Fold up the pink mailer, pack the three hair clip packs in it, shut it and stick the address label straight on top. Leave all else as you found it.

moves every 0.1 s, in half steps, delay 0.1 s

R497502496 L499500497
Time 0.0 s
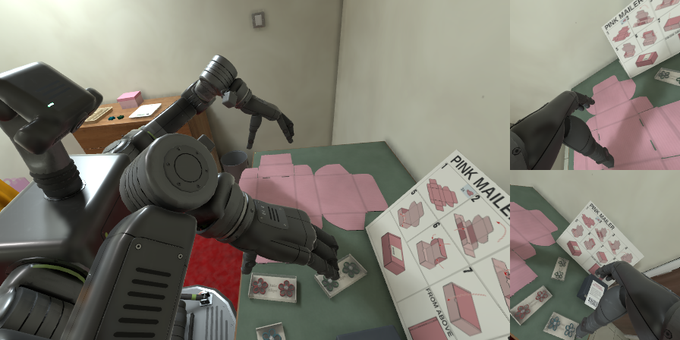C537 R500582300500600500599500512096t515488623i521606624m504606625r487607622l472604602e458563224 L498586395500600500401500488096t515512623i521394624m504394625r487393622l472396602e437569456

R496496498 L496494498
R495480497501500498500e507496508 L495480497501500498500e508502493
R495462497e508484511 L493462496e511496488
R495448497e504470513 L495446497e511484483
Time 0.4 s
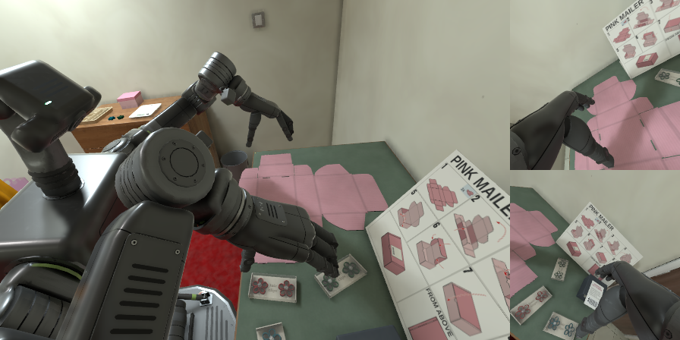C537 R499579300501600500599499512096t515488623i521606624m504606625r487607622l472604602e459563225 L497583395500600500401500488096t515512623i521394624m504394625r487393622l472396602e437569455

R495444497e503464515 L496442498e509476482
R496450498e502466514 L499450497e506474483
R501456498e499462511 L499456497e503472486
R501460498e497462510 L499460497e500470487
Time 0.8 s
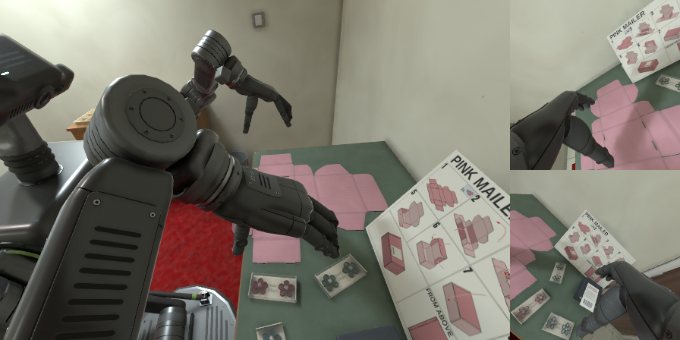C537 R499568300501600500599499512096t515488623i521606624m504606625r487607622l472604602e459557227 L497572395500600500401500488096t515512623i521394624m504394625r487393622l472396602e439565452

R499458497e497460510 L499458497e500470487
R499456497e497458510 L499456497e503470486
R500464496e498464508 L499462497e503476486
R501472498e499468506 L501470498e503482486
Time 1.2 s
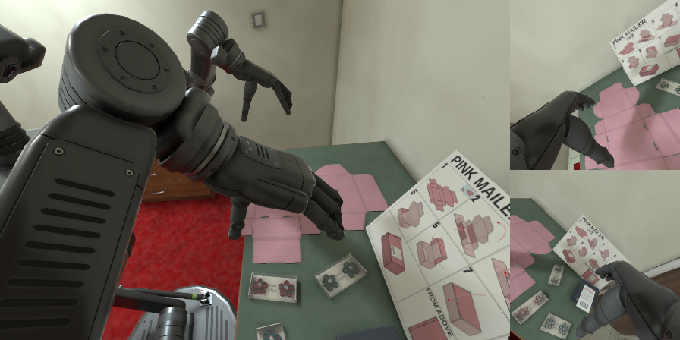C537 R499559300501600500599499512096t515488623i521606624m504606625r487607622l472604602e458549228 L497564395500600500401500488096t515512623i521394624m504394625r487393622l472396602e439559450

R501482498500500500500e499476506 L502480496e505490487
R501494498e502488505 L500494496e505502489
L499504497e505508494
L498502499500500500500
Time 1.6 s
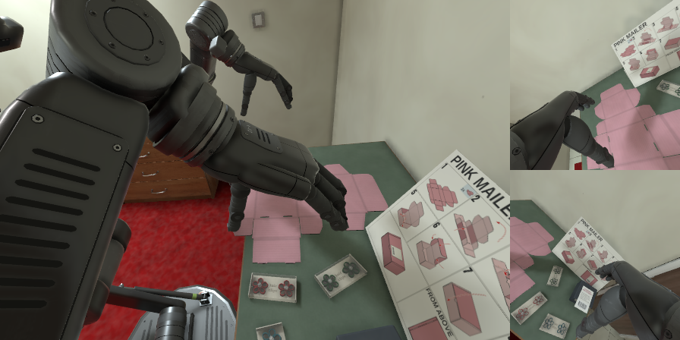C537 R500556300500600500599500512096t515488623i521606624m504606625r487607622l472604602e458545228 L497561395500600500401500488096t515512623i521394624m504394625r487393622l472396602e440558448

R497500496500500500500
hold
L497498496
B501504498
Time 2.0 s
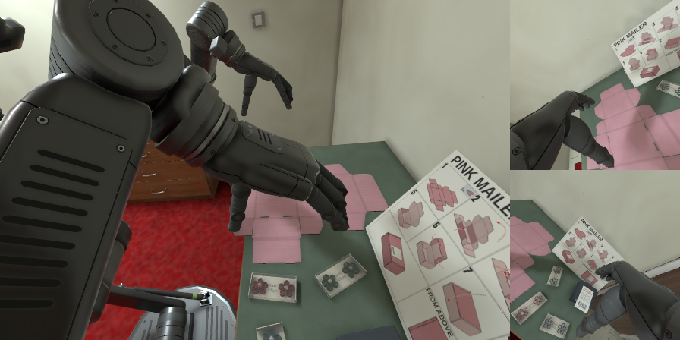C537 R500556300500600500599500512096t515488623i521606624m504606625r487607622l472604602e458546229 L498561395500600500401500488096t515512623i521394624m504394625r487393622l472396602e440558447

B502514495
B504525490
B507536486
B509546483
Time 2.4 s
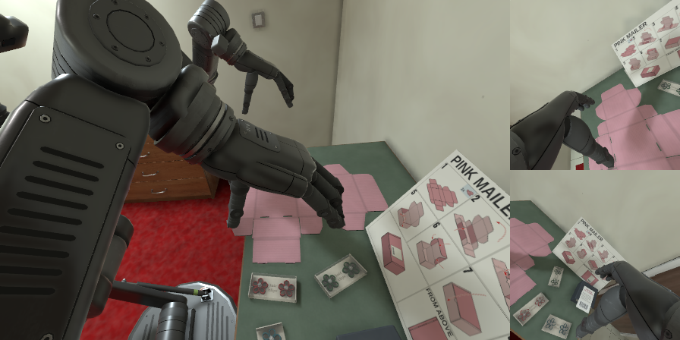C537 R499556303500600501599500510096t515488623i521606624m504606625r487607622l472604602e457546233 L499560398500600501401500490096t515512623i521394624m504394625r487393622l472396602e442558452

B511554480
B511559478
B512562476
B512562476
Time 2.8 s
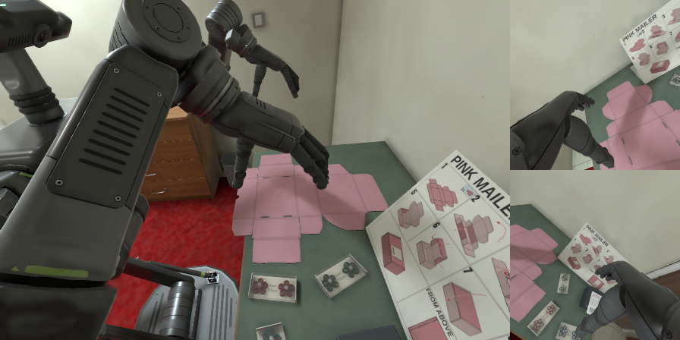C537 R500556321500600500600500504096t515488623i521606624m504606625r487607622l472604602e453545251 L505561416500600500400500496096t515512623i521394624m504394625r487393622l472396602e450558470

B512561477
B511556479
B510551481
B508542484
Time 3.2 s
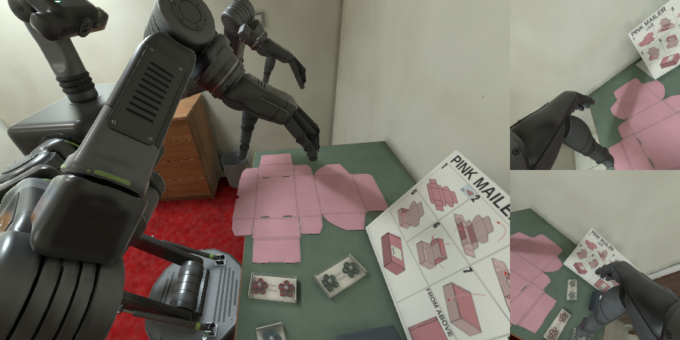C537 R500556339500600500600500498096t515488623i521606624m504606625r487607622l472604602e449546272 L512561433500600500400500502096t515512623i521394624m504394625r487393622l472396602e461558491

B506533487
B504521492
B502511496
hold
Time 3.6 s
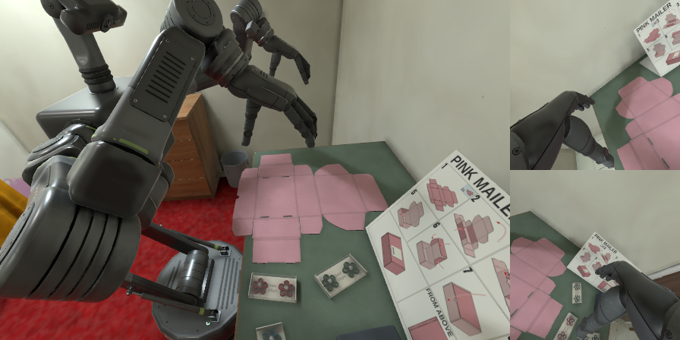C537 R502556348500600500600500494096t515488623i521606624m504606625r487607622l472604602e447546284 L516561442500600500400500506096t515512623i521394624m504394625r487393622l472396602e469558502

hold
hold
hold
hold
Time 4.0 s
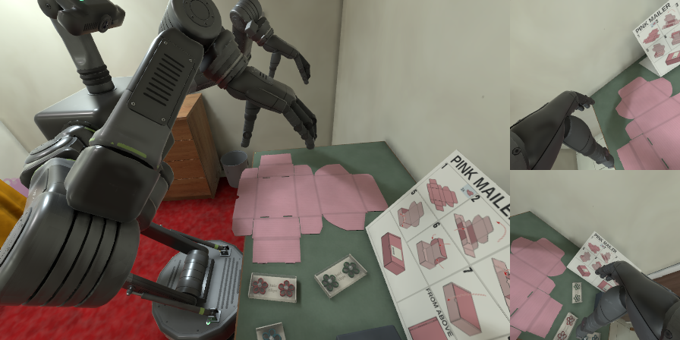C537 R501556347500600500600500494096t515488623i521606624m504606625r487607622l472604602e447546285 L516560441500600500400500506096t515512623i521394624m504394625r487393622l472396602e469558503

hold
hold
hold
Lt502499500i500499499
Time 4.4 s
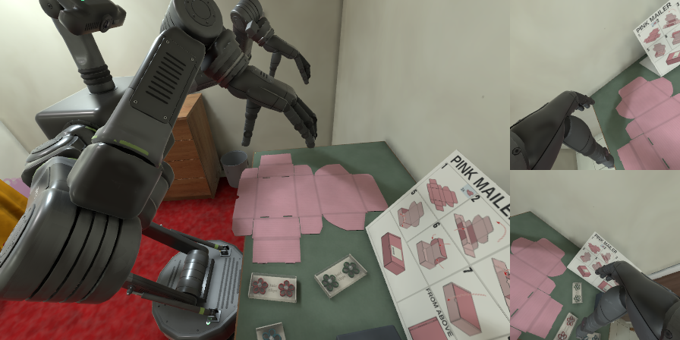C537 R501556347500600500600500494096t515488623i521606624m504606625r487607622l472604602e448546285 L516561441500600500400500506096t515512623i521394624m504394625r487393622l472396602e469558503

Lt527482502i501494497m500494499r500498500
Lt554452492i503477488m500480496r499489496l498497498
Lt557424473i504470481m500466487r497475488l495493495
Lt527410455i504473479m500466484r496471483l491486488
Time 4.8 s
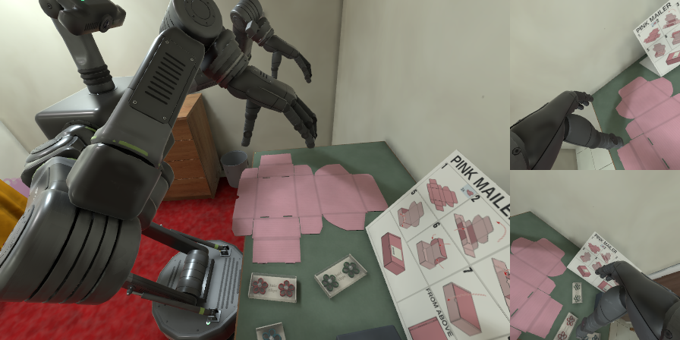C537 R501556347500600500600500494096t515488623i521606624m504606625r487607622l472604602e448546285 L516561441500600500400500506094t542496625i522387621m504387624r487390621l472395602e469558503

Lt491426457i503485486m500477485l490485486
Lt478456473m500489491r498489491l493487488
Lt488486491m501495495r499496496l496494494
Lt494499503i501505505m500515511r500504503
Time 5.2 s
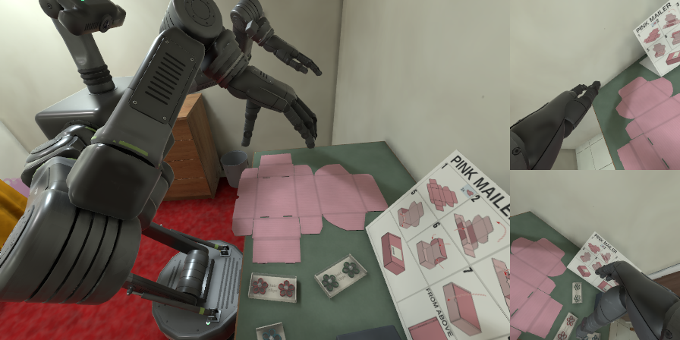C537 R501556347500600500600500494096t515488623i521606624m504606625r487607622l472604602e448546285 L516560441500600500400500506031t565402577i526360601m504352607r483361604l462382592e469558503

Lt493509512i502512511m501569518r502537518l501516511
Lt484515517i502524518m501605485r505587505l509558513
Lt477518514i502521514m501588448r507596462l516581484
Lt480513508m501543445r505565441l514563456
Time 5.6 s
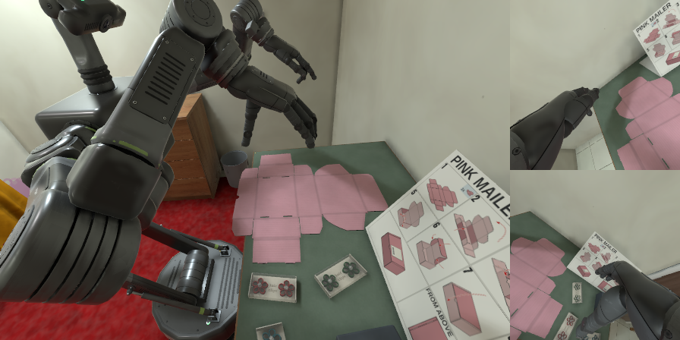C537 R501556347500600500600500494096t515488623i521606624m504606625r487607622l472604602e448546285 L516560441500600500400500506000t550410590i528376614m505439613r486422620l466417605e469558503

Lt487508503i500509504r503520453l510527456
Lt495504500i500506503m500501493l504503478
Lt499503501m500500494r500499494l501500494
Lt500502500m500499495r500499495l500499495
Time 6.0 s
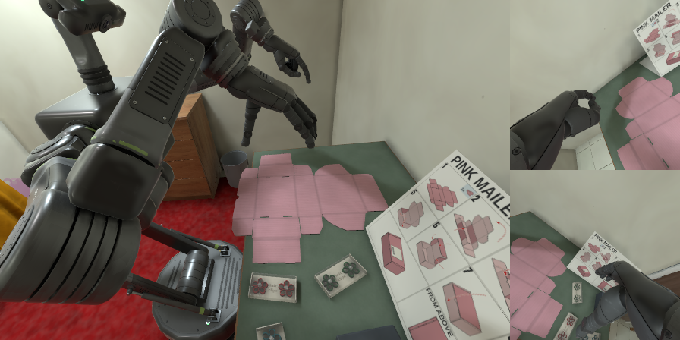C537 R501556347500600500600500494096t515488623i521606624m504606625r487607622l472604602e448546285 L516560441500600500400500506000t533420594i529389621m506461569r491464563l478464559e469558503

R497504505502500501500
R497510514505498503500
R497516523511496505500
R496522534519494507500e505512503
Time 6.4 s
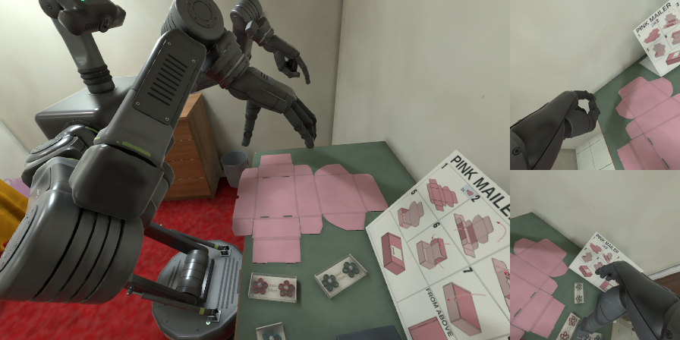C537 R501557349499600502600501495096t515488623i521606624m504606625r487607622l472604602e448546285 L516560441500600500400500506000t533422595i529390621m506460564r491463558l478462554e469558503

R494530546524492510500e504510502
R492534559531492514500e505514503
R487536570536492518500e509520505
R482538579543494522500e511528505
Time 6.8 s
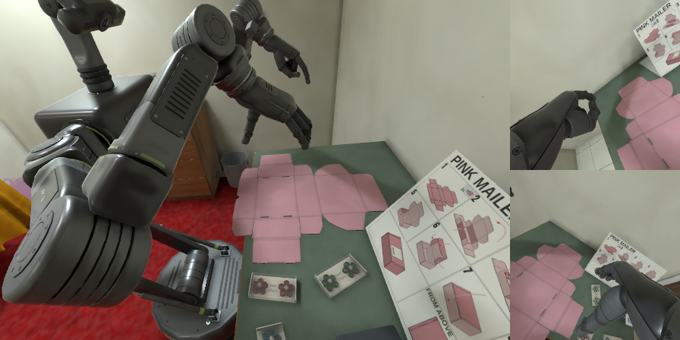C537 R500563359490598519600510501096t515488623i521606624m504606625r487607622l472604602e449548285 L516560441500600500400500506000t533422595i529390621m506460564r491463558l478462554e469558503

R478536587549494527500e511532505
R473530592555496533500e512534508
R469522596560500540500e510536507
R464514596566504547500e508542506
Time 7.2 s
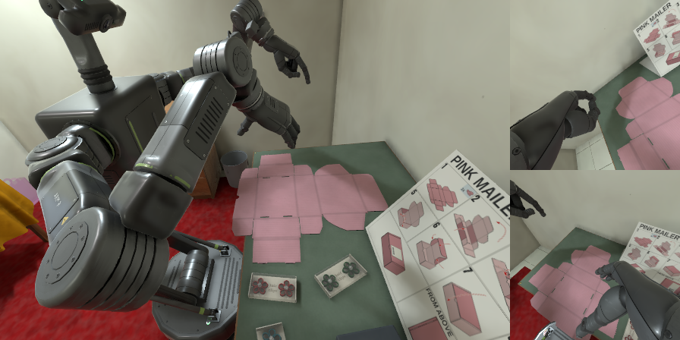C537 R495568378471582549596527511096t515488623i521606624m504606625r487607622l472604602e451555287 L516561441500600500400500506000t533422595i529390621m506460564r491463558l478462554e469558503

R467502595569508553500e506548505
R471490591573512560500e505552507
R481478582575518568500e505554512
R493472571577522578500e502558510
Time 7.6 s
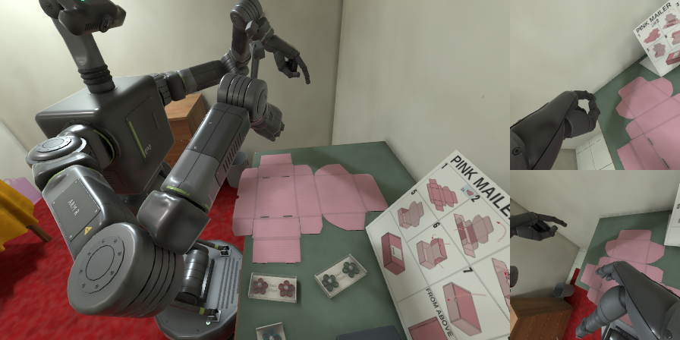C537 R488566397452536580581553525096t515488623i521606624m504606625r487607622l472604602e453564288 L516560441500600500400500506000t533422595i529390621m506460564r491463558l478462554e469558503

R512468556578528585500e499562511
R534470540576532593500e495562511
R554478521574536601500e493564514
R572492505572538606500e491562513
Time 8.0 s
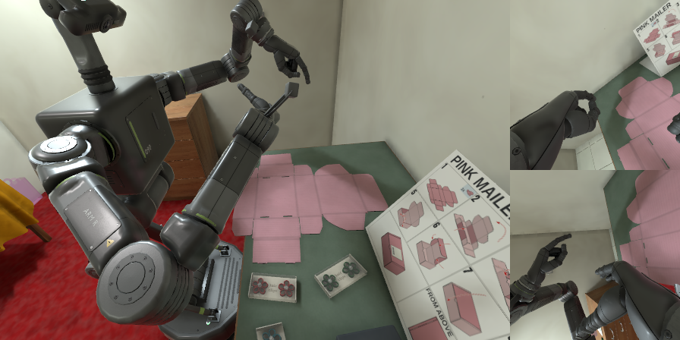C537 R493557408469466589549574546096t515488623i521606624m504606625r487607622l472604602e453576291 L516560441500600500400500506000t533422595i529390621m506460564r491463558l478462554e469558503

R583508495571540612500e492560516
R584520489571538617500e494552520
R578528488570532619500
R565536491571526620500
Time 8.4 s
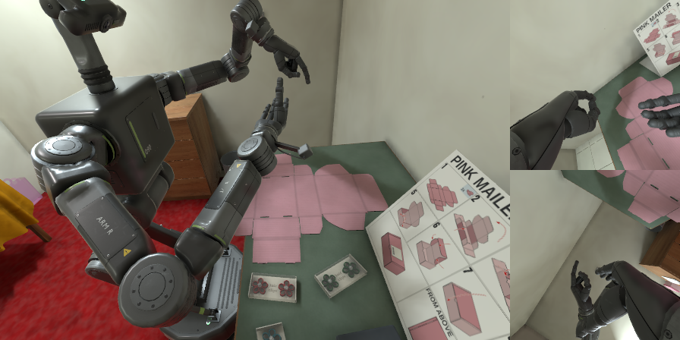C537 R511557406533429561507567574096t515488623i521606624m504606625r487607622l472604602e451587294 L516560441500600500400500506000t533422595i529390621m506460564r491463558l478462554e469558503

R553544493574524619500e507534530
R539556495573522616500e509528531
R525568495573522612500e509524531
R510580498572522609500e507526530
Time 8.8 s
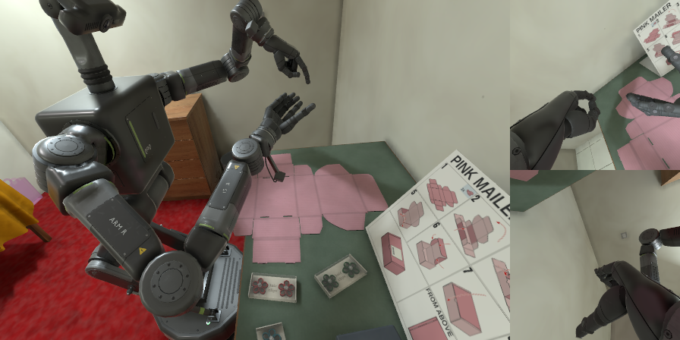C537 R524567404589460522484518597096t515488623i521606624m504606625r487607622l472604602e452595300 L516560441500600500400500506000t533422595i529390621m506460564r491463558l478462554e469558503

R497590501570524605500e506526532
R482594504567526602500e506526532
R470596505564528598500e504524531
R459594506561530592500e504522531
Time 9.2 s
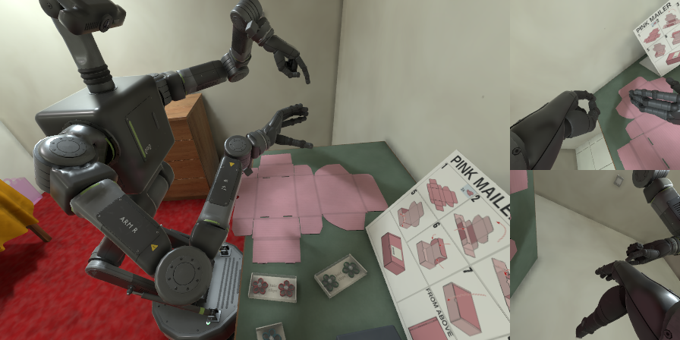C537 R524584403599516503502472596096t515488623i521606624m504606625r487607622l472604602e453601306 L516561441500600500400500506000t533422595i529390621m506460564r491463558l478462554e469558503

R449592508555534586500e502522530
R441584506547536580500e502520530
R435576505542536575500e502518530
R433568504537536568500e502518528
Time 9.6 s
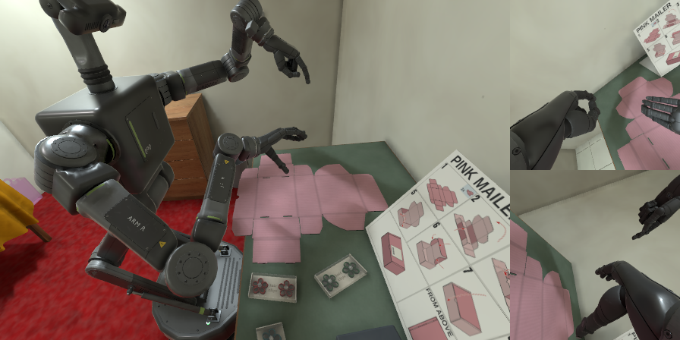C537 R513606405568574501551453572096t515488623i521606624m504606625r487607622l472604602e452606312 L516560441500600500400500506000t533422595i529390621m506460564r491463558l478462554e469558503

R431562503531538563500e502516528
R434552502524536555500e502514528
R437546499519534550500e501512525
R441538497516532544500e501512521
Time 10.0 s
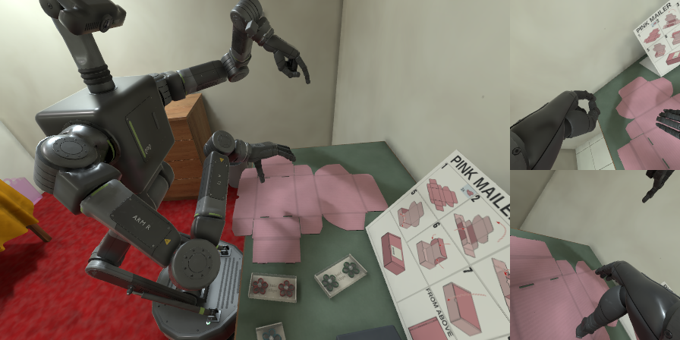C537 R498619405533594506583469546096t515488623i521606624m504606625r487607622l472604602e452609317 L516560441500600500400500506000t533422595i529390621m506460564r491463558l478462554e469558503

R446530495512528538500e502508519
R451526495509526531500e503508517
R460522495505522525500e501506516
R466516496503518520500e500504513
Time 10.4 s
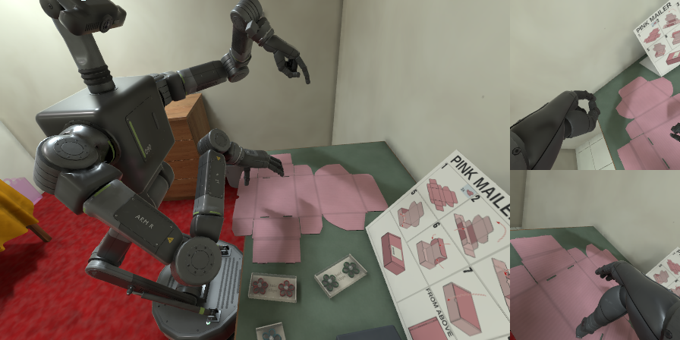C537 R487625405510599510595488527096t515488623i521606624m504606625r487607622l472604602e451612320 L516561441500600500400500506000t533422595i529390621m506460564r491463558l478462554e469558503

R473512495503514515500e501502512
R479508496501508512500e503502508
R488506496501504507500e504500506
hold
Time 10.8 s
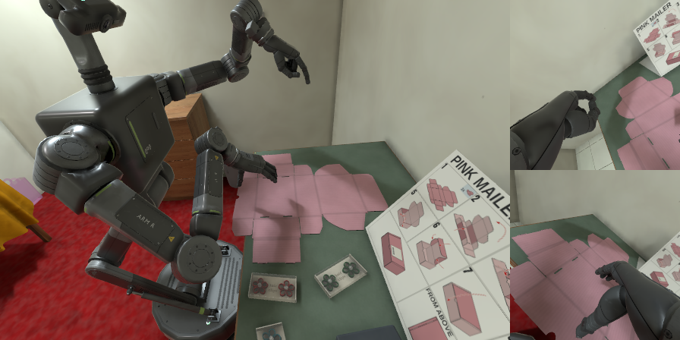C537 R482627404501599511598497519096t515488623i521606624m504606625r487607622l472604602e451613322 L516561442500600500400500506000t533422595i529390621m506460564r491463558l478462554e469558503

hold
hold
R498502499
hold
hold
R496504498
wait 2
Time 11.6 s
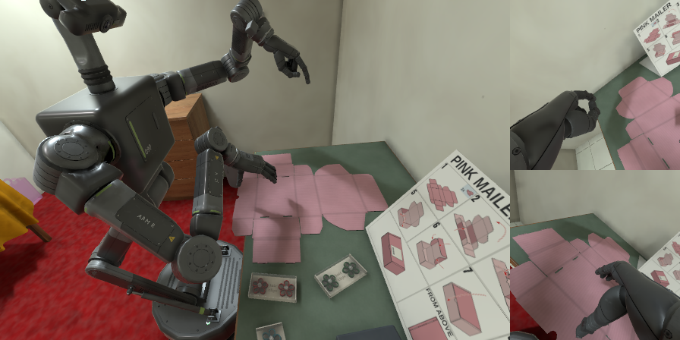C537 R482627404500599511598498519096t515488623i521606624m504606625r487607622l472604602e451613322 L516561442500600500400500506000t533422595i529390621m506460564r491463558l478462554e469558503

hold
R501542498497502510500r500498500l500499501 L521538499504512502500e491502513
R505578498495502518500t500505501i500498501m500499500 L544576502508524502500e485516521
R504570497496500516500t500502501m500498500 L558602505510530503500
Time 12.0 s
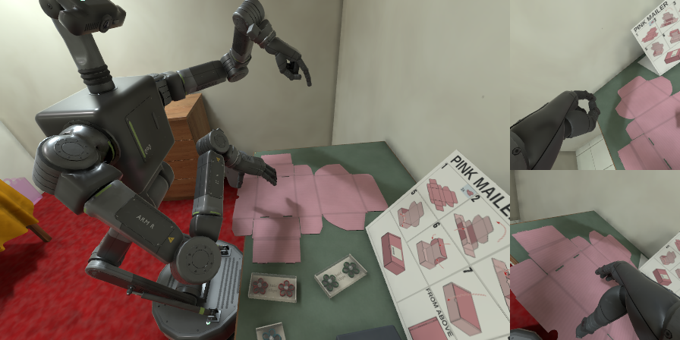C537 R482632404496599510598502518096t515488623i521606624m504606625r488606622l472604603e450614322 L519565441499600502401499510000t533422595i529390621m506460564r491463558l478462554e468558504

R503530499499500506500t500505501i500496501m500497500 L559602503508530502500
Rt500498500i500499500m500499500 L559604503507532504500
Ri500501500 L560602501508532502500
R496500498 L560598501508530502500
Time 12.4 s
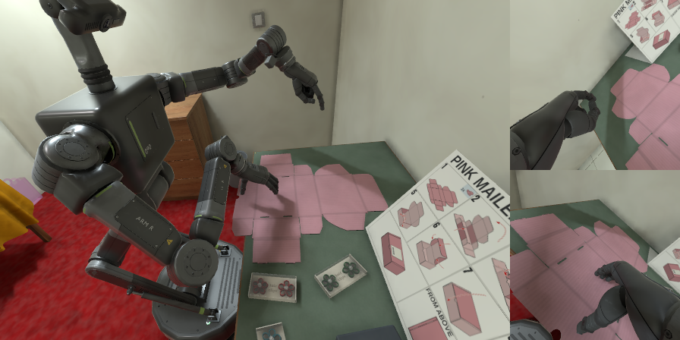C537 R483638404491599509598507518096t515491624i521602625m504604625r488605622l472603603e448616322 L531584443497600508405495531000t533422595i529390621m506460564r491463558l478462554e467566505

L561600500508530502500
L561600500508532502500
L562598498509532500500
L564598499509532500500
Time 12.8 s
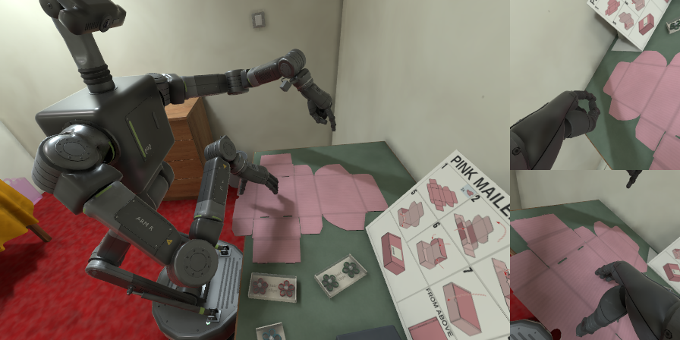C537 R482638404492599509598507518096t515489623i521604625m504604625r488605622l472603603e448616322 L543603443497599514414491549000t533422595i529390621m506460564r491463558l478462554e468574502

R498504499 L564598497509530500500
R498512499 L563600496508530502500
R498522499 L564596494508530502500
R499528497 L561590495508530502500
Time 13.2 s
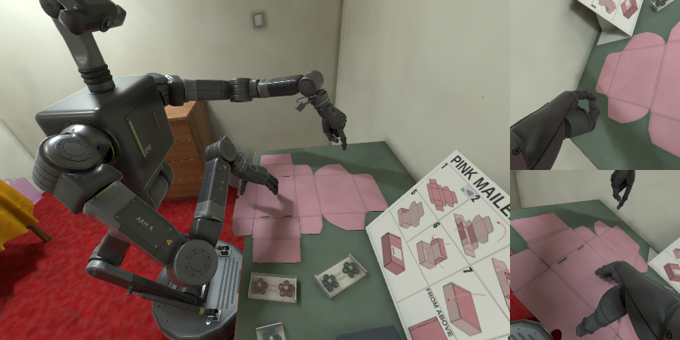C537 R482639404492599509598507518096t515489623i521604625m504604625r488605622l472603603e448616322 L556622444499598520426486565000t533422595i529390621m506460564r491463558l478462554e472579492

R497528496 L556582495509526500500
R496520498 L541564494505520498500
R498510499 L521534495503512499500
L505510498501504498500
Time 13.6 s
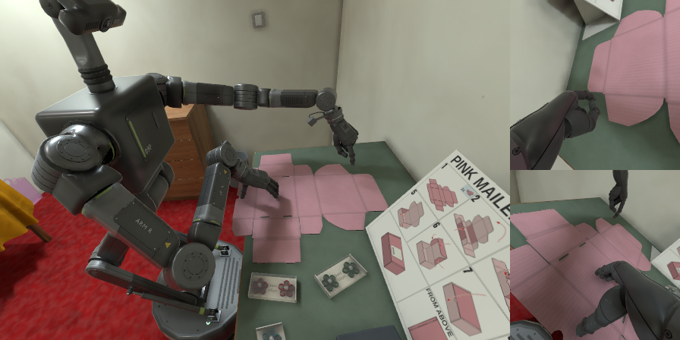C537 R482643404492599509598506518096t515489623i521604625m504604625r488605622l472603603e446617321 L565637443501597524437482575000t533422595i529390621m506460564r491463558l478462554e478581474

R498508499
hold
hold
hold
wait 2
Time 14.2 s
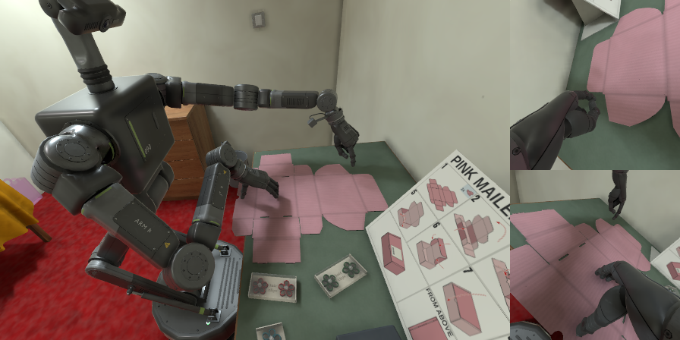C537 R483643404493599509598505518096t515489623i521604625m504604625r488605622l472603603e446617321 L566637443502597524437482576000t533422595i529390621m506460564r491463558l478462554e478581472

Rm500502501
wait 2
R496518498500500500500 L497514496
R494528499501500498500 L497528492
R492538498500500496500 L497536489
R493544496m500503501 L497534487
R495542497500498504500 L499524488
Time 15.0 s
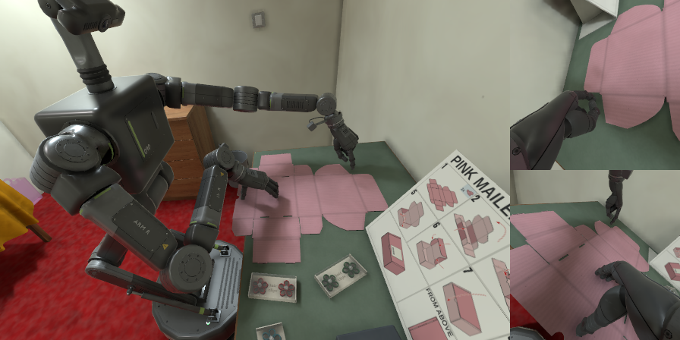C537 R482644404497599510598501518096t515489623i521604625m504603625r488605622l472603603e444618320 L565640442502597524437482576000t533422595i529390621m506460564r491463558l478462554e478582470

Rm500503502 L503512486
L503508486
L501508485
Rt500501500m501504503 Li501499499
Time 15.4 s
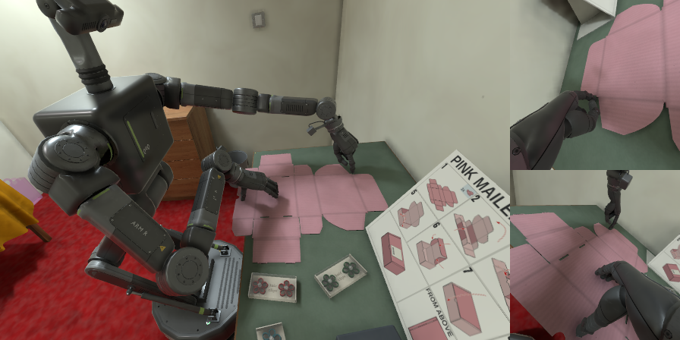C537 R482645404502599511598496518096t515489623i521604625m503603624r488605622l472603603e443619319 L565643439502597524437483576000t533422595i528391622m506460564r491463558l478462554e478583468

hold
Rm502504503 L502512501492502503500i501498499
R496538498498500513500t500502501m502505503 L503514504483502503500i502499500
L502516505476500503500
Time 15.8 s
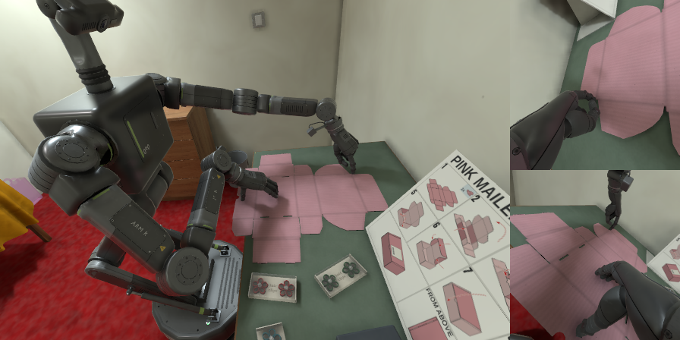C537 R482644404502599511598496518096t515489623i521604625m503603625r488605622l472603603e443619319 L565643438502598522437484576000t533422595i527392621m506460564r491463558l478462554e478584468

R496538498 L503518504476500503500i503498500
L503518504476500503500i503497499
Rt500502500m502506501 L504516502477502502500
L502516501476502503500
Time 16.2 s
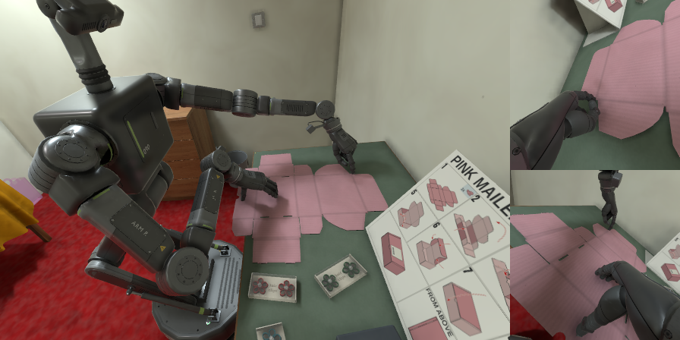C537 R482644404503599511598495517096t515489624i521604625m504604626r488605622l472603603e443619319 L565646439501600506437496578000t533422595i528392622m506460564r491463558l478462554e477586469

L504512500476502503500i503497498
L503508499479502503500
L500502496481502502500i503497498e513468466
Rm502506501 L502492496488502501500i503497499e503494504
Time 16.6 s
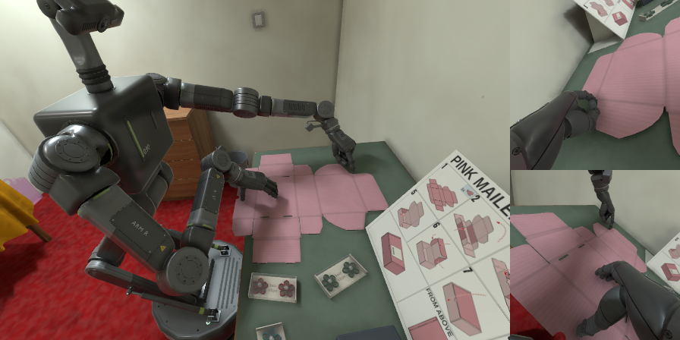C537 R482644404503599510598496517096t515489623i521604625m504604625r488605622l472603603e443619319 L565647439500599490437508577000t533422595i528392622m506460564r491463558l478462554e479583464

Rt500503500 L503480495i504496499e490520542
Rt500504500 L498466495
Rt500505501 L494454495i504495498
Rt501506502m502506501 L489440495i504495498
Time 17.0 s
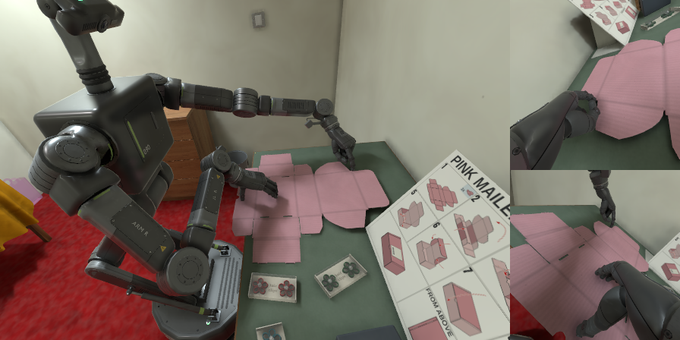C537 R482644404502599510598496517096t515489623i521604625m504604625r488605622l472603603e443619320 L564644439500599485437511577000t533422595i528392622m506460564r491463558l478462554e477585470

L485432495i505495498
L475418496i505494498
Rt501505501m503506501 L462404496497502501500
L447398498i505494497
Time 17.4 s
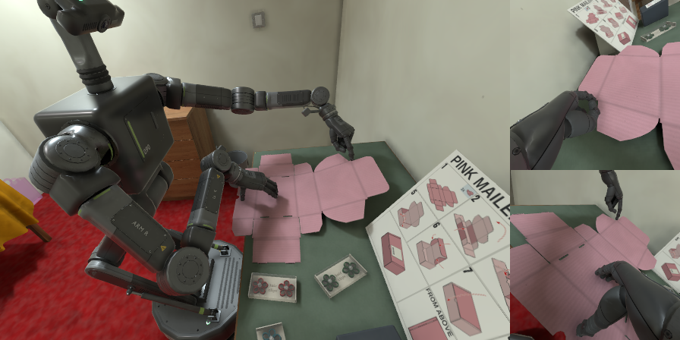C537 R482644404502599510598496517096t515490623i521604625m504605625r488605622l472603603e443619320 L561630439500599485437511577000t533422595i528392622m506460564r491463558l478462554e474587482

L437398497
Rt501504501 L427408498e469478574
L427424498i505492496
L478480495
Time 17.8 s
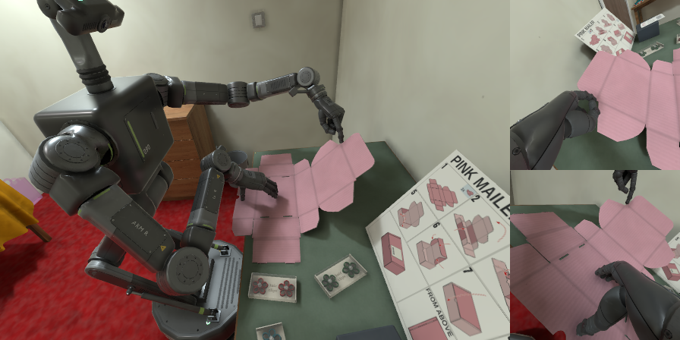C537 R482644404502599510598496517096t515490623i521604625m504605625r488605622l472603603e443619320 L550611440500599485437512577000t533422595i529393622m506460564r491463558l478462554e468584497

L539538490i504491496
L577584490i499499500
Rm503504501 L577598494i496504502
Rm502504502 L565606500i496506503
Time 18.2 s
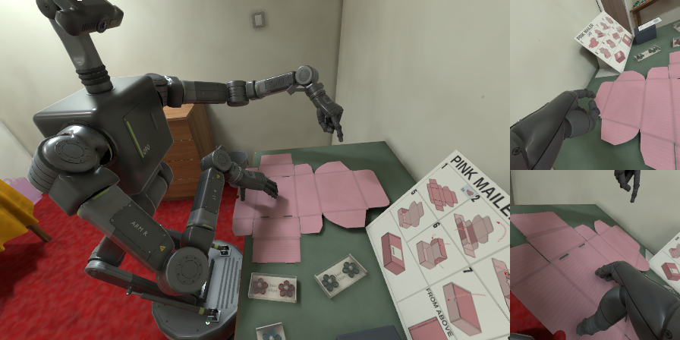C537 R482644404502599510598496517096t516490623i521604625m504605625r488605622l472603603e443619320 L552613438499599484438512577000t533422595i533384618m506460564r491463558l478462554e469585494

L555608506
Rt499504501 L543604513
L531594518
L522576518
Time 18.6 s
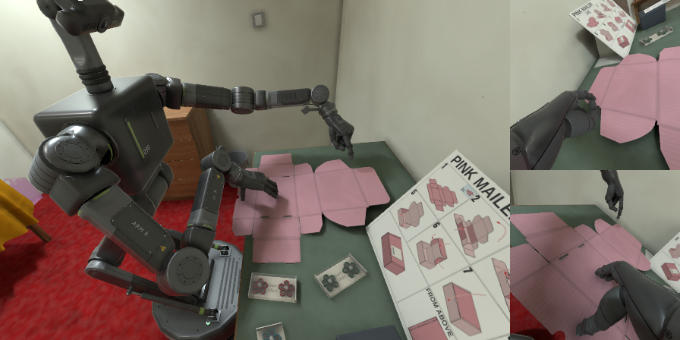C537 R482644404502599510598496517096t516490623i521604625m505605625r488605622l472603603e443619320 L562633439499599484438512577000t533422595i529390621m506460564r491463558l478462554e475587479

L512546511
Rm501505501 L507518504
hold
L505506503
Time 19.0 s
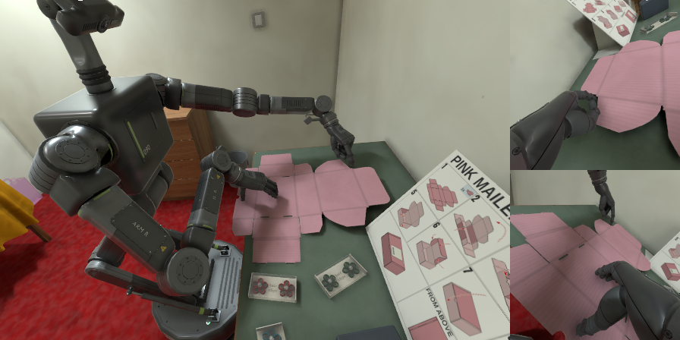C537 R482644404502599511598496517096t516490623i521604625m504604625r488605622l472603603e443620320 L564642441499599484438512577000t533422595i529390621m506460564r491463558l478462554e477585471

hold
hold
hold
hold
L511522501499502488500
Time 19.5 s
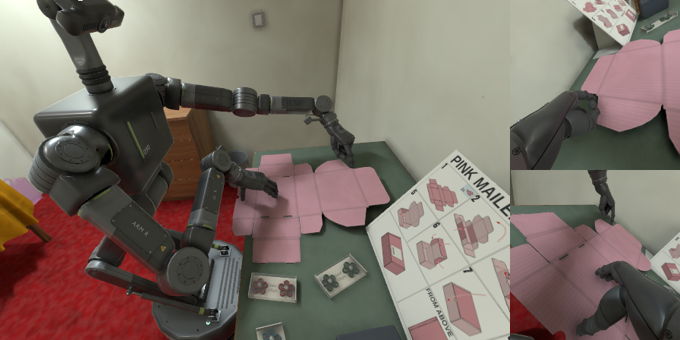C537 R482644404502599510598496517096t515490623i521604625m504605625r488605622l472603603e443619320 L564642441499599484438512577000t533422595i529390621m506460564r491463558l478462554e477585471

L517538497500506478500
L514538489499506479500
L510516480498504486500
L502492483
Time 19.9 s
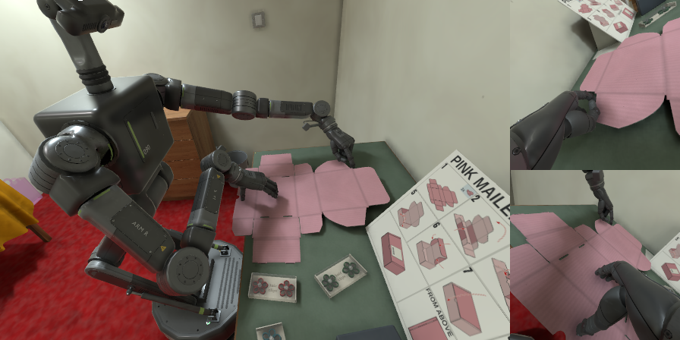C537 R482644404502599510598496517096t515490623i521604625m504605625r488605622l472603603e443619320 L566647441509598484441518579000t533422595i529390621m506460564r491463558l478462554e476589471

L498474495
L497462501500502500500
L495454502498504499500e496490538
L490442502496510498500
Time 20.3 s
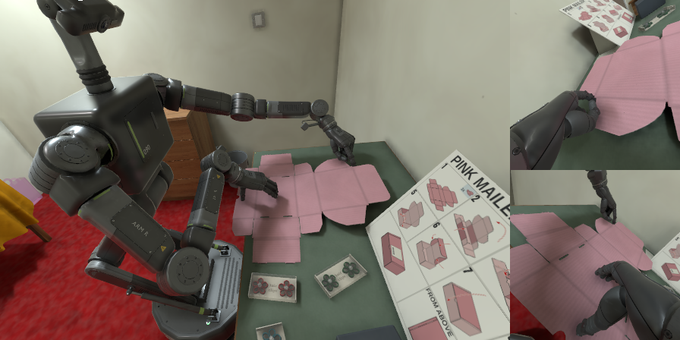C537 R482644404502599510598496517096t515490623i521604625m504605625r488605622l472603603e443619320 L566643439512598484442521579000t533422595i529391622m506460564r491463558l478462554e473592476

Rm502504501 L486432502496514500500
L482426504494516499500
Rm502504502 L478426504493520501500
L470428505490526502500i501498499
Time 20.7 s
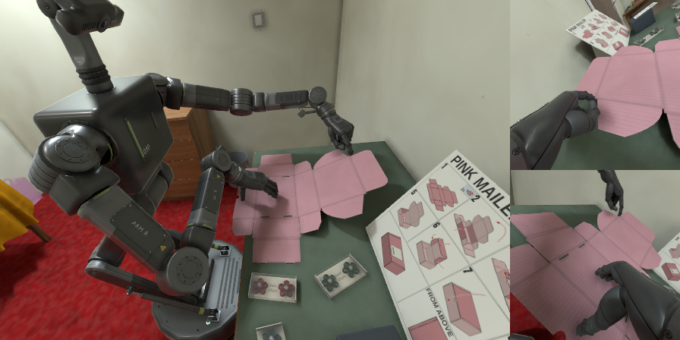C537 R482644404502599510598496517096t515490623i521604625m504605625r488605622l472603603e443619320 L563628439512597480449523583000t533422595i528392622m506460564r491463558l478462554e472589484

L464428504488532505500i501497499
L456432502485534508500
L452438502484536510500
L445444501486536511500i502495498
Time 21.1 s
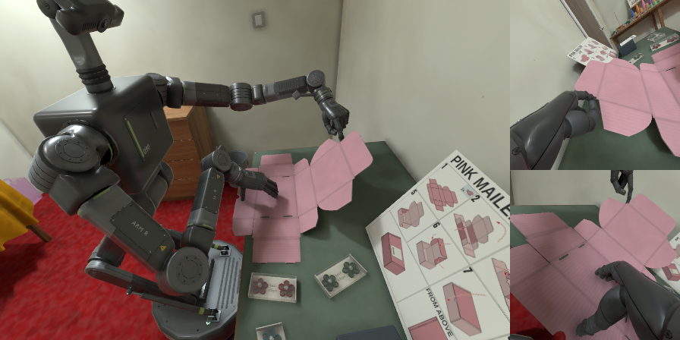C537 R482644404502599510598496517096t515490623i521604625m504605625r488605622l472603603e443619320 L555614440506596472465529589000t533422595i528392622m506460564r491463558l478462554e472585487

Rm503504501 L440450499487536512500
L430464496493536514500
L423480492500534513500i502495498e488500523
L414496488510528512500i501497498
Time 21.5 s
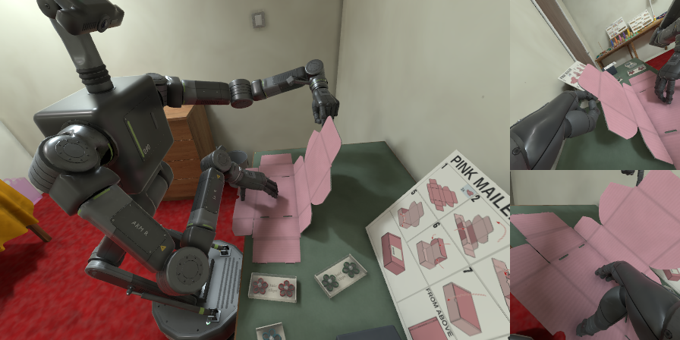C537 R482644404502599510598496517096t515490623i521604625m504605625r488605622l472603603e443619320 L542603440491593464485534593000t533422595i529390621m506460564r491463558l478462554e472582489

L404508480518522509500
Rm502504502 L402524481521514502500
L408544487519506494500
L420568493514500487500i501499500
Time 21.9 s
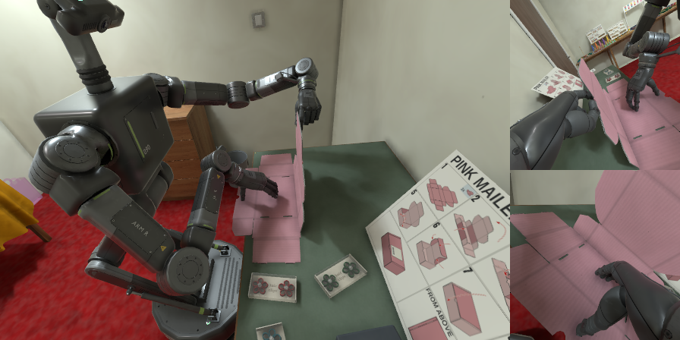C537 R482644404502599510598496517096t515490623i521604625m504605625r488605622l472603603e443619320 L523603437482595476498525597000t533422595i529387620m506460564r491463558l478462554e467586497

L438588493514496482500i500502501
L460596491518494482500i500501501e451528538
L477596488523496485500i500503501
Rt499504500 L498590486523498489500i500503501
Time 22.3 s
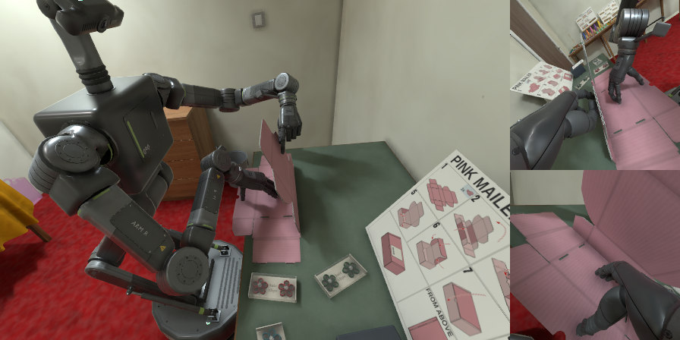C537 R482644404502599510598496517096t515490623i521604625m504605625r488605622l472603603e443619320 L510618436493599486498514599000t533422594i529387620m506460564r491463558l478462554e455594507

L510582485520500492500i500504502
L513554491513500496500
Rt499505501m502503502 L508526497i500504502
hold
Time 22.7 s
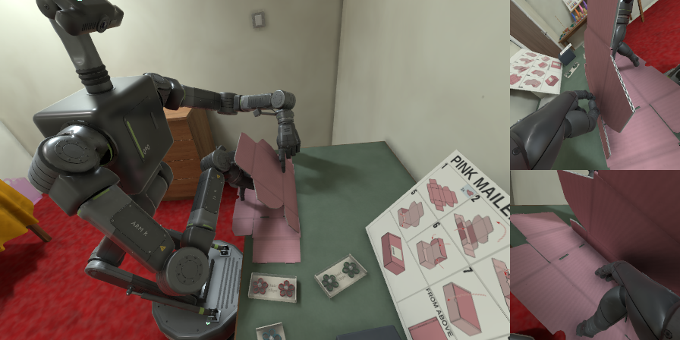C537 R482644404502599510598496517096t515490623i521604625m504605625r488605622l472603603e443619320 L510632434499600499498501600000t533422594i529388621m506460564r491463558l478462554e454598506

hold
Li501504501
hold
Rm502503502
hold
R494524495499498511500
R487506491499498506500
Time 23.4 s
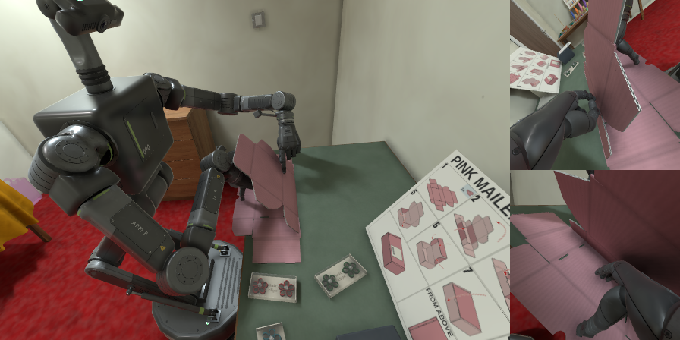C537 R482644404502599510598496517096t515490623i521604625m504605625r488605622l472603603e443619320 L510632434500600500497500600000t533422594i528390621m506460564r491463558l478462554e455598505

R475496469500498504500e490492468
R462492438501498503500m500499500e475486435
R459492405502500501500t500498500m499497499e457474404 Li501502501
R465496388t500496500m498497499e443464388
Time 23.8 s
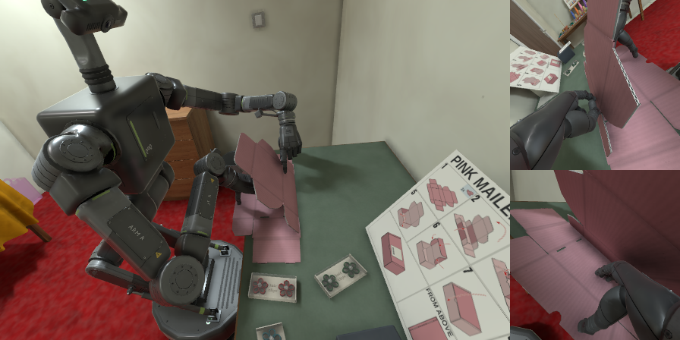C537 R477643396501599510598497517096t514495624i521604625m506607627r488605622l472603603e440619314 L511633435499600500497500600000t533422594i529391621m506460564r491463558l478462554e455598506

R479500379t501496500m499498499e434446379
R487500376t501497500m499499499e429432380
R491502376e423418387 Li501500500
R496502377t500499500e419406396
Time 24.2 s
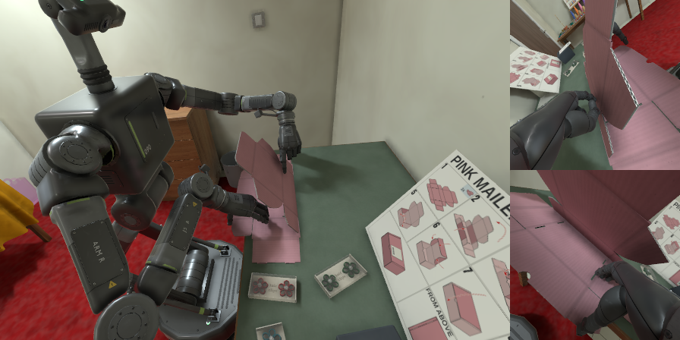C537 R473642373501599511598497517096t515490624i521604625m504604625r488605622l472603603e428609291 L511633434499600500497500600000t533422594i529392622m506460564r491463558l478462554e454597506

R520500387e436406418 Li501499500
R554496404
R591498432 Li501499499
R611502462 Li501499499
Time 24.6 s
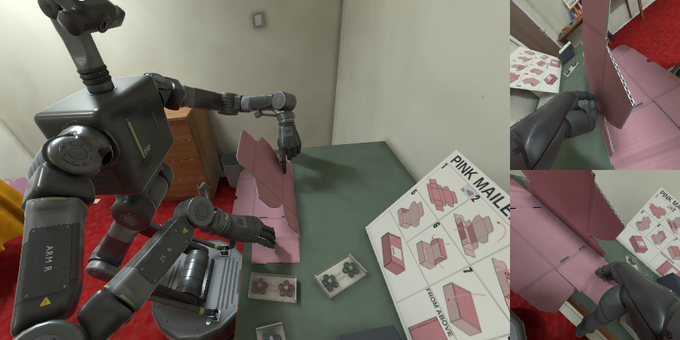C537 R479642352501599510598497518096t515489623i521604625m504604625r488605622l472603603e415593274 L511633434499600500497500600000t533422594i529391622m506460564r491463558l478462554e455598506

R590510487
R544520498
R509528500
R497530501
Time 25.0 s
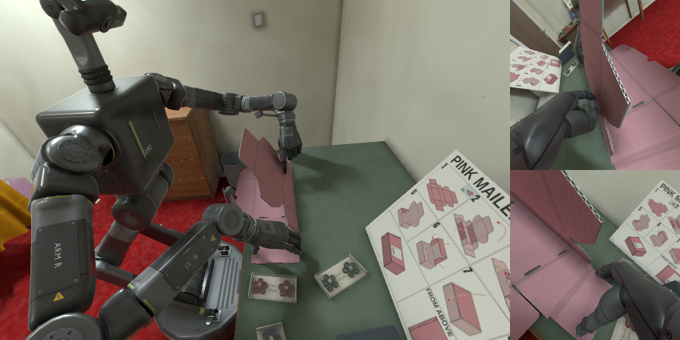C537 R494644349501599511598497518096t515489623i521604625m504605625r488605622l472603603e421593276 L511633434499600500497500600000t533422594i529390621m506460564r491463558l478462554e455598506

R496526498
hold
Rt500502501 L500506500500502500500
Li502501501
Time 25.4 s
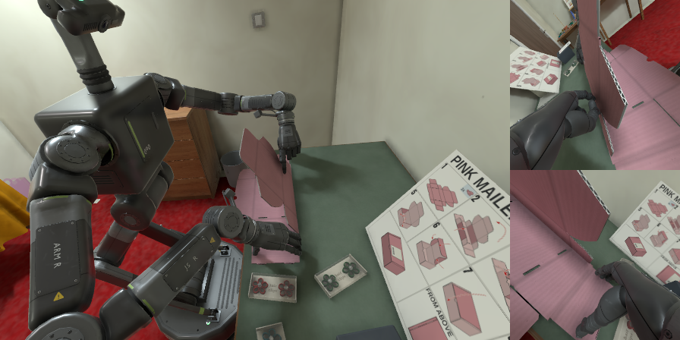C537 R494645349503599511598496518096t515488623i521604625m504604624r488605622l472603603e421594277 L511633434500600500497500600000t533422594i528389621m506460564r491463558l478462554e455598505

Rm499501501 L501504498
Rt500503501m499502502 Li502502501
L498504499i501501500
Rt500503501 L485514499502498501500i501500500
Rt500504501 L471524496i501501500
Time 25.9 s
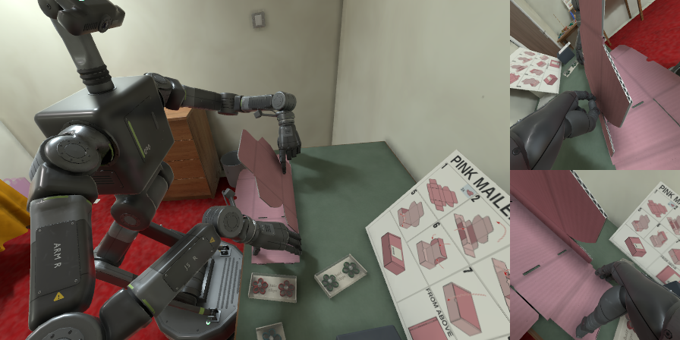C537 R494644349503599511598495518096t515488623i521604625m504603625r488605622l472603603e421594276 L511633434500600500498500600000t533422594i529390622m506460564r491463558l478462554e454598505

Rm499503501 L466532496500498500500
L471534496500498500500
L472540497
Rt500505502 L473548495
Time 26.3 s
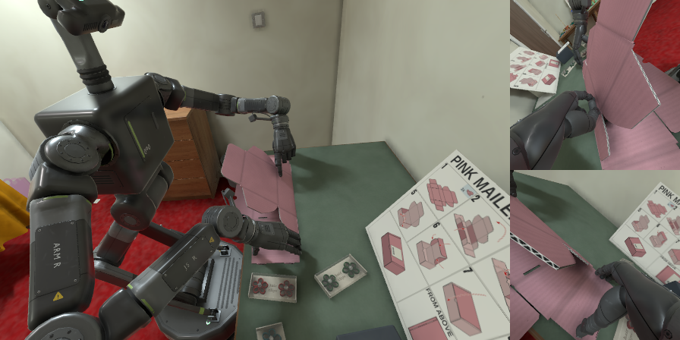C537 R494644349503599510598495518096t515488623i521604625m504604626r488605622l472603603e421594276 L506636434500600498495502600000t533422594i525390621m506460564r491463558l478462554e450599508

L478556495i509502501
Rm500503500 L479560494i512505502
L480552494i515507503
Rt501505501 L480546494i516508503
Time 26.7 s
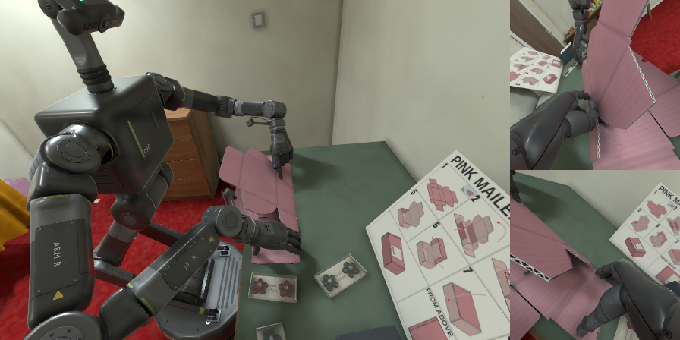C537 R494644349503599510598495518096t514489623i521604625m503604626r488605622l472603603e421594276 L504639434501600495492505600000t533422594i519382617m506460564r491463558l478462554e447602510

Rm501503500 Li517514506
Rt502505502 Lt500502502i518512504
Lt500502503i517518507
L483540494t500503503i519515505
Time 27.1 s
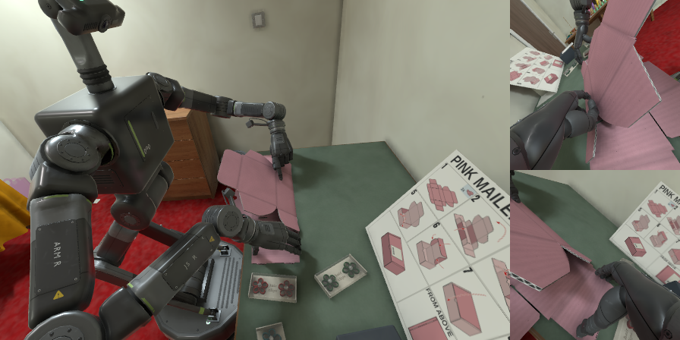C537 R494644349503599510598496517096t514489623i521604625m504604625r488605622l472603603e421594276 L503640434501600492491508599000t533421593i520380616m506460564r491463558l478462554e446602510

Rt501506502m500503501 L483540494i518521507
Rt501506502 Li520517506
Li518523508
Li519524508
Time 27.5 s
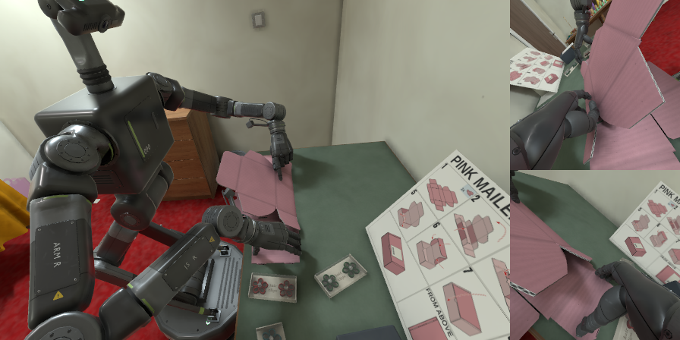C537 R494644349503599510598496517096t515489623i521604625m504604625r488605622l472603603e421594276 L504641434501600492491508599000t533423595i521381617m506460564r491463558l478462554e446602510

Lt500499499i520522507
L482540495i520524507
Li521525507
Li520526507
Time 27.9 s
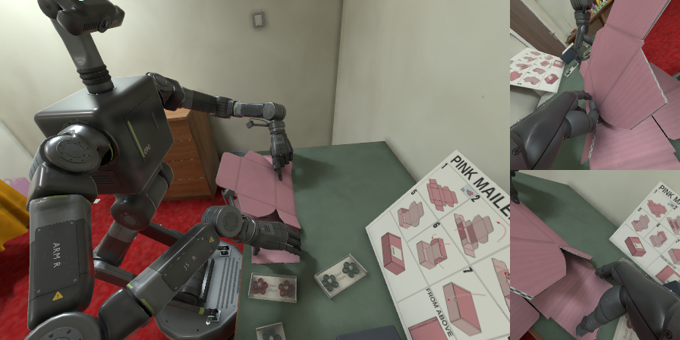C537 R494644349503599510598495517096t515490624i521604625m504604625r488605622l472603603e421594276 L504641433501600492491508599000t533423595i522383618m506460564r491463558l478462554e446602510

Li520527507
L483542498i518530507
hold
Rm499503500 Li517531506
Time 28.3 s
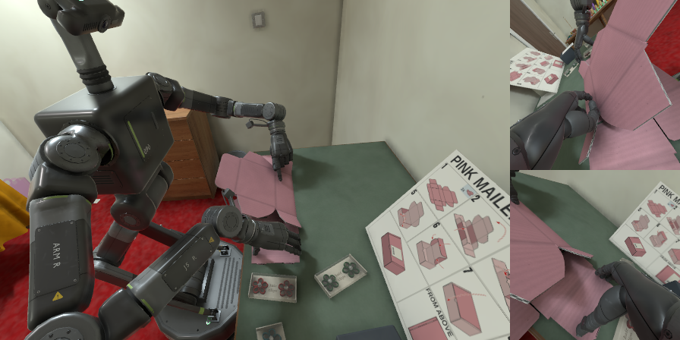C537 R494644349503599510598495517096t515490624i521604625m504604625r488605622l472603603e421594276 L503641433501600492491508599000t533422595i522384619m506460564r491463558l478462554e446602510

Li517530506
L482542500i517531506
Li516532506
hold
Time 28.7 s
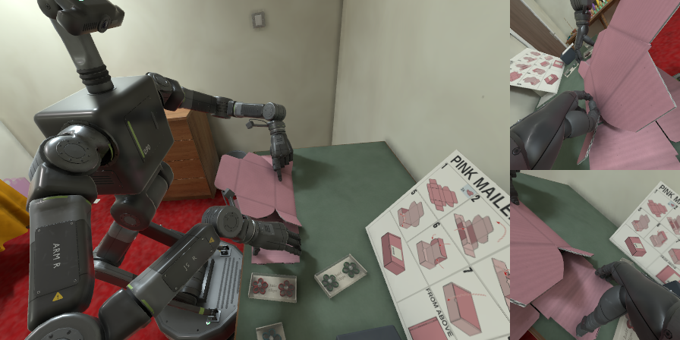C537 R494644349503599511598495518096t515490624i521604625m504605625r488605622l472603603e421594276 L504641433501600492491508599000t533422595i523386619m506460564r491463558l478462554e446603510

R498524499 Li515533506
Li515533506
L482544504i515534506
Li514534506
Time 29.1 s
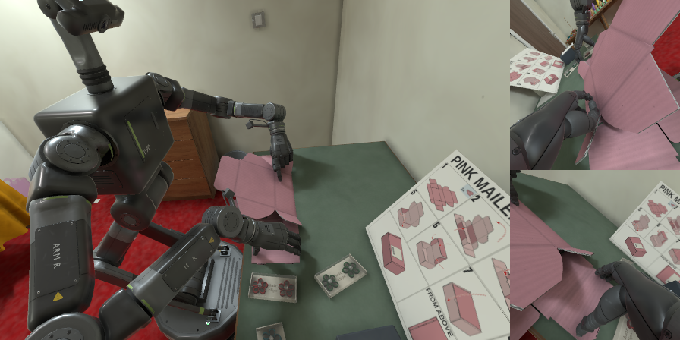C537 R494644349503599511598495518096t515490624i521604625m504605625r488605622l472603603e421594276 L503641432501600492491508599000t533422595i523387620m506460564r491463558l478462554e446603510

Li514535506
hold
Li513536506
Rm499502501
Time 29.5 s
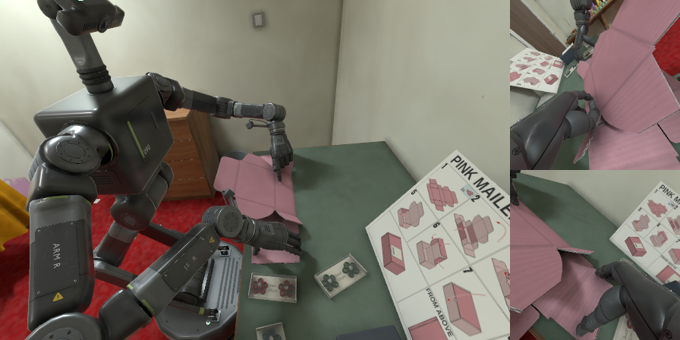C537 R494644349503599511598495518096t515490624i521604625m504605625r488605622l472603603e421594276 L503641432501600492491508599000t533422595i523387620m506460564r491463558l478462554e446603510

L484544505i513536506
Li513537506
hold
Li512536505
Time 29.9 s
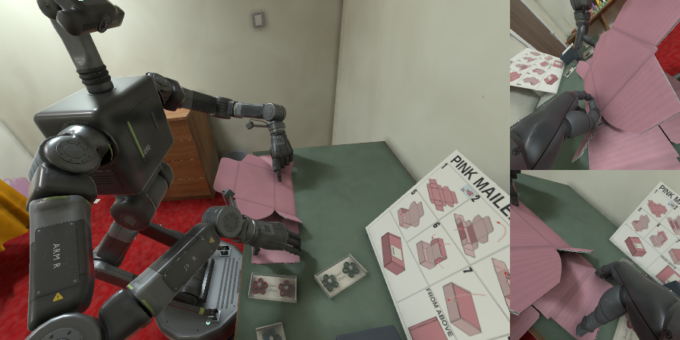C537 R494644349503599511598495518096t515490624i521604625m504604625r488605622l472603603e421594276 L503641432501600492491509599000t533422595i524388621m506460564r491463558l478462554e446603510

Li512536505
hold
L482544509
Li511536505
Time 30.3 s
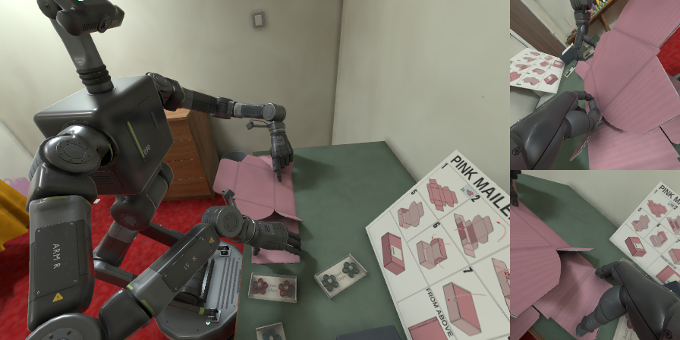C537 R494644349503599511598495518096t515490624i521604625m504604625r488605622l472603603e421594276 L503641432501600492491508599000t533422595i524389621m506460564r491463558l478462554e446603510

L482544509
hold
Rt500505501 L483544507
hold
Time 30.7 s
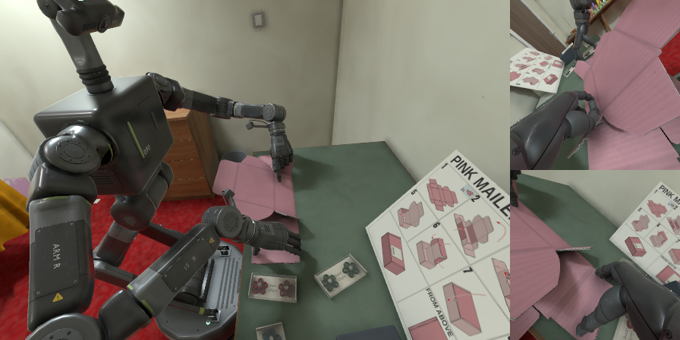C537 R494644349503599511598495518096t515490624i521604625m504604625r488605622l472603603e421594276 L503641432501600492491508599000t533422595i524389621m506460564r491463558l478462554e446603510

hold
hold
Rt500506502m498503500 L482542509
L482542509
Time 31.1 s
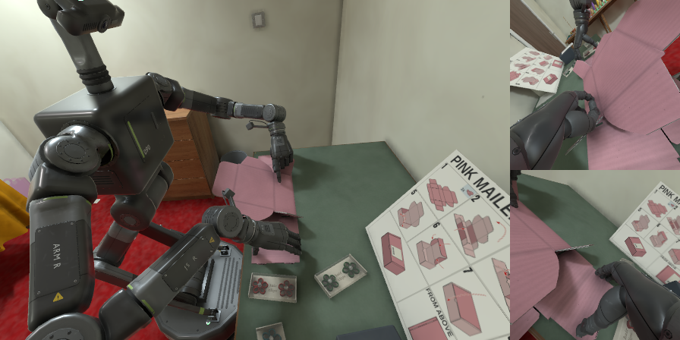C537 R494644349503599511598495518096t515489623i521604625m504604625r488605622l472603603e421594277 L503642432501600492491508599000t533422595i525389621m506460564r491463558l478462554e446603510

L482542509
hold
hold
Rm499502501 L485540508i509535504
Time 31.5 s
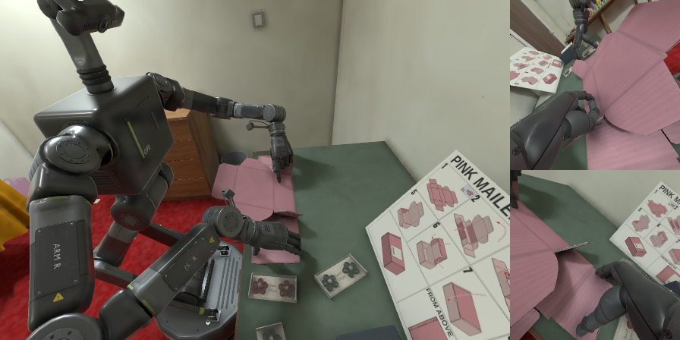C537 R494645349503599511598495518096t515490624i521604625m504605625r488605622l472603603e421594277 L503642432501600492491508599000t533422595i527390622m506459564r491463558l478462554e446603510

Rm499500501 Li507532503
Rt501506502 L483546511r499499500
L483546511519510503500i507531503
Rm500499501
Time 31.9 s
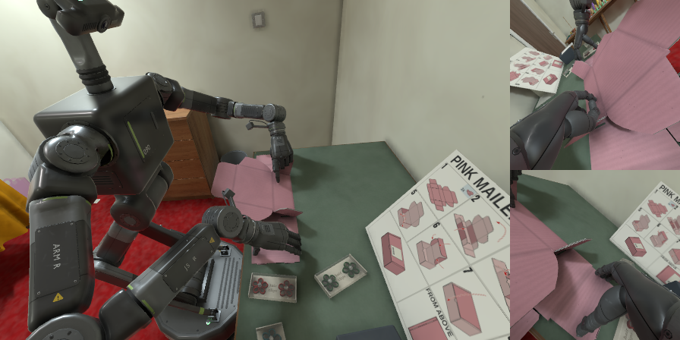C537 R494644349503599511598495518096t515489624i521604625m504606625r488605622l472603603e421594277 L503641432501600492491508599000t533422594i529393622m506459564r490463558l478462554e446603509

Li506530503m500501499
hold
Rm499498501 Li506529504
hold
hold
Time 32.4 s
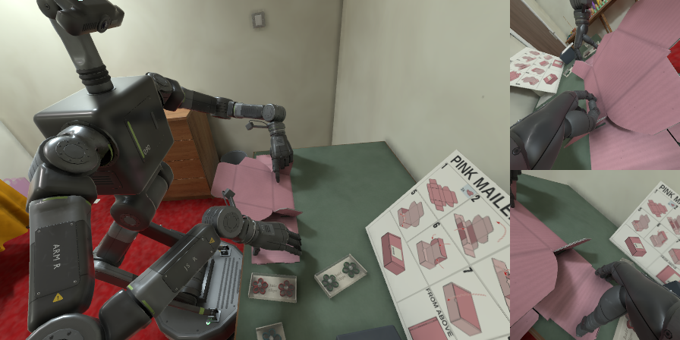C537 R494644349503599511598495518096t515489624i521604625m504606625r488605622l472603603e421594277 L503641431501600492491508599000t533422594i530393622m506460564r490462558l478462554e446603510

Rm499498501 L491522513t499500501i506528504
Rm499497501 L499498515i506527504
L516478517516510508500i505526504
L537468516512508513500i501520502
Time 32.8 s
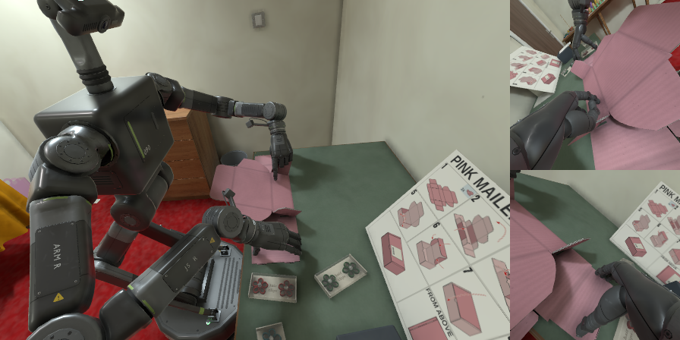C537 R494645349503599511598495518096t515489623i521604625m504606625r488605622l472603603e421594277 L503640433500600495492505600000t532422594i535402624m506460563r490462558l478462554e447602509

Rm499496501 L553474516505506521500t500500499i500509500m500500501
Rt501507502 L562480518500502527500i499504500
L561494529491496527500i498494500
Rm499496501 L558506541485492521500t500498498i496486499
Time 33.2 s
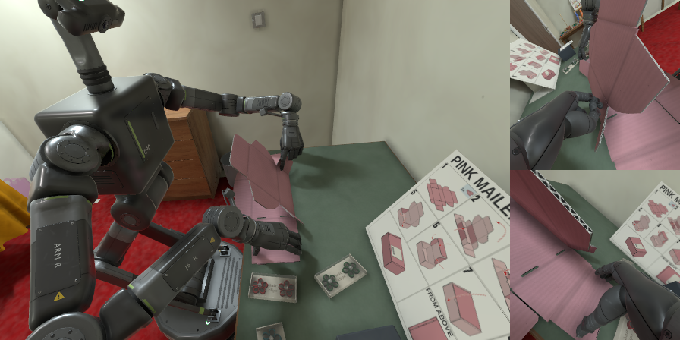C537 R494645349503599511598496518096t515489623i521604625m504606625r488605622l472603603e421594277 L512634437484599497494502600000t532424596i536416626m506460564r490462558l478462554e456598503

Rt501508502 L554522548484486510500i495482498
Rm499496502 L548530547484482501500i496486497
Rm499495502 L529524531i496489497
Rt501509503 L512512513496494498500i497492497
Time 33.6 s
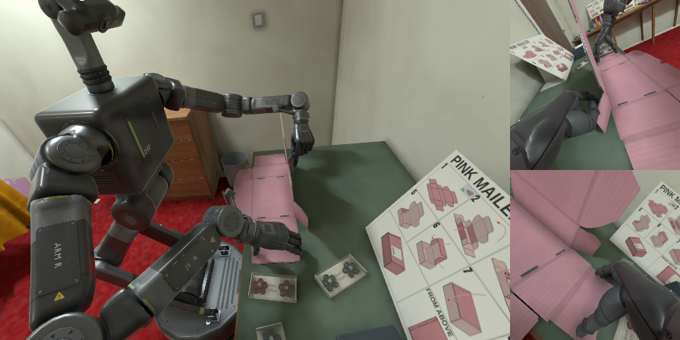C537 R494645349503599511598496518096t515488623i521604625m504605625r488605622l472603603e421594277 L522638445479596484484513598000t532422594i531397624m506460564r490462558l478462554e459598499

Li498494498
hold
hold
Rt502509502m498494501
hold
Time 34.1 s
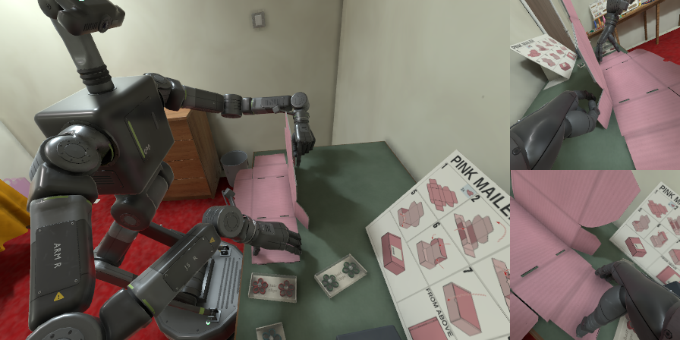C537 R494644349503599511598495518096t515489623i521604625m504605625r488605622l472603603e421594276 L522638446480596483483514598000t532422594i529390621m506460564r490462558l478462554e459598500

L504506500
Rt502510503
hold
Rt502511503m499494502 L501504498
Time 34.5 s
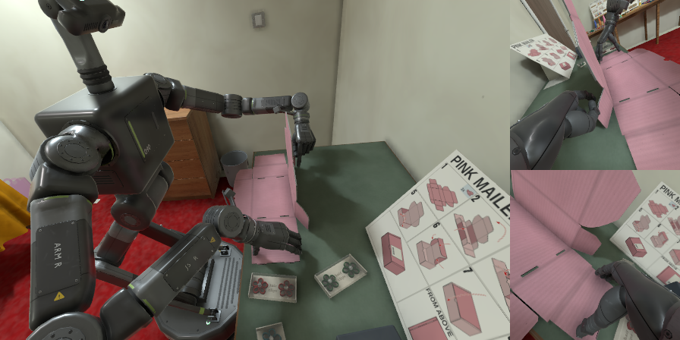C537 R494645349503599510598496518096t515488623i521604625m504605625r488605622l472603603e421594277 L523638446480596483483514598000t532422594i529390621m506460564r490462558l478462554e459598499

Rm499494502
hold
Rm499493502 L507508508496494495500
L518514523490484488500
Rt502511503 L518522540489474481500e457512541
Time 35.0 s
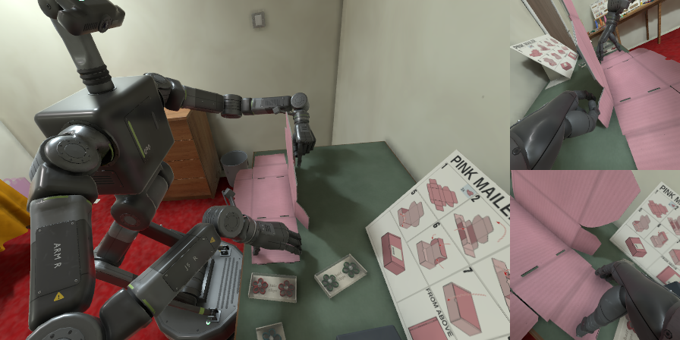C537 R494644349503599511598495518096t515489623i521604625m504605625r488605622l472603603e421594277 L524639447482596481481516597000t532422594i529390621m506460564r490462558l478462554e458599500

L508526547491470478500e440514555
L489534544496470478500
Rm499492501 L471540535502468479500
L451534526505472482500
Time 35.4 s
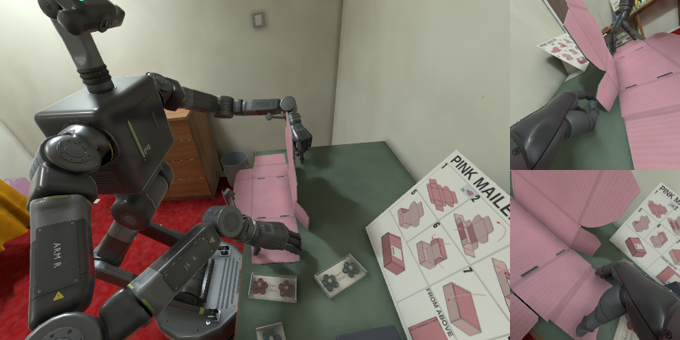C537 R494644349503599511598495518096t515489624i521604625m504605625r488605622l472603603e421594276 L524644455500597475466524591000t532422594i529390621m506460564r490462558l478462554e448602509

L431520521505478487500
L414508514505480494500
L400502503508478502500
L400498480511474505500
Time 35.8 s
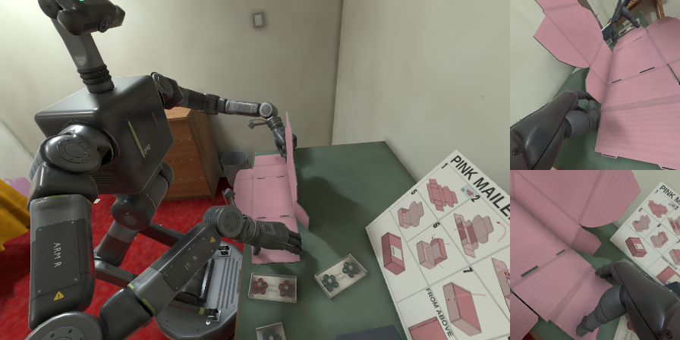C537 R494645349503599510598495518096t515489623i521604625m504605625r488605622l472603603e421594277 L510647459512597480453523585000t532422594i529390621m506460564r490462558l478462554e429601522

L404496455513472509500
Rm499491502 L420498428512470511500
L441498409510466512500
L474498401510464512500
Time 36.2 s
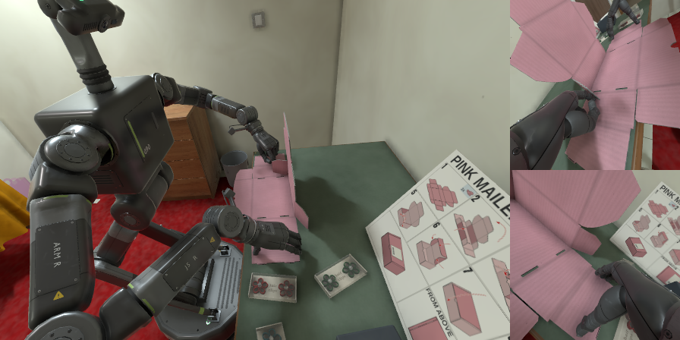C537 R494644349503599510598495518096t515490624i521604625m504606625r488605622l472603603e421594277 L492646450509599490436513576000t532422594i528390621m506460564r490462558l478462554e419594529

Rm499490502 L505496402510464512500
L536496413510466512500i501500500
L559498429510472512500i501499500
L558500453507480508500i501499500
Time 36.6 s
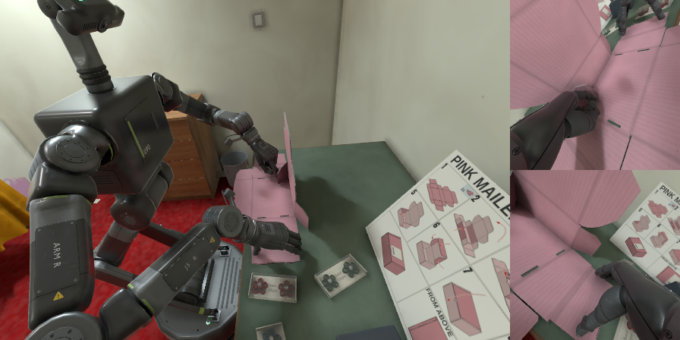C537 R494644349503599511598495518096t515490624i521604625m504605625r488605622l472603603e421594277 L493645433503600497419504559000t532422594i529391622m506460564r490462558l478462554e427611515

Rm499490501 L535502475
L512502495i500498499
Rm500489501
L486504515499506497500i500496498
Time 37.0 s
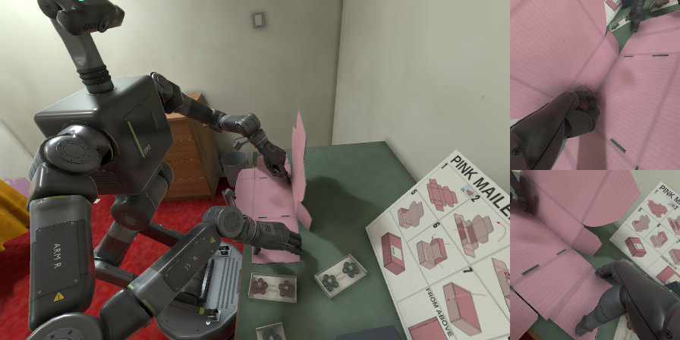C537 R494644349503599511598495518096t516490624i521604625m503605625r488605622l472603603e421594277 L499645429500600500416500554000t532422594i530392622m506460564r490462558l478462554e436615505

Rt500511502 L453504539496514494500
L441508567493524492500i499497499
L458510586491532491500i499499500
Rt499511502m500490502 L493508588490538493500i499501501
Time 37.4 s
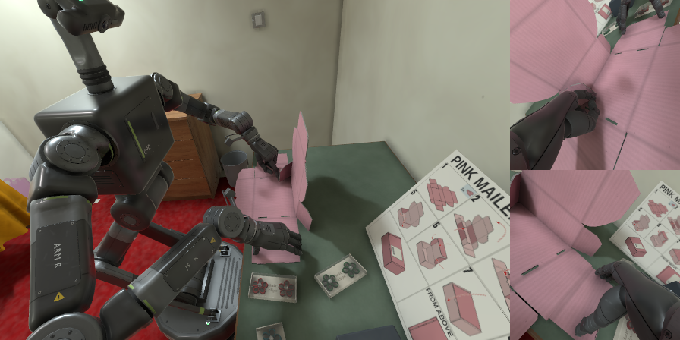C537 R494644349502599511598496518096t516489623i521604625m504604625r488605622l472603603e421594277 L491645437505600497423506563000t532422594i529388620m506460564r490462558l478462554e427610515

L525504578488540496500
L550500561488538501500
Rt500510503 L562496545488536505500i500501500
L563494530490536511500
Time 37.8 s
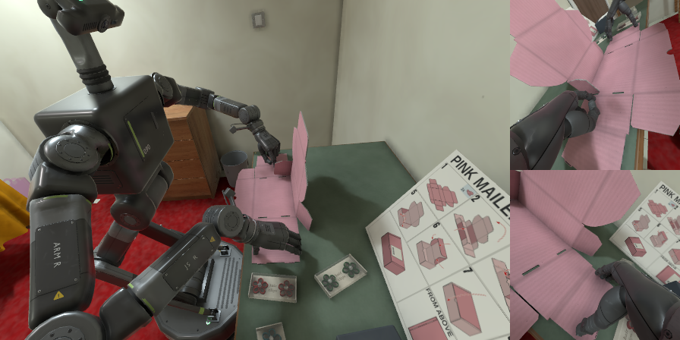C537 R494644349503599510598496518096t516490623i521604625m503604625r488605622l472603603e421594277 L496645452505599488442512580000t532422594i529390621m506460564r490462558l478462554e422595528

Rt499511503m501491502 L567492518490538515500
L571490511492538516500
L574488504494538517500
Rt499510502m501492502 L575486493499536520500
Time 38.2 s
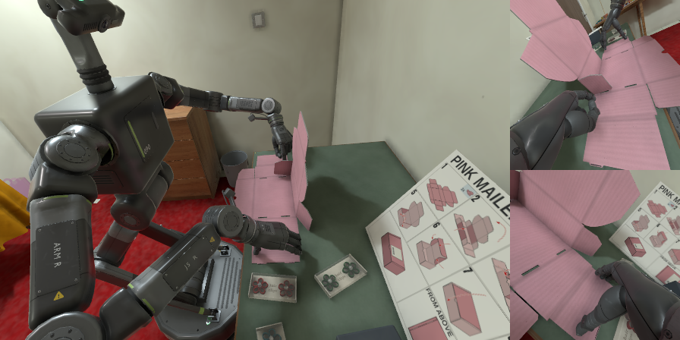C537 R494644349503599510598495517096t516490624i521604625m504603625r488605622l472603603e421594277 L508643456492598482462513591000t532422594i529390621m506460564r490462558l478462554e434598521

L579484482505536521500
Rt499509502 L564482463509532518500
L537478440512524513500
Rt498510502m501493501 L504484444512514506500
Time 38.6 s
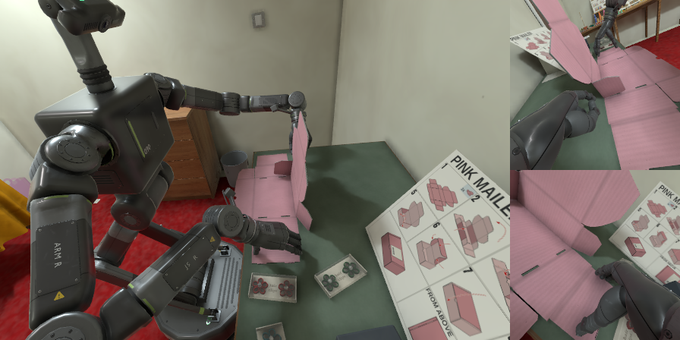C537 R494644349503599510598495517096t516489624i521604625m504603626r488605622l472603603e421594277 L521639451476596488483508598000t532422594i529390621m506460564r490462558l478462554e456597504

L484490465508506497500
Rm500494501 L472498488504502493500
L469500500501500494500
R493518501498494504500m500494501 L482502513500498496500
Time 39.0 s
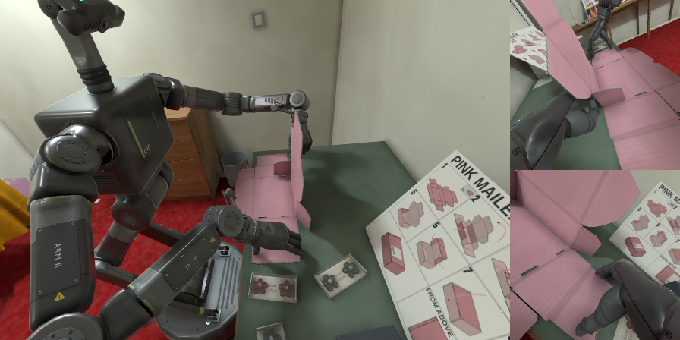C537 R494644349503599510598495517096t516489623i521604625m504603625r488605622l472603603e421594277 L518637445477597494488503599000t532422594i528390621m506460564r490462558l478462554e459596501

R490506502495484504500m500495501 L510504537499496497500i501500500
R488492505493474505500 L523506570498492495500
R488480505491470504500 L513506598497486489500
R490476506495476502500t499499500m501499501 L479502606500478482500e425484585
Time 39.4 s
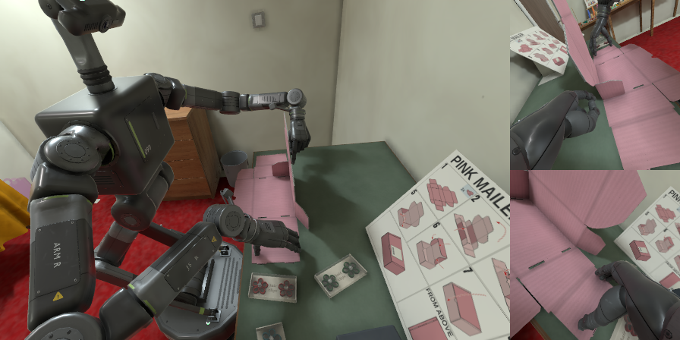C537 R493643349499600507596499528089t514498625i521604625m504599626r488605622l472603603e422592276 L519637454480598492484505599000t532422594i529390621m506460564r490462558l478462554e456596505

R493484505497486501500t501493499m500504500 L445494595509474478500
Rt501491498m500505499 L414486575515472479500
Rm500504499 L398484551514472480500
R499504497 L409488530512478486500
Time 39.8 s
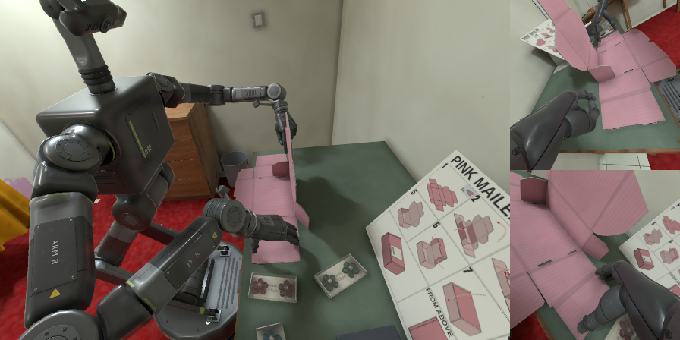C537 R492640350498600505593500537096t515492624i521604625m504603626r488605622l472603603e423590275 L508635472495600496467502594000t532422594i529390621m506460564r490462558l478462554e438592523

L447496511
Rm500501500
hold
hold
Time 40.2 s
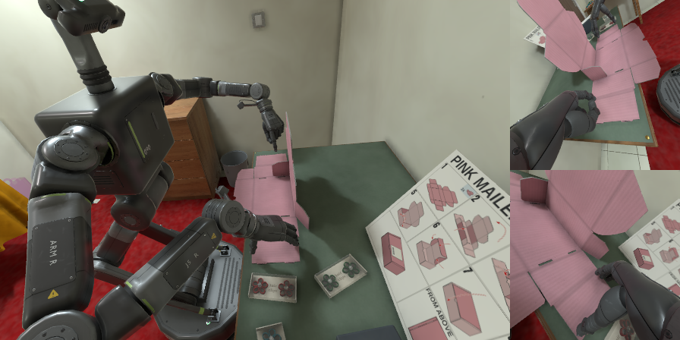C537 R492640350498600505593500537096t515490624i521604625m504604626r488605622l472603603e423590275 L499634475500600500460500592000t532422594i529390621m506460564r490462558l478462554e424583532

L498502499500500500500
hold
B496499502
L501502498 B484494506
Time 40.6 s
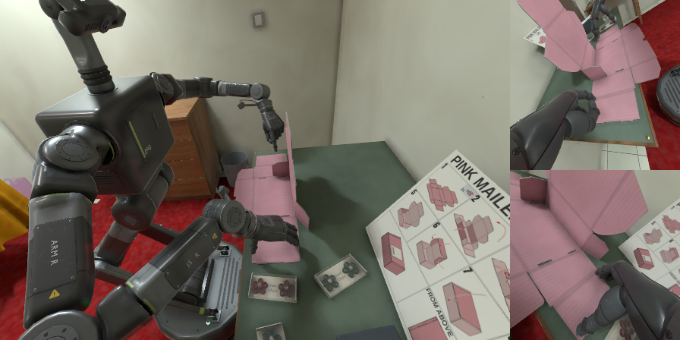C537 R492640350498600505593500537096t515490624i521604625m504604626r488605622l472603603e423590275 L499634475500600500460500592000t532422594i529390621m506460564r490462558l478462554e424583532

B469488511
B459485514
B458484515
B467488512
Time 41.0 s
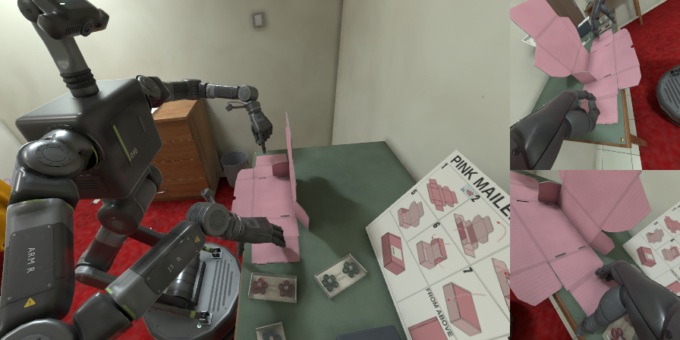C537 R483641349498600505592500539096t515490624i521604625m504604626r488605622l472603603e415589272 L487634474500600500458500591000t532422594i529390621m506460564r490462558l478462554e409583530

B481493507
hold
hold
hold
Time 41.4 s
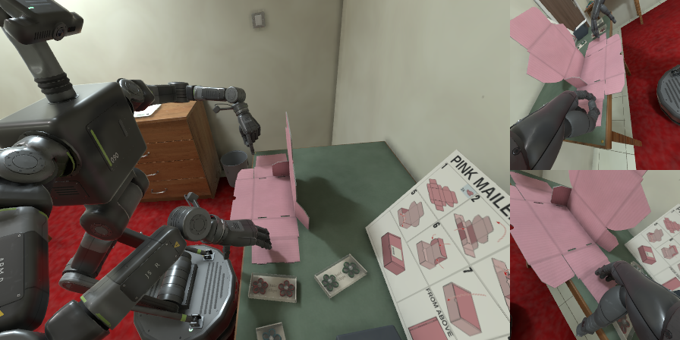C537 R474640348498600505591500541096t515490624i521604625m504604626r488605622l472603603e409590271 L475634473500600500456500590000t532422594i529390621m506460564r490462558l478462554e397584527

hold
hold
hold
hold
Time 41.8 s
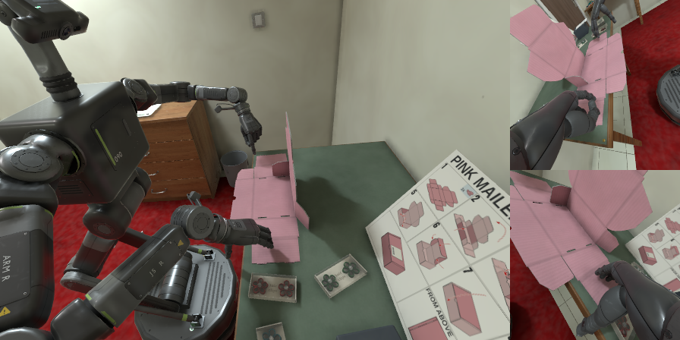C537 R474640349498600505591500541096t515490624i521604625m504604626r488605622l472603603e409590270 L475634473500600500456500590000t532422594i529390621m506460564r490462558l478462554e397583527

hold
R515500532498486499500 L491502457501498503500
R525498565495470497500 L477502417500494504500
R533498584494460495500 L468502391501494507500
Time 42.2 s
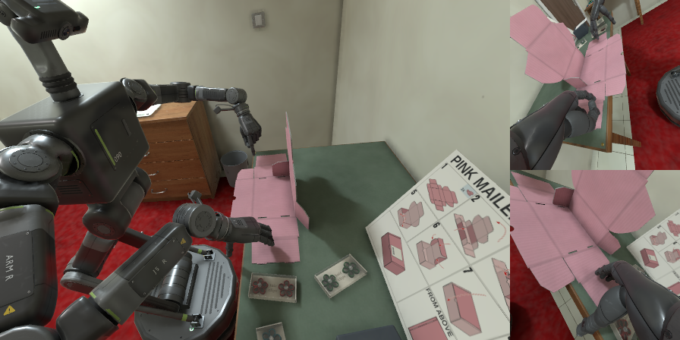C537 R476640352498600504589500546096t515490624i521604625m504604626r488605622l472603603e410590271 L474634468499600500455499589000t532422594i529390621m506460564r490462558l478462554e397584527

R534498578494460495500 L466504395500492509500
R532498570494460495500 L459506396500492509500
R530498565494462495500 L451508399500492509500
R529500557496460495500 L441512405500492509500
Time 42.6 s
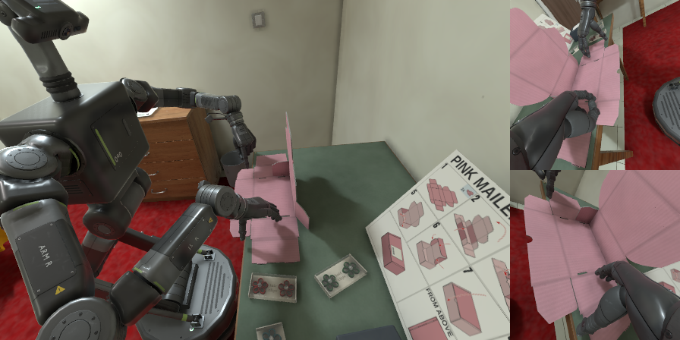C537 R483640367501600499573500569096t515490624i521604625m504604626r488605622l472603603e423594282 L467635448494600500450496587000t532422594i529390621m506460564r490462558l478462554e403590523

R527502552497460496500 L433520412501490512500
R526502545498460495500 L429534428500490513500
R526502545498460495500 L431542442500494513500
R526502540498462495500 L453534469500498509500
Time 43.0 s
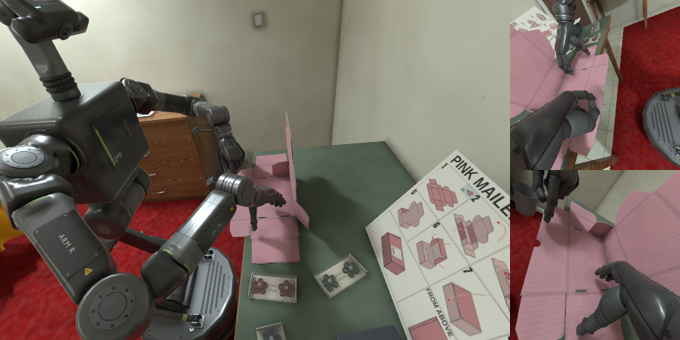C537 R488640377505600497551500586096t515490624i521604625m504604626r488605622l472603603e432594291 L454639432485599500446492584000t532422594i529390621m506460564r490462558l478462554e406598517

R525504540497460496500 L478516486
R525506535497460496500
R523506530497460496500e534488540
R521506524498460495500e528488537
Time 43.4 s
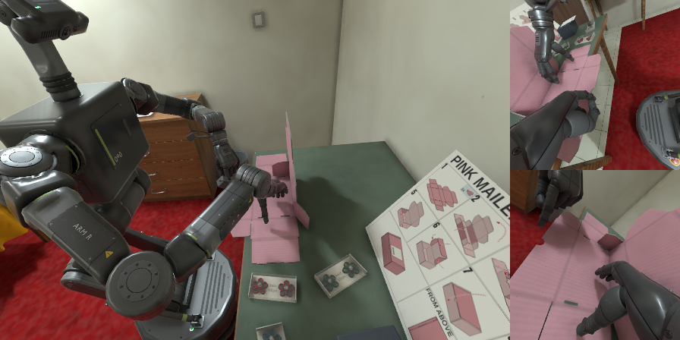C537 R493640384507600497530501595096t515490624i521604625m504604626r488605622l472603603e439593299 L449642429483599500445490583000t532422594i529390621m506460564r490462558l478462554e406601516

R520508519498462495500
R512514511499476497500
R506524505
R502528501
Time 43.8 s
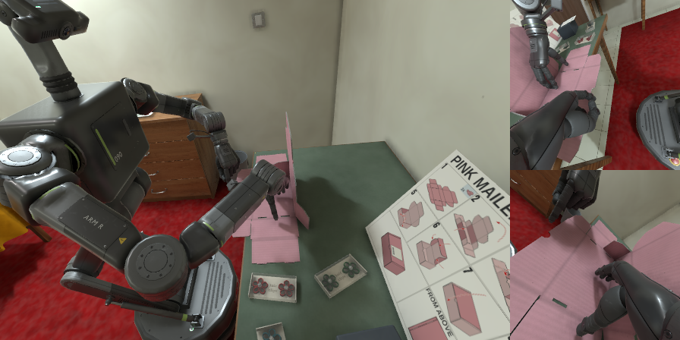C537 R497642389510599498506502600096t515490624i521604625m504604626r488605622l472603603e444592306 L450642429483599500446490583000t532422594i529390621m506460564r490462558l478462554e406601516

R501530503
R502530501
R500538500
R499538497m498503501
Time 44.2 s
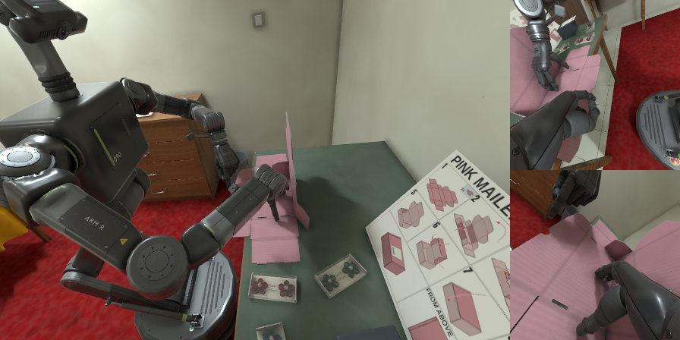C537 R498645390511599500506499600096t515490623i521604625m505602624r488605622l472603603e444594307 L449642429483599500446491583000t532422594i529390621m506460564r490462558l478462554e406601516

Rm498504501
R500536496m498505502
Rm498506502
Rt501501501m498507502
Rt501502501m498508502
Ri500501500m497509502
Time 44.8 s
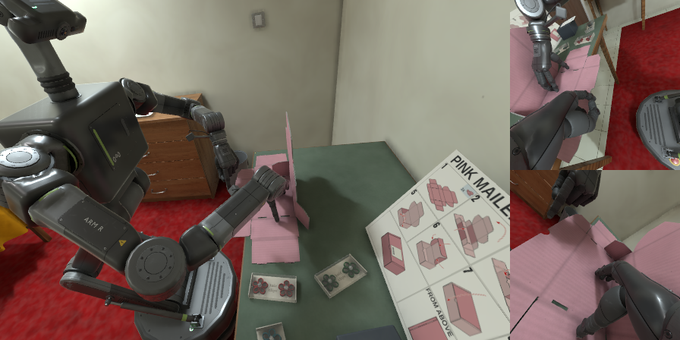C537 R498645390512599502505498600096t514488623i521603625m505601625r488605622l472603603e443595307 L449642429483599500446491583000t532422594i529390621m506460564r490462558l478462554e405601516

Rm497510501 L505502503
Rt502502501i500501500
Rm497511501
Rm497512501
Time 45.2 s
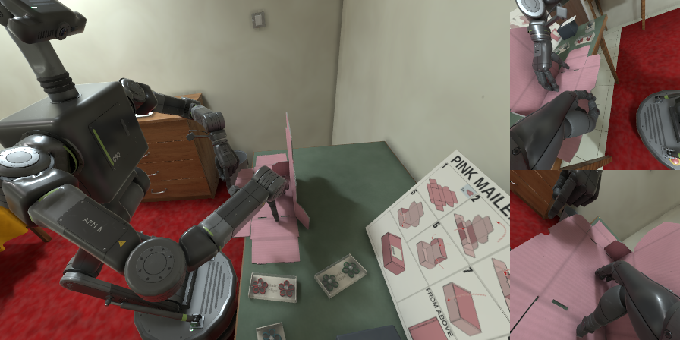C537 R498645390512599502505497600096t515489623i521604625m505601625r488605622l472603603e443595307 L449642429483599500446491583000t532422594i529390621m506460564r490462558l478462554e406601516

Rm496513500
hold
Ri500499500m496513499 L506512501
Rm497510499 L508526502
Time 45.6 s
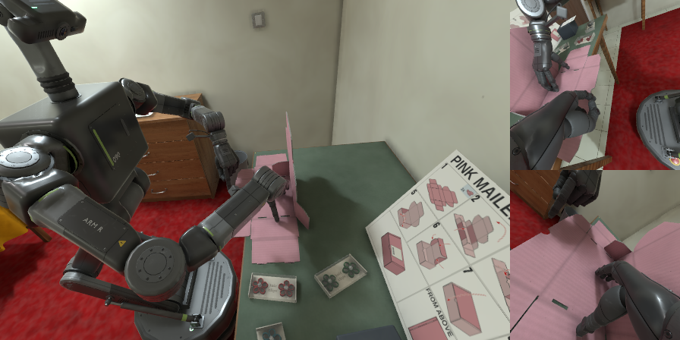C537 R498645390512599502505497600096t515489624i521605625m503605626r488605622l472603603e443595307 L449642429483599500446491583000t532422594i529390621m506460564r490462558l478462554e406601516

Rm499507500 L515530501
Rm499505500 L528520498
Rt501503501m500504501 L530508498
Rm501502501
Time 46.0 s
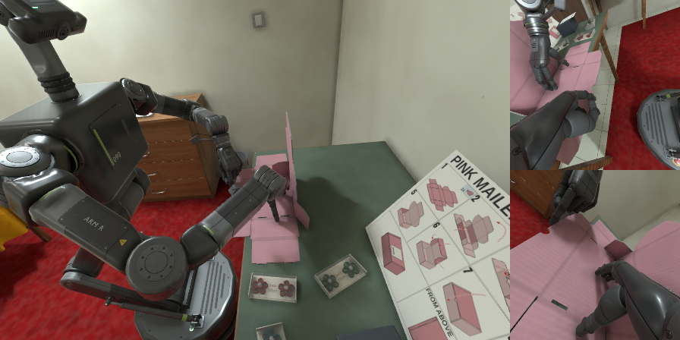C537 R498645390512599501506498600096t515489623i521604624m501610625r488605622l472603603e443595307 L452646429483598500446490583000t532422594i530392622m506460564r490462558l478462554e406602515

Rm502501501 L511504501501498494500i498496499
Rm502499501 L505506503501498485500
Rt501504501m502498501 L504508502501498476500i497494498
Ri500499500m503497501 L504508502499496470500i497494498
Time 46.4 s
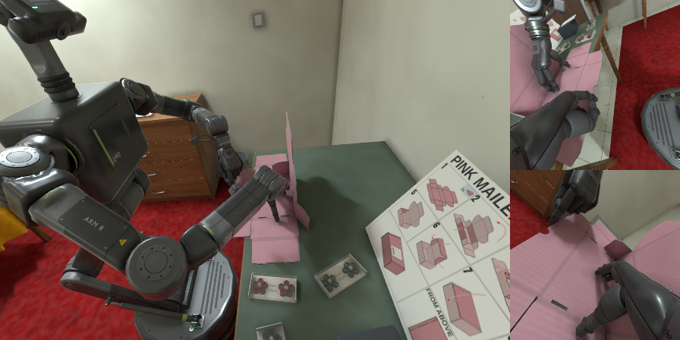C537 R498645390512599501506498600096t515488623i521604624m502610625r488605622l472603603e443595308 L453646429489599500446494584000t532422594i532394623m506460564r490462558l478462554e406602515

Ri500498500m503496501 L504508502499496470500i496493498
Ri500496501m503495502 L504504502499496470500i496492497
Rt501506502i499495502m504494502 L504502500499498470500i495492497
Ri499493502m504493502 L507500499499498470500i494492497
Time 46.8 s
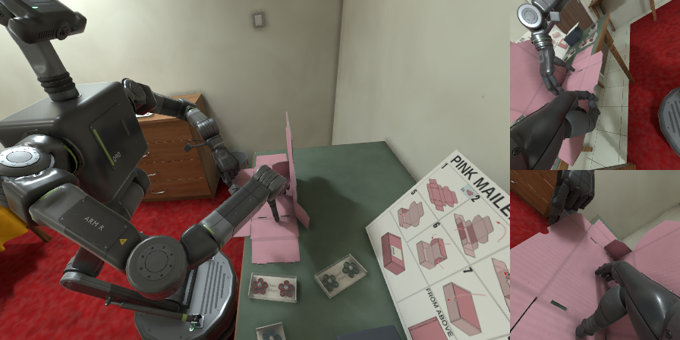C537 R498645390512599501506498600096t515488623i521604624m502610624r488605622l472603603e443595308 L453647429508600500445505584000t532422594i533394622m506460564r490462558l478462554e399602517

Ri499491502m504492502 L507498499499498470500i494491497
Rt501507501i499491502m504492502 L509496500499496470500i493490496
Rt501507502i499489503m504491502 L513494500498496474500
Rt501508502i499487503m504491502 L516490499498496481500i492489496
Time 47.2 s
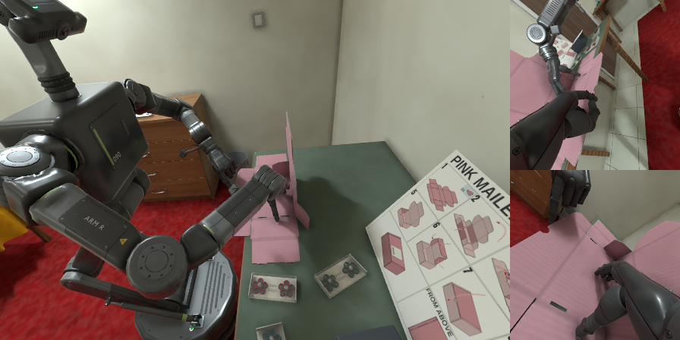C537 R498645390512599502506498600096t515487623i521603625m503608625r488605622l472603603e443595308 L453647429526597499448515584000t532422594i532393622m506460564r490462558l478462554e393603519

Rm505490502 L521488499500496487500
Rt501509502m505490502 L521486499500496491500i491489496
Rt501509502m504490502 L525484499i491488495
L528482498500498500500i490489495
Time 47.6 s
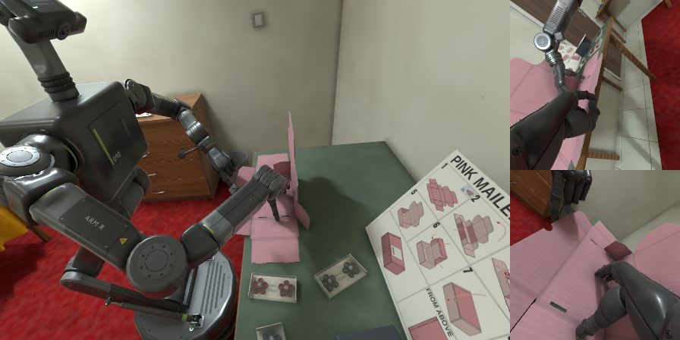C537 R498645391512599502507497600096t515488623i520601626m504606625r488605622l472603603e443595308 L454644429533594499450519584000t532422594i532392622m506460564r490462558l478462554e391602519

Rt501508501 L541476503504504506500i490488495
Rt501506501m504490501 L557470507509516513500i489488495
L568466508511524519500i491492496
L567464510511530519500i493497498
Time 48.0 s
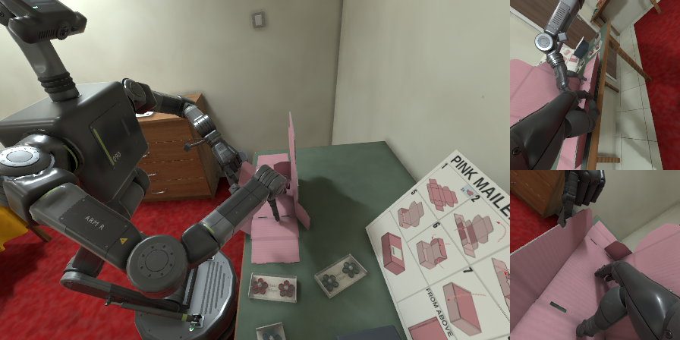C537 R498645391512599501507498600096t515489623i520600626m505606625r488605622l472603603e444595308 L461639430528596499457513589000t532422594i525383618m506460564r490462558l478462554e398599520

Rm502490502 L566468511507524522500i494498498
Rt500505501 L572472517503514524500i496500499
L578480519501502525500i497501500
Ri501489502m501491502 L579492522499498524500i498502501
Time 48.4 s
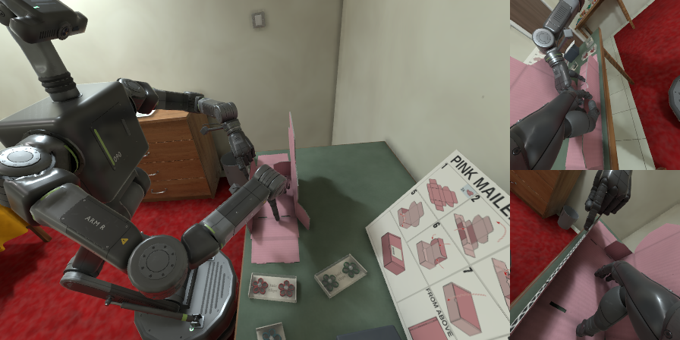C537 R498645391512599501506498600096t515489623i520600626m505604625r488605622l472603603e444595308 L472633433513599500469504595000t532422594i523381617m506460564r490462558l478462554e412594517

L571506518499496520500
L562518516499498515500i499503502
L546520510500498509500i499503502
Rm500491502 L526516506i500505502
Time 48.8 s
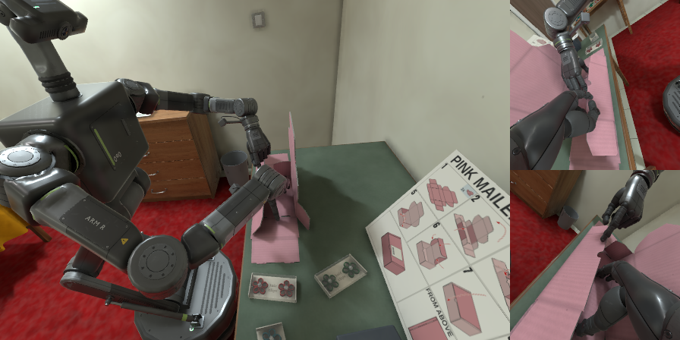C537 R498645391512599502506498600096t515490623i520600626m505604625r488605622l472603603e444595308 L484634436501600499469501595000t532422594i525382618m506460564r490462558l478462554e421595511

Li500505503
L503506499i500506503
Ri502489502m500492502 Li500507503
Li500510504
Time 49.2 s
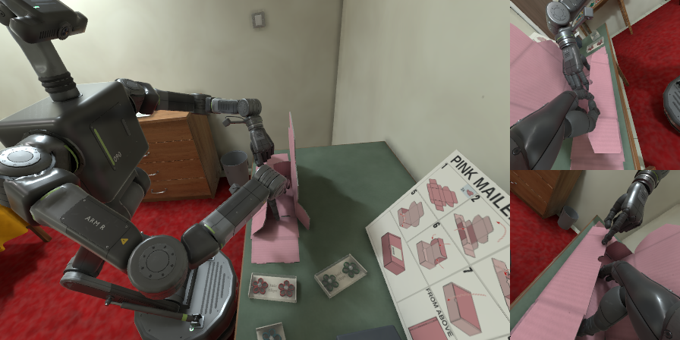C537 R498645391512599502506498600096t515490623i520600626m505604625r488605622l472603603e443595308 L486635437500600499469501595000t532422594i527386620m506460564r490462558l478462554e422595510

Li501509503
Rm499492502
Li501507502
Li500505501
Li499503501
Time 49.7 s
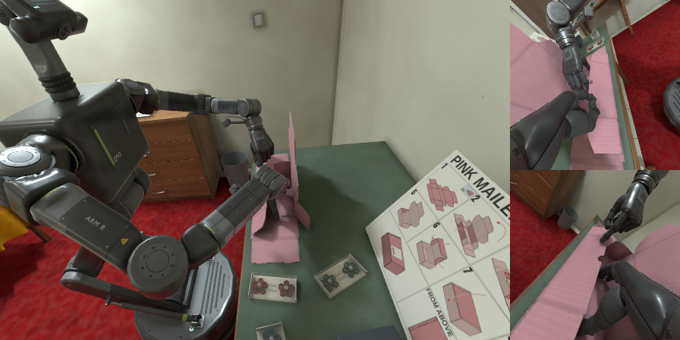C537 R498645391512599502506497600096t515490623i520599626m505604625r488605622l472603603e443595308 L486635437500600499468501595000t532422594i529393622m506460564r490462558l478462554e422595510

Ri503489502 L503504499
hold
Rm499493501 Li498500500
Li498499500
hold
Li498498499
hold
Rm498494501 Li498497499
Li497497499
Rt501504500 L501504498
L478500507495494493500i497497499
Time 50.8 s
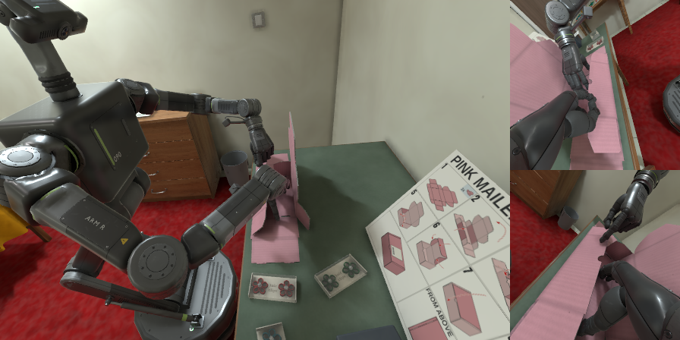C537 R498645391512599502506498600096t515490623i520599626m504603625r488605622l472603603e443595308 L486635437500600499469501595000t532422594i529392622m506460564r490462558l478462554e422595510

Ri504489502 L448496518486488484500
Rt502505501 L425496536485488486500i499498499
Rm499495501 L423500550
L439514567497496496500
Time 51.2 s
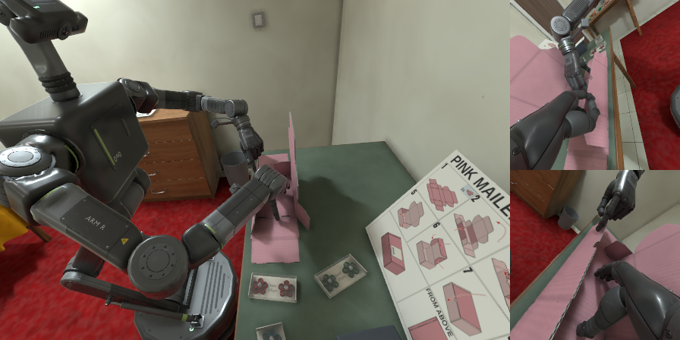C537 R498645391512599502506498600096t515490622i521600626m503603625r488605622l472603603e444595308 L476634441509599492463510592000t532422594i527389621m506460564r490462558l478462554e411593518

Rm500496501 L456530578498496495500i501500501
L472548582493492487500i501501501
Rm500497501 L485560578489488481500
Rt501505502 L525552557493492487500i501501500e478490507
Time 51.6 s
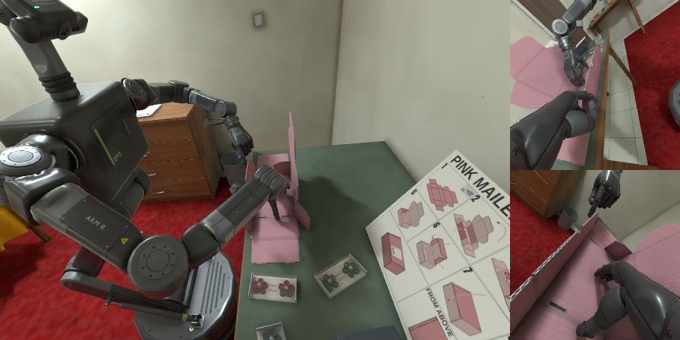C537 R498645391512599502506498600096t515490622i521599626m504603625r488605622l472603603e444595308 L467640456515598489461516590000t532422594i528389621m506460564r490462558l478462554e394583528

L570530527499502502500e537540481
Rm500498501 L601502491503516515500e588570455
L601484469509526522500
Rt501504501 L586478445511530526500
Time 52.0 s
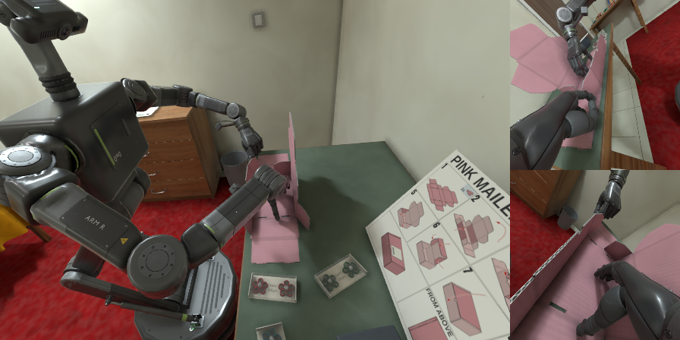C537 R498645391512599502507498600096t515490623i521599626m504603626r488605622l472603603e444595308 L480644461513598487464516592000t532422594i529390621m506460564r490462558l478462554e398588525

Rt501504500 L569484427513530527500
Ri502489502m500499500 L545492413513530527500
L518498408514528525500i499499500
Rt501504501m500500501 L489506416517528524500
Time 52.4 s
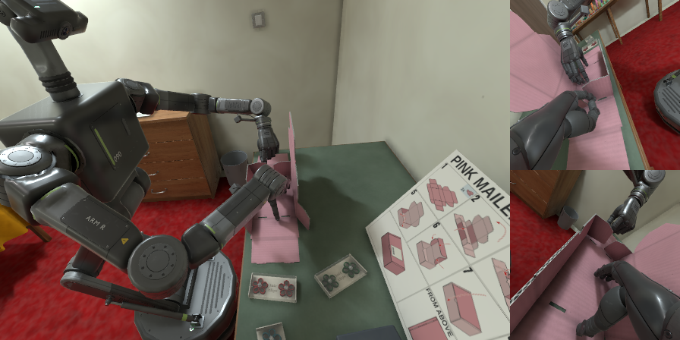C537 R498645391512599501506498600096t515490623i521600626m504603625r488605622l472603603e443595308 L491641447493600494482504598000t532422594i529391622m506460564r490462558l478462554e422595510

Rt501505502 L468512427517528524500
L467514454513520518500i500498499
Rt501505501 L484508478
Rt501503500 L497504496i501499499
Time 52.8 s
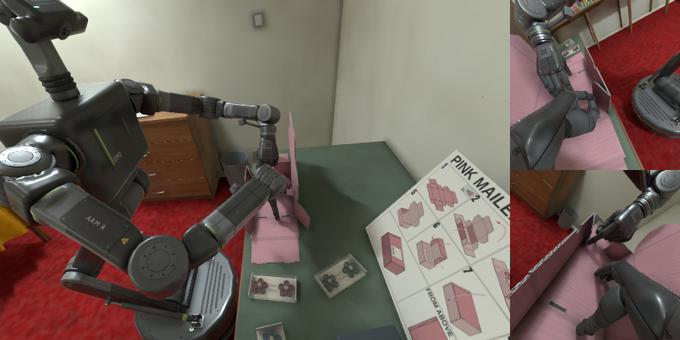C537 R498645391512599501506498600096t516490623i521600626m504603625r488605622l472603603e444595308 L486643435479598506498493600000t532422594i528390621m506460564r490462558l478462554e434596498

hold
Rm500501500
Rt500504501 Li501499500
Ri501489502
L499504497i501500500
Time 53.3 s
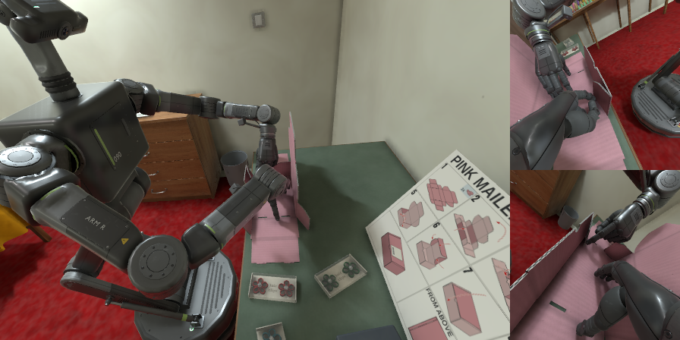C537 R498645391512599501506498600096t515490623i521600626m504604625r488605622l472603603e444595308 L485643435479598506498493600000t532422594i528390621m506460564r490462558l478462554e434596498

L497504496
Li501500500
Rm500501501
hold
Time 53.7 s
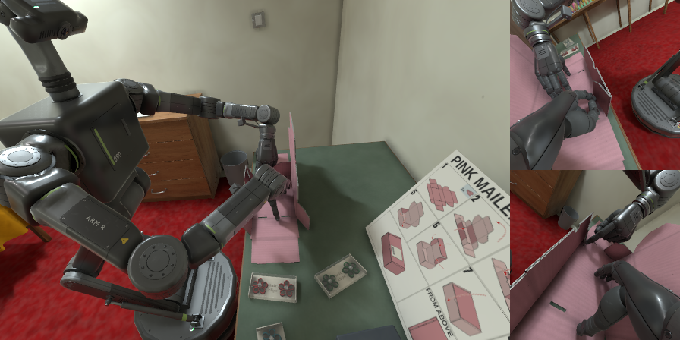C537 R498645391512599501506498600096t515491623i521600626m504604625r488605622l472603603e444595308 L485643435479598506498493600000t532422594i529390621m506460564r490462558l478462554e434596498

Rm500502500 Li501500500
hold
R492524489 L504490502498500499500
R487482491 L511454510493496496500
R483440494492502503500 L520418522490492493500e498464530
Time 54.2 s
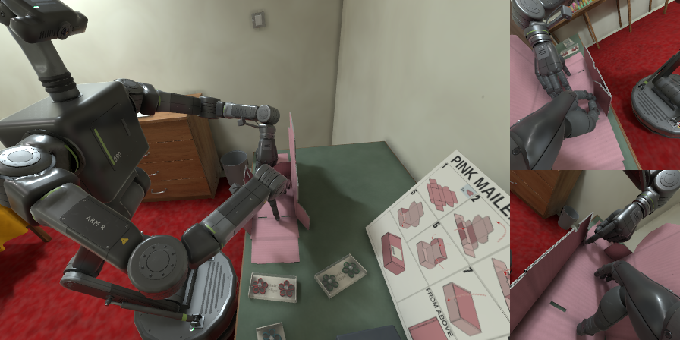C537 R498645390511599501506498600096t515491623i521600625m503604625r488605622l472603603e444595308 L485642435479598506498494600000t532422594i529390621m506460564r490462558l478462554e434596498

R484414496495514502500t500499500i501495501 L532402534491490487500e500454531
R483416503498528504500t500496500i499509499m500499500 L541412548496492482500
R482434504500538504500i499512498 L542440571504500479500i499500500
R480450508499540506500i499511497 L540470592511508483500
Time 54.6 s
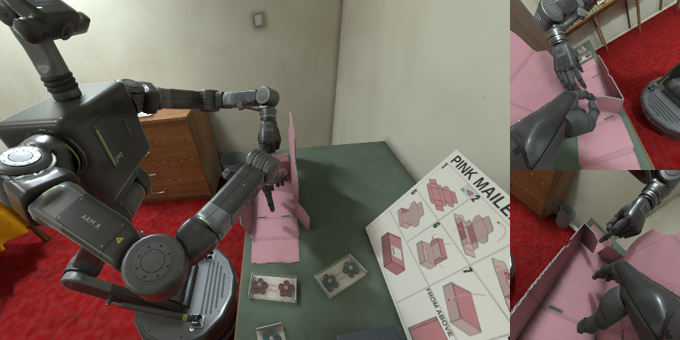C537 R495632390509600497515502599092t515492624i522593627m504605625r488605622l472603603e445589304 L492626441487599500492499600000t532422594i530390621m506460564r490462558l478462554e433589503

R478464509499542506500e506476492 L532490604514514485500
R478474509499542506500 L522500610518514487500
R476486508500542504500 L512512609520510492500
R472494510500542504500 L504524606520506497500
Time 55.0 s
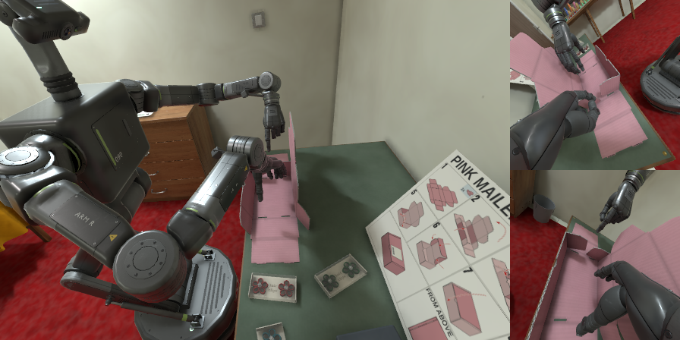C537 R491623391504600495542503591096t515490624i521600626m504605625r488605622l472603603e446585302 L499622461499600509499491600000t532422594i529390621m506460564r490462558l478462554e432584507

R469500518500542504500 L503540600518504500500
R469504522500542504500 L503556591518502500500e491494509
R466504527500542504500 L503574578518500500500
R463504528500544504500 L501574559516500499500
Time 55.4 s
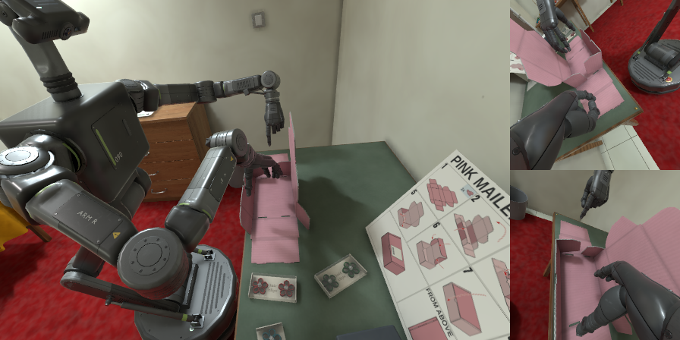C537 R486622394500600494566505575096t515490624i521599626m504605625r488605622l472603603e446586305 L500628482500598520502480598000t532422594i529390621m506460564r490462558l478462554e430582510

R462506526500542504500 L500550531
R466506523500542504500
R470506519501542503500
R475510514501542503500
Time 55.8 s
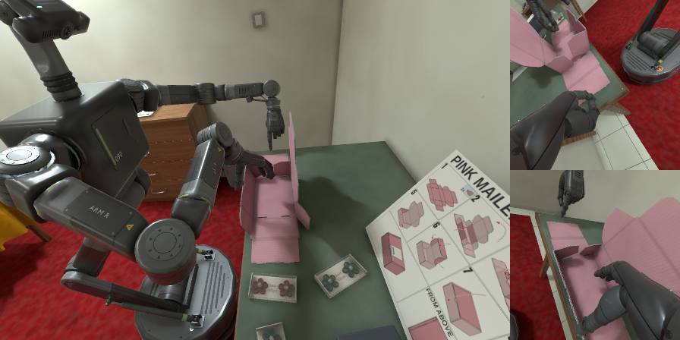C537 R480623399495600495582507556096t515490624i521599626m504605625r488605622l472603603e448589312 L501638490500596527502473596000t532422594i529390621m506460564r490462558l478462554e429584510

R481530506501540503500
R488556501501532503500
R493588496499524502500e484540510
R496602495499516502500e480542503
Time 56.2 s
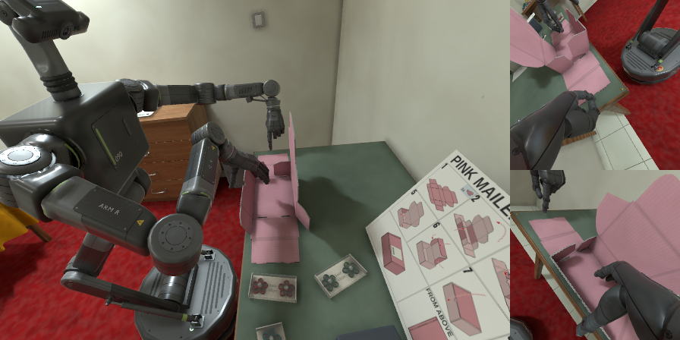C537 R475628402492600498595508529096t515490624i521599626m504605625r488605622l472603603e448594318 L501638490500596527502473596000t532422594i529390621m506460564r490462558l478462554e429584510

R496580495500508500500
R497550496
R499528497
R499526497500496500500
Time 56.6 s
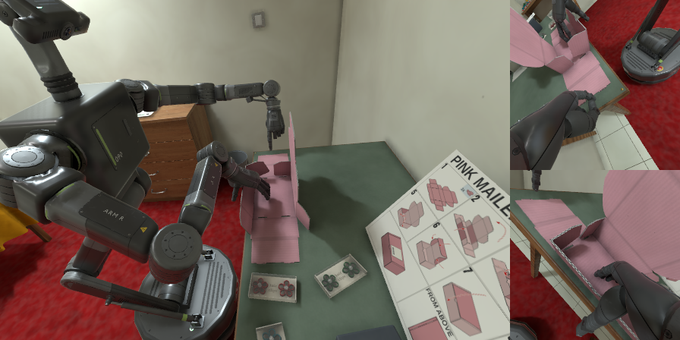C537 R475643402491600498597509522096t515490624i521599626m504604625r488605622l472603603e445600318 L501638490500596527502473596000t532422594i529390621m506460564r490462558l478462554e429584510

R499526493497482505500m501501501
R502526487497468510500i500505498
R504526484495460513500i500506498
R504528484495458515500i500507498m503504502
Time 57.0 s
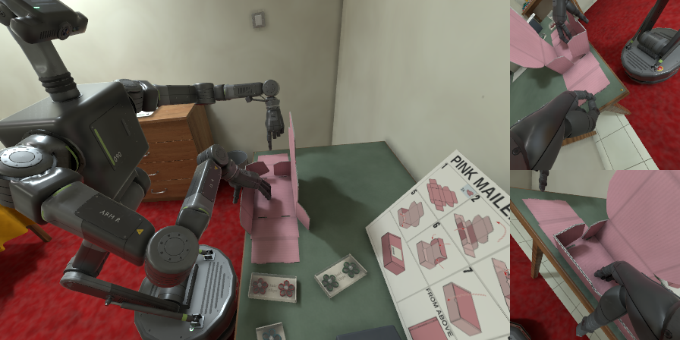C537 R476643401494600497595507531096t515490624i521599626m502602624r488605622l472603603e444600316 L500638490500596527502473596000t532422594i529390621m506460564r490462558l478462554e429584510

R505530482494456517500i500508497m503506502e504476475
R505532482494456517500i501507497m504507502e505476478
R506534480494456517500m504509502
R506534480492456516500i501503499m504511502
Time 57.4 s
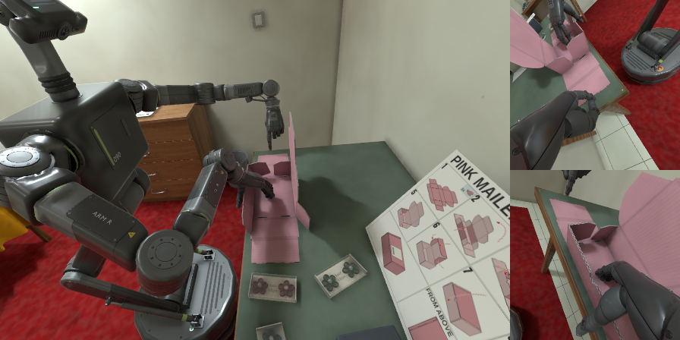C537 R478643398493600493583509555096t515490624i521604625m502598624r487605622l472603603e445595310 L500638490500596527502473596000t532422594i529390621m506460564r490462558l478462554e429584510

R507536481493456514500t499499500m504512502
R506536483493462514500m504514502
R500536487493476514500i500502499m504517501
Ri500501500m503519501
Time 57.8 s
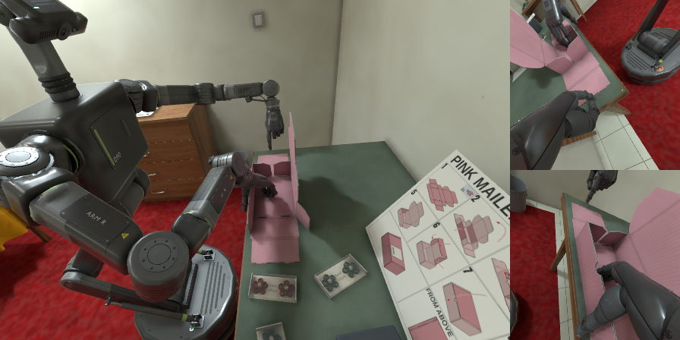C537 R481643396495599490565511575096t515489623i521605624m505595625r487605622l472603603e445591307 L500638490500596527502473596000t532422594i529390621m506460564r490462558l478462554e429584510

Ri500499500m502520500
Rm502521500
Rm502522499
Rt499501500m501523499
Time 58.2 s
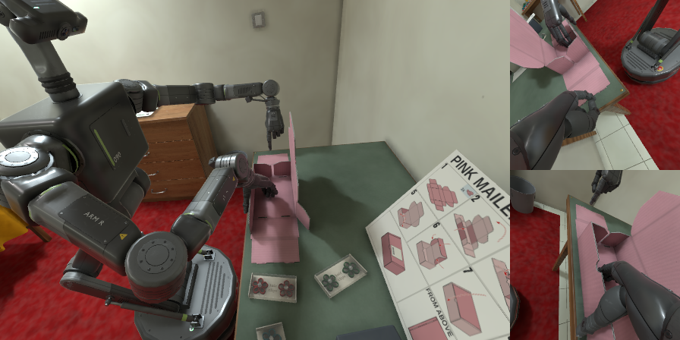C537 R481643395495599490562511578096t515489623i521604625m505596625r487605622l472603603e445591306 L500638490500596527502473596000t532422594i529390621m506460564r490462558l478462554e429584510

Rm501523499
Rm501524498 L504504502
hold
Rm501525498
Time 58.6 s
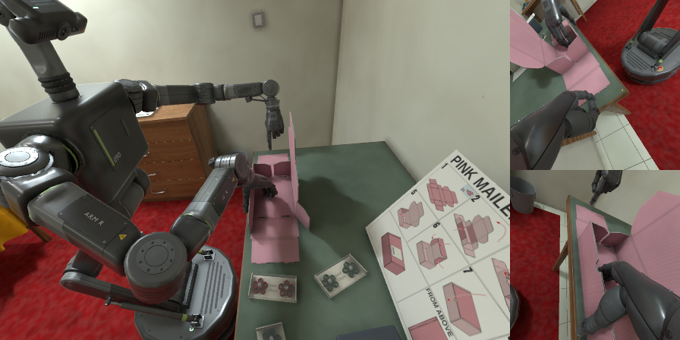C537 R481643395494599490562511578096t515490623i521604624m505597625r487605622l472603603e445591306 L500638490501596527502473596000t532422594i529390621m506460564r490462558l478462554e429584510

Rt501500500m501525498 L504504500
Rm500526497
hold
Rt500500499m500527496
hold
Rm500527496
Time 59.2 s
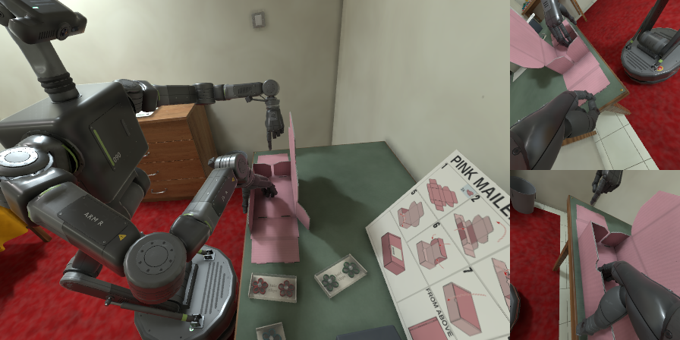C537 R481643395494599490562511578096t516490623i521604624m504598625r487605622l472603603e445591306 L500638490501596527502473596000t532422594i529390621m506460564r490462558l478462554e429584510

Rt499502500m500527496
Rt500504501m500528496
hold
Rt500503501
Rm501528495
Rm501529495
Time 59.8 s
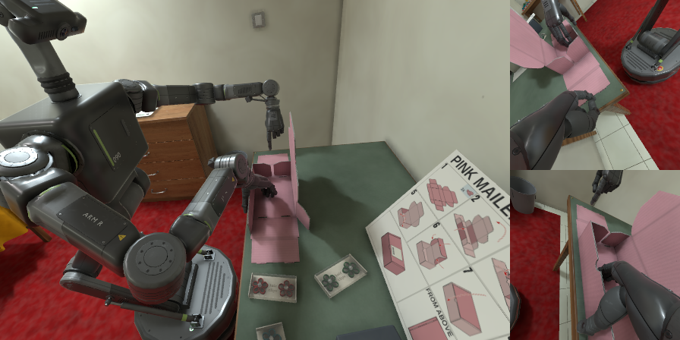C537 R480643395494599490562511578092t515494624i521604624m504599624r487605622l472603603e445591306 L500638490501596527502473596000t532422594i529390621m506460564r490462558l478462554e429584510

hold
L504506500
Rm500528495 L504514500
L504524500
Rt500499500 L503530499
L503530495
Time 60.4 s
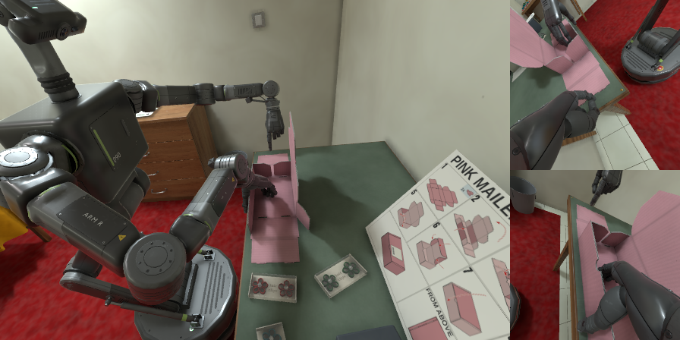C537 R480643395494599490562511578093t516495624i521604624m504601624r487605622l472603603e445591306 L500639490501596527502473596000t532422594i529390621m506460564r490462558l478462554e429585509

L504522484
Rm500525496 L503512472
L503508477
R498536499m500523497
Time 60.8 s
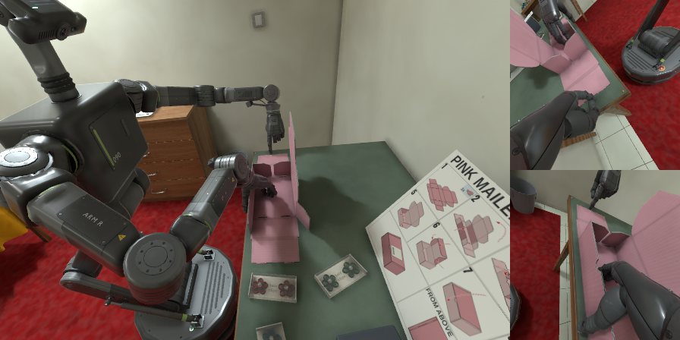C537 R480643395494599491562511578095t516494624i521604624m504603623r487605622l472603603e445591306 L500642487501596527502473596000t532422594i529391622m506460564r490462558l478462554e430586508

Ri499500500m499522497 L504514502493500501500
Rm499521498 L504518505484500501500i501494498
Rm499520498 L504520506478500500500
Rm500519498 L504520505477500502500i501493498
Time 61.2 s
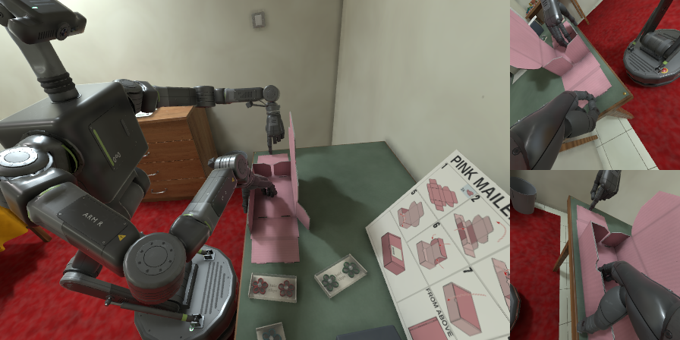C537 R480643395494599491561511578096t516494624i521604624m504605623r487605622l472603603e445591306 L500643486501598522502478598000t532422594i528394623m506460564r490462558l478462554e429587508

Ri501500500 L503520504477500502500i501492497
Rm500518499 L504518502477500502500
Rm500517499 L502516501477500502500
L503514499477500502500i501492497
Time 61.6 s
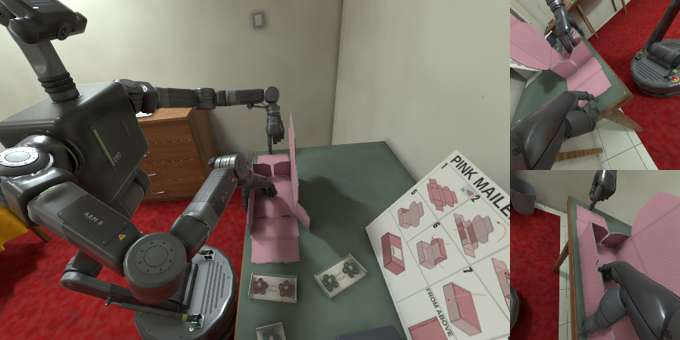C537 R481643395495599491561510578096t516494624i521604624m504605624r487605622l472603603e444591306 L500645487500600506502494600000t532422594i528393623m506460564r490462558l478462554e429589507

Rm500517499 L503512499475500501500i501491496
Rm500516499 L505510498476500499500i501490496
L505508496475502501500
L505506496477502502500i502489495
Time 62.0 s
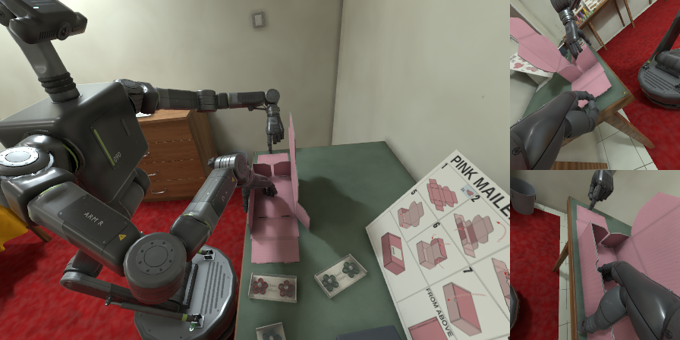C537 R481643395495599491561510578096t516494624i521604624m504604625r487605622l472603603e444591306 L500647487500599490501510599000t532422594i528393622m506460564r490462558l478462554e431591505

L505502491475500501500
L504498488477500502500i503488495
Rm500516499 L505496487479500501500i502489495
L505490482482502500500i503486495
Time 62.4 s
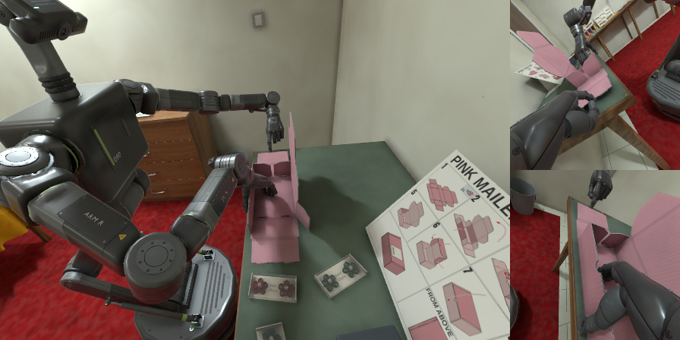C537 R481643395495599491561510578095t516494624i521604624m504604625r487605622l472603603e444591306 L500647486500597474501526597000t532422594i528394622m506460564r490462558l478462554e434592501

Rm500516499 L505480478488502501500i503487495
L505470469i503486494
L502464461506500501500e468498536
L501470449513500500500i500497498
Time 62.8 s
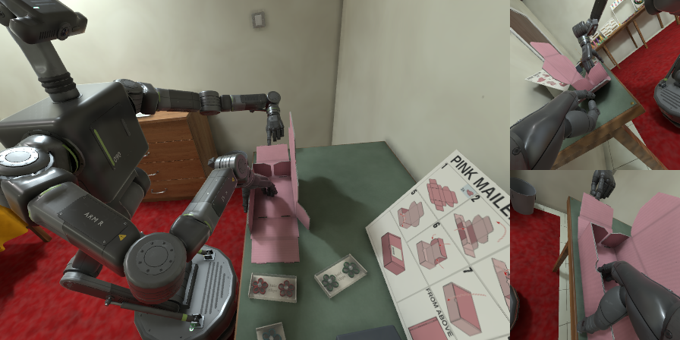C537 R481643395495599491561510578096t516494624i521604624m504604625r487605622l472603603e444591306 L500642482499594466502534594000t532422594i531383618m506460564r490462558l478462554e434592501

Rm500515499 L500482460512500499500i500496498
Rt499500500 Li499498499
Rm500514500
Li499502501
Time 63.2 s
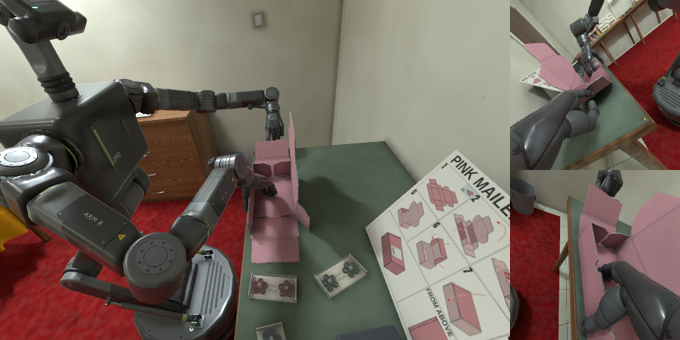C537 R481643395495599491561510578096t516494624i521604624m504604624r487605622l472603603e444591306 L499638476500596473502527596000t532422594i531380617m506460564r490462558l478462554e429592505

Li499503501
Li499503502
Li499504502
Li499503502
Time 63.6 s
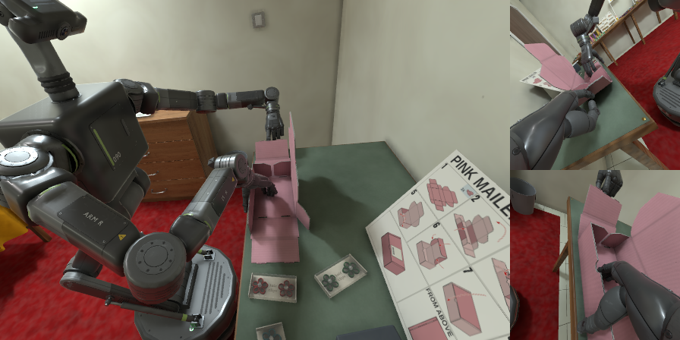C537 R481643395495599491561510578096t515493624i521604624m504604625r487605622l472603603e444591306 L499637476500596472502528596000t532422594i530384618m506460564r490462558l478462554e429592505

L505494482508500502500i499505502
L503476454518500500500i499506502
L501454436527500500500
Rt500501500 L500438430530500499500i500503501
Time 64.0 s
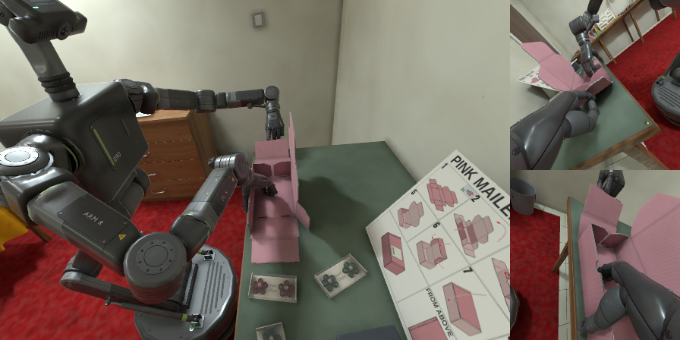C537 R481643395495599491561510578096t515493624i521604624m504603625r487605622l472603603e444591306 L500635472500597477502523597000t532422594i529390621m506460564r490462558l478462554e429591506

L501432431527500500500
L501434431522500500500
L501446428515500501500i500499500
L501458424509500500500i500497499e527478482
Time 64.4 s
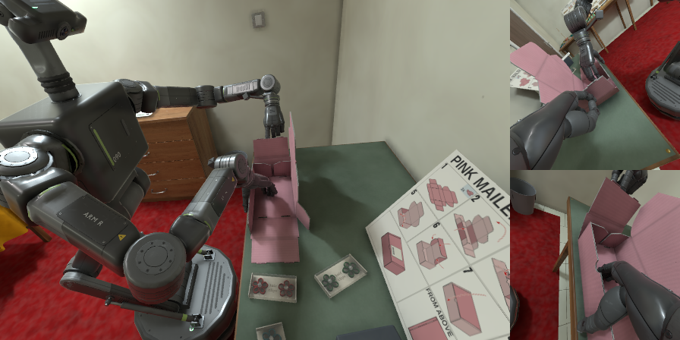C537 R481643395495600491561510578095t516494624i521604624m504604625r487605622l472603603e444591306 L499622459500600496502504600000t532422594i528394623m506460564r490462558l478462554e431586507

Rm499515499 L501476420509500500500
L501492420513500500500i500496499
L502508422520500501500i500496499
L502518429527502500500
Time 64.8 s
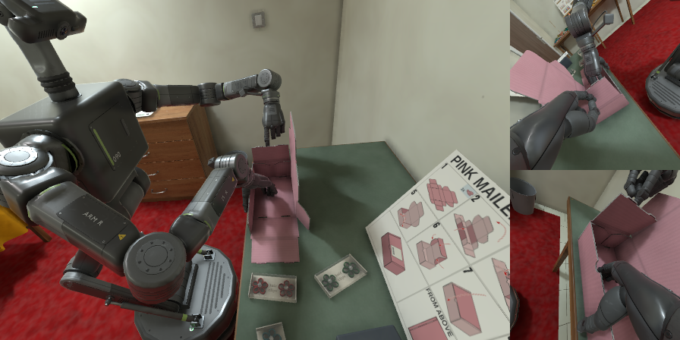C537 R481643395495599491561510578095t516494624i521604624m504604625r487605622l472603603e444591306 L498616445500600504502496600000t532422594i528393623m506460564r490462558l478462554e437583502

Rt500498500 L502524438532502498500i501496498
Rt500496500 L502530452537502499500i501496498
Rt500496500m500516499 L502534470538502499500i501496498
Rt500497499 L505532482541502499500i501495498
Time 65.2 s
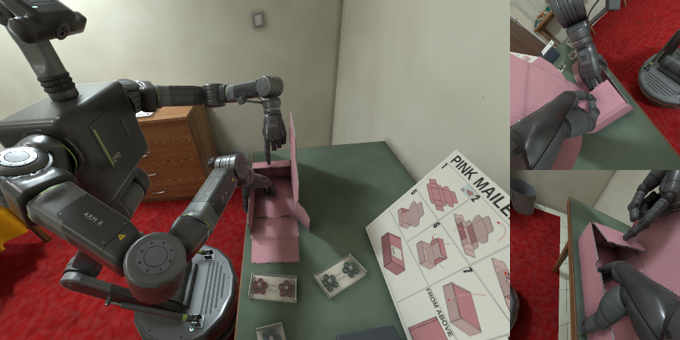C537 R481643395495599491561510578096t515492624i521604624m504604625r487605622l472603603e444591306 L498619433501597525503475597000t532422594i528392622m506460564r490462558l478462554e445582493

L504532488541502499500i501495498
Rm500515498 L505528489541502499500
Rt499499500 L504526493541502499500i500498499
Rt499500500 L505522496541502499500
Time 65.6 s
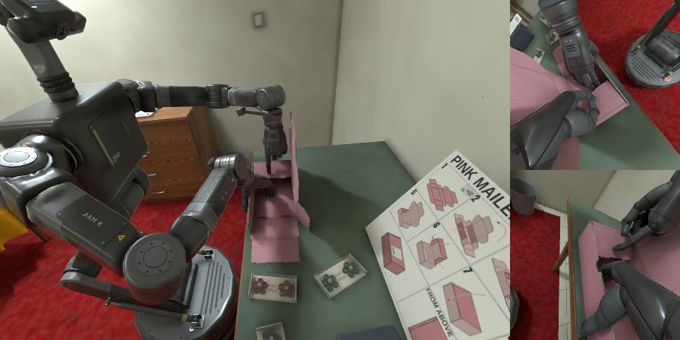C537 R481643395495600491561510578096t516489623i521604624m504605625r487605622l472603603e444591306 L498624431502587550504450586000t532422594i529388620m506460564r490462558l478462554e450580483

L504524497541502499500i500501500
Rm499514499 L504524497542502497500
Rt500501500 L503524499540502496500
L503524504539502498500i500500501e514490451
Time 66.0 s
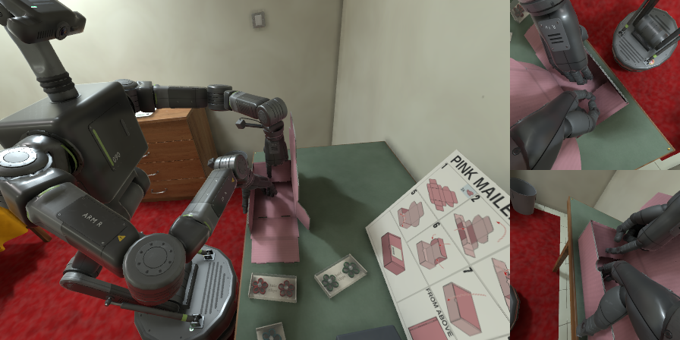C537 R481643395495600491561510578096t515489623i521604624m504605625r487605622l472603603e444591306 L498626430504572569504430572000t532422594i529388620m506460564r490462558l478462554e454578473

L503520511535502498500i500500501
L503510520526502498500i499501501
L503504524518502500500
Rm499513499 L504502527512500499500e503484504
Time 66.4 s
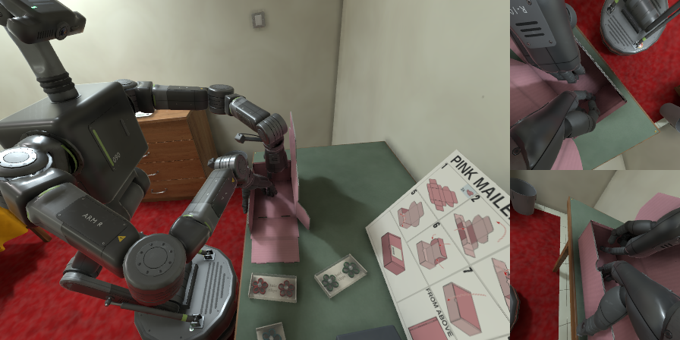C537 R481643395495600492561510578096t515490623i521604624m504605625r487605622l472603603e444591306 L498628431506552585503415552000t532422594i529388621m506460564r490462558l478462554e456577465

L505502530511500501500e503480508
L506500532509500500500e503476511
Rm498512500 L505498534512500499500i500509504e503478508
L505494534514500498500i500512506e504474505
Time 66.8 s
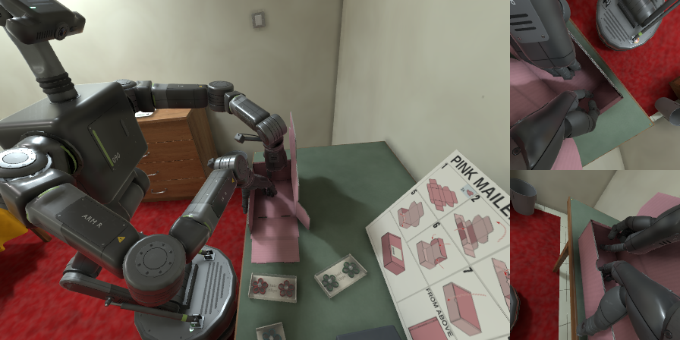C537 R481643395495600492561510578096t515490623i521604624m504606625r487605622l472603603e444591306 L498627434507547588503412547000t532422594i529380617m506460564r490462558l478462554e457574466

Rm497502502 L503494521i501513506
Rm497495504 L500496509506502501500
Rm496492505 Li502512505
Ri499499501m496488506 Li502513505
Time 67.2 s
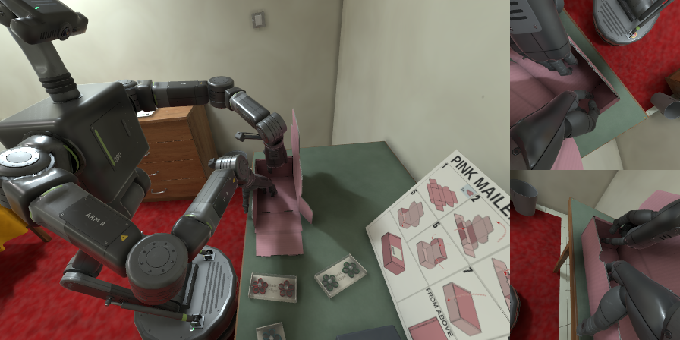C537 R481644396495600492560510579096t515490623i522605624m506622622r487605622l472603603e444592306 L499625438507542590502409542000t532422594i528383619m506460564r490462558l478462554e457571467

Rm496484506 L502504510504500502500i502513505
Rm496481506 Li502514505
Ri500498500m496478505 Li501514505
Ri500499500m496476506 L502504510i501515505
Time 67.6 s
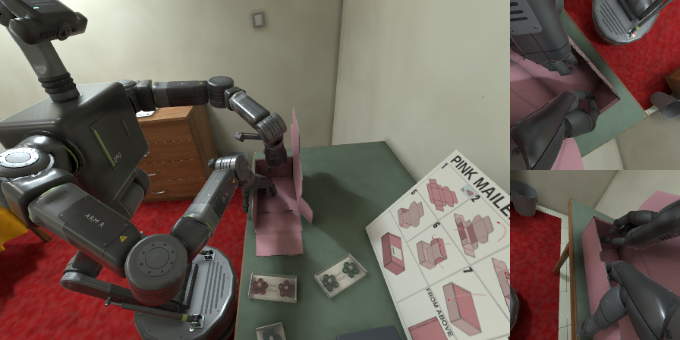C537 R481643396495600493560509579096t515490623i521604625m505622623r487605622l472603603e444592306 L499624438507542591502409542000t532422594i529385620m506460564r490462558l478462554e457570467

Rm496474506 L502504514i501516505
Ri500499500m496472505 L503502520e502484505
Rm497469505 L504500522506500501500i500517505e502478505
Ri500498501m497466505 L505500525i499519505e500478504
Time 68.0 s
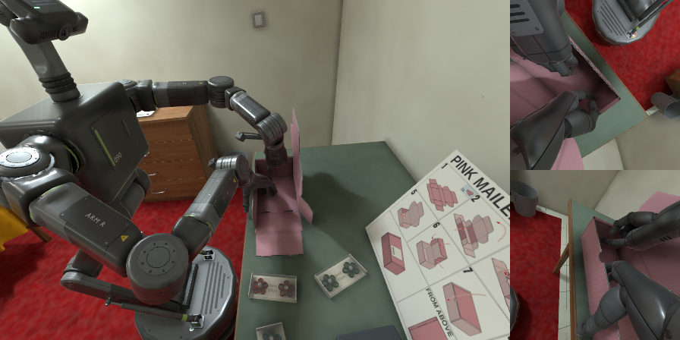C537 R481643396495600493560509580096t515490623i521603625m505620623r487605622l472603603e445592306 L499625438507542590503409542000t532422594i530385619m506460564r490462558l478462554e458570467

Ri500498501m497464504 L506502528
Ri500497501m498461503 L506500532509500500500
Ri500496501m499462502 L506502532i497526507
Rm500464501 L507502535i496528508
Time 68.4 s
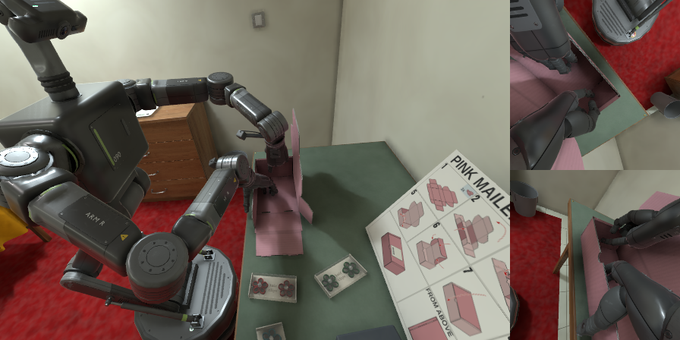C537 R481643396495600493560509580096t515490623i521601626m502611623r487605622l472603603e445591306 L500624439507542590503409542000t532422594i532382617m506460564r490462558l478462554e458567467

Ri500497501m501469501 L508502538512500499500i495530509
Rm501477500 L508502538i494532509
Ri498489502 L506500528i494529507
Ri497486503m500499501 L505500521i494529507
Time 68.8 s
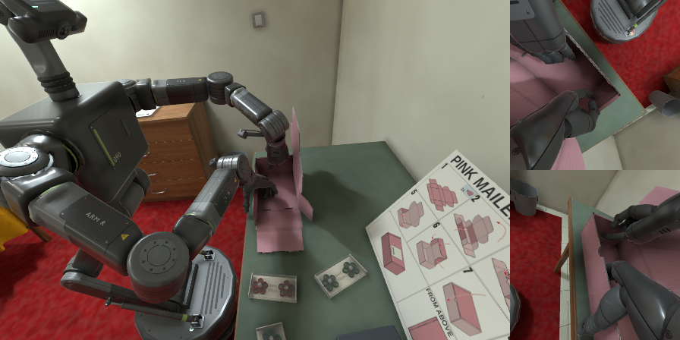C537 R481644396493599491560511579087t515490623i523608623m503577624r488606621l472603603e445591307 L500624442506541591503409541000t532422594i532386619m506460564r490462558l478462554e457567468

Ri497484504m500506502 Li494529507
Ri496481505m500510503r500497501 Li494529507
Ri496480505m500515503 Li494526506
Rm501519503r500496501 Li494527506
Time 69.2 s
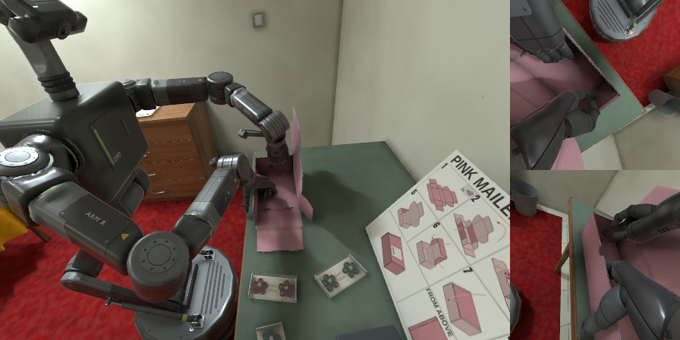C537 R481644396493599491560511579088t515490623i523610622m503575624r488607621l472603603e445591307 L500624442506540591503408540000t532422594i530389620m506460564r490462558l478462554e457567468

Rm501522503 Li495527506
Rm501525503r500497501
Rm501526501r500499500
Rm500528501r500501500
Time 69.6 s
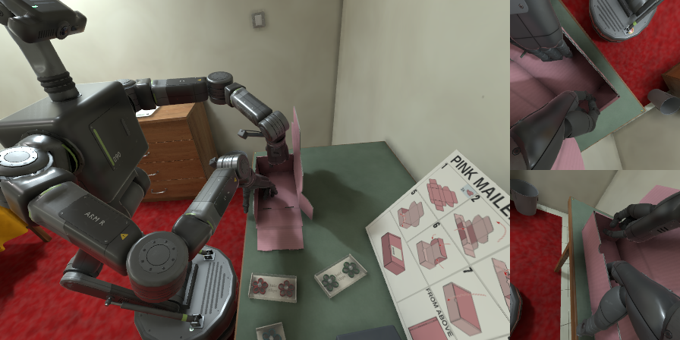C537 R481643396493599491561511579089t515490623i520606624m505582624r488604622l472603603e445591307 L500624443507539592503408539000t532422594i527395623m506460564r490462558l478462554e457567468

Rm499532498 Li498518503
Rm499533498 Li499516503
Rm499536496 Li499515503
Ri500486503m499534495 Li499513503
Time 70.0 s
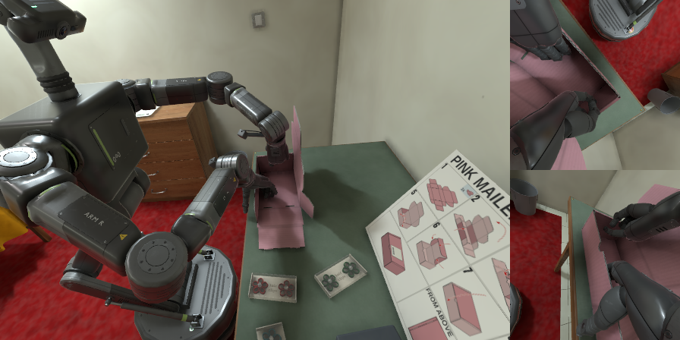C537 R481643395493599491561511579092t515490623i520603625m505591624r488604622l472603603e445591306 L500624443507539592503408539000t532422594i527397624m506460564r490462558l478462554e457567468

Rm498532495 Li500513502
Rm498527495 Li500512502
Rm499503500 Li500511502
Rm500484505 Li500510502
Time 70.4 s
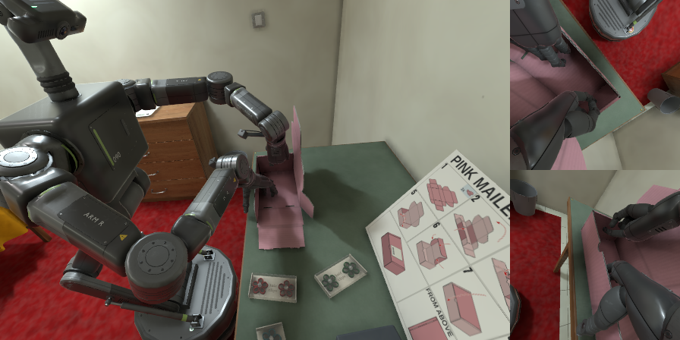C537 R481643396494599492561510579096t515490623i520599626m504623620r488604622l472603603e445591306 L501624443507539592503408539000t532422594i527397624m506460564r490462558l478462554e457567468

Ri501490502m501480506 Li500509502
Rm501484504 Li500508502
Rm501487503 Li499510502
Ri501492502m500486503 L502502514i499509502
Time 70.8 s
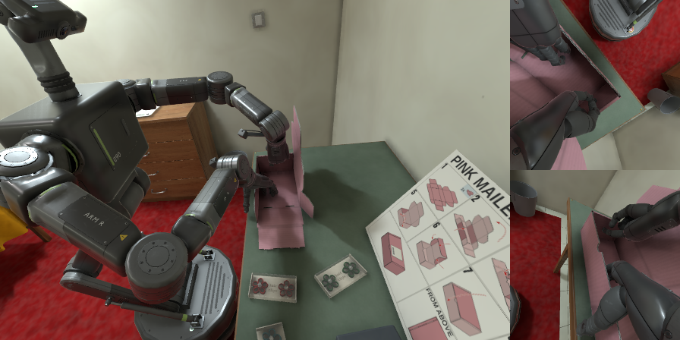C537 R481643396494600493561510579096t515490623i520597626m504614623r488604622l472603603e445591306 L501624443507539592502408539000t532422594i528396623m506460564r490462558l478462554e457567468

Rm500485503 L503502520i499508502
Ri501493501m500484503 L503502524i500507502
Rm500483503 L505504530i500506502
Ri501495500m500482503 L504504531i500506502
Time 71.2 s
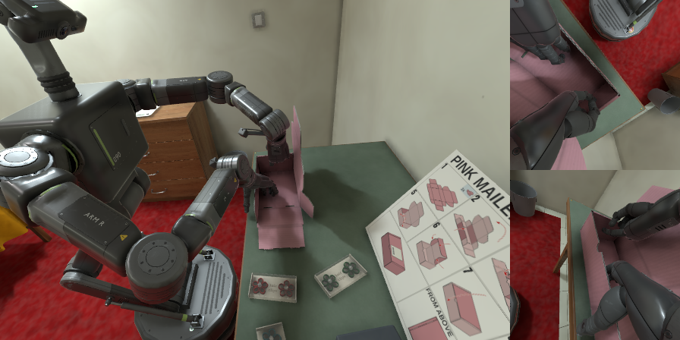C537 R482643396494600493561510579096t515490623i521597627m504611623r488604622l472603603e445591306 L501623444507540592503408539000t532422594i529393622m506460564r490462558l478462554e457567469

Rm500482503 L506506532
Ri500493501m500481503 L505508534
Ri500491502m500481503 L506510537i498510503
Rm500480503 L504510540
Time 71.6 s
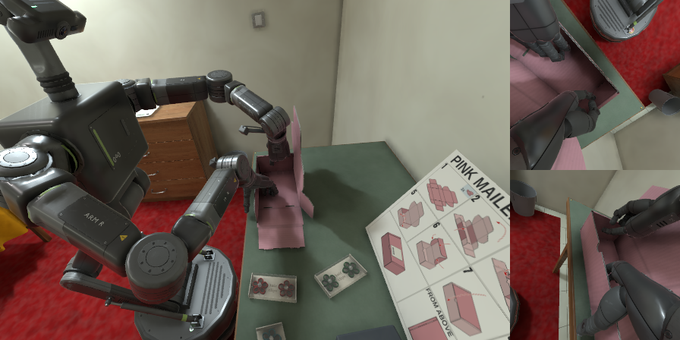C537 R482643396494600493561509579096t515490623i521598626m504609623r488604622l472603603e445591306 L502623445507541591503409541000t532422594i530388620m506460564r490462558l478462554e457566470

Ri500490502m500479503 L505512543
Ri500492502m500479504 L506512541
Ri500492501 Li496516506
Ri500493501m500479503 L504514536i496518507
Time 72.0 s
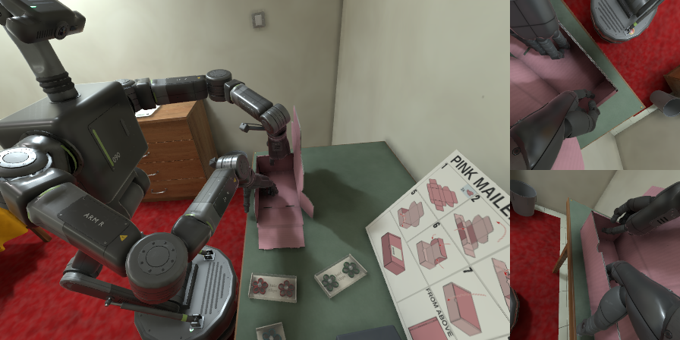C537 R482643396495600493561509579096t515490623i521597627m504607624r488604622l472603603e445591307 L502622446507543590503410543000t532422594i531384618m506460564r490462558l478462554e456566472

Ri500495500m500479503 Li495519507
Ri500496501 Li495520507
Rm500478503 Li495521507
Ri500497500 Li495522508
Li495523508
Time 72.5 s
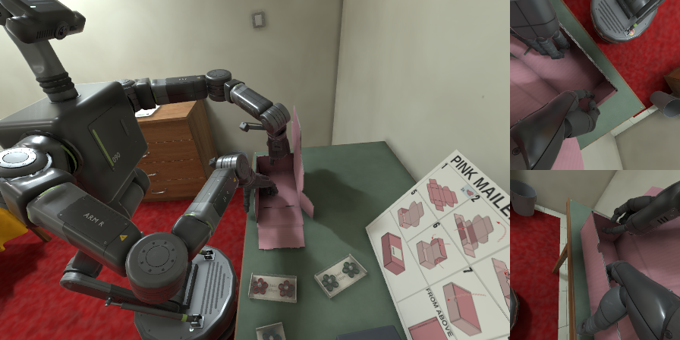C537 R482643396495600492561509579095t515490623i521595627m504606625r488604622l472603603e445591307 L502622446507544590504410544000t532422594i530384618m506460564r490462558l478462554e456566473

Ri501498500m501477503
Ri500496501
Rm501476503 Li495523507
Li495524507
Ri500497501 Li495525508
Ri500498500m501475503 Li495526507
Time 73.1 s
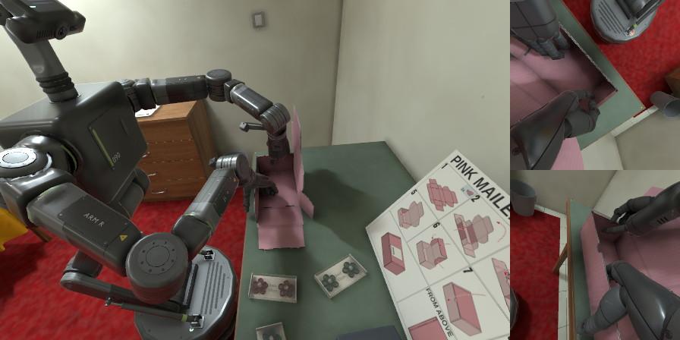C537 R482643396495600492561509579095t515490623i521594627m504606625r488604622l472603603e445591307 L502622446507544590504410544000t532422594i529385619m506460564r490462558l478462554e456566473

Ri500500499 Li495526507
Ri500502499
Ri500501500m498476502 Li496525506
Ri500506500
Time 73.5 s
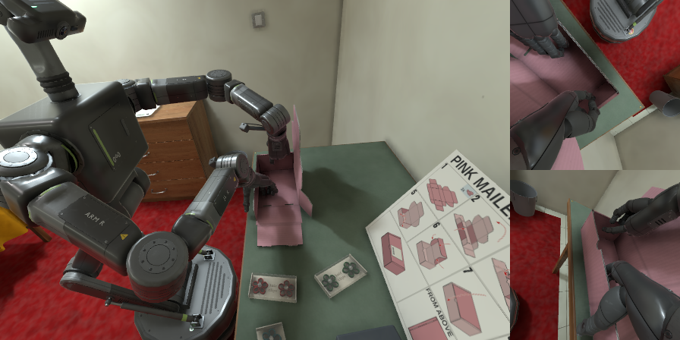C537 R481643397495600492560509579094t515490623i521593627m506605625r488604622l472603603e445591307 L502623447506543590504410543000t532422594i529389621m506460564r490462558l478462554e456566473

Ri500508499
Ri500509498
hold
Rm498476502
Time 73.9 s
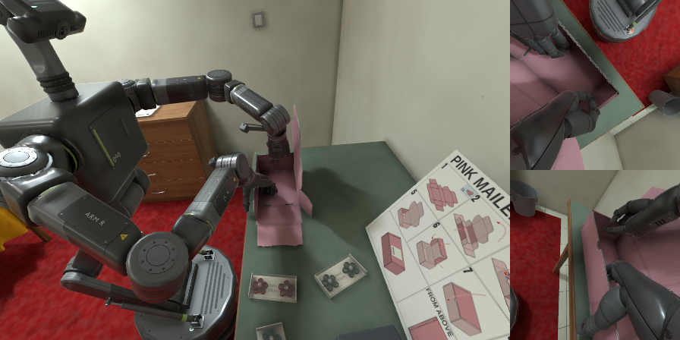C537 R481643397495600492560509579096t515490623i521602626m505605625r488604622l472603603e445591307 L502623447507542590504409542000t532422594i529390621m506460564r490462558l478462554e456566473

L505512530510498498500
L504516527505498498500
Rm498476503 L505522525501498498500i496524505
L503526524498498499500
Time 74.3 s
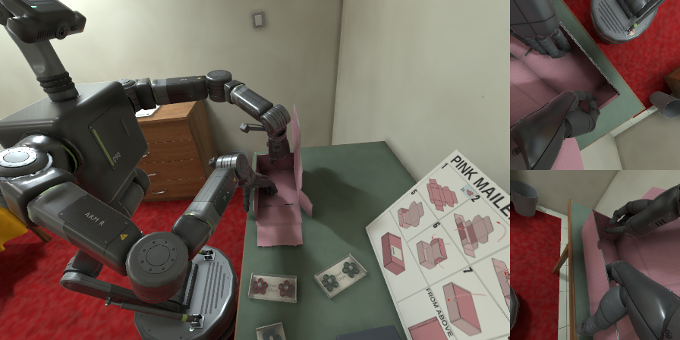C537 R481643397495600492560509579096t515490623i521604625m505604625r488604622l472603603e445591307 L502624447506545589503410544000t532422594i529393623m506460564r490462558l478462554e456567473

Rm498476503 L504530527496498498500
L505532530494498499500i496519503
Rm498476502 L505536534491498500500i496517502
L506538541487498500500i496512501
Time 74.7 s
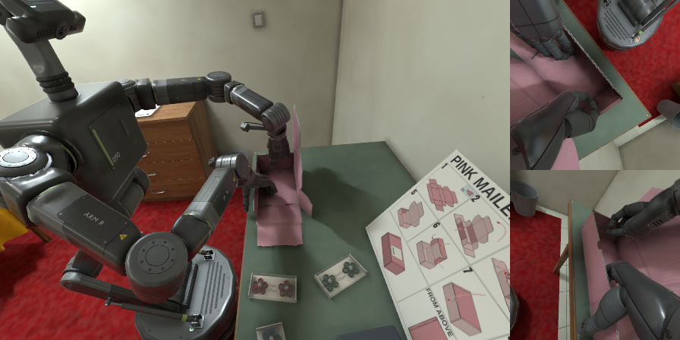C537 R481643396495600492560509579096t515490623i521604625m504605625r488604622l472603603e445591307 L501627446505554584503416553000t532422594i528404625m506460564r490462558l478462554e455568476

L507538544487500500500i496509501
Li497506501
Rm498476502 L505522534505500498500i498505502
L505520530i498503501
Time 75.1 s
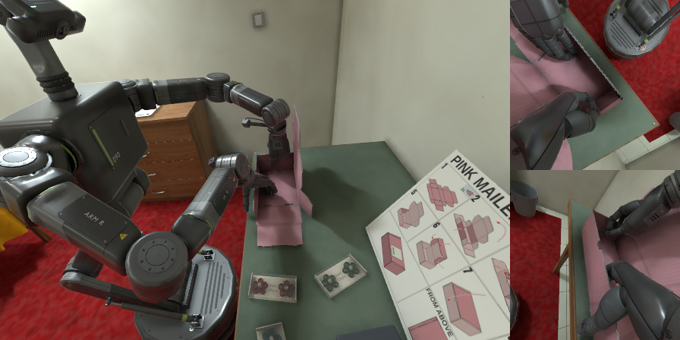C537 R481643397495600492560509579096t515490623i521604625m504604625r488604622l472603603e445591307 L502630448504564577504423564000t532421594i526404624m506460564r490462558l478462554e453570481

Li499501501
L504520527512500499500i499500501
R495540484m499477502 L505514512521500499500t501502502i499499501
R495542484 L506506496530502498500i500498500
R493544483m499479502 L505504485538504497500t500503503i500497500
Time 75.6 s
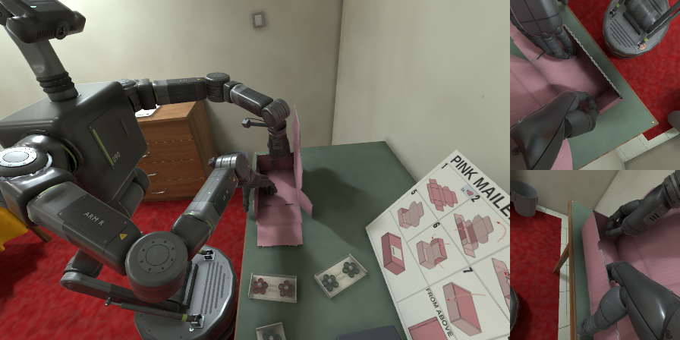C537 R481643397495600492560509579096t515490623i521604625m503603625r488604622l472603603e445591307 L502630448504561579503421561000t533421592i526399624m506460564r490462558l478462554e453570480

R491546482 L504502479542502497500t500501502i501496499e523490429
Rm499482503 L503506477545502496500t500499500i500498500
Rm500483504 L501508476542502497500i501499500
Rm500485504 L501506489530502498500i501498500
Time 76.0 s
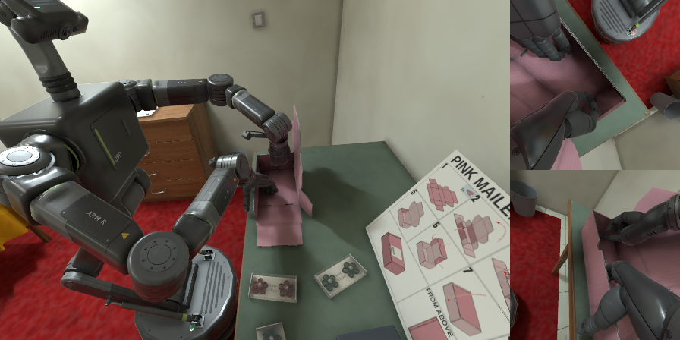C537 R481643397496600493560509579096t515490623i521604625m503600624r488604622l472603603e445592307 L502629445505540592503408540000t533423596i527394623m506460564r490462558l478462554e457570467

Rm500485504 L501506507517500497500
Rm499486504 L502502519510500498500i501495498
L502502523i501495498
R491546482m499486504 L502500528i500498499
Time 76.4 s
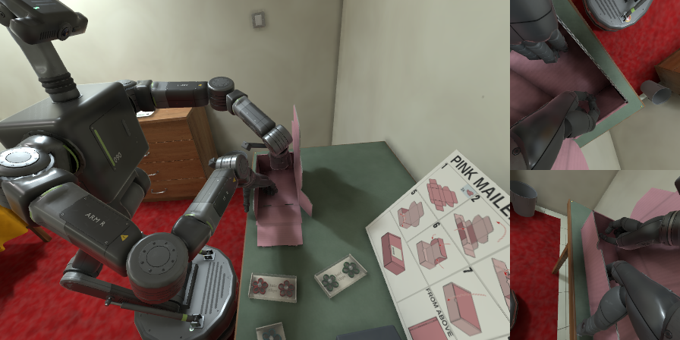C537 R481643397496600493560508579096t515490623i521604625m504602625r488604622l472603603e445592306 L502628444507527596502404526000t533422595i528390622m506460564r490462558l478462554e458570461

R493546478 L502500530504500500500i501499499
R491546478 L502500530
R492546476m498485504 L503498529i501504502
R492546476 L503498521i501506502
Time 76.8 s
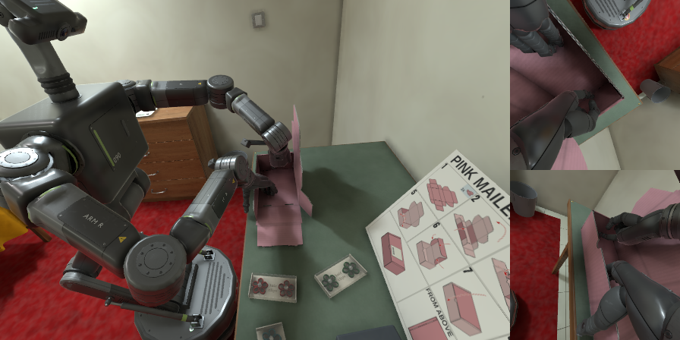C537 R481643396496600493560508580096t515490623i521604625m505604626r488604622l472603603e444592305 L502626446507526596501404526000t533422595i528382618m506460564r490462558l478462554e458569464

R492546476m497484503 L502502519
Rm496483503 Li501510505
Li501514506
Rm496481503 Li501517507
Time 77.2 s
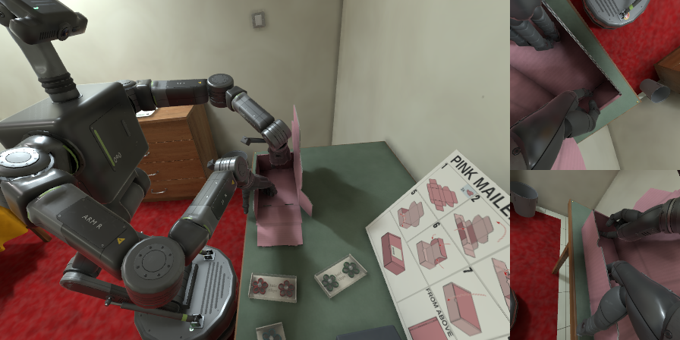C537 R481643395496600494560507580096t515490623i521604625m506607625r488604622l472603603e444592304 L502626447507527596501404527000t533422595i529378615m506460564r490462558l478462554e458569465

Li501518508
Rm495480503 Li501519508
Rm495479503 L503506517499500502500i501520508
L502508523485500503500i501521508
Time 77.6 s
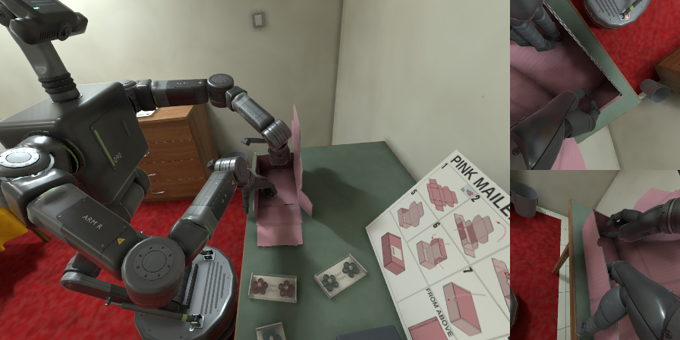C537 R481643395496600494560507580096t515490623i521604625m505607625r488604622l472603603e444592304 L502626447507527596501404527000t533422595i529380616m506460564r490462558l478462554e458569465

Rm495478503 L503512529471500503500i500522508
L502516532464500504500i500522508
Rm495478503 L502520532464500504500i500522507
Rm495477503 L502526535466500505500t499502502i499522506
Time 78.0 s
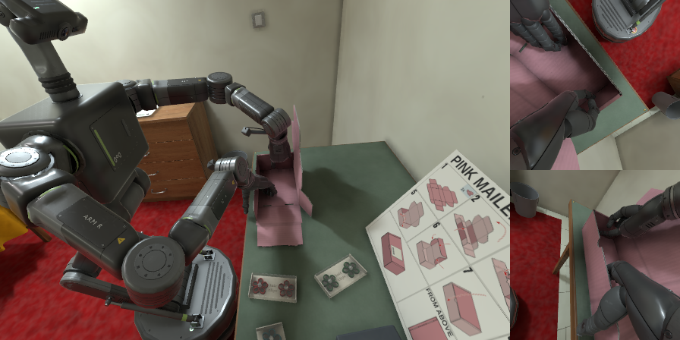C537 R481643395496600494559508580096t515490623i521604625m505607625r488604622l472603603e444592304 L503628449506548588502412547000t533420592i530387620m506460564r490462558l478462554e456569473

L502530535476500503500i498521505
Rm496475503 L503528533487500503500t499504504
hold
Rm496473503 L503526529t500506508i498514503
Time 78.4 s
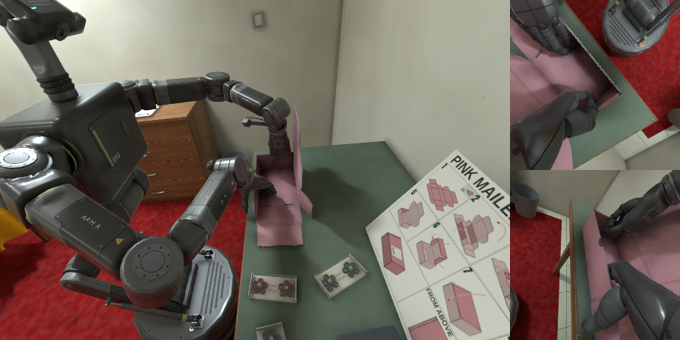C537 R480643395496600494559508580096t515490623i521604625m504608625r488604622l472603603e444592305 L502629450505562578504422562000t532419589i530396623m506460564r490462558l478462554e453570482

Lt500506509i498513503
Rm497472503 L504524527t500507510i497512503
L503514520502500501500i497511503e494492512
R498542481m497471502 L504502513496498500500t500508510i498510503
R492518480m497471502 L506490505489496499500t500507508i498510502
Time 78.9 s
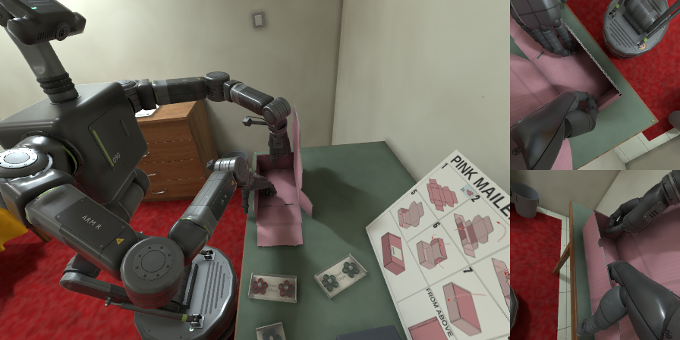C537 R480643395496600494559508580096t515490623i521604625m504607625r488604622l472603603e444592305 L502629449504564577504423564000t532420591i528398624m506460564r490462558l478462554e453570482

R486490479m497471502 L505478498487496498500t500508509i498508502
R485454481 L505480496489498499500t500507508i499507501
R491416491m499489501e522444500 L499488493494500499500t500502503i499503501
R492398485497500501500m500513501 L493494483485498499500t500496496i501490497
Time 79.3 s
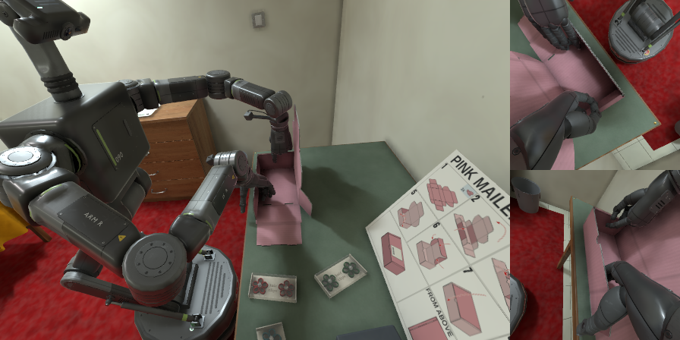C537 R479637392491599488560515578086t515490623i521604625m501579627r487604622l472603603e445589304 L504626449502570572503428570000t533427600i527405626m506460564r490462558l478462554e452568484

R491404469503496499500m502520500 L490494468471496499500t500495494i502486496
R502436443513492493500m502520499 L489500461462496501500
R519468418522488487500m501512498 L490508459459496501500i501494498
R539494401526488484500m502509498 L490522461459496501500t500499499
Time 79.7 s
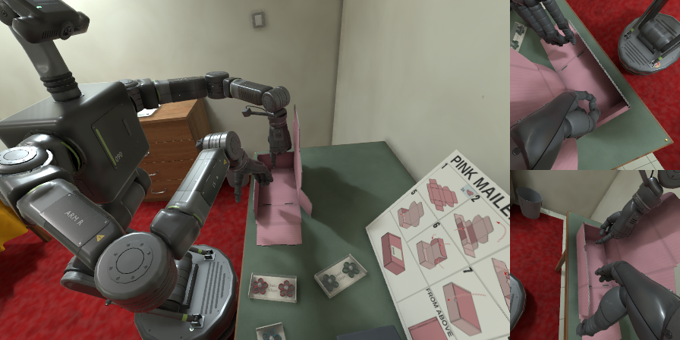C537 R479621385494600492558510581096t515490623i521604625m502597627r488605622l472603603e444580297 L502626442501582557501443582000t532423595i529392622m506460564r490462558l478462554e451569487

R555504400523488485500 L492532462460494500500
R571510406521490486500 L492546467460494500500
R573512414518492487500 L492558471460494500500
R552510441512494490500 L494564481471496499500e483538511
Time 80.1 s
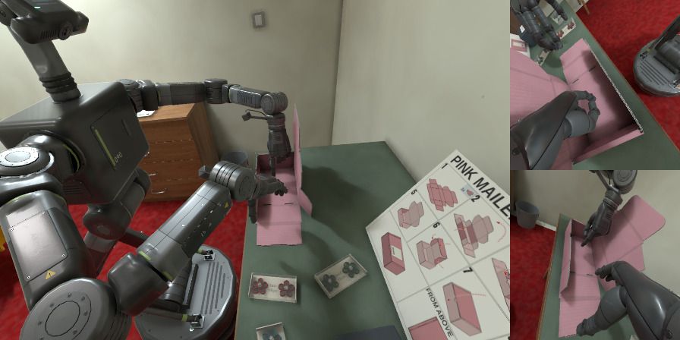C537 R491621366504600508551491585096t515490623i521604625m504604625r488605622l472603603e431581282 L501633434499594533498467594000t532422594i529390622m506460564r490462558l478462554e447577491

L496560494
L497546505
L498536517
R497504501 L498532526
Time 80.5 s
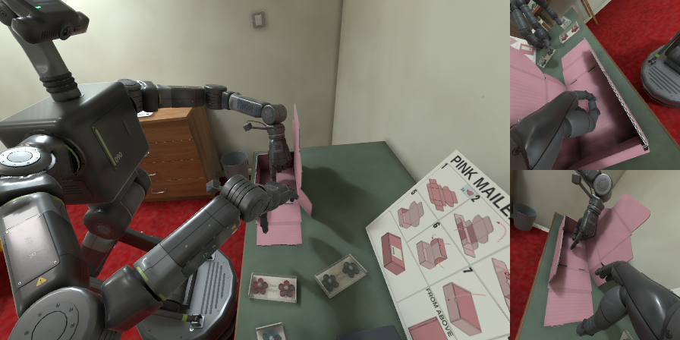C537 R496622361507599512549486586096t515490623i521604625m504605625r488605622l472603603e428582279 L500642432499597523496477597000t532422594i529390621m506460564r490462558l478462554e444583493

L497538528
L497538523
Li498507503
hold
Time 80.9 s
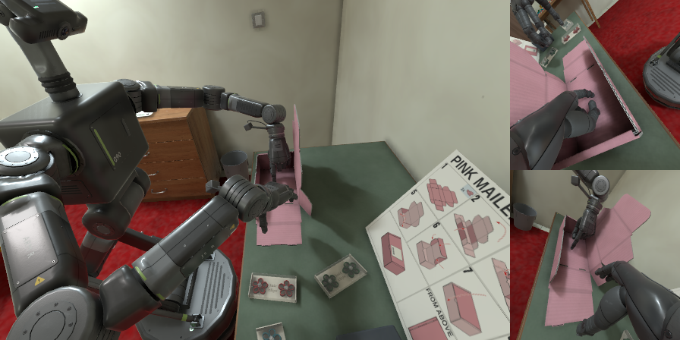C537 R496622361507599512549486586096t515490623i521604625m504605625r488605622l472603603e428582279 L501644435499598519496481598000t532422594i531380617m506460564r490462558l478462554e442584495

Li498511505
Li497512505
Li497514506
Li497515506
R504502502 Li497516507
Li496518507
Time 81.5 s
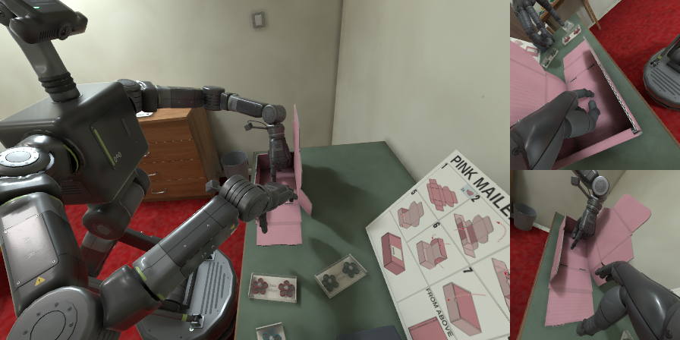C537 R496622361507599512549486586096t515490623i521604625m504605625r488605622l472603603e428582279 L501644435499598518496482598000t532422594i531380617m506460564r490462558l478462554e442585495

Li496519507
Li496520507
Li496521508
Li496522508
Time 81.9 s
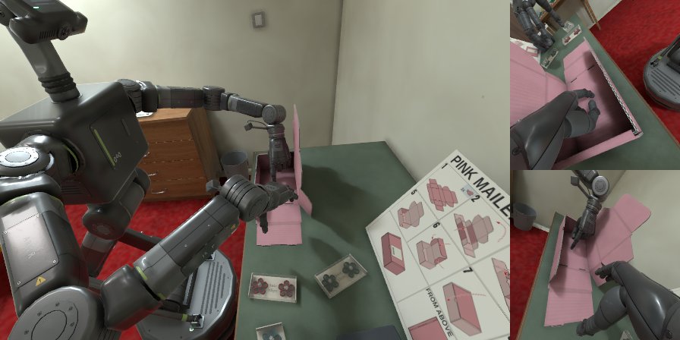C537 R496622361507599512549486586096t515490623i521604625m504605625r488605622l472603603e428582279 L501644435499598518496482598000t532422594i530382617m506460564r490462558l478462554e442585495

Rt504502501i500502499 Li496523508
Rt528520503i501510496m500507499r500503499 Li496524508
Rt554548492i503525486m500521496r499512496l498504498 Li496525508
Rt556576472i505532479m500533490r497522490l495507496 Li495526508
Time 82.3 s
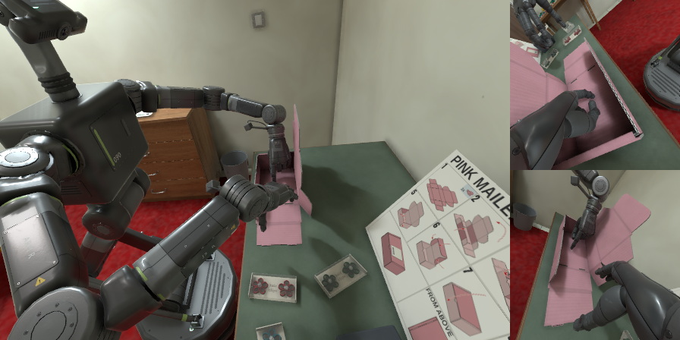C537 R496622361507599512549486586095t531499626i521608623m504608625r488606621l472603603e428582279 L501644434499598517496483598000t532422594i530384618m506460564r490462558l478462554e442585495

Rt525587455i504528478m500538480r496527486l491513490 Li495527508
Rt492571459i503518484m500524485r496527481l491515487 Li495528507
Ri501509491m500513489r497518486l493515484 Li495529507
Rt488514492i501504495r499506495l497507493 Li495530507
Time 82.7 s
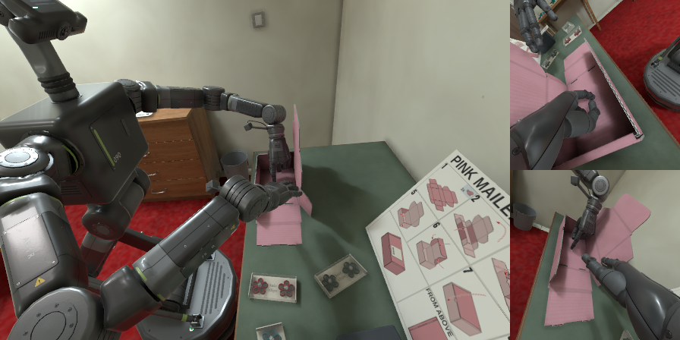C537 R496622361507599512550486586035t569593580i526638604m504648607r483638604l463617592e428582279 L500643434499599517496483598000t532422594i529385619m506460564r490462558l478462554e442585495

Rt494500504i502497503m500482513r500492507l499501499 Li495530507
Rt491491512i503489509m501426518r503451521l501481513 Li495531507
Rt483485516i503478515m501394483r506407498l510438514 Li495532507
Rt476482512i502482511m501414446r507409458l516419482 Li495533507
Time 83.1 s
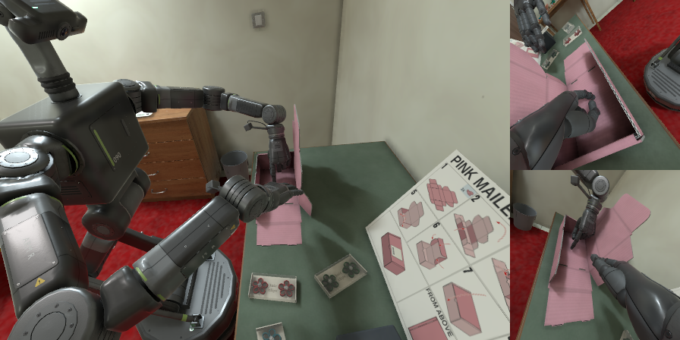C537 R496622361507599512549486586007t556595585i528630610m505604626r484613618l462611597e428582279 L500643434499599517496483598000t532422594i529386620m506460564r490462558l478462554e442585495

Rt480487506i501488506m501460445r504445441l514438454 Li495534507
Ri500497501r502485459l509475456
Rt496497501i500499500m500500493r500499486l504498480 Li495534506
Rt500498501i500501499m500501495r500501494l501500494 Li495534506
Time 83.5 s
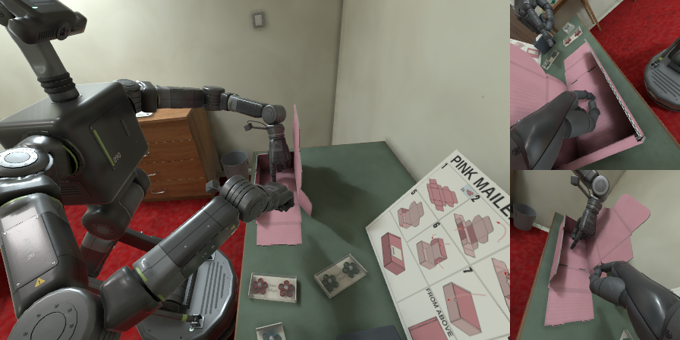C537 R496622361507599512549486586000t533580594i529610623m506539569r490537564l478536559e428582279 L500643433499599517496483599000t532422594i529387620m506460564r490462558l478462554e442585495

R510516489503500499500t500498501i500500499r500501496l500501496 Li495534506
R526540457509502496500t500498500i501503498r500500498 Li495534506
R550562438513502493500t500499500i501503498m500500499r500500499e478522491
R572570447513502493500
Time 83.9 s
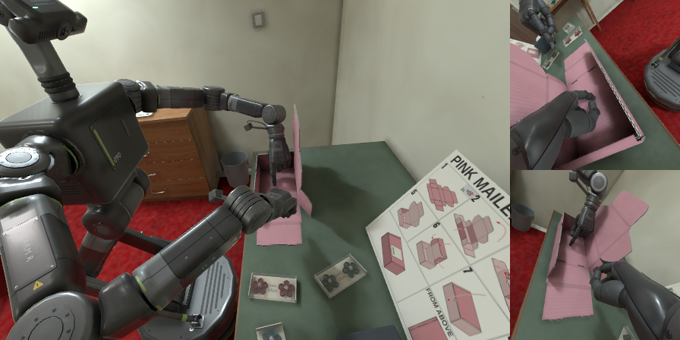C537 R499626356509598515550482585000t533578594i528607624m506540564r490538559l478537555e426583279 L500643434499599517496483599000t532422594i529388621m506460564r490462558l478462554e442585495

R592566473510502494500i500504498r500500499
R605556497
R601552522
R577554555
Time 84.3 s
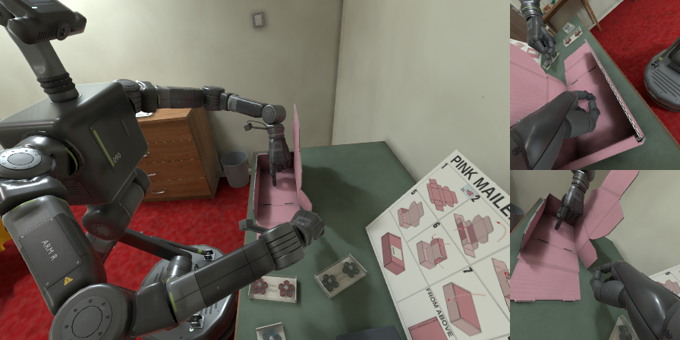C537 R514637351512597521550475583000t533578594i528606624m506540564r490538559l478537555e430591286 L500643433499599517496483599000t532422594i529389621m506460564r490462558l478462554e442585495

R534552574
R485538569e507512517 Li495533505
R444522543496502500500e478500469 L495532522518500500500
R416506515496508500500e458486433
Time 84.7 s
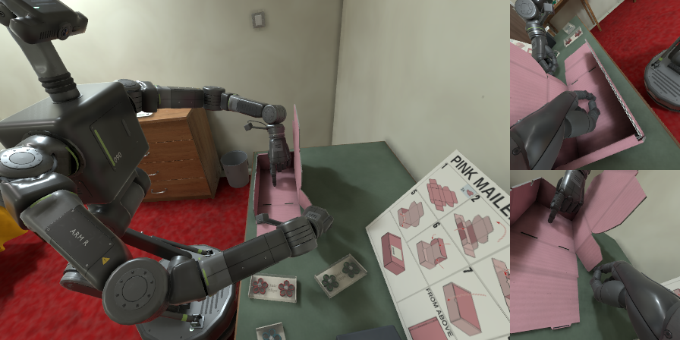C537 R521647363512597521550476583000t533578594i528606624m506540564r490538559l478537555e438595299 L501643433499599516497484599000t532422594i529390621m506460564r490462558l478462554e442585495

R403500509494516504500e451484430 Li496527503
R402496524492524507500i502504497e456494450 L495536518i497526502
R413496552490528511500i502504497e475510483
R433496578489532512500i502504497 Li498524502
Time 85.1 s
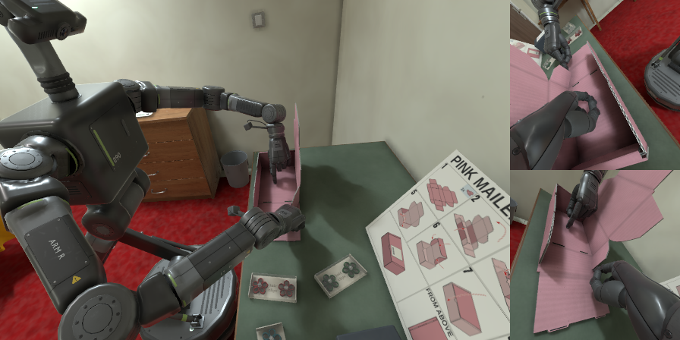C537 R505647365512598516558480579000t533578594i528607624m506540564r490538559l478537555e430594287 L501643434500599517496483598000t532422594i527399624m506460564r490462558l478462554e442585495

R452498599487536512500i502505496 Li499520502
R484498606487538512500 Li499518502
R514496604489536512500i501505495 Li499517502
R548496587491534513500i501506495
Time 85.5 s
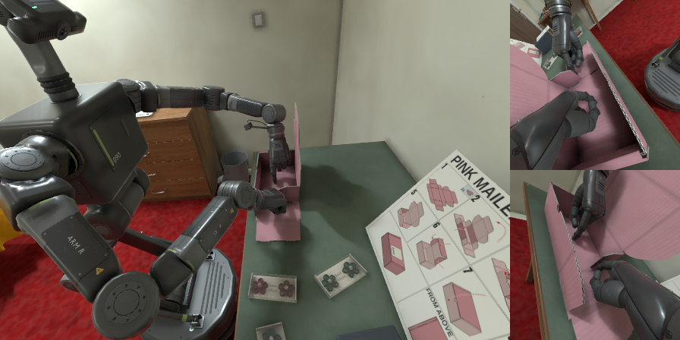C537 R494645383506600505578492562000t533578594i529609621m506540564r490538559l478537555e432600295 L501643434500599517496483598000t532422594i527399624m506460564r490462558l478462554e442585495

R561496565492528512500i500503496 Li499517503
R546500537495518506500i500503497 Li499516503
R515494514496504503500i500503498 Li499515503
R474472494498486499500 Li499514503
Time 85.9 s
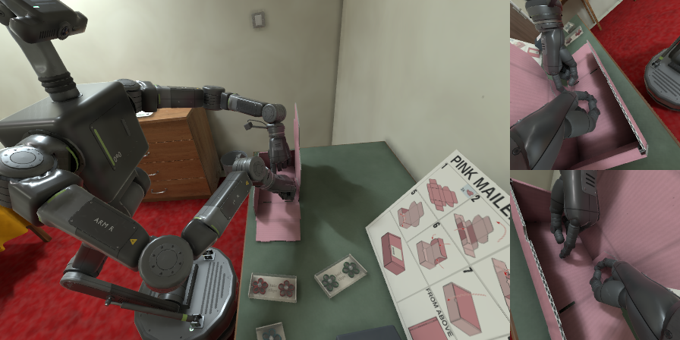C537 R502644395500600500587500549000t533578594i530608619m506540564r490538559l478537555e442601314 L501643434500599517496483598000t532422594i528397623m506460564r490462558l478462554e442584495

R448444483501472498500i499504499 Li499513503
R439426469505466496500i499502500e486462426 Li499512503
R443424457506466492500 Li499511503
R443436444507466490500i500498503 Li499510503
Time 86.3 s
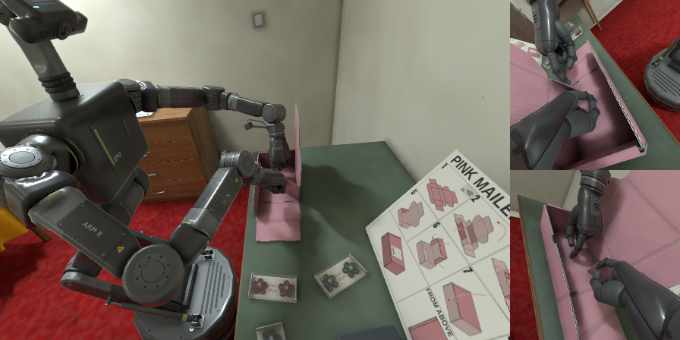C537 R493633391502600502577497563000t533578594i529614617m506540564r490538559l478537555e441598306 L501643435500599517496483598000t532422594i528395623m506460564r490462558l478462554e442584495

R439458435506468488500i500497503 Li499509503
R431480424504470484500i500496503
R424498421500472482500i500497502
R420512423498474481500
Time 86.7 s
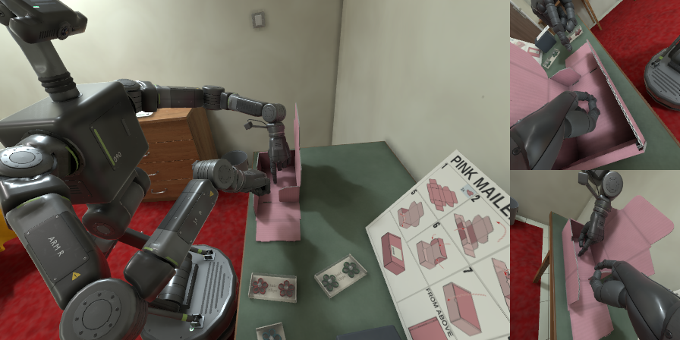C537 R481625378512599506562487578000t533578594i529611620m506540564r490538559l478537555e431592288 L501643435500599517496483598000t532422594i528394623m506460564r490462558l478462554e442584495

R426526433499478484500 Li500509502
R440558451500486491500
R461586471 Li500508502
R497598487 Li500507501
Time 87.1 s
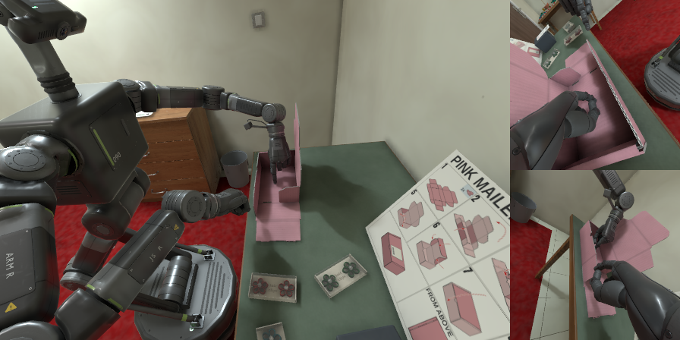C537 R468631366521597508550482585000t533578594i529610621m506540564r490538559l478537555e413589272 L501643435500598517496483598000t532422594i528395623m506460564r490462558l478462554e442584495

R536588496501496503500 Li500506501
R574556500503488508500 Li501505501
R595524503502482514500 Li501504501
R604502517497478519500 Li501503501
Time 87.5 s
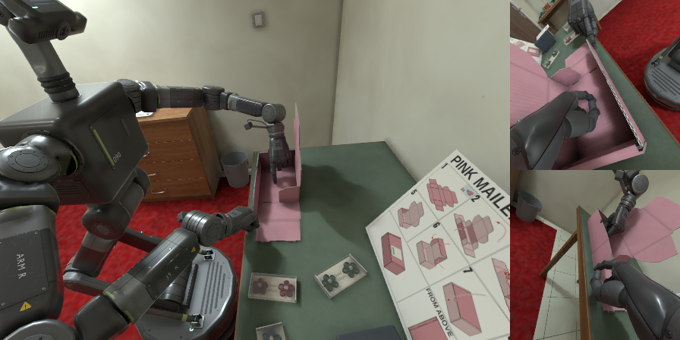C537 R476646364517598510546483587000t533578594i529609621m506540564r490538559l478537555e413593274 L501643435500598517496483598000t532422594i528394622m506460564r490462558l478462554e442584495

R594498537494474524500 Li501502501
R575498561494472526500i499501500
R553498576491470527500e597494601 Li501502501
R526498585489470526500e586490604
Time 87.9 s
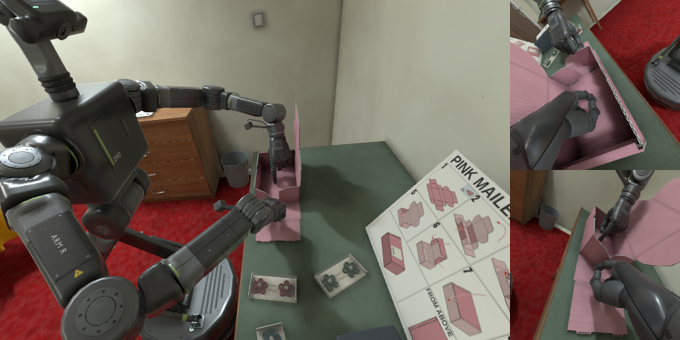C537 R492645373499600508532493594000t533578594i529609622m506540564r490538559l478537555e431592287 L501643435500598518496482598000t532422594i529393622m506460564r490462558l478462554e442584495

R504498585487472525500i500502499e571486599
R473498574488474523500
R457500557488478519500 Li500502501
R466500532492486512500
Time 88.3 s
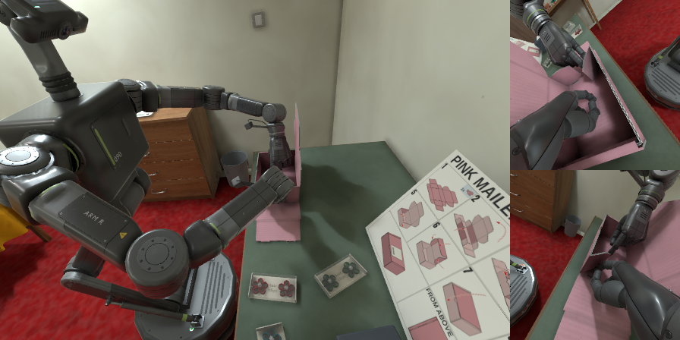C537 R490644388482598498514504599000t533578594i527610621m506540564r490538559l478537555e445590307 L501643436500598517496483598000t532422594i529392622m506460564r490462558l478462554e442584495

R488492510498496504500
R508458488505504498500i502502500 Li500502501
R517422475510508494500
R531404462509510487500
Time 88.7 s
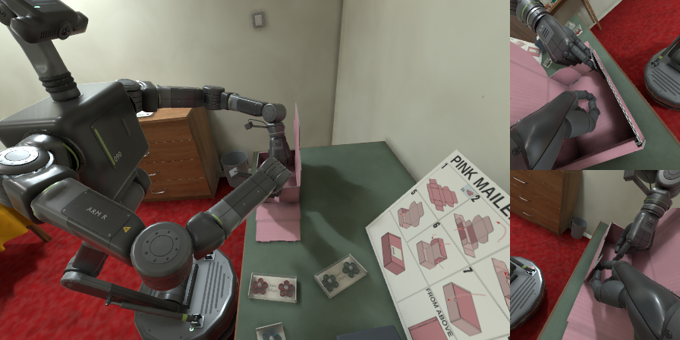C537 R488639389480598497512505599000t533578594i528611621m506540564r490538559l478537555e447589309 L501643436500599517496483598000t532422594i529391621m506460564r490462558l478462554e442584496

R539410450506508483500i502501499e493452452 Li500501501
R541438429497502483500i501502499
R537466409489496483500i500499500 Li500501501
R528490393485488486500i499498501 Li500501501
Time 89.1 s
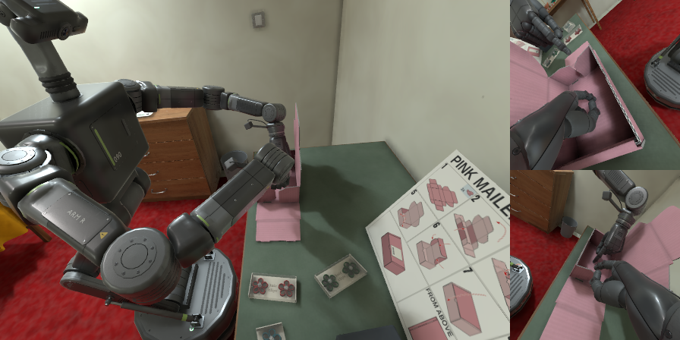C537 R495623378491600499515502599000t533578594i530613620m506540564r490538559l478537555e446581300 L501643436500598517496483598000t532422594i529391622m506460564r490462558l478462554e442585496

R518504386483486489500
R507516385481488493500
R502526391481492497500e474484460 Li500499500
R498538394481496502500 Li500499500
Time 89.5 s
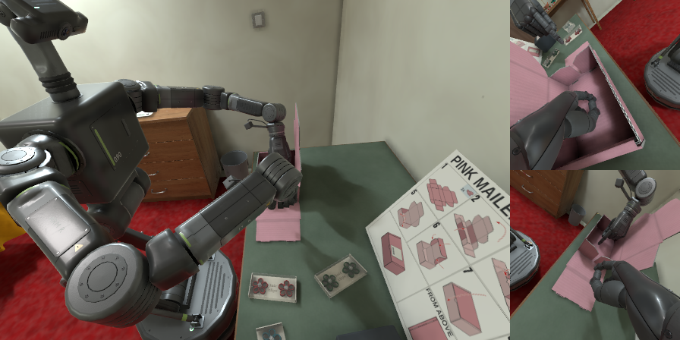C537 R498623356499599488508512599000t533578594i529610622m506540564r490538559l478537555e441577291 L501643436500598517496483598000t532422594i529391622m506460564r490462558l478462554e442584496

R497550400481498502500
R497568413481498502500
R499574432483498503500 Li500498499
R499552462
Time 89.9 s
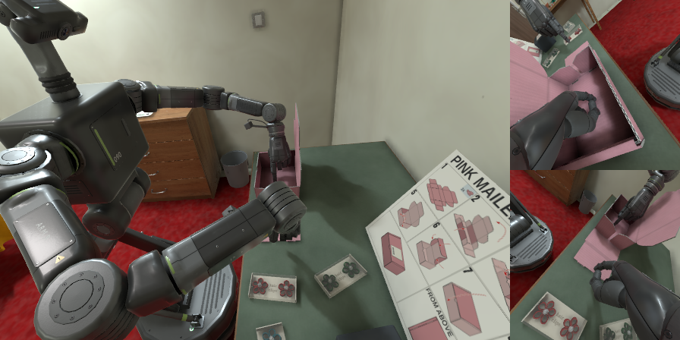C537 R498634337499597475506525597000t533578594i529610622m506540564r490538559l478537555e436577285 L501643436500598517496483598000t532422594i529391622m506460564r490462558l478462554e442584496

R501524485
Li500499499
Li500499499
Li500499499
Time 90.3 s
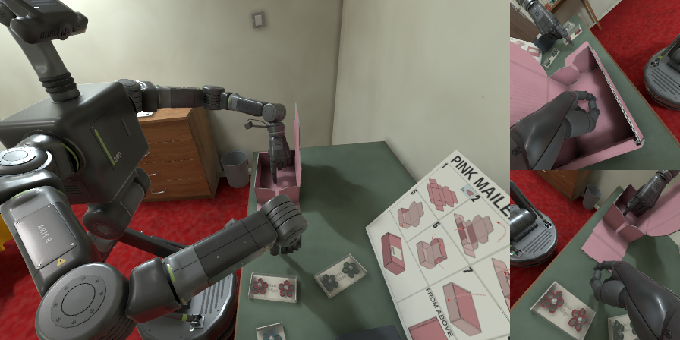C537 R497638334498596473506527596000t533578594i529610622m506540564r490538559l478537555e435579285 L501643436500598517496483598000t532422594i529390622m506460564r490462558l478462554e442584496

R502508505500502500500 Li500500499
R500518513
R498526517500502500500 Li500501500
R497528519500502500500
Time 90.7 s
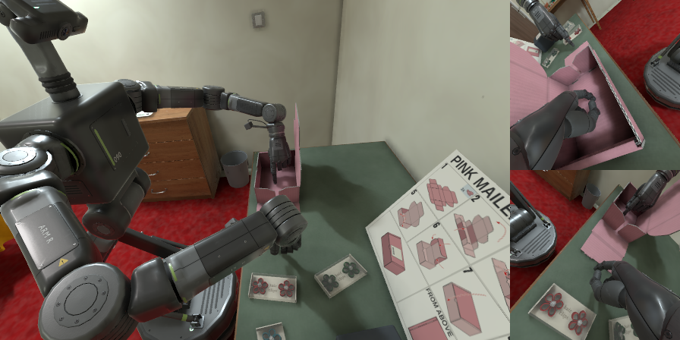C537 R497640335498596473507527596000t533578594i529610622m506540564r490538559l478537555e435580285 L501643436500598518496482598000t532422594i529391620m506460564r490462558l478462554e442585496

R498522521
R502514532
R501510530 Li500501501
R502510519i500502499 Li501499501
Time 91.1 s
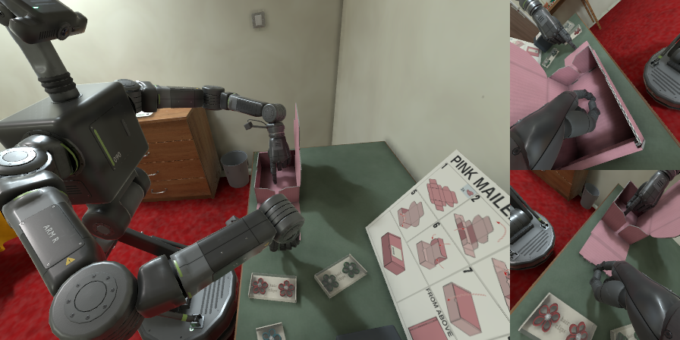C537 R497642340498596473508527596000t533578594i529607623m506540564r490538559l478537555e436581287 L501643436500598518496482598000t532422594i528391620m506460564r490462558l478462554e442585495

R501514503503502499500i500503499
R501518498512500499500i500504498e489502490 Li501499501
R501520494519500498500i499506498 Li501500501
R501522494521500499500i500507497 Li501499501
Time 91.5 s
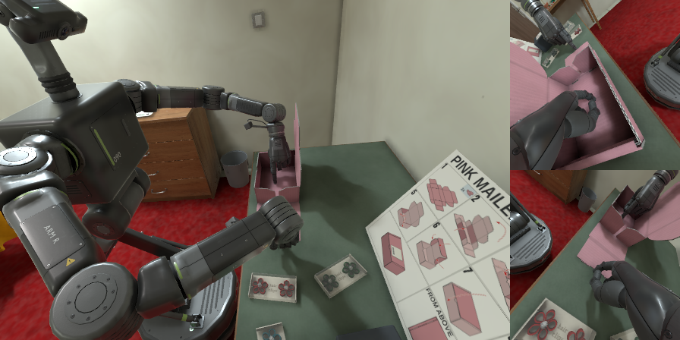C537 R497643341499598479508521597000t533578594i529604623m506540564r490538559l478537555e435582287 L501643436500598518496482598000t532422594i528391621m506460564r490462558l478462554e442584495

R501522494523500498500i500508497
R502520496523500498500i500509497 Li501498500
R501518498521500497500i500511496 Li501500500
R503516499521502497500i500512496 Li500501500
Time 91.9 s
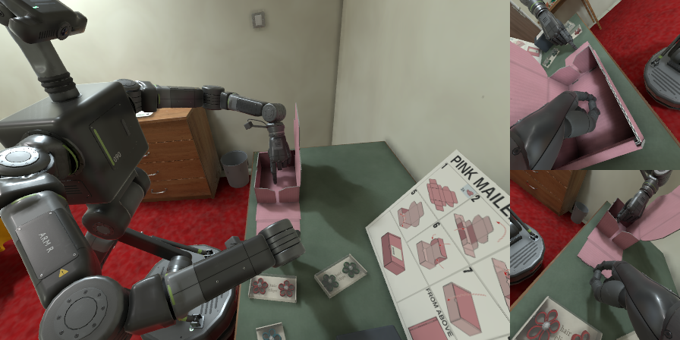C537 R497645340500600495508505600000t533578594i528605623m506540564r490538559l478537555e432585284 L501643436500598518496482598000t532422594i529391623m506460564r490462558l478462554e442584496

R502514501523502498500i500513495
R504512502523500498500 Li500500499
R504508505523500498500i501513495 Li501498499
R504506506523500498500i501513495 Li501496498
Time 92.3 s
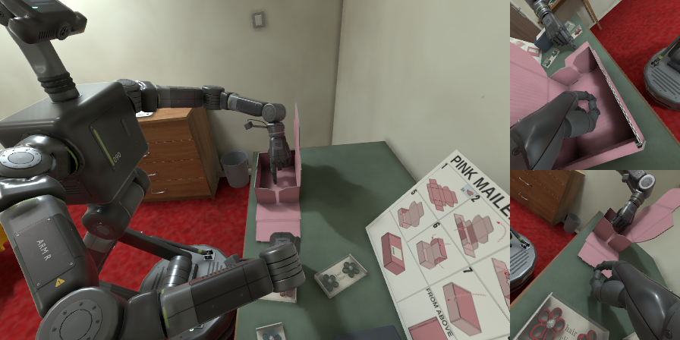C537 R497647339501600509508491599000t533578594i528607622m506540564r490538559l478537555e428589283 L501643436500598518496482598000t532422594i528392622m506460564r490462558l478462554e442584496

R502502510524500497500i501513494
R503498513526500498500 Li501495498
R503494515523500498500
R504490518521500499500i501516493 Li501496499
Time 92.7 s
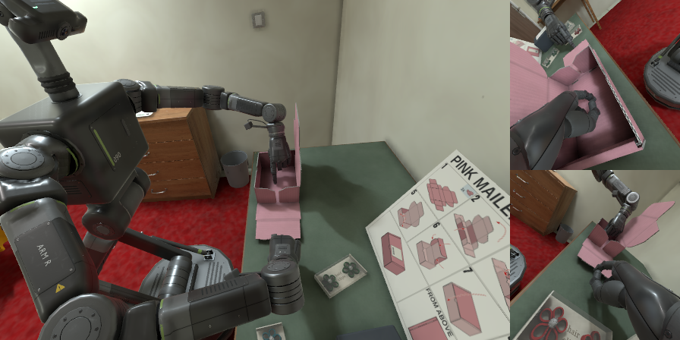C537 R497647340502597526508474596000t533578594i528605622m506540564r490538559l478537555e426593283 L501643436500598518496482598000t532422594i529391621m506460564r490462558l478462554e442584496

R504482522514500498500i501517493
R503472529i501518493 Li501496499
R504468545497500501500e511480497 Li501495498
R506466555487502503500
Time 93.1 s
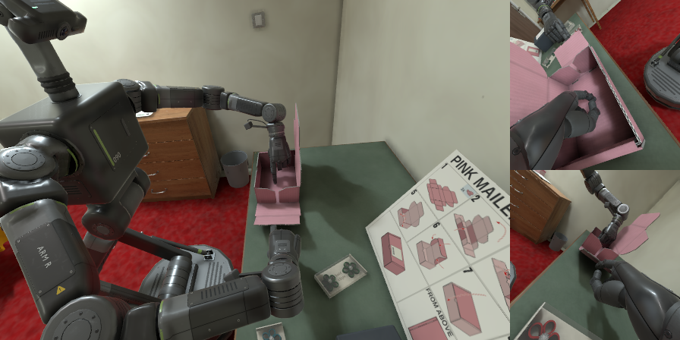C537 R497642344503594534507466594000t533578594i529620617m506540564r490538559l478537555e425595284 L501643436500598518496482598000t532422594i529391621m506460564r490462558l478462554e442584496

R506474546486502502500i500504497
R503486524i500502498
Ri500500499
Ri500497502 Li501498500
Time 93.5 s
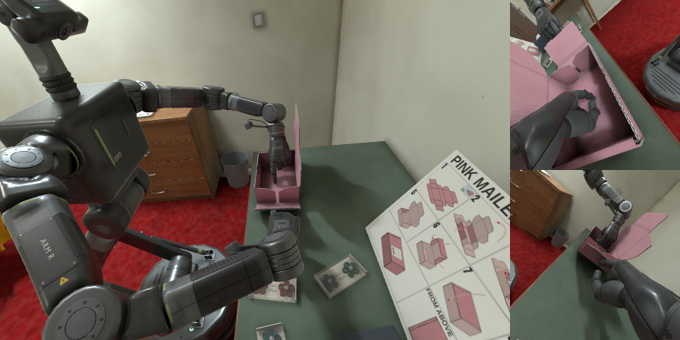C537 R498638351502596527508473596000t533578594i529623615m506540564r490538559l478537555e429591284 L501643436500598518496482598000t532422594i529389620m506460564r490462558l478462554e442584496

Ri500495503
Ri500494503
Ri500494503
Ri500494503 Li500497499
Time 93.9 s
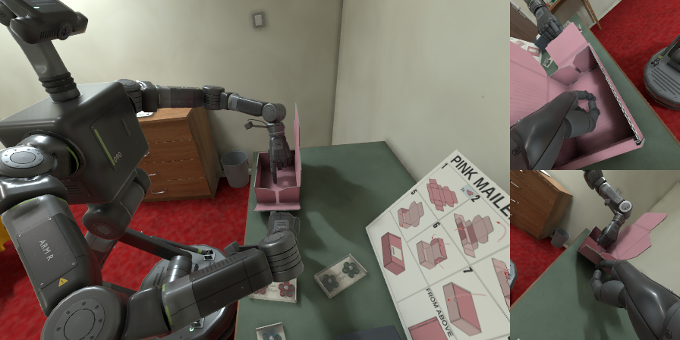C537 R498638351502596527508473596000t533578594i529616618m506540564r490538559l478537555e428591284 L501643436500598518496482598000t532422594i529390621m506460564r490462558l478462554e442584496

R503506499i500495502
Ri500496502
R503504499
Ri500499501
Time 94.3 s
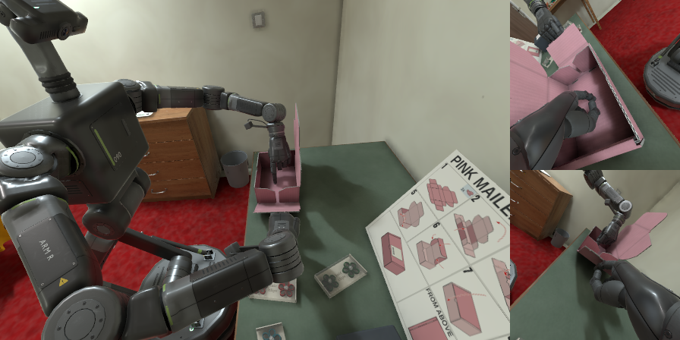C537 R498638351502596527508472596000t533578594i529610622m506540564r490538559l478537555e428591284 L501643436500598518496482598000t532422594i529390622m506460564r490462558l478462554e442584496

hold
R502498505497500501500i500501499 Li500498499
R501482530488500501500i500501499
R500464556479500503500i500501499
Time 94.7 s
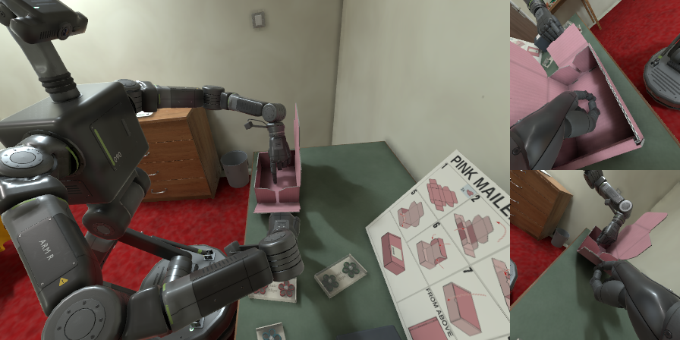C537 R498638351502596527508473596000t533578594i529609622m506540564r490538559l478537555e429591284 L501643436500598518496482598000t532422594i529390621m506460564r490462558l478462554e442584496

R504444572471500503500
R507432571470500502500 Li501497499
R507428571472500502500
R507436571479500503500e554448548
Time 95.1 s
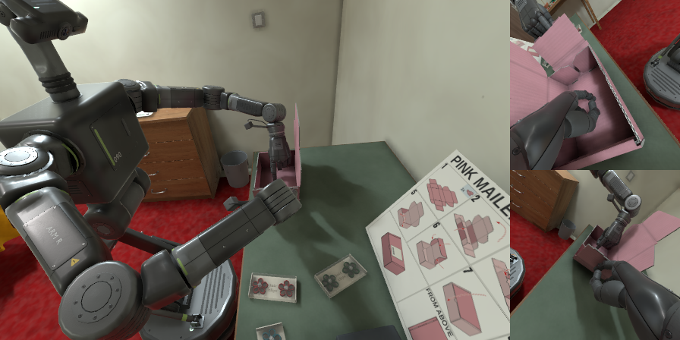C537 R498626364501600508509492599000t533578594i529609622m506540564r490538559l478537555e437583289 L501643436500598518496482598000t532422594i529390621m506460564r490462558l478462554e442584496

R507450575487500503500i500502499e548458551
R508466581493500501500e543470556
R507484582491500500500e543476565
R506502580481500502500 Li500498500
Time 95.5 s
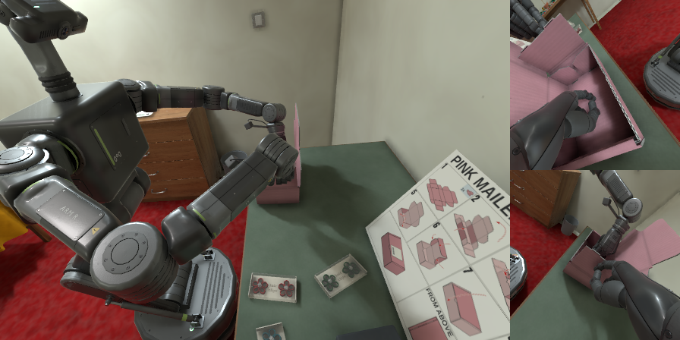C537 R499616379500600499509501600000t533578594i529609621m506540564r490538559l478537555e446575298 L501643436500598518496482598000t532422594i529390621m506460564r490462558l478462554e442584496

R507514573474498502500
R507522566468498502500
R506528550463498501500
R505530534461498502500i500505499 Li500497499
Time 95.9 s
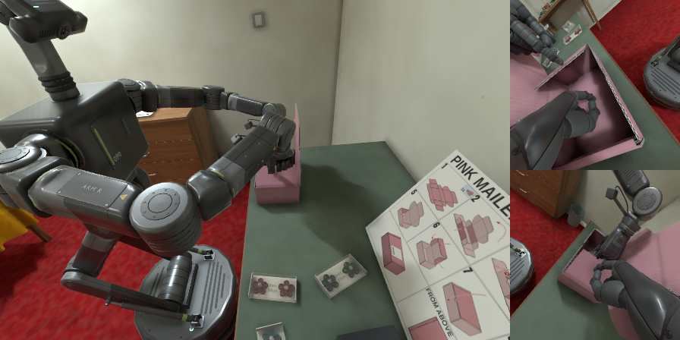C537 R500618392499598480507520598000t533578594i529608622m506540564r490538559l478537555e454571315 L501643436500598517496483598000t532422594i529390622m506460564r490462558l478462554e442584496

R503530520458498503500i500504499 Li500498499
R503530513458498503500i500504499
R503526508459498501500
R502524505459498501500
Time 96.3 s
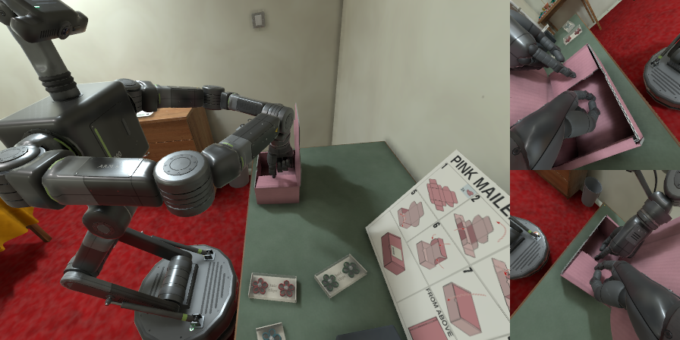C537 R500623396497589454505546589000t533578594i529612621m506540564r490538559l478537555e458567332 L501643436500598517496483598000t532422594i529389621m506460564r490462558l478462554e442584496

R501522503459498501500
R501522503458498503500 Li500499500
R501524503456498502500
R501524503457498501500
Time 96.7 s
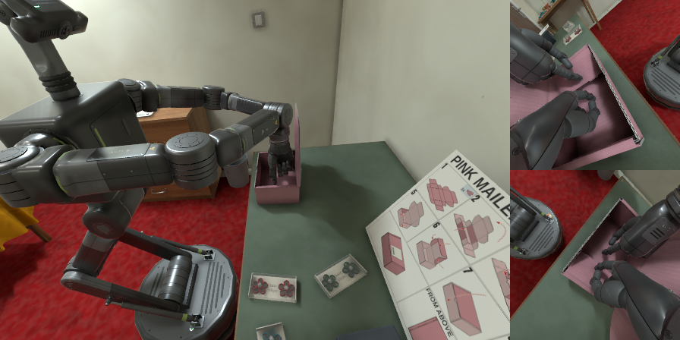C537 R500626396496572431504569572000t533578594i529612621m506540564r490538559l478537555e458566349 L501643436500598517496483598000t532422594i529389621m506460564r490462558l478462554e442584496

R500524500459498501500i501500500
R501520494461498502500
R499514488466498501500i500499500 L494534504
R498508481473498500500e474524554 L493536510
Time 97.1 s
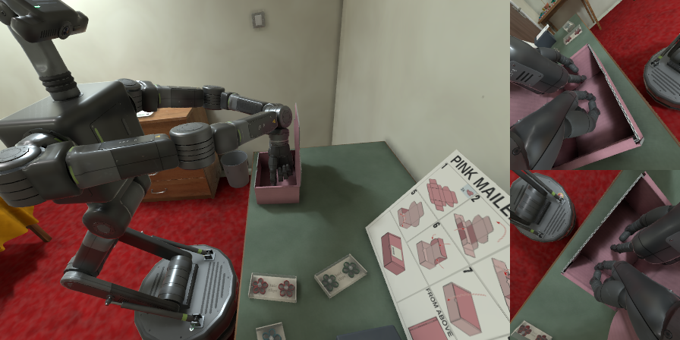C537 R500629395496551414502586551000t533578594i529612621m506540564r490538559l478537555e453569369 L501643436500598517496483598000t532422594i529389621m506460564r490462558l478462554e442584495

R498504477478498500500i500498500e482526527 L493536514i500500499
R499504470481498502500i500495501e488526510 L493534514i500503501
R500502469484498501500i501495502e499514497 L495534515i500506502
R500500464486500502500i501493503e503504490 L495532513i500506503
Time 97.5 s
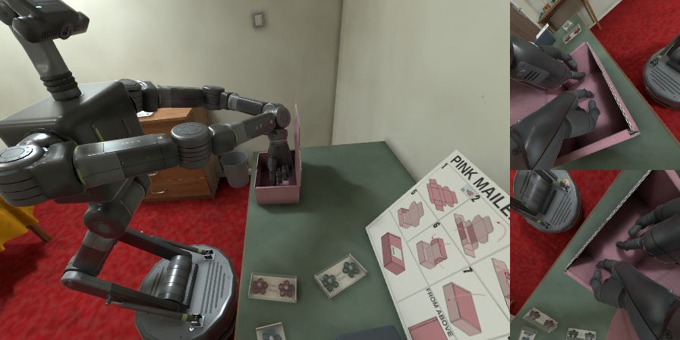C537 R500628394497542409502591542000t533578594i528618617m506540564r490538559l478537555e449573377 L501644439500599517496483598000t532422594i529382617m506460564r490462558l478462554e441585496

R500496464486500502500i501490504 L495530513i500509504
R498492468487500500500i500488505 L495526515i499514507
R499494475i500486507 Li499519509
Ri500483508 Li498522511
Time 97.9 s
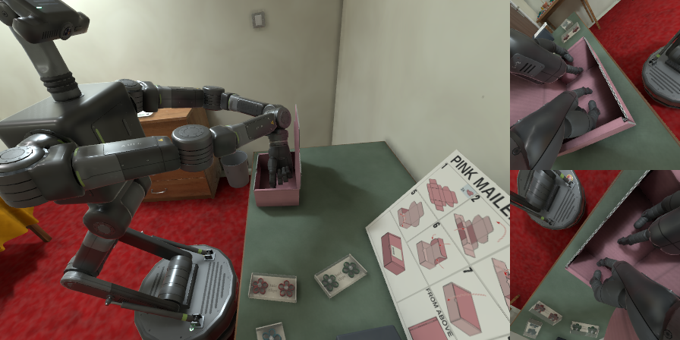C537 R500626391497538407501593538000t533578594i530623614m506540564r490538559l478537555e450573374 L501645439499598518496482598000t532422594i531371611m506460564r490462558l478462554e441585497

R500500482i499480509 Li497526512
Ri499479510 Li497527513
Ri499477510 Li497531514
Ri499475511 Li497532514
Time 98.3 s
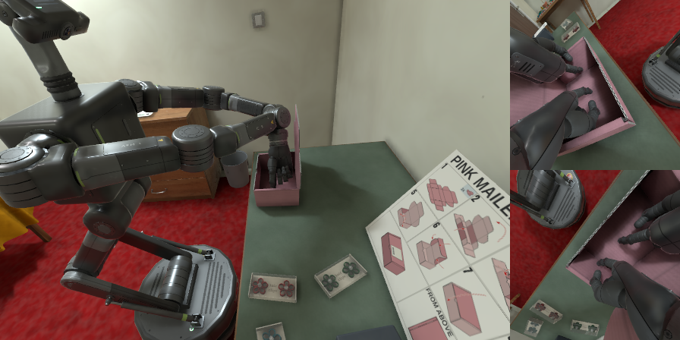C537 R500626391497537407501593537000t533578594i530624614m506540564r490538559l478537555e450573373 L501645439499598518496482598000t532422594i531372611m506460564r490462558l478462554e441585497

Ri498475510 Li496535514
R501500485493500501500i498474509 Li496536514
Ri497474508 Li495538513
Ri497473508 Li495539513
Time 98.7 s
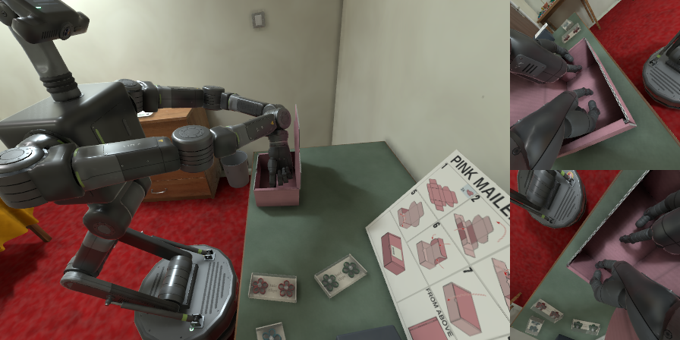C537 R500626390497536407501593536000t533578594i530616619m506540564r490538559l478537555e450573374 L501645439499598517496483598000t532422594i531375614m506460564r490462558l478462554e441585497

Ri497474507 Li495540512
Ri497476506 Li495540511
hold
Li495539510
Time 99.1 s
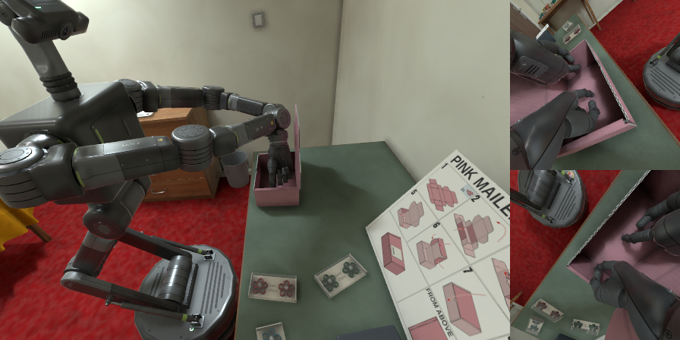C537 R500626390497536407501593536000t533578594i529608622m506540564r490538559l478537555e450573375 L501644439499599517496483599000t532422594i530380617m506460564r490462558l478462554e441585497

R502498483i498480504 L495534518i495537509
R502496479i498481504 L494538520
R502496474498502499500
R501496471i498481504 L494538520
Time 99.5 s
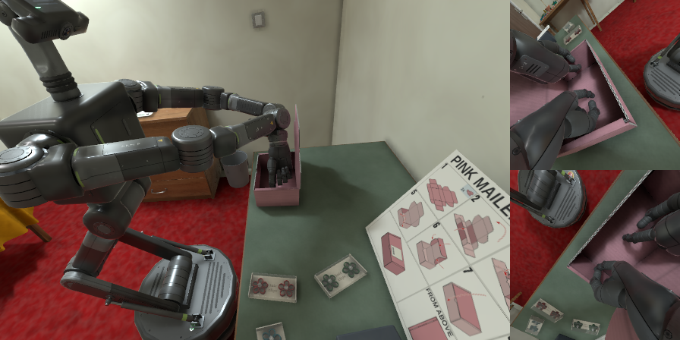C537 R499626390497536407501593536000t533578594i528609622m506540564r490538559l478537555e450573374 L501644439499599515496485599000t532422594i530382618m506460564r490462558l478462554e441585497

R502496470497502501500
R502496470
R504496471i499478505
hold
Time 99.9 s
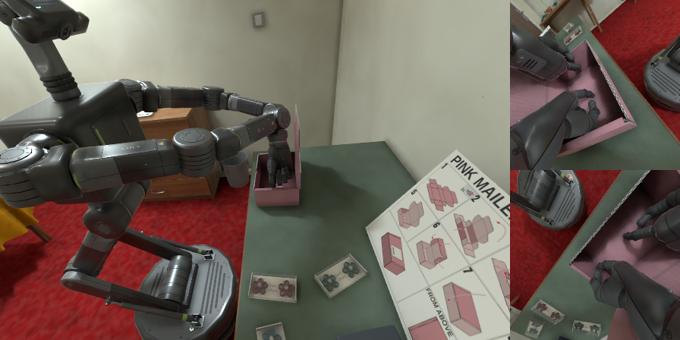C537 R499626389496539408502592539000t533578594i528613620m506540564r490538559l478537555e452573369 L501644439499599515496485599000t532422594i530382618m506460564r490462558l478462554e440585497

R504500475i500475506
hold
hold
R504508475500500500500i499474507
R506514474509500500500i499473507
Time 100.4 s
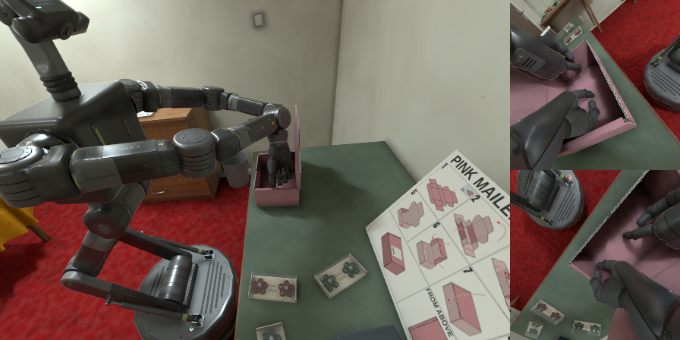C537 R499625389496539408502592539000t533578594i529613620m506540564r490538559l478537555e453573368 L501644439499599515496485599000t532422594i531382618m506460564r490462558l478462554e441585497

R506520471516500499500i499473506 Li494536509
R505524469518500500500i498475505
R505528464521500499500e516506425 L495538518
R504528462521500499500i497479504e514500424
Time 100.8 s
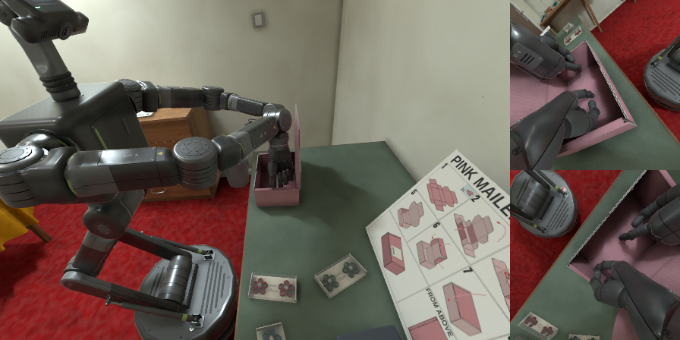C537 R500628388497552414502586552000t533578594i530605622m506540564r490538559l478537555e455575358 L501644439499599515496485599000t532422594i530382618m506460564r490462558l478462554e441585497

R503528463512500499500t499500501e509500444
Ri497482503
Rt499498503i497483503
R504526471493500501500i497484503
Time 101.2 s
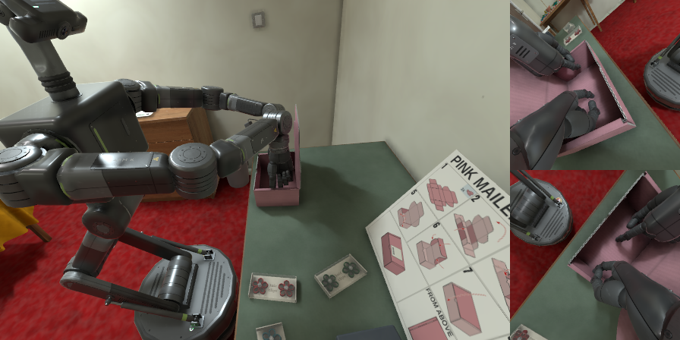C537 R500629387497563422502578563000t533580591i529602624m506540564r490538559l478537555e457574350 L501644439500599515496485599000t532422594i529382618m506460564r490462558l478462554e441585497

Rt499498504i497485503
R505526469i497487503
R506516476494500499500t499497505i498488502 L497538514i496536508
R505500489496502498500i498489502 L497538510
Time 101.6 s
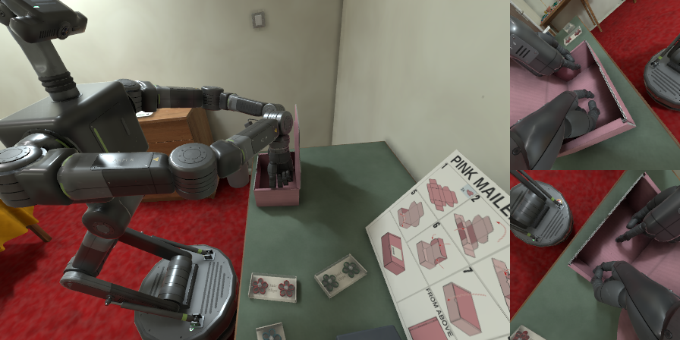C537 R499629387496563423502577563000t532580591i528602624m506540564r490538559l478537555e457574349 L501644439500599515496485599000t532422594i529382618m506460564r490462558l478462554e441585497

R508486497504504497500t500496506i498490502 L496538507
R507470504515506497500t500496506i499492502e506476474 L495538506i496535508
R504460502527506496500t500497504i499493501e508474448 L494540508
R500458496534506495500t501500499i500497500 Li495533506
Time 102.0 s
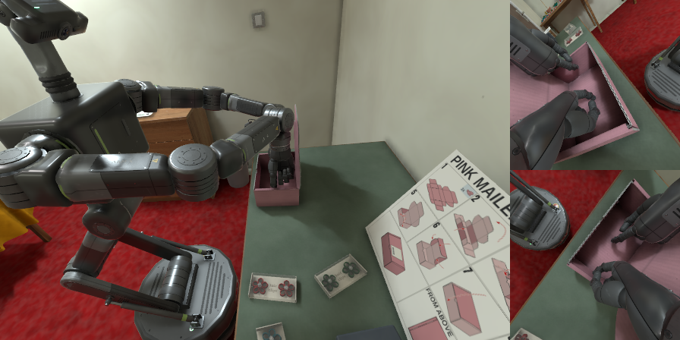C537 R500627388494567426504574567000t532577596i527599625m506540564r490538559l478537555e457573347 L501644437499599515497485599000t532422594i530388620m506460564r490462558l478462554e441585496

R497458487539504495500t501502498i500501499 Li495532505
R498454481540502496500i501508498
R496460473540502496500i502511497 Li496530505
R495472466539506495500i502512497
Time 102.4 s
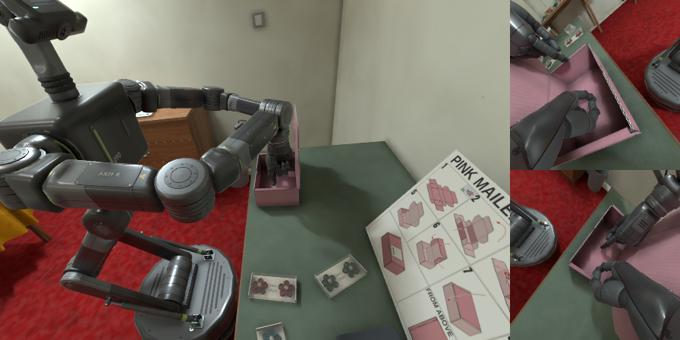C537 R499619387495583444508556583000t533578595i527598625m506540564r490538559l478537555e458571332 L501643436500599515497485599000t532422594i529392622m506460564r490462558l478462554e441585496

R495488453536512496500t500500499 Li496529505
R496500433534516495500
R499506414534520495500 Li496528505
R502510404534520495500
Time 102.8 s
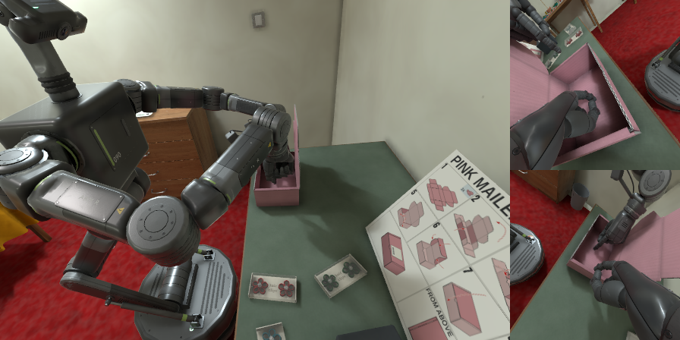C537 R498615376496595470517530594000t533578594i529610622m506540564r490538559l478537555e453575312 L501643436500599515496485599000t532422594i529391622m506460564r490462558l478462554e441585496

R509510408534522495500e432522396
R516508416533522492500
R533506431530524490500 Li496527505
R555502445527524491500
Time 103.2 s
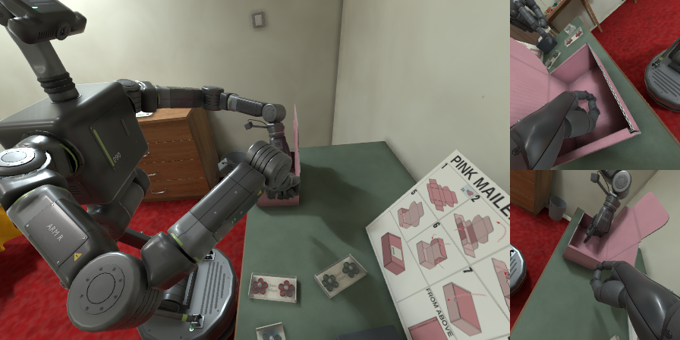C537 R499616361498600491531510595000t533578594i529610622m506540564r490538559l478537555e440581292 L501643436500599515496485599000t532422594i529392622m506460564r490462558l478462554e441585496

R575496467522522493500
R587490493513514496500 Li496526505
R572486526506508496500
R543486551 Li496526505
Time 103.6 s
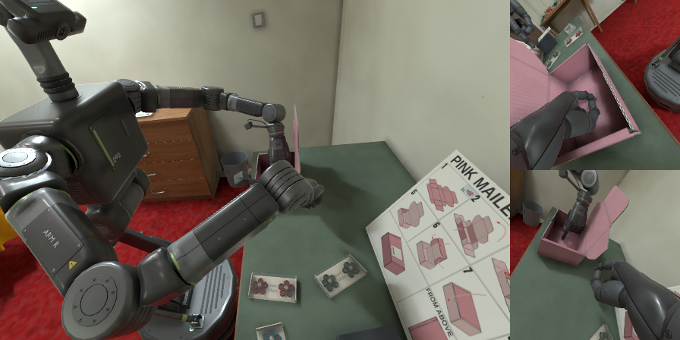C537 R514614354502600507544493589000t533578594i529610622m506540564r490538559l478537555e438583290 L501643436500599515496485599000t532422594i529391622m506460564r490462558l478462554e441585496

R517490554498500499500 Li496526505
R505496534
Li495526505
hold
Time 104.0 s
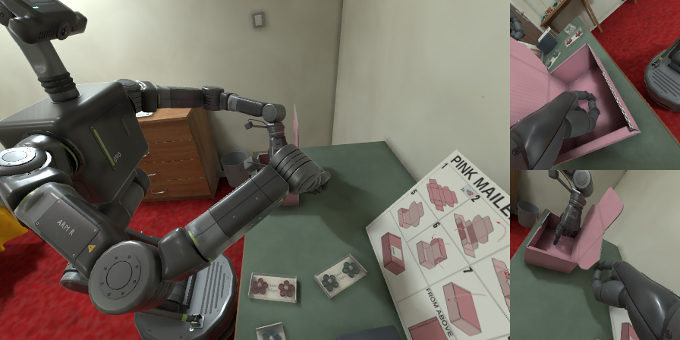C537 R517612362503600506544493589000t533578594i529610622m506540564r490538559l478537555e443582297 L501643436500599515496485599000t532422594i529391622m506460564r490462558l478462554e441585496

hold
Li496525504
hold
R504506505
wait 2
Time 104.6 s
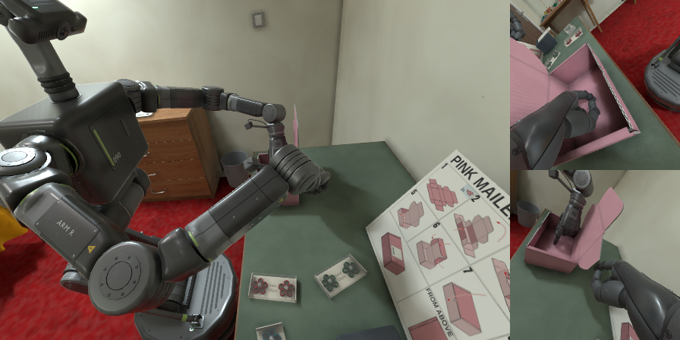C537 R517612362503600506544493589000t533578594i529610622m506540564r490538559l478537555e443582297 L501643436500599515497485599000t532422594i529391621m506460564r490462558l478462554e441585496

R503504504
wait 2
R472502519501502498500 Li496524505
R442500535503506499500
R421500545503512499500
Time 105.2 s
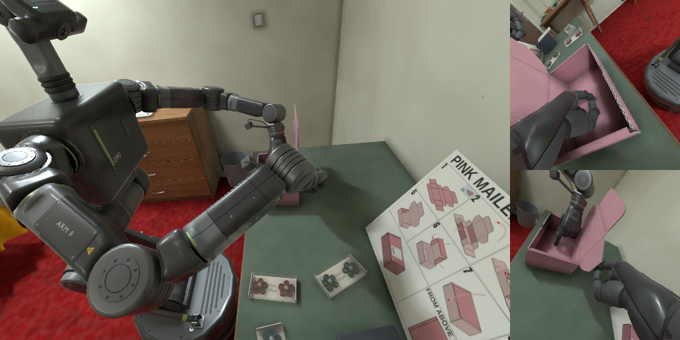C537 R514612364504600507545492589000t533578594i529610622m506540564r490538559l478537555e443582296 L501643436499599515497485599000t532422594i529391621m506460564r490462558l478462554e441585496

R419502549502520501500e473502466
R431504564500528500500i501501499 Li496524505
R447504578500534500500 Li496523505
R465502581500536500500
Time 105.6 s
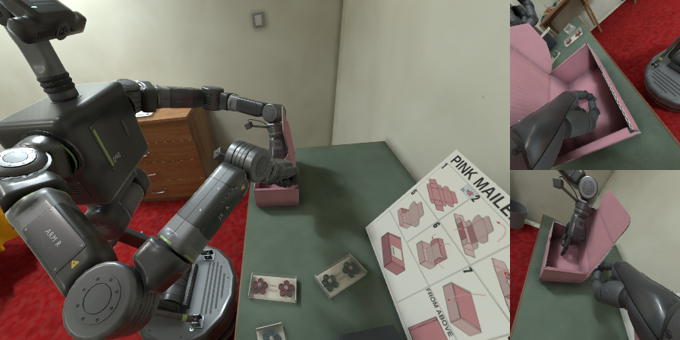C537 R499612373506600507559491581000t533578595i526606623m506540564r490538559l478537555e438584290 L501643436500599515497485599000t532422594i529391622m506460564r490462558l478462554e441585496

R478502570502540501500i504505498
R488502559502540501500i504504498
R494504551500540500500i504504498
R501504550499542502500
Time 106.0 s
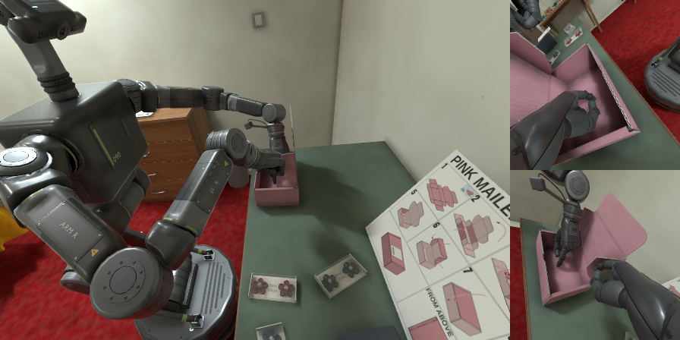C537 R495611385507600506578491562000t533578594i529609621m506540564r490538559l478537555e441586297 L501643436500599515497485599000t532422594i529390621m506460564r490462558l478462554e441585496

R507506548499542502500i502502499
R514504548497542501500
R520504544498540499500
R527504534498532499500i500501500
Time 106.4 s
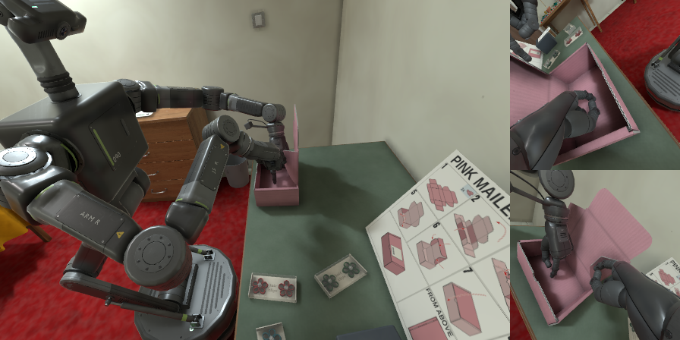C537 R495611394508600504592491538000t533578594i530609621m506540564r490538559l478537555e447588308 L501643436500599515497485599000t532422594i528390621m506460564r490462558l478462554e441585496

R535504524498522499500
R539504516499512502500i499501500
R538504508499508502500i499502500 Li497523506
R528504503
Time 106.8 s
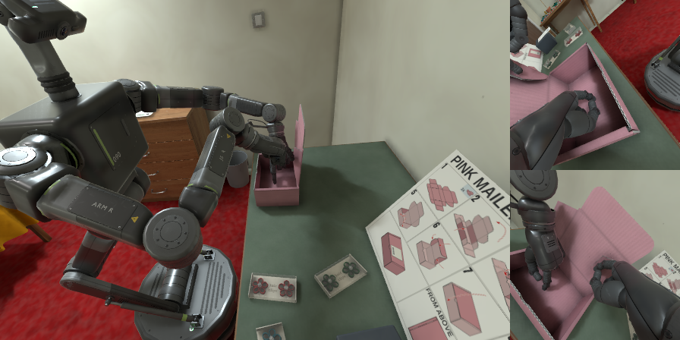C537 R501611399508600502596491525000t533578594i530609621m506540564r490538559l478537555e451588318 L501643436500599515497485599000t532422594i528390621m506460564r490462558l478462554e441585496

R515504501i499503499
Li497523505
Ri499504499 Li497522505
Ri499504499
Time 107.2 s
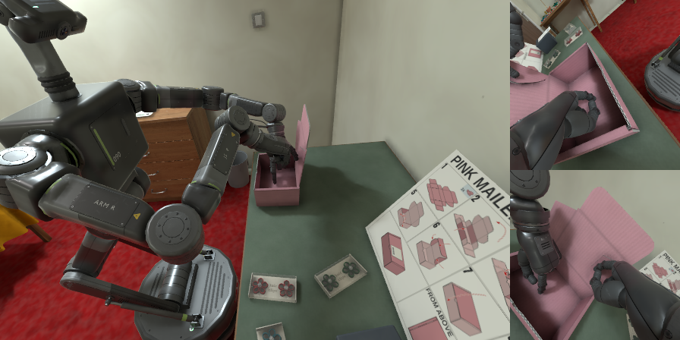C537 R503611399508600502597492524000t533578594i529609622m506540564r490538559l478537555e451587319 L501643437500599515496485599000t532422594i529389622m506460564r490462558l478462554e441585496

hold
hold
R478504495500496500500e497496483
R451508486500490500500e489502465
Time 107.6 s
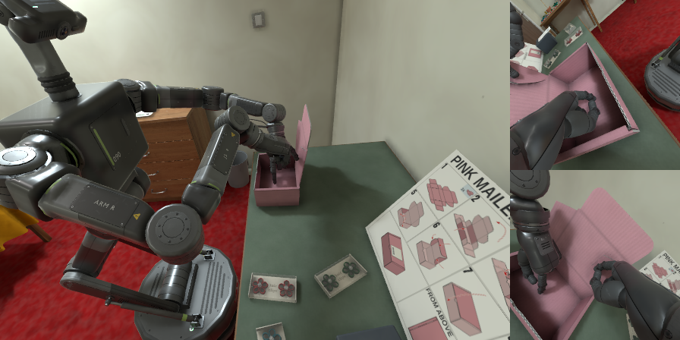C537 R503611399508600502597492524000t533578594i529610622m506540564r490538559l478537555e451587319 L501643437500599515496485599000t532422594i529389622m506460564r490462558l478462554e441585496

R436512472499484502500i499503498e480506447
R436518458498480504500 L495538513
R434522453497476510500i500501499 L495506509i496523504
R433526459495474513500 L496470503
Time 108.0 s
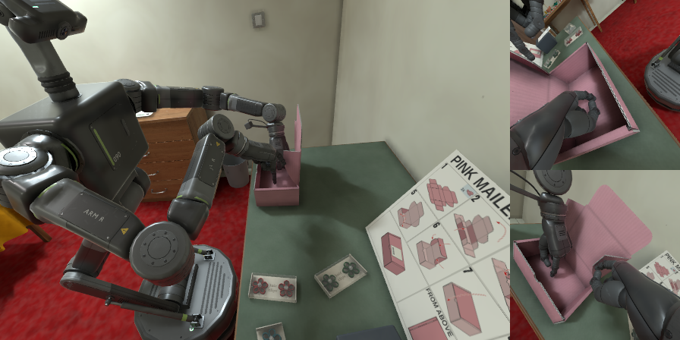C537 R491613393508600502594492534000t533578594i528613620m506540564r490538559l478537555e448588310 L501643437499599515496485599000t532422594i529390622m506460564r490462558l478462554e441585496

R442526482495472515500i501498501 L501434507516502499500i497522503
R454524510492468516500i501497501 L503404511507502499500i500502500
R476522546490466515500 L505402539500504500500i502487498e500448522
R498520573490464515500 L507414566496504500500i503484498
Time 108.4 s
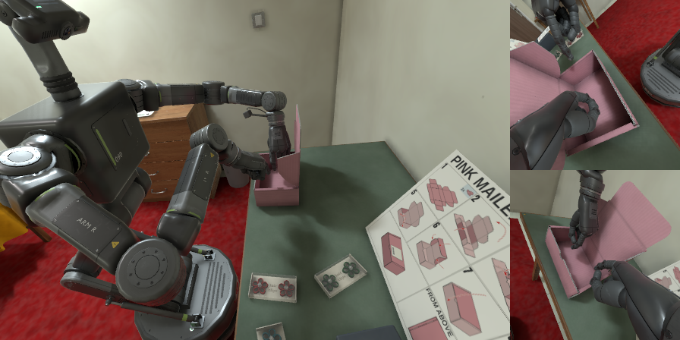C537 R481618391498600498585503553000t533578594i529611621m506540564r490538559l478537555e444589303 L501630439499598522497478598000t532422594i525411625m506460564r490462558l478462554e442580497

R519522582491464513500 L513438594491500500500i502486497
R528528577490464511500 L514456608489496499500i502490498
R534540558491464509500 L515476616489490499500i501493498
R536552539492462507500 L517488616489484499500
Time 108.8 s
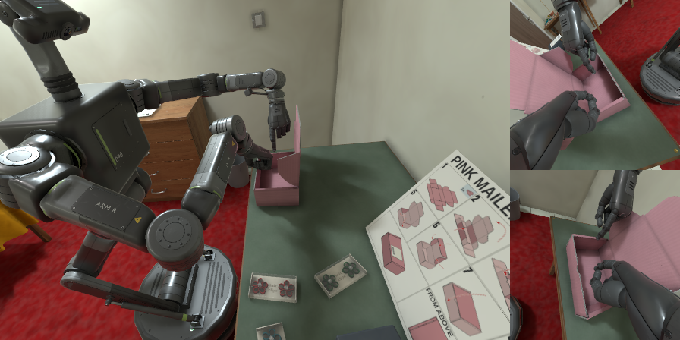C537 R484622406490599489569514571000t533578594i529610621m506540564r490538559l478537555e450588317 L504618457500599515497485599000t532422594i528392622m506460564r490462558l478462554e438573505

R540572518495464506500e507504539 L524494611487478500500e477492524
R538588504495466504500 L534496600483474498500e492492512
R524580497497478501500 L556496576479472496500e514496487
R509564496 L573496551476472494500e537498463
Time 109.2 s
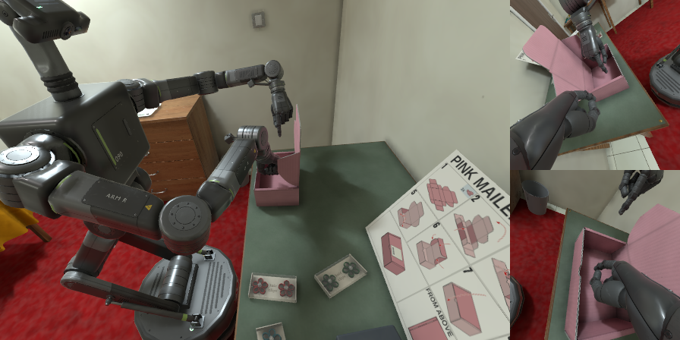C537 R491634409489598483551520583000t533578594i529610621m506540564r490538559l478537555e452589326 L509616476499600507484493599000t532422594i529390621m506460564r490462558l478462554e433572510

R501546498 L581490512480480494500
R497542496 L577484481490488497500
R497528496 L548482450
Ri499500500 L518486438501500498500
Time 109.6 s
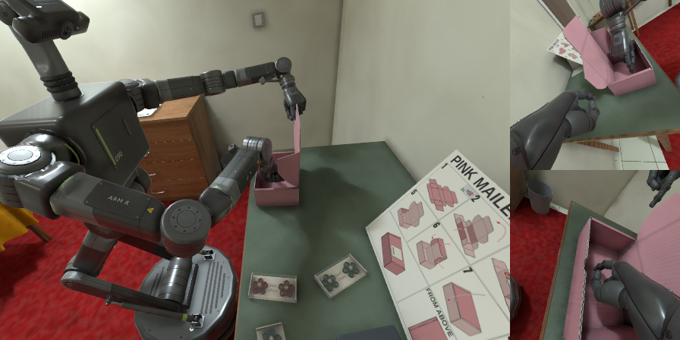C537 R493643410491598484548518586000t533578594i529608621m506540564r490538559l478537555e451593327 L525614480501600493469507595000t532422594i529390621m506460564r490462558l478462554e443570499

L500494455
L498498481
hold
Ri499500501
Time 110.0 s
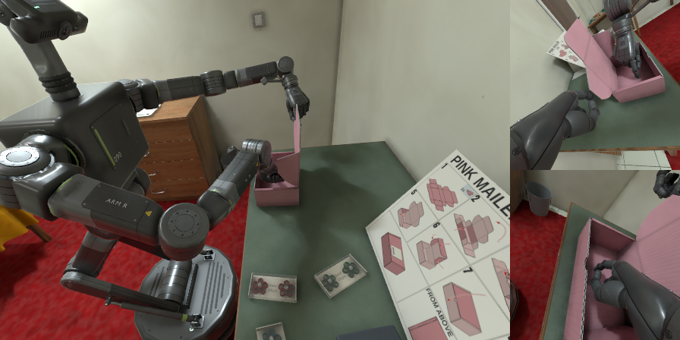C537 R493643410492599486548516586000t533578594i529608621m506540564r490538559l478537555e450594326 L526612473502600493470507595000t532422594i529390621m506460564r490462558l478462554e445570497

hold
hold
R496524494i500503500
Ri500504499 L498502499
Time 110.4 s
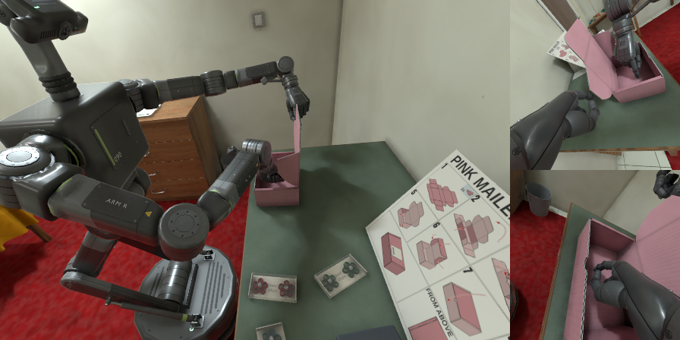C537 R493643410492599486548516586000t533578594i529608622m506540564r490538559l478537555e450594326 L526612473502600493470507595000t532422594i529390621m506460564r490462558l478462554e445570497

hold
L498502499
hold
Ri499504498
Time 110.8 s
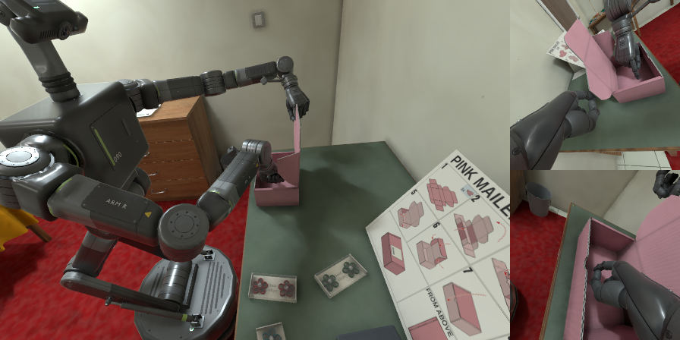C537 R493643409492599487548516586000t533578594i529608622m506540564r490538559l478537555e450594326 L525612473502600493470507595000t532422594i529390621m506460564r490462558l478462554e445571497

hold
Ri499505498 L485502495500498500500
L457498487498494499500
L429498482496490498500e425514585
Ri499505498 L412498475496484500500
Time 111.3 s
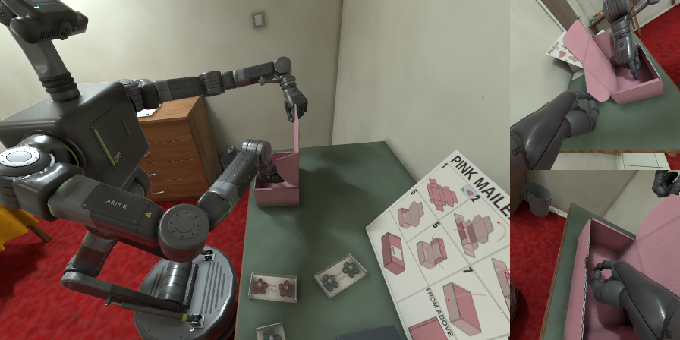C537 R493643409492599487548516587000t533578594i529609622m506540564r490538559l478537555e450594326 L523612472502600493469507595000t532422594i529390621m506460564r490462558l478462554e441572502

Ri499506498 L411502463497478501500
L424502443499472502500
L442500430500466500500i503499499
L458500429498462499500i503498499
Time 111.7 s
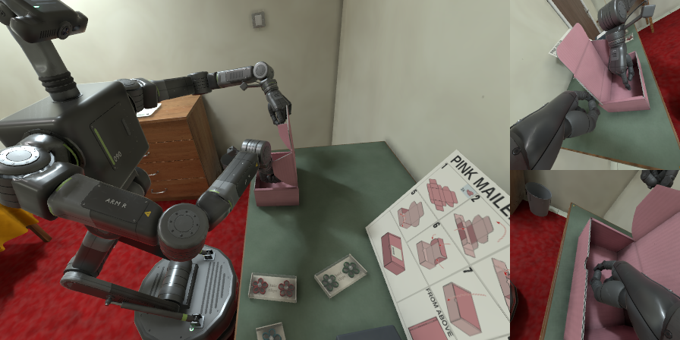C537 R493643410492599486548516586000t533578594i528608622m506540564r490538559l478537555e450594326 L508611467504600493457508590000t532422594i526392622m506460564r490462558l478462554e424573517

Ri500507498 L472502441497460501500i504496499
L481502450497460501500
Ri500507497 L488502453497460501500i503496499
L494502454498458499500i502497498
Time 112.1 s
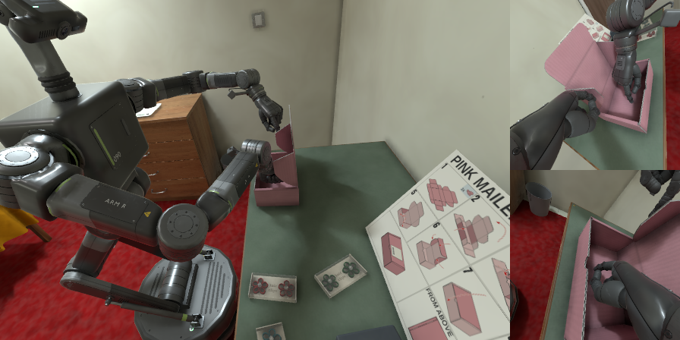C537 R492643409492599486548516586000t533578594i529611622m506540564r490538559l478537555e450594326 L499611454506600494432508573000t532422594i529391622m506460564r490462558l478462554e419572520

L500504455500458500500i502496498
Ri500507497 L506504454500458500500e533496479
Ri500505497 L513502457500462500500i501497499e538500474
L523502464500472500500i500498499
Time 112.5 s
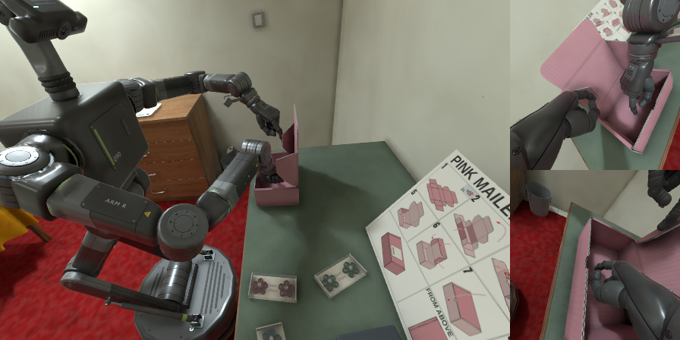C537 R492643409492599486548516586000t533578594i529612621m506540564r490538559l478537555e450594326 L498611445508600495415509551000t532422594i530389621m506460564r490462558l478462554e422572518

Ri501505497 L531502475500482500500
Ri500502499 L537502485499490502500
Ri500503499 L534502490500494500500i500499499
Li499499499
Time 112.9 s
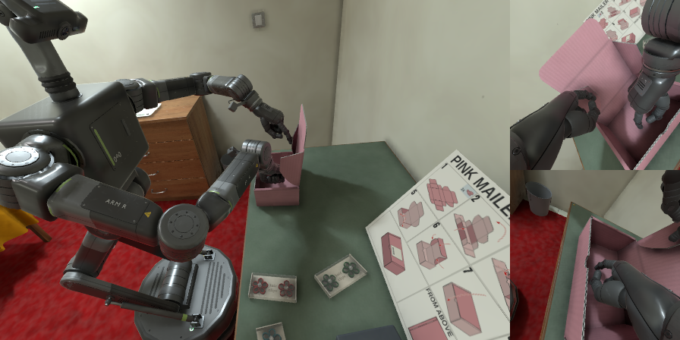C537 R492643409492599486548516586000t533578594i529613620m506540564r490538559l478537555e450594326 L503611439508600496408509538000t532422594i530390621m506460564r490462558l478462554e429574513

Ri500502499 L508502497500498500500
hold
Ri500502500 Li499497500
L502504501i499497500
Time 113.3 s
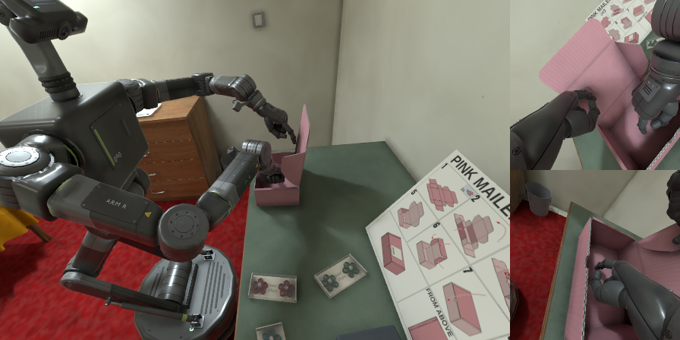C537 R493643409492599486548516586000t533578594i529613620m506540564r490538559l478537555e450594326 L506611439508600496408509537000t532422594i530391621m506460564r490462558l478462554e431574511

Ri500501500 Li498498500
Ri499500500
L501504503i499498499
Ri500499501 L482506509500504500500
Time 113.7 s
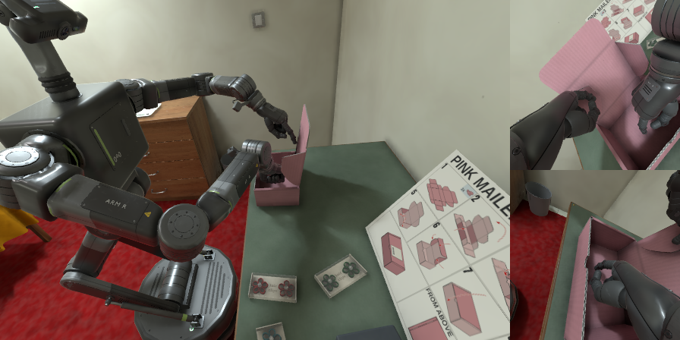C537 R493643409492599486548516586000t533578594i529612620m506540564r490538559l478537555e450594326 L506611439508600496408509537000t532422594i528390622m506460564r490462558l478462554e431574512

Ri500499501 L457506518500508500500
Ri500498501 L442510535502514501500
Ri499499500 L442514551503520504500
R497504496 L440520557504524509500
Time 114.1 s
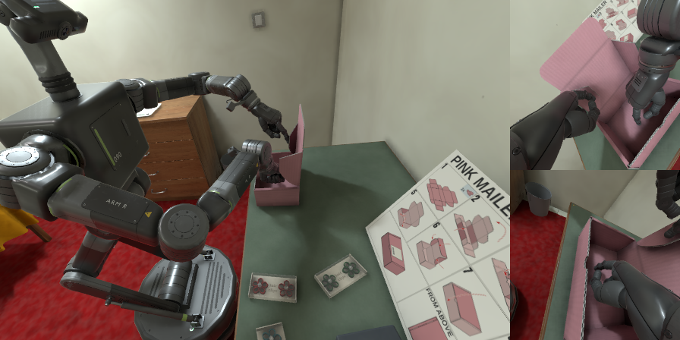C537 R493643409492599486548516586000t533578594i529611621m506540564r490538559l478537555e450594326 L499611442508600496409509541000t532422594i528389621m506460564r490462558l478462554e425573516

R496480495i499498500 L435526552505526512500i501500500
R493450496491504504500i500497501 L444524543506530510500i501501500
R485426499497510501500 L464516540505534507500i501502501
R471418494501520498500i501500500 L488506546503538504500
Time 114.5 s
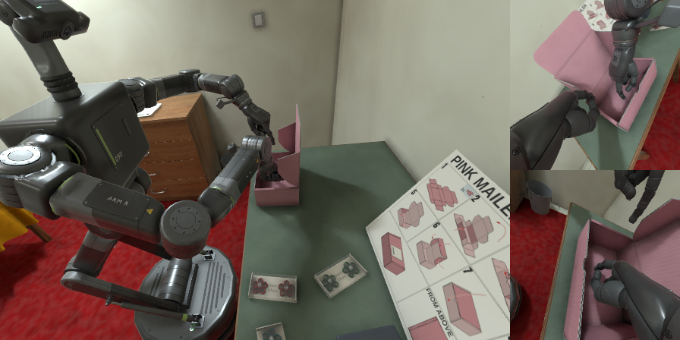C537 R492639409490598483548520585000t533578594i528610621m506540564r490538559l478537555e451592326 L487616453502600499418502557000t532422594i529389621m506460564r490462558l478462554e413571524

R459420488505528496500 L507504557501540503500
R452430466508532493500i500501500 L519502568502540501500
R449446442512532490500 L523502574502542501500
R457468417512526490500 L527500570500542500500
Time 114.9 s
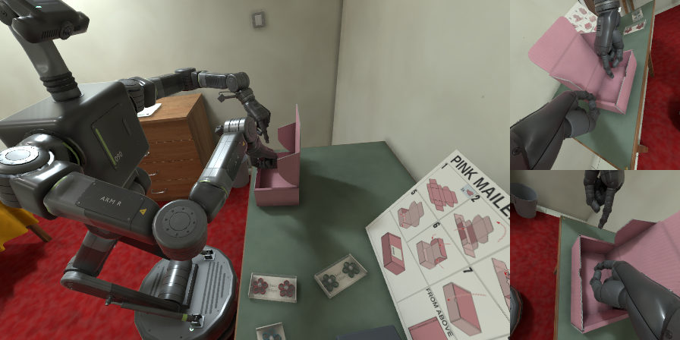C537 R485623407491599488562515577000t533578594i529610621m506540564r490538559l478537555e451588320 L487616464500600500435500576000t532422594i529390622m506460564r490462558l478462554e409569526

R470480404511518492500e459498400 L532496561500542500500e529500488
R479490395508512493500e450492396 L545488557500542500500
R485494393507508495500 L560476553501542498500
R487500397505506496500 L570468547501540498500
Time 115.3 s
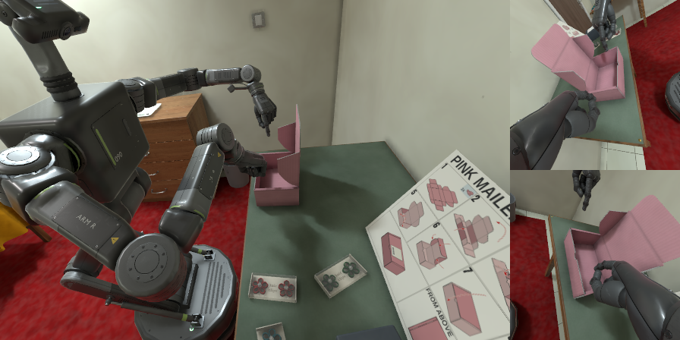C537 R479618390497600496573505568000t533578594i529610621m506540564r490538559l478537555e443588300 L494615477499600500459500591000t532422594i529390622m506460564r490462558l478462554e414570524

R488502400505506496500 L575464543503538499500
R487504419504504497500 L562468532502530501500
R491502455 L533482515502518501500
hold
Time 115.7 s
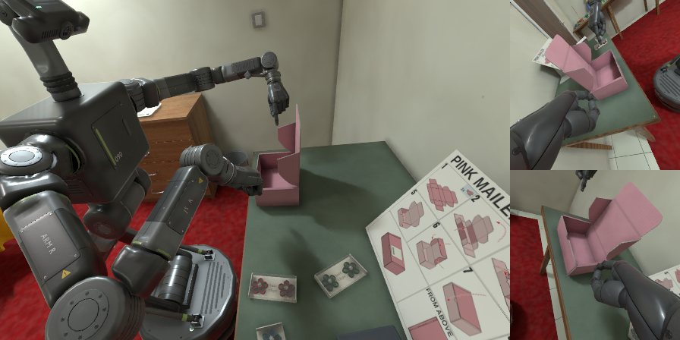C537 R478618373500600500576501565000t533578594i529610621m506540564r490538559l478537555e430586284 L507609485500600499481501598000t532422594i529390622m506460564r490462558l478462554e431569512

hold
hold
hold
hold
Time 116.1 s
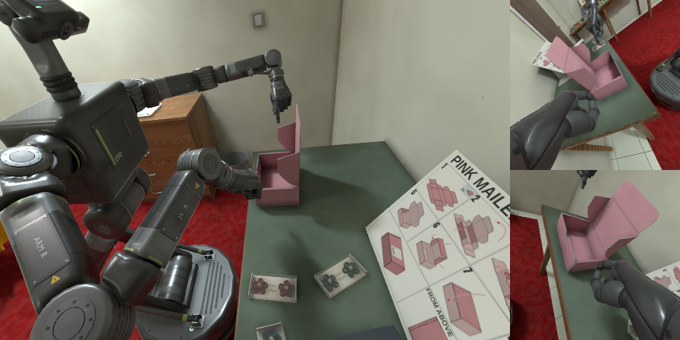C537 R477618370500600500576500565000t533578594i529610621m506540564r490538559l478537555e429586282 L509608486499600500486500599000t532422594i529390622m506460564r490462558l478462554e434568510

R497502496
R496500495 L496500498
R496500495
hold
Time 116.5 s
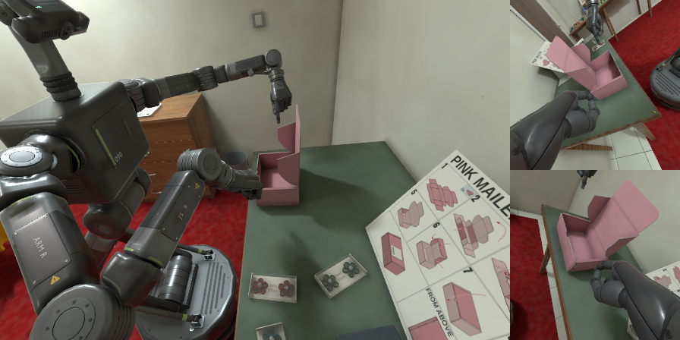C537 R477618370499600500576500565000t533578594i529610621m506540564r490538559l478537555e429586282 L509608486499600500486500599000t532422594i529390622m506460564r490462558l478462554e434568510

hold
L499500497
Rt500496505i499499500m500499502
Rt497477522i497498502m500498517r500497509l501498503
Rt492448531i494497502m499519548r499504539l501497522
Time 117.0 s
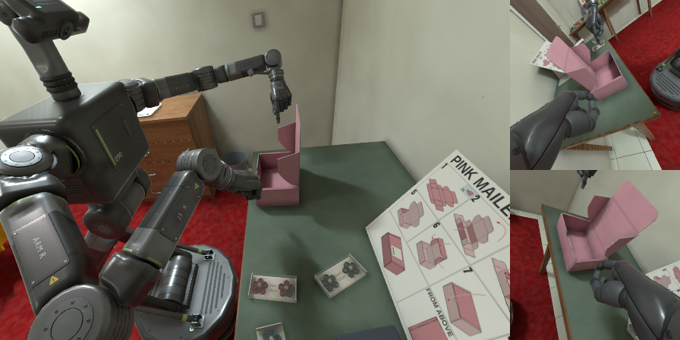C537 R477618369499600500576500565000t533578594i529610621m506540564r490538559l478537555e429586282 L509608486499600500486500599000t532422594i529390622m506460564r490462558l478462554e434568510

Rt486424525i493494503m499549557r497532560l498515547
Rt487440512i495497502m499561543r498569552l494554549
Rt489456499m499545516r498566526l492565528
Rt494479495m500522501l496552501
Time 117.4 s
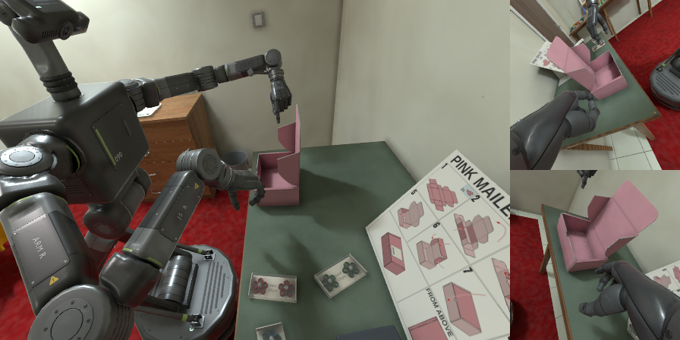C537 R477618369499600500576500565052t524519628i522606624m505567619r489550609l478539590e429586282 L509608486499600500486500599000t532422594i529390622m506460564r490462558l478462554e434568510

Rm500512499r500515497l499523492
Rl501509496
Rl500506497
hold
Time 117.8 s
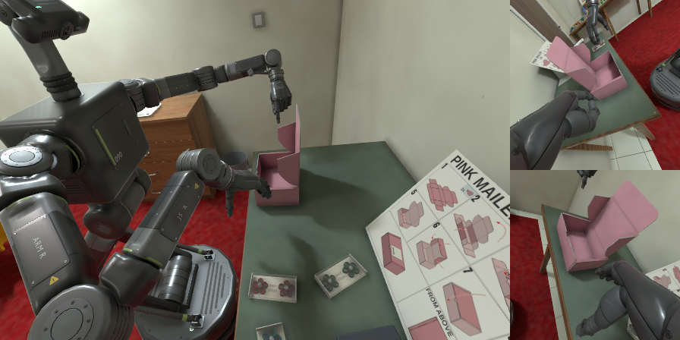C537 R477618369499600500576500565096t515489623i521604625m504605626r487607622l473600605e429586282 L509608486500600500486500599000t532422594i529390622m506460564r490462558l478462554e434568510

hold
hold
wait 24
R510502471501490498500t500502501i500499500m500498499r500497500l500498501
R524502445501480498500t500504502i500497501r500496500
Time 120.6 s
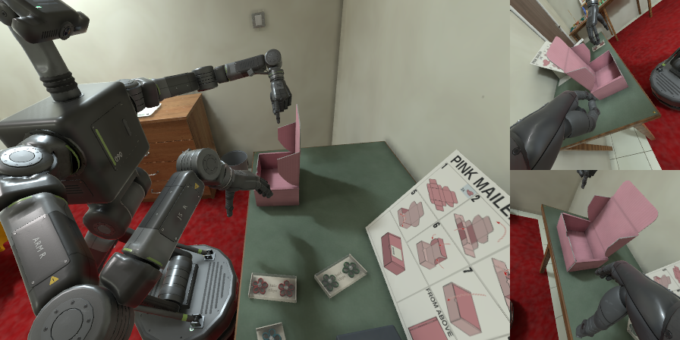C537 R477618369499600500576500565096t515488623i521604625m504606626r488607621l472604602e429586282 L509608486499600500486500599000t532422594i529390622m506460564r490462558l478462554e434568510

R531502426501474498500t500507502i500499500m500501500r500495500l500497502
R528502427500474500500t500513502i500499500m500500501r500495500l500497502
R527502430500474500500t500504500i500499499m500494500r500496500l500499501
R524502431500472500500t500502500m500495500r500495500l500497501
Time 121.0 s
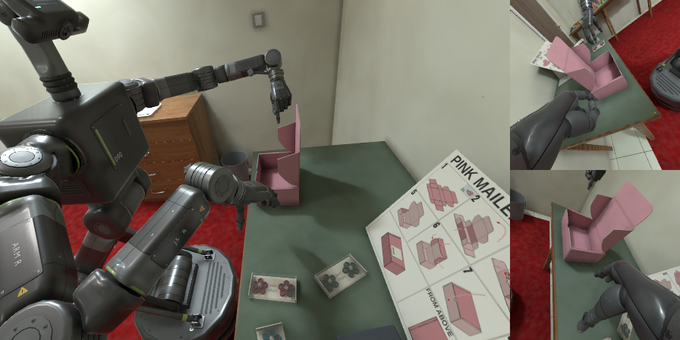C537 R483618356500600500564500577090t515497625i521597627m504605626r488601621l472601604e423582276 L509608486500600500486500599000t532422594i529390622m506460564r490462558l478462554e434568510

R520504434500472500500m500496500l500497502
R518506438500472500500i500501498m500495500r500495500l500495502
R516506438500472500500i500498498l500498501
R513506439500472500500t500500499i500496498m500495500r500496500l500498501
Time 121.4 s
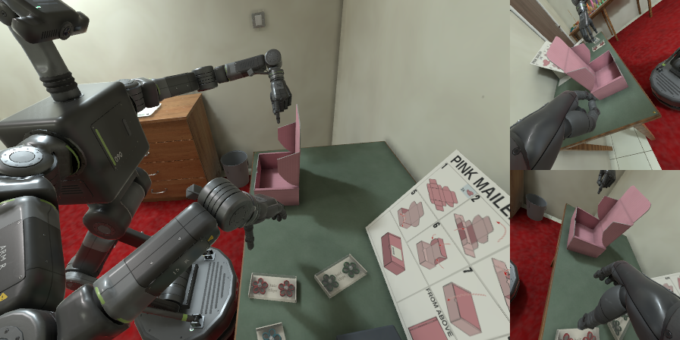C537 R487618343500600500548500588084t515497625i521596627m504598625r488596621l472595607e419580272 L509608486500600500486500599000t532422594i529390622m506460564r490462558l478462554e434568510

R510506433500470500500t500502499i500499499m500496500
R508510428500466500500t500503500i500499500
R505516424500464500500t500501500i500499500m499500500
R503520428500464500500t500506501i500496501m500498500e505496503
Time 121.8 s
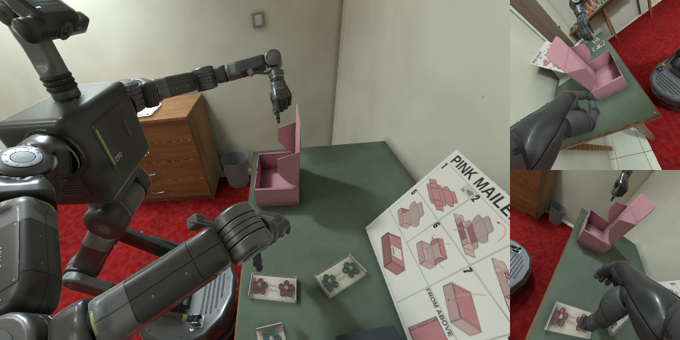C537 R489620330500600500529500596079t515499624i521593625m504593625r488593621l472594607e417580271 L509608486500600500486500599000t532422594i529390622m506460564r490462558l478462554e434568510

R501514453500474500500t500502500i501500500m500499500
R499506479t500502500i500499500
Rt500505500i500497500m500498500 L497502501
Rt500499500i500501500m500501500
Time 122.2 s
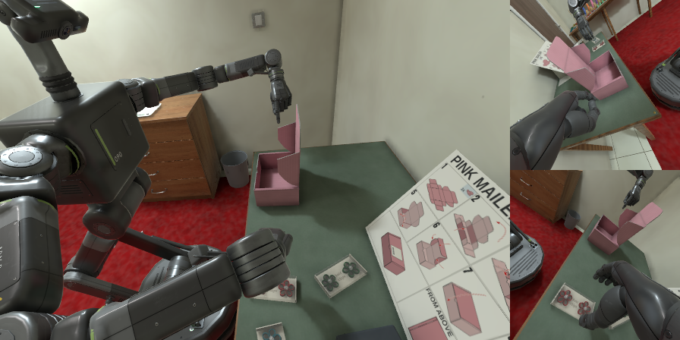C537 R490622322499600501514499599075t515502625i521591626m504592625r488593621l472594607e418580272 L509608486500600500486500599000t532422594i529390622m506460564r490462558l478462554e434568510

Rm500501500
Rm500501500
hold
R499502502
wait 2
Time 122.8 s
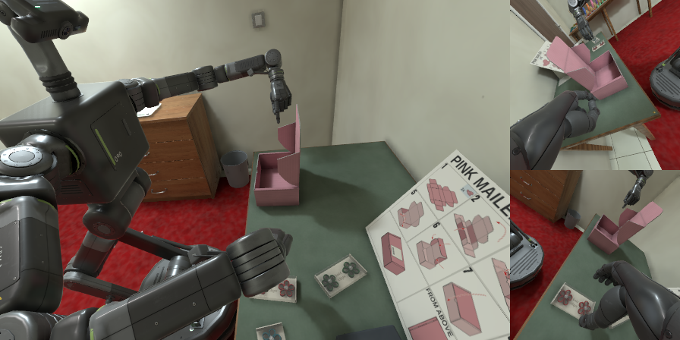C537 R490622322499600500514500599076t515501625i521592626m504592625r488593621l472594607e418580272 L509608486499600500486500599000t532422594i529390622m506460564r490462558l478462554e434568510

hold
R500538500
R500574500
R499596502
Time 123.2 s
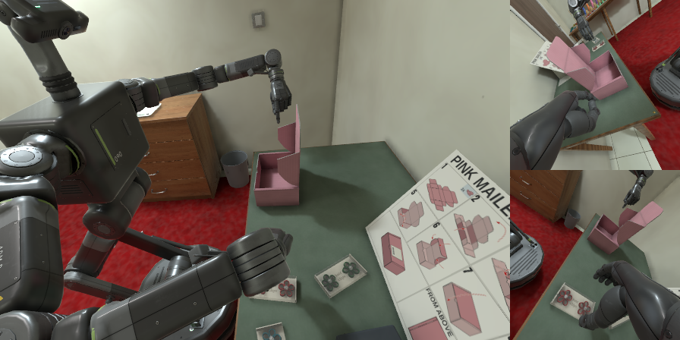C537 R490624322500600500515500599076t515501625i521592626m504592625r488593621l472594607e418580272 L509608486500600500486500599000t532422594i529390622m506460564r490462558l478462554e434568510

R499588502499498497500
R498574499
R498556499
R497534501500500500500
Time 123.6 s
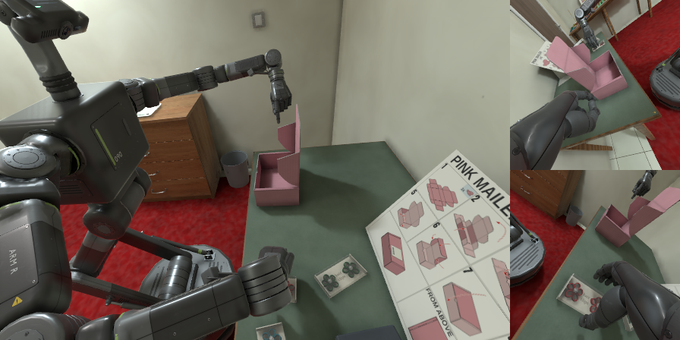C537 R491641322500600500514500599076t515501625i521592626m504592625r488593621l472594607e418587274 L509608486499600500486500599000t532422594i529390622m506460564r490462558l478462554e434568510

hold
R498504499
Ri500498500m500497500r500496500l500498501
Rt500506500i500493500m500492500r500491500l500492502
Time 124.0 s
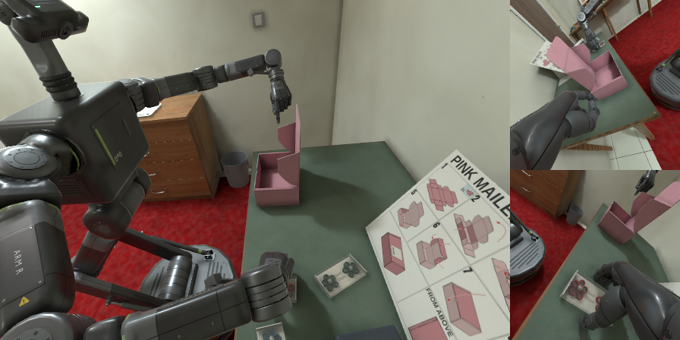C537 R490645323500600500514500599076t515501625i521592626m504592625r488593621l472594607e418589275 L509608486500600500486500599000t532422594i529390622m506460564r490462558l478462554e433568510

Rt500510500i500489500m500488500r500487500l500489502
Ri500489500m500488500r500488500l500489501
Rt500509500i500495500m500495500r500495500l500496500
Rt500498500i500495500m500495500r500500501l500496500
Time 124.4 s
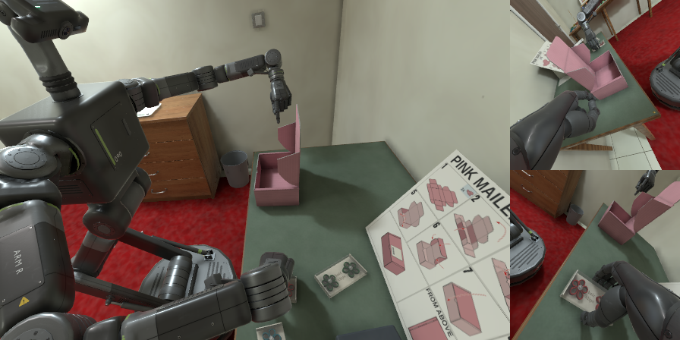C537 R490645323500600500514500599058t515509625i521582626m504582625r488581621l472583610e418589275 L509608486500600500486500599000t532422594i529390622m506460564r490462558l478462554e434568510

Rt500503500i500498500m500499500r500500501l500496500
Rt500511499i500494499m500497499r500498500
Rt501522498i500492499m500496499r500497499
Rt501522498i500491499r500497499
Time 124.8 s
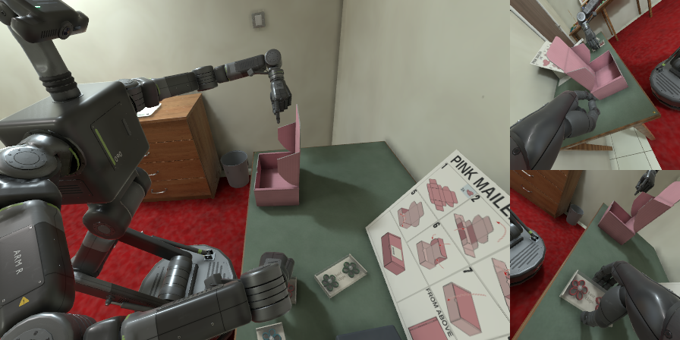C537 R490645323500600500514500599056t515509625i521580626m504580625r488580622l472578609e418589275 L509608486499600500486500599000t532422594i529390622m506460564r490462558l478462554e434568510

Rt501523497i500487499m500492499l500498500
Ri500487498l500497500
Rt500522496
Rr500497500
hold
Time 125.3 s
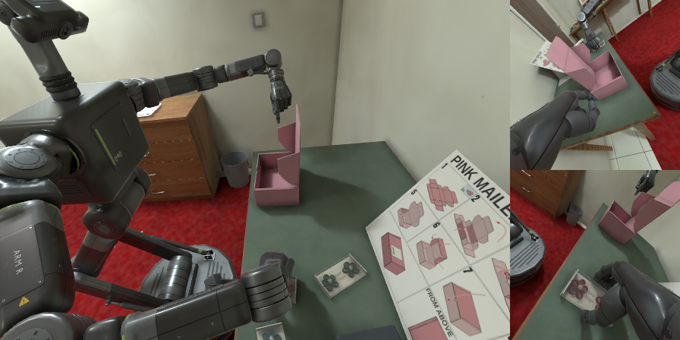C537 R490645322500600500514500599054t516511625i521579625m504579625r488579621l472575609e418589275 L509608486499600500486500599000t532422594i529390622m506460564r490462558l478462554e434568510

hold
R497462501e503478490
R498424504500502500500e503464486
R502394510500506500500e503460486
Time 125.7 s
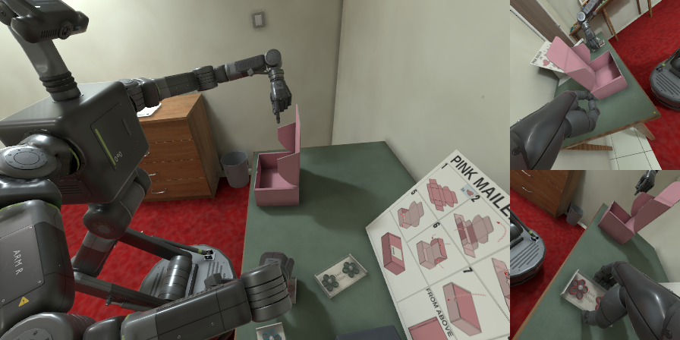C537 R490643323500600500514500599054t516510624i521579625m504579625r487579622l472575609e418588275 L509608486499600500486500599000t532422594i529390622m506460564r490462558l478462554e434568510

R500398522500512500500e505466491
R501418538500522500500e504472493
R500450549500530500500e503482495
R498480553500536500500e499494497
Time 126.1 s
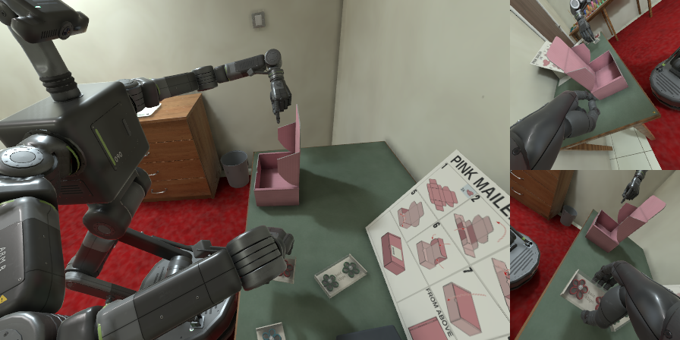C537 R491623327500600500522500598054t516510624i521579625m504579625r487579622l472575609e418581272 L509608486500600500486500599000t532422594i529390622m506460564r490462558l478462554e433568510

R494494551500538500500e497496496
R490500551500540500500
R488500550500540500500t499522497
R485500551501542498500
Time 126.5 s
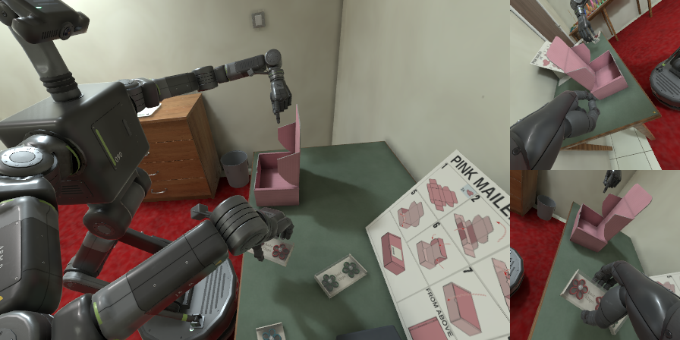C537 R490621337500600499545501589054t516510624i521579625m504579625r487579622l472575609e418580271 L509608486499600500486500599000t532422594i529390622m506460564r490462558l478462554e434568510

R484500553501540498500
R482502554502540501500
R481502555502540501500
R481502555500542500500
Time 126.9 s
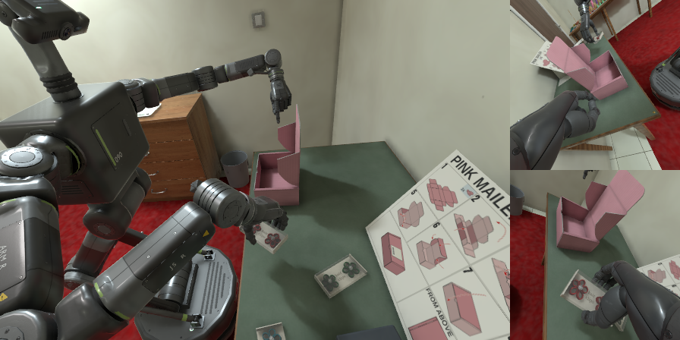C537 R487621347500600500568500574054t515510624i521579625m504579625r487579622l472575609e419581272 L509608486500600500486500599000t532422594i529390622m506460564r490462558l478462554e434568511

R482502558500542500500
R483500559501542498500
R486500562501540498500
R488500563500540500500
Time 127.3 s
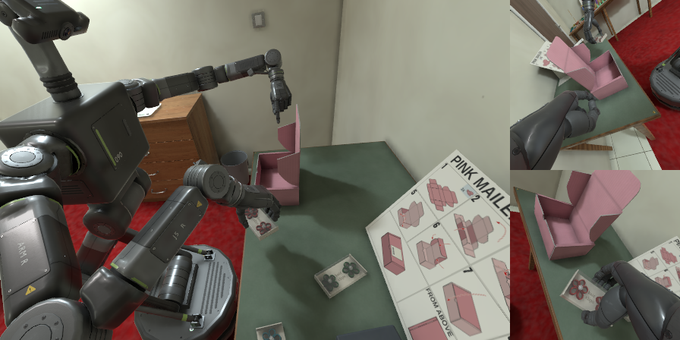C537 R484621357500600500584500555054t515510624i521579625m504579625r487579622l472575609e425584278 L509608486499600500486500599000t532422594i529390622m506460564r490462558l478462554e434568510

R490502569500540500500
R493502571500542500500e564518582
R494502578500540500500
R501500586500536500500
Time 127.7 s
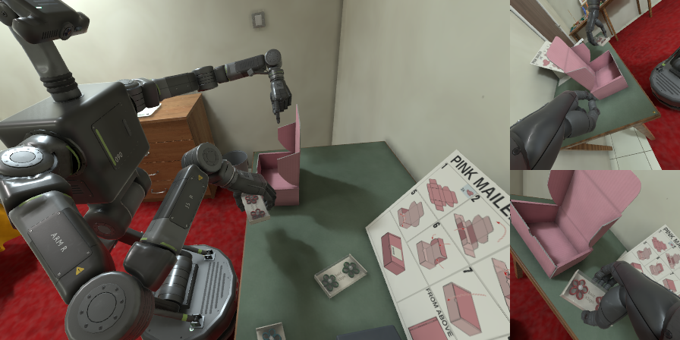C537 R482621372500600500596500526054t515510624i521579625m504579625r487579622l472575609e435590291 L509608486499600500486500599000t532422594i529390622m506460564r490462558l478462554e434568510

R505502597500532500500
R509502606498526499500
R512504612498522499500e547500632
R516504614500518500500e537494629
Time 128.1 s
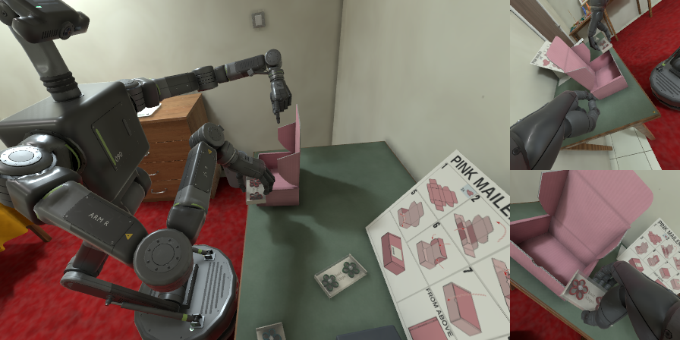C537 R483621390500600500600500504054t515510624i521579625m504579625r487579622l472575609e447593313 L509608486499600500486500599000t532422594i529390622m506460564r490462558l478462554e434568510

R524504611501516498500e526488625
R546508595501510498500e517484607
R571512577
R577538546
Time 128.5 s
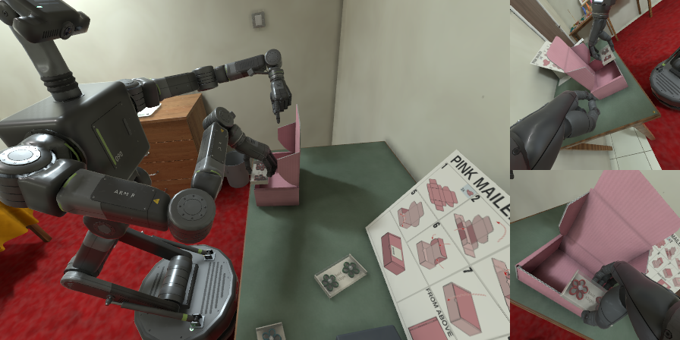C537 R489621412500600500600500493054t515510624i521579625m504579625r487579622l472575609e452592337 L509608487500600500486500599000t532422594i529390622m506460564r490462558l478462554e433568511

R567564523
R542586506t501521497
R517586497
R501576494e488526501
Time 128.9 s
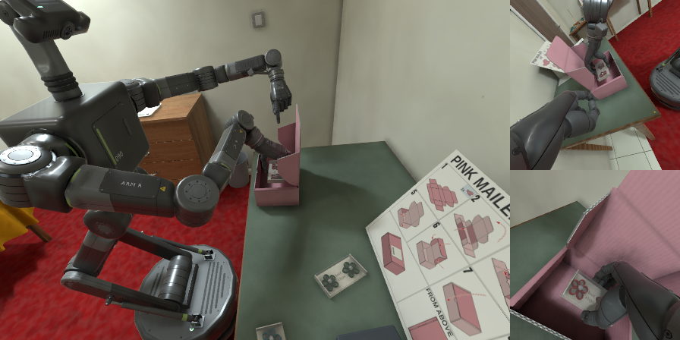C537 R502632420499600499600501493054t515510624i521579625m504579625r487579622l472575609e451593346 L509608486499600500486500599000t532422594i529390622m506460564r490462558l478462554e433568511

R498558495t500517499i499491499m500494499
R499534497t500506500i500497500m500498500r500499500
Rt500499500i500501500m500501500r500501500l500501500
Rt500499500i500502500m500502500r500502500l500502500
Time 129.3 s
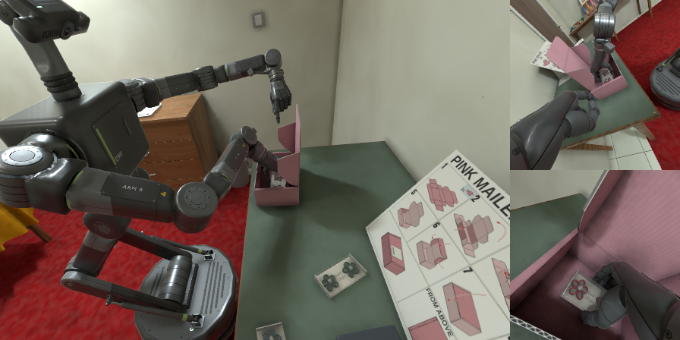C537 R502644419500600500600500493055t515509624i521579625m504579625r487579622l472575609e449597346 L509608486500600500486500599000t532422594i529390622m506460564r490462558l478462554e433568511

Rt500499500i500502500m500503500r500503500l500503500
Rt500498500i500502500m500503500r500503500l500503500
Rt500495500i500506500m500507500r500507500l500507500
Rt500497500l501510500
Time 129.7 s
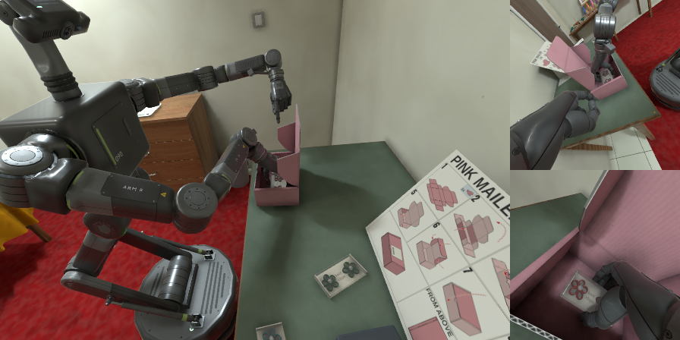C537 R502644419500600500600500493060t515507624i521582625m504582626r487582622l472578610e449598346 L509608486499600500486500599000t532422594i529390622m506460564r490462558l478462554e433568511

Rt500499500r500505500
Rt500502500
Rl500503500
hold
hold
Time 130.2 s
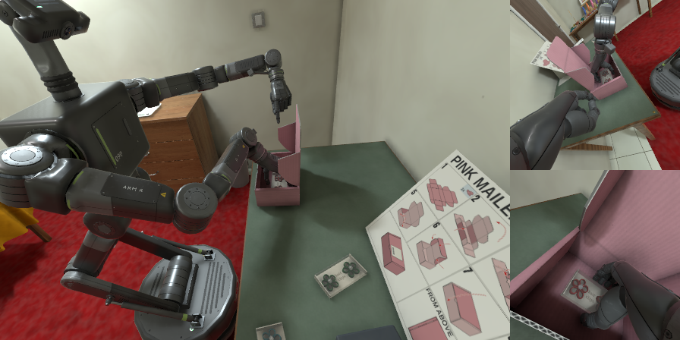C537 R502644419500600500600500493067t515506624i521587625m504587626r487588622l473588609e449598346 L509608486499600500486500599000t532422594i529390622m506460564r490462558l478462554e433568511

R499464497t500499500i500501500m500502499l500501500
R496426498t500498500i500503500m500504499r500502500l500504499
R487400500
R469408495t500497500i500503500m500503500r500503500l500503499e518460496
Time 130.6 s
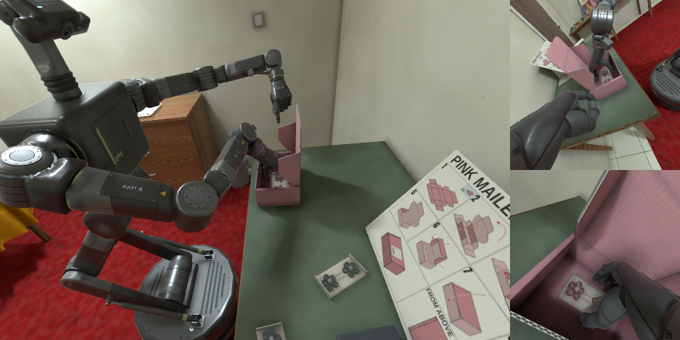C537 R502637419500600500600500493068t515505624i521588625m504589625r487588622l473590609e450595345 L509608486499600500486500599000t532422594i529390622m506460564r490462558l478462554e433568511

R440432485t500497500i500502500r500503500l500503499e511478483
R417460469t500497500i500503500m500501501r500503500l499503499e503498468
R419484438i500502500e494514441
R444494408e496500411
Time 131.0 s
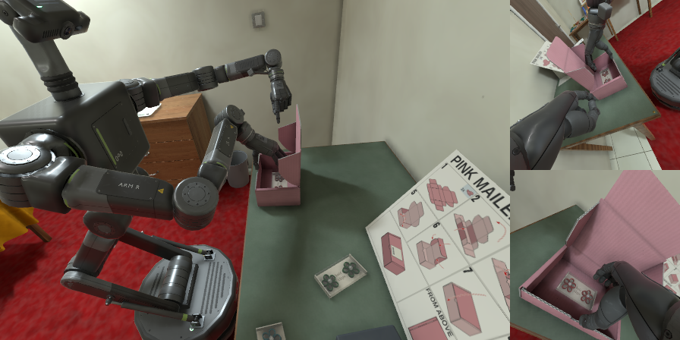C537 R492623417501600500600499493074t515502625i521591625m504592625r487592622l473593608e452591341 L509608487499600500486500599000t532422594i529390622m506460564r490462558l478462554e433568511

R468498387499498502500e494482389
R480500380499496502500e485480380
R486502378e471488382
R489504377499496502500e461492383
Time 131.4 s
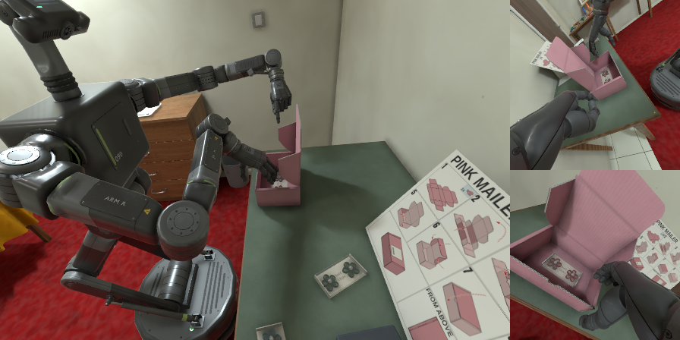C537 R485621397501600500600499494076t515501625i521592625m504592626r487593622l472594608e450590321 L509608486500600500486500599000t532422594i529390622m506460564r490462558l478462554e434568510

R490500378499494502500e452488383
R493498377499494502500e443482383
R495498378499494502500e432480387
R499498378500492500500e422482397
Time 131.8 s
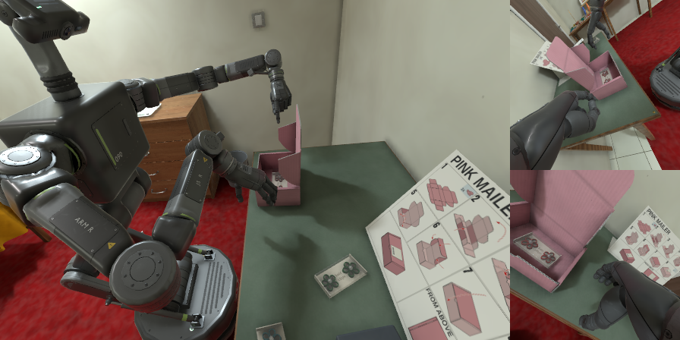C537 R483621377500600500600500497076t515501625i521592625m504592626r487593622l472594608e441588297 L509608486499600500486500599000t532422594i529390622m506460564r490462558l478462554e433568511

R503496380500492500500
R507496380500492500500
R509496381502494501500
R510498379502494501500
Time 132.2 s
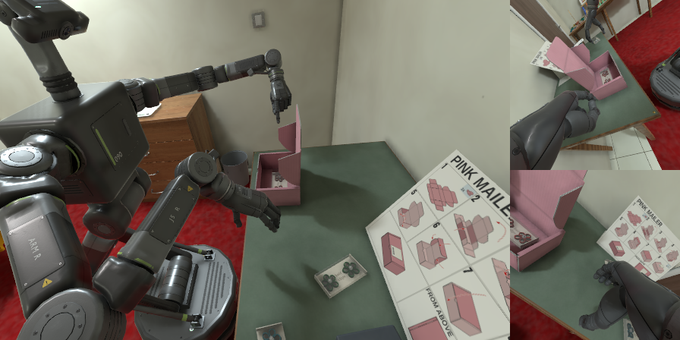C537 R484620350500600500600500503076t515501625i521592625m504592626r487593622l472594608e425584278 L509608486500600500486500599000t532422594i529390622m506460564r490462558l478462554e434568510

R510496379500494500500
R512496380500492500500
R512498380500492500500
R512498380500492500500
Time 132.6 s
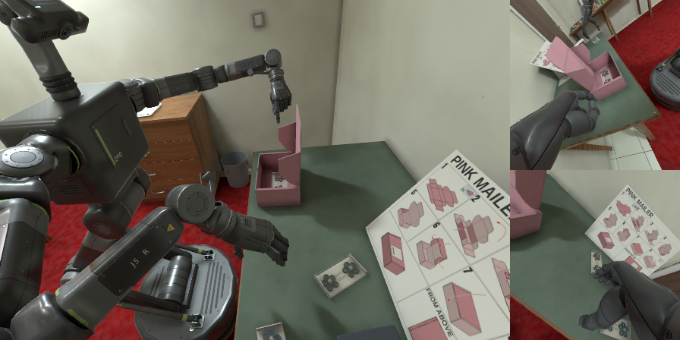C537 R486619327500600500600500508076t515501625i521592625m504592626r487593622l472594608e408576266 L509608486500600500486500599000t532422594i529390622m506460564r490462558l478462554e434568510

R510498379501494498500
R510502379501492498500
R507512380500492500500
R506522391498492499500
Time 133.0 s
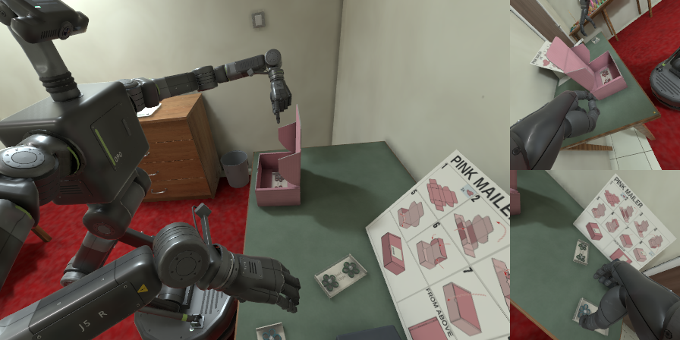C537 R489619303500600500599500513076t515501625i521592625m504592626r487593622l472594608e396569260 L509608486500600500486500599000t532422594i529390622m506460564r490462558l478462554e434568510

R503518428
hold
R499502497500498500500
hold
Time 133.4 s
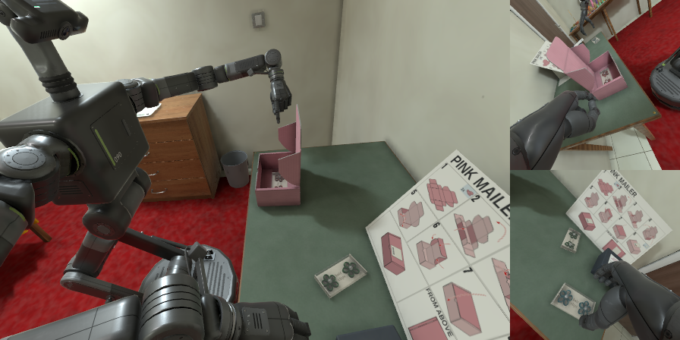C537 R490622288500600500599500517076t515501625i521592625m504592626r487593622l472594608e392567259 L509608486499600500486500599000t532422594i529390622m506460564r490462558l478462554e434568510

R499500502500500500500
hold
hold
R497540501
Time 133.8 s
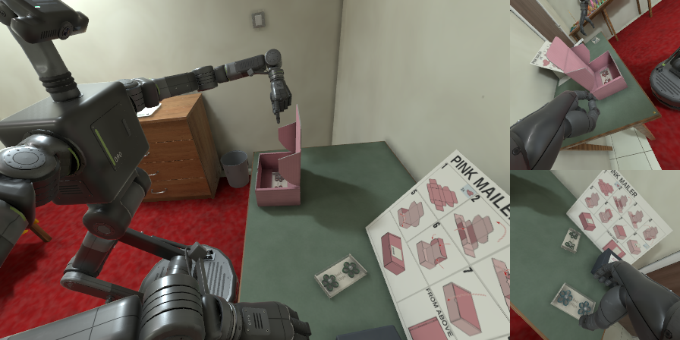C537 R490622288500600500598500517076t515501625i521592625m504592626r487593622l472594608e392567259 L509608486499600500486500599000t532422594i529390622m506460564r490462558l478462554e434568510

R497576501
R496598503
R497586501e513514505
R497574501e513512505
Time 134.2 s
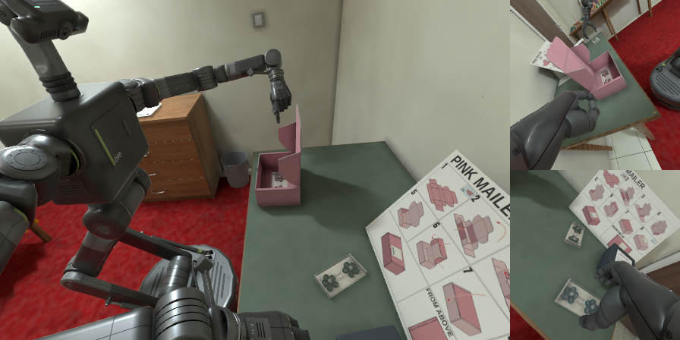C537 R490633288500600500598500517076t515501625i521592625m504592626r487593622l472594608e393570260 L509608486500600500486500599000t532422594i529390622m506460564r490462558l478462554e434568510

R498556499e509514505
R497534501e505512503
R497514501
hold
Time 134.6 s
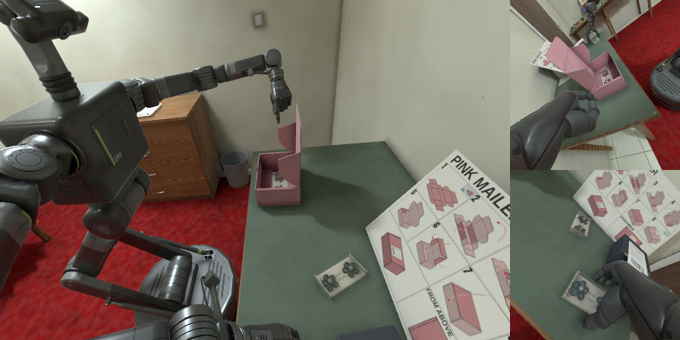C537 R490645288500600500598500517076t515501625i521592625m504592626r487593622l472594608e395573261 L509608486500600500486500599000t532422594i529390622m506460564r490462558l478462554e434568510

Rt500502500i500497500m500497500r500498500l501497501
R500502500t500508500i500492500m500491500r500492500l501492502
Rt500511500i500488500m500488500r500489500l500489501
Rt500511500i500488500m500488500r500488500
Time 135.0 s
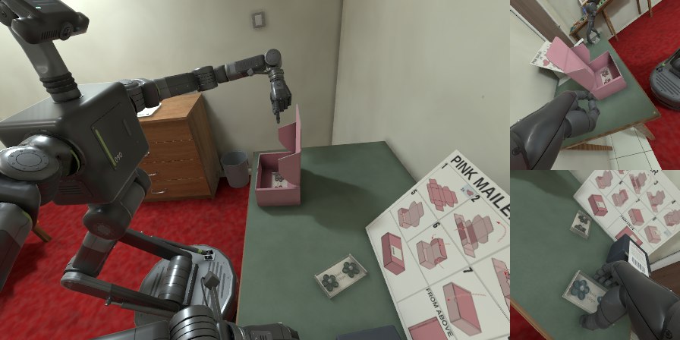C537 R490645288500600500598500517071t515504625i521589625m504590625r487590622l473590609e395573261 L509608486500600500486500599000t532422594i529390622m506460564r490462558l478462554e434568510

Rt499500500i500499500m500499500r500494500
Rt500506500i500498500m500500499r500496500l500497500
Rt501516498i500495499m500499499r500498500
Rt501523497i500489499m500495499r500497499
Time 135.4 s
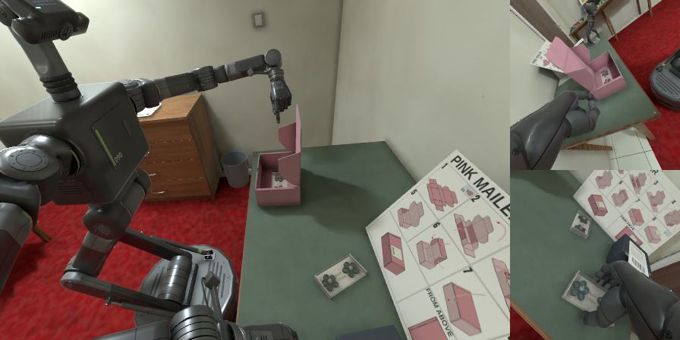C537 R490645288500600500598500517058t515509625i521582626m504582625r487581622l472582609e395573261 L509608486500600500486500599000t532422594i529390622m506460564r490462558l478462554e434568510

Rr501496499
Rt500521497i500486499m500492499l500497500
hold
hold
R497462501t500522496
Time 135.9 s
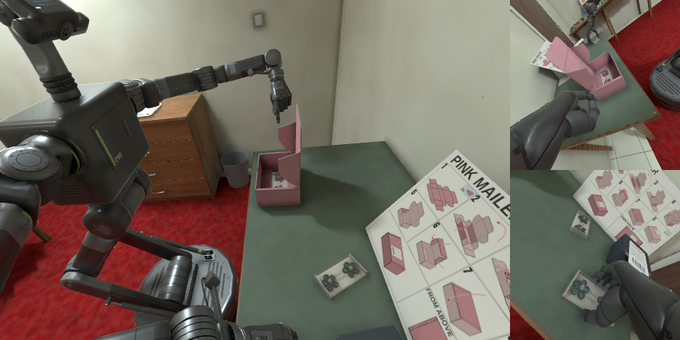C537 R490645288500600500599500517054t516512624i521581626m504581625r488581621l472577609e395573261 L509608486499600500486500599000t532422594i529390622m506460564r490462558l478462554e434568510

R498422504
R501394512
R498396526500502500500
R499420555500504500500
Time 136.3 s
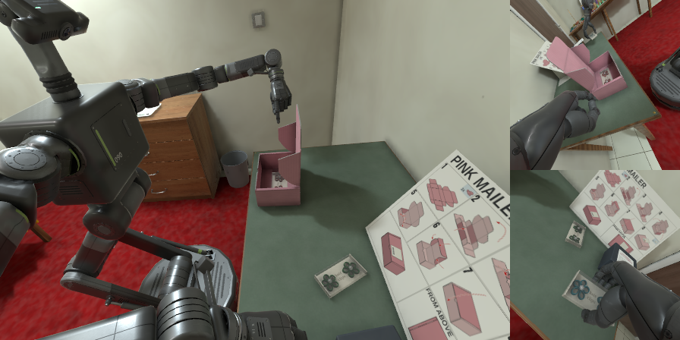C537 R490630289500600500599500517054t516512624i521581626m504581625r488581621l472577609e393570260 L509608486500600500486500599000t532422594i529390622m506460564r490462558l478462554e434568510

R499450585500508500500
R496480606499508502500
R491494614500510500500
R484500620500508500500
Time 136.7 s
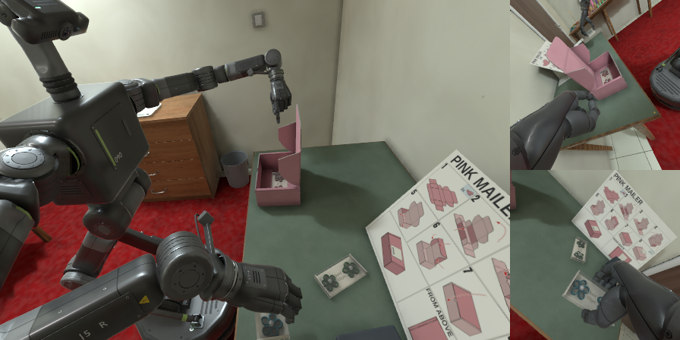C537 R490621303500600500599500513054t516512624i521581626m504581625r488581621l472577609e397570261 L509608486499600500486500599000t532422594i529390622m506460564r490462558l478462554e434568510

R482500619500508500500e561528526
R479500620500508500500e569528533
R481500616500508500500
R482504619502506501500
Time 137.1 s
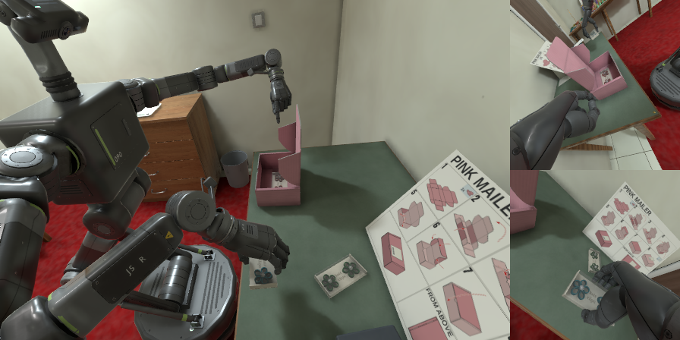C537 R486620329500600500600500506054t516512624i521581626m504581625r488581621l472577609e409576266 L509608486500600500486500599000t532422594i529390622m506460564r490462558l478462554e434568510

R484502620500506500500
R484502620500506500500
R485500618500506500500
R490500616500506500500e587526594
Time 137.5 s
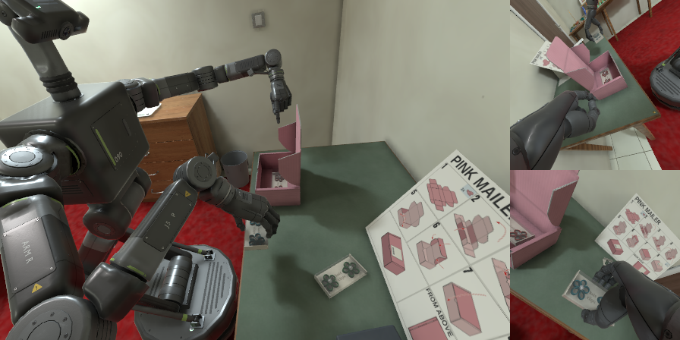C537 R483621352500600500600500502054t516512624i521581626m504581625r488581621l472577609e425584278 L509608486499600500486500599000t532422594i529390622m506460564r490462558l478462554e434568510

R491502619500506500500e583522605
R495502619500508500500e576518611
R501502617500508500500t499522496m501493499r500497500e566514617
R504502615e557508617
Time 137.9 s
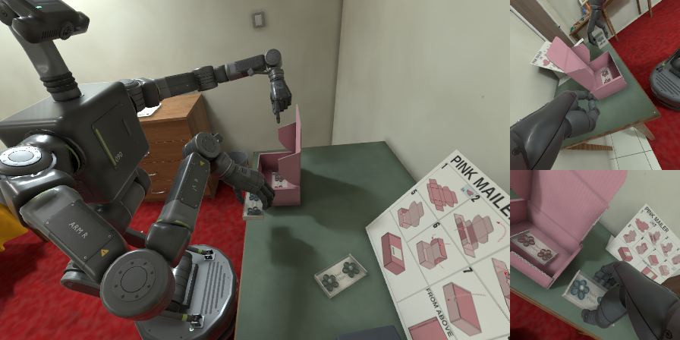C537 R482621376500600500600500497054t516512624i521581626m504581625r488581621l472577609e440590297 L509608486500600500486500599000t532422594i529390622m506460564r490462558l478462554e434568510

R508502616500504500500e549504619
R512504616e541496618
R518504615e539474612
R531506606501502498500e530466603
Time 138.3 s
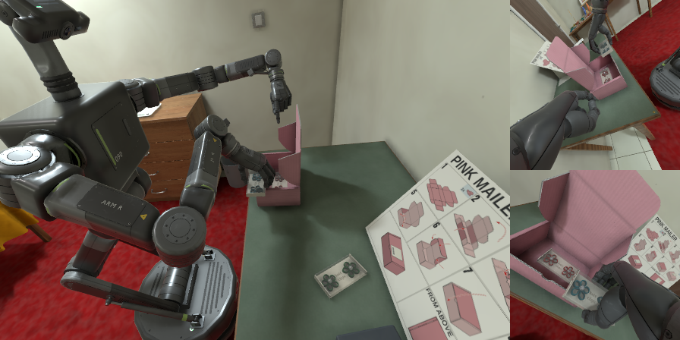C537 R484621396499600500600501494054t515512624i521580626m505581625r488581622l472577609e450591321 L509608487499600500486500599000t532422594i529390622m506460564r490462558l478462554e433568511

R549508597e522472599
R570516574e509482583
R580532550e503492564
R564558524e494510538
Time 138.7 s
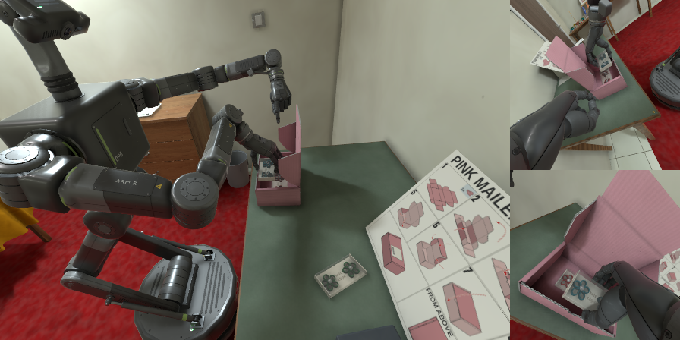C537 R495623417499600499600501493054t515512624i521580626m505581625r488581622l472577609e454586340 L509608487500600500486500599000t532422594i529390622m506460564r490462558l478462554e433568511

R535582507e490528520
R513582497
R503562495t501517498i499491499m500495499r500497500
R498536495t500506500i500497500m500498500r500499500
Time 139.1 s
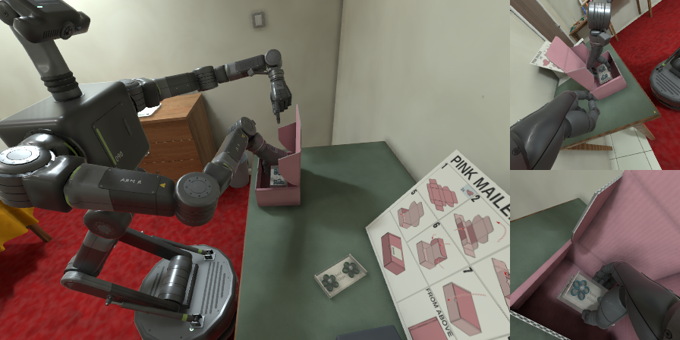C537 R502637419500600500600500493054t515512624i521580626m505581625r488581622l472577609e453590345 L509608486499600500486500599000t532422594i529390622m506460564r490462558l478462554e433568511

Rt500499500i500501500m500501500r500501500l500501500
Rt500499500i500501500r500502500l500502500
Rt500499500i500502500m500502500r500503500l500503500
Rt500498500i500502500m500503500r500503500l500503500
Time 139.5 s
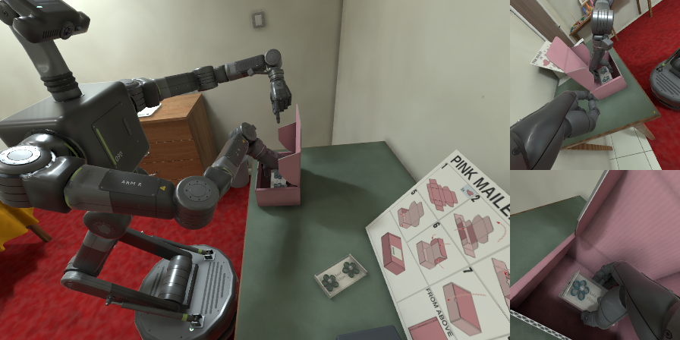C537 R502640419500600500600500493058t515510624i521582626m504582625r487582622l472578609e452592345 L509608487500600500486500599000t532422594i529390622m506460564r490462558l478462554e433568511

Rt500495500i500506500m500506500r500505500l500507500
Rt500496500i500505500m500504500l501507500
Rt500498500i500503500
hold
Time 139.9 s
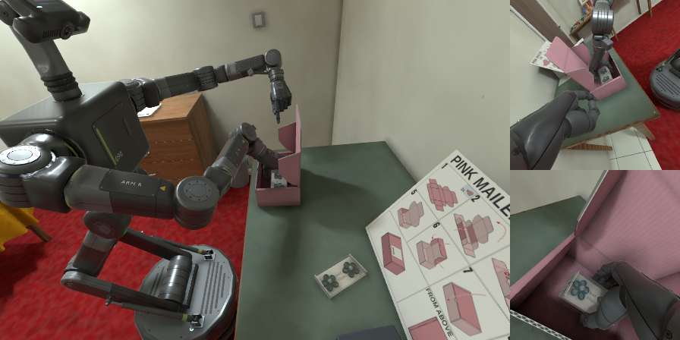C537 R502640419500600500600500493066t515506624i521587626m504587625r487587622l472585609e452592345 L509608486499600500486500599000t532422594i529390622m506460564r490462558l478462554e433568511

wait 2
R498466499t500499500i500501500m500501500r500501500l499503500
R496430498t500498500i500503500m500503500r500503500l500503500
R479410496t500497500r500504500l500503500
R455424491r500503500l500503499e514466487
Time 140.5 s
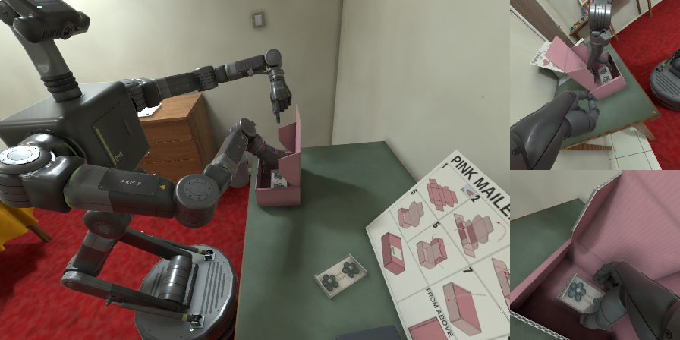C537 R502634419500600500600500493068t515505624i521588626m504588625r487588622l472590609e453590344 L509608486499600500486500599000t532422594i529390622m506460564r490462558l478462554e433568511

R428448474t500497500i500502500m500503500r500503500l500504499
R416472453
R434492423499506502500
R462498398499510502500
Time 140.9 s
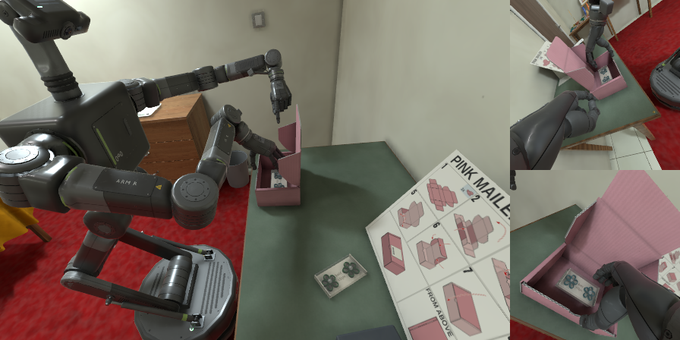C537 R491622415501600500600499493075t515502624i521591626m504592625r487592622l473592608e454587338 L509608487499600500486500599000t532422594i529390622m506460564r490462558l478462554e433568511

R481502383499514502500e485502402
R488502379499514502500
R489502385499516502500
R497500391499520502500
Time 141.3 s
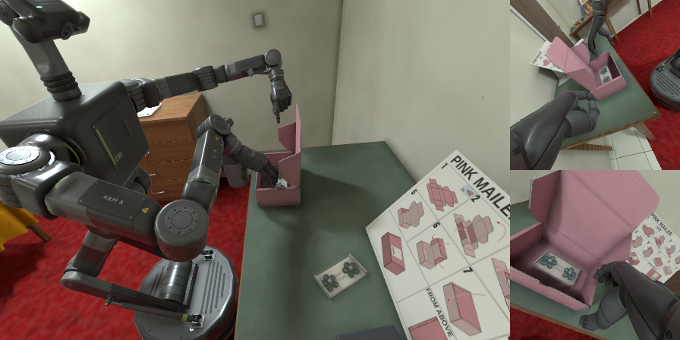C537 R485621394501600500599500485075t515502624i521592626m504592625r487593622l473592608e451588320 L509608486499600500486500599000t532422594i529390622m506460564r490462558l478462554e434568510

R520498400500528500500
R545498413500536500500e489486461
R570498424500538500500
R586496432500536500500
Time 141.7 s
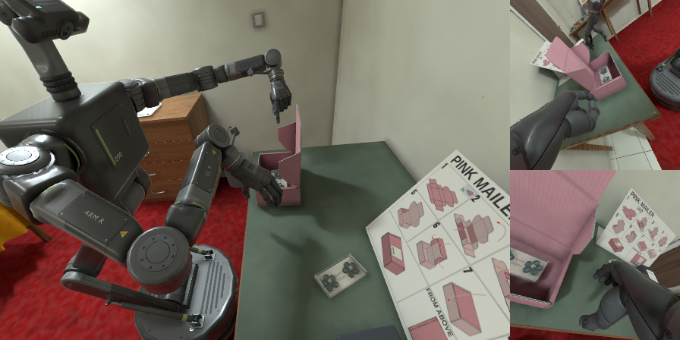C537 R488621376500600500596500471075t515502624i521592626m504592625r487593622l473592608e446588306 L509608486500600500486500599000t532422594i529390622m506460564r490462558l478462554e433568511

R596494439500532500500
R600494441498532499500
R601494444498530499500e519474523
R601496444498532499500e522472531
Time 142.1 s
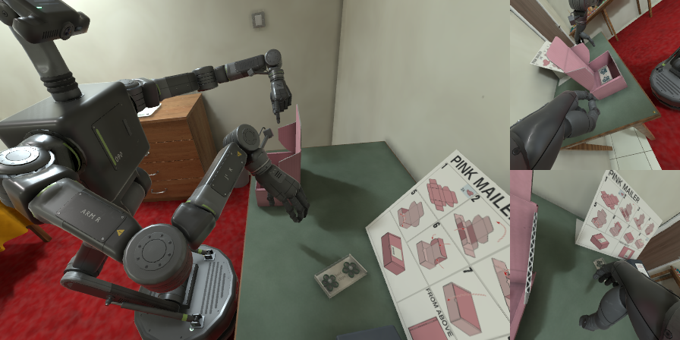C537 R507620362499600500585501447075t515502624i521592626m504592625r487593622l473592608e448585307 L509608486499600500486500599000t532422594i529390622m506460564r490462558l478462554e433568511

R597496437501532498500e523472534
R591496432501534498500e521474538
R573498423499536497500e519476530
R555500414499538497500
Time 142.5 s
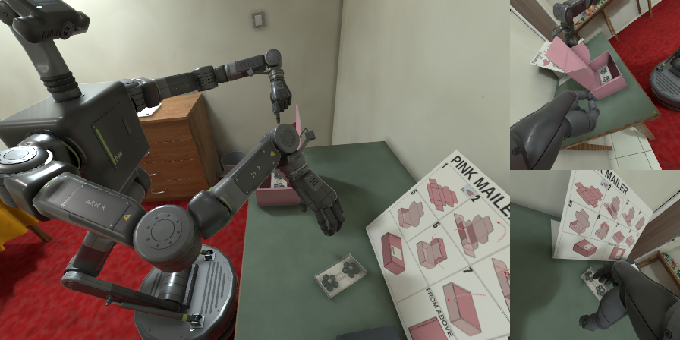C537 R527619350499600500571501430076t515502624i521592626m504592625r487593622l473592608e452580313 L509608487500600500486500599000t532422594i529390622m506460564r490462558l478462554e433568511

R532512402499538497500
R515518400499536497500
R503520428498524499500
hold
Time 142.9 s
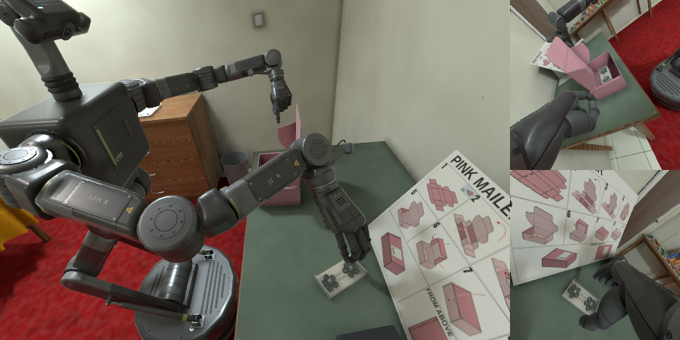C537 R535620332499600500551501414076t515502624i521592626m504592625r487593622l473592608e453578314 L509608486499600500486500599000t532422594i529390622m506460564r490462558l478462554e433568511

hold
hold
hold
R497538496501504498500
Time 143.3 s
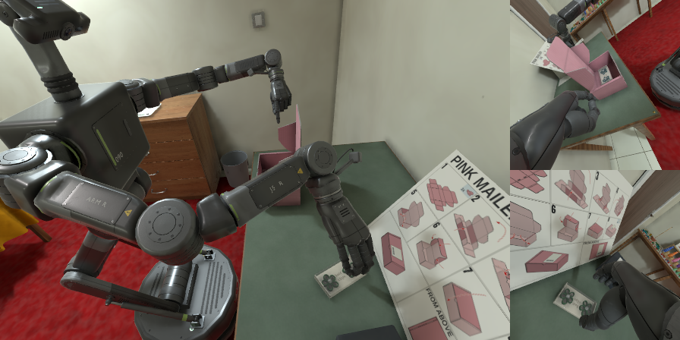C537 R535622329499600500547500412076t515502624i521592626m504592625r487593622l473592608e453579314 L509608487500600500486500599000t532422594i529390622m506460564r490462558l478462554e433568511

R498576495501508498500
R496598494500508500500
R499586497500506500500
R498574499e498520521
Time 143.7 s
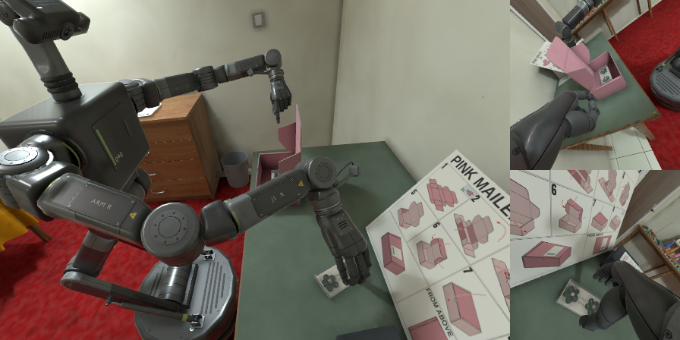C537 R535633328500600500544500410076t515502624i521592626m504592625r487593622l473592608e452584316 L509608486499600500486500599000t532422594i529390622m506460564r490462558l478462554e433568511

R498558499
R496534498
hold
hold
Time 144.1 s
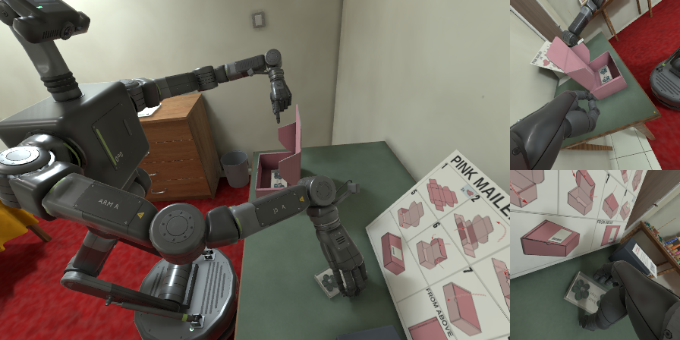C537 R535645328500600500543500410076t515502624i521592626m504592625r487593622l473592608e451587320 L509608486500600500486500599000t532422594i529390622m506460564r490462558l478462554e433568511

Rt500503500i500499500m500497500r500498500l500497501
Rt500509500i500493500m500492500r500492500l500491501
Rt500513500i500489500m500488500r500489500l499488501
Rt500512500i500490500m500488500r500488500
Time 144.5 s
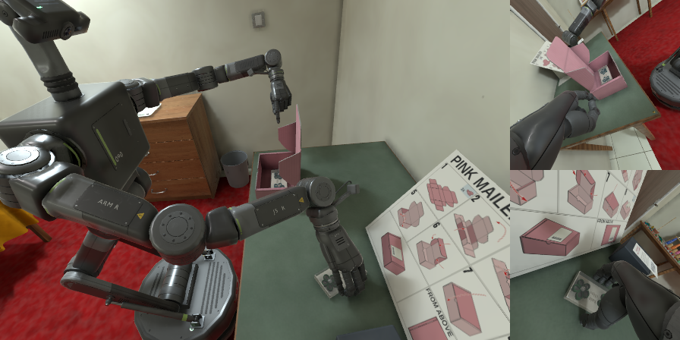C537 R535645328500600500543500410070t515504624i521590626m504589625r487590622l473588609e451588319 L509608486499600500486500599000t532422594i529390622m506460564r490462558l478462554e433568511

Rt500501500i500501500m499500500r500495500l499500499
Rt500506500i499500500m499500500r500499500l500502500
Rt500515498i499496499m500499499r500499500
Rt501522497i499490499m500495499r500497499
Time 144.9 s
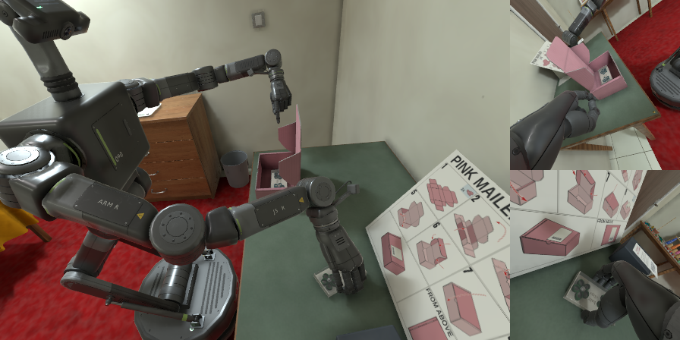C537 R535645328500600500543500410057t515512625i521584626m504583625r487583622l472582609e451588319 L509608486499600500486500599000t532422594i529390622m506460564r490462558l478462554e433568511

Rm501494499
Rt500521497i500487499m500491499l500496500
Rr501496500
Rm500491499
Rt500522496
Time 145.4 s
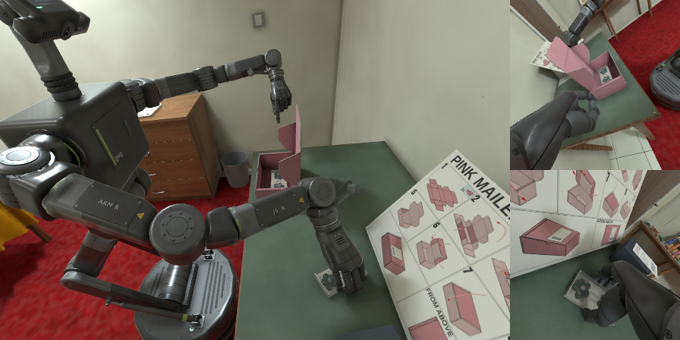C537 R535645328500600500543500410054t516513624i521582625m504582625r487582621l472579609e451588319 L509608486499600500486500599000t532422594i529390622m506460564r490462558l478462554e433568511

hold
R498482499
R498444499
R500410504500498500500
R500394513500490500500
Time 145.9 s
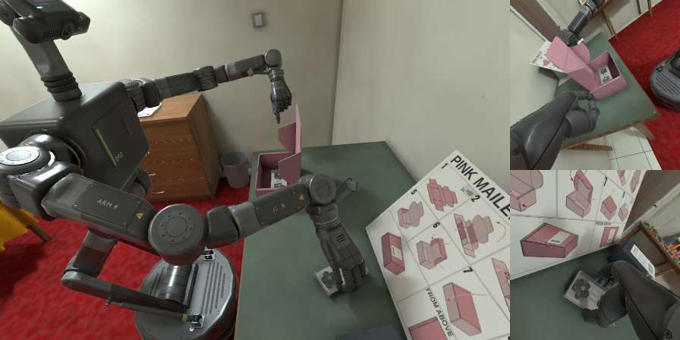C537 R535641328500600500543500409054t516513624i521582625m504582625r487582622l472578609e451586318 L509608486499600500486500599000t532422594i529390622m506460564r490462558l478462554e433568511

R496408529500480500500
R493434544500472500500e503470486
R475466557500466500500
R450486562500462500500
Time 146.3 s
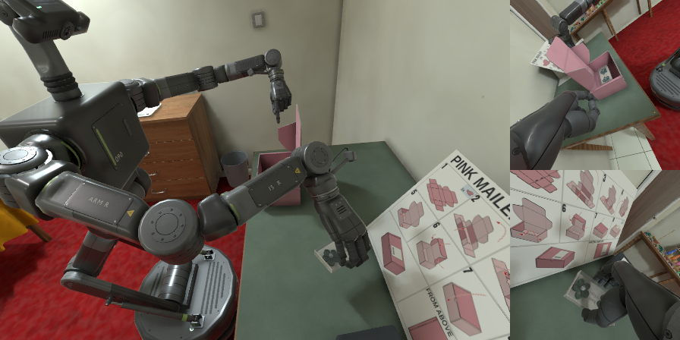C537 R535622334500600500553500415054t516513624i521582625m504582625r487582622l472578609e452580315 L509608486500600500486500599000t532422594i529390622m506460564r490462558l478462554e433568511

R426498561502462501500
R411502560502464501500
R401502562502466501500
R398504560499468502500e481512468
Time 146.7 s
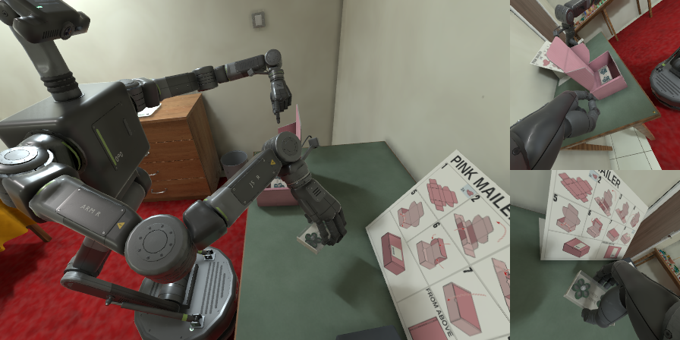C537 R525620345501600500570500429054t516513624i521582625m504582625r487582622l472578609e449582307 L509608486499600500486500599000t532422594i529390622m506460564r490462558l478462554e433568511

R398504560499468502500
R398502563501468503500
R401502566501468503500
R404502570501466503500
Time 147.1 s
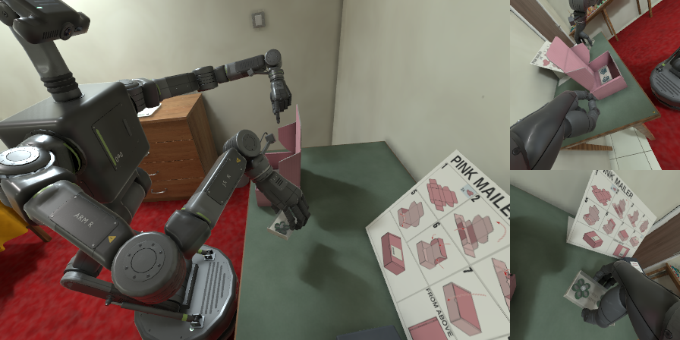C537 R503620358501600499586499448054t516513624i521582625m504582625r487582622l472578609e445585302 L509608486499600500486500599000t532422594i529390622m506460564r490462558l478462554e433568511

R415504578502464501500e506508519
R433502583502462501500e514502530
R455502592502464501500e522500549
R479502602499470502500e530502569
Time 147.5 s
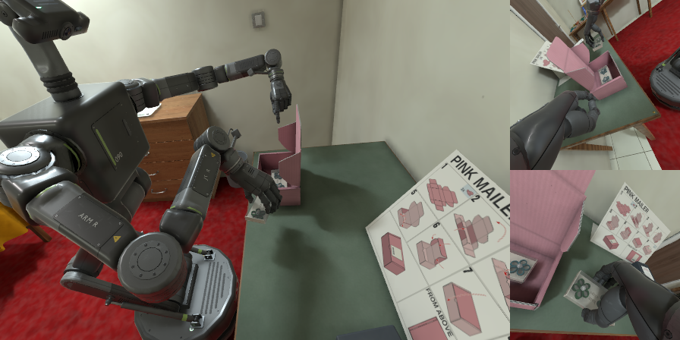C537 R487620373501600500595499470054t516513624i521582625m504582625r487582622l472578609e445588304 L509608486500600500486500599000t532422594i529390622m506460564r490462558l478462554e434568511

R500502610500478500500e534498587
R510504613500484500500t499522496i500489499e533496598
R516504614502486501500e528494600
R521504609502488501500e522492599
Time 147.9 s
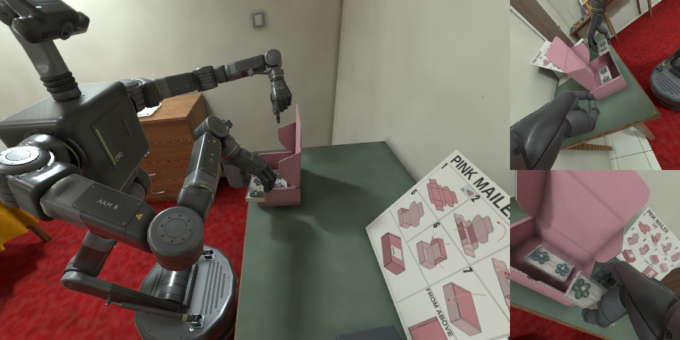C537 R485621391500600499599500486054t516513624i521582625m504582625r487582622l472578609e451588320 L509608486499600500486500599000t532422594i529390622m506460564r490462558l478462554e434568510

R539506601501492498500e515486593
R565510585501496498500
R576526557
R567554532
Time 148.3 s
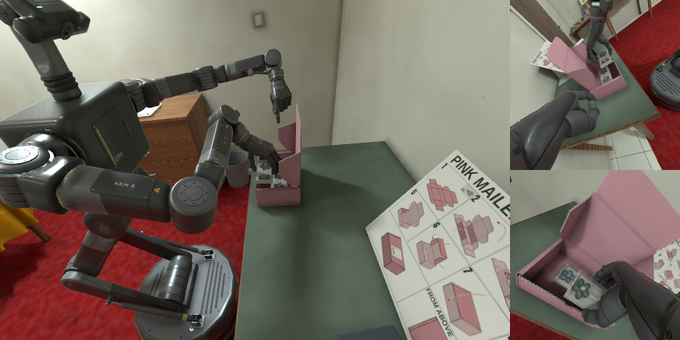C537 R492622415499600499600501493054t515513624i521582625m504582625r487582622l472578609e454586339 L509608487500600500486500599000t532422594i529390622m506460564r490462558l478462554e433568511

R544572511
R521568499
R505546496t499511499i500494500m500496500r500498500
Rt501500500i500499500m500499500r500499500
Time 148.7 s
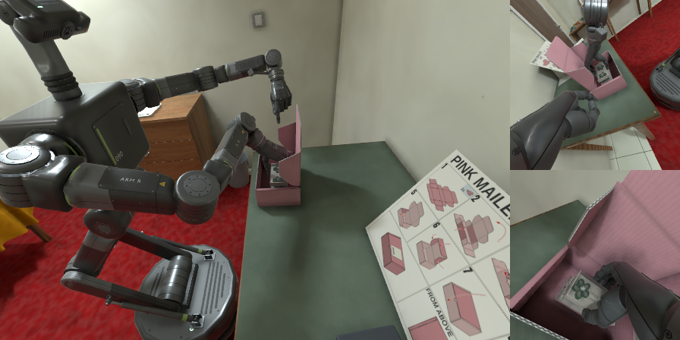C537 R502633419499600499600501493054t515513624i521582625m504582625r487582622l472578609e453589345 L509608486499600500486500599000t532422594i529390622m506460564r490462558l478462554e433568511

R497508496t500499500i500501500m500501500r500501500l500501500
Rt500499500i500502500m500502500r500502500l500502500
Rt500499500i500503500m500503500r500503500l500503500
Rt500498500i500503500m500503500r500504500l500504500
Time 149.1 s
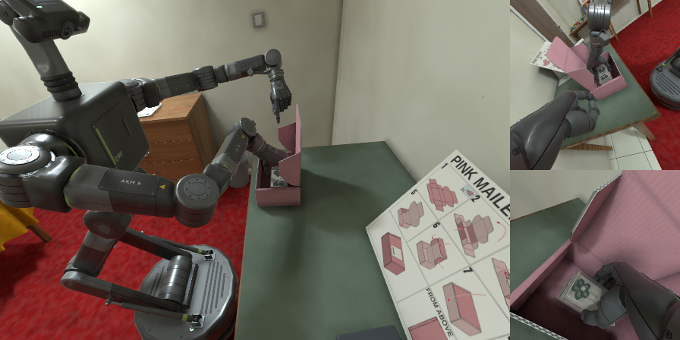C537 R502636419500600500600500493058t516511624i521584626m504584626r487584622l472579610e452591345 L509608487500600500486500599000t532422594i529390622m506460564r490462558l478462554e433568511

Rt500494500i500504500m500504500r500504500l500508500
Rt499495500i500502500m500502500l500507500
Rt499497500l501505500
Rl501502499
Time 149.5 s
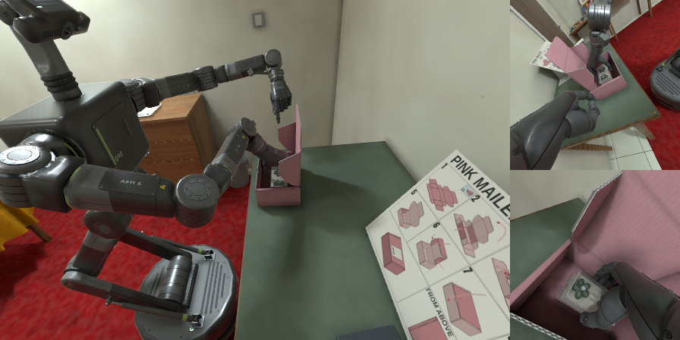C537 R502636419500600500600500493066t515506624i521587626m504587626r487588622l472588610e452591345 L509608486499600500486500599000t532422594i529390622m506460564r490462558l478462554e433568511

hold
hold
Rl499503499 L497500496
R497500496 L496500495 B501502499
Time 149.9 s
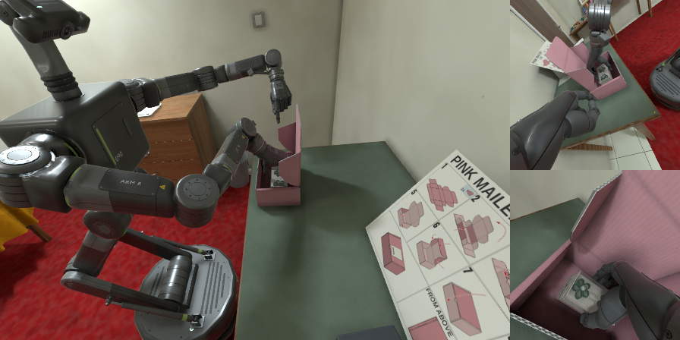C537 R502636419500600500600500493067t515506624i521587626m504587626r487588622l474586610e452591345 L509608486499600500486500599000t532422594i529390622m506460564r490462558l478462554e433568511

R495500493 L492500494 B502504499
R491502491500498500500 L488502492500498500500 B503505498
R489502490 L487502491 B503507497
R487502486e504494484 L483500485 B504509496
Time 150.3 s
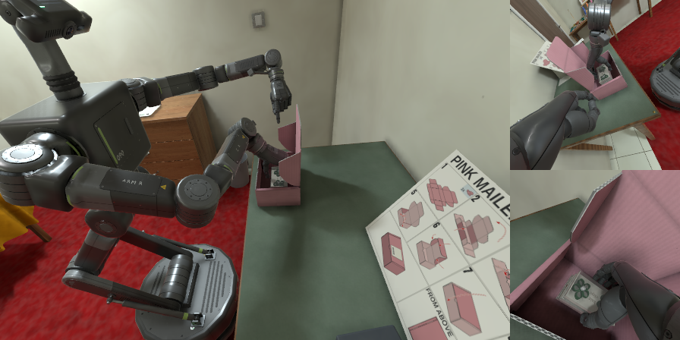C537 R502636419500600500600500493067t515506624i521587626m504587626r487588622l473587610e453591345 L509608486499600500486500599000t532422594i529390622m506460564r490462558l478462554e434568513

R486500484500498500500 L481500484501498498500 B505511496
R486500484 L480502483 B506511496
R485500481500498500500 L480500483500498500500 B506512495
R482502477 L477500479 B506514495
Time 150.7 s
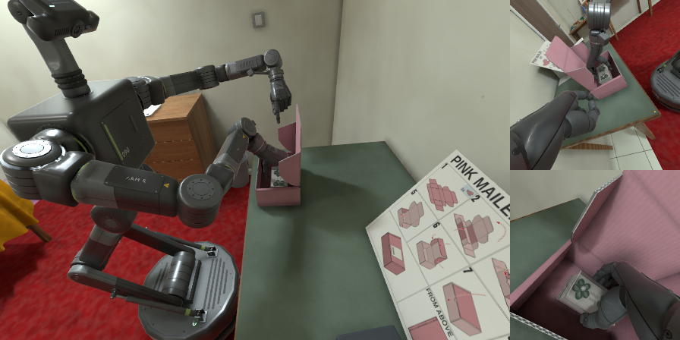C537 R502636419500600500600500493067t515506624i521587626m504587626r487588622l473587610e455591344 L509608486500600500486500599000t532422594i529390622m506460564r490462558l478462554e434569519

R482502477500498500500 L475500478500498500500 B507515494
R480502481500496500500 L473500482500496500500 B507514494
R481502479 L475500478 B507515494
R481502475 L474500476 B507515494
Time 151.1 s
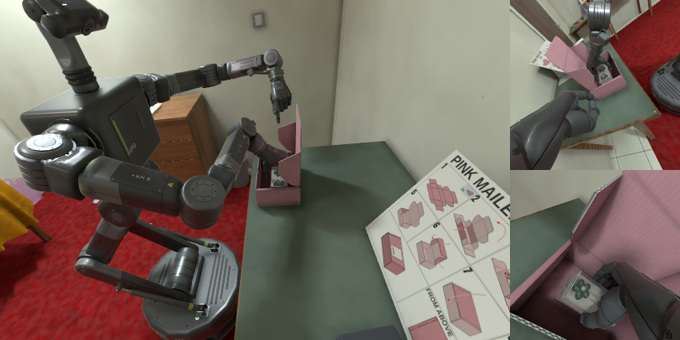C537 R502636419500600500600500493067t515506624i521587626m504587626r487588622l473587610e456592344 L509608487500600500486500599000t532422594i529390622m506460564r490462558l478462554e435569526

R481500477500498500500 L475500478498498499500 B507515494
R481500479 L476500481e482494513 B507514495
R483502480500498500500 L476500481500496500500e485490512 B507513495
R484502483500498500500 L479500480 B506512495
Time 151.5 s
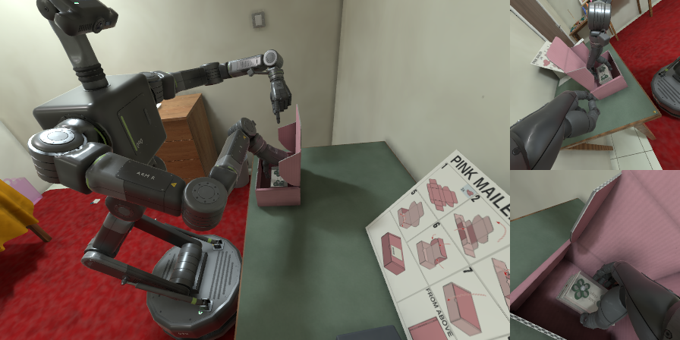C537 R502636419500600500600500493067t515506624i521587626m504587626r487588622l473587610e457593344 L509608487500600500486500599000t532422594i529390622m506460564r490462558l478462554e437569534

R485502481 L482502482 B505511496
R486500484500498500500 L481500484 B505510496
R488500487500498500500 L483500489500498500500 B504508497
R491502491 L488500489 B503507497
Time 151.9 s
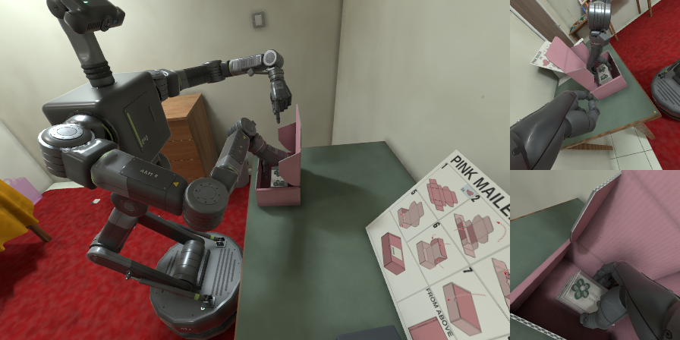C537 R503636419500600500600500493067t515506624i521587626m504587626r487588622l473587610e458593343 L509608486500600500486500599000t532422594i529390622m506460564r490462558l478462554e439569540

R491502491 L491500491 B502505498
L494500495
hold
R497500496
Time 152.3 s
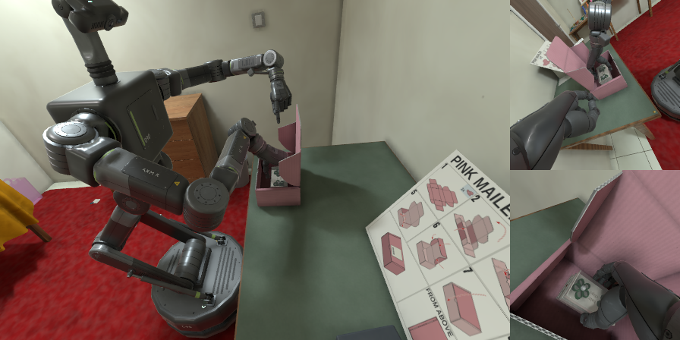C537 R502636419500600500600500493067t515506624i521587626m504587626r487588622l473587610e458593343 L509608486500600500486500599000t532422594i529390622m506460564r490462558l478462554e440569542

hold
L498502499
hold
hold
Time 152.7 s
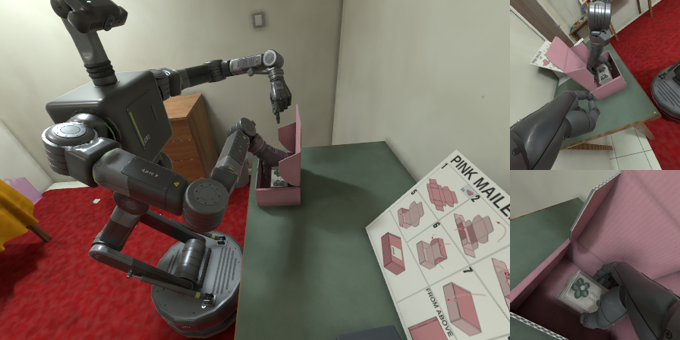C537 R502636419500600500600500493067t515506624i521587626m504587626r487588622l473587610e458593343 L509608486500600500486500599000t532422594i529390622m506460564r490462558l478462554e440569542

hold
R492466498t500499500i500502500m500502500r500502500l499505499 L539490490501508507500
R483434498t500497500i500503500m500503500r500503500l499506498 L576480483499514515500
R462432501502500496500 L593476467498518521500
R441454501500500496500t500499500i500501500l500502499 L584478458498516521500
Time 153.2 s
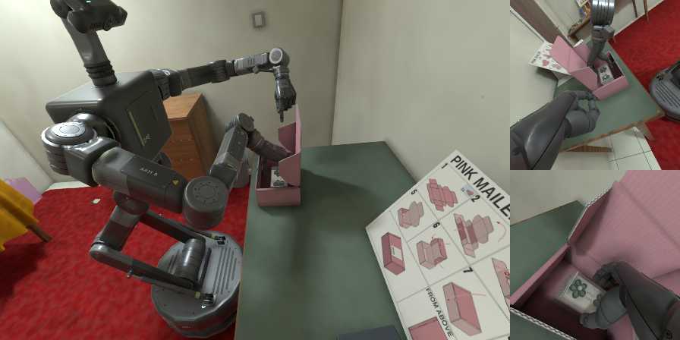C537 R501630419500600500600500492069t515505624i521589626m504589626r487589622l472590609e458591343 L515606485495600500490500600000t532422594i529390622m506460564r490462558l478462554e448569535

R415478508499498493500t500499500i500501500m500502500r500502500l500501500e504498506 L561478437499512520500
R397488517498498490500t500499500i500501500l500501500e504498518 L543478416500506518500
R385500522499500488500t500498500i500502500e514484530 L523486402503502517500
R384504524499500488500r500501500l500501500e523464543 L510490393502500514500
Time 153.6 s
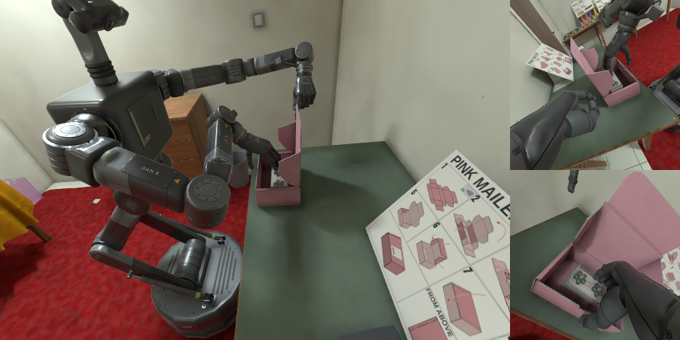C537 R489623420504600500600496493072t515503624i521590626m504591626r487591622l472593608e459591344 L528602476482598499498501600000t532422594i529390622m506460564r490462558l478462554e466565513

R406526517498500486500m500501500e519474546 L499498392
R435552512498500481500e506504541 L492496393
R468564506497500483500 L487500393
R495558502498500490500 L485500393
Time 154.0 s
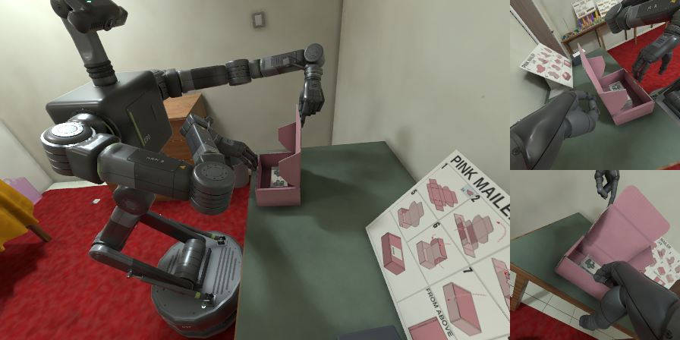C537 R469627424516599499598484493075t515502624i521592626m503592626r487592622l472593608e462588352 L530600454474597500498500600000t532422594i529390622m506460564r490462558l478462554e472564499

R505538498500500496500 L488500422e509494469
R505518496 L493500461500500500500
hold
hold
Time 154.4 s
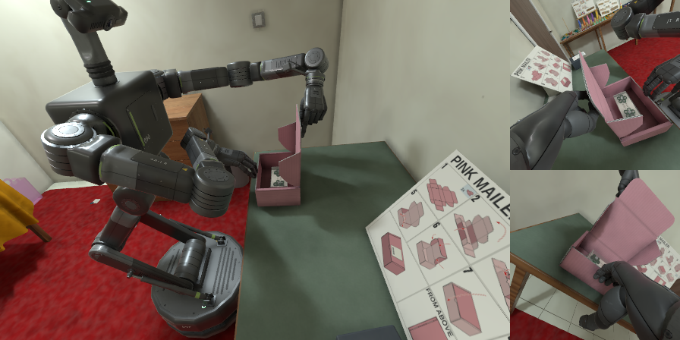C537 R469635424521598499598479493075t515502624i521592626m504592626r487593622l472593608e461591353 L528600439474597500498499600000t532422594i529390622m506460564r490462558l478462554e474564493

Rm501500500
hold
L497500501
R496480495500492509500 L502500530
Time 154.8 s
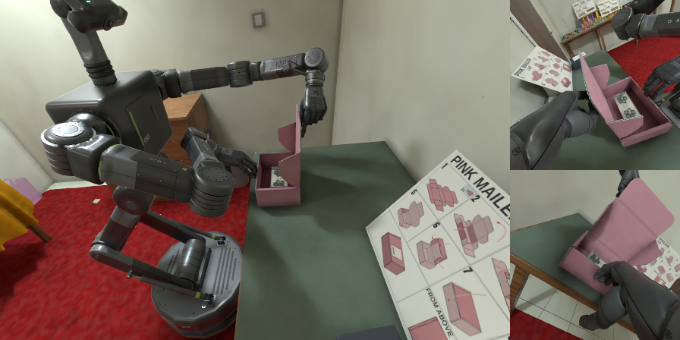C537 R469635424521598499597479493076t515502624i521592626m504592625r487593622l472593608e461591352 L528600438474597500498500600000t532422594i529390622m506460564r490462558l478462554e474564493

R492452489500482518500 L507502573
R496438482500472522500 L513502607
R499446475498468521500e503446432 L509504615
R510460467497466519500e495446421 L500504614500496496500
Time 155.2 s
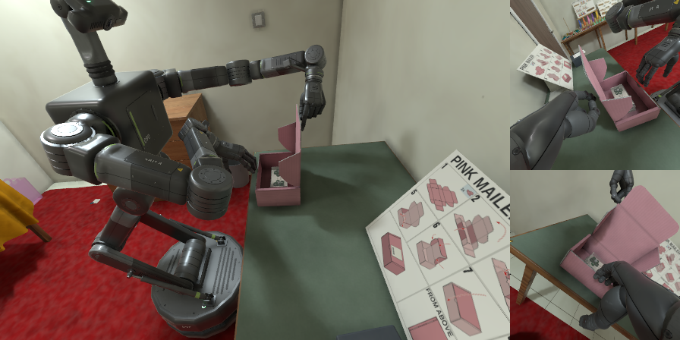C537 R468627422510599500599490506076t515502624i521592626m505592625r487593622l472593608e461586347 L530600453474597499498500600000t532422594i529390622m506460564r490462558l478462554e473564498

R519468458497464514500m499500500e485448411 L491506614500492491500
R527474451498464513500 L477512612501490485500
R531480444499464511500 L461518603502488483500e431514617
R528484436500464509500 L442524578503480481500
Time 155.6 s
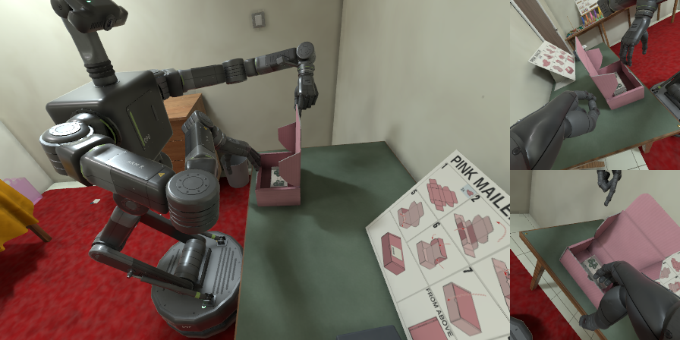C537 R472620414500600499595500530076t515502624i521592626m504592625r487593622l472593608e459577330 L528602475481598498493500600000t532422594i529390622m506460564r490462558l478462554e466565513

R523488429500462504500 L424524547505472482500
R516490416501462503500 L410526522505468482500
R515494400500462500500 L400528512505466482500
R516494389500462500500 L394532500503464486500
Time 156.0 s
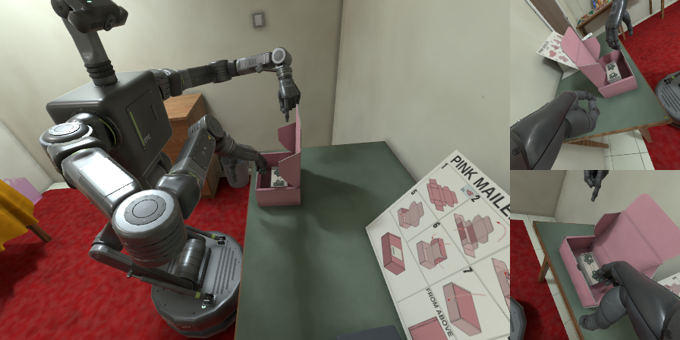C537 R476618400497600498585504553076t515502624i521592626m504592625r487593622l472593608e448571311 L514607485494600500474499597000t532422594i529390622m506460564r490462558l478462554e447569537

R516494389501462498500 L395530489500464491500
R522494387504464497500e400468427 L398532471500464496500
R525496389506468496500 L406530452501464498500
R532496388507470495500 L417528430500464500500
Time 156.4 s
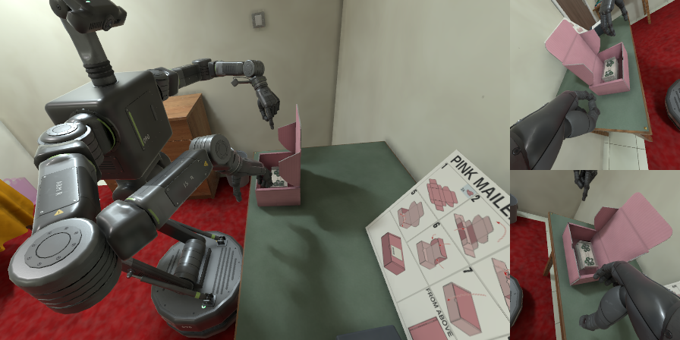C537 R480616378499600499569502572076t515502624i521592626m504592625r487593622l472593608e429566294 L494613482500600501451500587000t532422594i529390622m506460564r490462558l478462554e425567550

R535496392505472494500 L435524415501466503500
R531496417505478496500 L454518400502474505500e548516480
R517500457 L473514390504484506500e586524459
R505502489501496498500 L485508384506490505500
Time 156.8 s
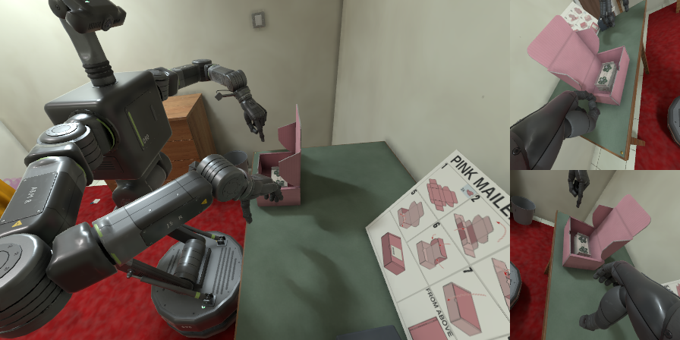C537 R486615361502600503557497582076t515502624i521592626m504592625r487593622l472593608e416564287 L483617468499600502435498576000t532422594i529390622m506460564r490462558l478462554e424568550

L488508384508492506500
L498510385508496506500
L516518394507502508500
L546528414511510510500
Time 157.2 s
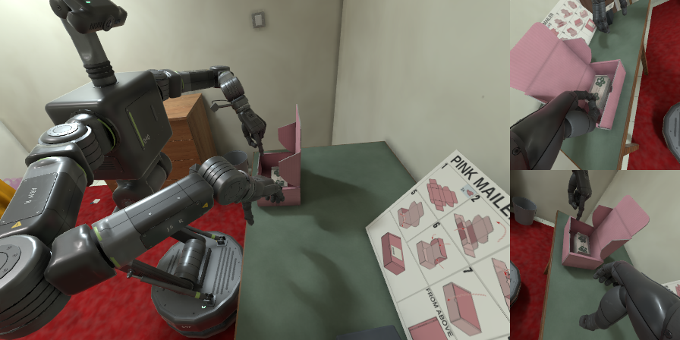C537 R487615359503600503556496583076t515502624i521592626m504592625r487593622l472593608e415564287 L481619443494600507432491573000t532422594i529390622m506460564r490462558l478462554e446574536

L573540441516514513500
L567546469512514511500
L537546490506508505500
L508542502e501508494
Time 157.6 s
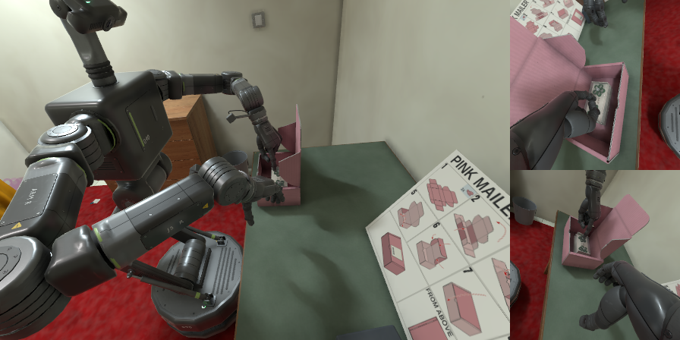C537 R487615359502600503556496583076t515502624i521592626m504592625r487593622l472593608e415564287 L493626432487598516439479577000t532422594i529390622m506460564r490462558l478462554e460578519

R495500504 L496540503
L496530503
hold
hold
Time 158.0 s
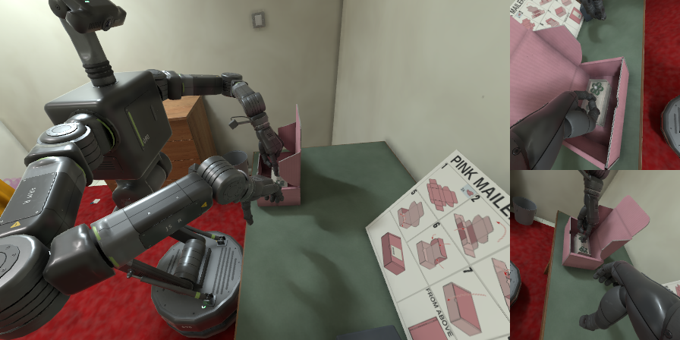C537 R487615359503600503556496583076t515502624i521592626m504592625r487593622l472593608e415564287 L493631432489598515439481577000t532422594i529391622m506460564r490462558l478462554e460580518

L498518504
Li500499499
hold
hold
R502502501
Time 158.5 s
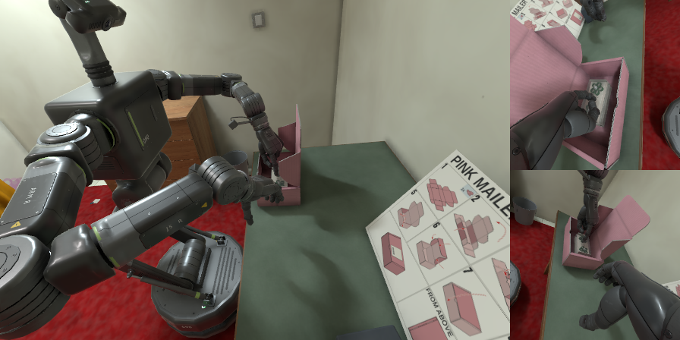C537 R487615359503600503556496583076t515502624i521592626m504592625r487593622l472593608e415564287 L493631432489598514439483577000t532422594i529391621m506460564r490462558l478462554e459581519

Li500501500
R504504502499500502500 Li500499500
hold
R502502501
Li500500501
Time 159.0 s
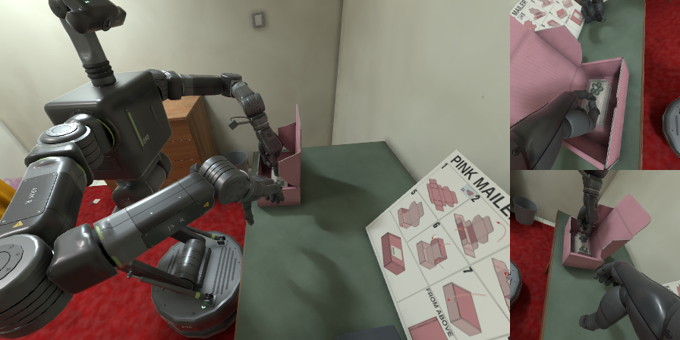C537 R487615359502600503556496583076t515502624i521592626m504592625r487593622l472593608e416564287 L493631432489598514439483577000t532422594i529390621m506460564r490462558l478462554e460581519

Rt501500500i500501500
Rt519510501i501510498m500505500r500501500
Rt547536493i502528490m500519499r500511499l499505498
Rt556562476i504539481m501544490r498530493l495514493 Li500499500
Rt536578458i504535479m501550481r497538486l491520488
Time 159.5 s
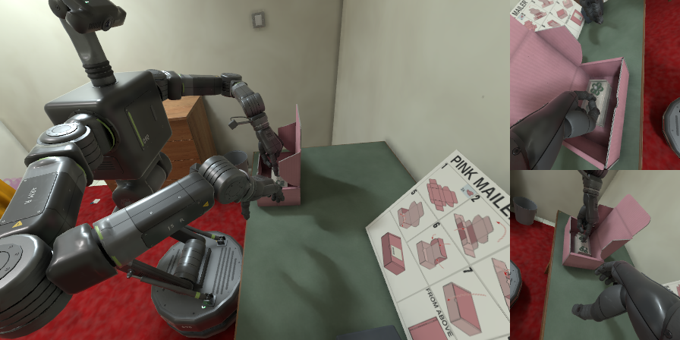C537 R487615359502600503556496583072t547520624i522610621m504604626r487599622l472595607e416564287 L493631432489599513439483578000t532422594i529391622m506460564r490462558l478462554e459581519

Rt497573454i503523482m501540478r496534483l490522483 Li500498499
Rt482547469i502513488m500516489r497524483l492519481
Rt484520487i501506495m500505495r498512490l495514485 Li500498499
Rt493502501i501498502m500488509r499503497l498508491 Li500499499
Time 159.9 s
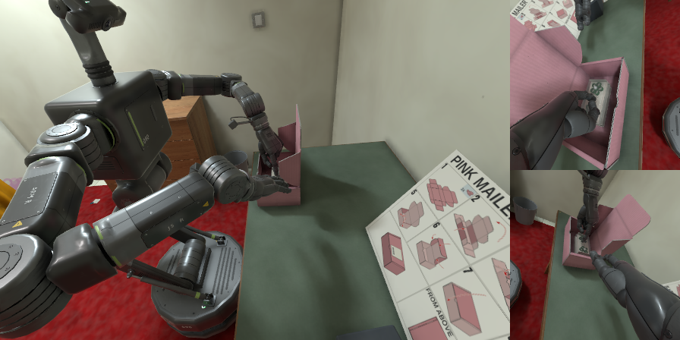C537 R487615359502600503556496583030t561601575i526641599m504650605r483641602l461619590e416564287 L493631432489598514439483578000t532422594i529390621m506460564r490462558l478462554e459581519

Rt495492511i502486513m500445521r501469518l500493506
Rt489485516i503479517m501401496r505416511l507450521
Rt480480516i502477516m501406455r508399470l516418498
Rt479485510m499445440r506429442l516426462 Li500501501
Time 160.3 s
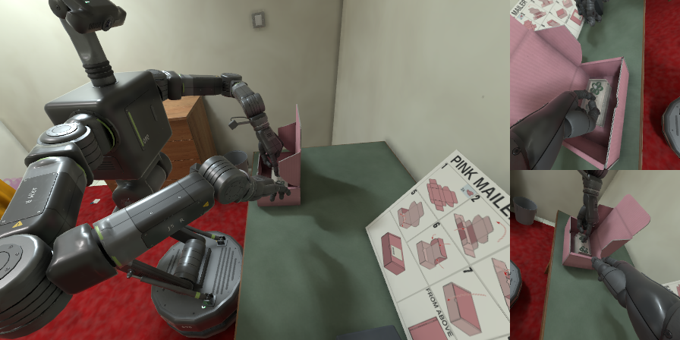C537 R487615359502600503556496583000t551592588i529626613m508571619r485585620l463594604e416564287 L493631432489598514439483577000t532422594i529389620m506460564r490462558l478462554e460581519

Rt485493503i500491505m499486459l516464450 Li500502501
Rt494497499i500493503m501499486r500498479l507494471
Rt499497500m500500495r500500495l499500490 Li500502501
R508500502t500496501r500501496l500500497
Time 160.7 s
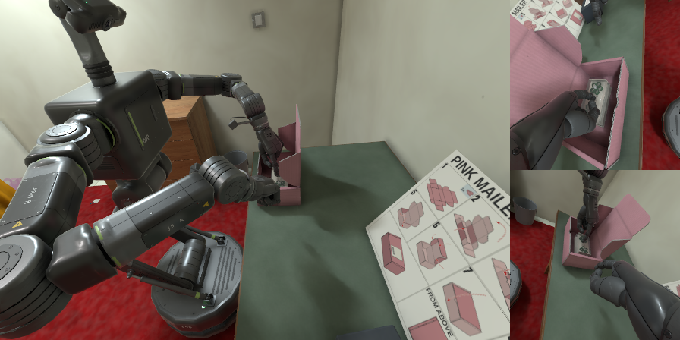C537 R487615359502600503556496583000t533581593i529612620m505540566r490537562l478537557e416564287 L493631432489598514439483577000t532422594i529389621m506460564r490462558l478462554e460581519

R539490507504500497500r500500498
R568482517506500496500r500501498 Li500502501
R571484541506502496500 Li500503501
R550490566505506496500
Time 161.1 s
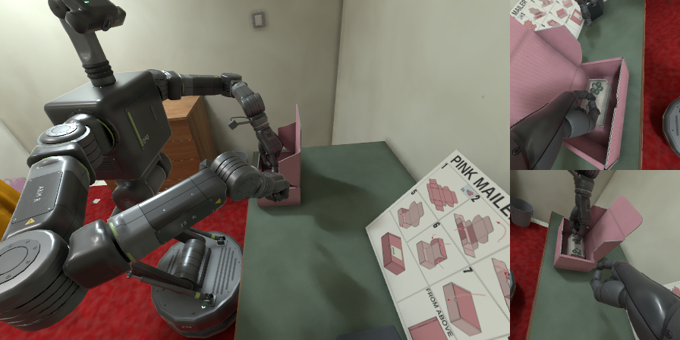C537 R495612361503600506556494583000t533578595i529610621m505540564r490537559l478537555e420565289 L493631432489598514439483577000t532422594i529389621m506460564r490462558l478462554e460581519

R516496582502510496500e549492527
R489500584501516498500 Li500502501
R479502577501526498500
R481502564500536500500 Li499503502
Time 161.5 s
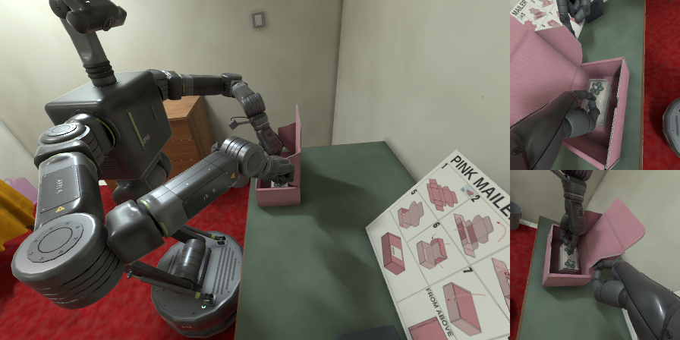C537 R499611375505600507561492579000t533578595i529610621m505540564r490538559l478537555e430564294 L494631432489598513439483577000t532422594i529390621m506460564r490462558l478462554e460581519

R485502555500542500500
R490502551500544500500
R496502547501544498500
R502502544501542498500
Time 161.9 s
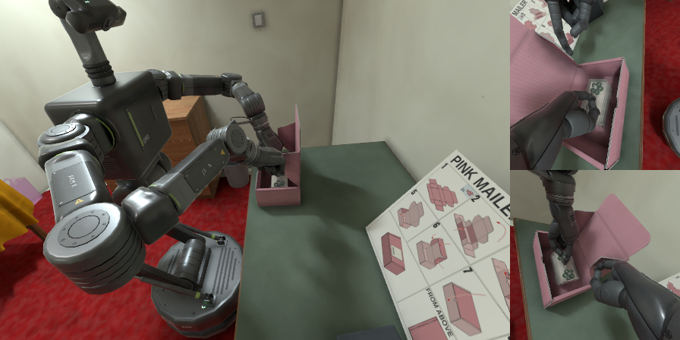C537 R495611386507600505579492561000t533578595i529609621m505540564r490538559l478537555e437565299 L493631432489598513439483577000t532422594i529390622m506460564r490462558l478462554e460581519

R508502542500542500500
R514502543500540500500i500501500
R523502534500532500500 Li499503501
R530502524500524500500i500501500 Li499503500
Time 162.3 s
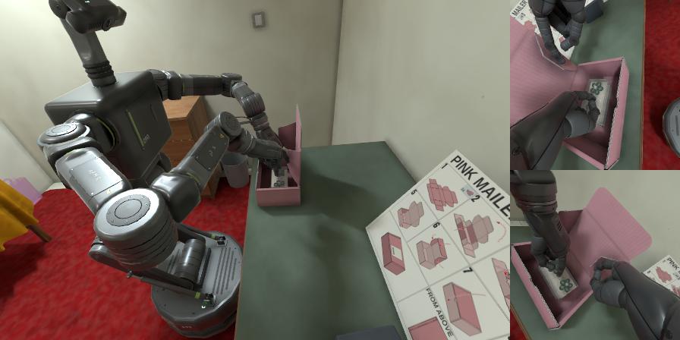C537 R497611396508600503594491533000t533578595i529608622m505540564r490538559l478537555e446567308 L493631432489599513439483578000t532422594i529390622m506460564r490462558l478462554e460581519

R536502514500514500500i500502500e524490528
R535502507500508500500 Li499502500
R524500501i500503499 Li499503501
Li499504502
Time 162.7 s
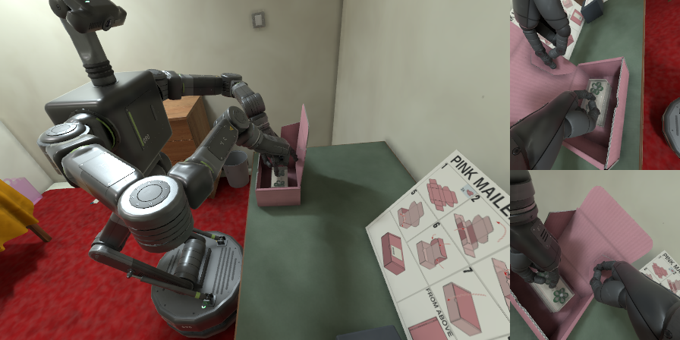C537 R503611398508600502597491525000t533578595i529608622m505540564r490538559l478537555e451567315 L493631432489598514439483578000t532422594i529389620m506460564r490462558l478462554e460581519

hold
hold
R496502498i500504498
R476504494500496500500i500505498
R452506489500492500500 Li499504502
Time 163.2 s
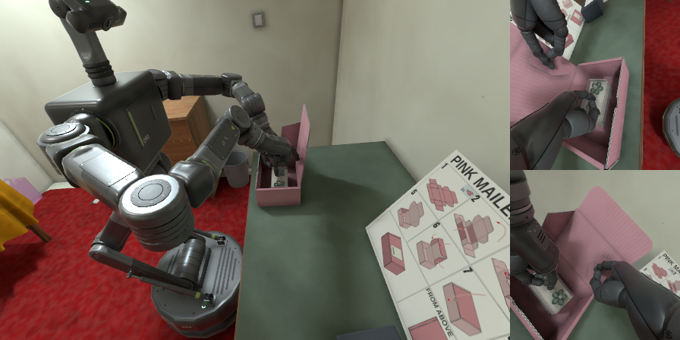C537 R504611398508600502597491525000t533578595i529608622m505540564r490538559l478537555e452567315 L493631432489598513439483578000t532422594i529389621m506460564r490462558l478462554e460581519

R439508478499486502500 Li499505502
R440512467499484502500
R441518457497478505500
R442522450497476510500i501500500
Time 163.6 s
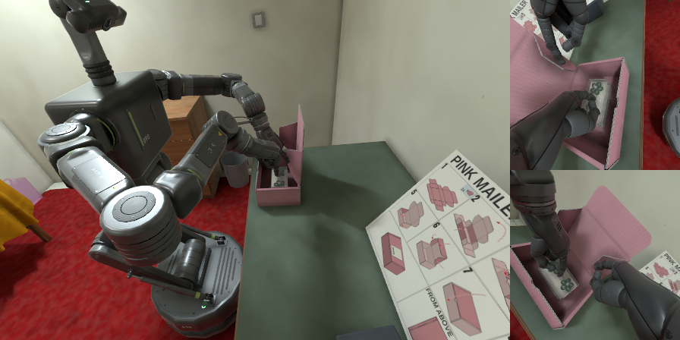C537 R494612394508600503594491532000t533578595i529612620m505540564r490538559l478537555e446567308 L493631432489599513439483578000t532422594i529390621m506460564r490462558l478462554e460581519

R441522461496474512500i500498501
R442522473495474511500i500497501
R457518469496470507500e455484466
R477512452498466504500
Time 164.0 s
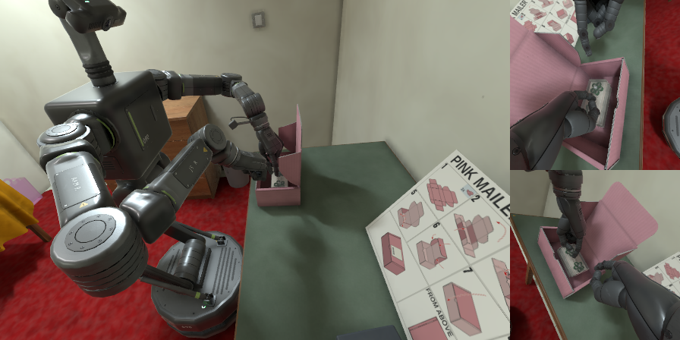C537 R482616386502600501588498548000t533578595i529611621m505540564r490538559l478537555e436567299 L493631432489599513439483578000t532422594i529390621m506460564r490462558l478462554e460581519

R494506428501464503500
R502506418502468501500
R503502441500478500500
R502502474 Li499505501
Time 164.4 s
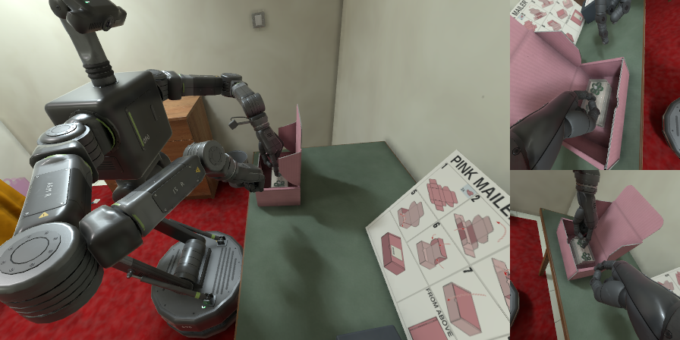C537 R479617374500600500575500567000t533578595i529610621m505540564r490538559l478537555e422564290 L493631432489599513439483578000t532422594i529390621m506460564r490462558l478462554e460581519

R501502498500498500500
hold
Li500506502
Rt500499502m500500501 Li500505502
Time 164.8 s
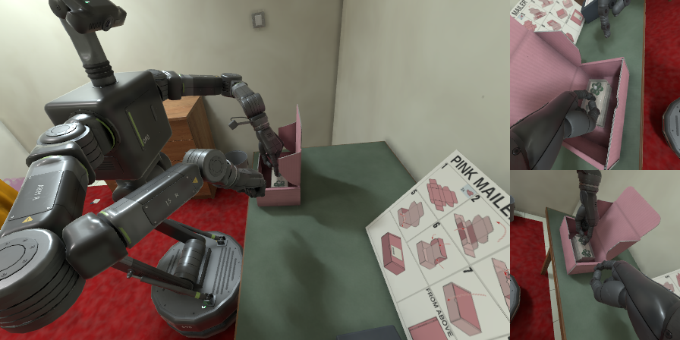C537 R479617371500600501572499570000t533578595i529610621m505540564r490538559l478537555e419564288 L493631432489598513439483577000t532422594i529390621m506460564r490462558l478462554e460581519

Rt499485515i498499501m500499513r500498504l500500501
R501502503t494456530i495498502m500510541r500499528l501496513 Li499507503
Rt487429529i493496503m499541557r497527558l499507541
Rt487432516m499564547r497563557l494541552 Li499506503
Rt487448500m499557522r498564535l493571533
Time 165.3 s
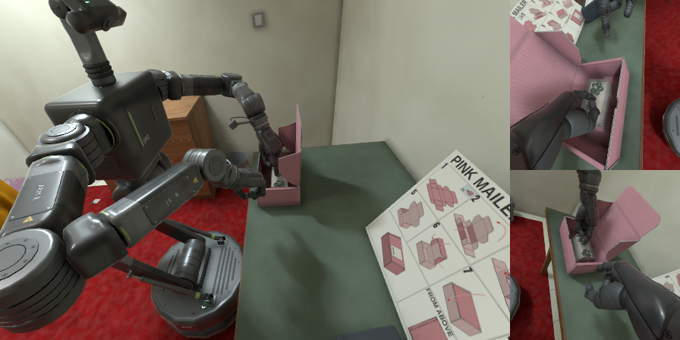C537 R479617371500600501572499569023t528541623i524608623m505548603r490536588l479533570e419564288 L493631431489598513439483577000t532422594i529390621m506460564r490462558l478462554e460581519

Rt492473495r500542507l495556510
Rm500512499r500517498l499528495 Li500505501
Rr500510498l500509496 Li500504501
Rm500502500l500506497
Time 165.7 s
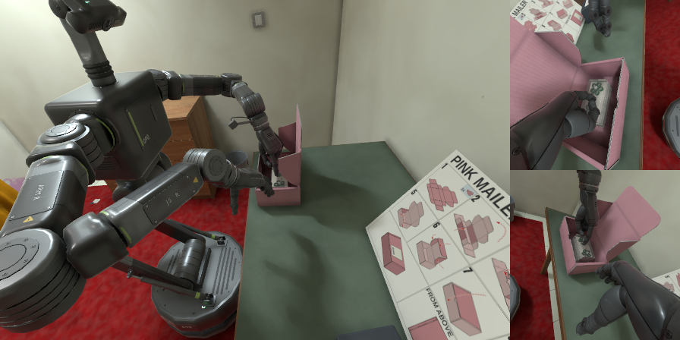C537 R479617371500600501572499569096t515490623i522606624m504604625r488600623l472598605e419564288 L493631431489599513439483577000t532422594i529390622m506460564r490462558l478462554e460581519

Rt500499500l500505498 Li500505502
hold
hold
hold
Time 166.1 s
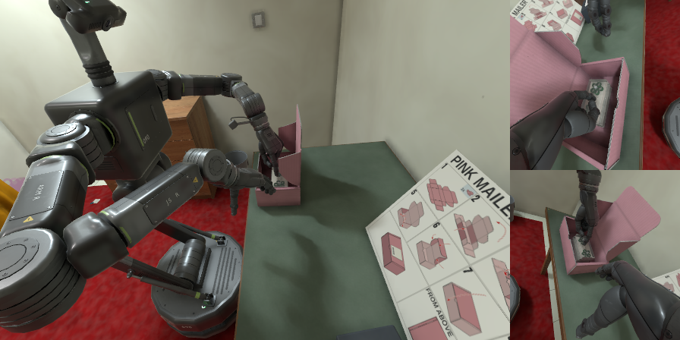C537 R479617371500600501572499569096t515487623i522606624m504606625r488607621l472604602e419564288 L493631432489599513439483577000t532422594i529390621m506460564r490462558l478462554e460581519

L493488505
L484460505507498504500i499505501
L458442508499492497500
L432446519491488491500i500497499
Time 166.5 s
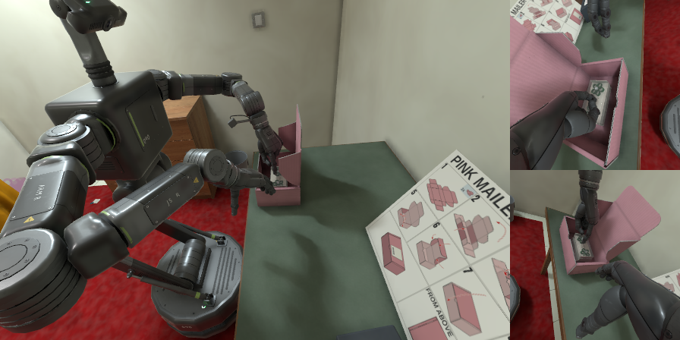C537 R479617371500600501572500569096t515488623i522606624m504606625r488607621l472603603e419564288 L493630432488598515439481577000t532422594i529393623m506460564r490462558l478462554e460579519

L424460553488486489500i500495499
L439470588489488490500
L470484612490494493500i500498499
L496492622492502494500
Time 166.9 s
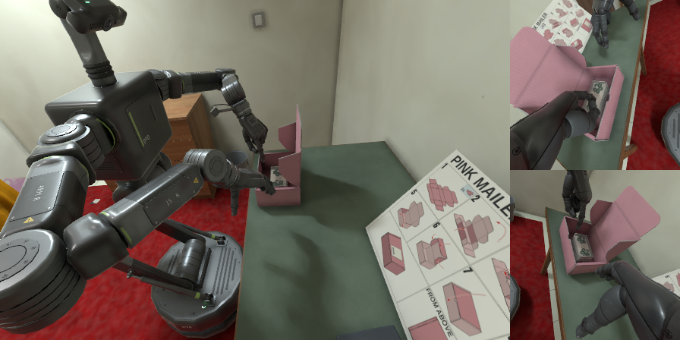C537 R479617371500600501572499569096t515488623i522606624m504606625r488607621l472603603e419564288 L480619441494600508432490572000t532422594i528391622m506460564r490462558l478462554e450576532

L514496626492508494500
R498502504t500502501i499498501m500497500r500497500l499500500 L521494625492510494500
R498502521497502501500t500504501i499496501m500499500 L529490614493518496500
R495500545t500502501m500498500l500498501 L542486598496528498500
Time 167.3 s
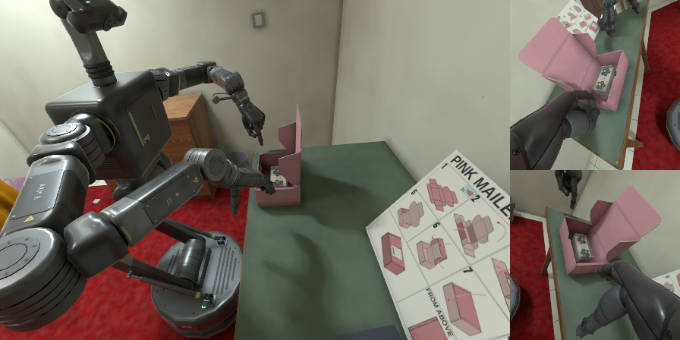C537 R479617371500600501572499569096t515488623i521606624m504606625r488606621l472603603e419564288 L481617465499600502434498575000t532422594i528390621m506460564r490462558l478462554e426569549

R497500559496504503500t500505501i500499500r500497500 L562480581498536499500
R495500563498506504500t500509502i500501500m500498500r500495500l500498501 L579476570500542500500e527496491
R495500563498508504500t500504501i501501499m500496500r500496500 L589472550500544500500
R492502568499512502500t500503500m500495500r500496500l500499501e565498544 L595470533500544500500
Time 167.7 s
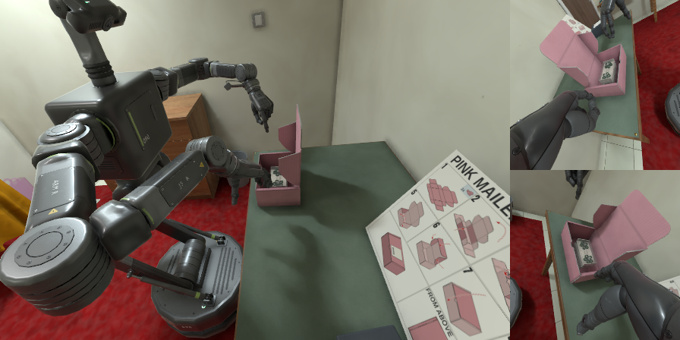C537 R478617381499600499574502567093t515493624i521598627m504604625r488602621l473599605e429565293 L492613482500600500451500587000t532422594i529390621m506460564r490462558l478462554e422566551

R489506580499520502500i500499499m500495500r500497500 L603472510499542506500
R487508588500530500500i500497499m500495500r500496500l500498501 L608474495499538511500
R485508582500534500500i500496500m500495500 L601476482500534513500
R486510571500532500500t500501499 L590480478500530513500
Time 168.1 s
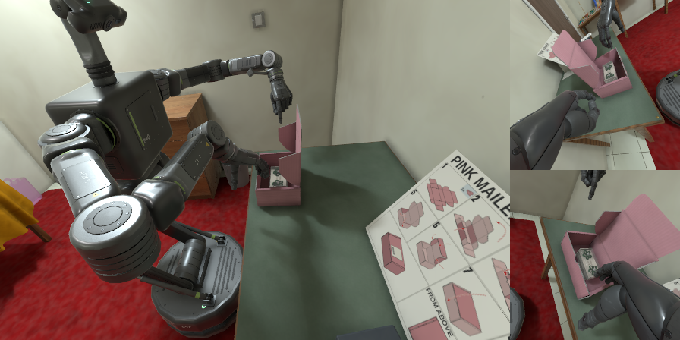C537 R477617396497600498582504557085t515497625i521597625m504598625r488597621l473597606e443566305 L512607486496600499478500598000t532422594i529390621m506460564r490462558l478462554e442569540

R482510562499530497500i500499500m499500500r500498500 L577482468499524515500
R477514558501532494500t500506501i500496500m500499500 L563480447500516518500
R471516557503534490500t500502500i500498500m500498500r500498500l500499500 L547482421502510519500
R468518553504536488500t500504500m500498500 L528486402502506519500
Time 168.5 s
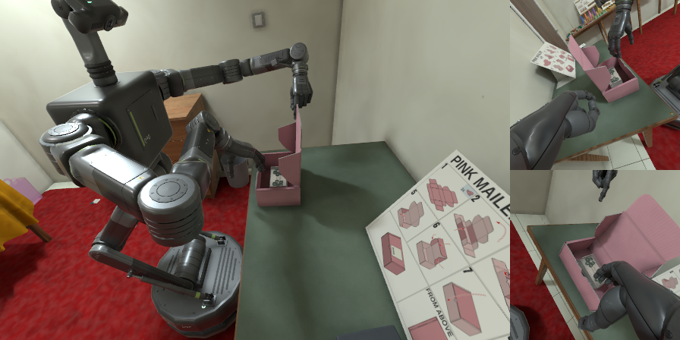C537 R474619410498600499592502538081t515499625i521594625m504595625r488594621l472595607e455571321 L528603480484599498495501600000t532422594i529390621m506460564r490462558l478462554e463566518

R466520548503536486500t500497499l500501500e536528597 L510492388503502515500e540478404
R472524542503536486500t500499500i500499500l500500501 L496494381e523488438
R478534534502534483500t500505500i500496500m500497500 L488496379e511498461
R485552524501532480500t500502500i499500500m500499500 L477500378e508508471
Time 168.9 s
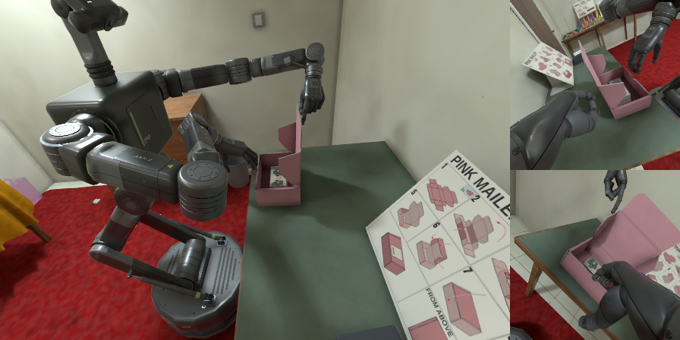C537 R468623420507600501599493514078t515500624i521592626m504594625r488593621l472596607e462577340 L531600459474597500498500600000t532422594i529390621m506460564r490462558l478462554e472562499

R494562517500528478500t500506500i500499500m500499500 L475502391e506508474
R504556509500518482500t500498500i500502500 L483502433
R510542503500508491500
R509522500
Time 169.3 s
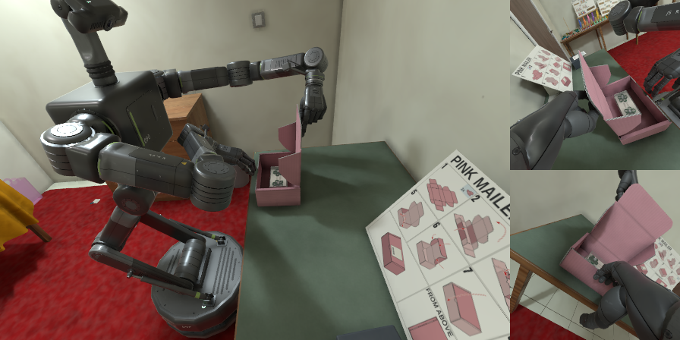C537 R468633424520598499598480495072t515504625i521591626m504592625r488593621l473592608e462586352 L528600439474597500498499600000t532422594i529390621m506460564r490462558l478462554e474564494

L497500501
R498504499500500500500
hold
Rm501501500 L496502498
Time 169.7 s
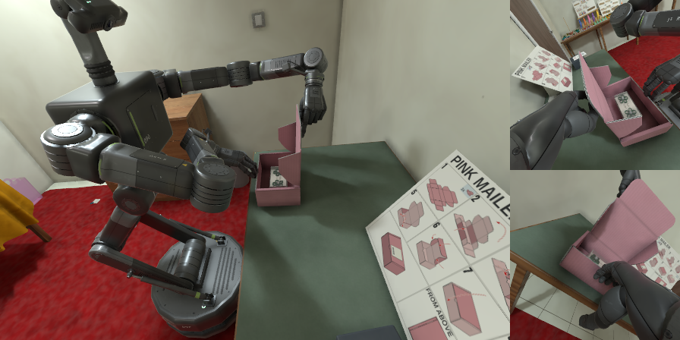C537 R469635424521598499598479494075t515502625i521592626m504592625r488593621l473592608e462588353 L528600439474597500498500600000t532422594i529390621m506460564r490462558l478462554e474564494

R503502499 L482502500
R504502500 L461500502499500497500
R506502501 L446502504499500493500
L439506505500500491500
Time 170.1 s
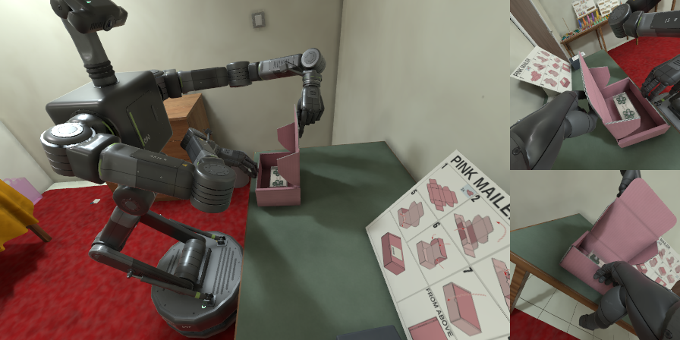C537 R469635424521598499598479494075t515502625i521592626m504592625r488593621l473592608e462588353 L525600439475597500498500600000t532422594i529390621m506460564r490462558l478462554e472565499

L437512504500500487500
L438518502500500482500e464510571
L441526501500500478500
L445532501500502478500i502501501
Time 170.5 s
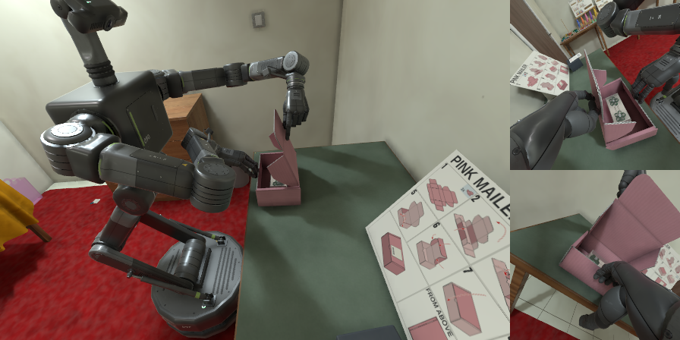C537 R470635424521598499598479494075t515502625i521592626m504591625r488593621l473592608e462587353 L514602440484599500497500600000t532422594i527389621m506460564r490462558l478462554e466569513

Rm501502501 L450540501500502482500
R498502499 L454544501501502485500i502502501
R474498498502500505500m501502500 L464542500501500489500i502501500
R438492498503500513500e497510514 L471534499i501502500
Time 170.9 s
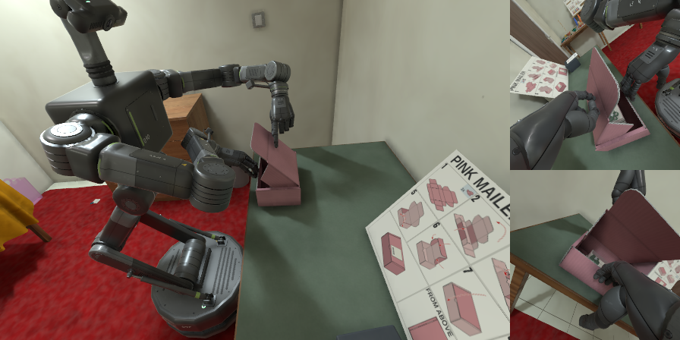C537 R470635424521598499598479494075t515502625i521592626m504592626r488593621l473592608e462587353 L504609440498600500497500600000t532422594i529389621m506460564r490462558l478462554e459572523

R412476496501500521500e510478528 L480528499
R405458492501500525500m499499500e526432538 L486526497i500503501
R430460491502500519500e525428531 L493530496
R463480493499500511500e514458516 L497534496
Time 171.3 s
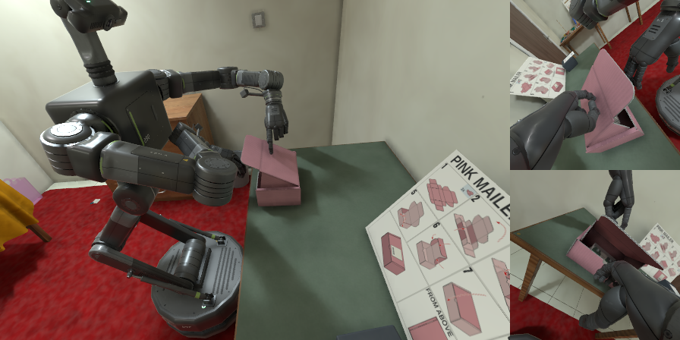C537 R455631424510600500599490494076t515502625i521592626m505593625r488593621l473592608e464584357 L500614440500600500497500600000t532422594i530389621m506460564r490462558l478462554e456574525

L505538494
L513540493
R505484498500500504500e507470495 L521540495i499502501
R513460497501500507500e513432488 L523538494
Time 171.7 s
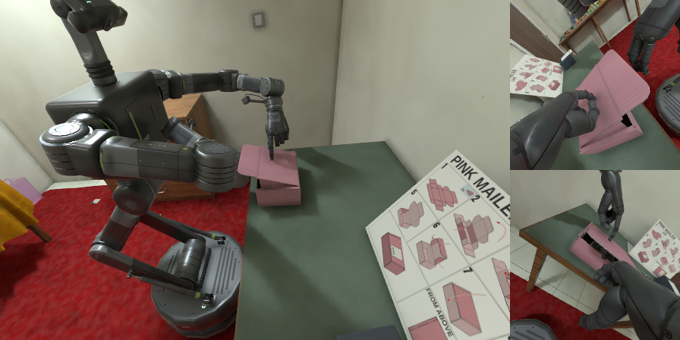C537 R451628423505600500600495494076t515502625i521592626m504592626r488593621l473592608e465579359 L501621439500600499497501600000t532422594i530390621m506460564r490462558l478462554e457577524

R531458496501500507500e513406480 L518526496
R547480495502500505500e508406471
R544498493e501436476 Li498501501
R524502497e500468487 L501502498
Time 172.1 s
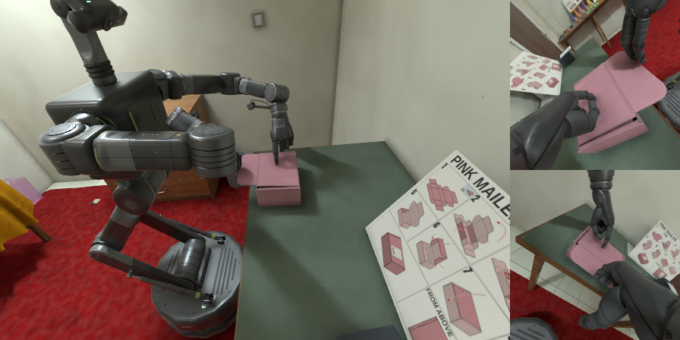C537 R456622423501600500600499494076t515502625i521592626m504592626r488593621l473592608e467564356 L505626439499600499498501600000t532422594i530391622m506460564r490462558l478462554e458580522

hold
Li498500500
R498500499500500500500 L498502499i498501500
hold
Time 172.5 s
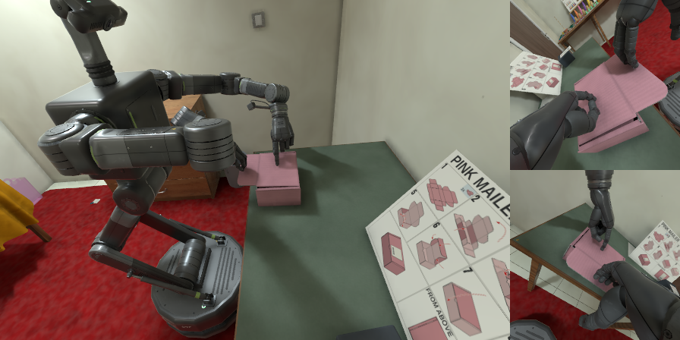C537 R459622423500600500600500494076t515502625i521592626m504592626r488593621l473592608e467560354 L505626439500600499498501600000t532422594i529391622m506460564r490462558l478462554e458580522

R499502497 Li499500500
Li499501500
hold
R495502497 Li499501500
hold
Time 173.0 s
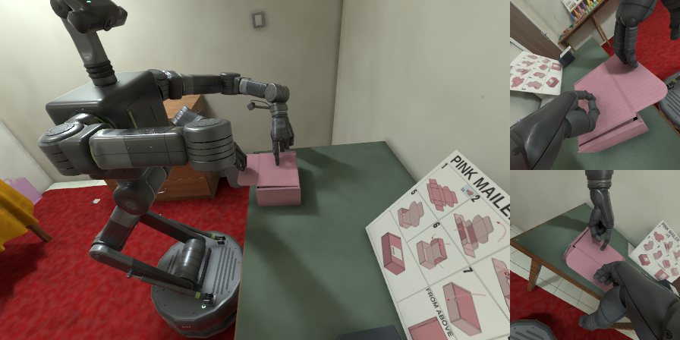C537 R459622422500600500600500494076t515502625i521592626m504592626r488593621l473592608e467560354 L505626439500600500498500600000t532422594i528390621m506460564r490462558l478462554e458579522

hold
R497502496
hold
hold
R497514501500502500500 L533498492501502498500
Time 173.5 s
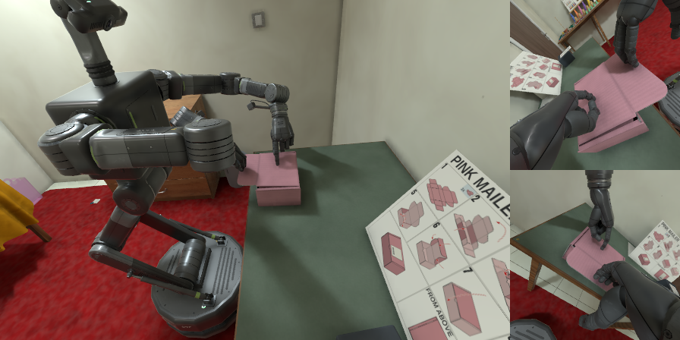C537 R459622422500600500600500494076t515502625i521592626m504592626r488593621l473592608e467560354 L505626439500600500498500600000t532422594i528390621m506460564r490462558l478462554e458579522

R496524503 L567494487
R497522501 L585496483e543488439
R498514499 L577502485i501500500
R496520498 L550514490i501499500
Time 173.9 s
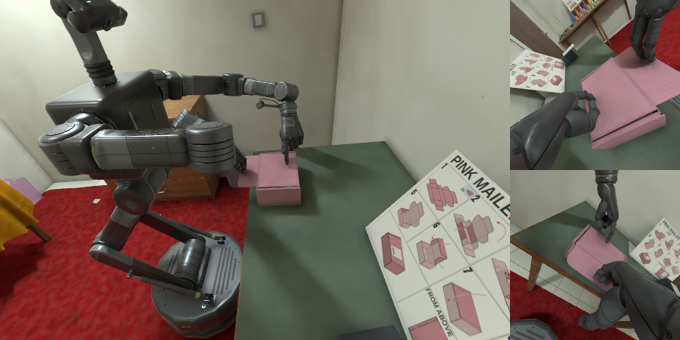C537 R459625423500600500600500493075t515502625i521592626m504592625r488593621l473592608e467563355 L516625437500600500498500600000t532422594i528391621m506460564r490462558l478462554e463579514

R491536500 L525524495
R488548501 L507522499
R487552500m501499500
R487552498e497524510
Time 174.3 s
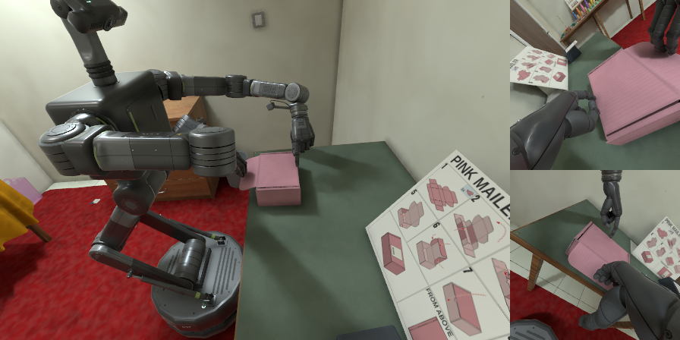C537 R458630423501600500600499493076t515502625i521593625m504593625r488593621l473592608e467566356 L523628436500600499499501600000t532422594i530389621m506460564r490462558l478462554e466580509

R490554497 Li499503501
R496552498m500501500 L499510497504500500500
R502550496500500500500
R506538496500500496500 Li498503501
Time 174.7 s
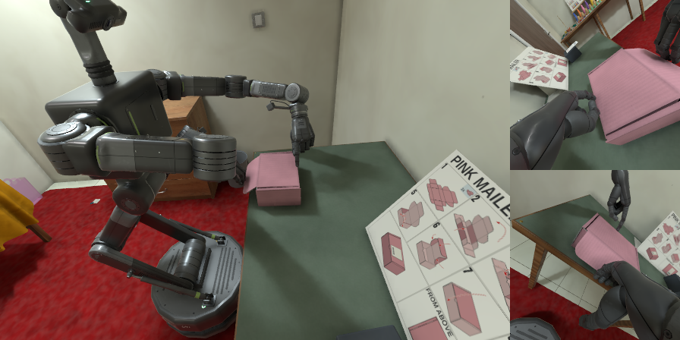C537 R456639423501600500600499493075t515502625i521592626m505592625r488593621l473592608e467572358 L523628436500600498499502600000t532422594i530389621m506460564r490462558l478462554e466580508

R511522497499500488500m499502500 Li498503501
R513510497499500484500m499504500 Li498504501
R513506497499502484500
R508504497499502488500m500506500 Li500504502
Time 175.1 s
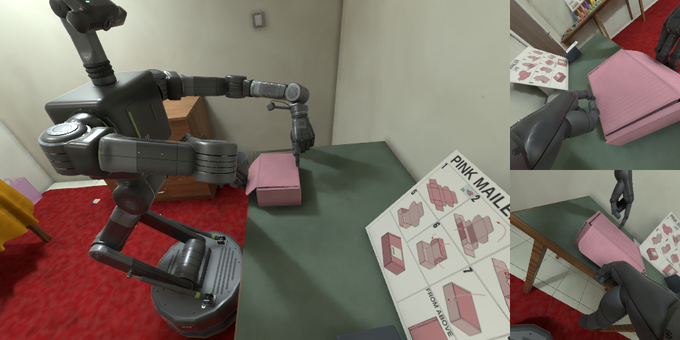C537 R458644423507600499599493493074t515502625i521592626m504589625r488593621l473592608e466575360 L523628436500600498499502600000t532422594i528389621m506460564r490462558l478462554e466580508

Re503492508 L496510500i500505502
R504500497501500498500m500507500 Li501505502
Rm499508500
Li502505502
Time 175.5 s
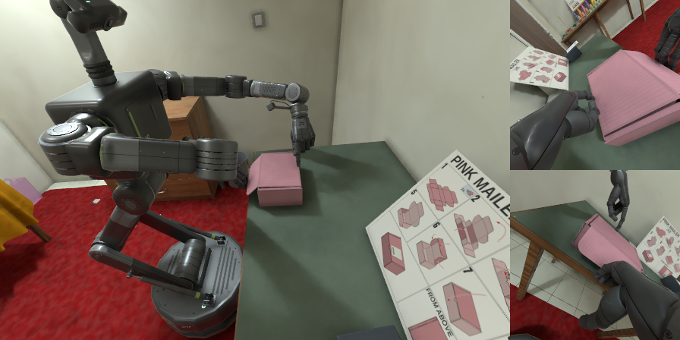C537 R458645423512599499599488493074t515502625i521592626m504589626r488593621l473592608e466575362 L523628436500600498498502600000t532422594i527389621m506460564r490462558l478462554e466580508

Rm500508499
Rm500508499 Li502505502
R505500498 Li503505502
R515496497499498493500m500508499 Li503506502
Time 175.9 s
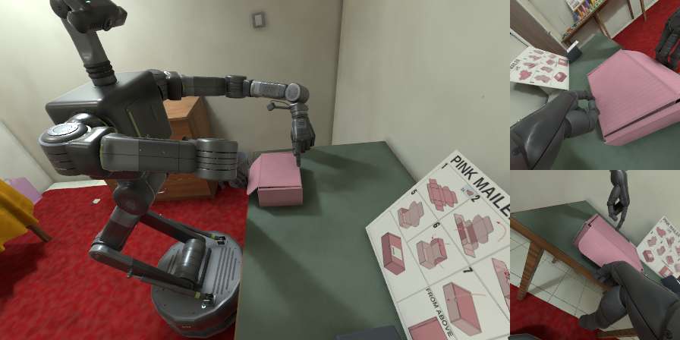C537 R458645423512599499599488493075t515502625i521592626m504591626r488593621l473592608e466575362 L523628436500600498498502600000t532422594i527389621m506460564r490462558l478462554e466580508

R527490491499498484500
R533482492497498479500 Li503506502
R530474493499498479500m500507499
R525466495 Li503506502
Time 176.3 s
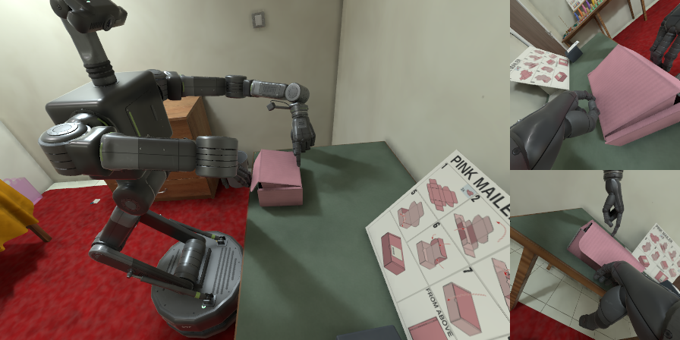C537 R463642422522598498597478494076t515502625i521592626m504594625r488593621l473593608e467574362 L524627436500600498498502600000t532422594i528389621m506460564r490462558l478462554e466580508

R522460496501500498500m500505499e504464484
R522454496501502507500m500504499e504454475 Li503507502
R520452497500500513500m500503500e503450468
R518450496502500519500m500502500e499452462 Li504507502
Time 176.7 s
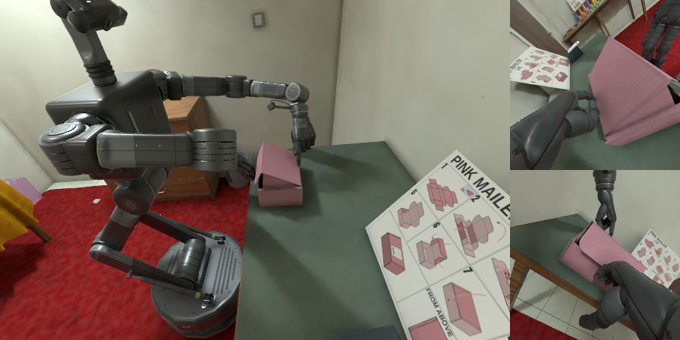C537 R467635421522598499597478494077t515502625i521592626m504596625r488593621l473593608e467568360 L524627436500600497497503600000t532422594i528389621m506460564r490462558l478462554e466580508

R520450497502500523500m499501500
R529458497502500523500
R539472495501500521500m499501500
R531486496503500513500m499501500 Li504508503
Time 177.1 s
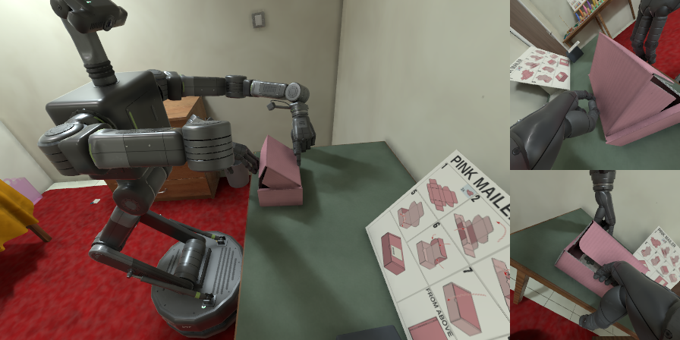C537 R471626421508600499600492494076t515502625i521592626m504594625r488593621l473593608e467560352 L524627436500600497497503600000t532422594i528389621m506460564r490462558l478462554e466580508

hold
Rm500501500
R501498498
hold
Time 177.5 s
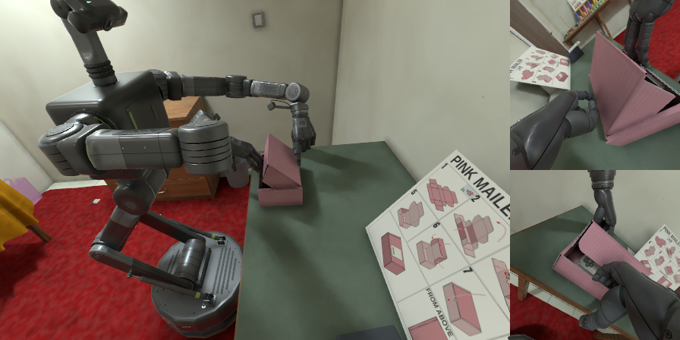C537 R474625421504600500600496494076t515502625i521592626m504592625r488593621l473593608e467558349 L524627436500600497497503600000t532422594i529390621m506460564r490462558l478462554e466580509

L487508500i504507502
L479488501506502501500
L466466501506500501500i504507502
L450450497i503505501
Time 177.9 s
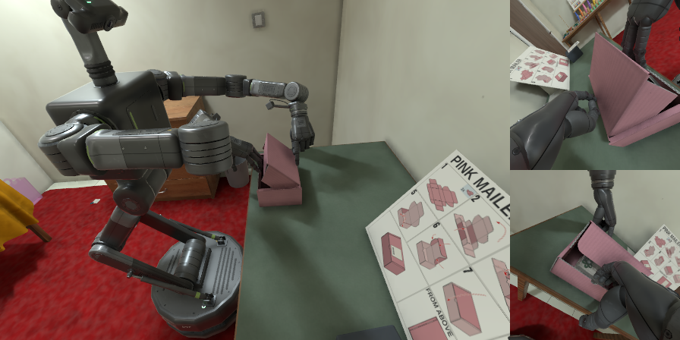C537 R474625421504600500600496494075t515502625i521592626m504592625r488593621l473593608e467558348 L522625436500600498497502600000t532422594i530394623m506460564r490462558l478462554e465579509

R498502499499500497500 L437448495i502503501
R496506498499500488500 L436452494
R496512498498500481500 L444466496i501501500e488478528
R497514501500500478500m500504500 L460496495i501498499
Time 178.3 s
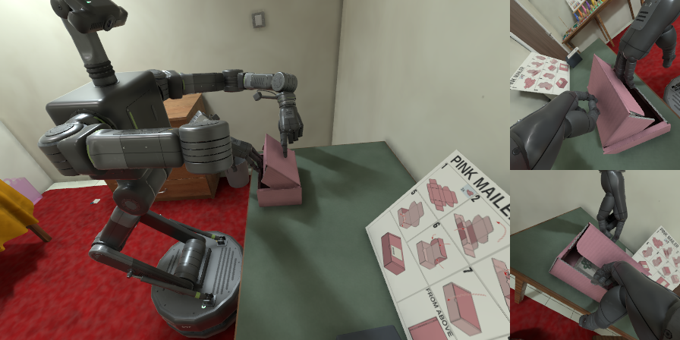C537 R474625421508600500599492494075t515502625i521592626m504591625r488593621l473593608e467558349 L511615436500600500496500600000t532422594i530397624m506460564r490462558l478462554e463575516

R498514499498500477500 L476522494i501496498
R496516498498500474500m501504499 L485530495i501495498
R496516498498500472500e504508536 L487526498i500497499
R496516498498500472500m500505499 L487526498i500497499
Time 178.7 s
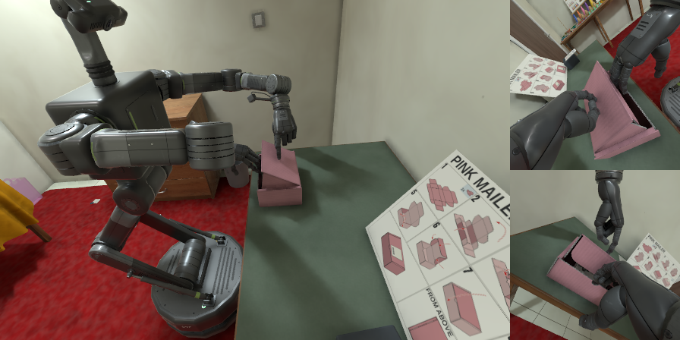C537 R474628421525597498597475494075t515502625i521592626m504591625r488593621l473593608e467561354 L507618435500600499496501600000t532422594i530393622m506460564r490462558l478462554e461575519

R494512499499500475500 L485526499i500498499
R482508500498500481500m500507500 L480526499i500498499
R471500499 L475524501
R458492494499498497500m500508500 L469526500i502501501
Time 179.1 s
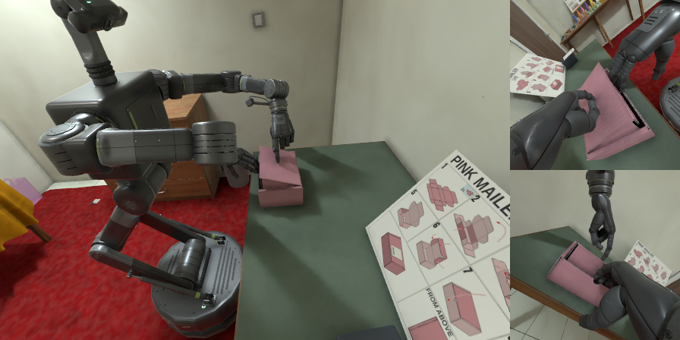C537 R472630421539592498592461494075t515502625i521592626m504590625r488593621l473593608e468564361 L505621435500600499496501600000t532422594i527390621m506460564r490462558l478462554e460577520

R454488485501492498500t500502500i500498500m500499500r500497500l500499500 L466526501503502499500i503501501
R463486472500480496500t500504500 L469526500
R480482456499472493500t500499500i500499500m500499500r500499500l500498501 L475526501
R491478444499468493500t500503500i500497500m500496500r500497500e494454419 L485526499
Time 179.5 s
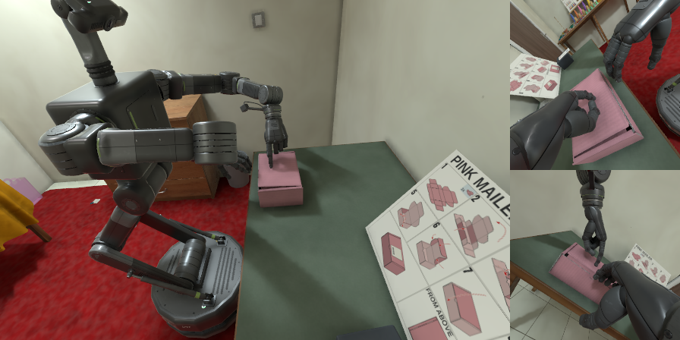C537 R465627418541591501591459502073t515504625i521590626m504592625r488591621l474589609e468565362 L499626436500600500497500600000t532422594i529389621m506460564r490462558l478462554e457579523

R494480445500470496500i500499500m500499500e487468403 L494516499i501502501
R495488466501482498500t500511500i500495500m500496500l499501500 L500486500i500502501
Rt500501500i500498500m500497500 L508462506
R498502499t500503500i500497500 L517444515
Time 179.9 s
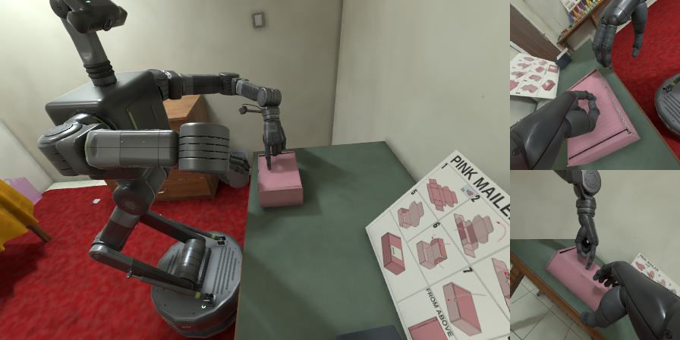C537 R465623410543590508588456517065t515509625i521587626m504590625r488588621l473590609e466559347 L498626436500600500497500600000t532422594i530390622m506460564r490462558l478462554e456580524

Rt500496500i500501500m500498500 L527446530i499500500e503468508
L542452546e503468508
Ri500501500 L552462560
L556472567
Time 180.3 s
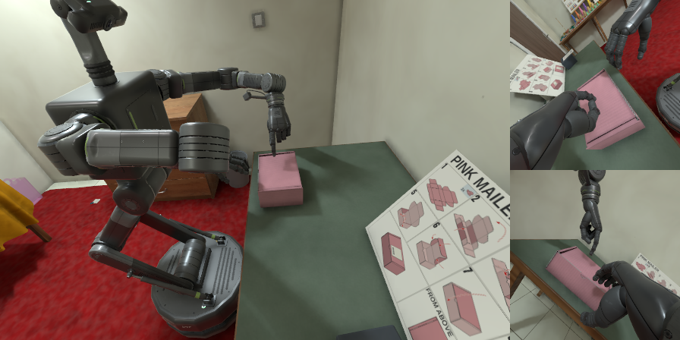C537 R465623410543590508588456517066t515507625i521587626m504588625r488588621l472590609e466559346 L504616443500600500497500600000t532422594i529391622m506460564r490462558l478462554e457575525

L549480559
L527490534
hold
hold
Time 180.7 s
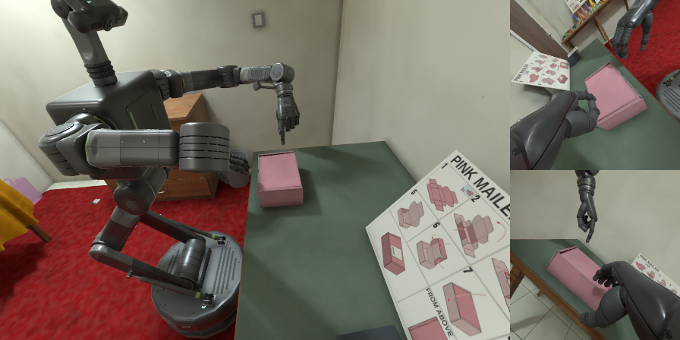C537 R465623410543590508588456517067t515506625i521587626m504588625r488588621l472590609e466559346 L512613452500600500497500600000t532422594i529391622m506460564r490462558l478462554e456573526

hold
Rm500499500
Rt500497500i499504500m500490498r500496500
Rt500490500i497511500m500470485r500478493l502486502
Rt500485499i495515499m501462466r501457473l506460492
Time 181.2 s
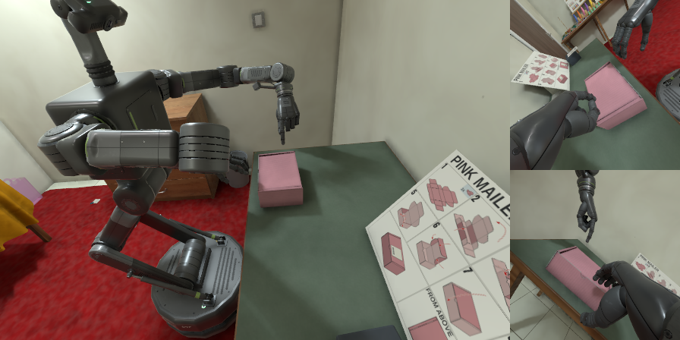C537 R465623410543590508588456517066t515506625i521588626m504586625r488588621l472590609e466559346 L512613452500600500497500600000t532422594i529391622m506460564r490462558l478462554e456573526

Rt500486498i495513498m502468454r502459455l507449467
Rt500490498i497508498m502484469r502475454l505464453
Rt500495499l501489460
Rm500499494l500501483
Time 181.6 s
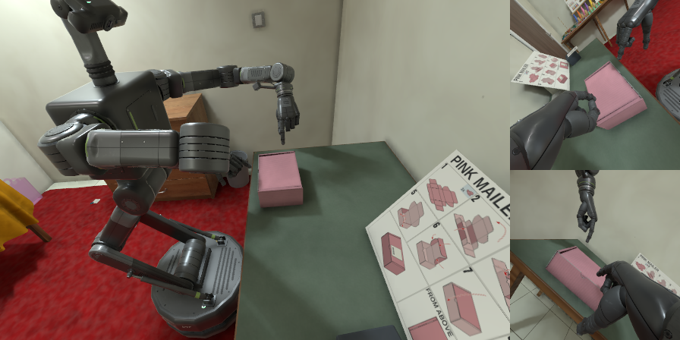C537 R465623410543590508588456517070t515490623i515604624m506545581r490541579l479537581e466559346 L512613452500600500497500600000t532422594i529391622m506460564r490462558l478462554e456573526

Rr500501497l500501496
Rr500500498l501500498
R496494498e492526471 L499494497e500502496
R496480500e473566434 L498478499e498506490
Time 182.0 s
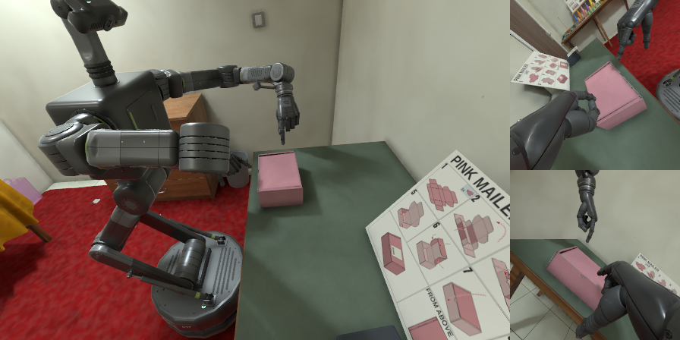C537 R465623410543590508588456517072t515488623i515606624m506544575r490541567l479538563e466559346 L512613452500600500497500600000t532422594i529391622m506460564r490462558l478462554e456573526

R496464498l500500499e452588415 L499460497e495502484
R497450496501500498500e435586420 L497446496e495494479
R499446497e431572438 L496444498e497486479
R498452499l500501499e434552457 L497452501e496480482
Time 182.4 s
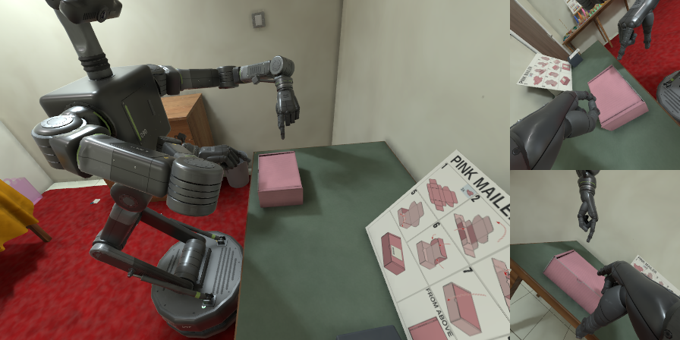C537 R464616410543590508588457517072t515488623i515606624m506544575r490540566l479538561e458573333 L512605452500600500497500600000t532422594i529391622m506460564r490462558l478462554e456573523

R500456500e437538470 L500456500e497474483
R500458500e435536478 L498458499e497474483
R498456499e427542485 L499456497e497474483
R496462498e419546492 L498462499e497478483
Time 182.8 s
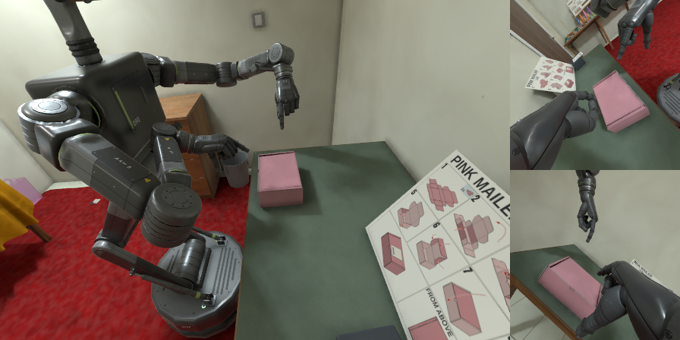C537 R465606410543590508588456517072t515488623i515606624m506544575r490540566l479539560e445582327 L512596452500600500497500600000t532422594i529391622m506460564r490462558l478462554e455569520

R496474498e411550499 L498474499e496484482
Re419552504 L498490499e497498485
hold
Re485518503
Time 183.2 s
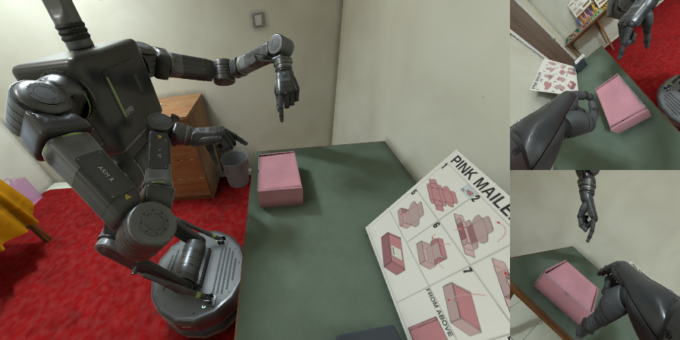C537 R465600410543590508588456517072t515488623i515606624m506544575r490540566l479539560e429592326 L512590452500600500497500600000t532422594i529391622m506460564r490462558l478462554e454566517

hold
hold
R520510470501506498500t500501500i500499500
R543518439500510496500t500503501i500497501
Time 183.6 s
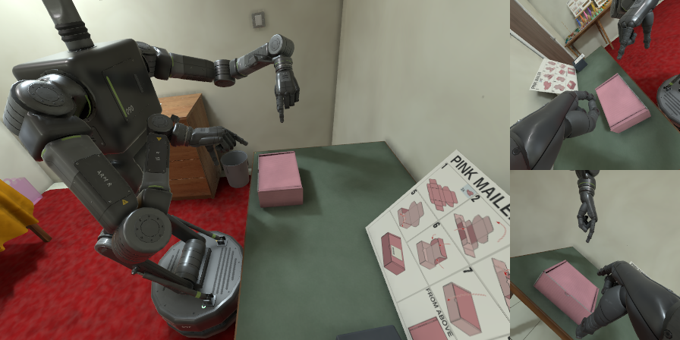C537 R465601410543590508588456517072t515488623i515606624m506544575r490540566l479539560e427594326 L512590452500600500497500600000t532422594i529391622m506460564r490462558l478462554e454567516

R553524417501514494500t500512503i500488503m500500498r500500498l500500498
R552522416501514494500t500506501i500494501m500500499r500501500l501500500e467464432
R552524416500516491500t500506501i500493501l501500500e469462437
R550520420500514491500t500499499i500500499m500500501r500500501l500500501
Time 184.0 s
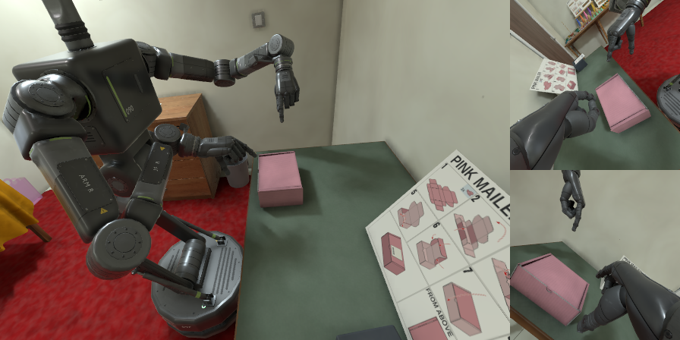C537 R474604396547588505588453509059t515496625i515597626m506544573r490540565l479539559e421589314 L512590452500600500497500600000t532422594i529391622m506460564r490462558l478462554e454567516

R546520418499514493500t500499500i500499500
R543520416499514493500t500505501i500494501m500500499r500500499l500500499
R539518414499516493500t500502500i500497500m501500500r500500501l501500500
R537518414502516492500t500503500i500496500m501500500l501500500e472468463
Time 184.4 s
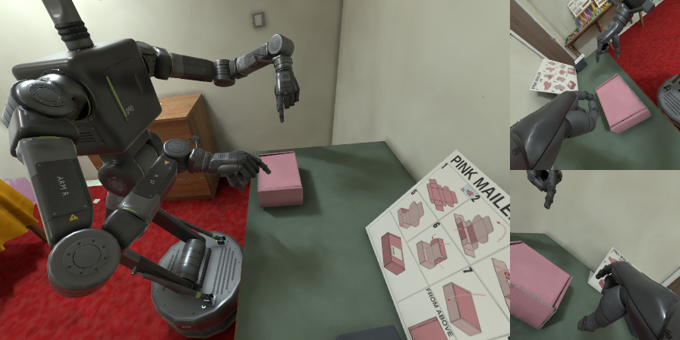C537 R484608380551586500586449501058t515496625i515595626m506544574r490540566l479539560e414582304 L512590452500600500497500600000t532422594i529391622m506460564r490462558l478462554e454567516

R535516414502516492500t500501499m500500501r500500501l500500501e473468466
R530516414499514493500t500502500i500496500e473468468
R523512415499514493500t500503500e472470472
R520512413499514493500t500504500i500496500
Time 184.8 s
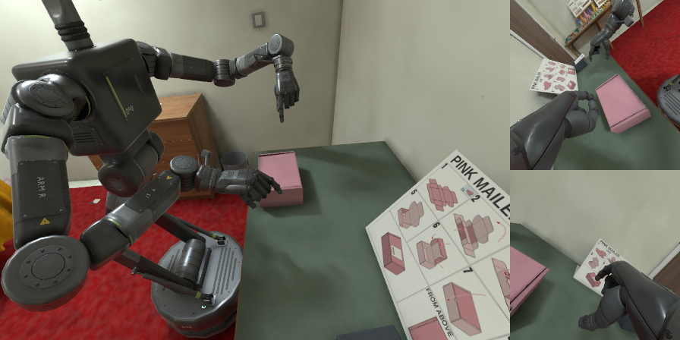C537 R491611365555584495583445493053t515500625i515591626m507544574r490540566l479539560e409576297 L512590452500600500497500600000t532422594i529391622m506460564r490462558l478462554e454567516

R516510407497512489500i500497500
R512510401493508487500t500505500i500496500
R509510395489504486500t500503500i500496500
R510508393488502485500t500505500i500496500
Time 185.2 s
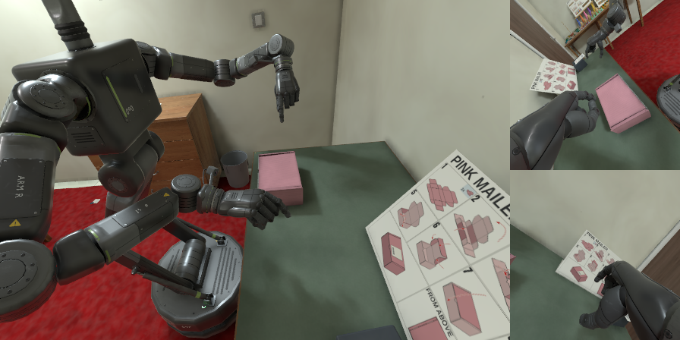C537 R496613344560579488578439487046t515504625i515586626m506544574r490540566l479539560e402570292 L512590452500600500497500600000t532422594i529391622m506460564r490462558l478462554e454567516

R509510390486502484500t500504500i499500500e467460476
R509508390486502484500t500504500i500495500m500500499r500500499l500500499e473464482
R506508391486502484500t500499500i500498500m500499500e476470485
R505508388484502483500t500504500i500496500m500499500e479476489
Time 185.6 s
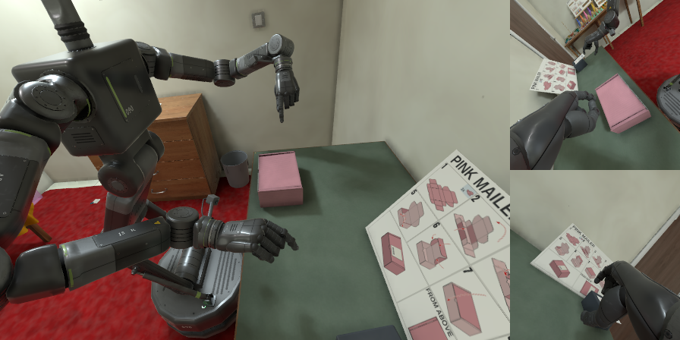C537 R498614325566573482572432491040t515509625i515583626m506544574r490540566l479539560e395563287 L512590452500600500497500600000t532422594i529391622m506460564r490462558l478462554e454567516

R504508387484502483500t500509500i500495500m500500501
R504508387486502484500
R501508388486502484500t500509500i500495500m500501500
R499506387486502484500t500503500i500494500r500500501
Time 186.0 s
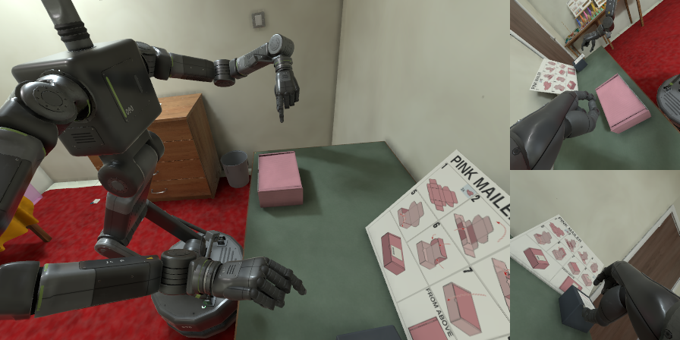C537 R500615300574561473563422499029t515516625i515577626m506543575r490540566l478539559e391560286 L512590452500600500497500600000t532422594i529391622m506460564r490462558l478462554e454567516

R496504385486502484500t500504500
R494502394488500485500t500502499i500497499
R494502432492500489500t500509498i501492498m500500498r500500498
Rt500502500i500499500m500499500r500500499
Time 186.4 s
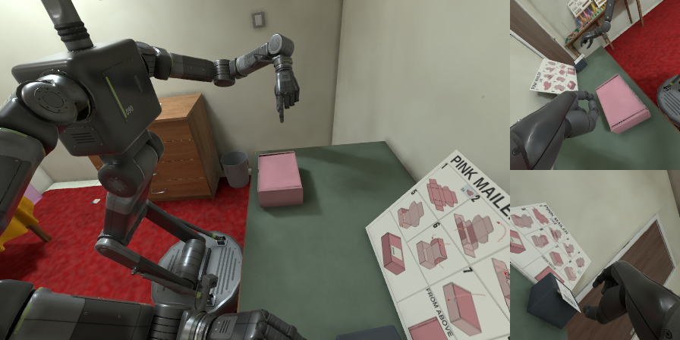C537 R500616280580551468556417505023t515520625i515572626m506544574r490540566l478539559e391561286 L512590452500600500497500600000t532422594i529391622m506460564r490462558l478462554e454567516

Rt500503500i500497500m500499500
Rt500507499i500493499m500500498r500500498l501500498
R499500502t500499500i500501500m500501501r500500501l500500501
R504516500500502496500t499500500i500501500m500501501l500500501
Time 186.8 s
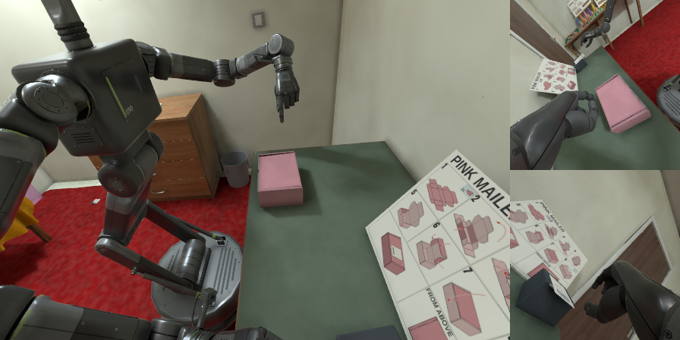C537 R500616274581548467553415507014t515526624i516567625m506543573r490540565l479539559e391562286 L512590452500600500497500600000t532422594i529391622m506460564r490462558l478462554e454567516

R513544502501502489500i499504501m500500502
R520564506502500483500t500499500
R526562506501500480500t500505499i500495499m500500499r500500499l501500499
R532546507502500483500t500502500i500499500m499500500r499500500l501500500
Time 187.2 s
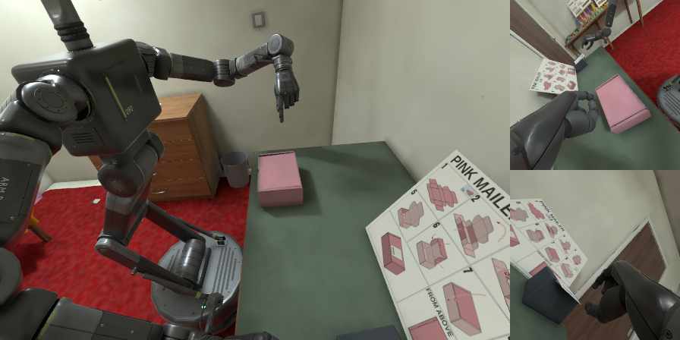C537 R502623274584543467548412506015t515526624i515569625m506543574r490540566l478539560e395570290 L512590452500600500497500600000t532422594i529391622m506460564r490462558l478462554e454567516

R538526508i500498500m499500500r499500500
R541510508500502496500t501506499i501494499m500500499r500500499l500500499
R542504506t500502500i500497500m500500501r501500500l500500501
R533502506t500505499i500495499m501500500l500500499
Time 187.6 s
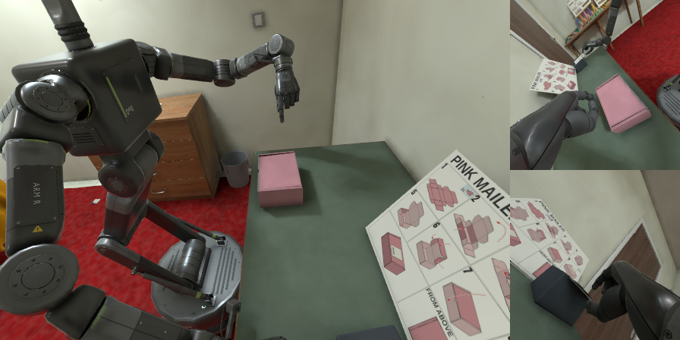C537 R510629275587537467541409505011t515529624i516566625m506543574r490540566l479539559e404580298 L512590452500600500497500600000t532422594i529391622m506460564r490462558l478462554e454567516

Rt500498501i499502501m500500501r500500501l500500501
R504502502t500502500i500497500
Rt501509497i501490497m500500497r499500498l500500498
Rt500502500i500497500m500500501r499500500l501500500
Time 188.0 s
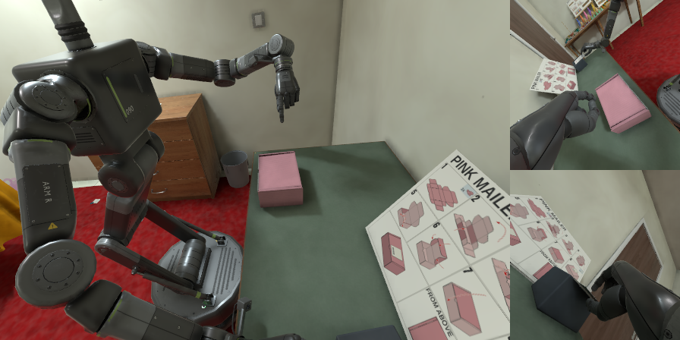C537 R514629276587537467540409505007t515531624i515563625m506543574r490540566l479539560e407582300 L512590452500600500497500600000t532422594i529391622m506460564r490462558l478462554e454567516

Rt500501501i500499501m500500501r500500501
Ri499502502r500500501l500500501
Rt499501501i500498501
Rt500503500i501496500
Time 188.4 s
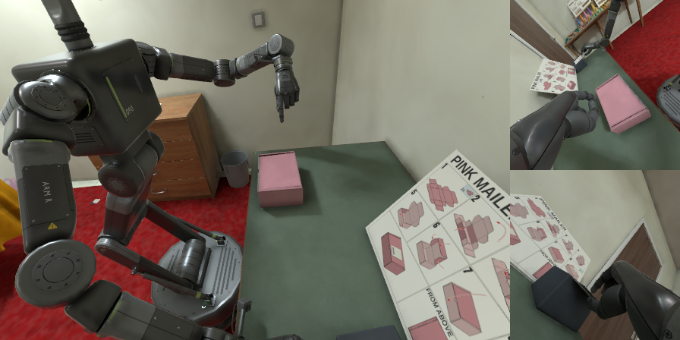C537 R514629275587537467540409505002t515534624i516559625m506543574r490540566l479539559e408582300 L512590452500600500497500600000t532422594i529391622m506460564r490462558l478462554e454567516

Rt500504500i501495500
Rt500504500i501495500
Rt500504500i500495500
Rt500504500i500498500
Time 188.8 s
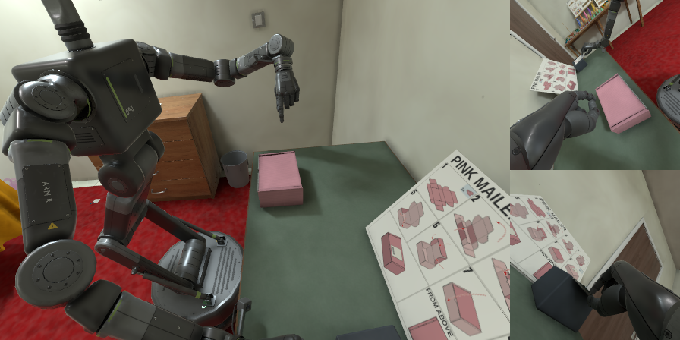C537 R514629275587537467540409505000t515538624i517555626m506543574r490540566l478539559e408582300 L512590452500600500497500600000t532422594i529391622m506460564r490462558l478462554e454567516

Rt501504499i501494498
Rt501512495i502486494m500500497r500501498l501500498
Rt502520491i504480490r500500497
Rt502521491m500500497l501501497
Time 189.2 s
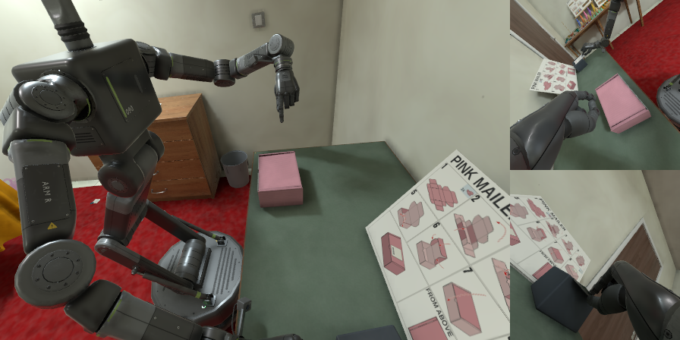C537 R514629275587536467540409505000t516538625i517551625m506543574r490540566l478539559e407582300 L512590452500600500497500600000t532422594i529391622m506460564r490462558l478462554e454567516

Rm500500497r500500497
Rm500500497r500500497l501500498
Rt502518493m500500497l500500498
Ri504480491m500500497r500500497l500500498
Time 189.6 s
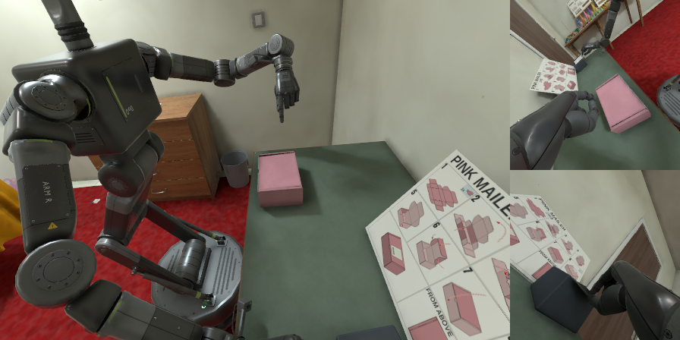C537 R514629275587536467540408505000t516541623i517552625m506543570r490540562l479540556e408582300 L512590452500600500497500600000t532422594i529391622m506460564r490462558l478462554e454567516

R498500504
R503484504m500500497r500501497l500501498
R507464504e490468475
R516444504t502517492m500500497r500501498l500501498
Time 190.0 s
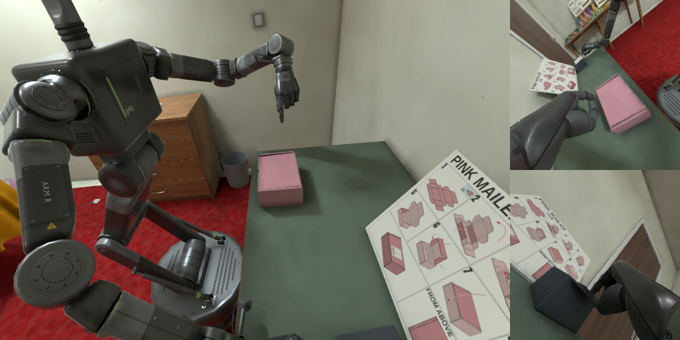C537 R514628275587537467540409505000t515541624i517552625m506543567r490540559l478540554e407581300 L512590452500600500497500600000t532422594i529391622m506460564r490462558l478462554e454567516

R521434506
R521420508
R513412518t502516493m500501499r500501499l500501499
R497422550499504502500
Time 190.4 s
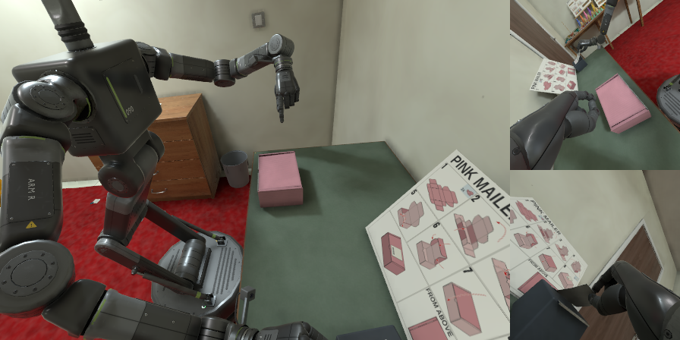C537 R518616276587537467541409505000t515542623i517551625m506544564r490541557l478541552e405574294 L512590452500600500497500600000t532422594i529391622m506460564r490462558l478462554e454567516

R485444587499510502500
R477466612499510502500m500501499r499501499
R476476618499510502500e493504501
R476484618499508502500e504510506
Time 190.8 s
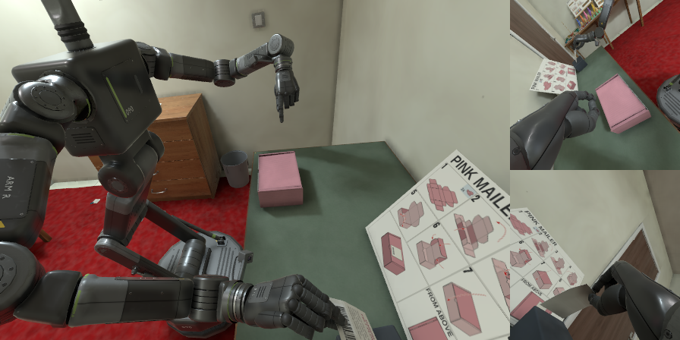C537 R516604290585538462542409503000t515542623i517551625m506545563r490542556l478542551e400569290 L512590452500600500497500600000t532422594i529391622m506460564r490462558l478462554e454567516

R475488620499506502500e510520512
R476492618499506502500e515530519
R476494618499506502500e520538526
R475496620500508500500e525546535
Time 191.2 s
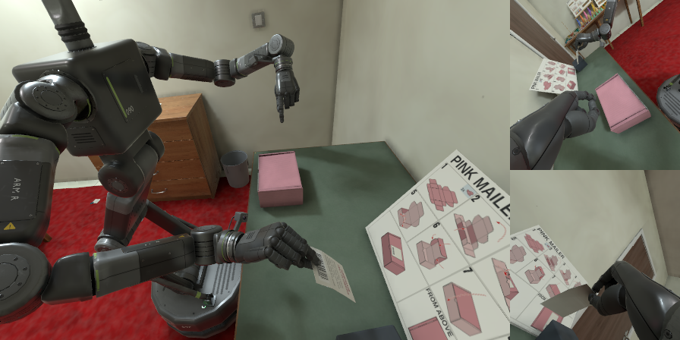C537 R511601313582539458543410501000t515542623i517551625m506545562r489542556l478542551e401573293 L512590452500600500497500600000t532422594i529391622m506460564r490462558l478462554e454567516

R474498621500506500500e529554544
R475500620500504500500e529556549
R474502617e528554550
R472504616e529552557
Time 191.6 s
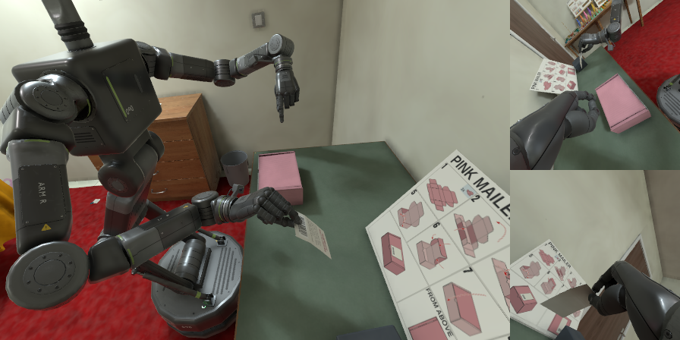C537 R506600336580539454544410499000t515542623i517551625m506545562r489542556l478542551e406583301 L512590452500600500497500600000t532422594i529391622m506460564r490462558l478462554e454567516

R471504618e528554564 L500506500
R470504615e527552570 L510530498
R472506616e526552576 L522556496500498500500
R474506617e526548585 L532572494
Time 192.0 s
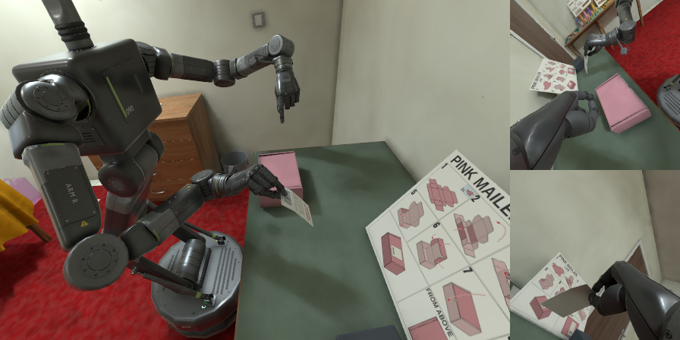C537 R501600359580539454544410499000t515542623i517551625m506545562r489542556l478542551e411594313 L513592452500600500497500600000t532422594i529391622m506460564r490462558l478462554e454567516

R476508618e527546592 L535574493500498500500
R480510618e527540597 L533574492
R482512619e524536602 L532574494501496498500
R489512618e522528606 L532574494
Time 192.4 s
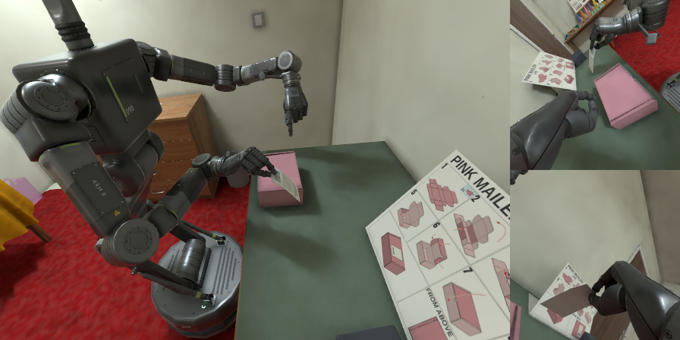C537 R496602382580539454544410499000t515542623i517551625m506545562r489542556l478542551e416603331 L520606451499600500496500600000t532422594i529391622m506460564r490462558l478462554e456571510

R494514618501500498500e522522610 L530570493499496497500
R499520616500500496500t504515494r500501500e520514611 L521546495
R499526607501498494500e514508604
R499518572500498496500
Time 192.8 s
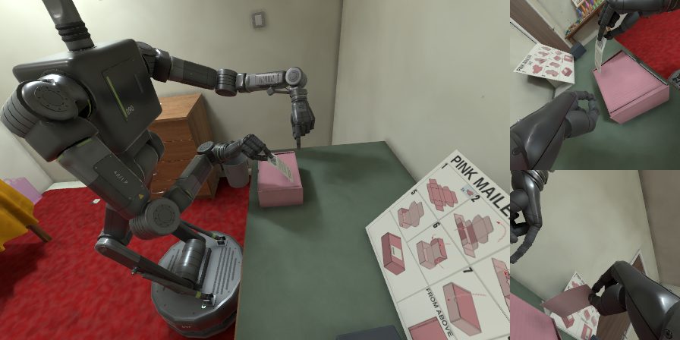C537 R495604402580539454543410499000t515542623i517551625m506545562r489542556l478542551e420608352 L525618450500600500494500600000t532422594i529391622m506460564r490462558l478462554e457574504

L496500498
R498502499
R498502495
hold
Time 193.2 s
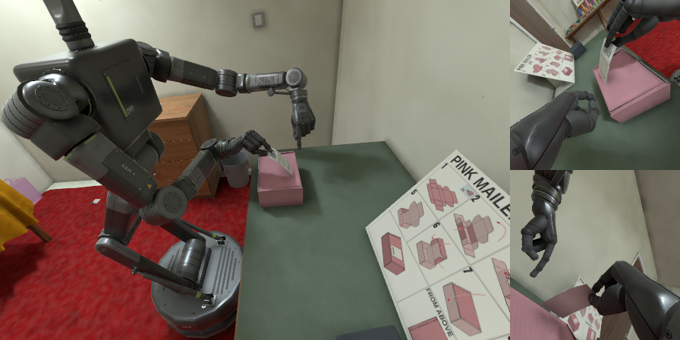C537 R495606415581537454541409499000t515542623i517551625m506545562r490543556l478542551e421608361 L526619450500600500493500600000t532422594i529391622m506460564r490462558l478462554e457574504

R503506499
R512512499
R515522497
R508532497
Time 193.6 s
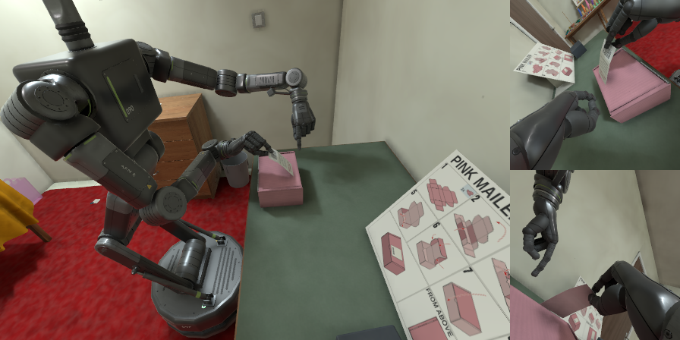C537 R496607415581537454541409499000t515542623i517551625m506545562r490543556l478542551e421608361 L526619450500600500494500600000t532422594i529391622m506460564r490462558l478462554e457574504

R495538497501500503500 L489500478
R482540500501500507500 L472502445
R476538499500500509500 L459506423
R474538498500500509500 L458510420
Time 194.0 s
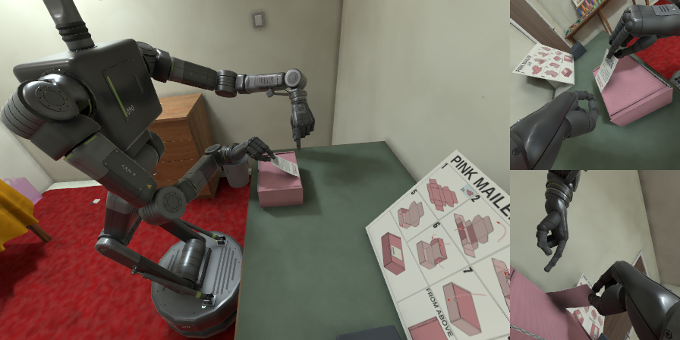C537 R497614414580538454543410499000t515542623i517551625m506545562r490543556l478542551e420609362 L524619446500600500494500600000t532422594i529391622m506460564r490462558l478462554e457575503

R479530498501500507500 L461514431500498500500
L468524443
L478524460
L489516478
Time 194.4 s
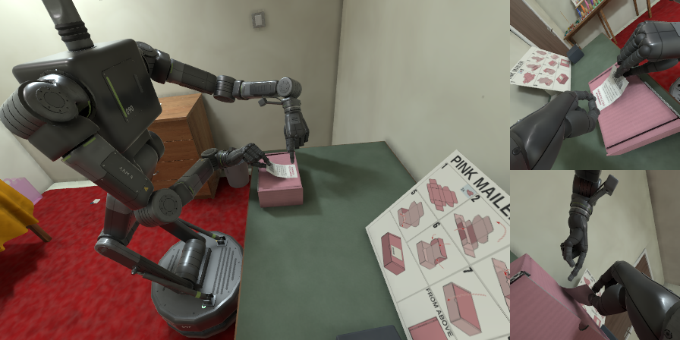C537 R493619414578542454547412499000t515542623i517551625m506545562r490543556l478542551e417610362 L517621433500600500493500600000t532422594i529391622m506460564r490462558l478462554e455580500

L495506493
R498502499
hold
hold
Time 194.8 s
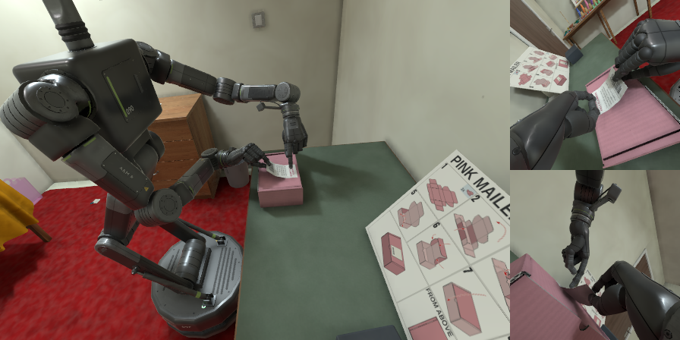C537 R493620414578542454547412499000t515542623i517551625m506545562r490543556l478542551e417610362 L515624429500600500493500600000t532422594i529391622m506460564r490462558l478462554e455581499

hold
hold
R498500499
hold
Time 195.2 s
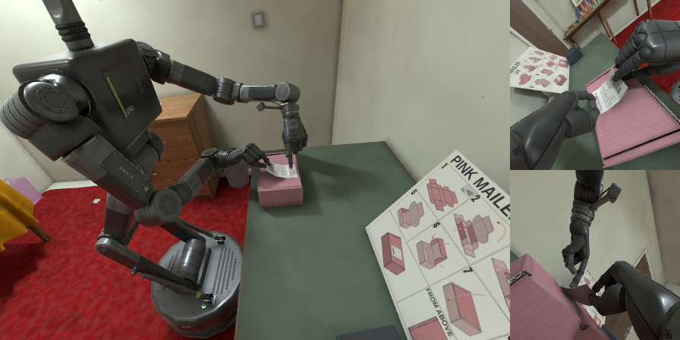C537 R493620414578542454547412499000t515542623i517551625m506545562r490543556l478542551e417610362 L516624430500600500493500600000t532422594i529391622m506460564r490462558l478462554e455581499

hold
hold
L498514499
L498526499
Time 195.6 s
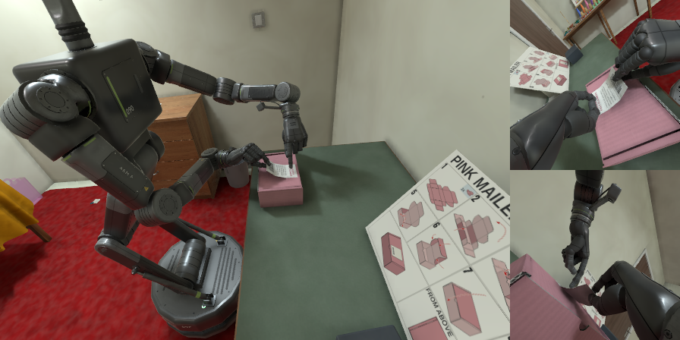C537 R493620415578542454547412499000t515542623i517551625m506545562r490543556l478542551e417610363 L516624430500600500493500600000t532422594i529391622m506460564r490462558l478462554e455581499

L496532500
L493526501
R499502497 L483520503i500499499
R501502498 L474518502
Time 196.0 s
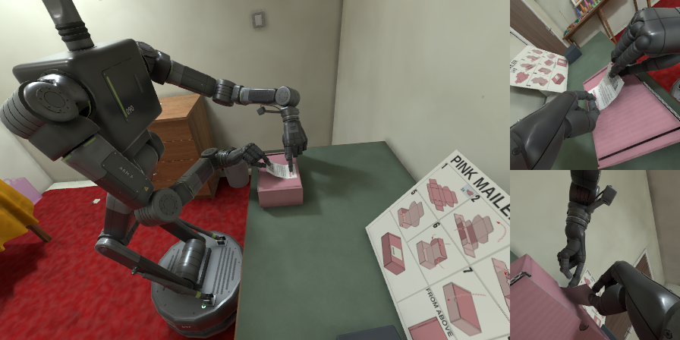C537 R493619415578542454547412499000t515542623i517551625m506545562r490543556l478542551e417610363 L515627430500600499493501600000t532422594i529390621m506460564r490462558l478462554e454582499

R503504499 L468518502i501502500
R504504497 L465516502i502504501
R504504497 L465516502i503504502
R504502497t503511496i503485493 L465516502i503507503
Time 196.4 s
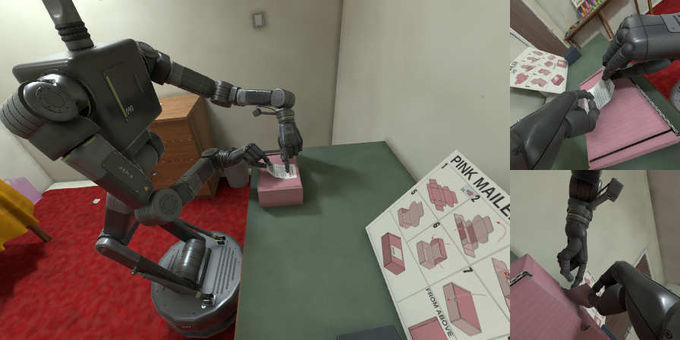C537 R493620415578542455547412499000t515542623i517551625m506545562r490543556l478542551e417610363 L511629430501600498492502600000t532422594i527385619m506460564r490462558l478462554e451585502

Rt501504499i501495498 Li503508504
Rt500499500i500501500 L482516500i504510504
Rt500499500i500501500
Rt501498500i500501500 Li506510504
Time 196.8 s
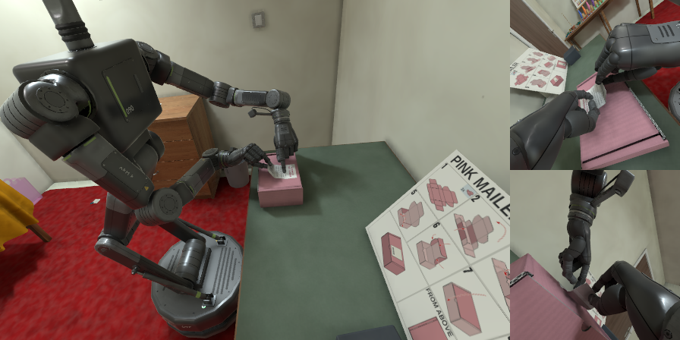C537 R494620415578543454547412499000t515541623i517552625m506545562r490543556l478542551e417610363 L508629431501600497491503600000t532422594i524383618m506460564r490462558l478462554e449586504

Rt500499500i499502500 Li506511504
Rt500496500i499507500m500500502r500499501l500499501 Li506512504
Rt500495500i499509500r500500503l500500503 Li506512504
Rt500494500i499507500m500498507r500499504l500499504 Li506513504
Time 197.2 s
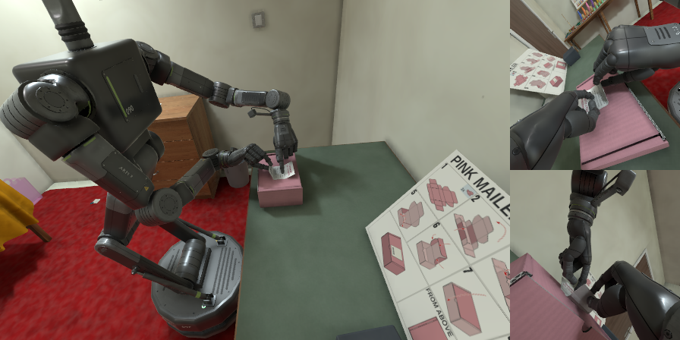C537 R494620414578542454547412499000t515535624i516555625m506545563r490543556l478542551e417610363 L507629430501600497491503600000t532422594i528385619m506460564r490462558l478462554e448586504

Rt500495500m500498508r500499503l501498506
Rt500495500r500498506l501498503 Li503513505
R491504500m500501504
R482504500t500497501m500500502r500499505l500500502 Li501513505
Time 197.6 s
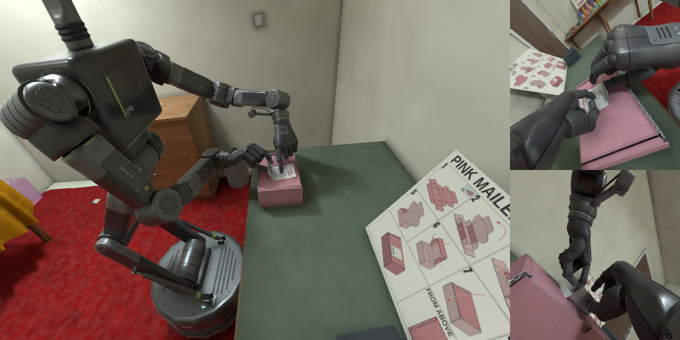C537 R494620414578542454547412499007t515530624i515562625m506543571r490541561l478540557e417610363 L507629430501600497491504600000t532422594i531387620m506460564r490462558l478462554e449586504

R478504500m500500502r500500502 Li501515505
R476502499t501501500m500500502 Li500515505
R474502498t500504500r500500501l501500501e496502491
R469500500501498503500t499506499
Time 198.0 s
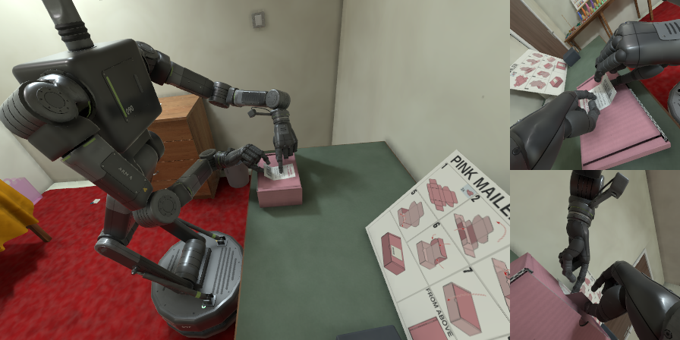C537 R491620414578542455547412499013t516525625i515562625m506543573r490540566l478540559e415611362 L507628430501600496492504600000t532422594i532388621m506460564r490462558l478462554e449586504

R453492496500492509500t497507499 Li499513504
R438488493500486513500t496507498l500499501 Li495512504
R449488494499488511500t494508498
Rt493509497 Li489511504
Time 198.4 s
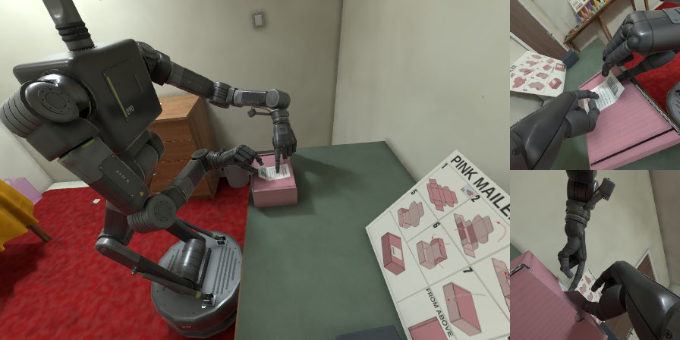C537 R483620414578546458551414501012t520525626i515562625m507544574r490540566l479539559e412612357 L506628430500600496494504600000t532422594i539391621m506460564r490462558l478462554e448586505

R488496501t492510497 Li489511504
Li488512504
Rt499502500 Li489512504
hold
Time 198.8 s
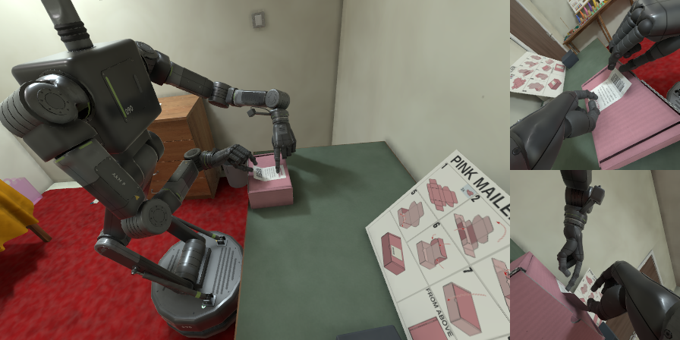C537 R480619414579547460553415503005t513533623i515562625m507544574r490540566l478539560e411612355 L506628430500600496494504600000t532422594i535390621m506460564r490462558l478462554e449586504

R495506497t503498501 Li490513503
R484508496 Li492513503
R472508497 Li491513503
R465506498 Li491513504
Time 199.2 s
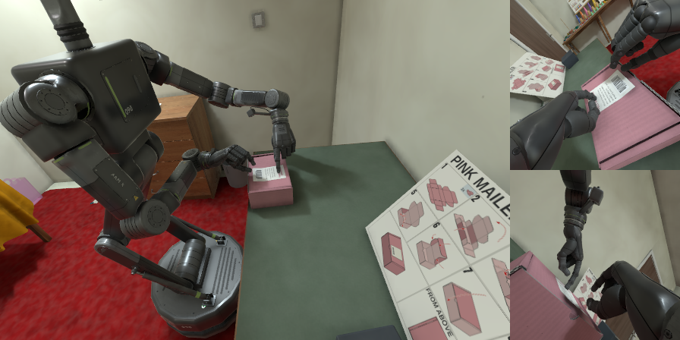C537 R478619413578547460553415503005t515533624i515562625m507544574r490540566l478539560e410613354 L505628430500600496494504600000t532422594i531390621m506460564r490462558l478462554e448586504

R461504498504494502500 Li491514504
R462504496506488505500e487498469 Li491514504
R468506493509480509500
R475506492512474513500 Li493514504
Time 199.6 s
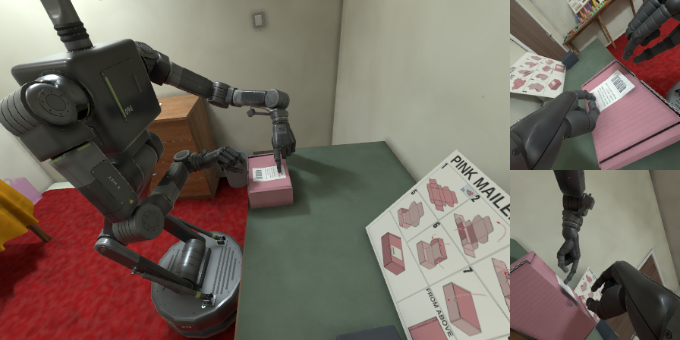C537 R470619413579549464554416503005t515533624i515562625m507544574r490540566l478539560e406614351 L505628430500600496494504600000t532422594i528390621m506460564r490462558l478462554e449586504

R478508491513470514500
R481508493513470514500
R491508495509480509500 Li494513504
R498506499
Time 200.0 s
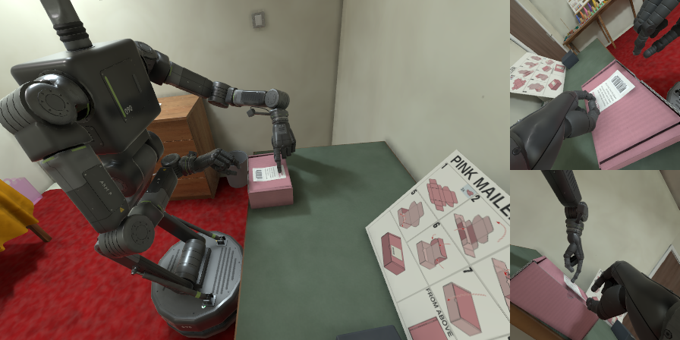C537 R465620413580558483560420508005t515533624i515562625m507544574r490540566l478539560e404611340 L506628430500600496494504600000t532422594i528391621m506460564r490462558l478462554e449586504

hold
Li494512503
Li494512503
hold
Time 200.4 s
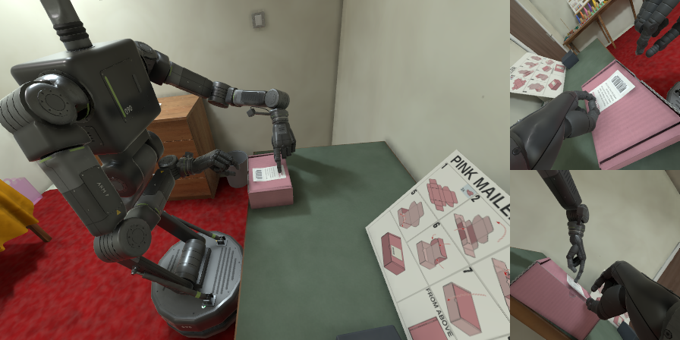C537 R464621413579560487561421508005t515533624i515562625m507544574r490540566l478539560e404611338 L506628430500600496494504600000t532422594i528391622m506460564r490462558l478462554e449586504

Li494512503
R507504499
R509504500 Li495511503
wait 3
R505512496507488508500
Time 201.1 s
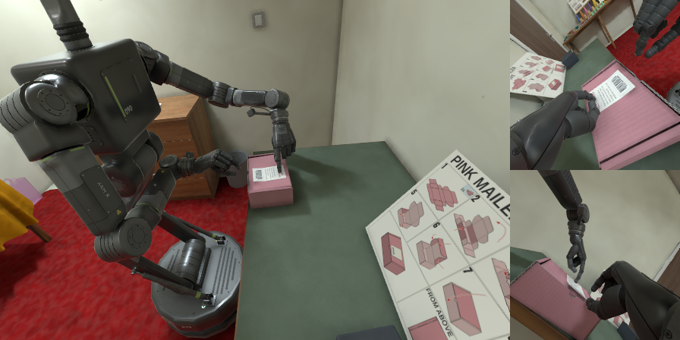C537 R465621413579560487561421508005t515533624i515562625m507544574r490540566l478539560e404611338 L506628430500600496494504600000t532422594i528391621m506460564r490462558l478462554e448586504

R505522491514476516500
R507532490520470522500 Li495511504
R509538491520470522500
R514550494515480514500e513476462
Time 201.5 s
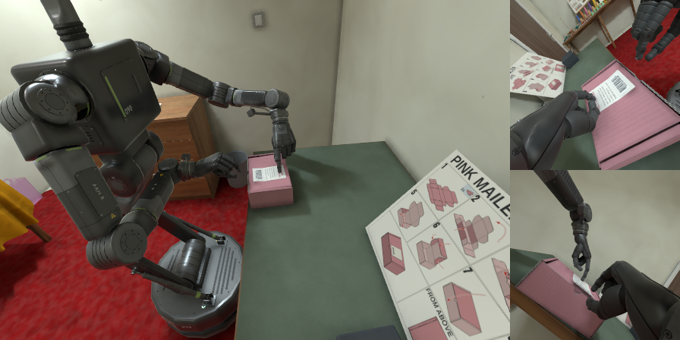C537 R465624412575566501566426510005t515533624i515562625m507544574r490540566l478539560e404607330 L506628430500600496494504600000t532422594i528390621m506460564r490462558l478462554e448586504

R520554497
R524542501 L499520506i495510503
R526520502 L493518505i495509503
R527506500 L482518504
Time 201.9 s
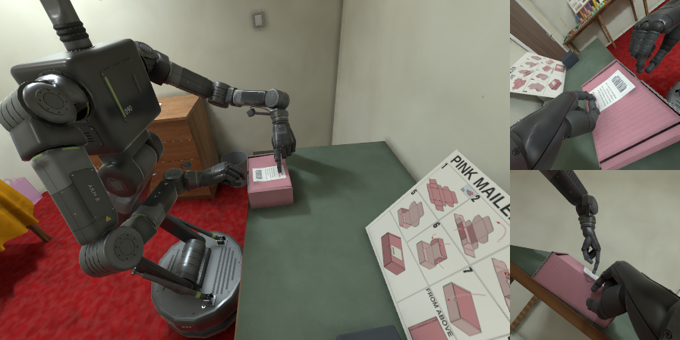C537 R467633412570570512570429512005t515533624i515562625m507544574r490540566l478539560e406605326 L506628430500600496494504600000t532422594i528391622m506460564r490462558l478462554e448586505

R525502499 L476520503
R525504499 L470520502i498509502
R530504499i499506502 L465520502i503510503
R532506498i498510503 L465522502i505509502
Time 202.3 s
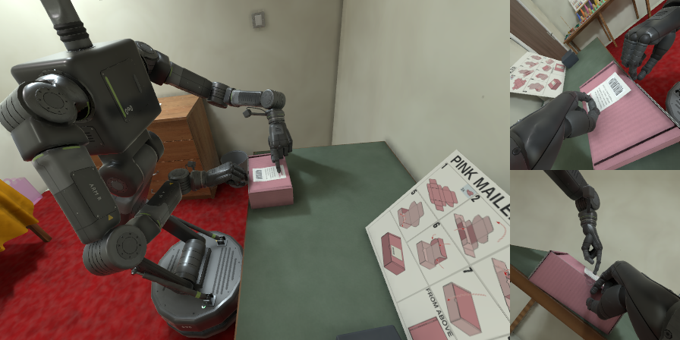C537 R471633413570570513569429512001t515533624i517553623m507544574r490540566l478539560e408604326 L502628430501600496492504600000t532422594i520390622m506460564r490462558l478462554e446587507

R537506499i498515505 L465522502i507509502e492500516
R533504501i498514504 L467520503i506508502
R530502499i498514503 L465520502i506508502
R525500499500500500500i498513502e520492501 L463520501i505508503
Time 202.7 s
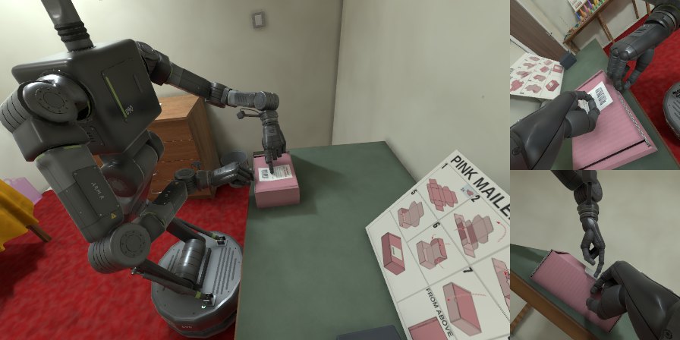C537 R477634413570571512570429512003t515533624i516557625m506544574r490540566l478539560e410604327 L496628430501600497492504600000t532422594i524391621m506460564r490462558l478462554e444587511

R530502499i497516503 L465520502i504507503
R528502498i497517503 L476520503i504508503
Ri497518503 Li505508503
hold
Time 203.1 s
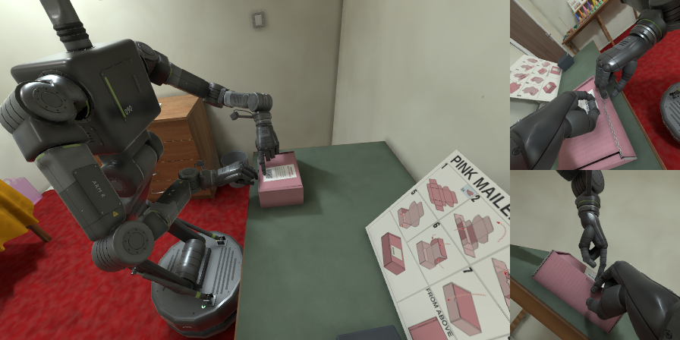C537 R479634413570571513570429512003t515533624i516558625m506544574r490540566l478539560e413603327 L491629430501600497492504600000t532422594i526390621m506460564r490462558l478462554e441588513

Ri497517503 Li505509502
Ri497517503 Li505509502
Ri497517503 L496508503
Ri497517503 L500488504508502502500
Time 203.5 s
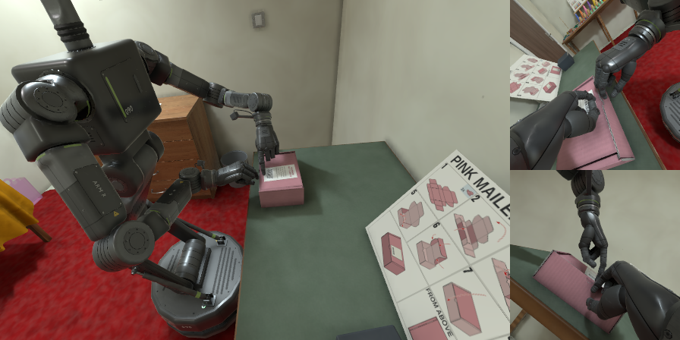C537 R480634413569571513570430512004t515533624i516559625m506544574r490540566l478539560e413603327 L491629430501600497491504600000t532422594i528390621m506460564r490462558l478462554e441588513

L523472512506500501500
L554464518
Ri499503500 L580470523i500497499
Ri501496499 L596484522i497493498
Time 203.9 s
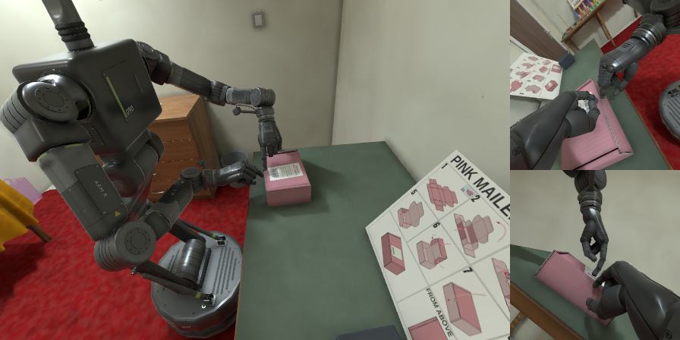C537 R481634413569571513570429512011t515533624i514573628m507544574r490540566l478539560e413603327 L494625431500600499491501600000t532422594i532398623m506460564r490462558l478462554e444586512

Ri501492498 L594504519i497492498
Ri502490498 L582522515
Ri501492498 L558534509
L529540504
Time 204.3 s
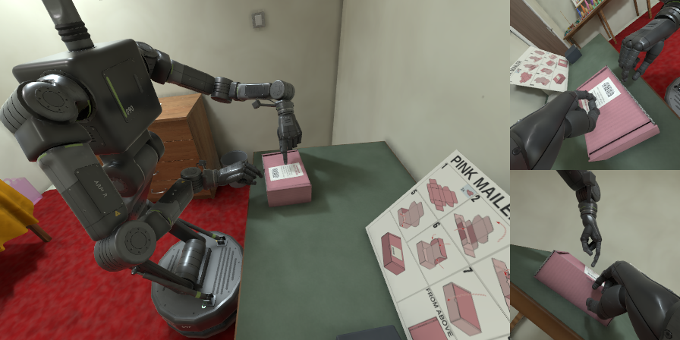C537 R481634413570571512570429512008t515533624i515567626m507544574r490540566l478539560e413603328 L513624436500600499492501600000t532422594i529391622m506460564r490462558l478462554e452581505

Ri500497500 L497534501
L468522502
Ri500499500 L447520502
L439518500i502504501
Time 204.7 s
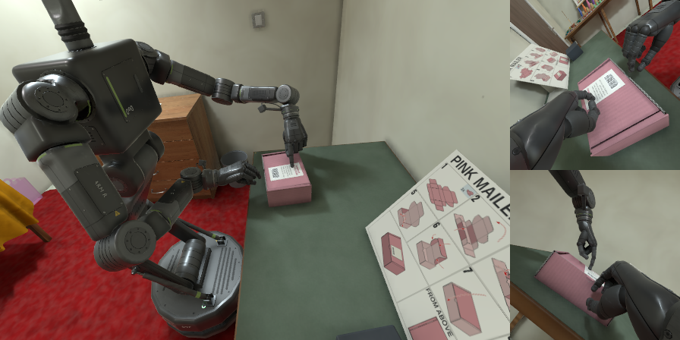C537 R481634413570571512570429512005t515533624i515562626m507544574r490540566l478539560e413603328 L516628436501600498491502600000t532422594i527387620m506460564r490462558l478462554e452582503

L435516500
L434516502
L436514503i503508503
L436514501i503509504
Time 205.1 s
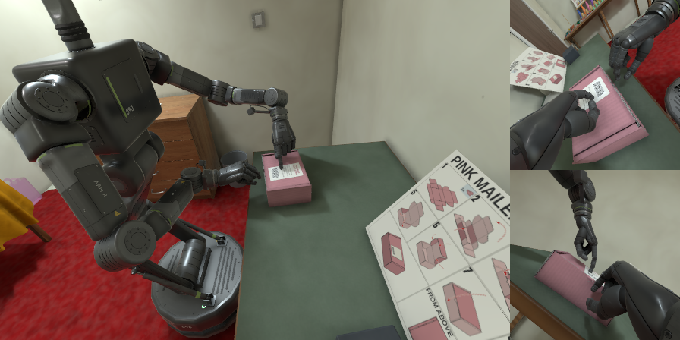C537 R481634413570571512570429512005t515533624i516561625m507544574r490540566l478539560e413603328 L505629436501600497491503600000t532422594i527385619m506460564r490462558l478462554e446586510

L436514501i504510504
L436514501i504510504
L450504501
L473482500i504510504
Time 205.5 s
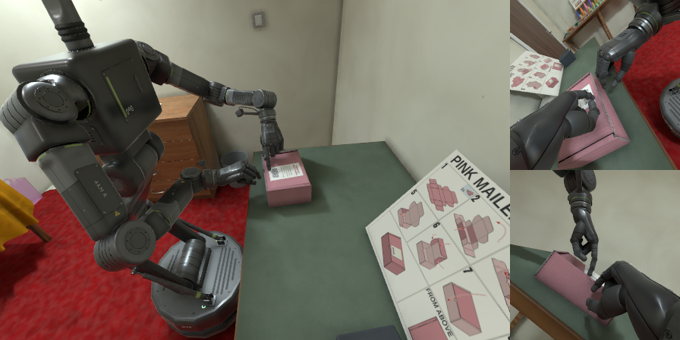C537 R481634413570571512570429512005t515533624i516561625m507544574r490540566l478539560e413603328 L494629436501600497491503600000t532422594i528386620m506460564r490462558l478462554e440587516

L512468486i502510504
L553462466
L581472451i498497499
L593488449i498494498
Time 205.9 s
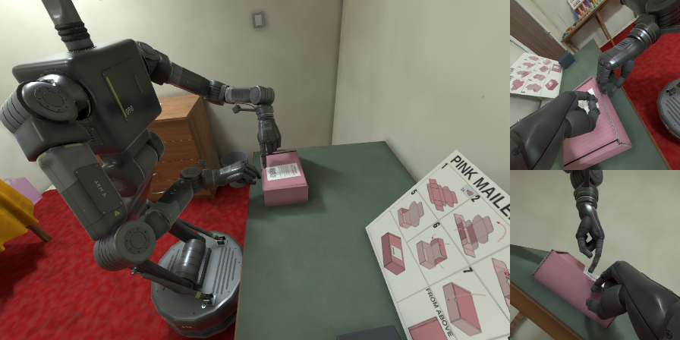C537 R481634413570571512570429512005t515533624i516561625m507544574r490540566l478539560e413603328 L495624434501600499491501600000t532422594i531397624m506460564r490462558l478462554e443586513

L591504454
L582520463
L560532475i499499499
L531542489
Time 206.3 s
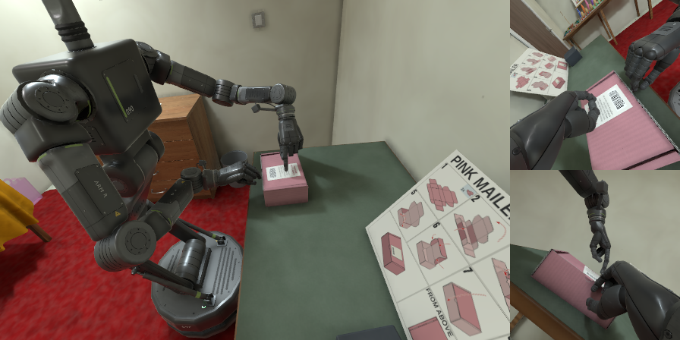C537 R481634413570571512570429512005t515533624i516561625m507544574r490540566l478539560e413603328 L513624425500600500492500600000t532422594i529391622m506460564r490462558l478462554e455582497

L498536499
L468524502i500499500e484512523
L447520502
L438518502
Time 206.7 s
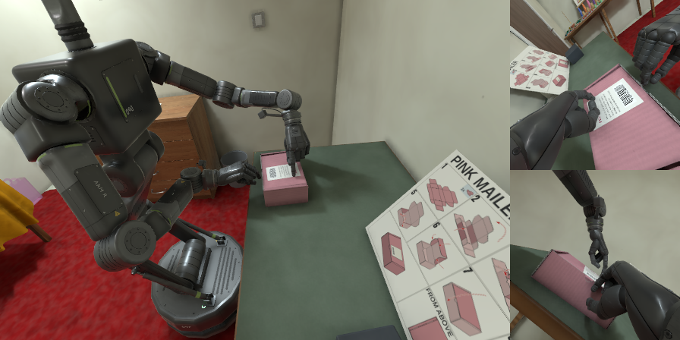C537 R481634413570571512570429512005t515533624i516561625m507544574r490540566l478539560e413603328 L516628423501600498491502600000t532422594i527388620m506460564r490462558l478462554e455583494

L436516503i503505502
L434516502
L434516502i503507503
L436516503i504508503
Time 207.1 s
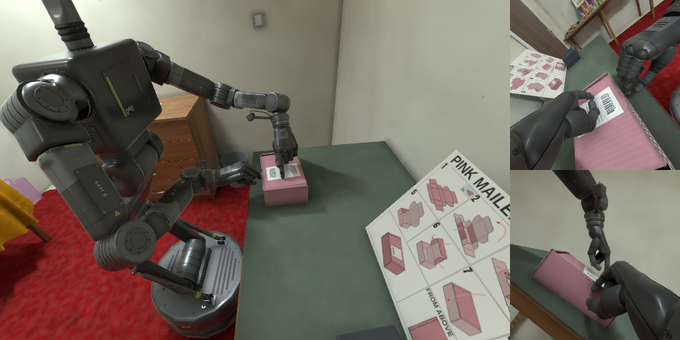C537 R481634413570571512570429512005t515533624i516561625m507544574r490540566l478539560e413603328 L505629423501600498491503600000t532422594i526385619m506460564r490462558l478462554e450586501

L436516503i504509503
L436514503i504510504
L445514503i504510504
L466516505i505511504
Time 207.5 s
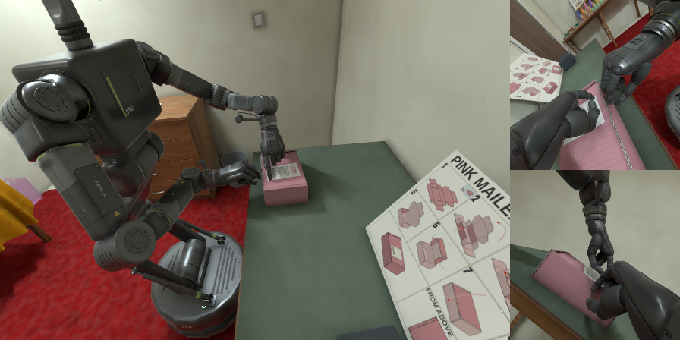C537 R481634413570571512570429512005t515533624i516561625m507544574r490540566l478539560e413603328 L494629423501600497491503600000t532422594i527386620m506460564r490462558l478462554e444589507

hold
Li504510503
Li503511503
Ri500503501
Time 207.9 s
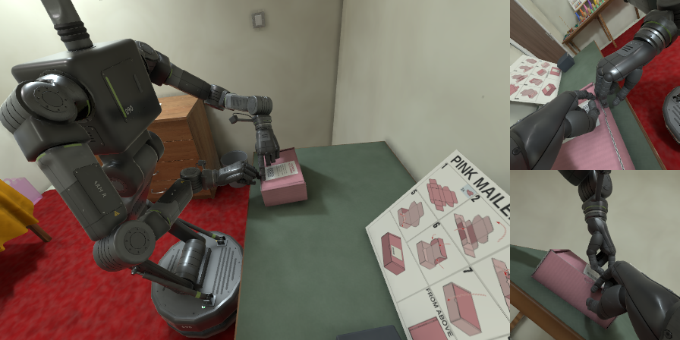C537 R481634413570571512570429512004t515533624i516559625m507544574r490540566l478539560e413603328 L491629423501600497491503600000t532422594i529388620m506460564r490462558l478462554e443589508

Ri499503501 L491516504i502512504
R499500497t500498500i499506501 L493512505
R485486490497492505500 L502494505508500502500i502513504
R473468477497484510500t500497501i499508501 L512470508508496502500
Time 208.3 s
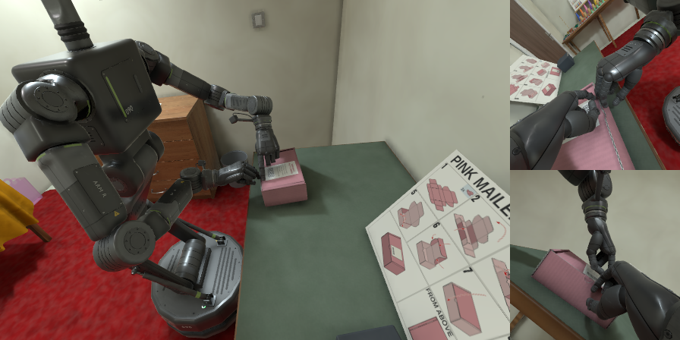C537 R481633412569571512570429512006t515532624i515562625m507544574r490540566l478539560e413603327 L491629423501600497491503600000t532422594i530389621m506460564r490462558l478462554e443589508

R477452461497480514500t500496500i500504500 L519446521i500509503
R491446448497482514500i500501499 L518434536503496499500i498497499
R501442433495482513500t500496500i500502500e505418411 L513436563i498491498
R503442423496482512500i500501500e499402405 L508444585i498491497
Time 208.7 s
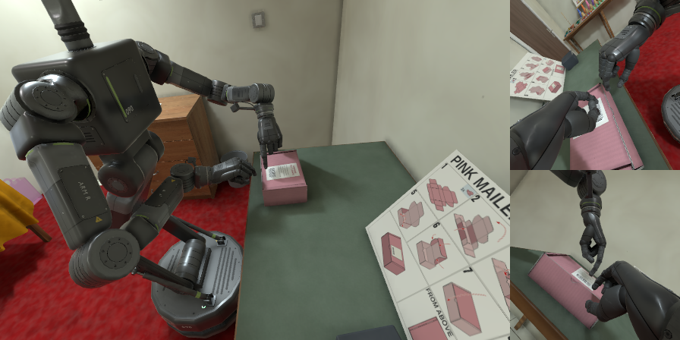C537 R477625406562576518573435521012t515529624i515567626m507544574r490540566l478539560e413595315 L494620427500600500488500599000t532422594i531400624m506460564r490462558l478462554e446585510

R507444416495480513500t500495500i500504500 L506452598500494500500i499494498
R511450413495480515500t500498500i500502500 L503456600500490500500
R520458409493478514500t500494500i500506500 L500464601500486500500
R530462405493478514500t500498500i500502500 L499466603500486500500
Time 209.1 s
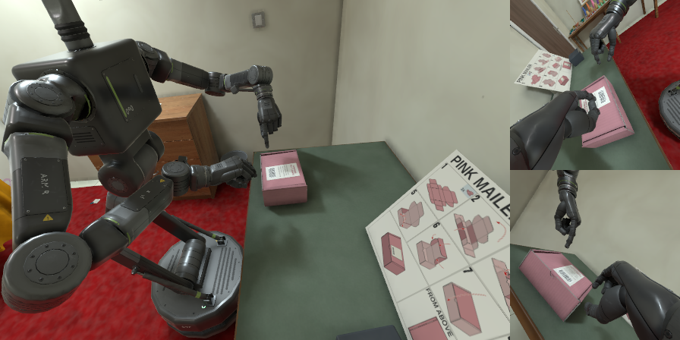C537 R479613388551583523575444535018t515524624i515569625m507544574r490540566l478539560e411575297 L495609447501600500483500599000t532422594i529390621m506460564r490462558l478462554e441579523

R539464401492478516500t500494500i500506500 L497468606501486503500
R538466407492478516500t500498500i500501500 L496470601501486503500
R533470422494480512500t500494500i500506500 L496474588500488500500
R525478438495484511500 L495478572500490500500
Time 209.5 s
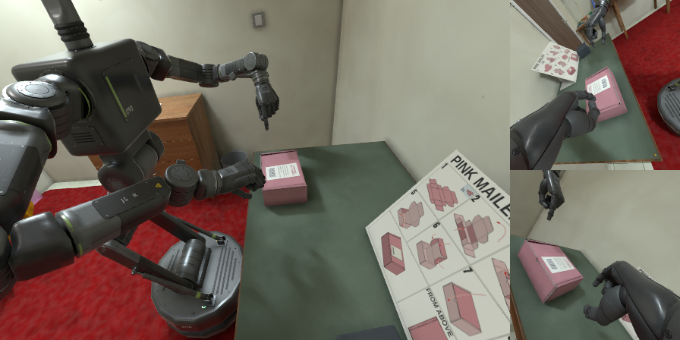C537 R485606370538589525574454550025t515519624i515574626m506544574r490540566l478539560e405554287 L495602467500600500473500596000t532422594i529390621m506460564r490462558l478462554e433572535

R517484448495488509500t501500500i499500500 L493478562500492500500
R516484452495490509500t500497500i499503500e501438494 L493476562502494501500
R512484454496494507500t500496500i500504500e504438497 L492474568502494501500e486480515
R510484458496496507500t500499500i501501500e508430502 L493474571500492500500e468458533
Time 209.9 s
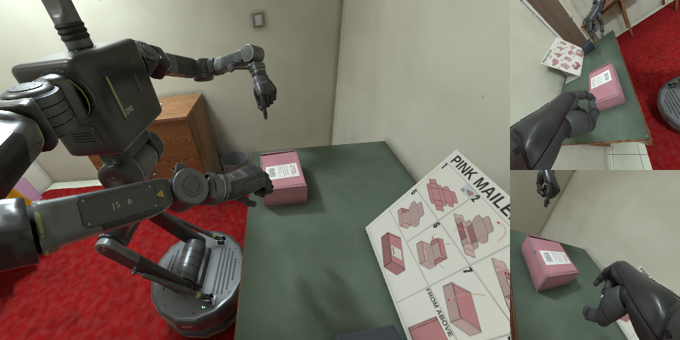C537 R489603359531592525572460557029t515516624i515578626m506544574r490540566l478539560e404541284 L494597480500600500469500595000t532422594i529390621m506460564r490462558l478462554e426566542

R505488469497496505500t500495500i500504500e512430506 L494482551
R503492477495498504500i500504500e517436511
R507494477e510456507 Le502504501
R510498476496502503500t500498500e491502495
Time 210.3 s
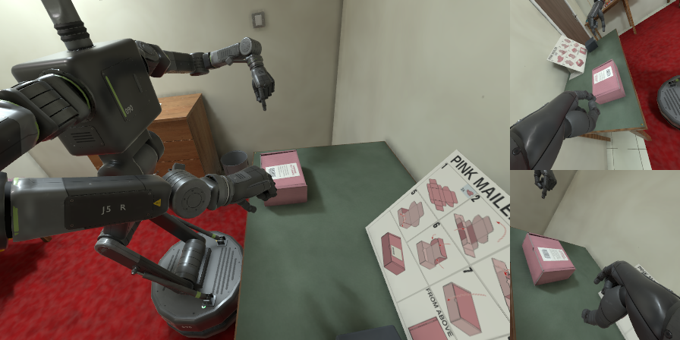C537 R490600354528593524572463559036t515512624i515582626m506544574r490540566l478539560e406528285 L493593488501600500466501594000t532422594i529390621m506460564r490462558l478462554e421560547

R506494474498500504500t500498500e469534486
R500492464496498507500t500497500i500503500
R503484454495496506500
R504488466495496504500i500502500
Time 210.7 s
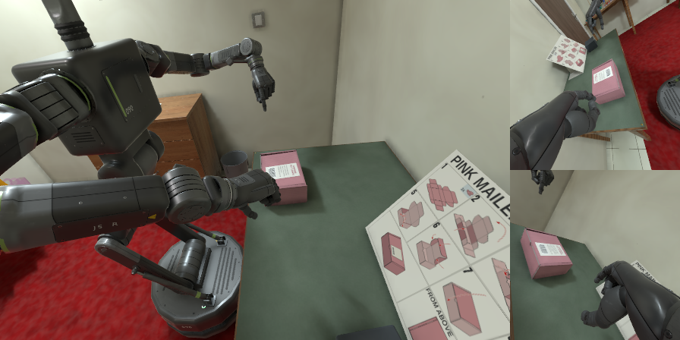C537 R491598347525594521573467560041t515509624i515585626m506544574r490540566l478539560e403531284 L493594488501600500466500594000t532422594i529390621m506460564r490462558l478462554e421561547

R502496483
hold
hold
hold
hold
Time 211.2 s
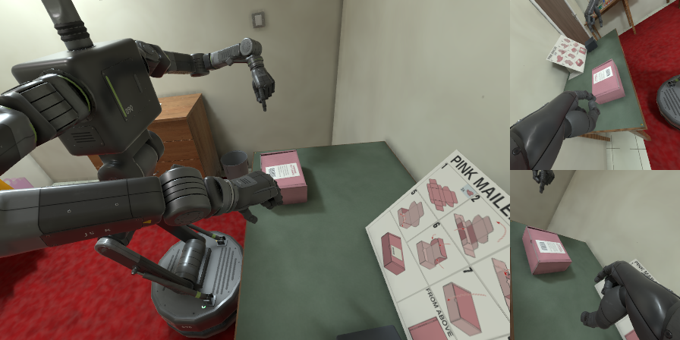C537 R492597344523595520573469561042t515508624i515586626m506544574r490540566l478539560e400532283 L493594488501600500466500594000t532422594i529390621m506460564r490462558l478462554e421561547

R497502501 L499502502
R495502502
hold
L499502502
hold
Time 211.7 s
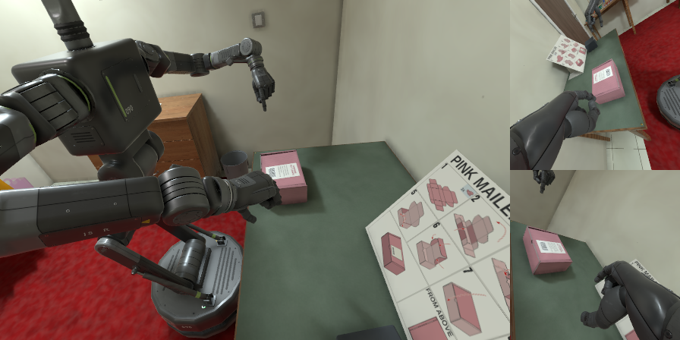C537 R491597344524595520573469561042t515508624i515586626m506544574r490540566l478539560e400532283 L493594488501600500466500594000t532422594i529390621m506460564r490462558l478462554e421561547

hold
hold
hold
hold
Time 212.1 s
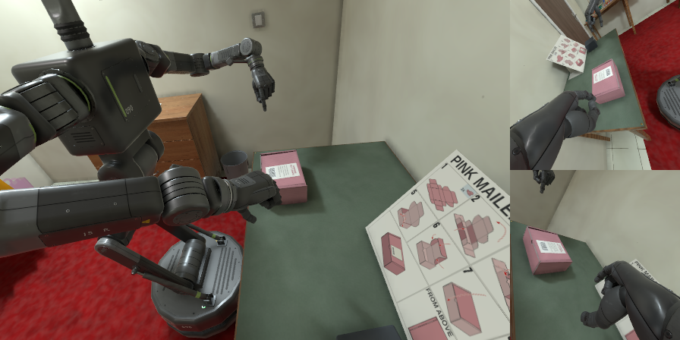C537 R491597344524595520573469561042t515508624i515586626m506544574r490540566l478539560e400532283 L493594488501600500466500594000t532422594i529390621m506460564r490462558l478462554e421561547

hold
hold
hold
hold
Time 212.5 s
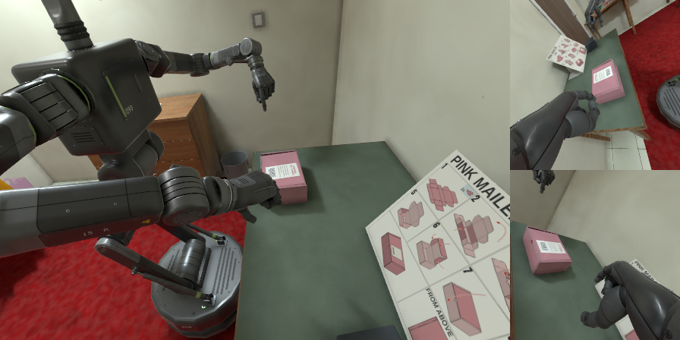C537 R491597344524595520573469561042t515508624i515586626m506544574r490540566l478539560e400532283 L493594488501600500466500594000t532422594i529390621m506460564r490462558l478462554e421561547

done
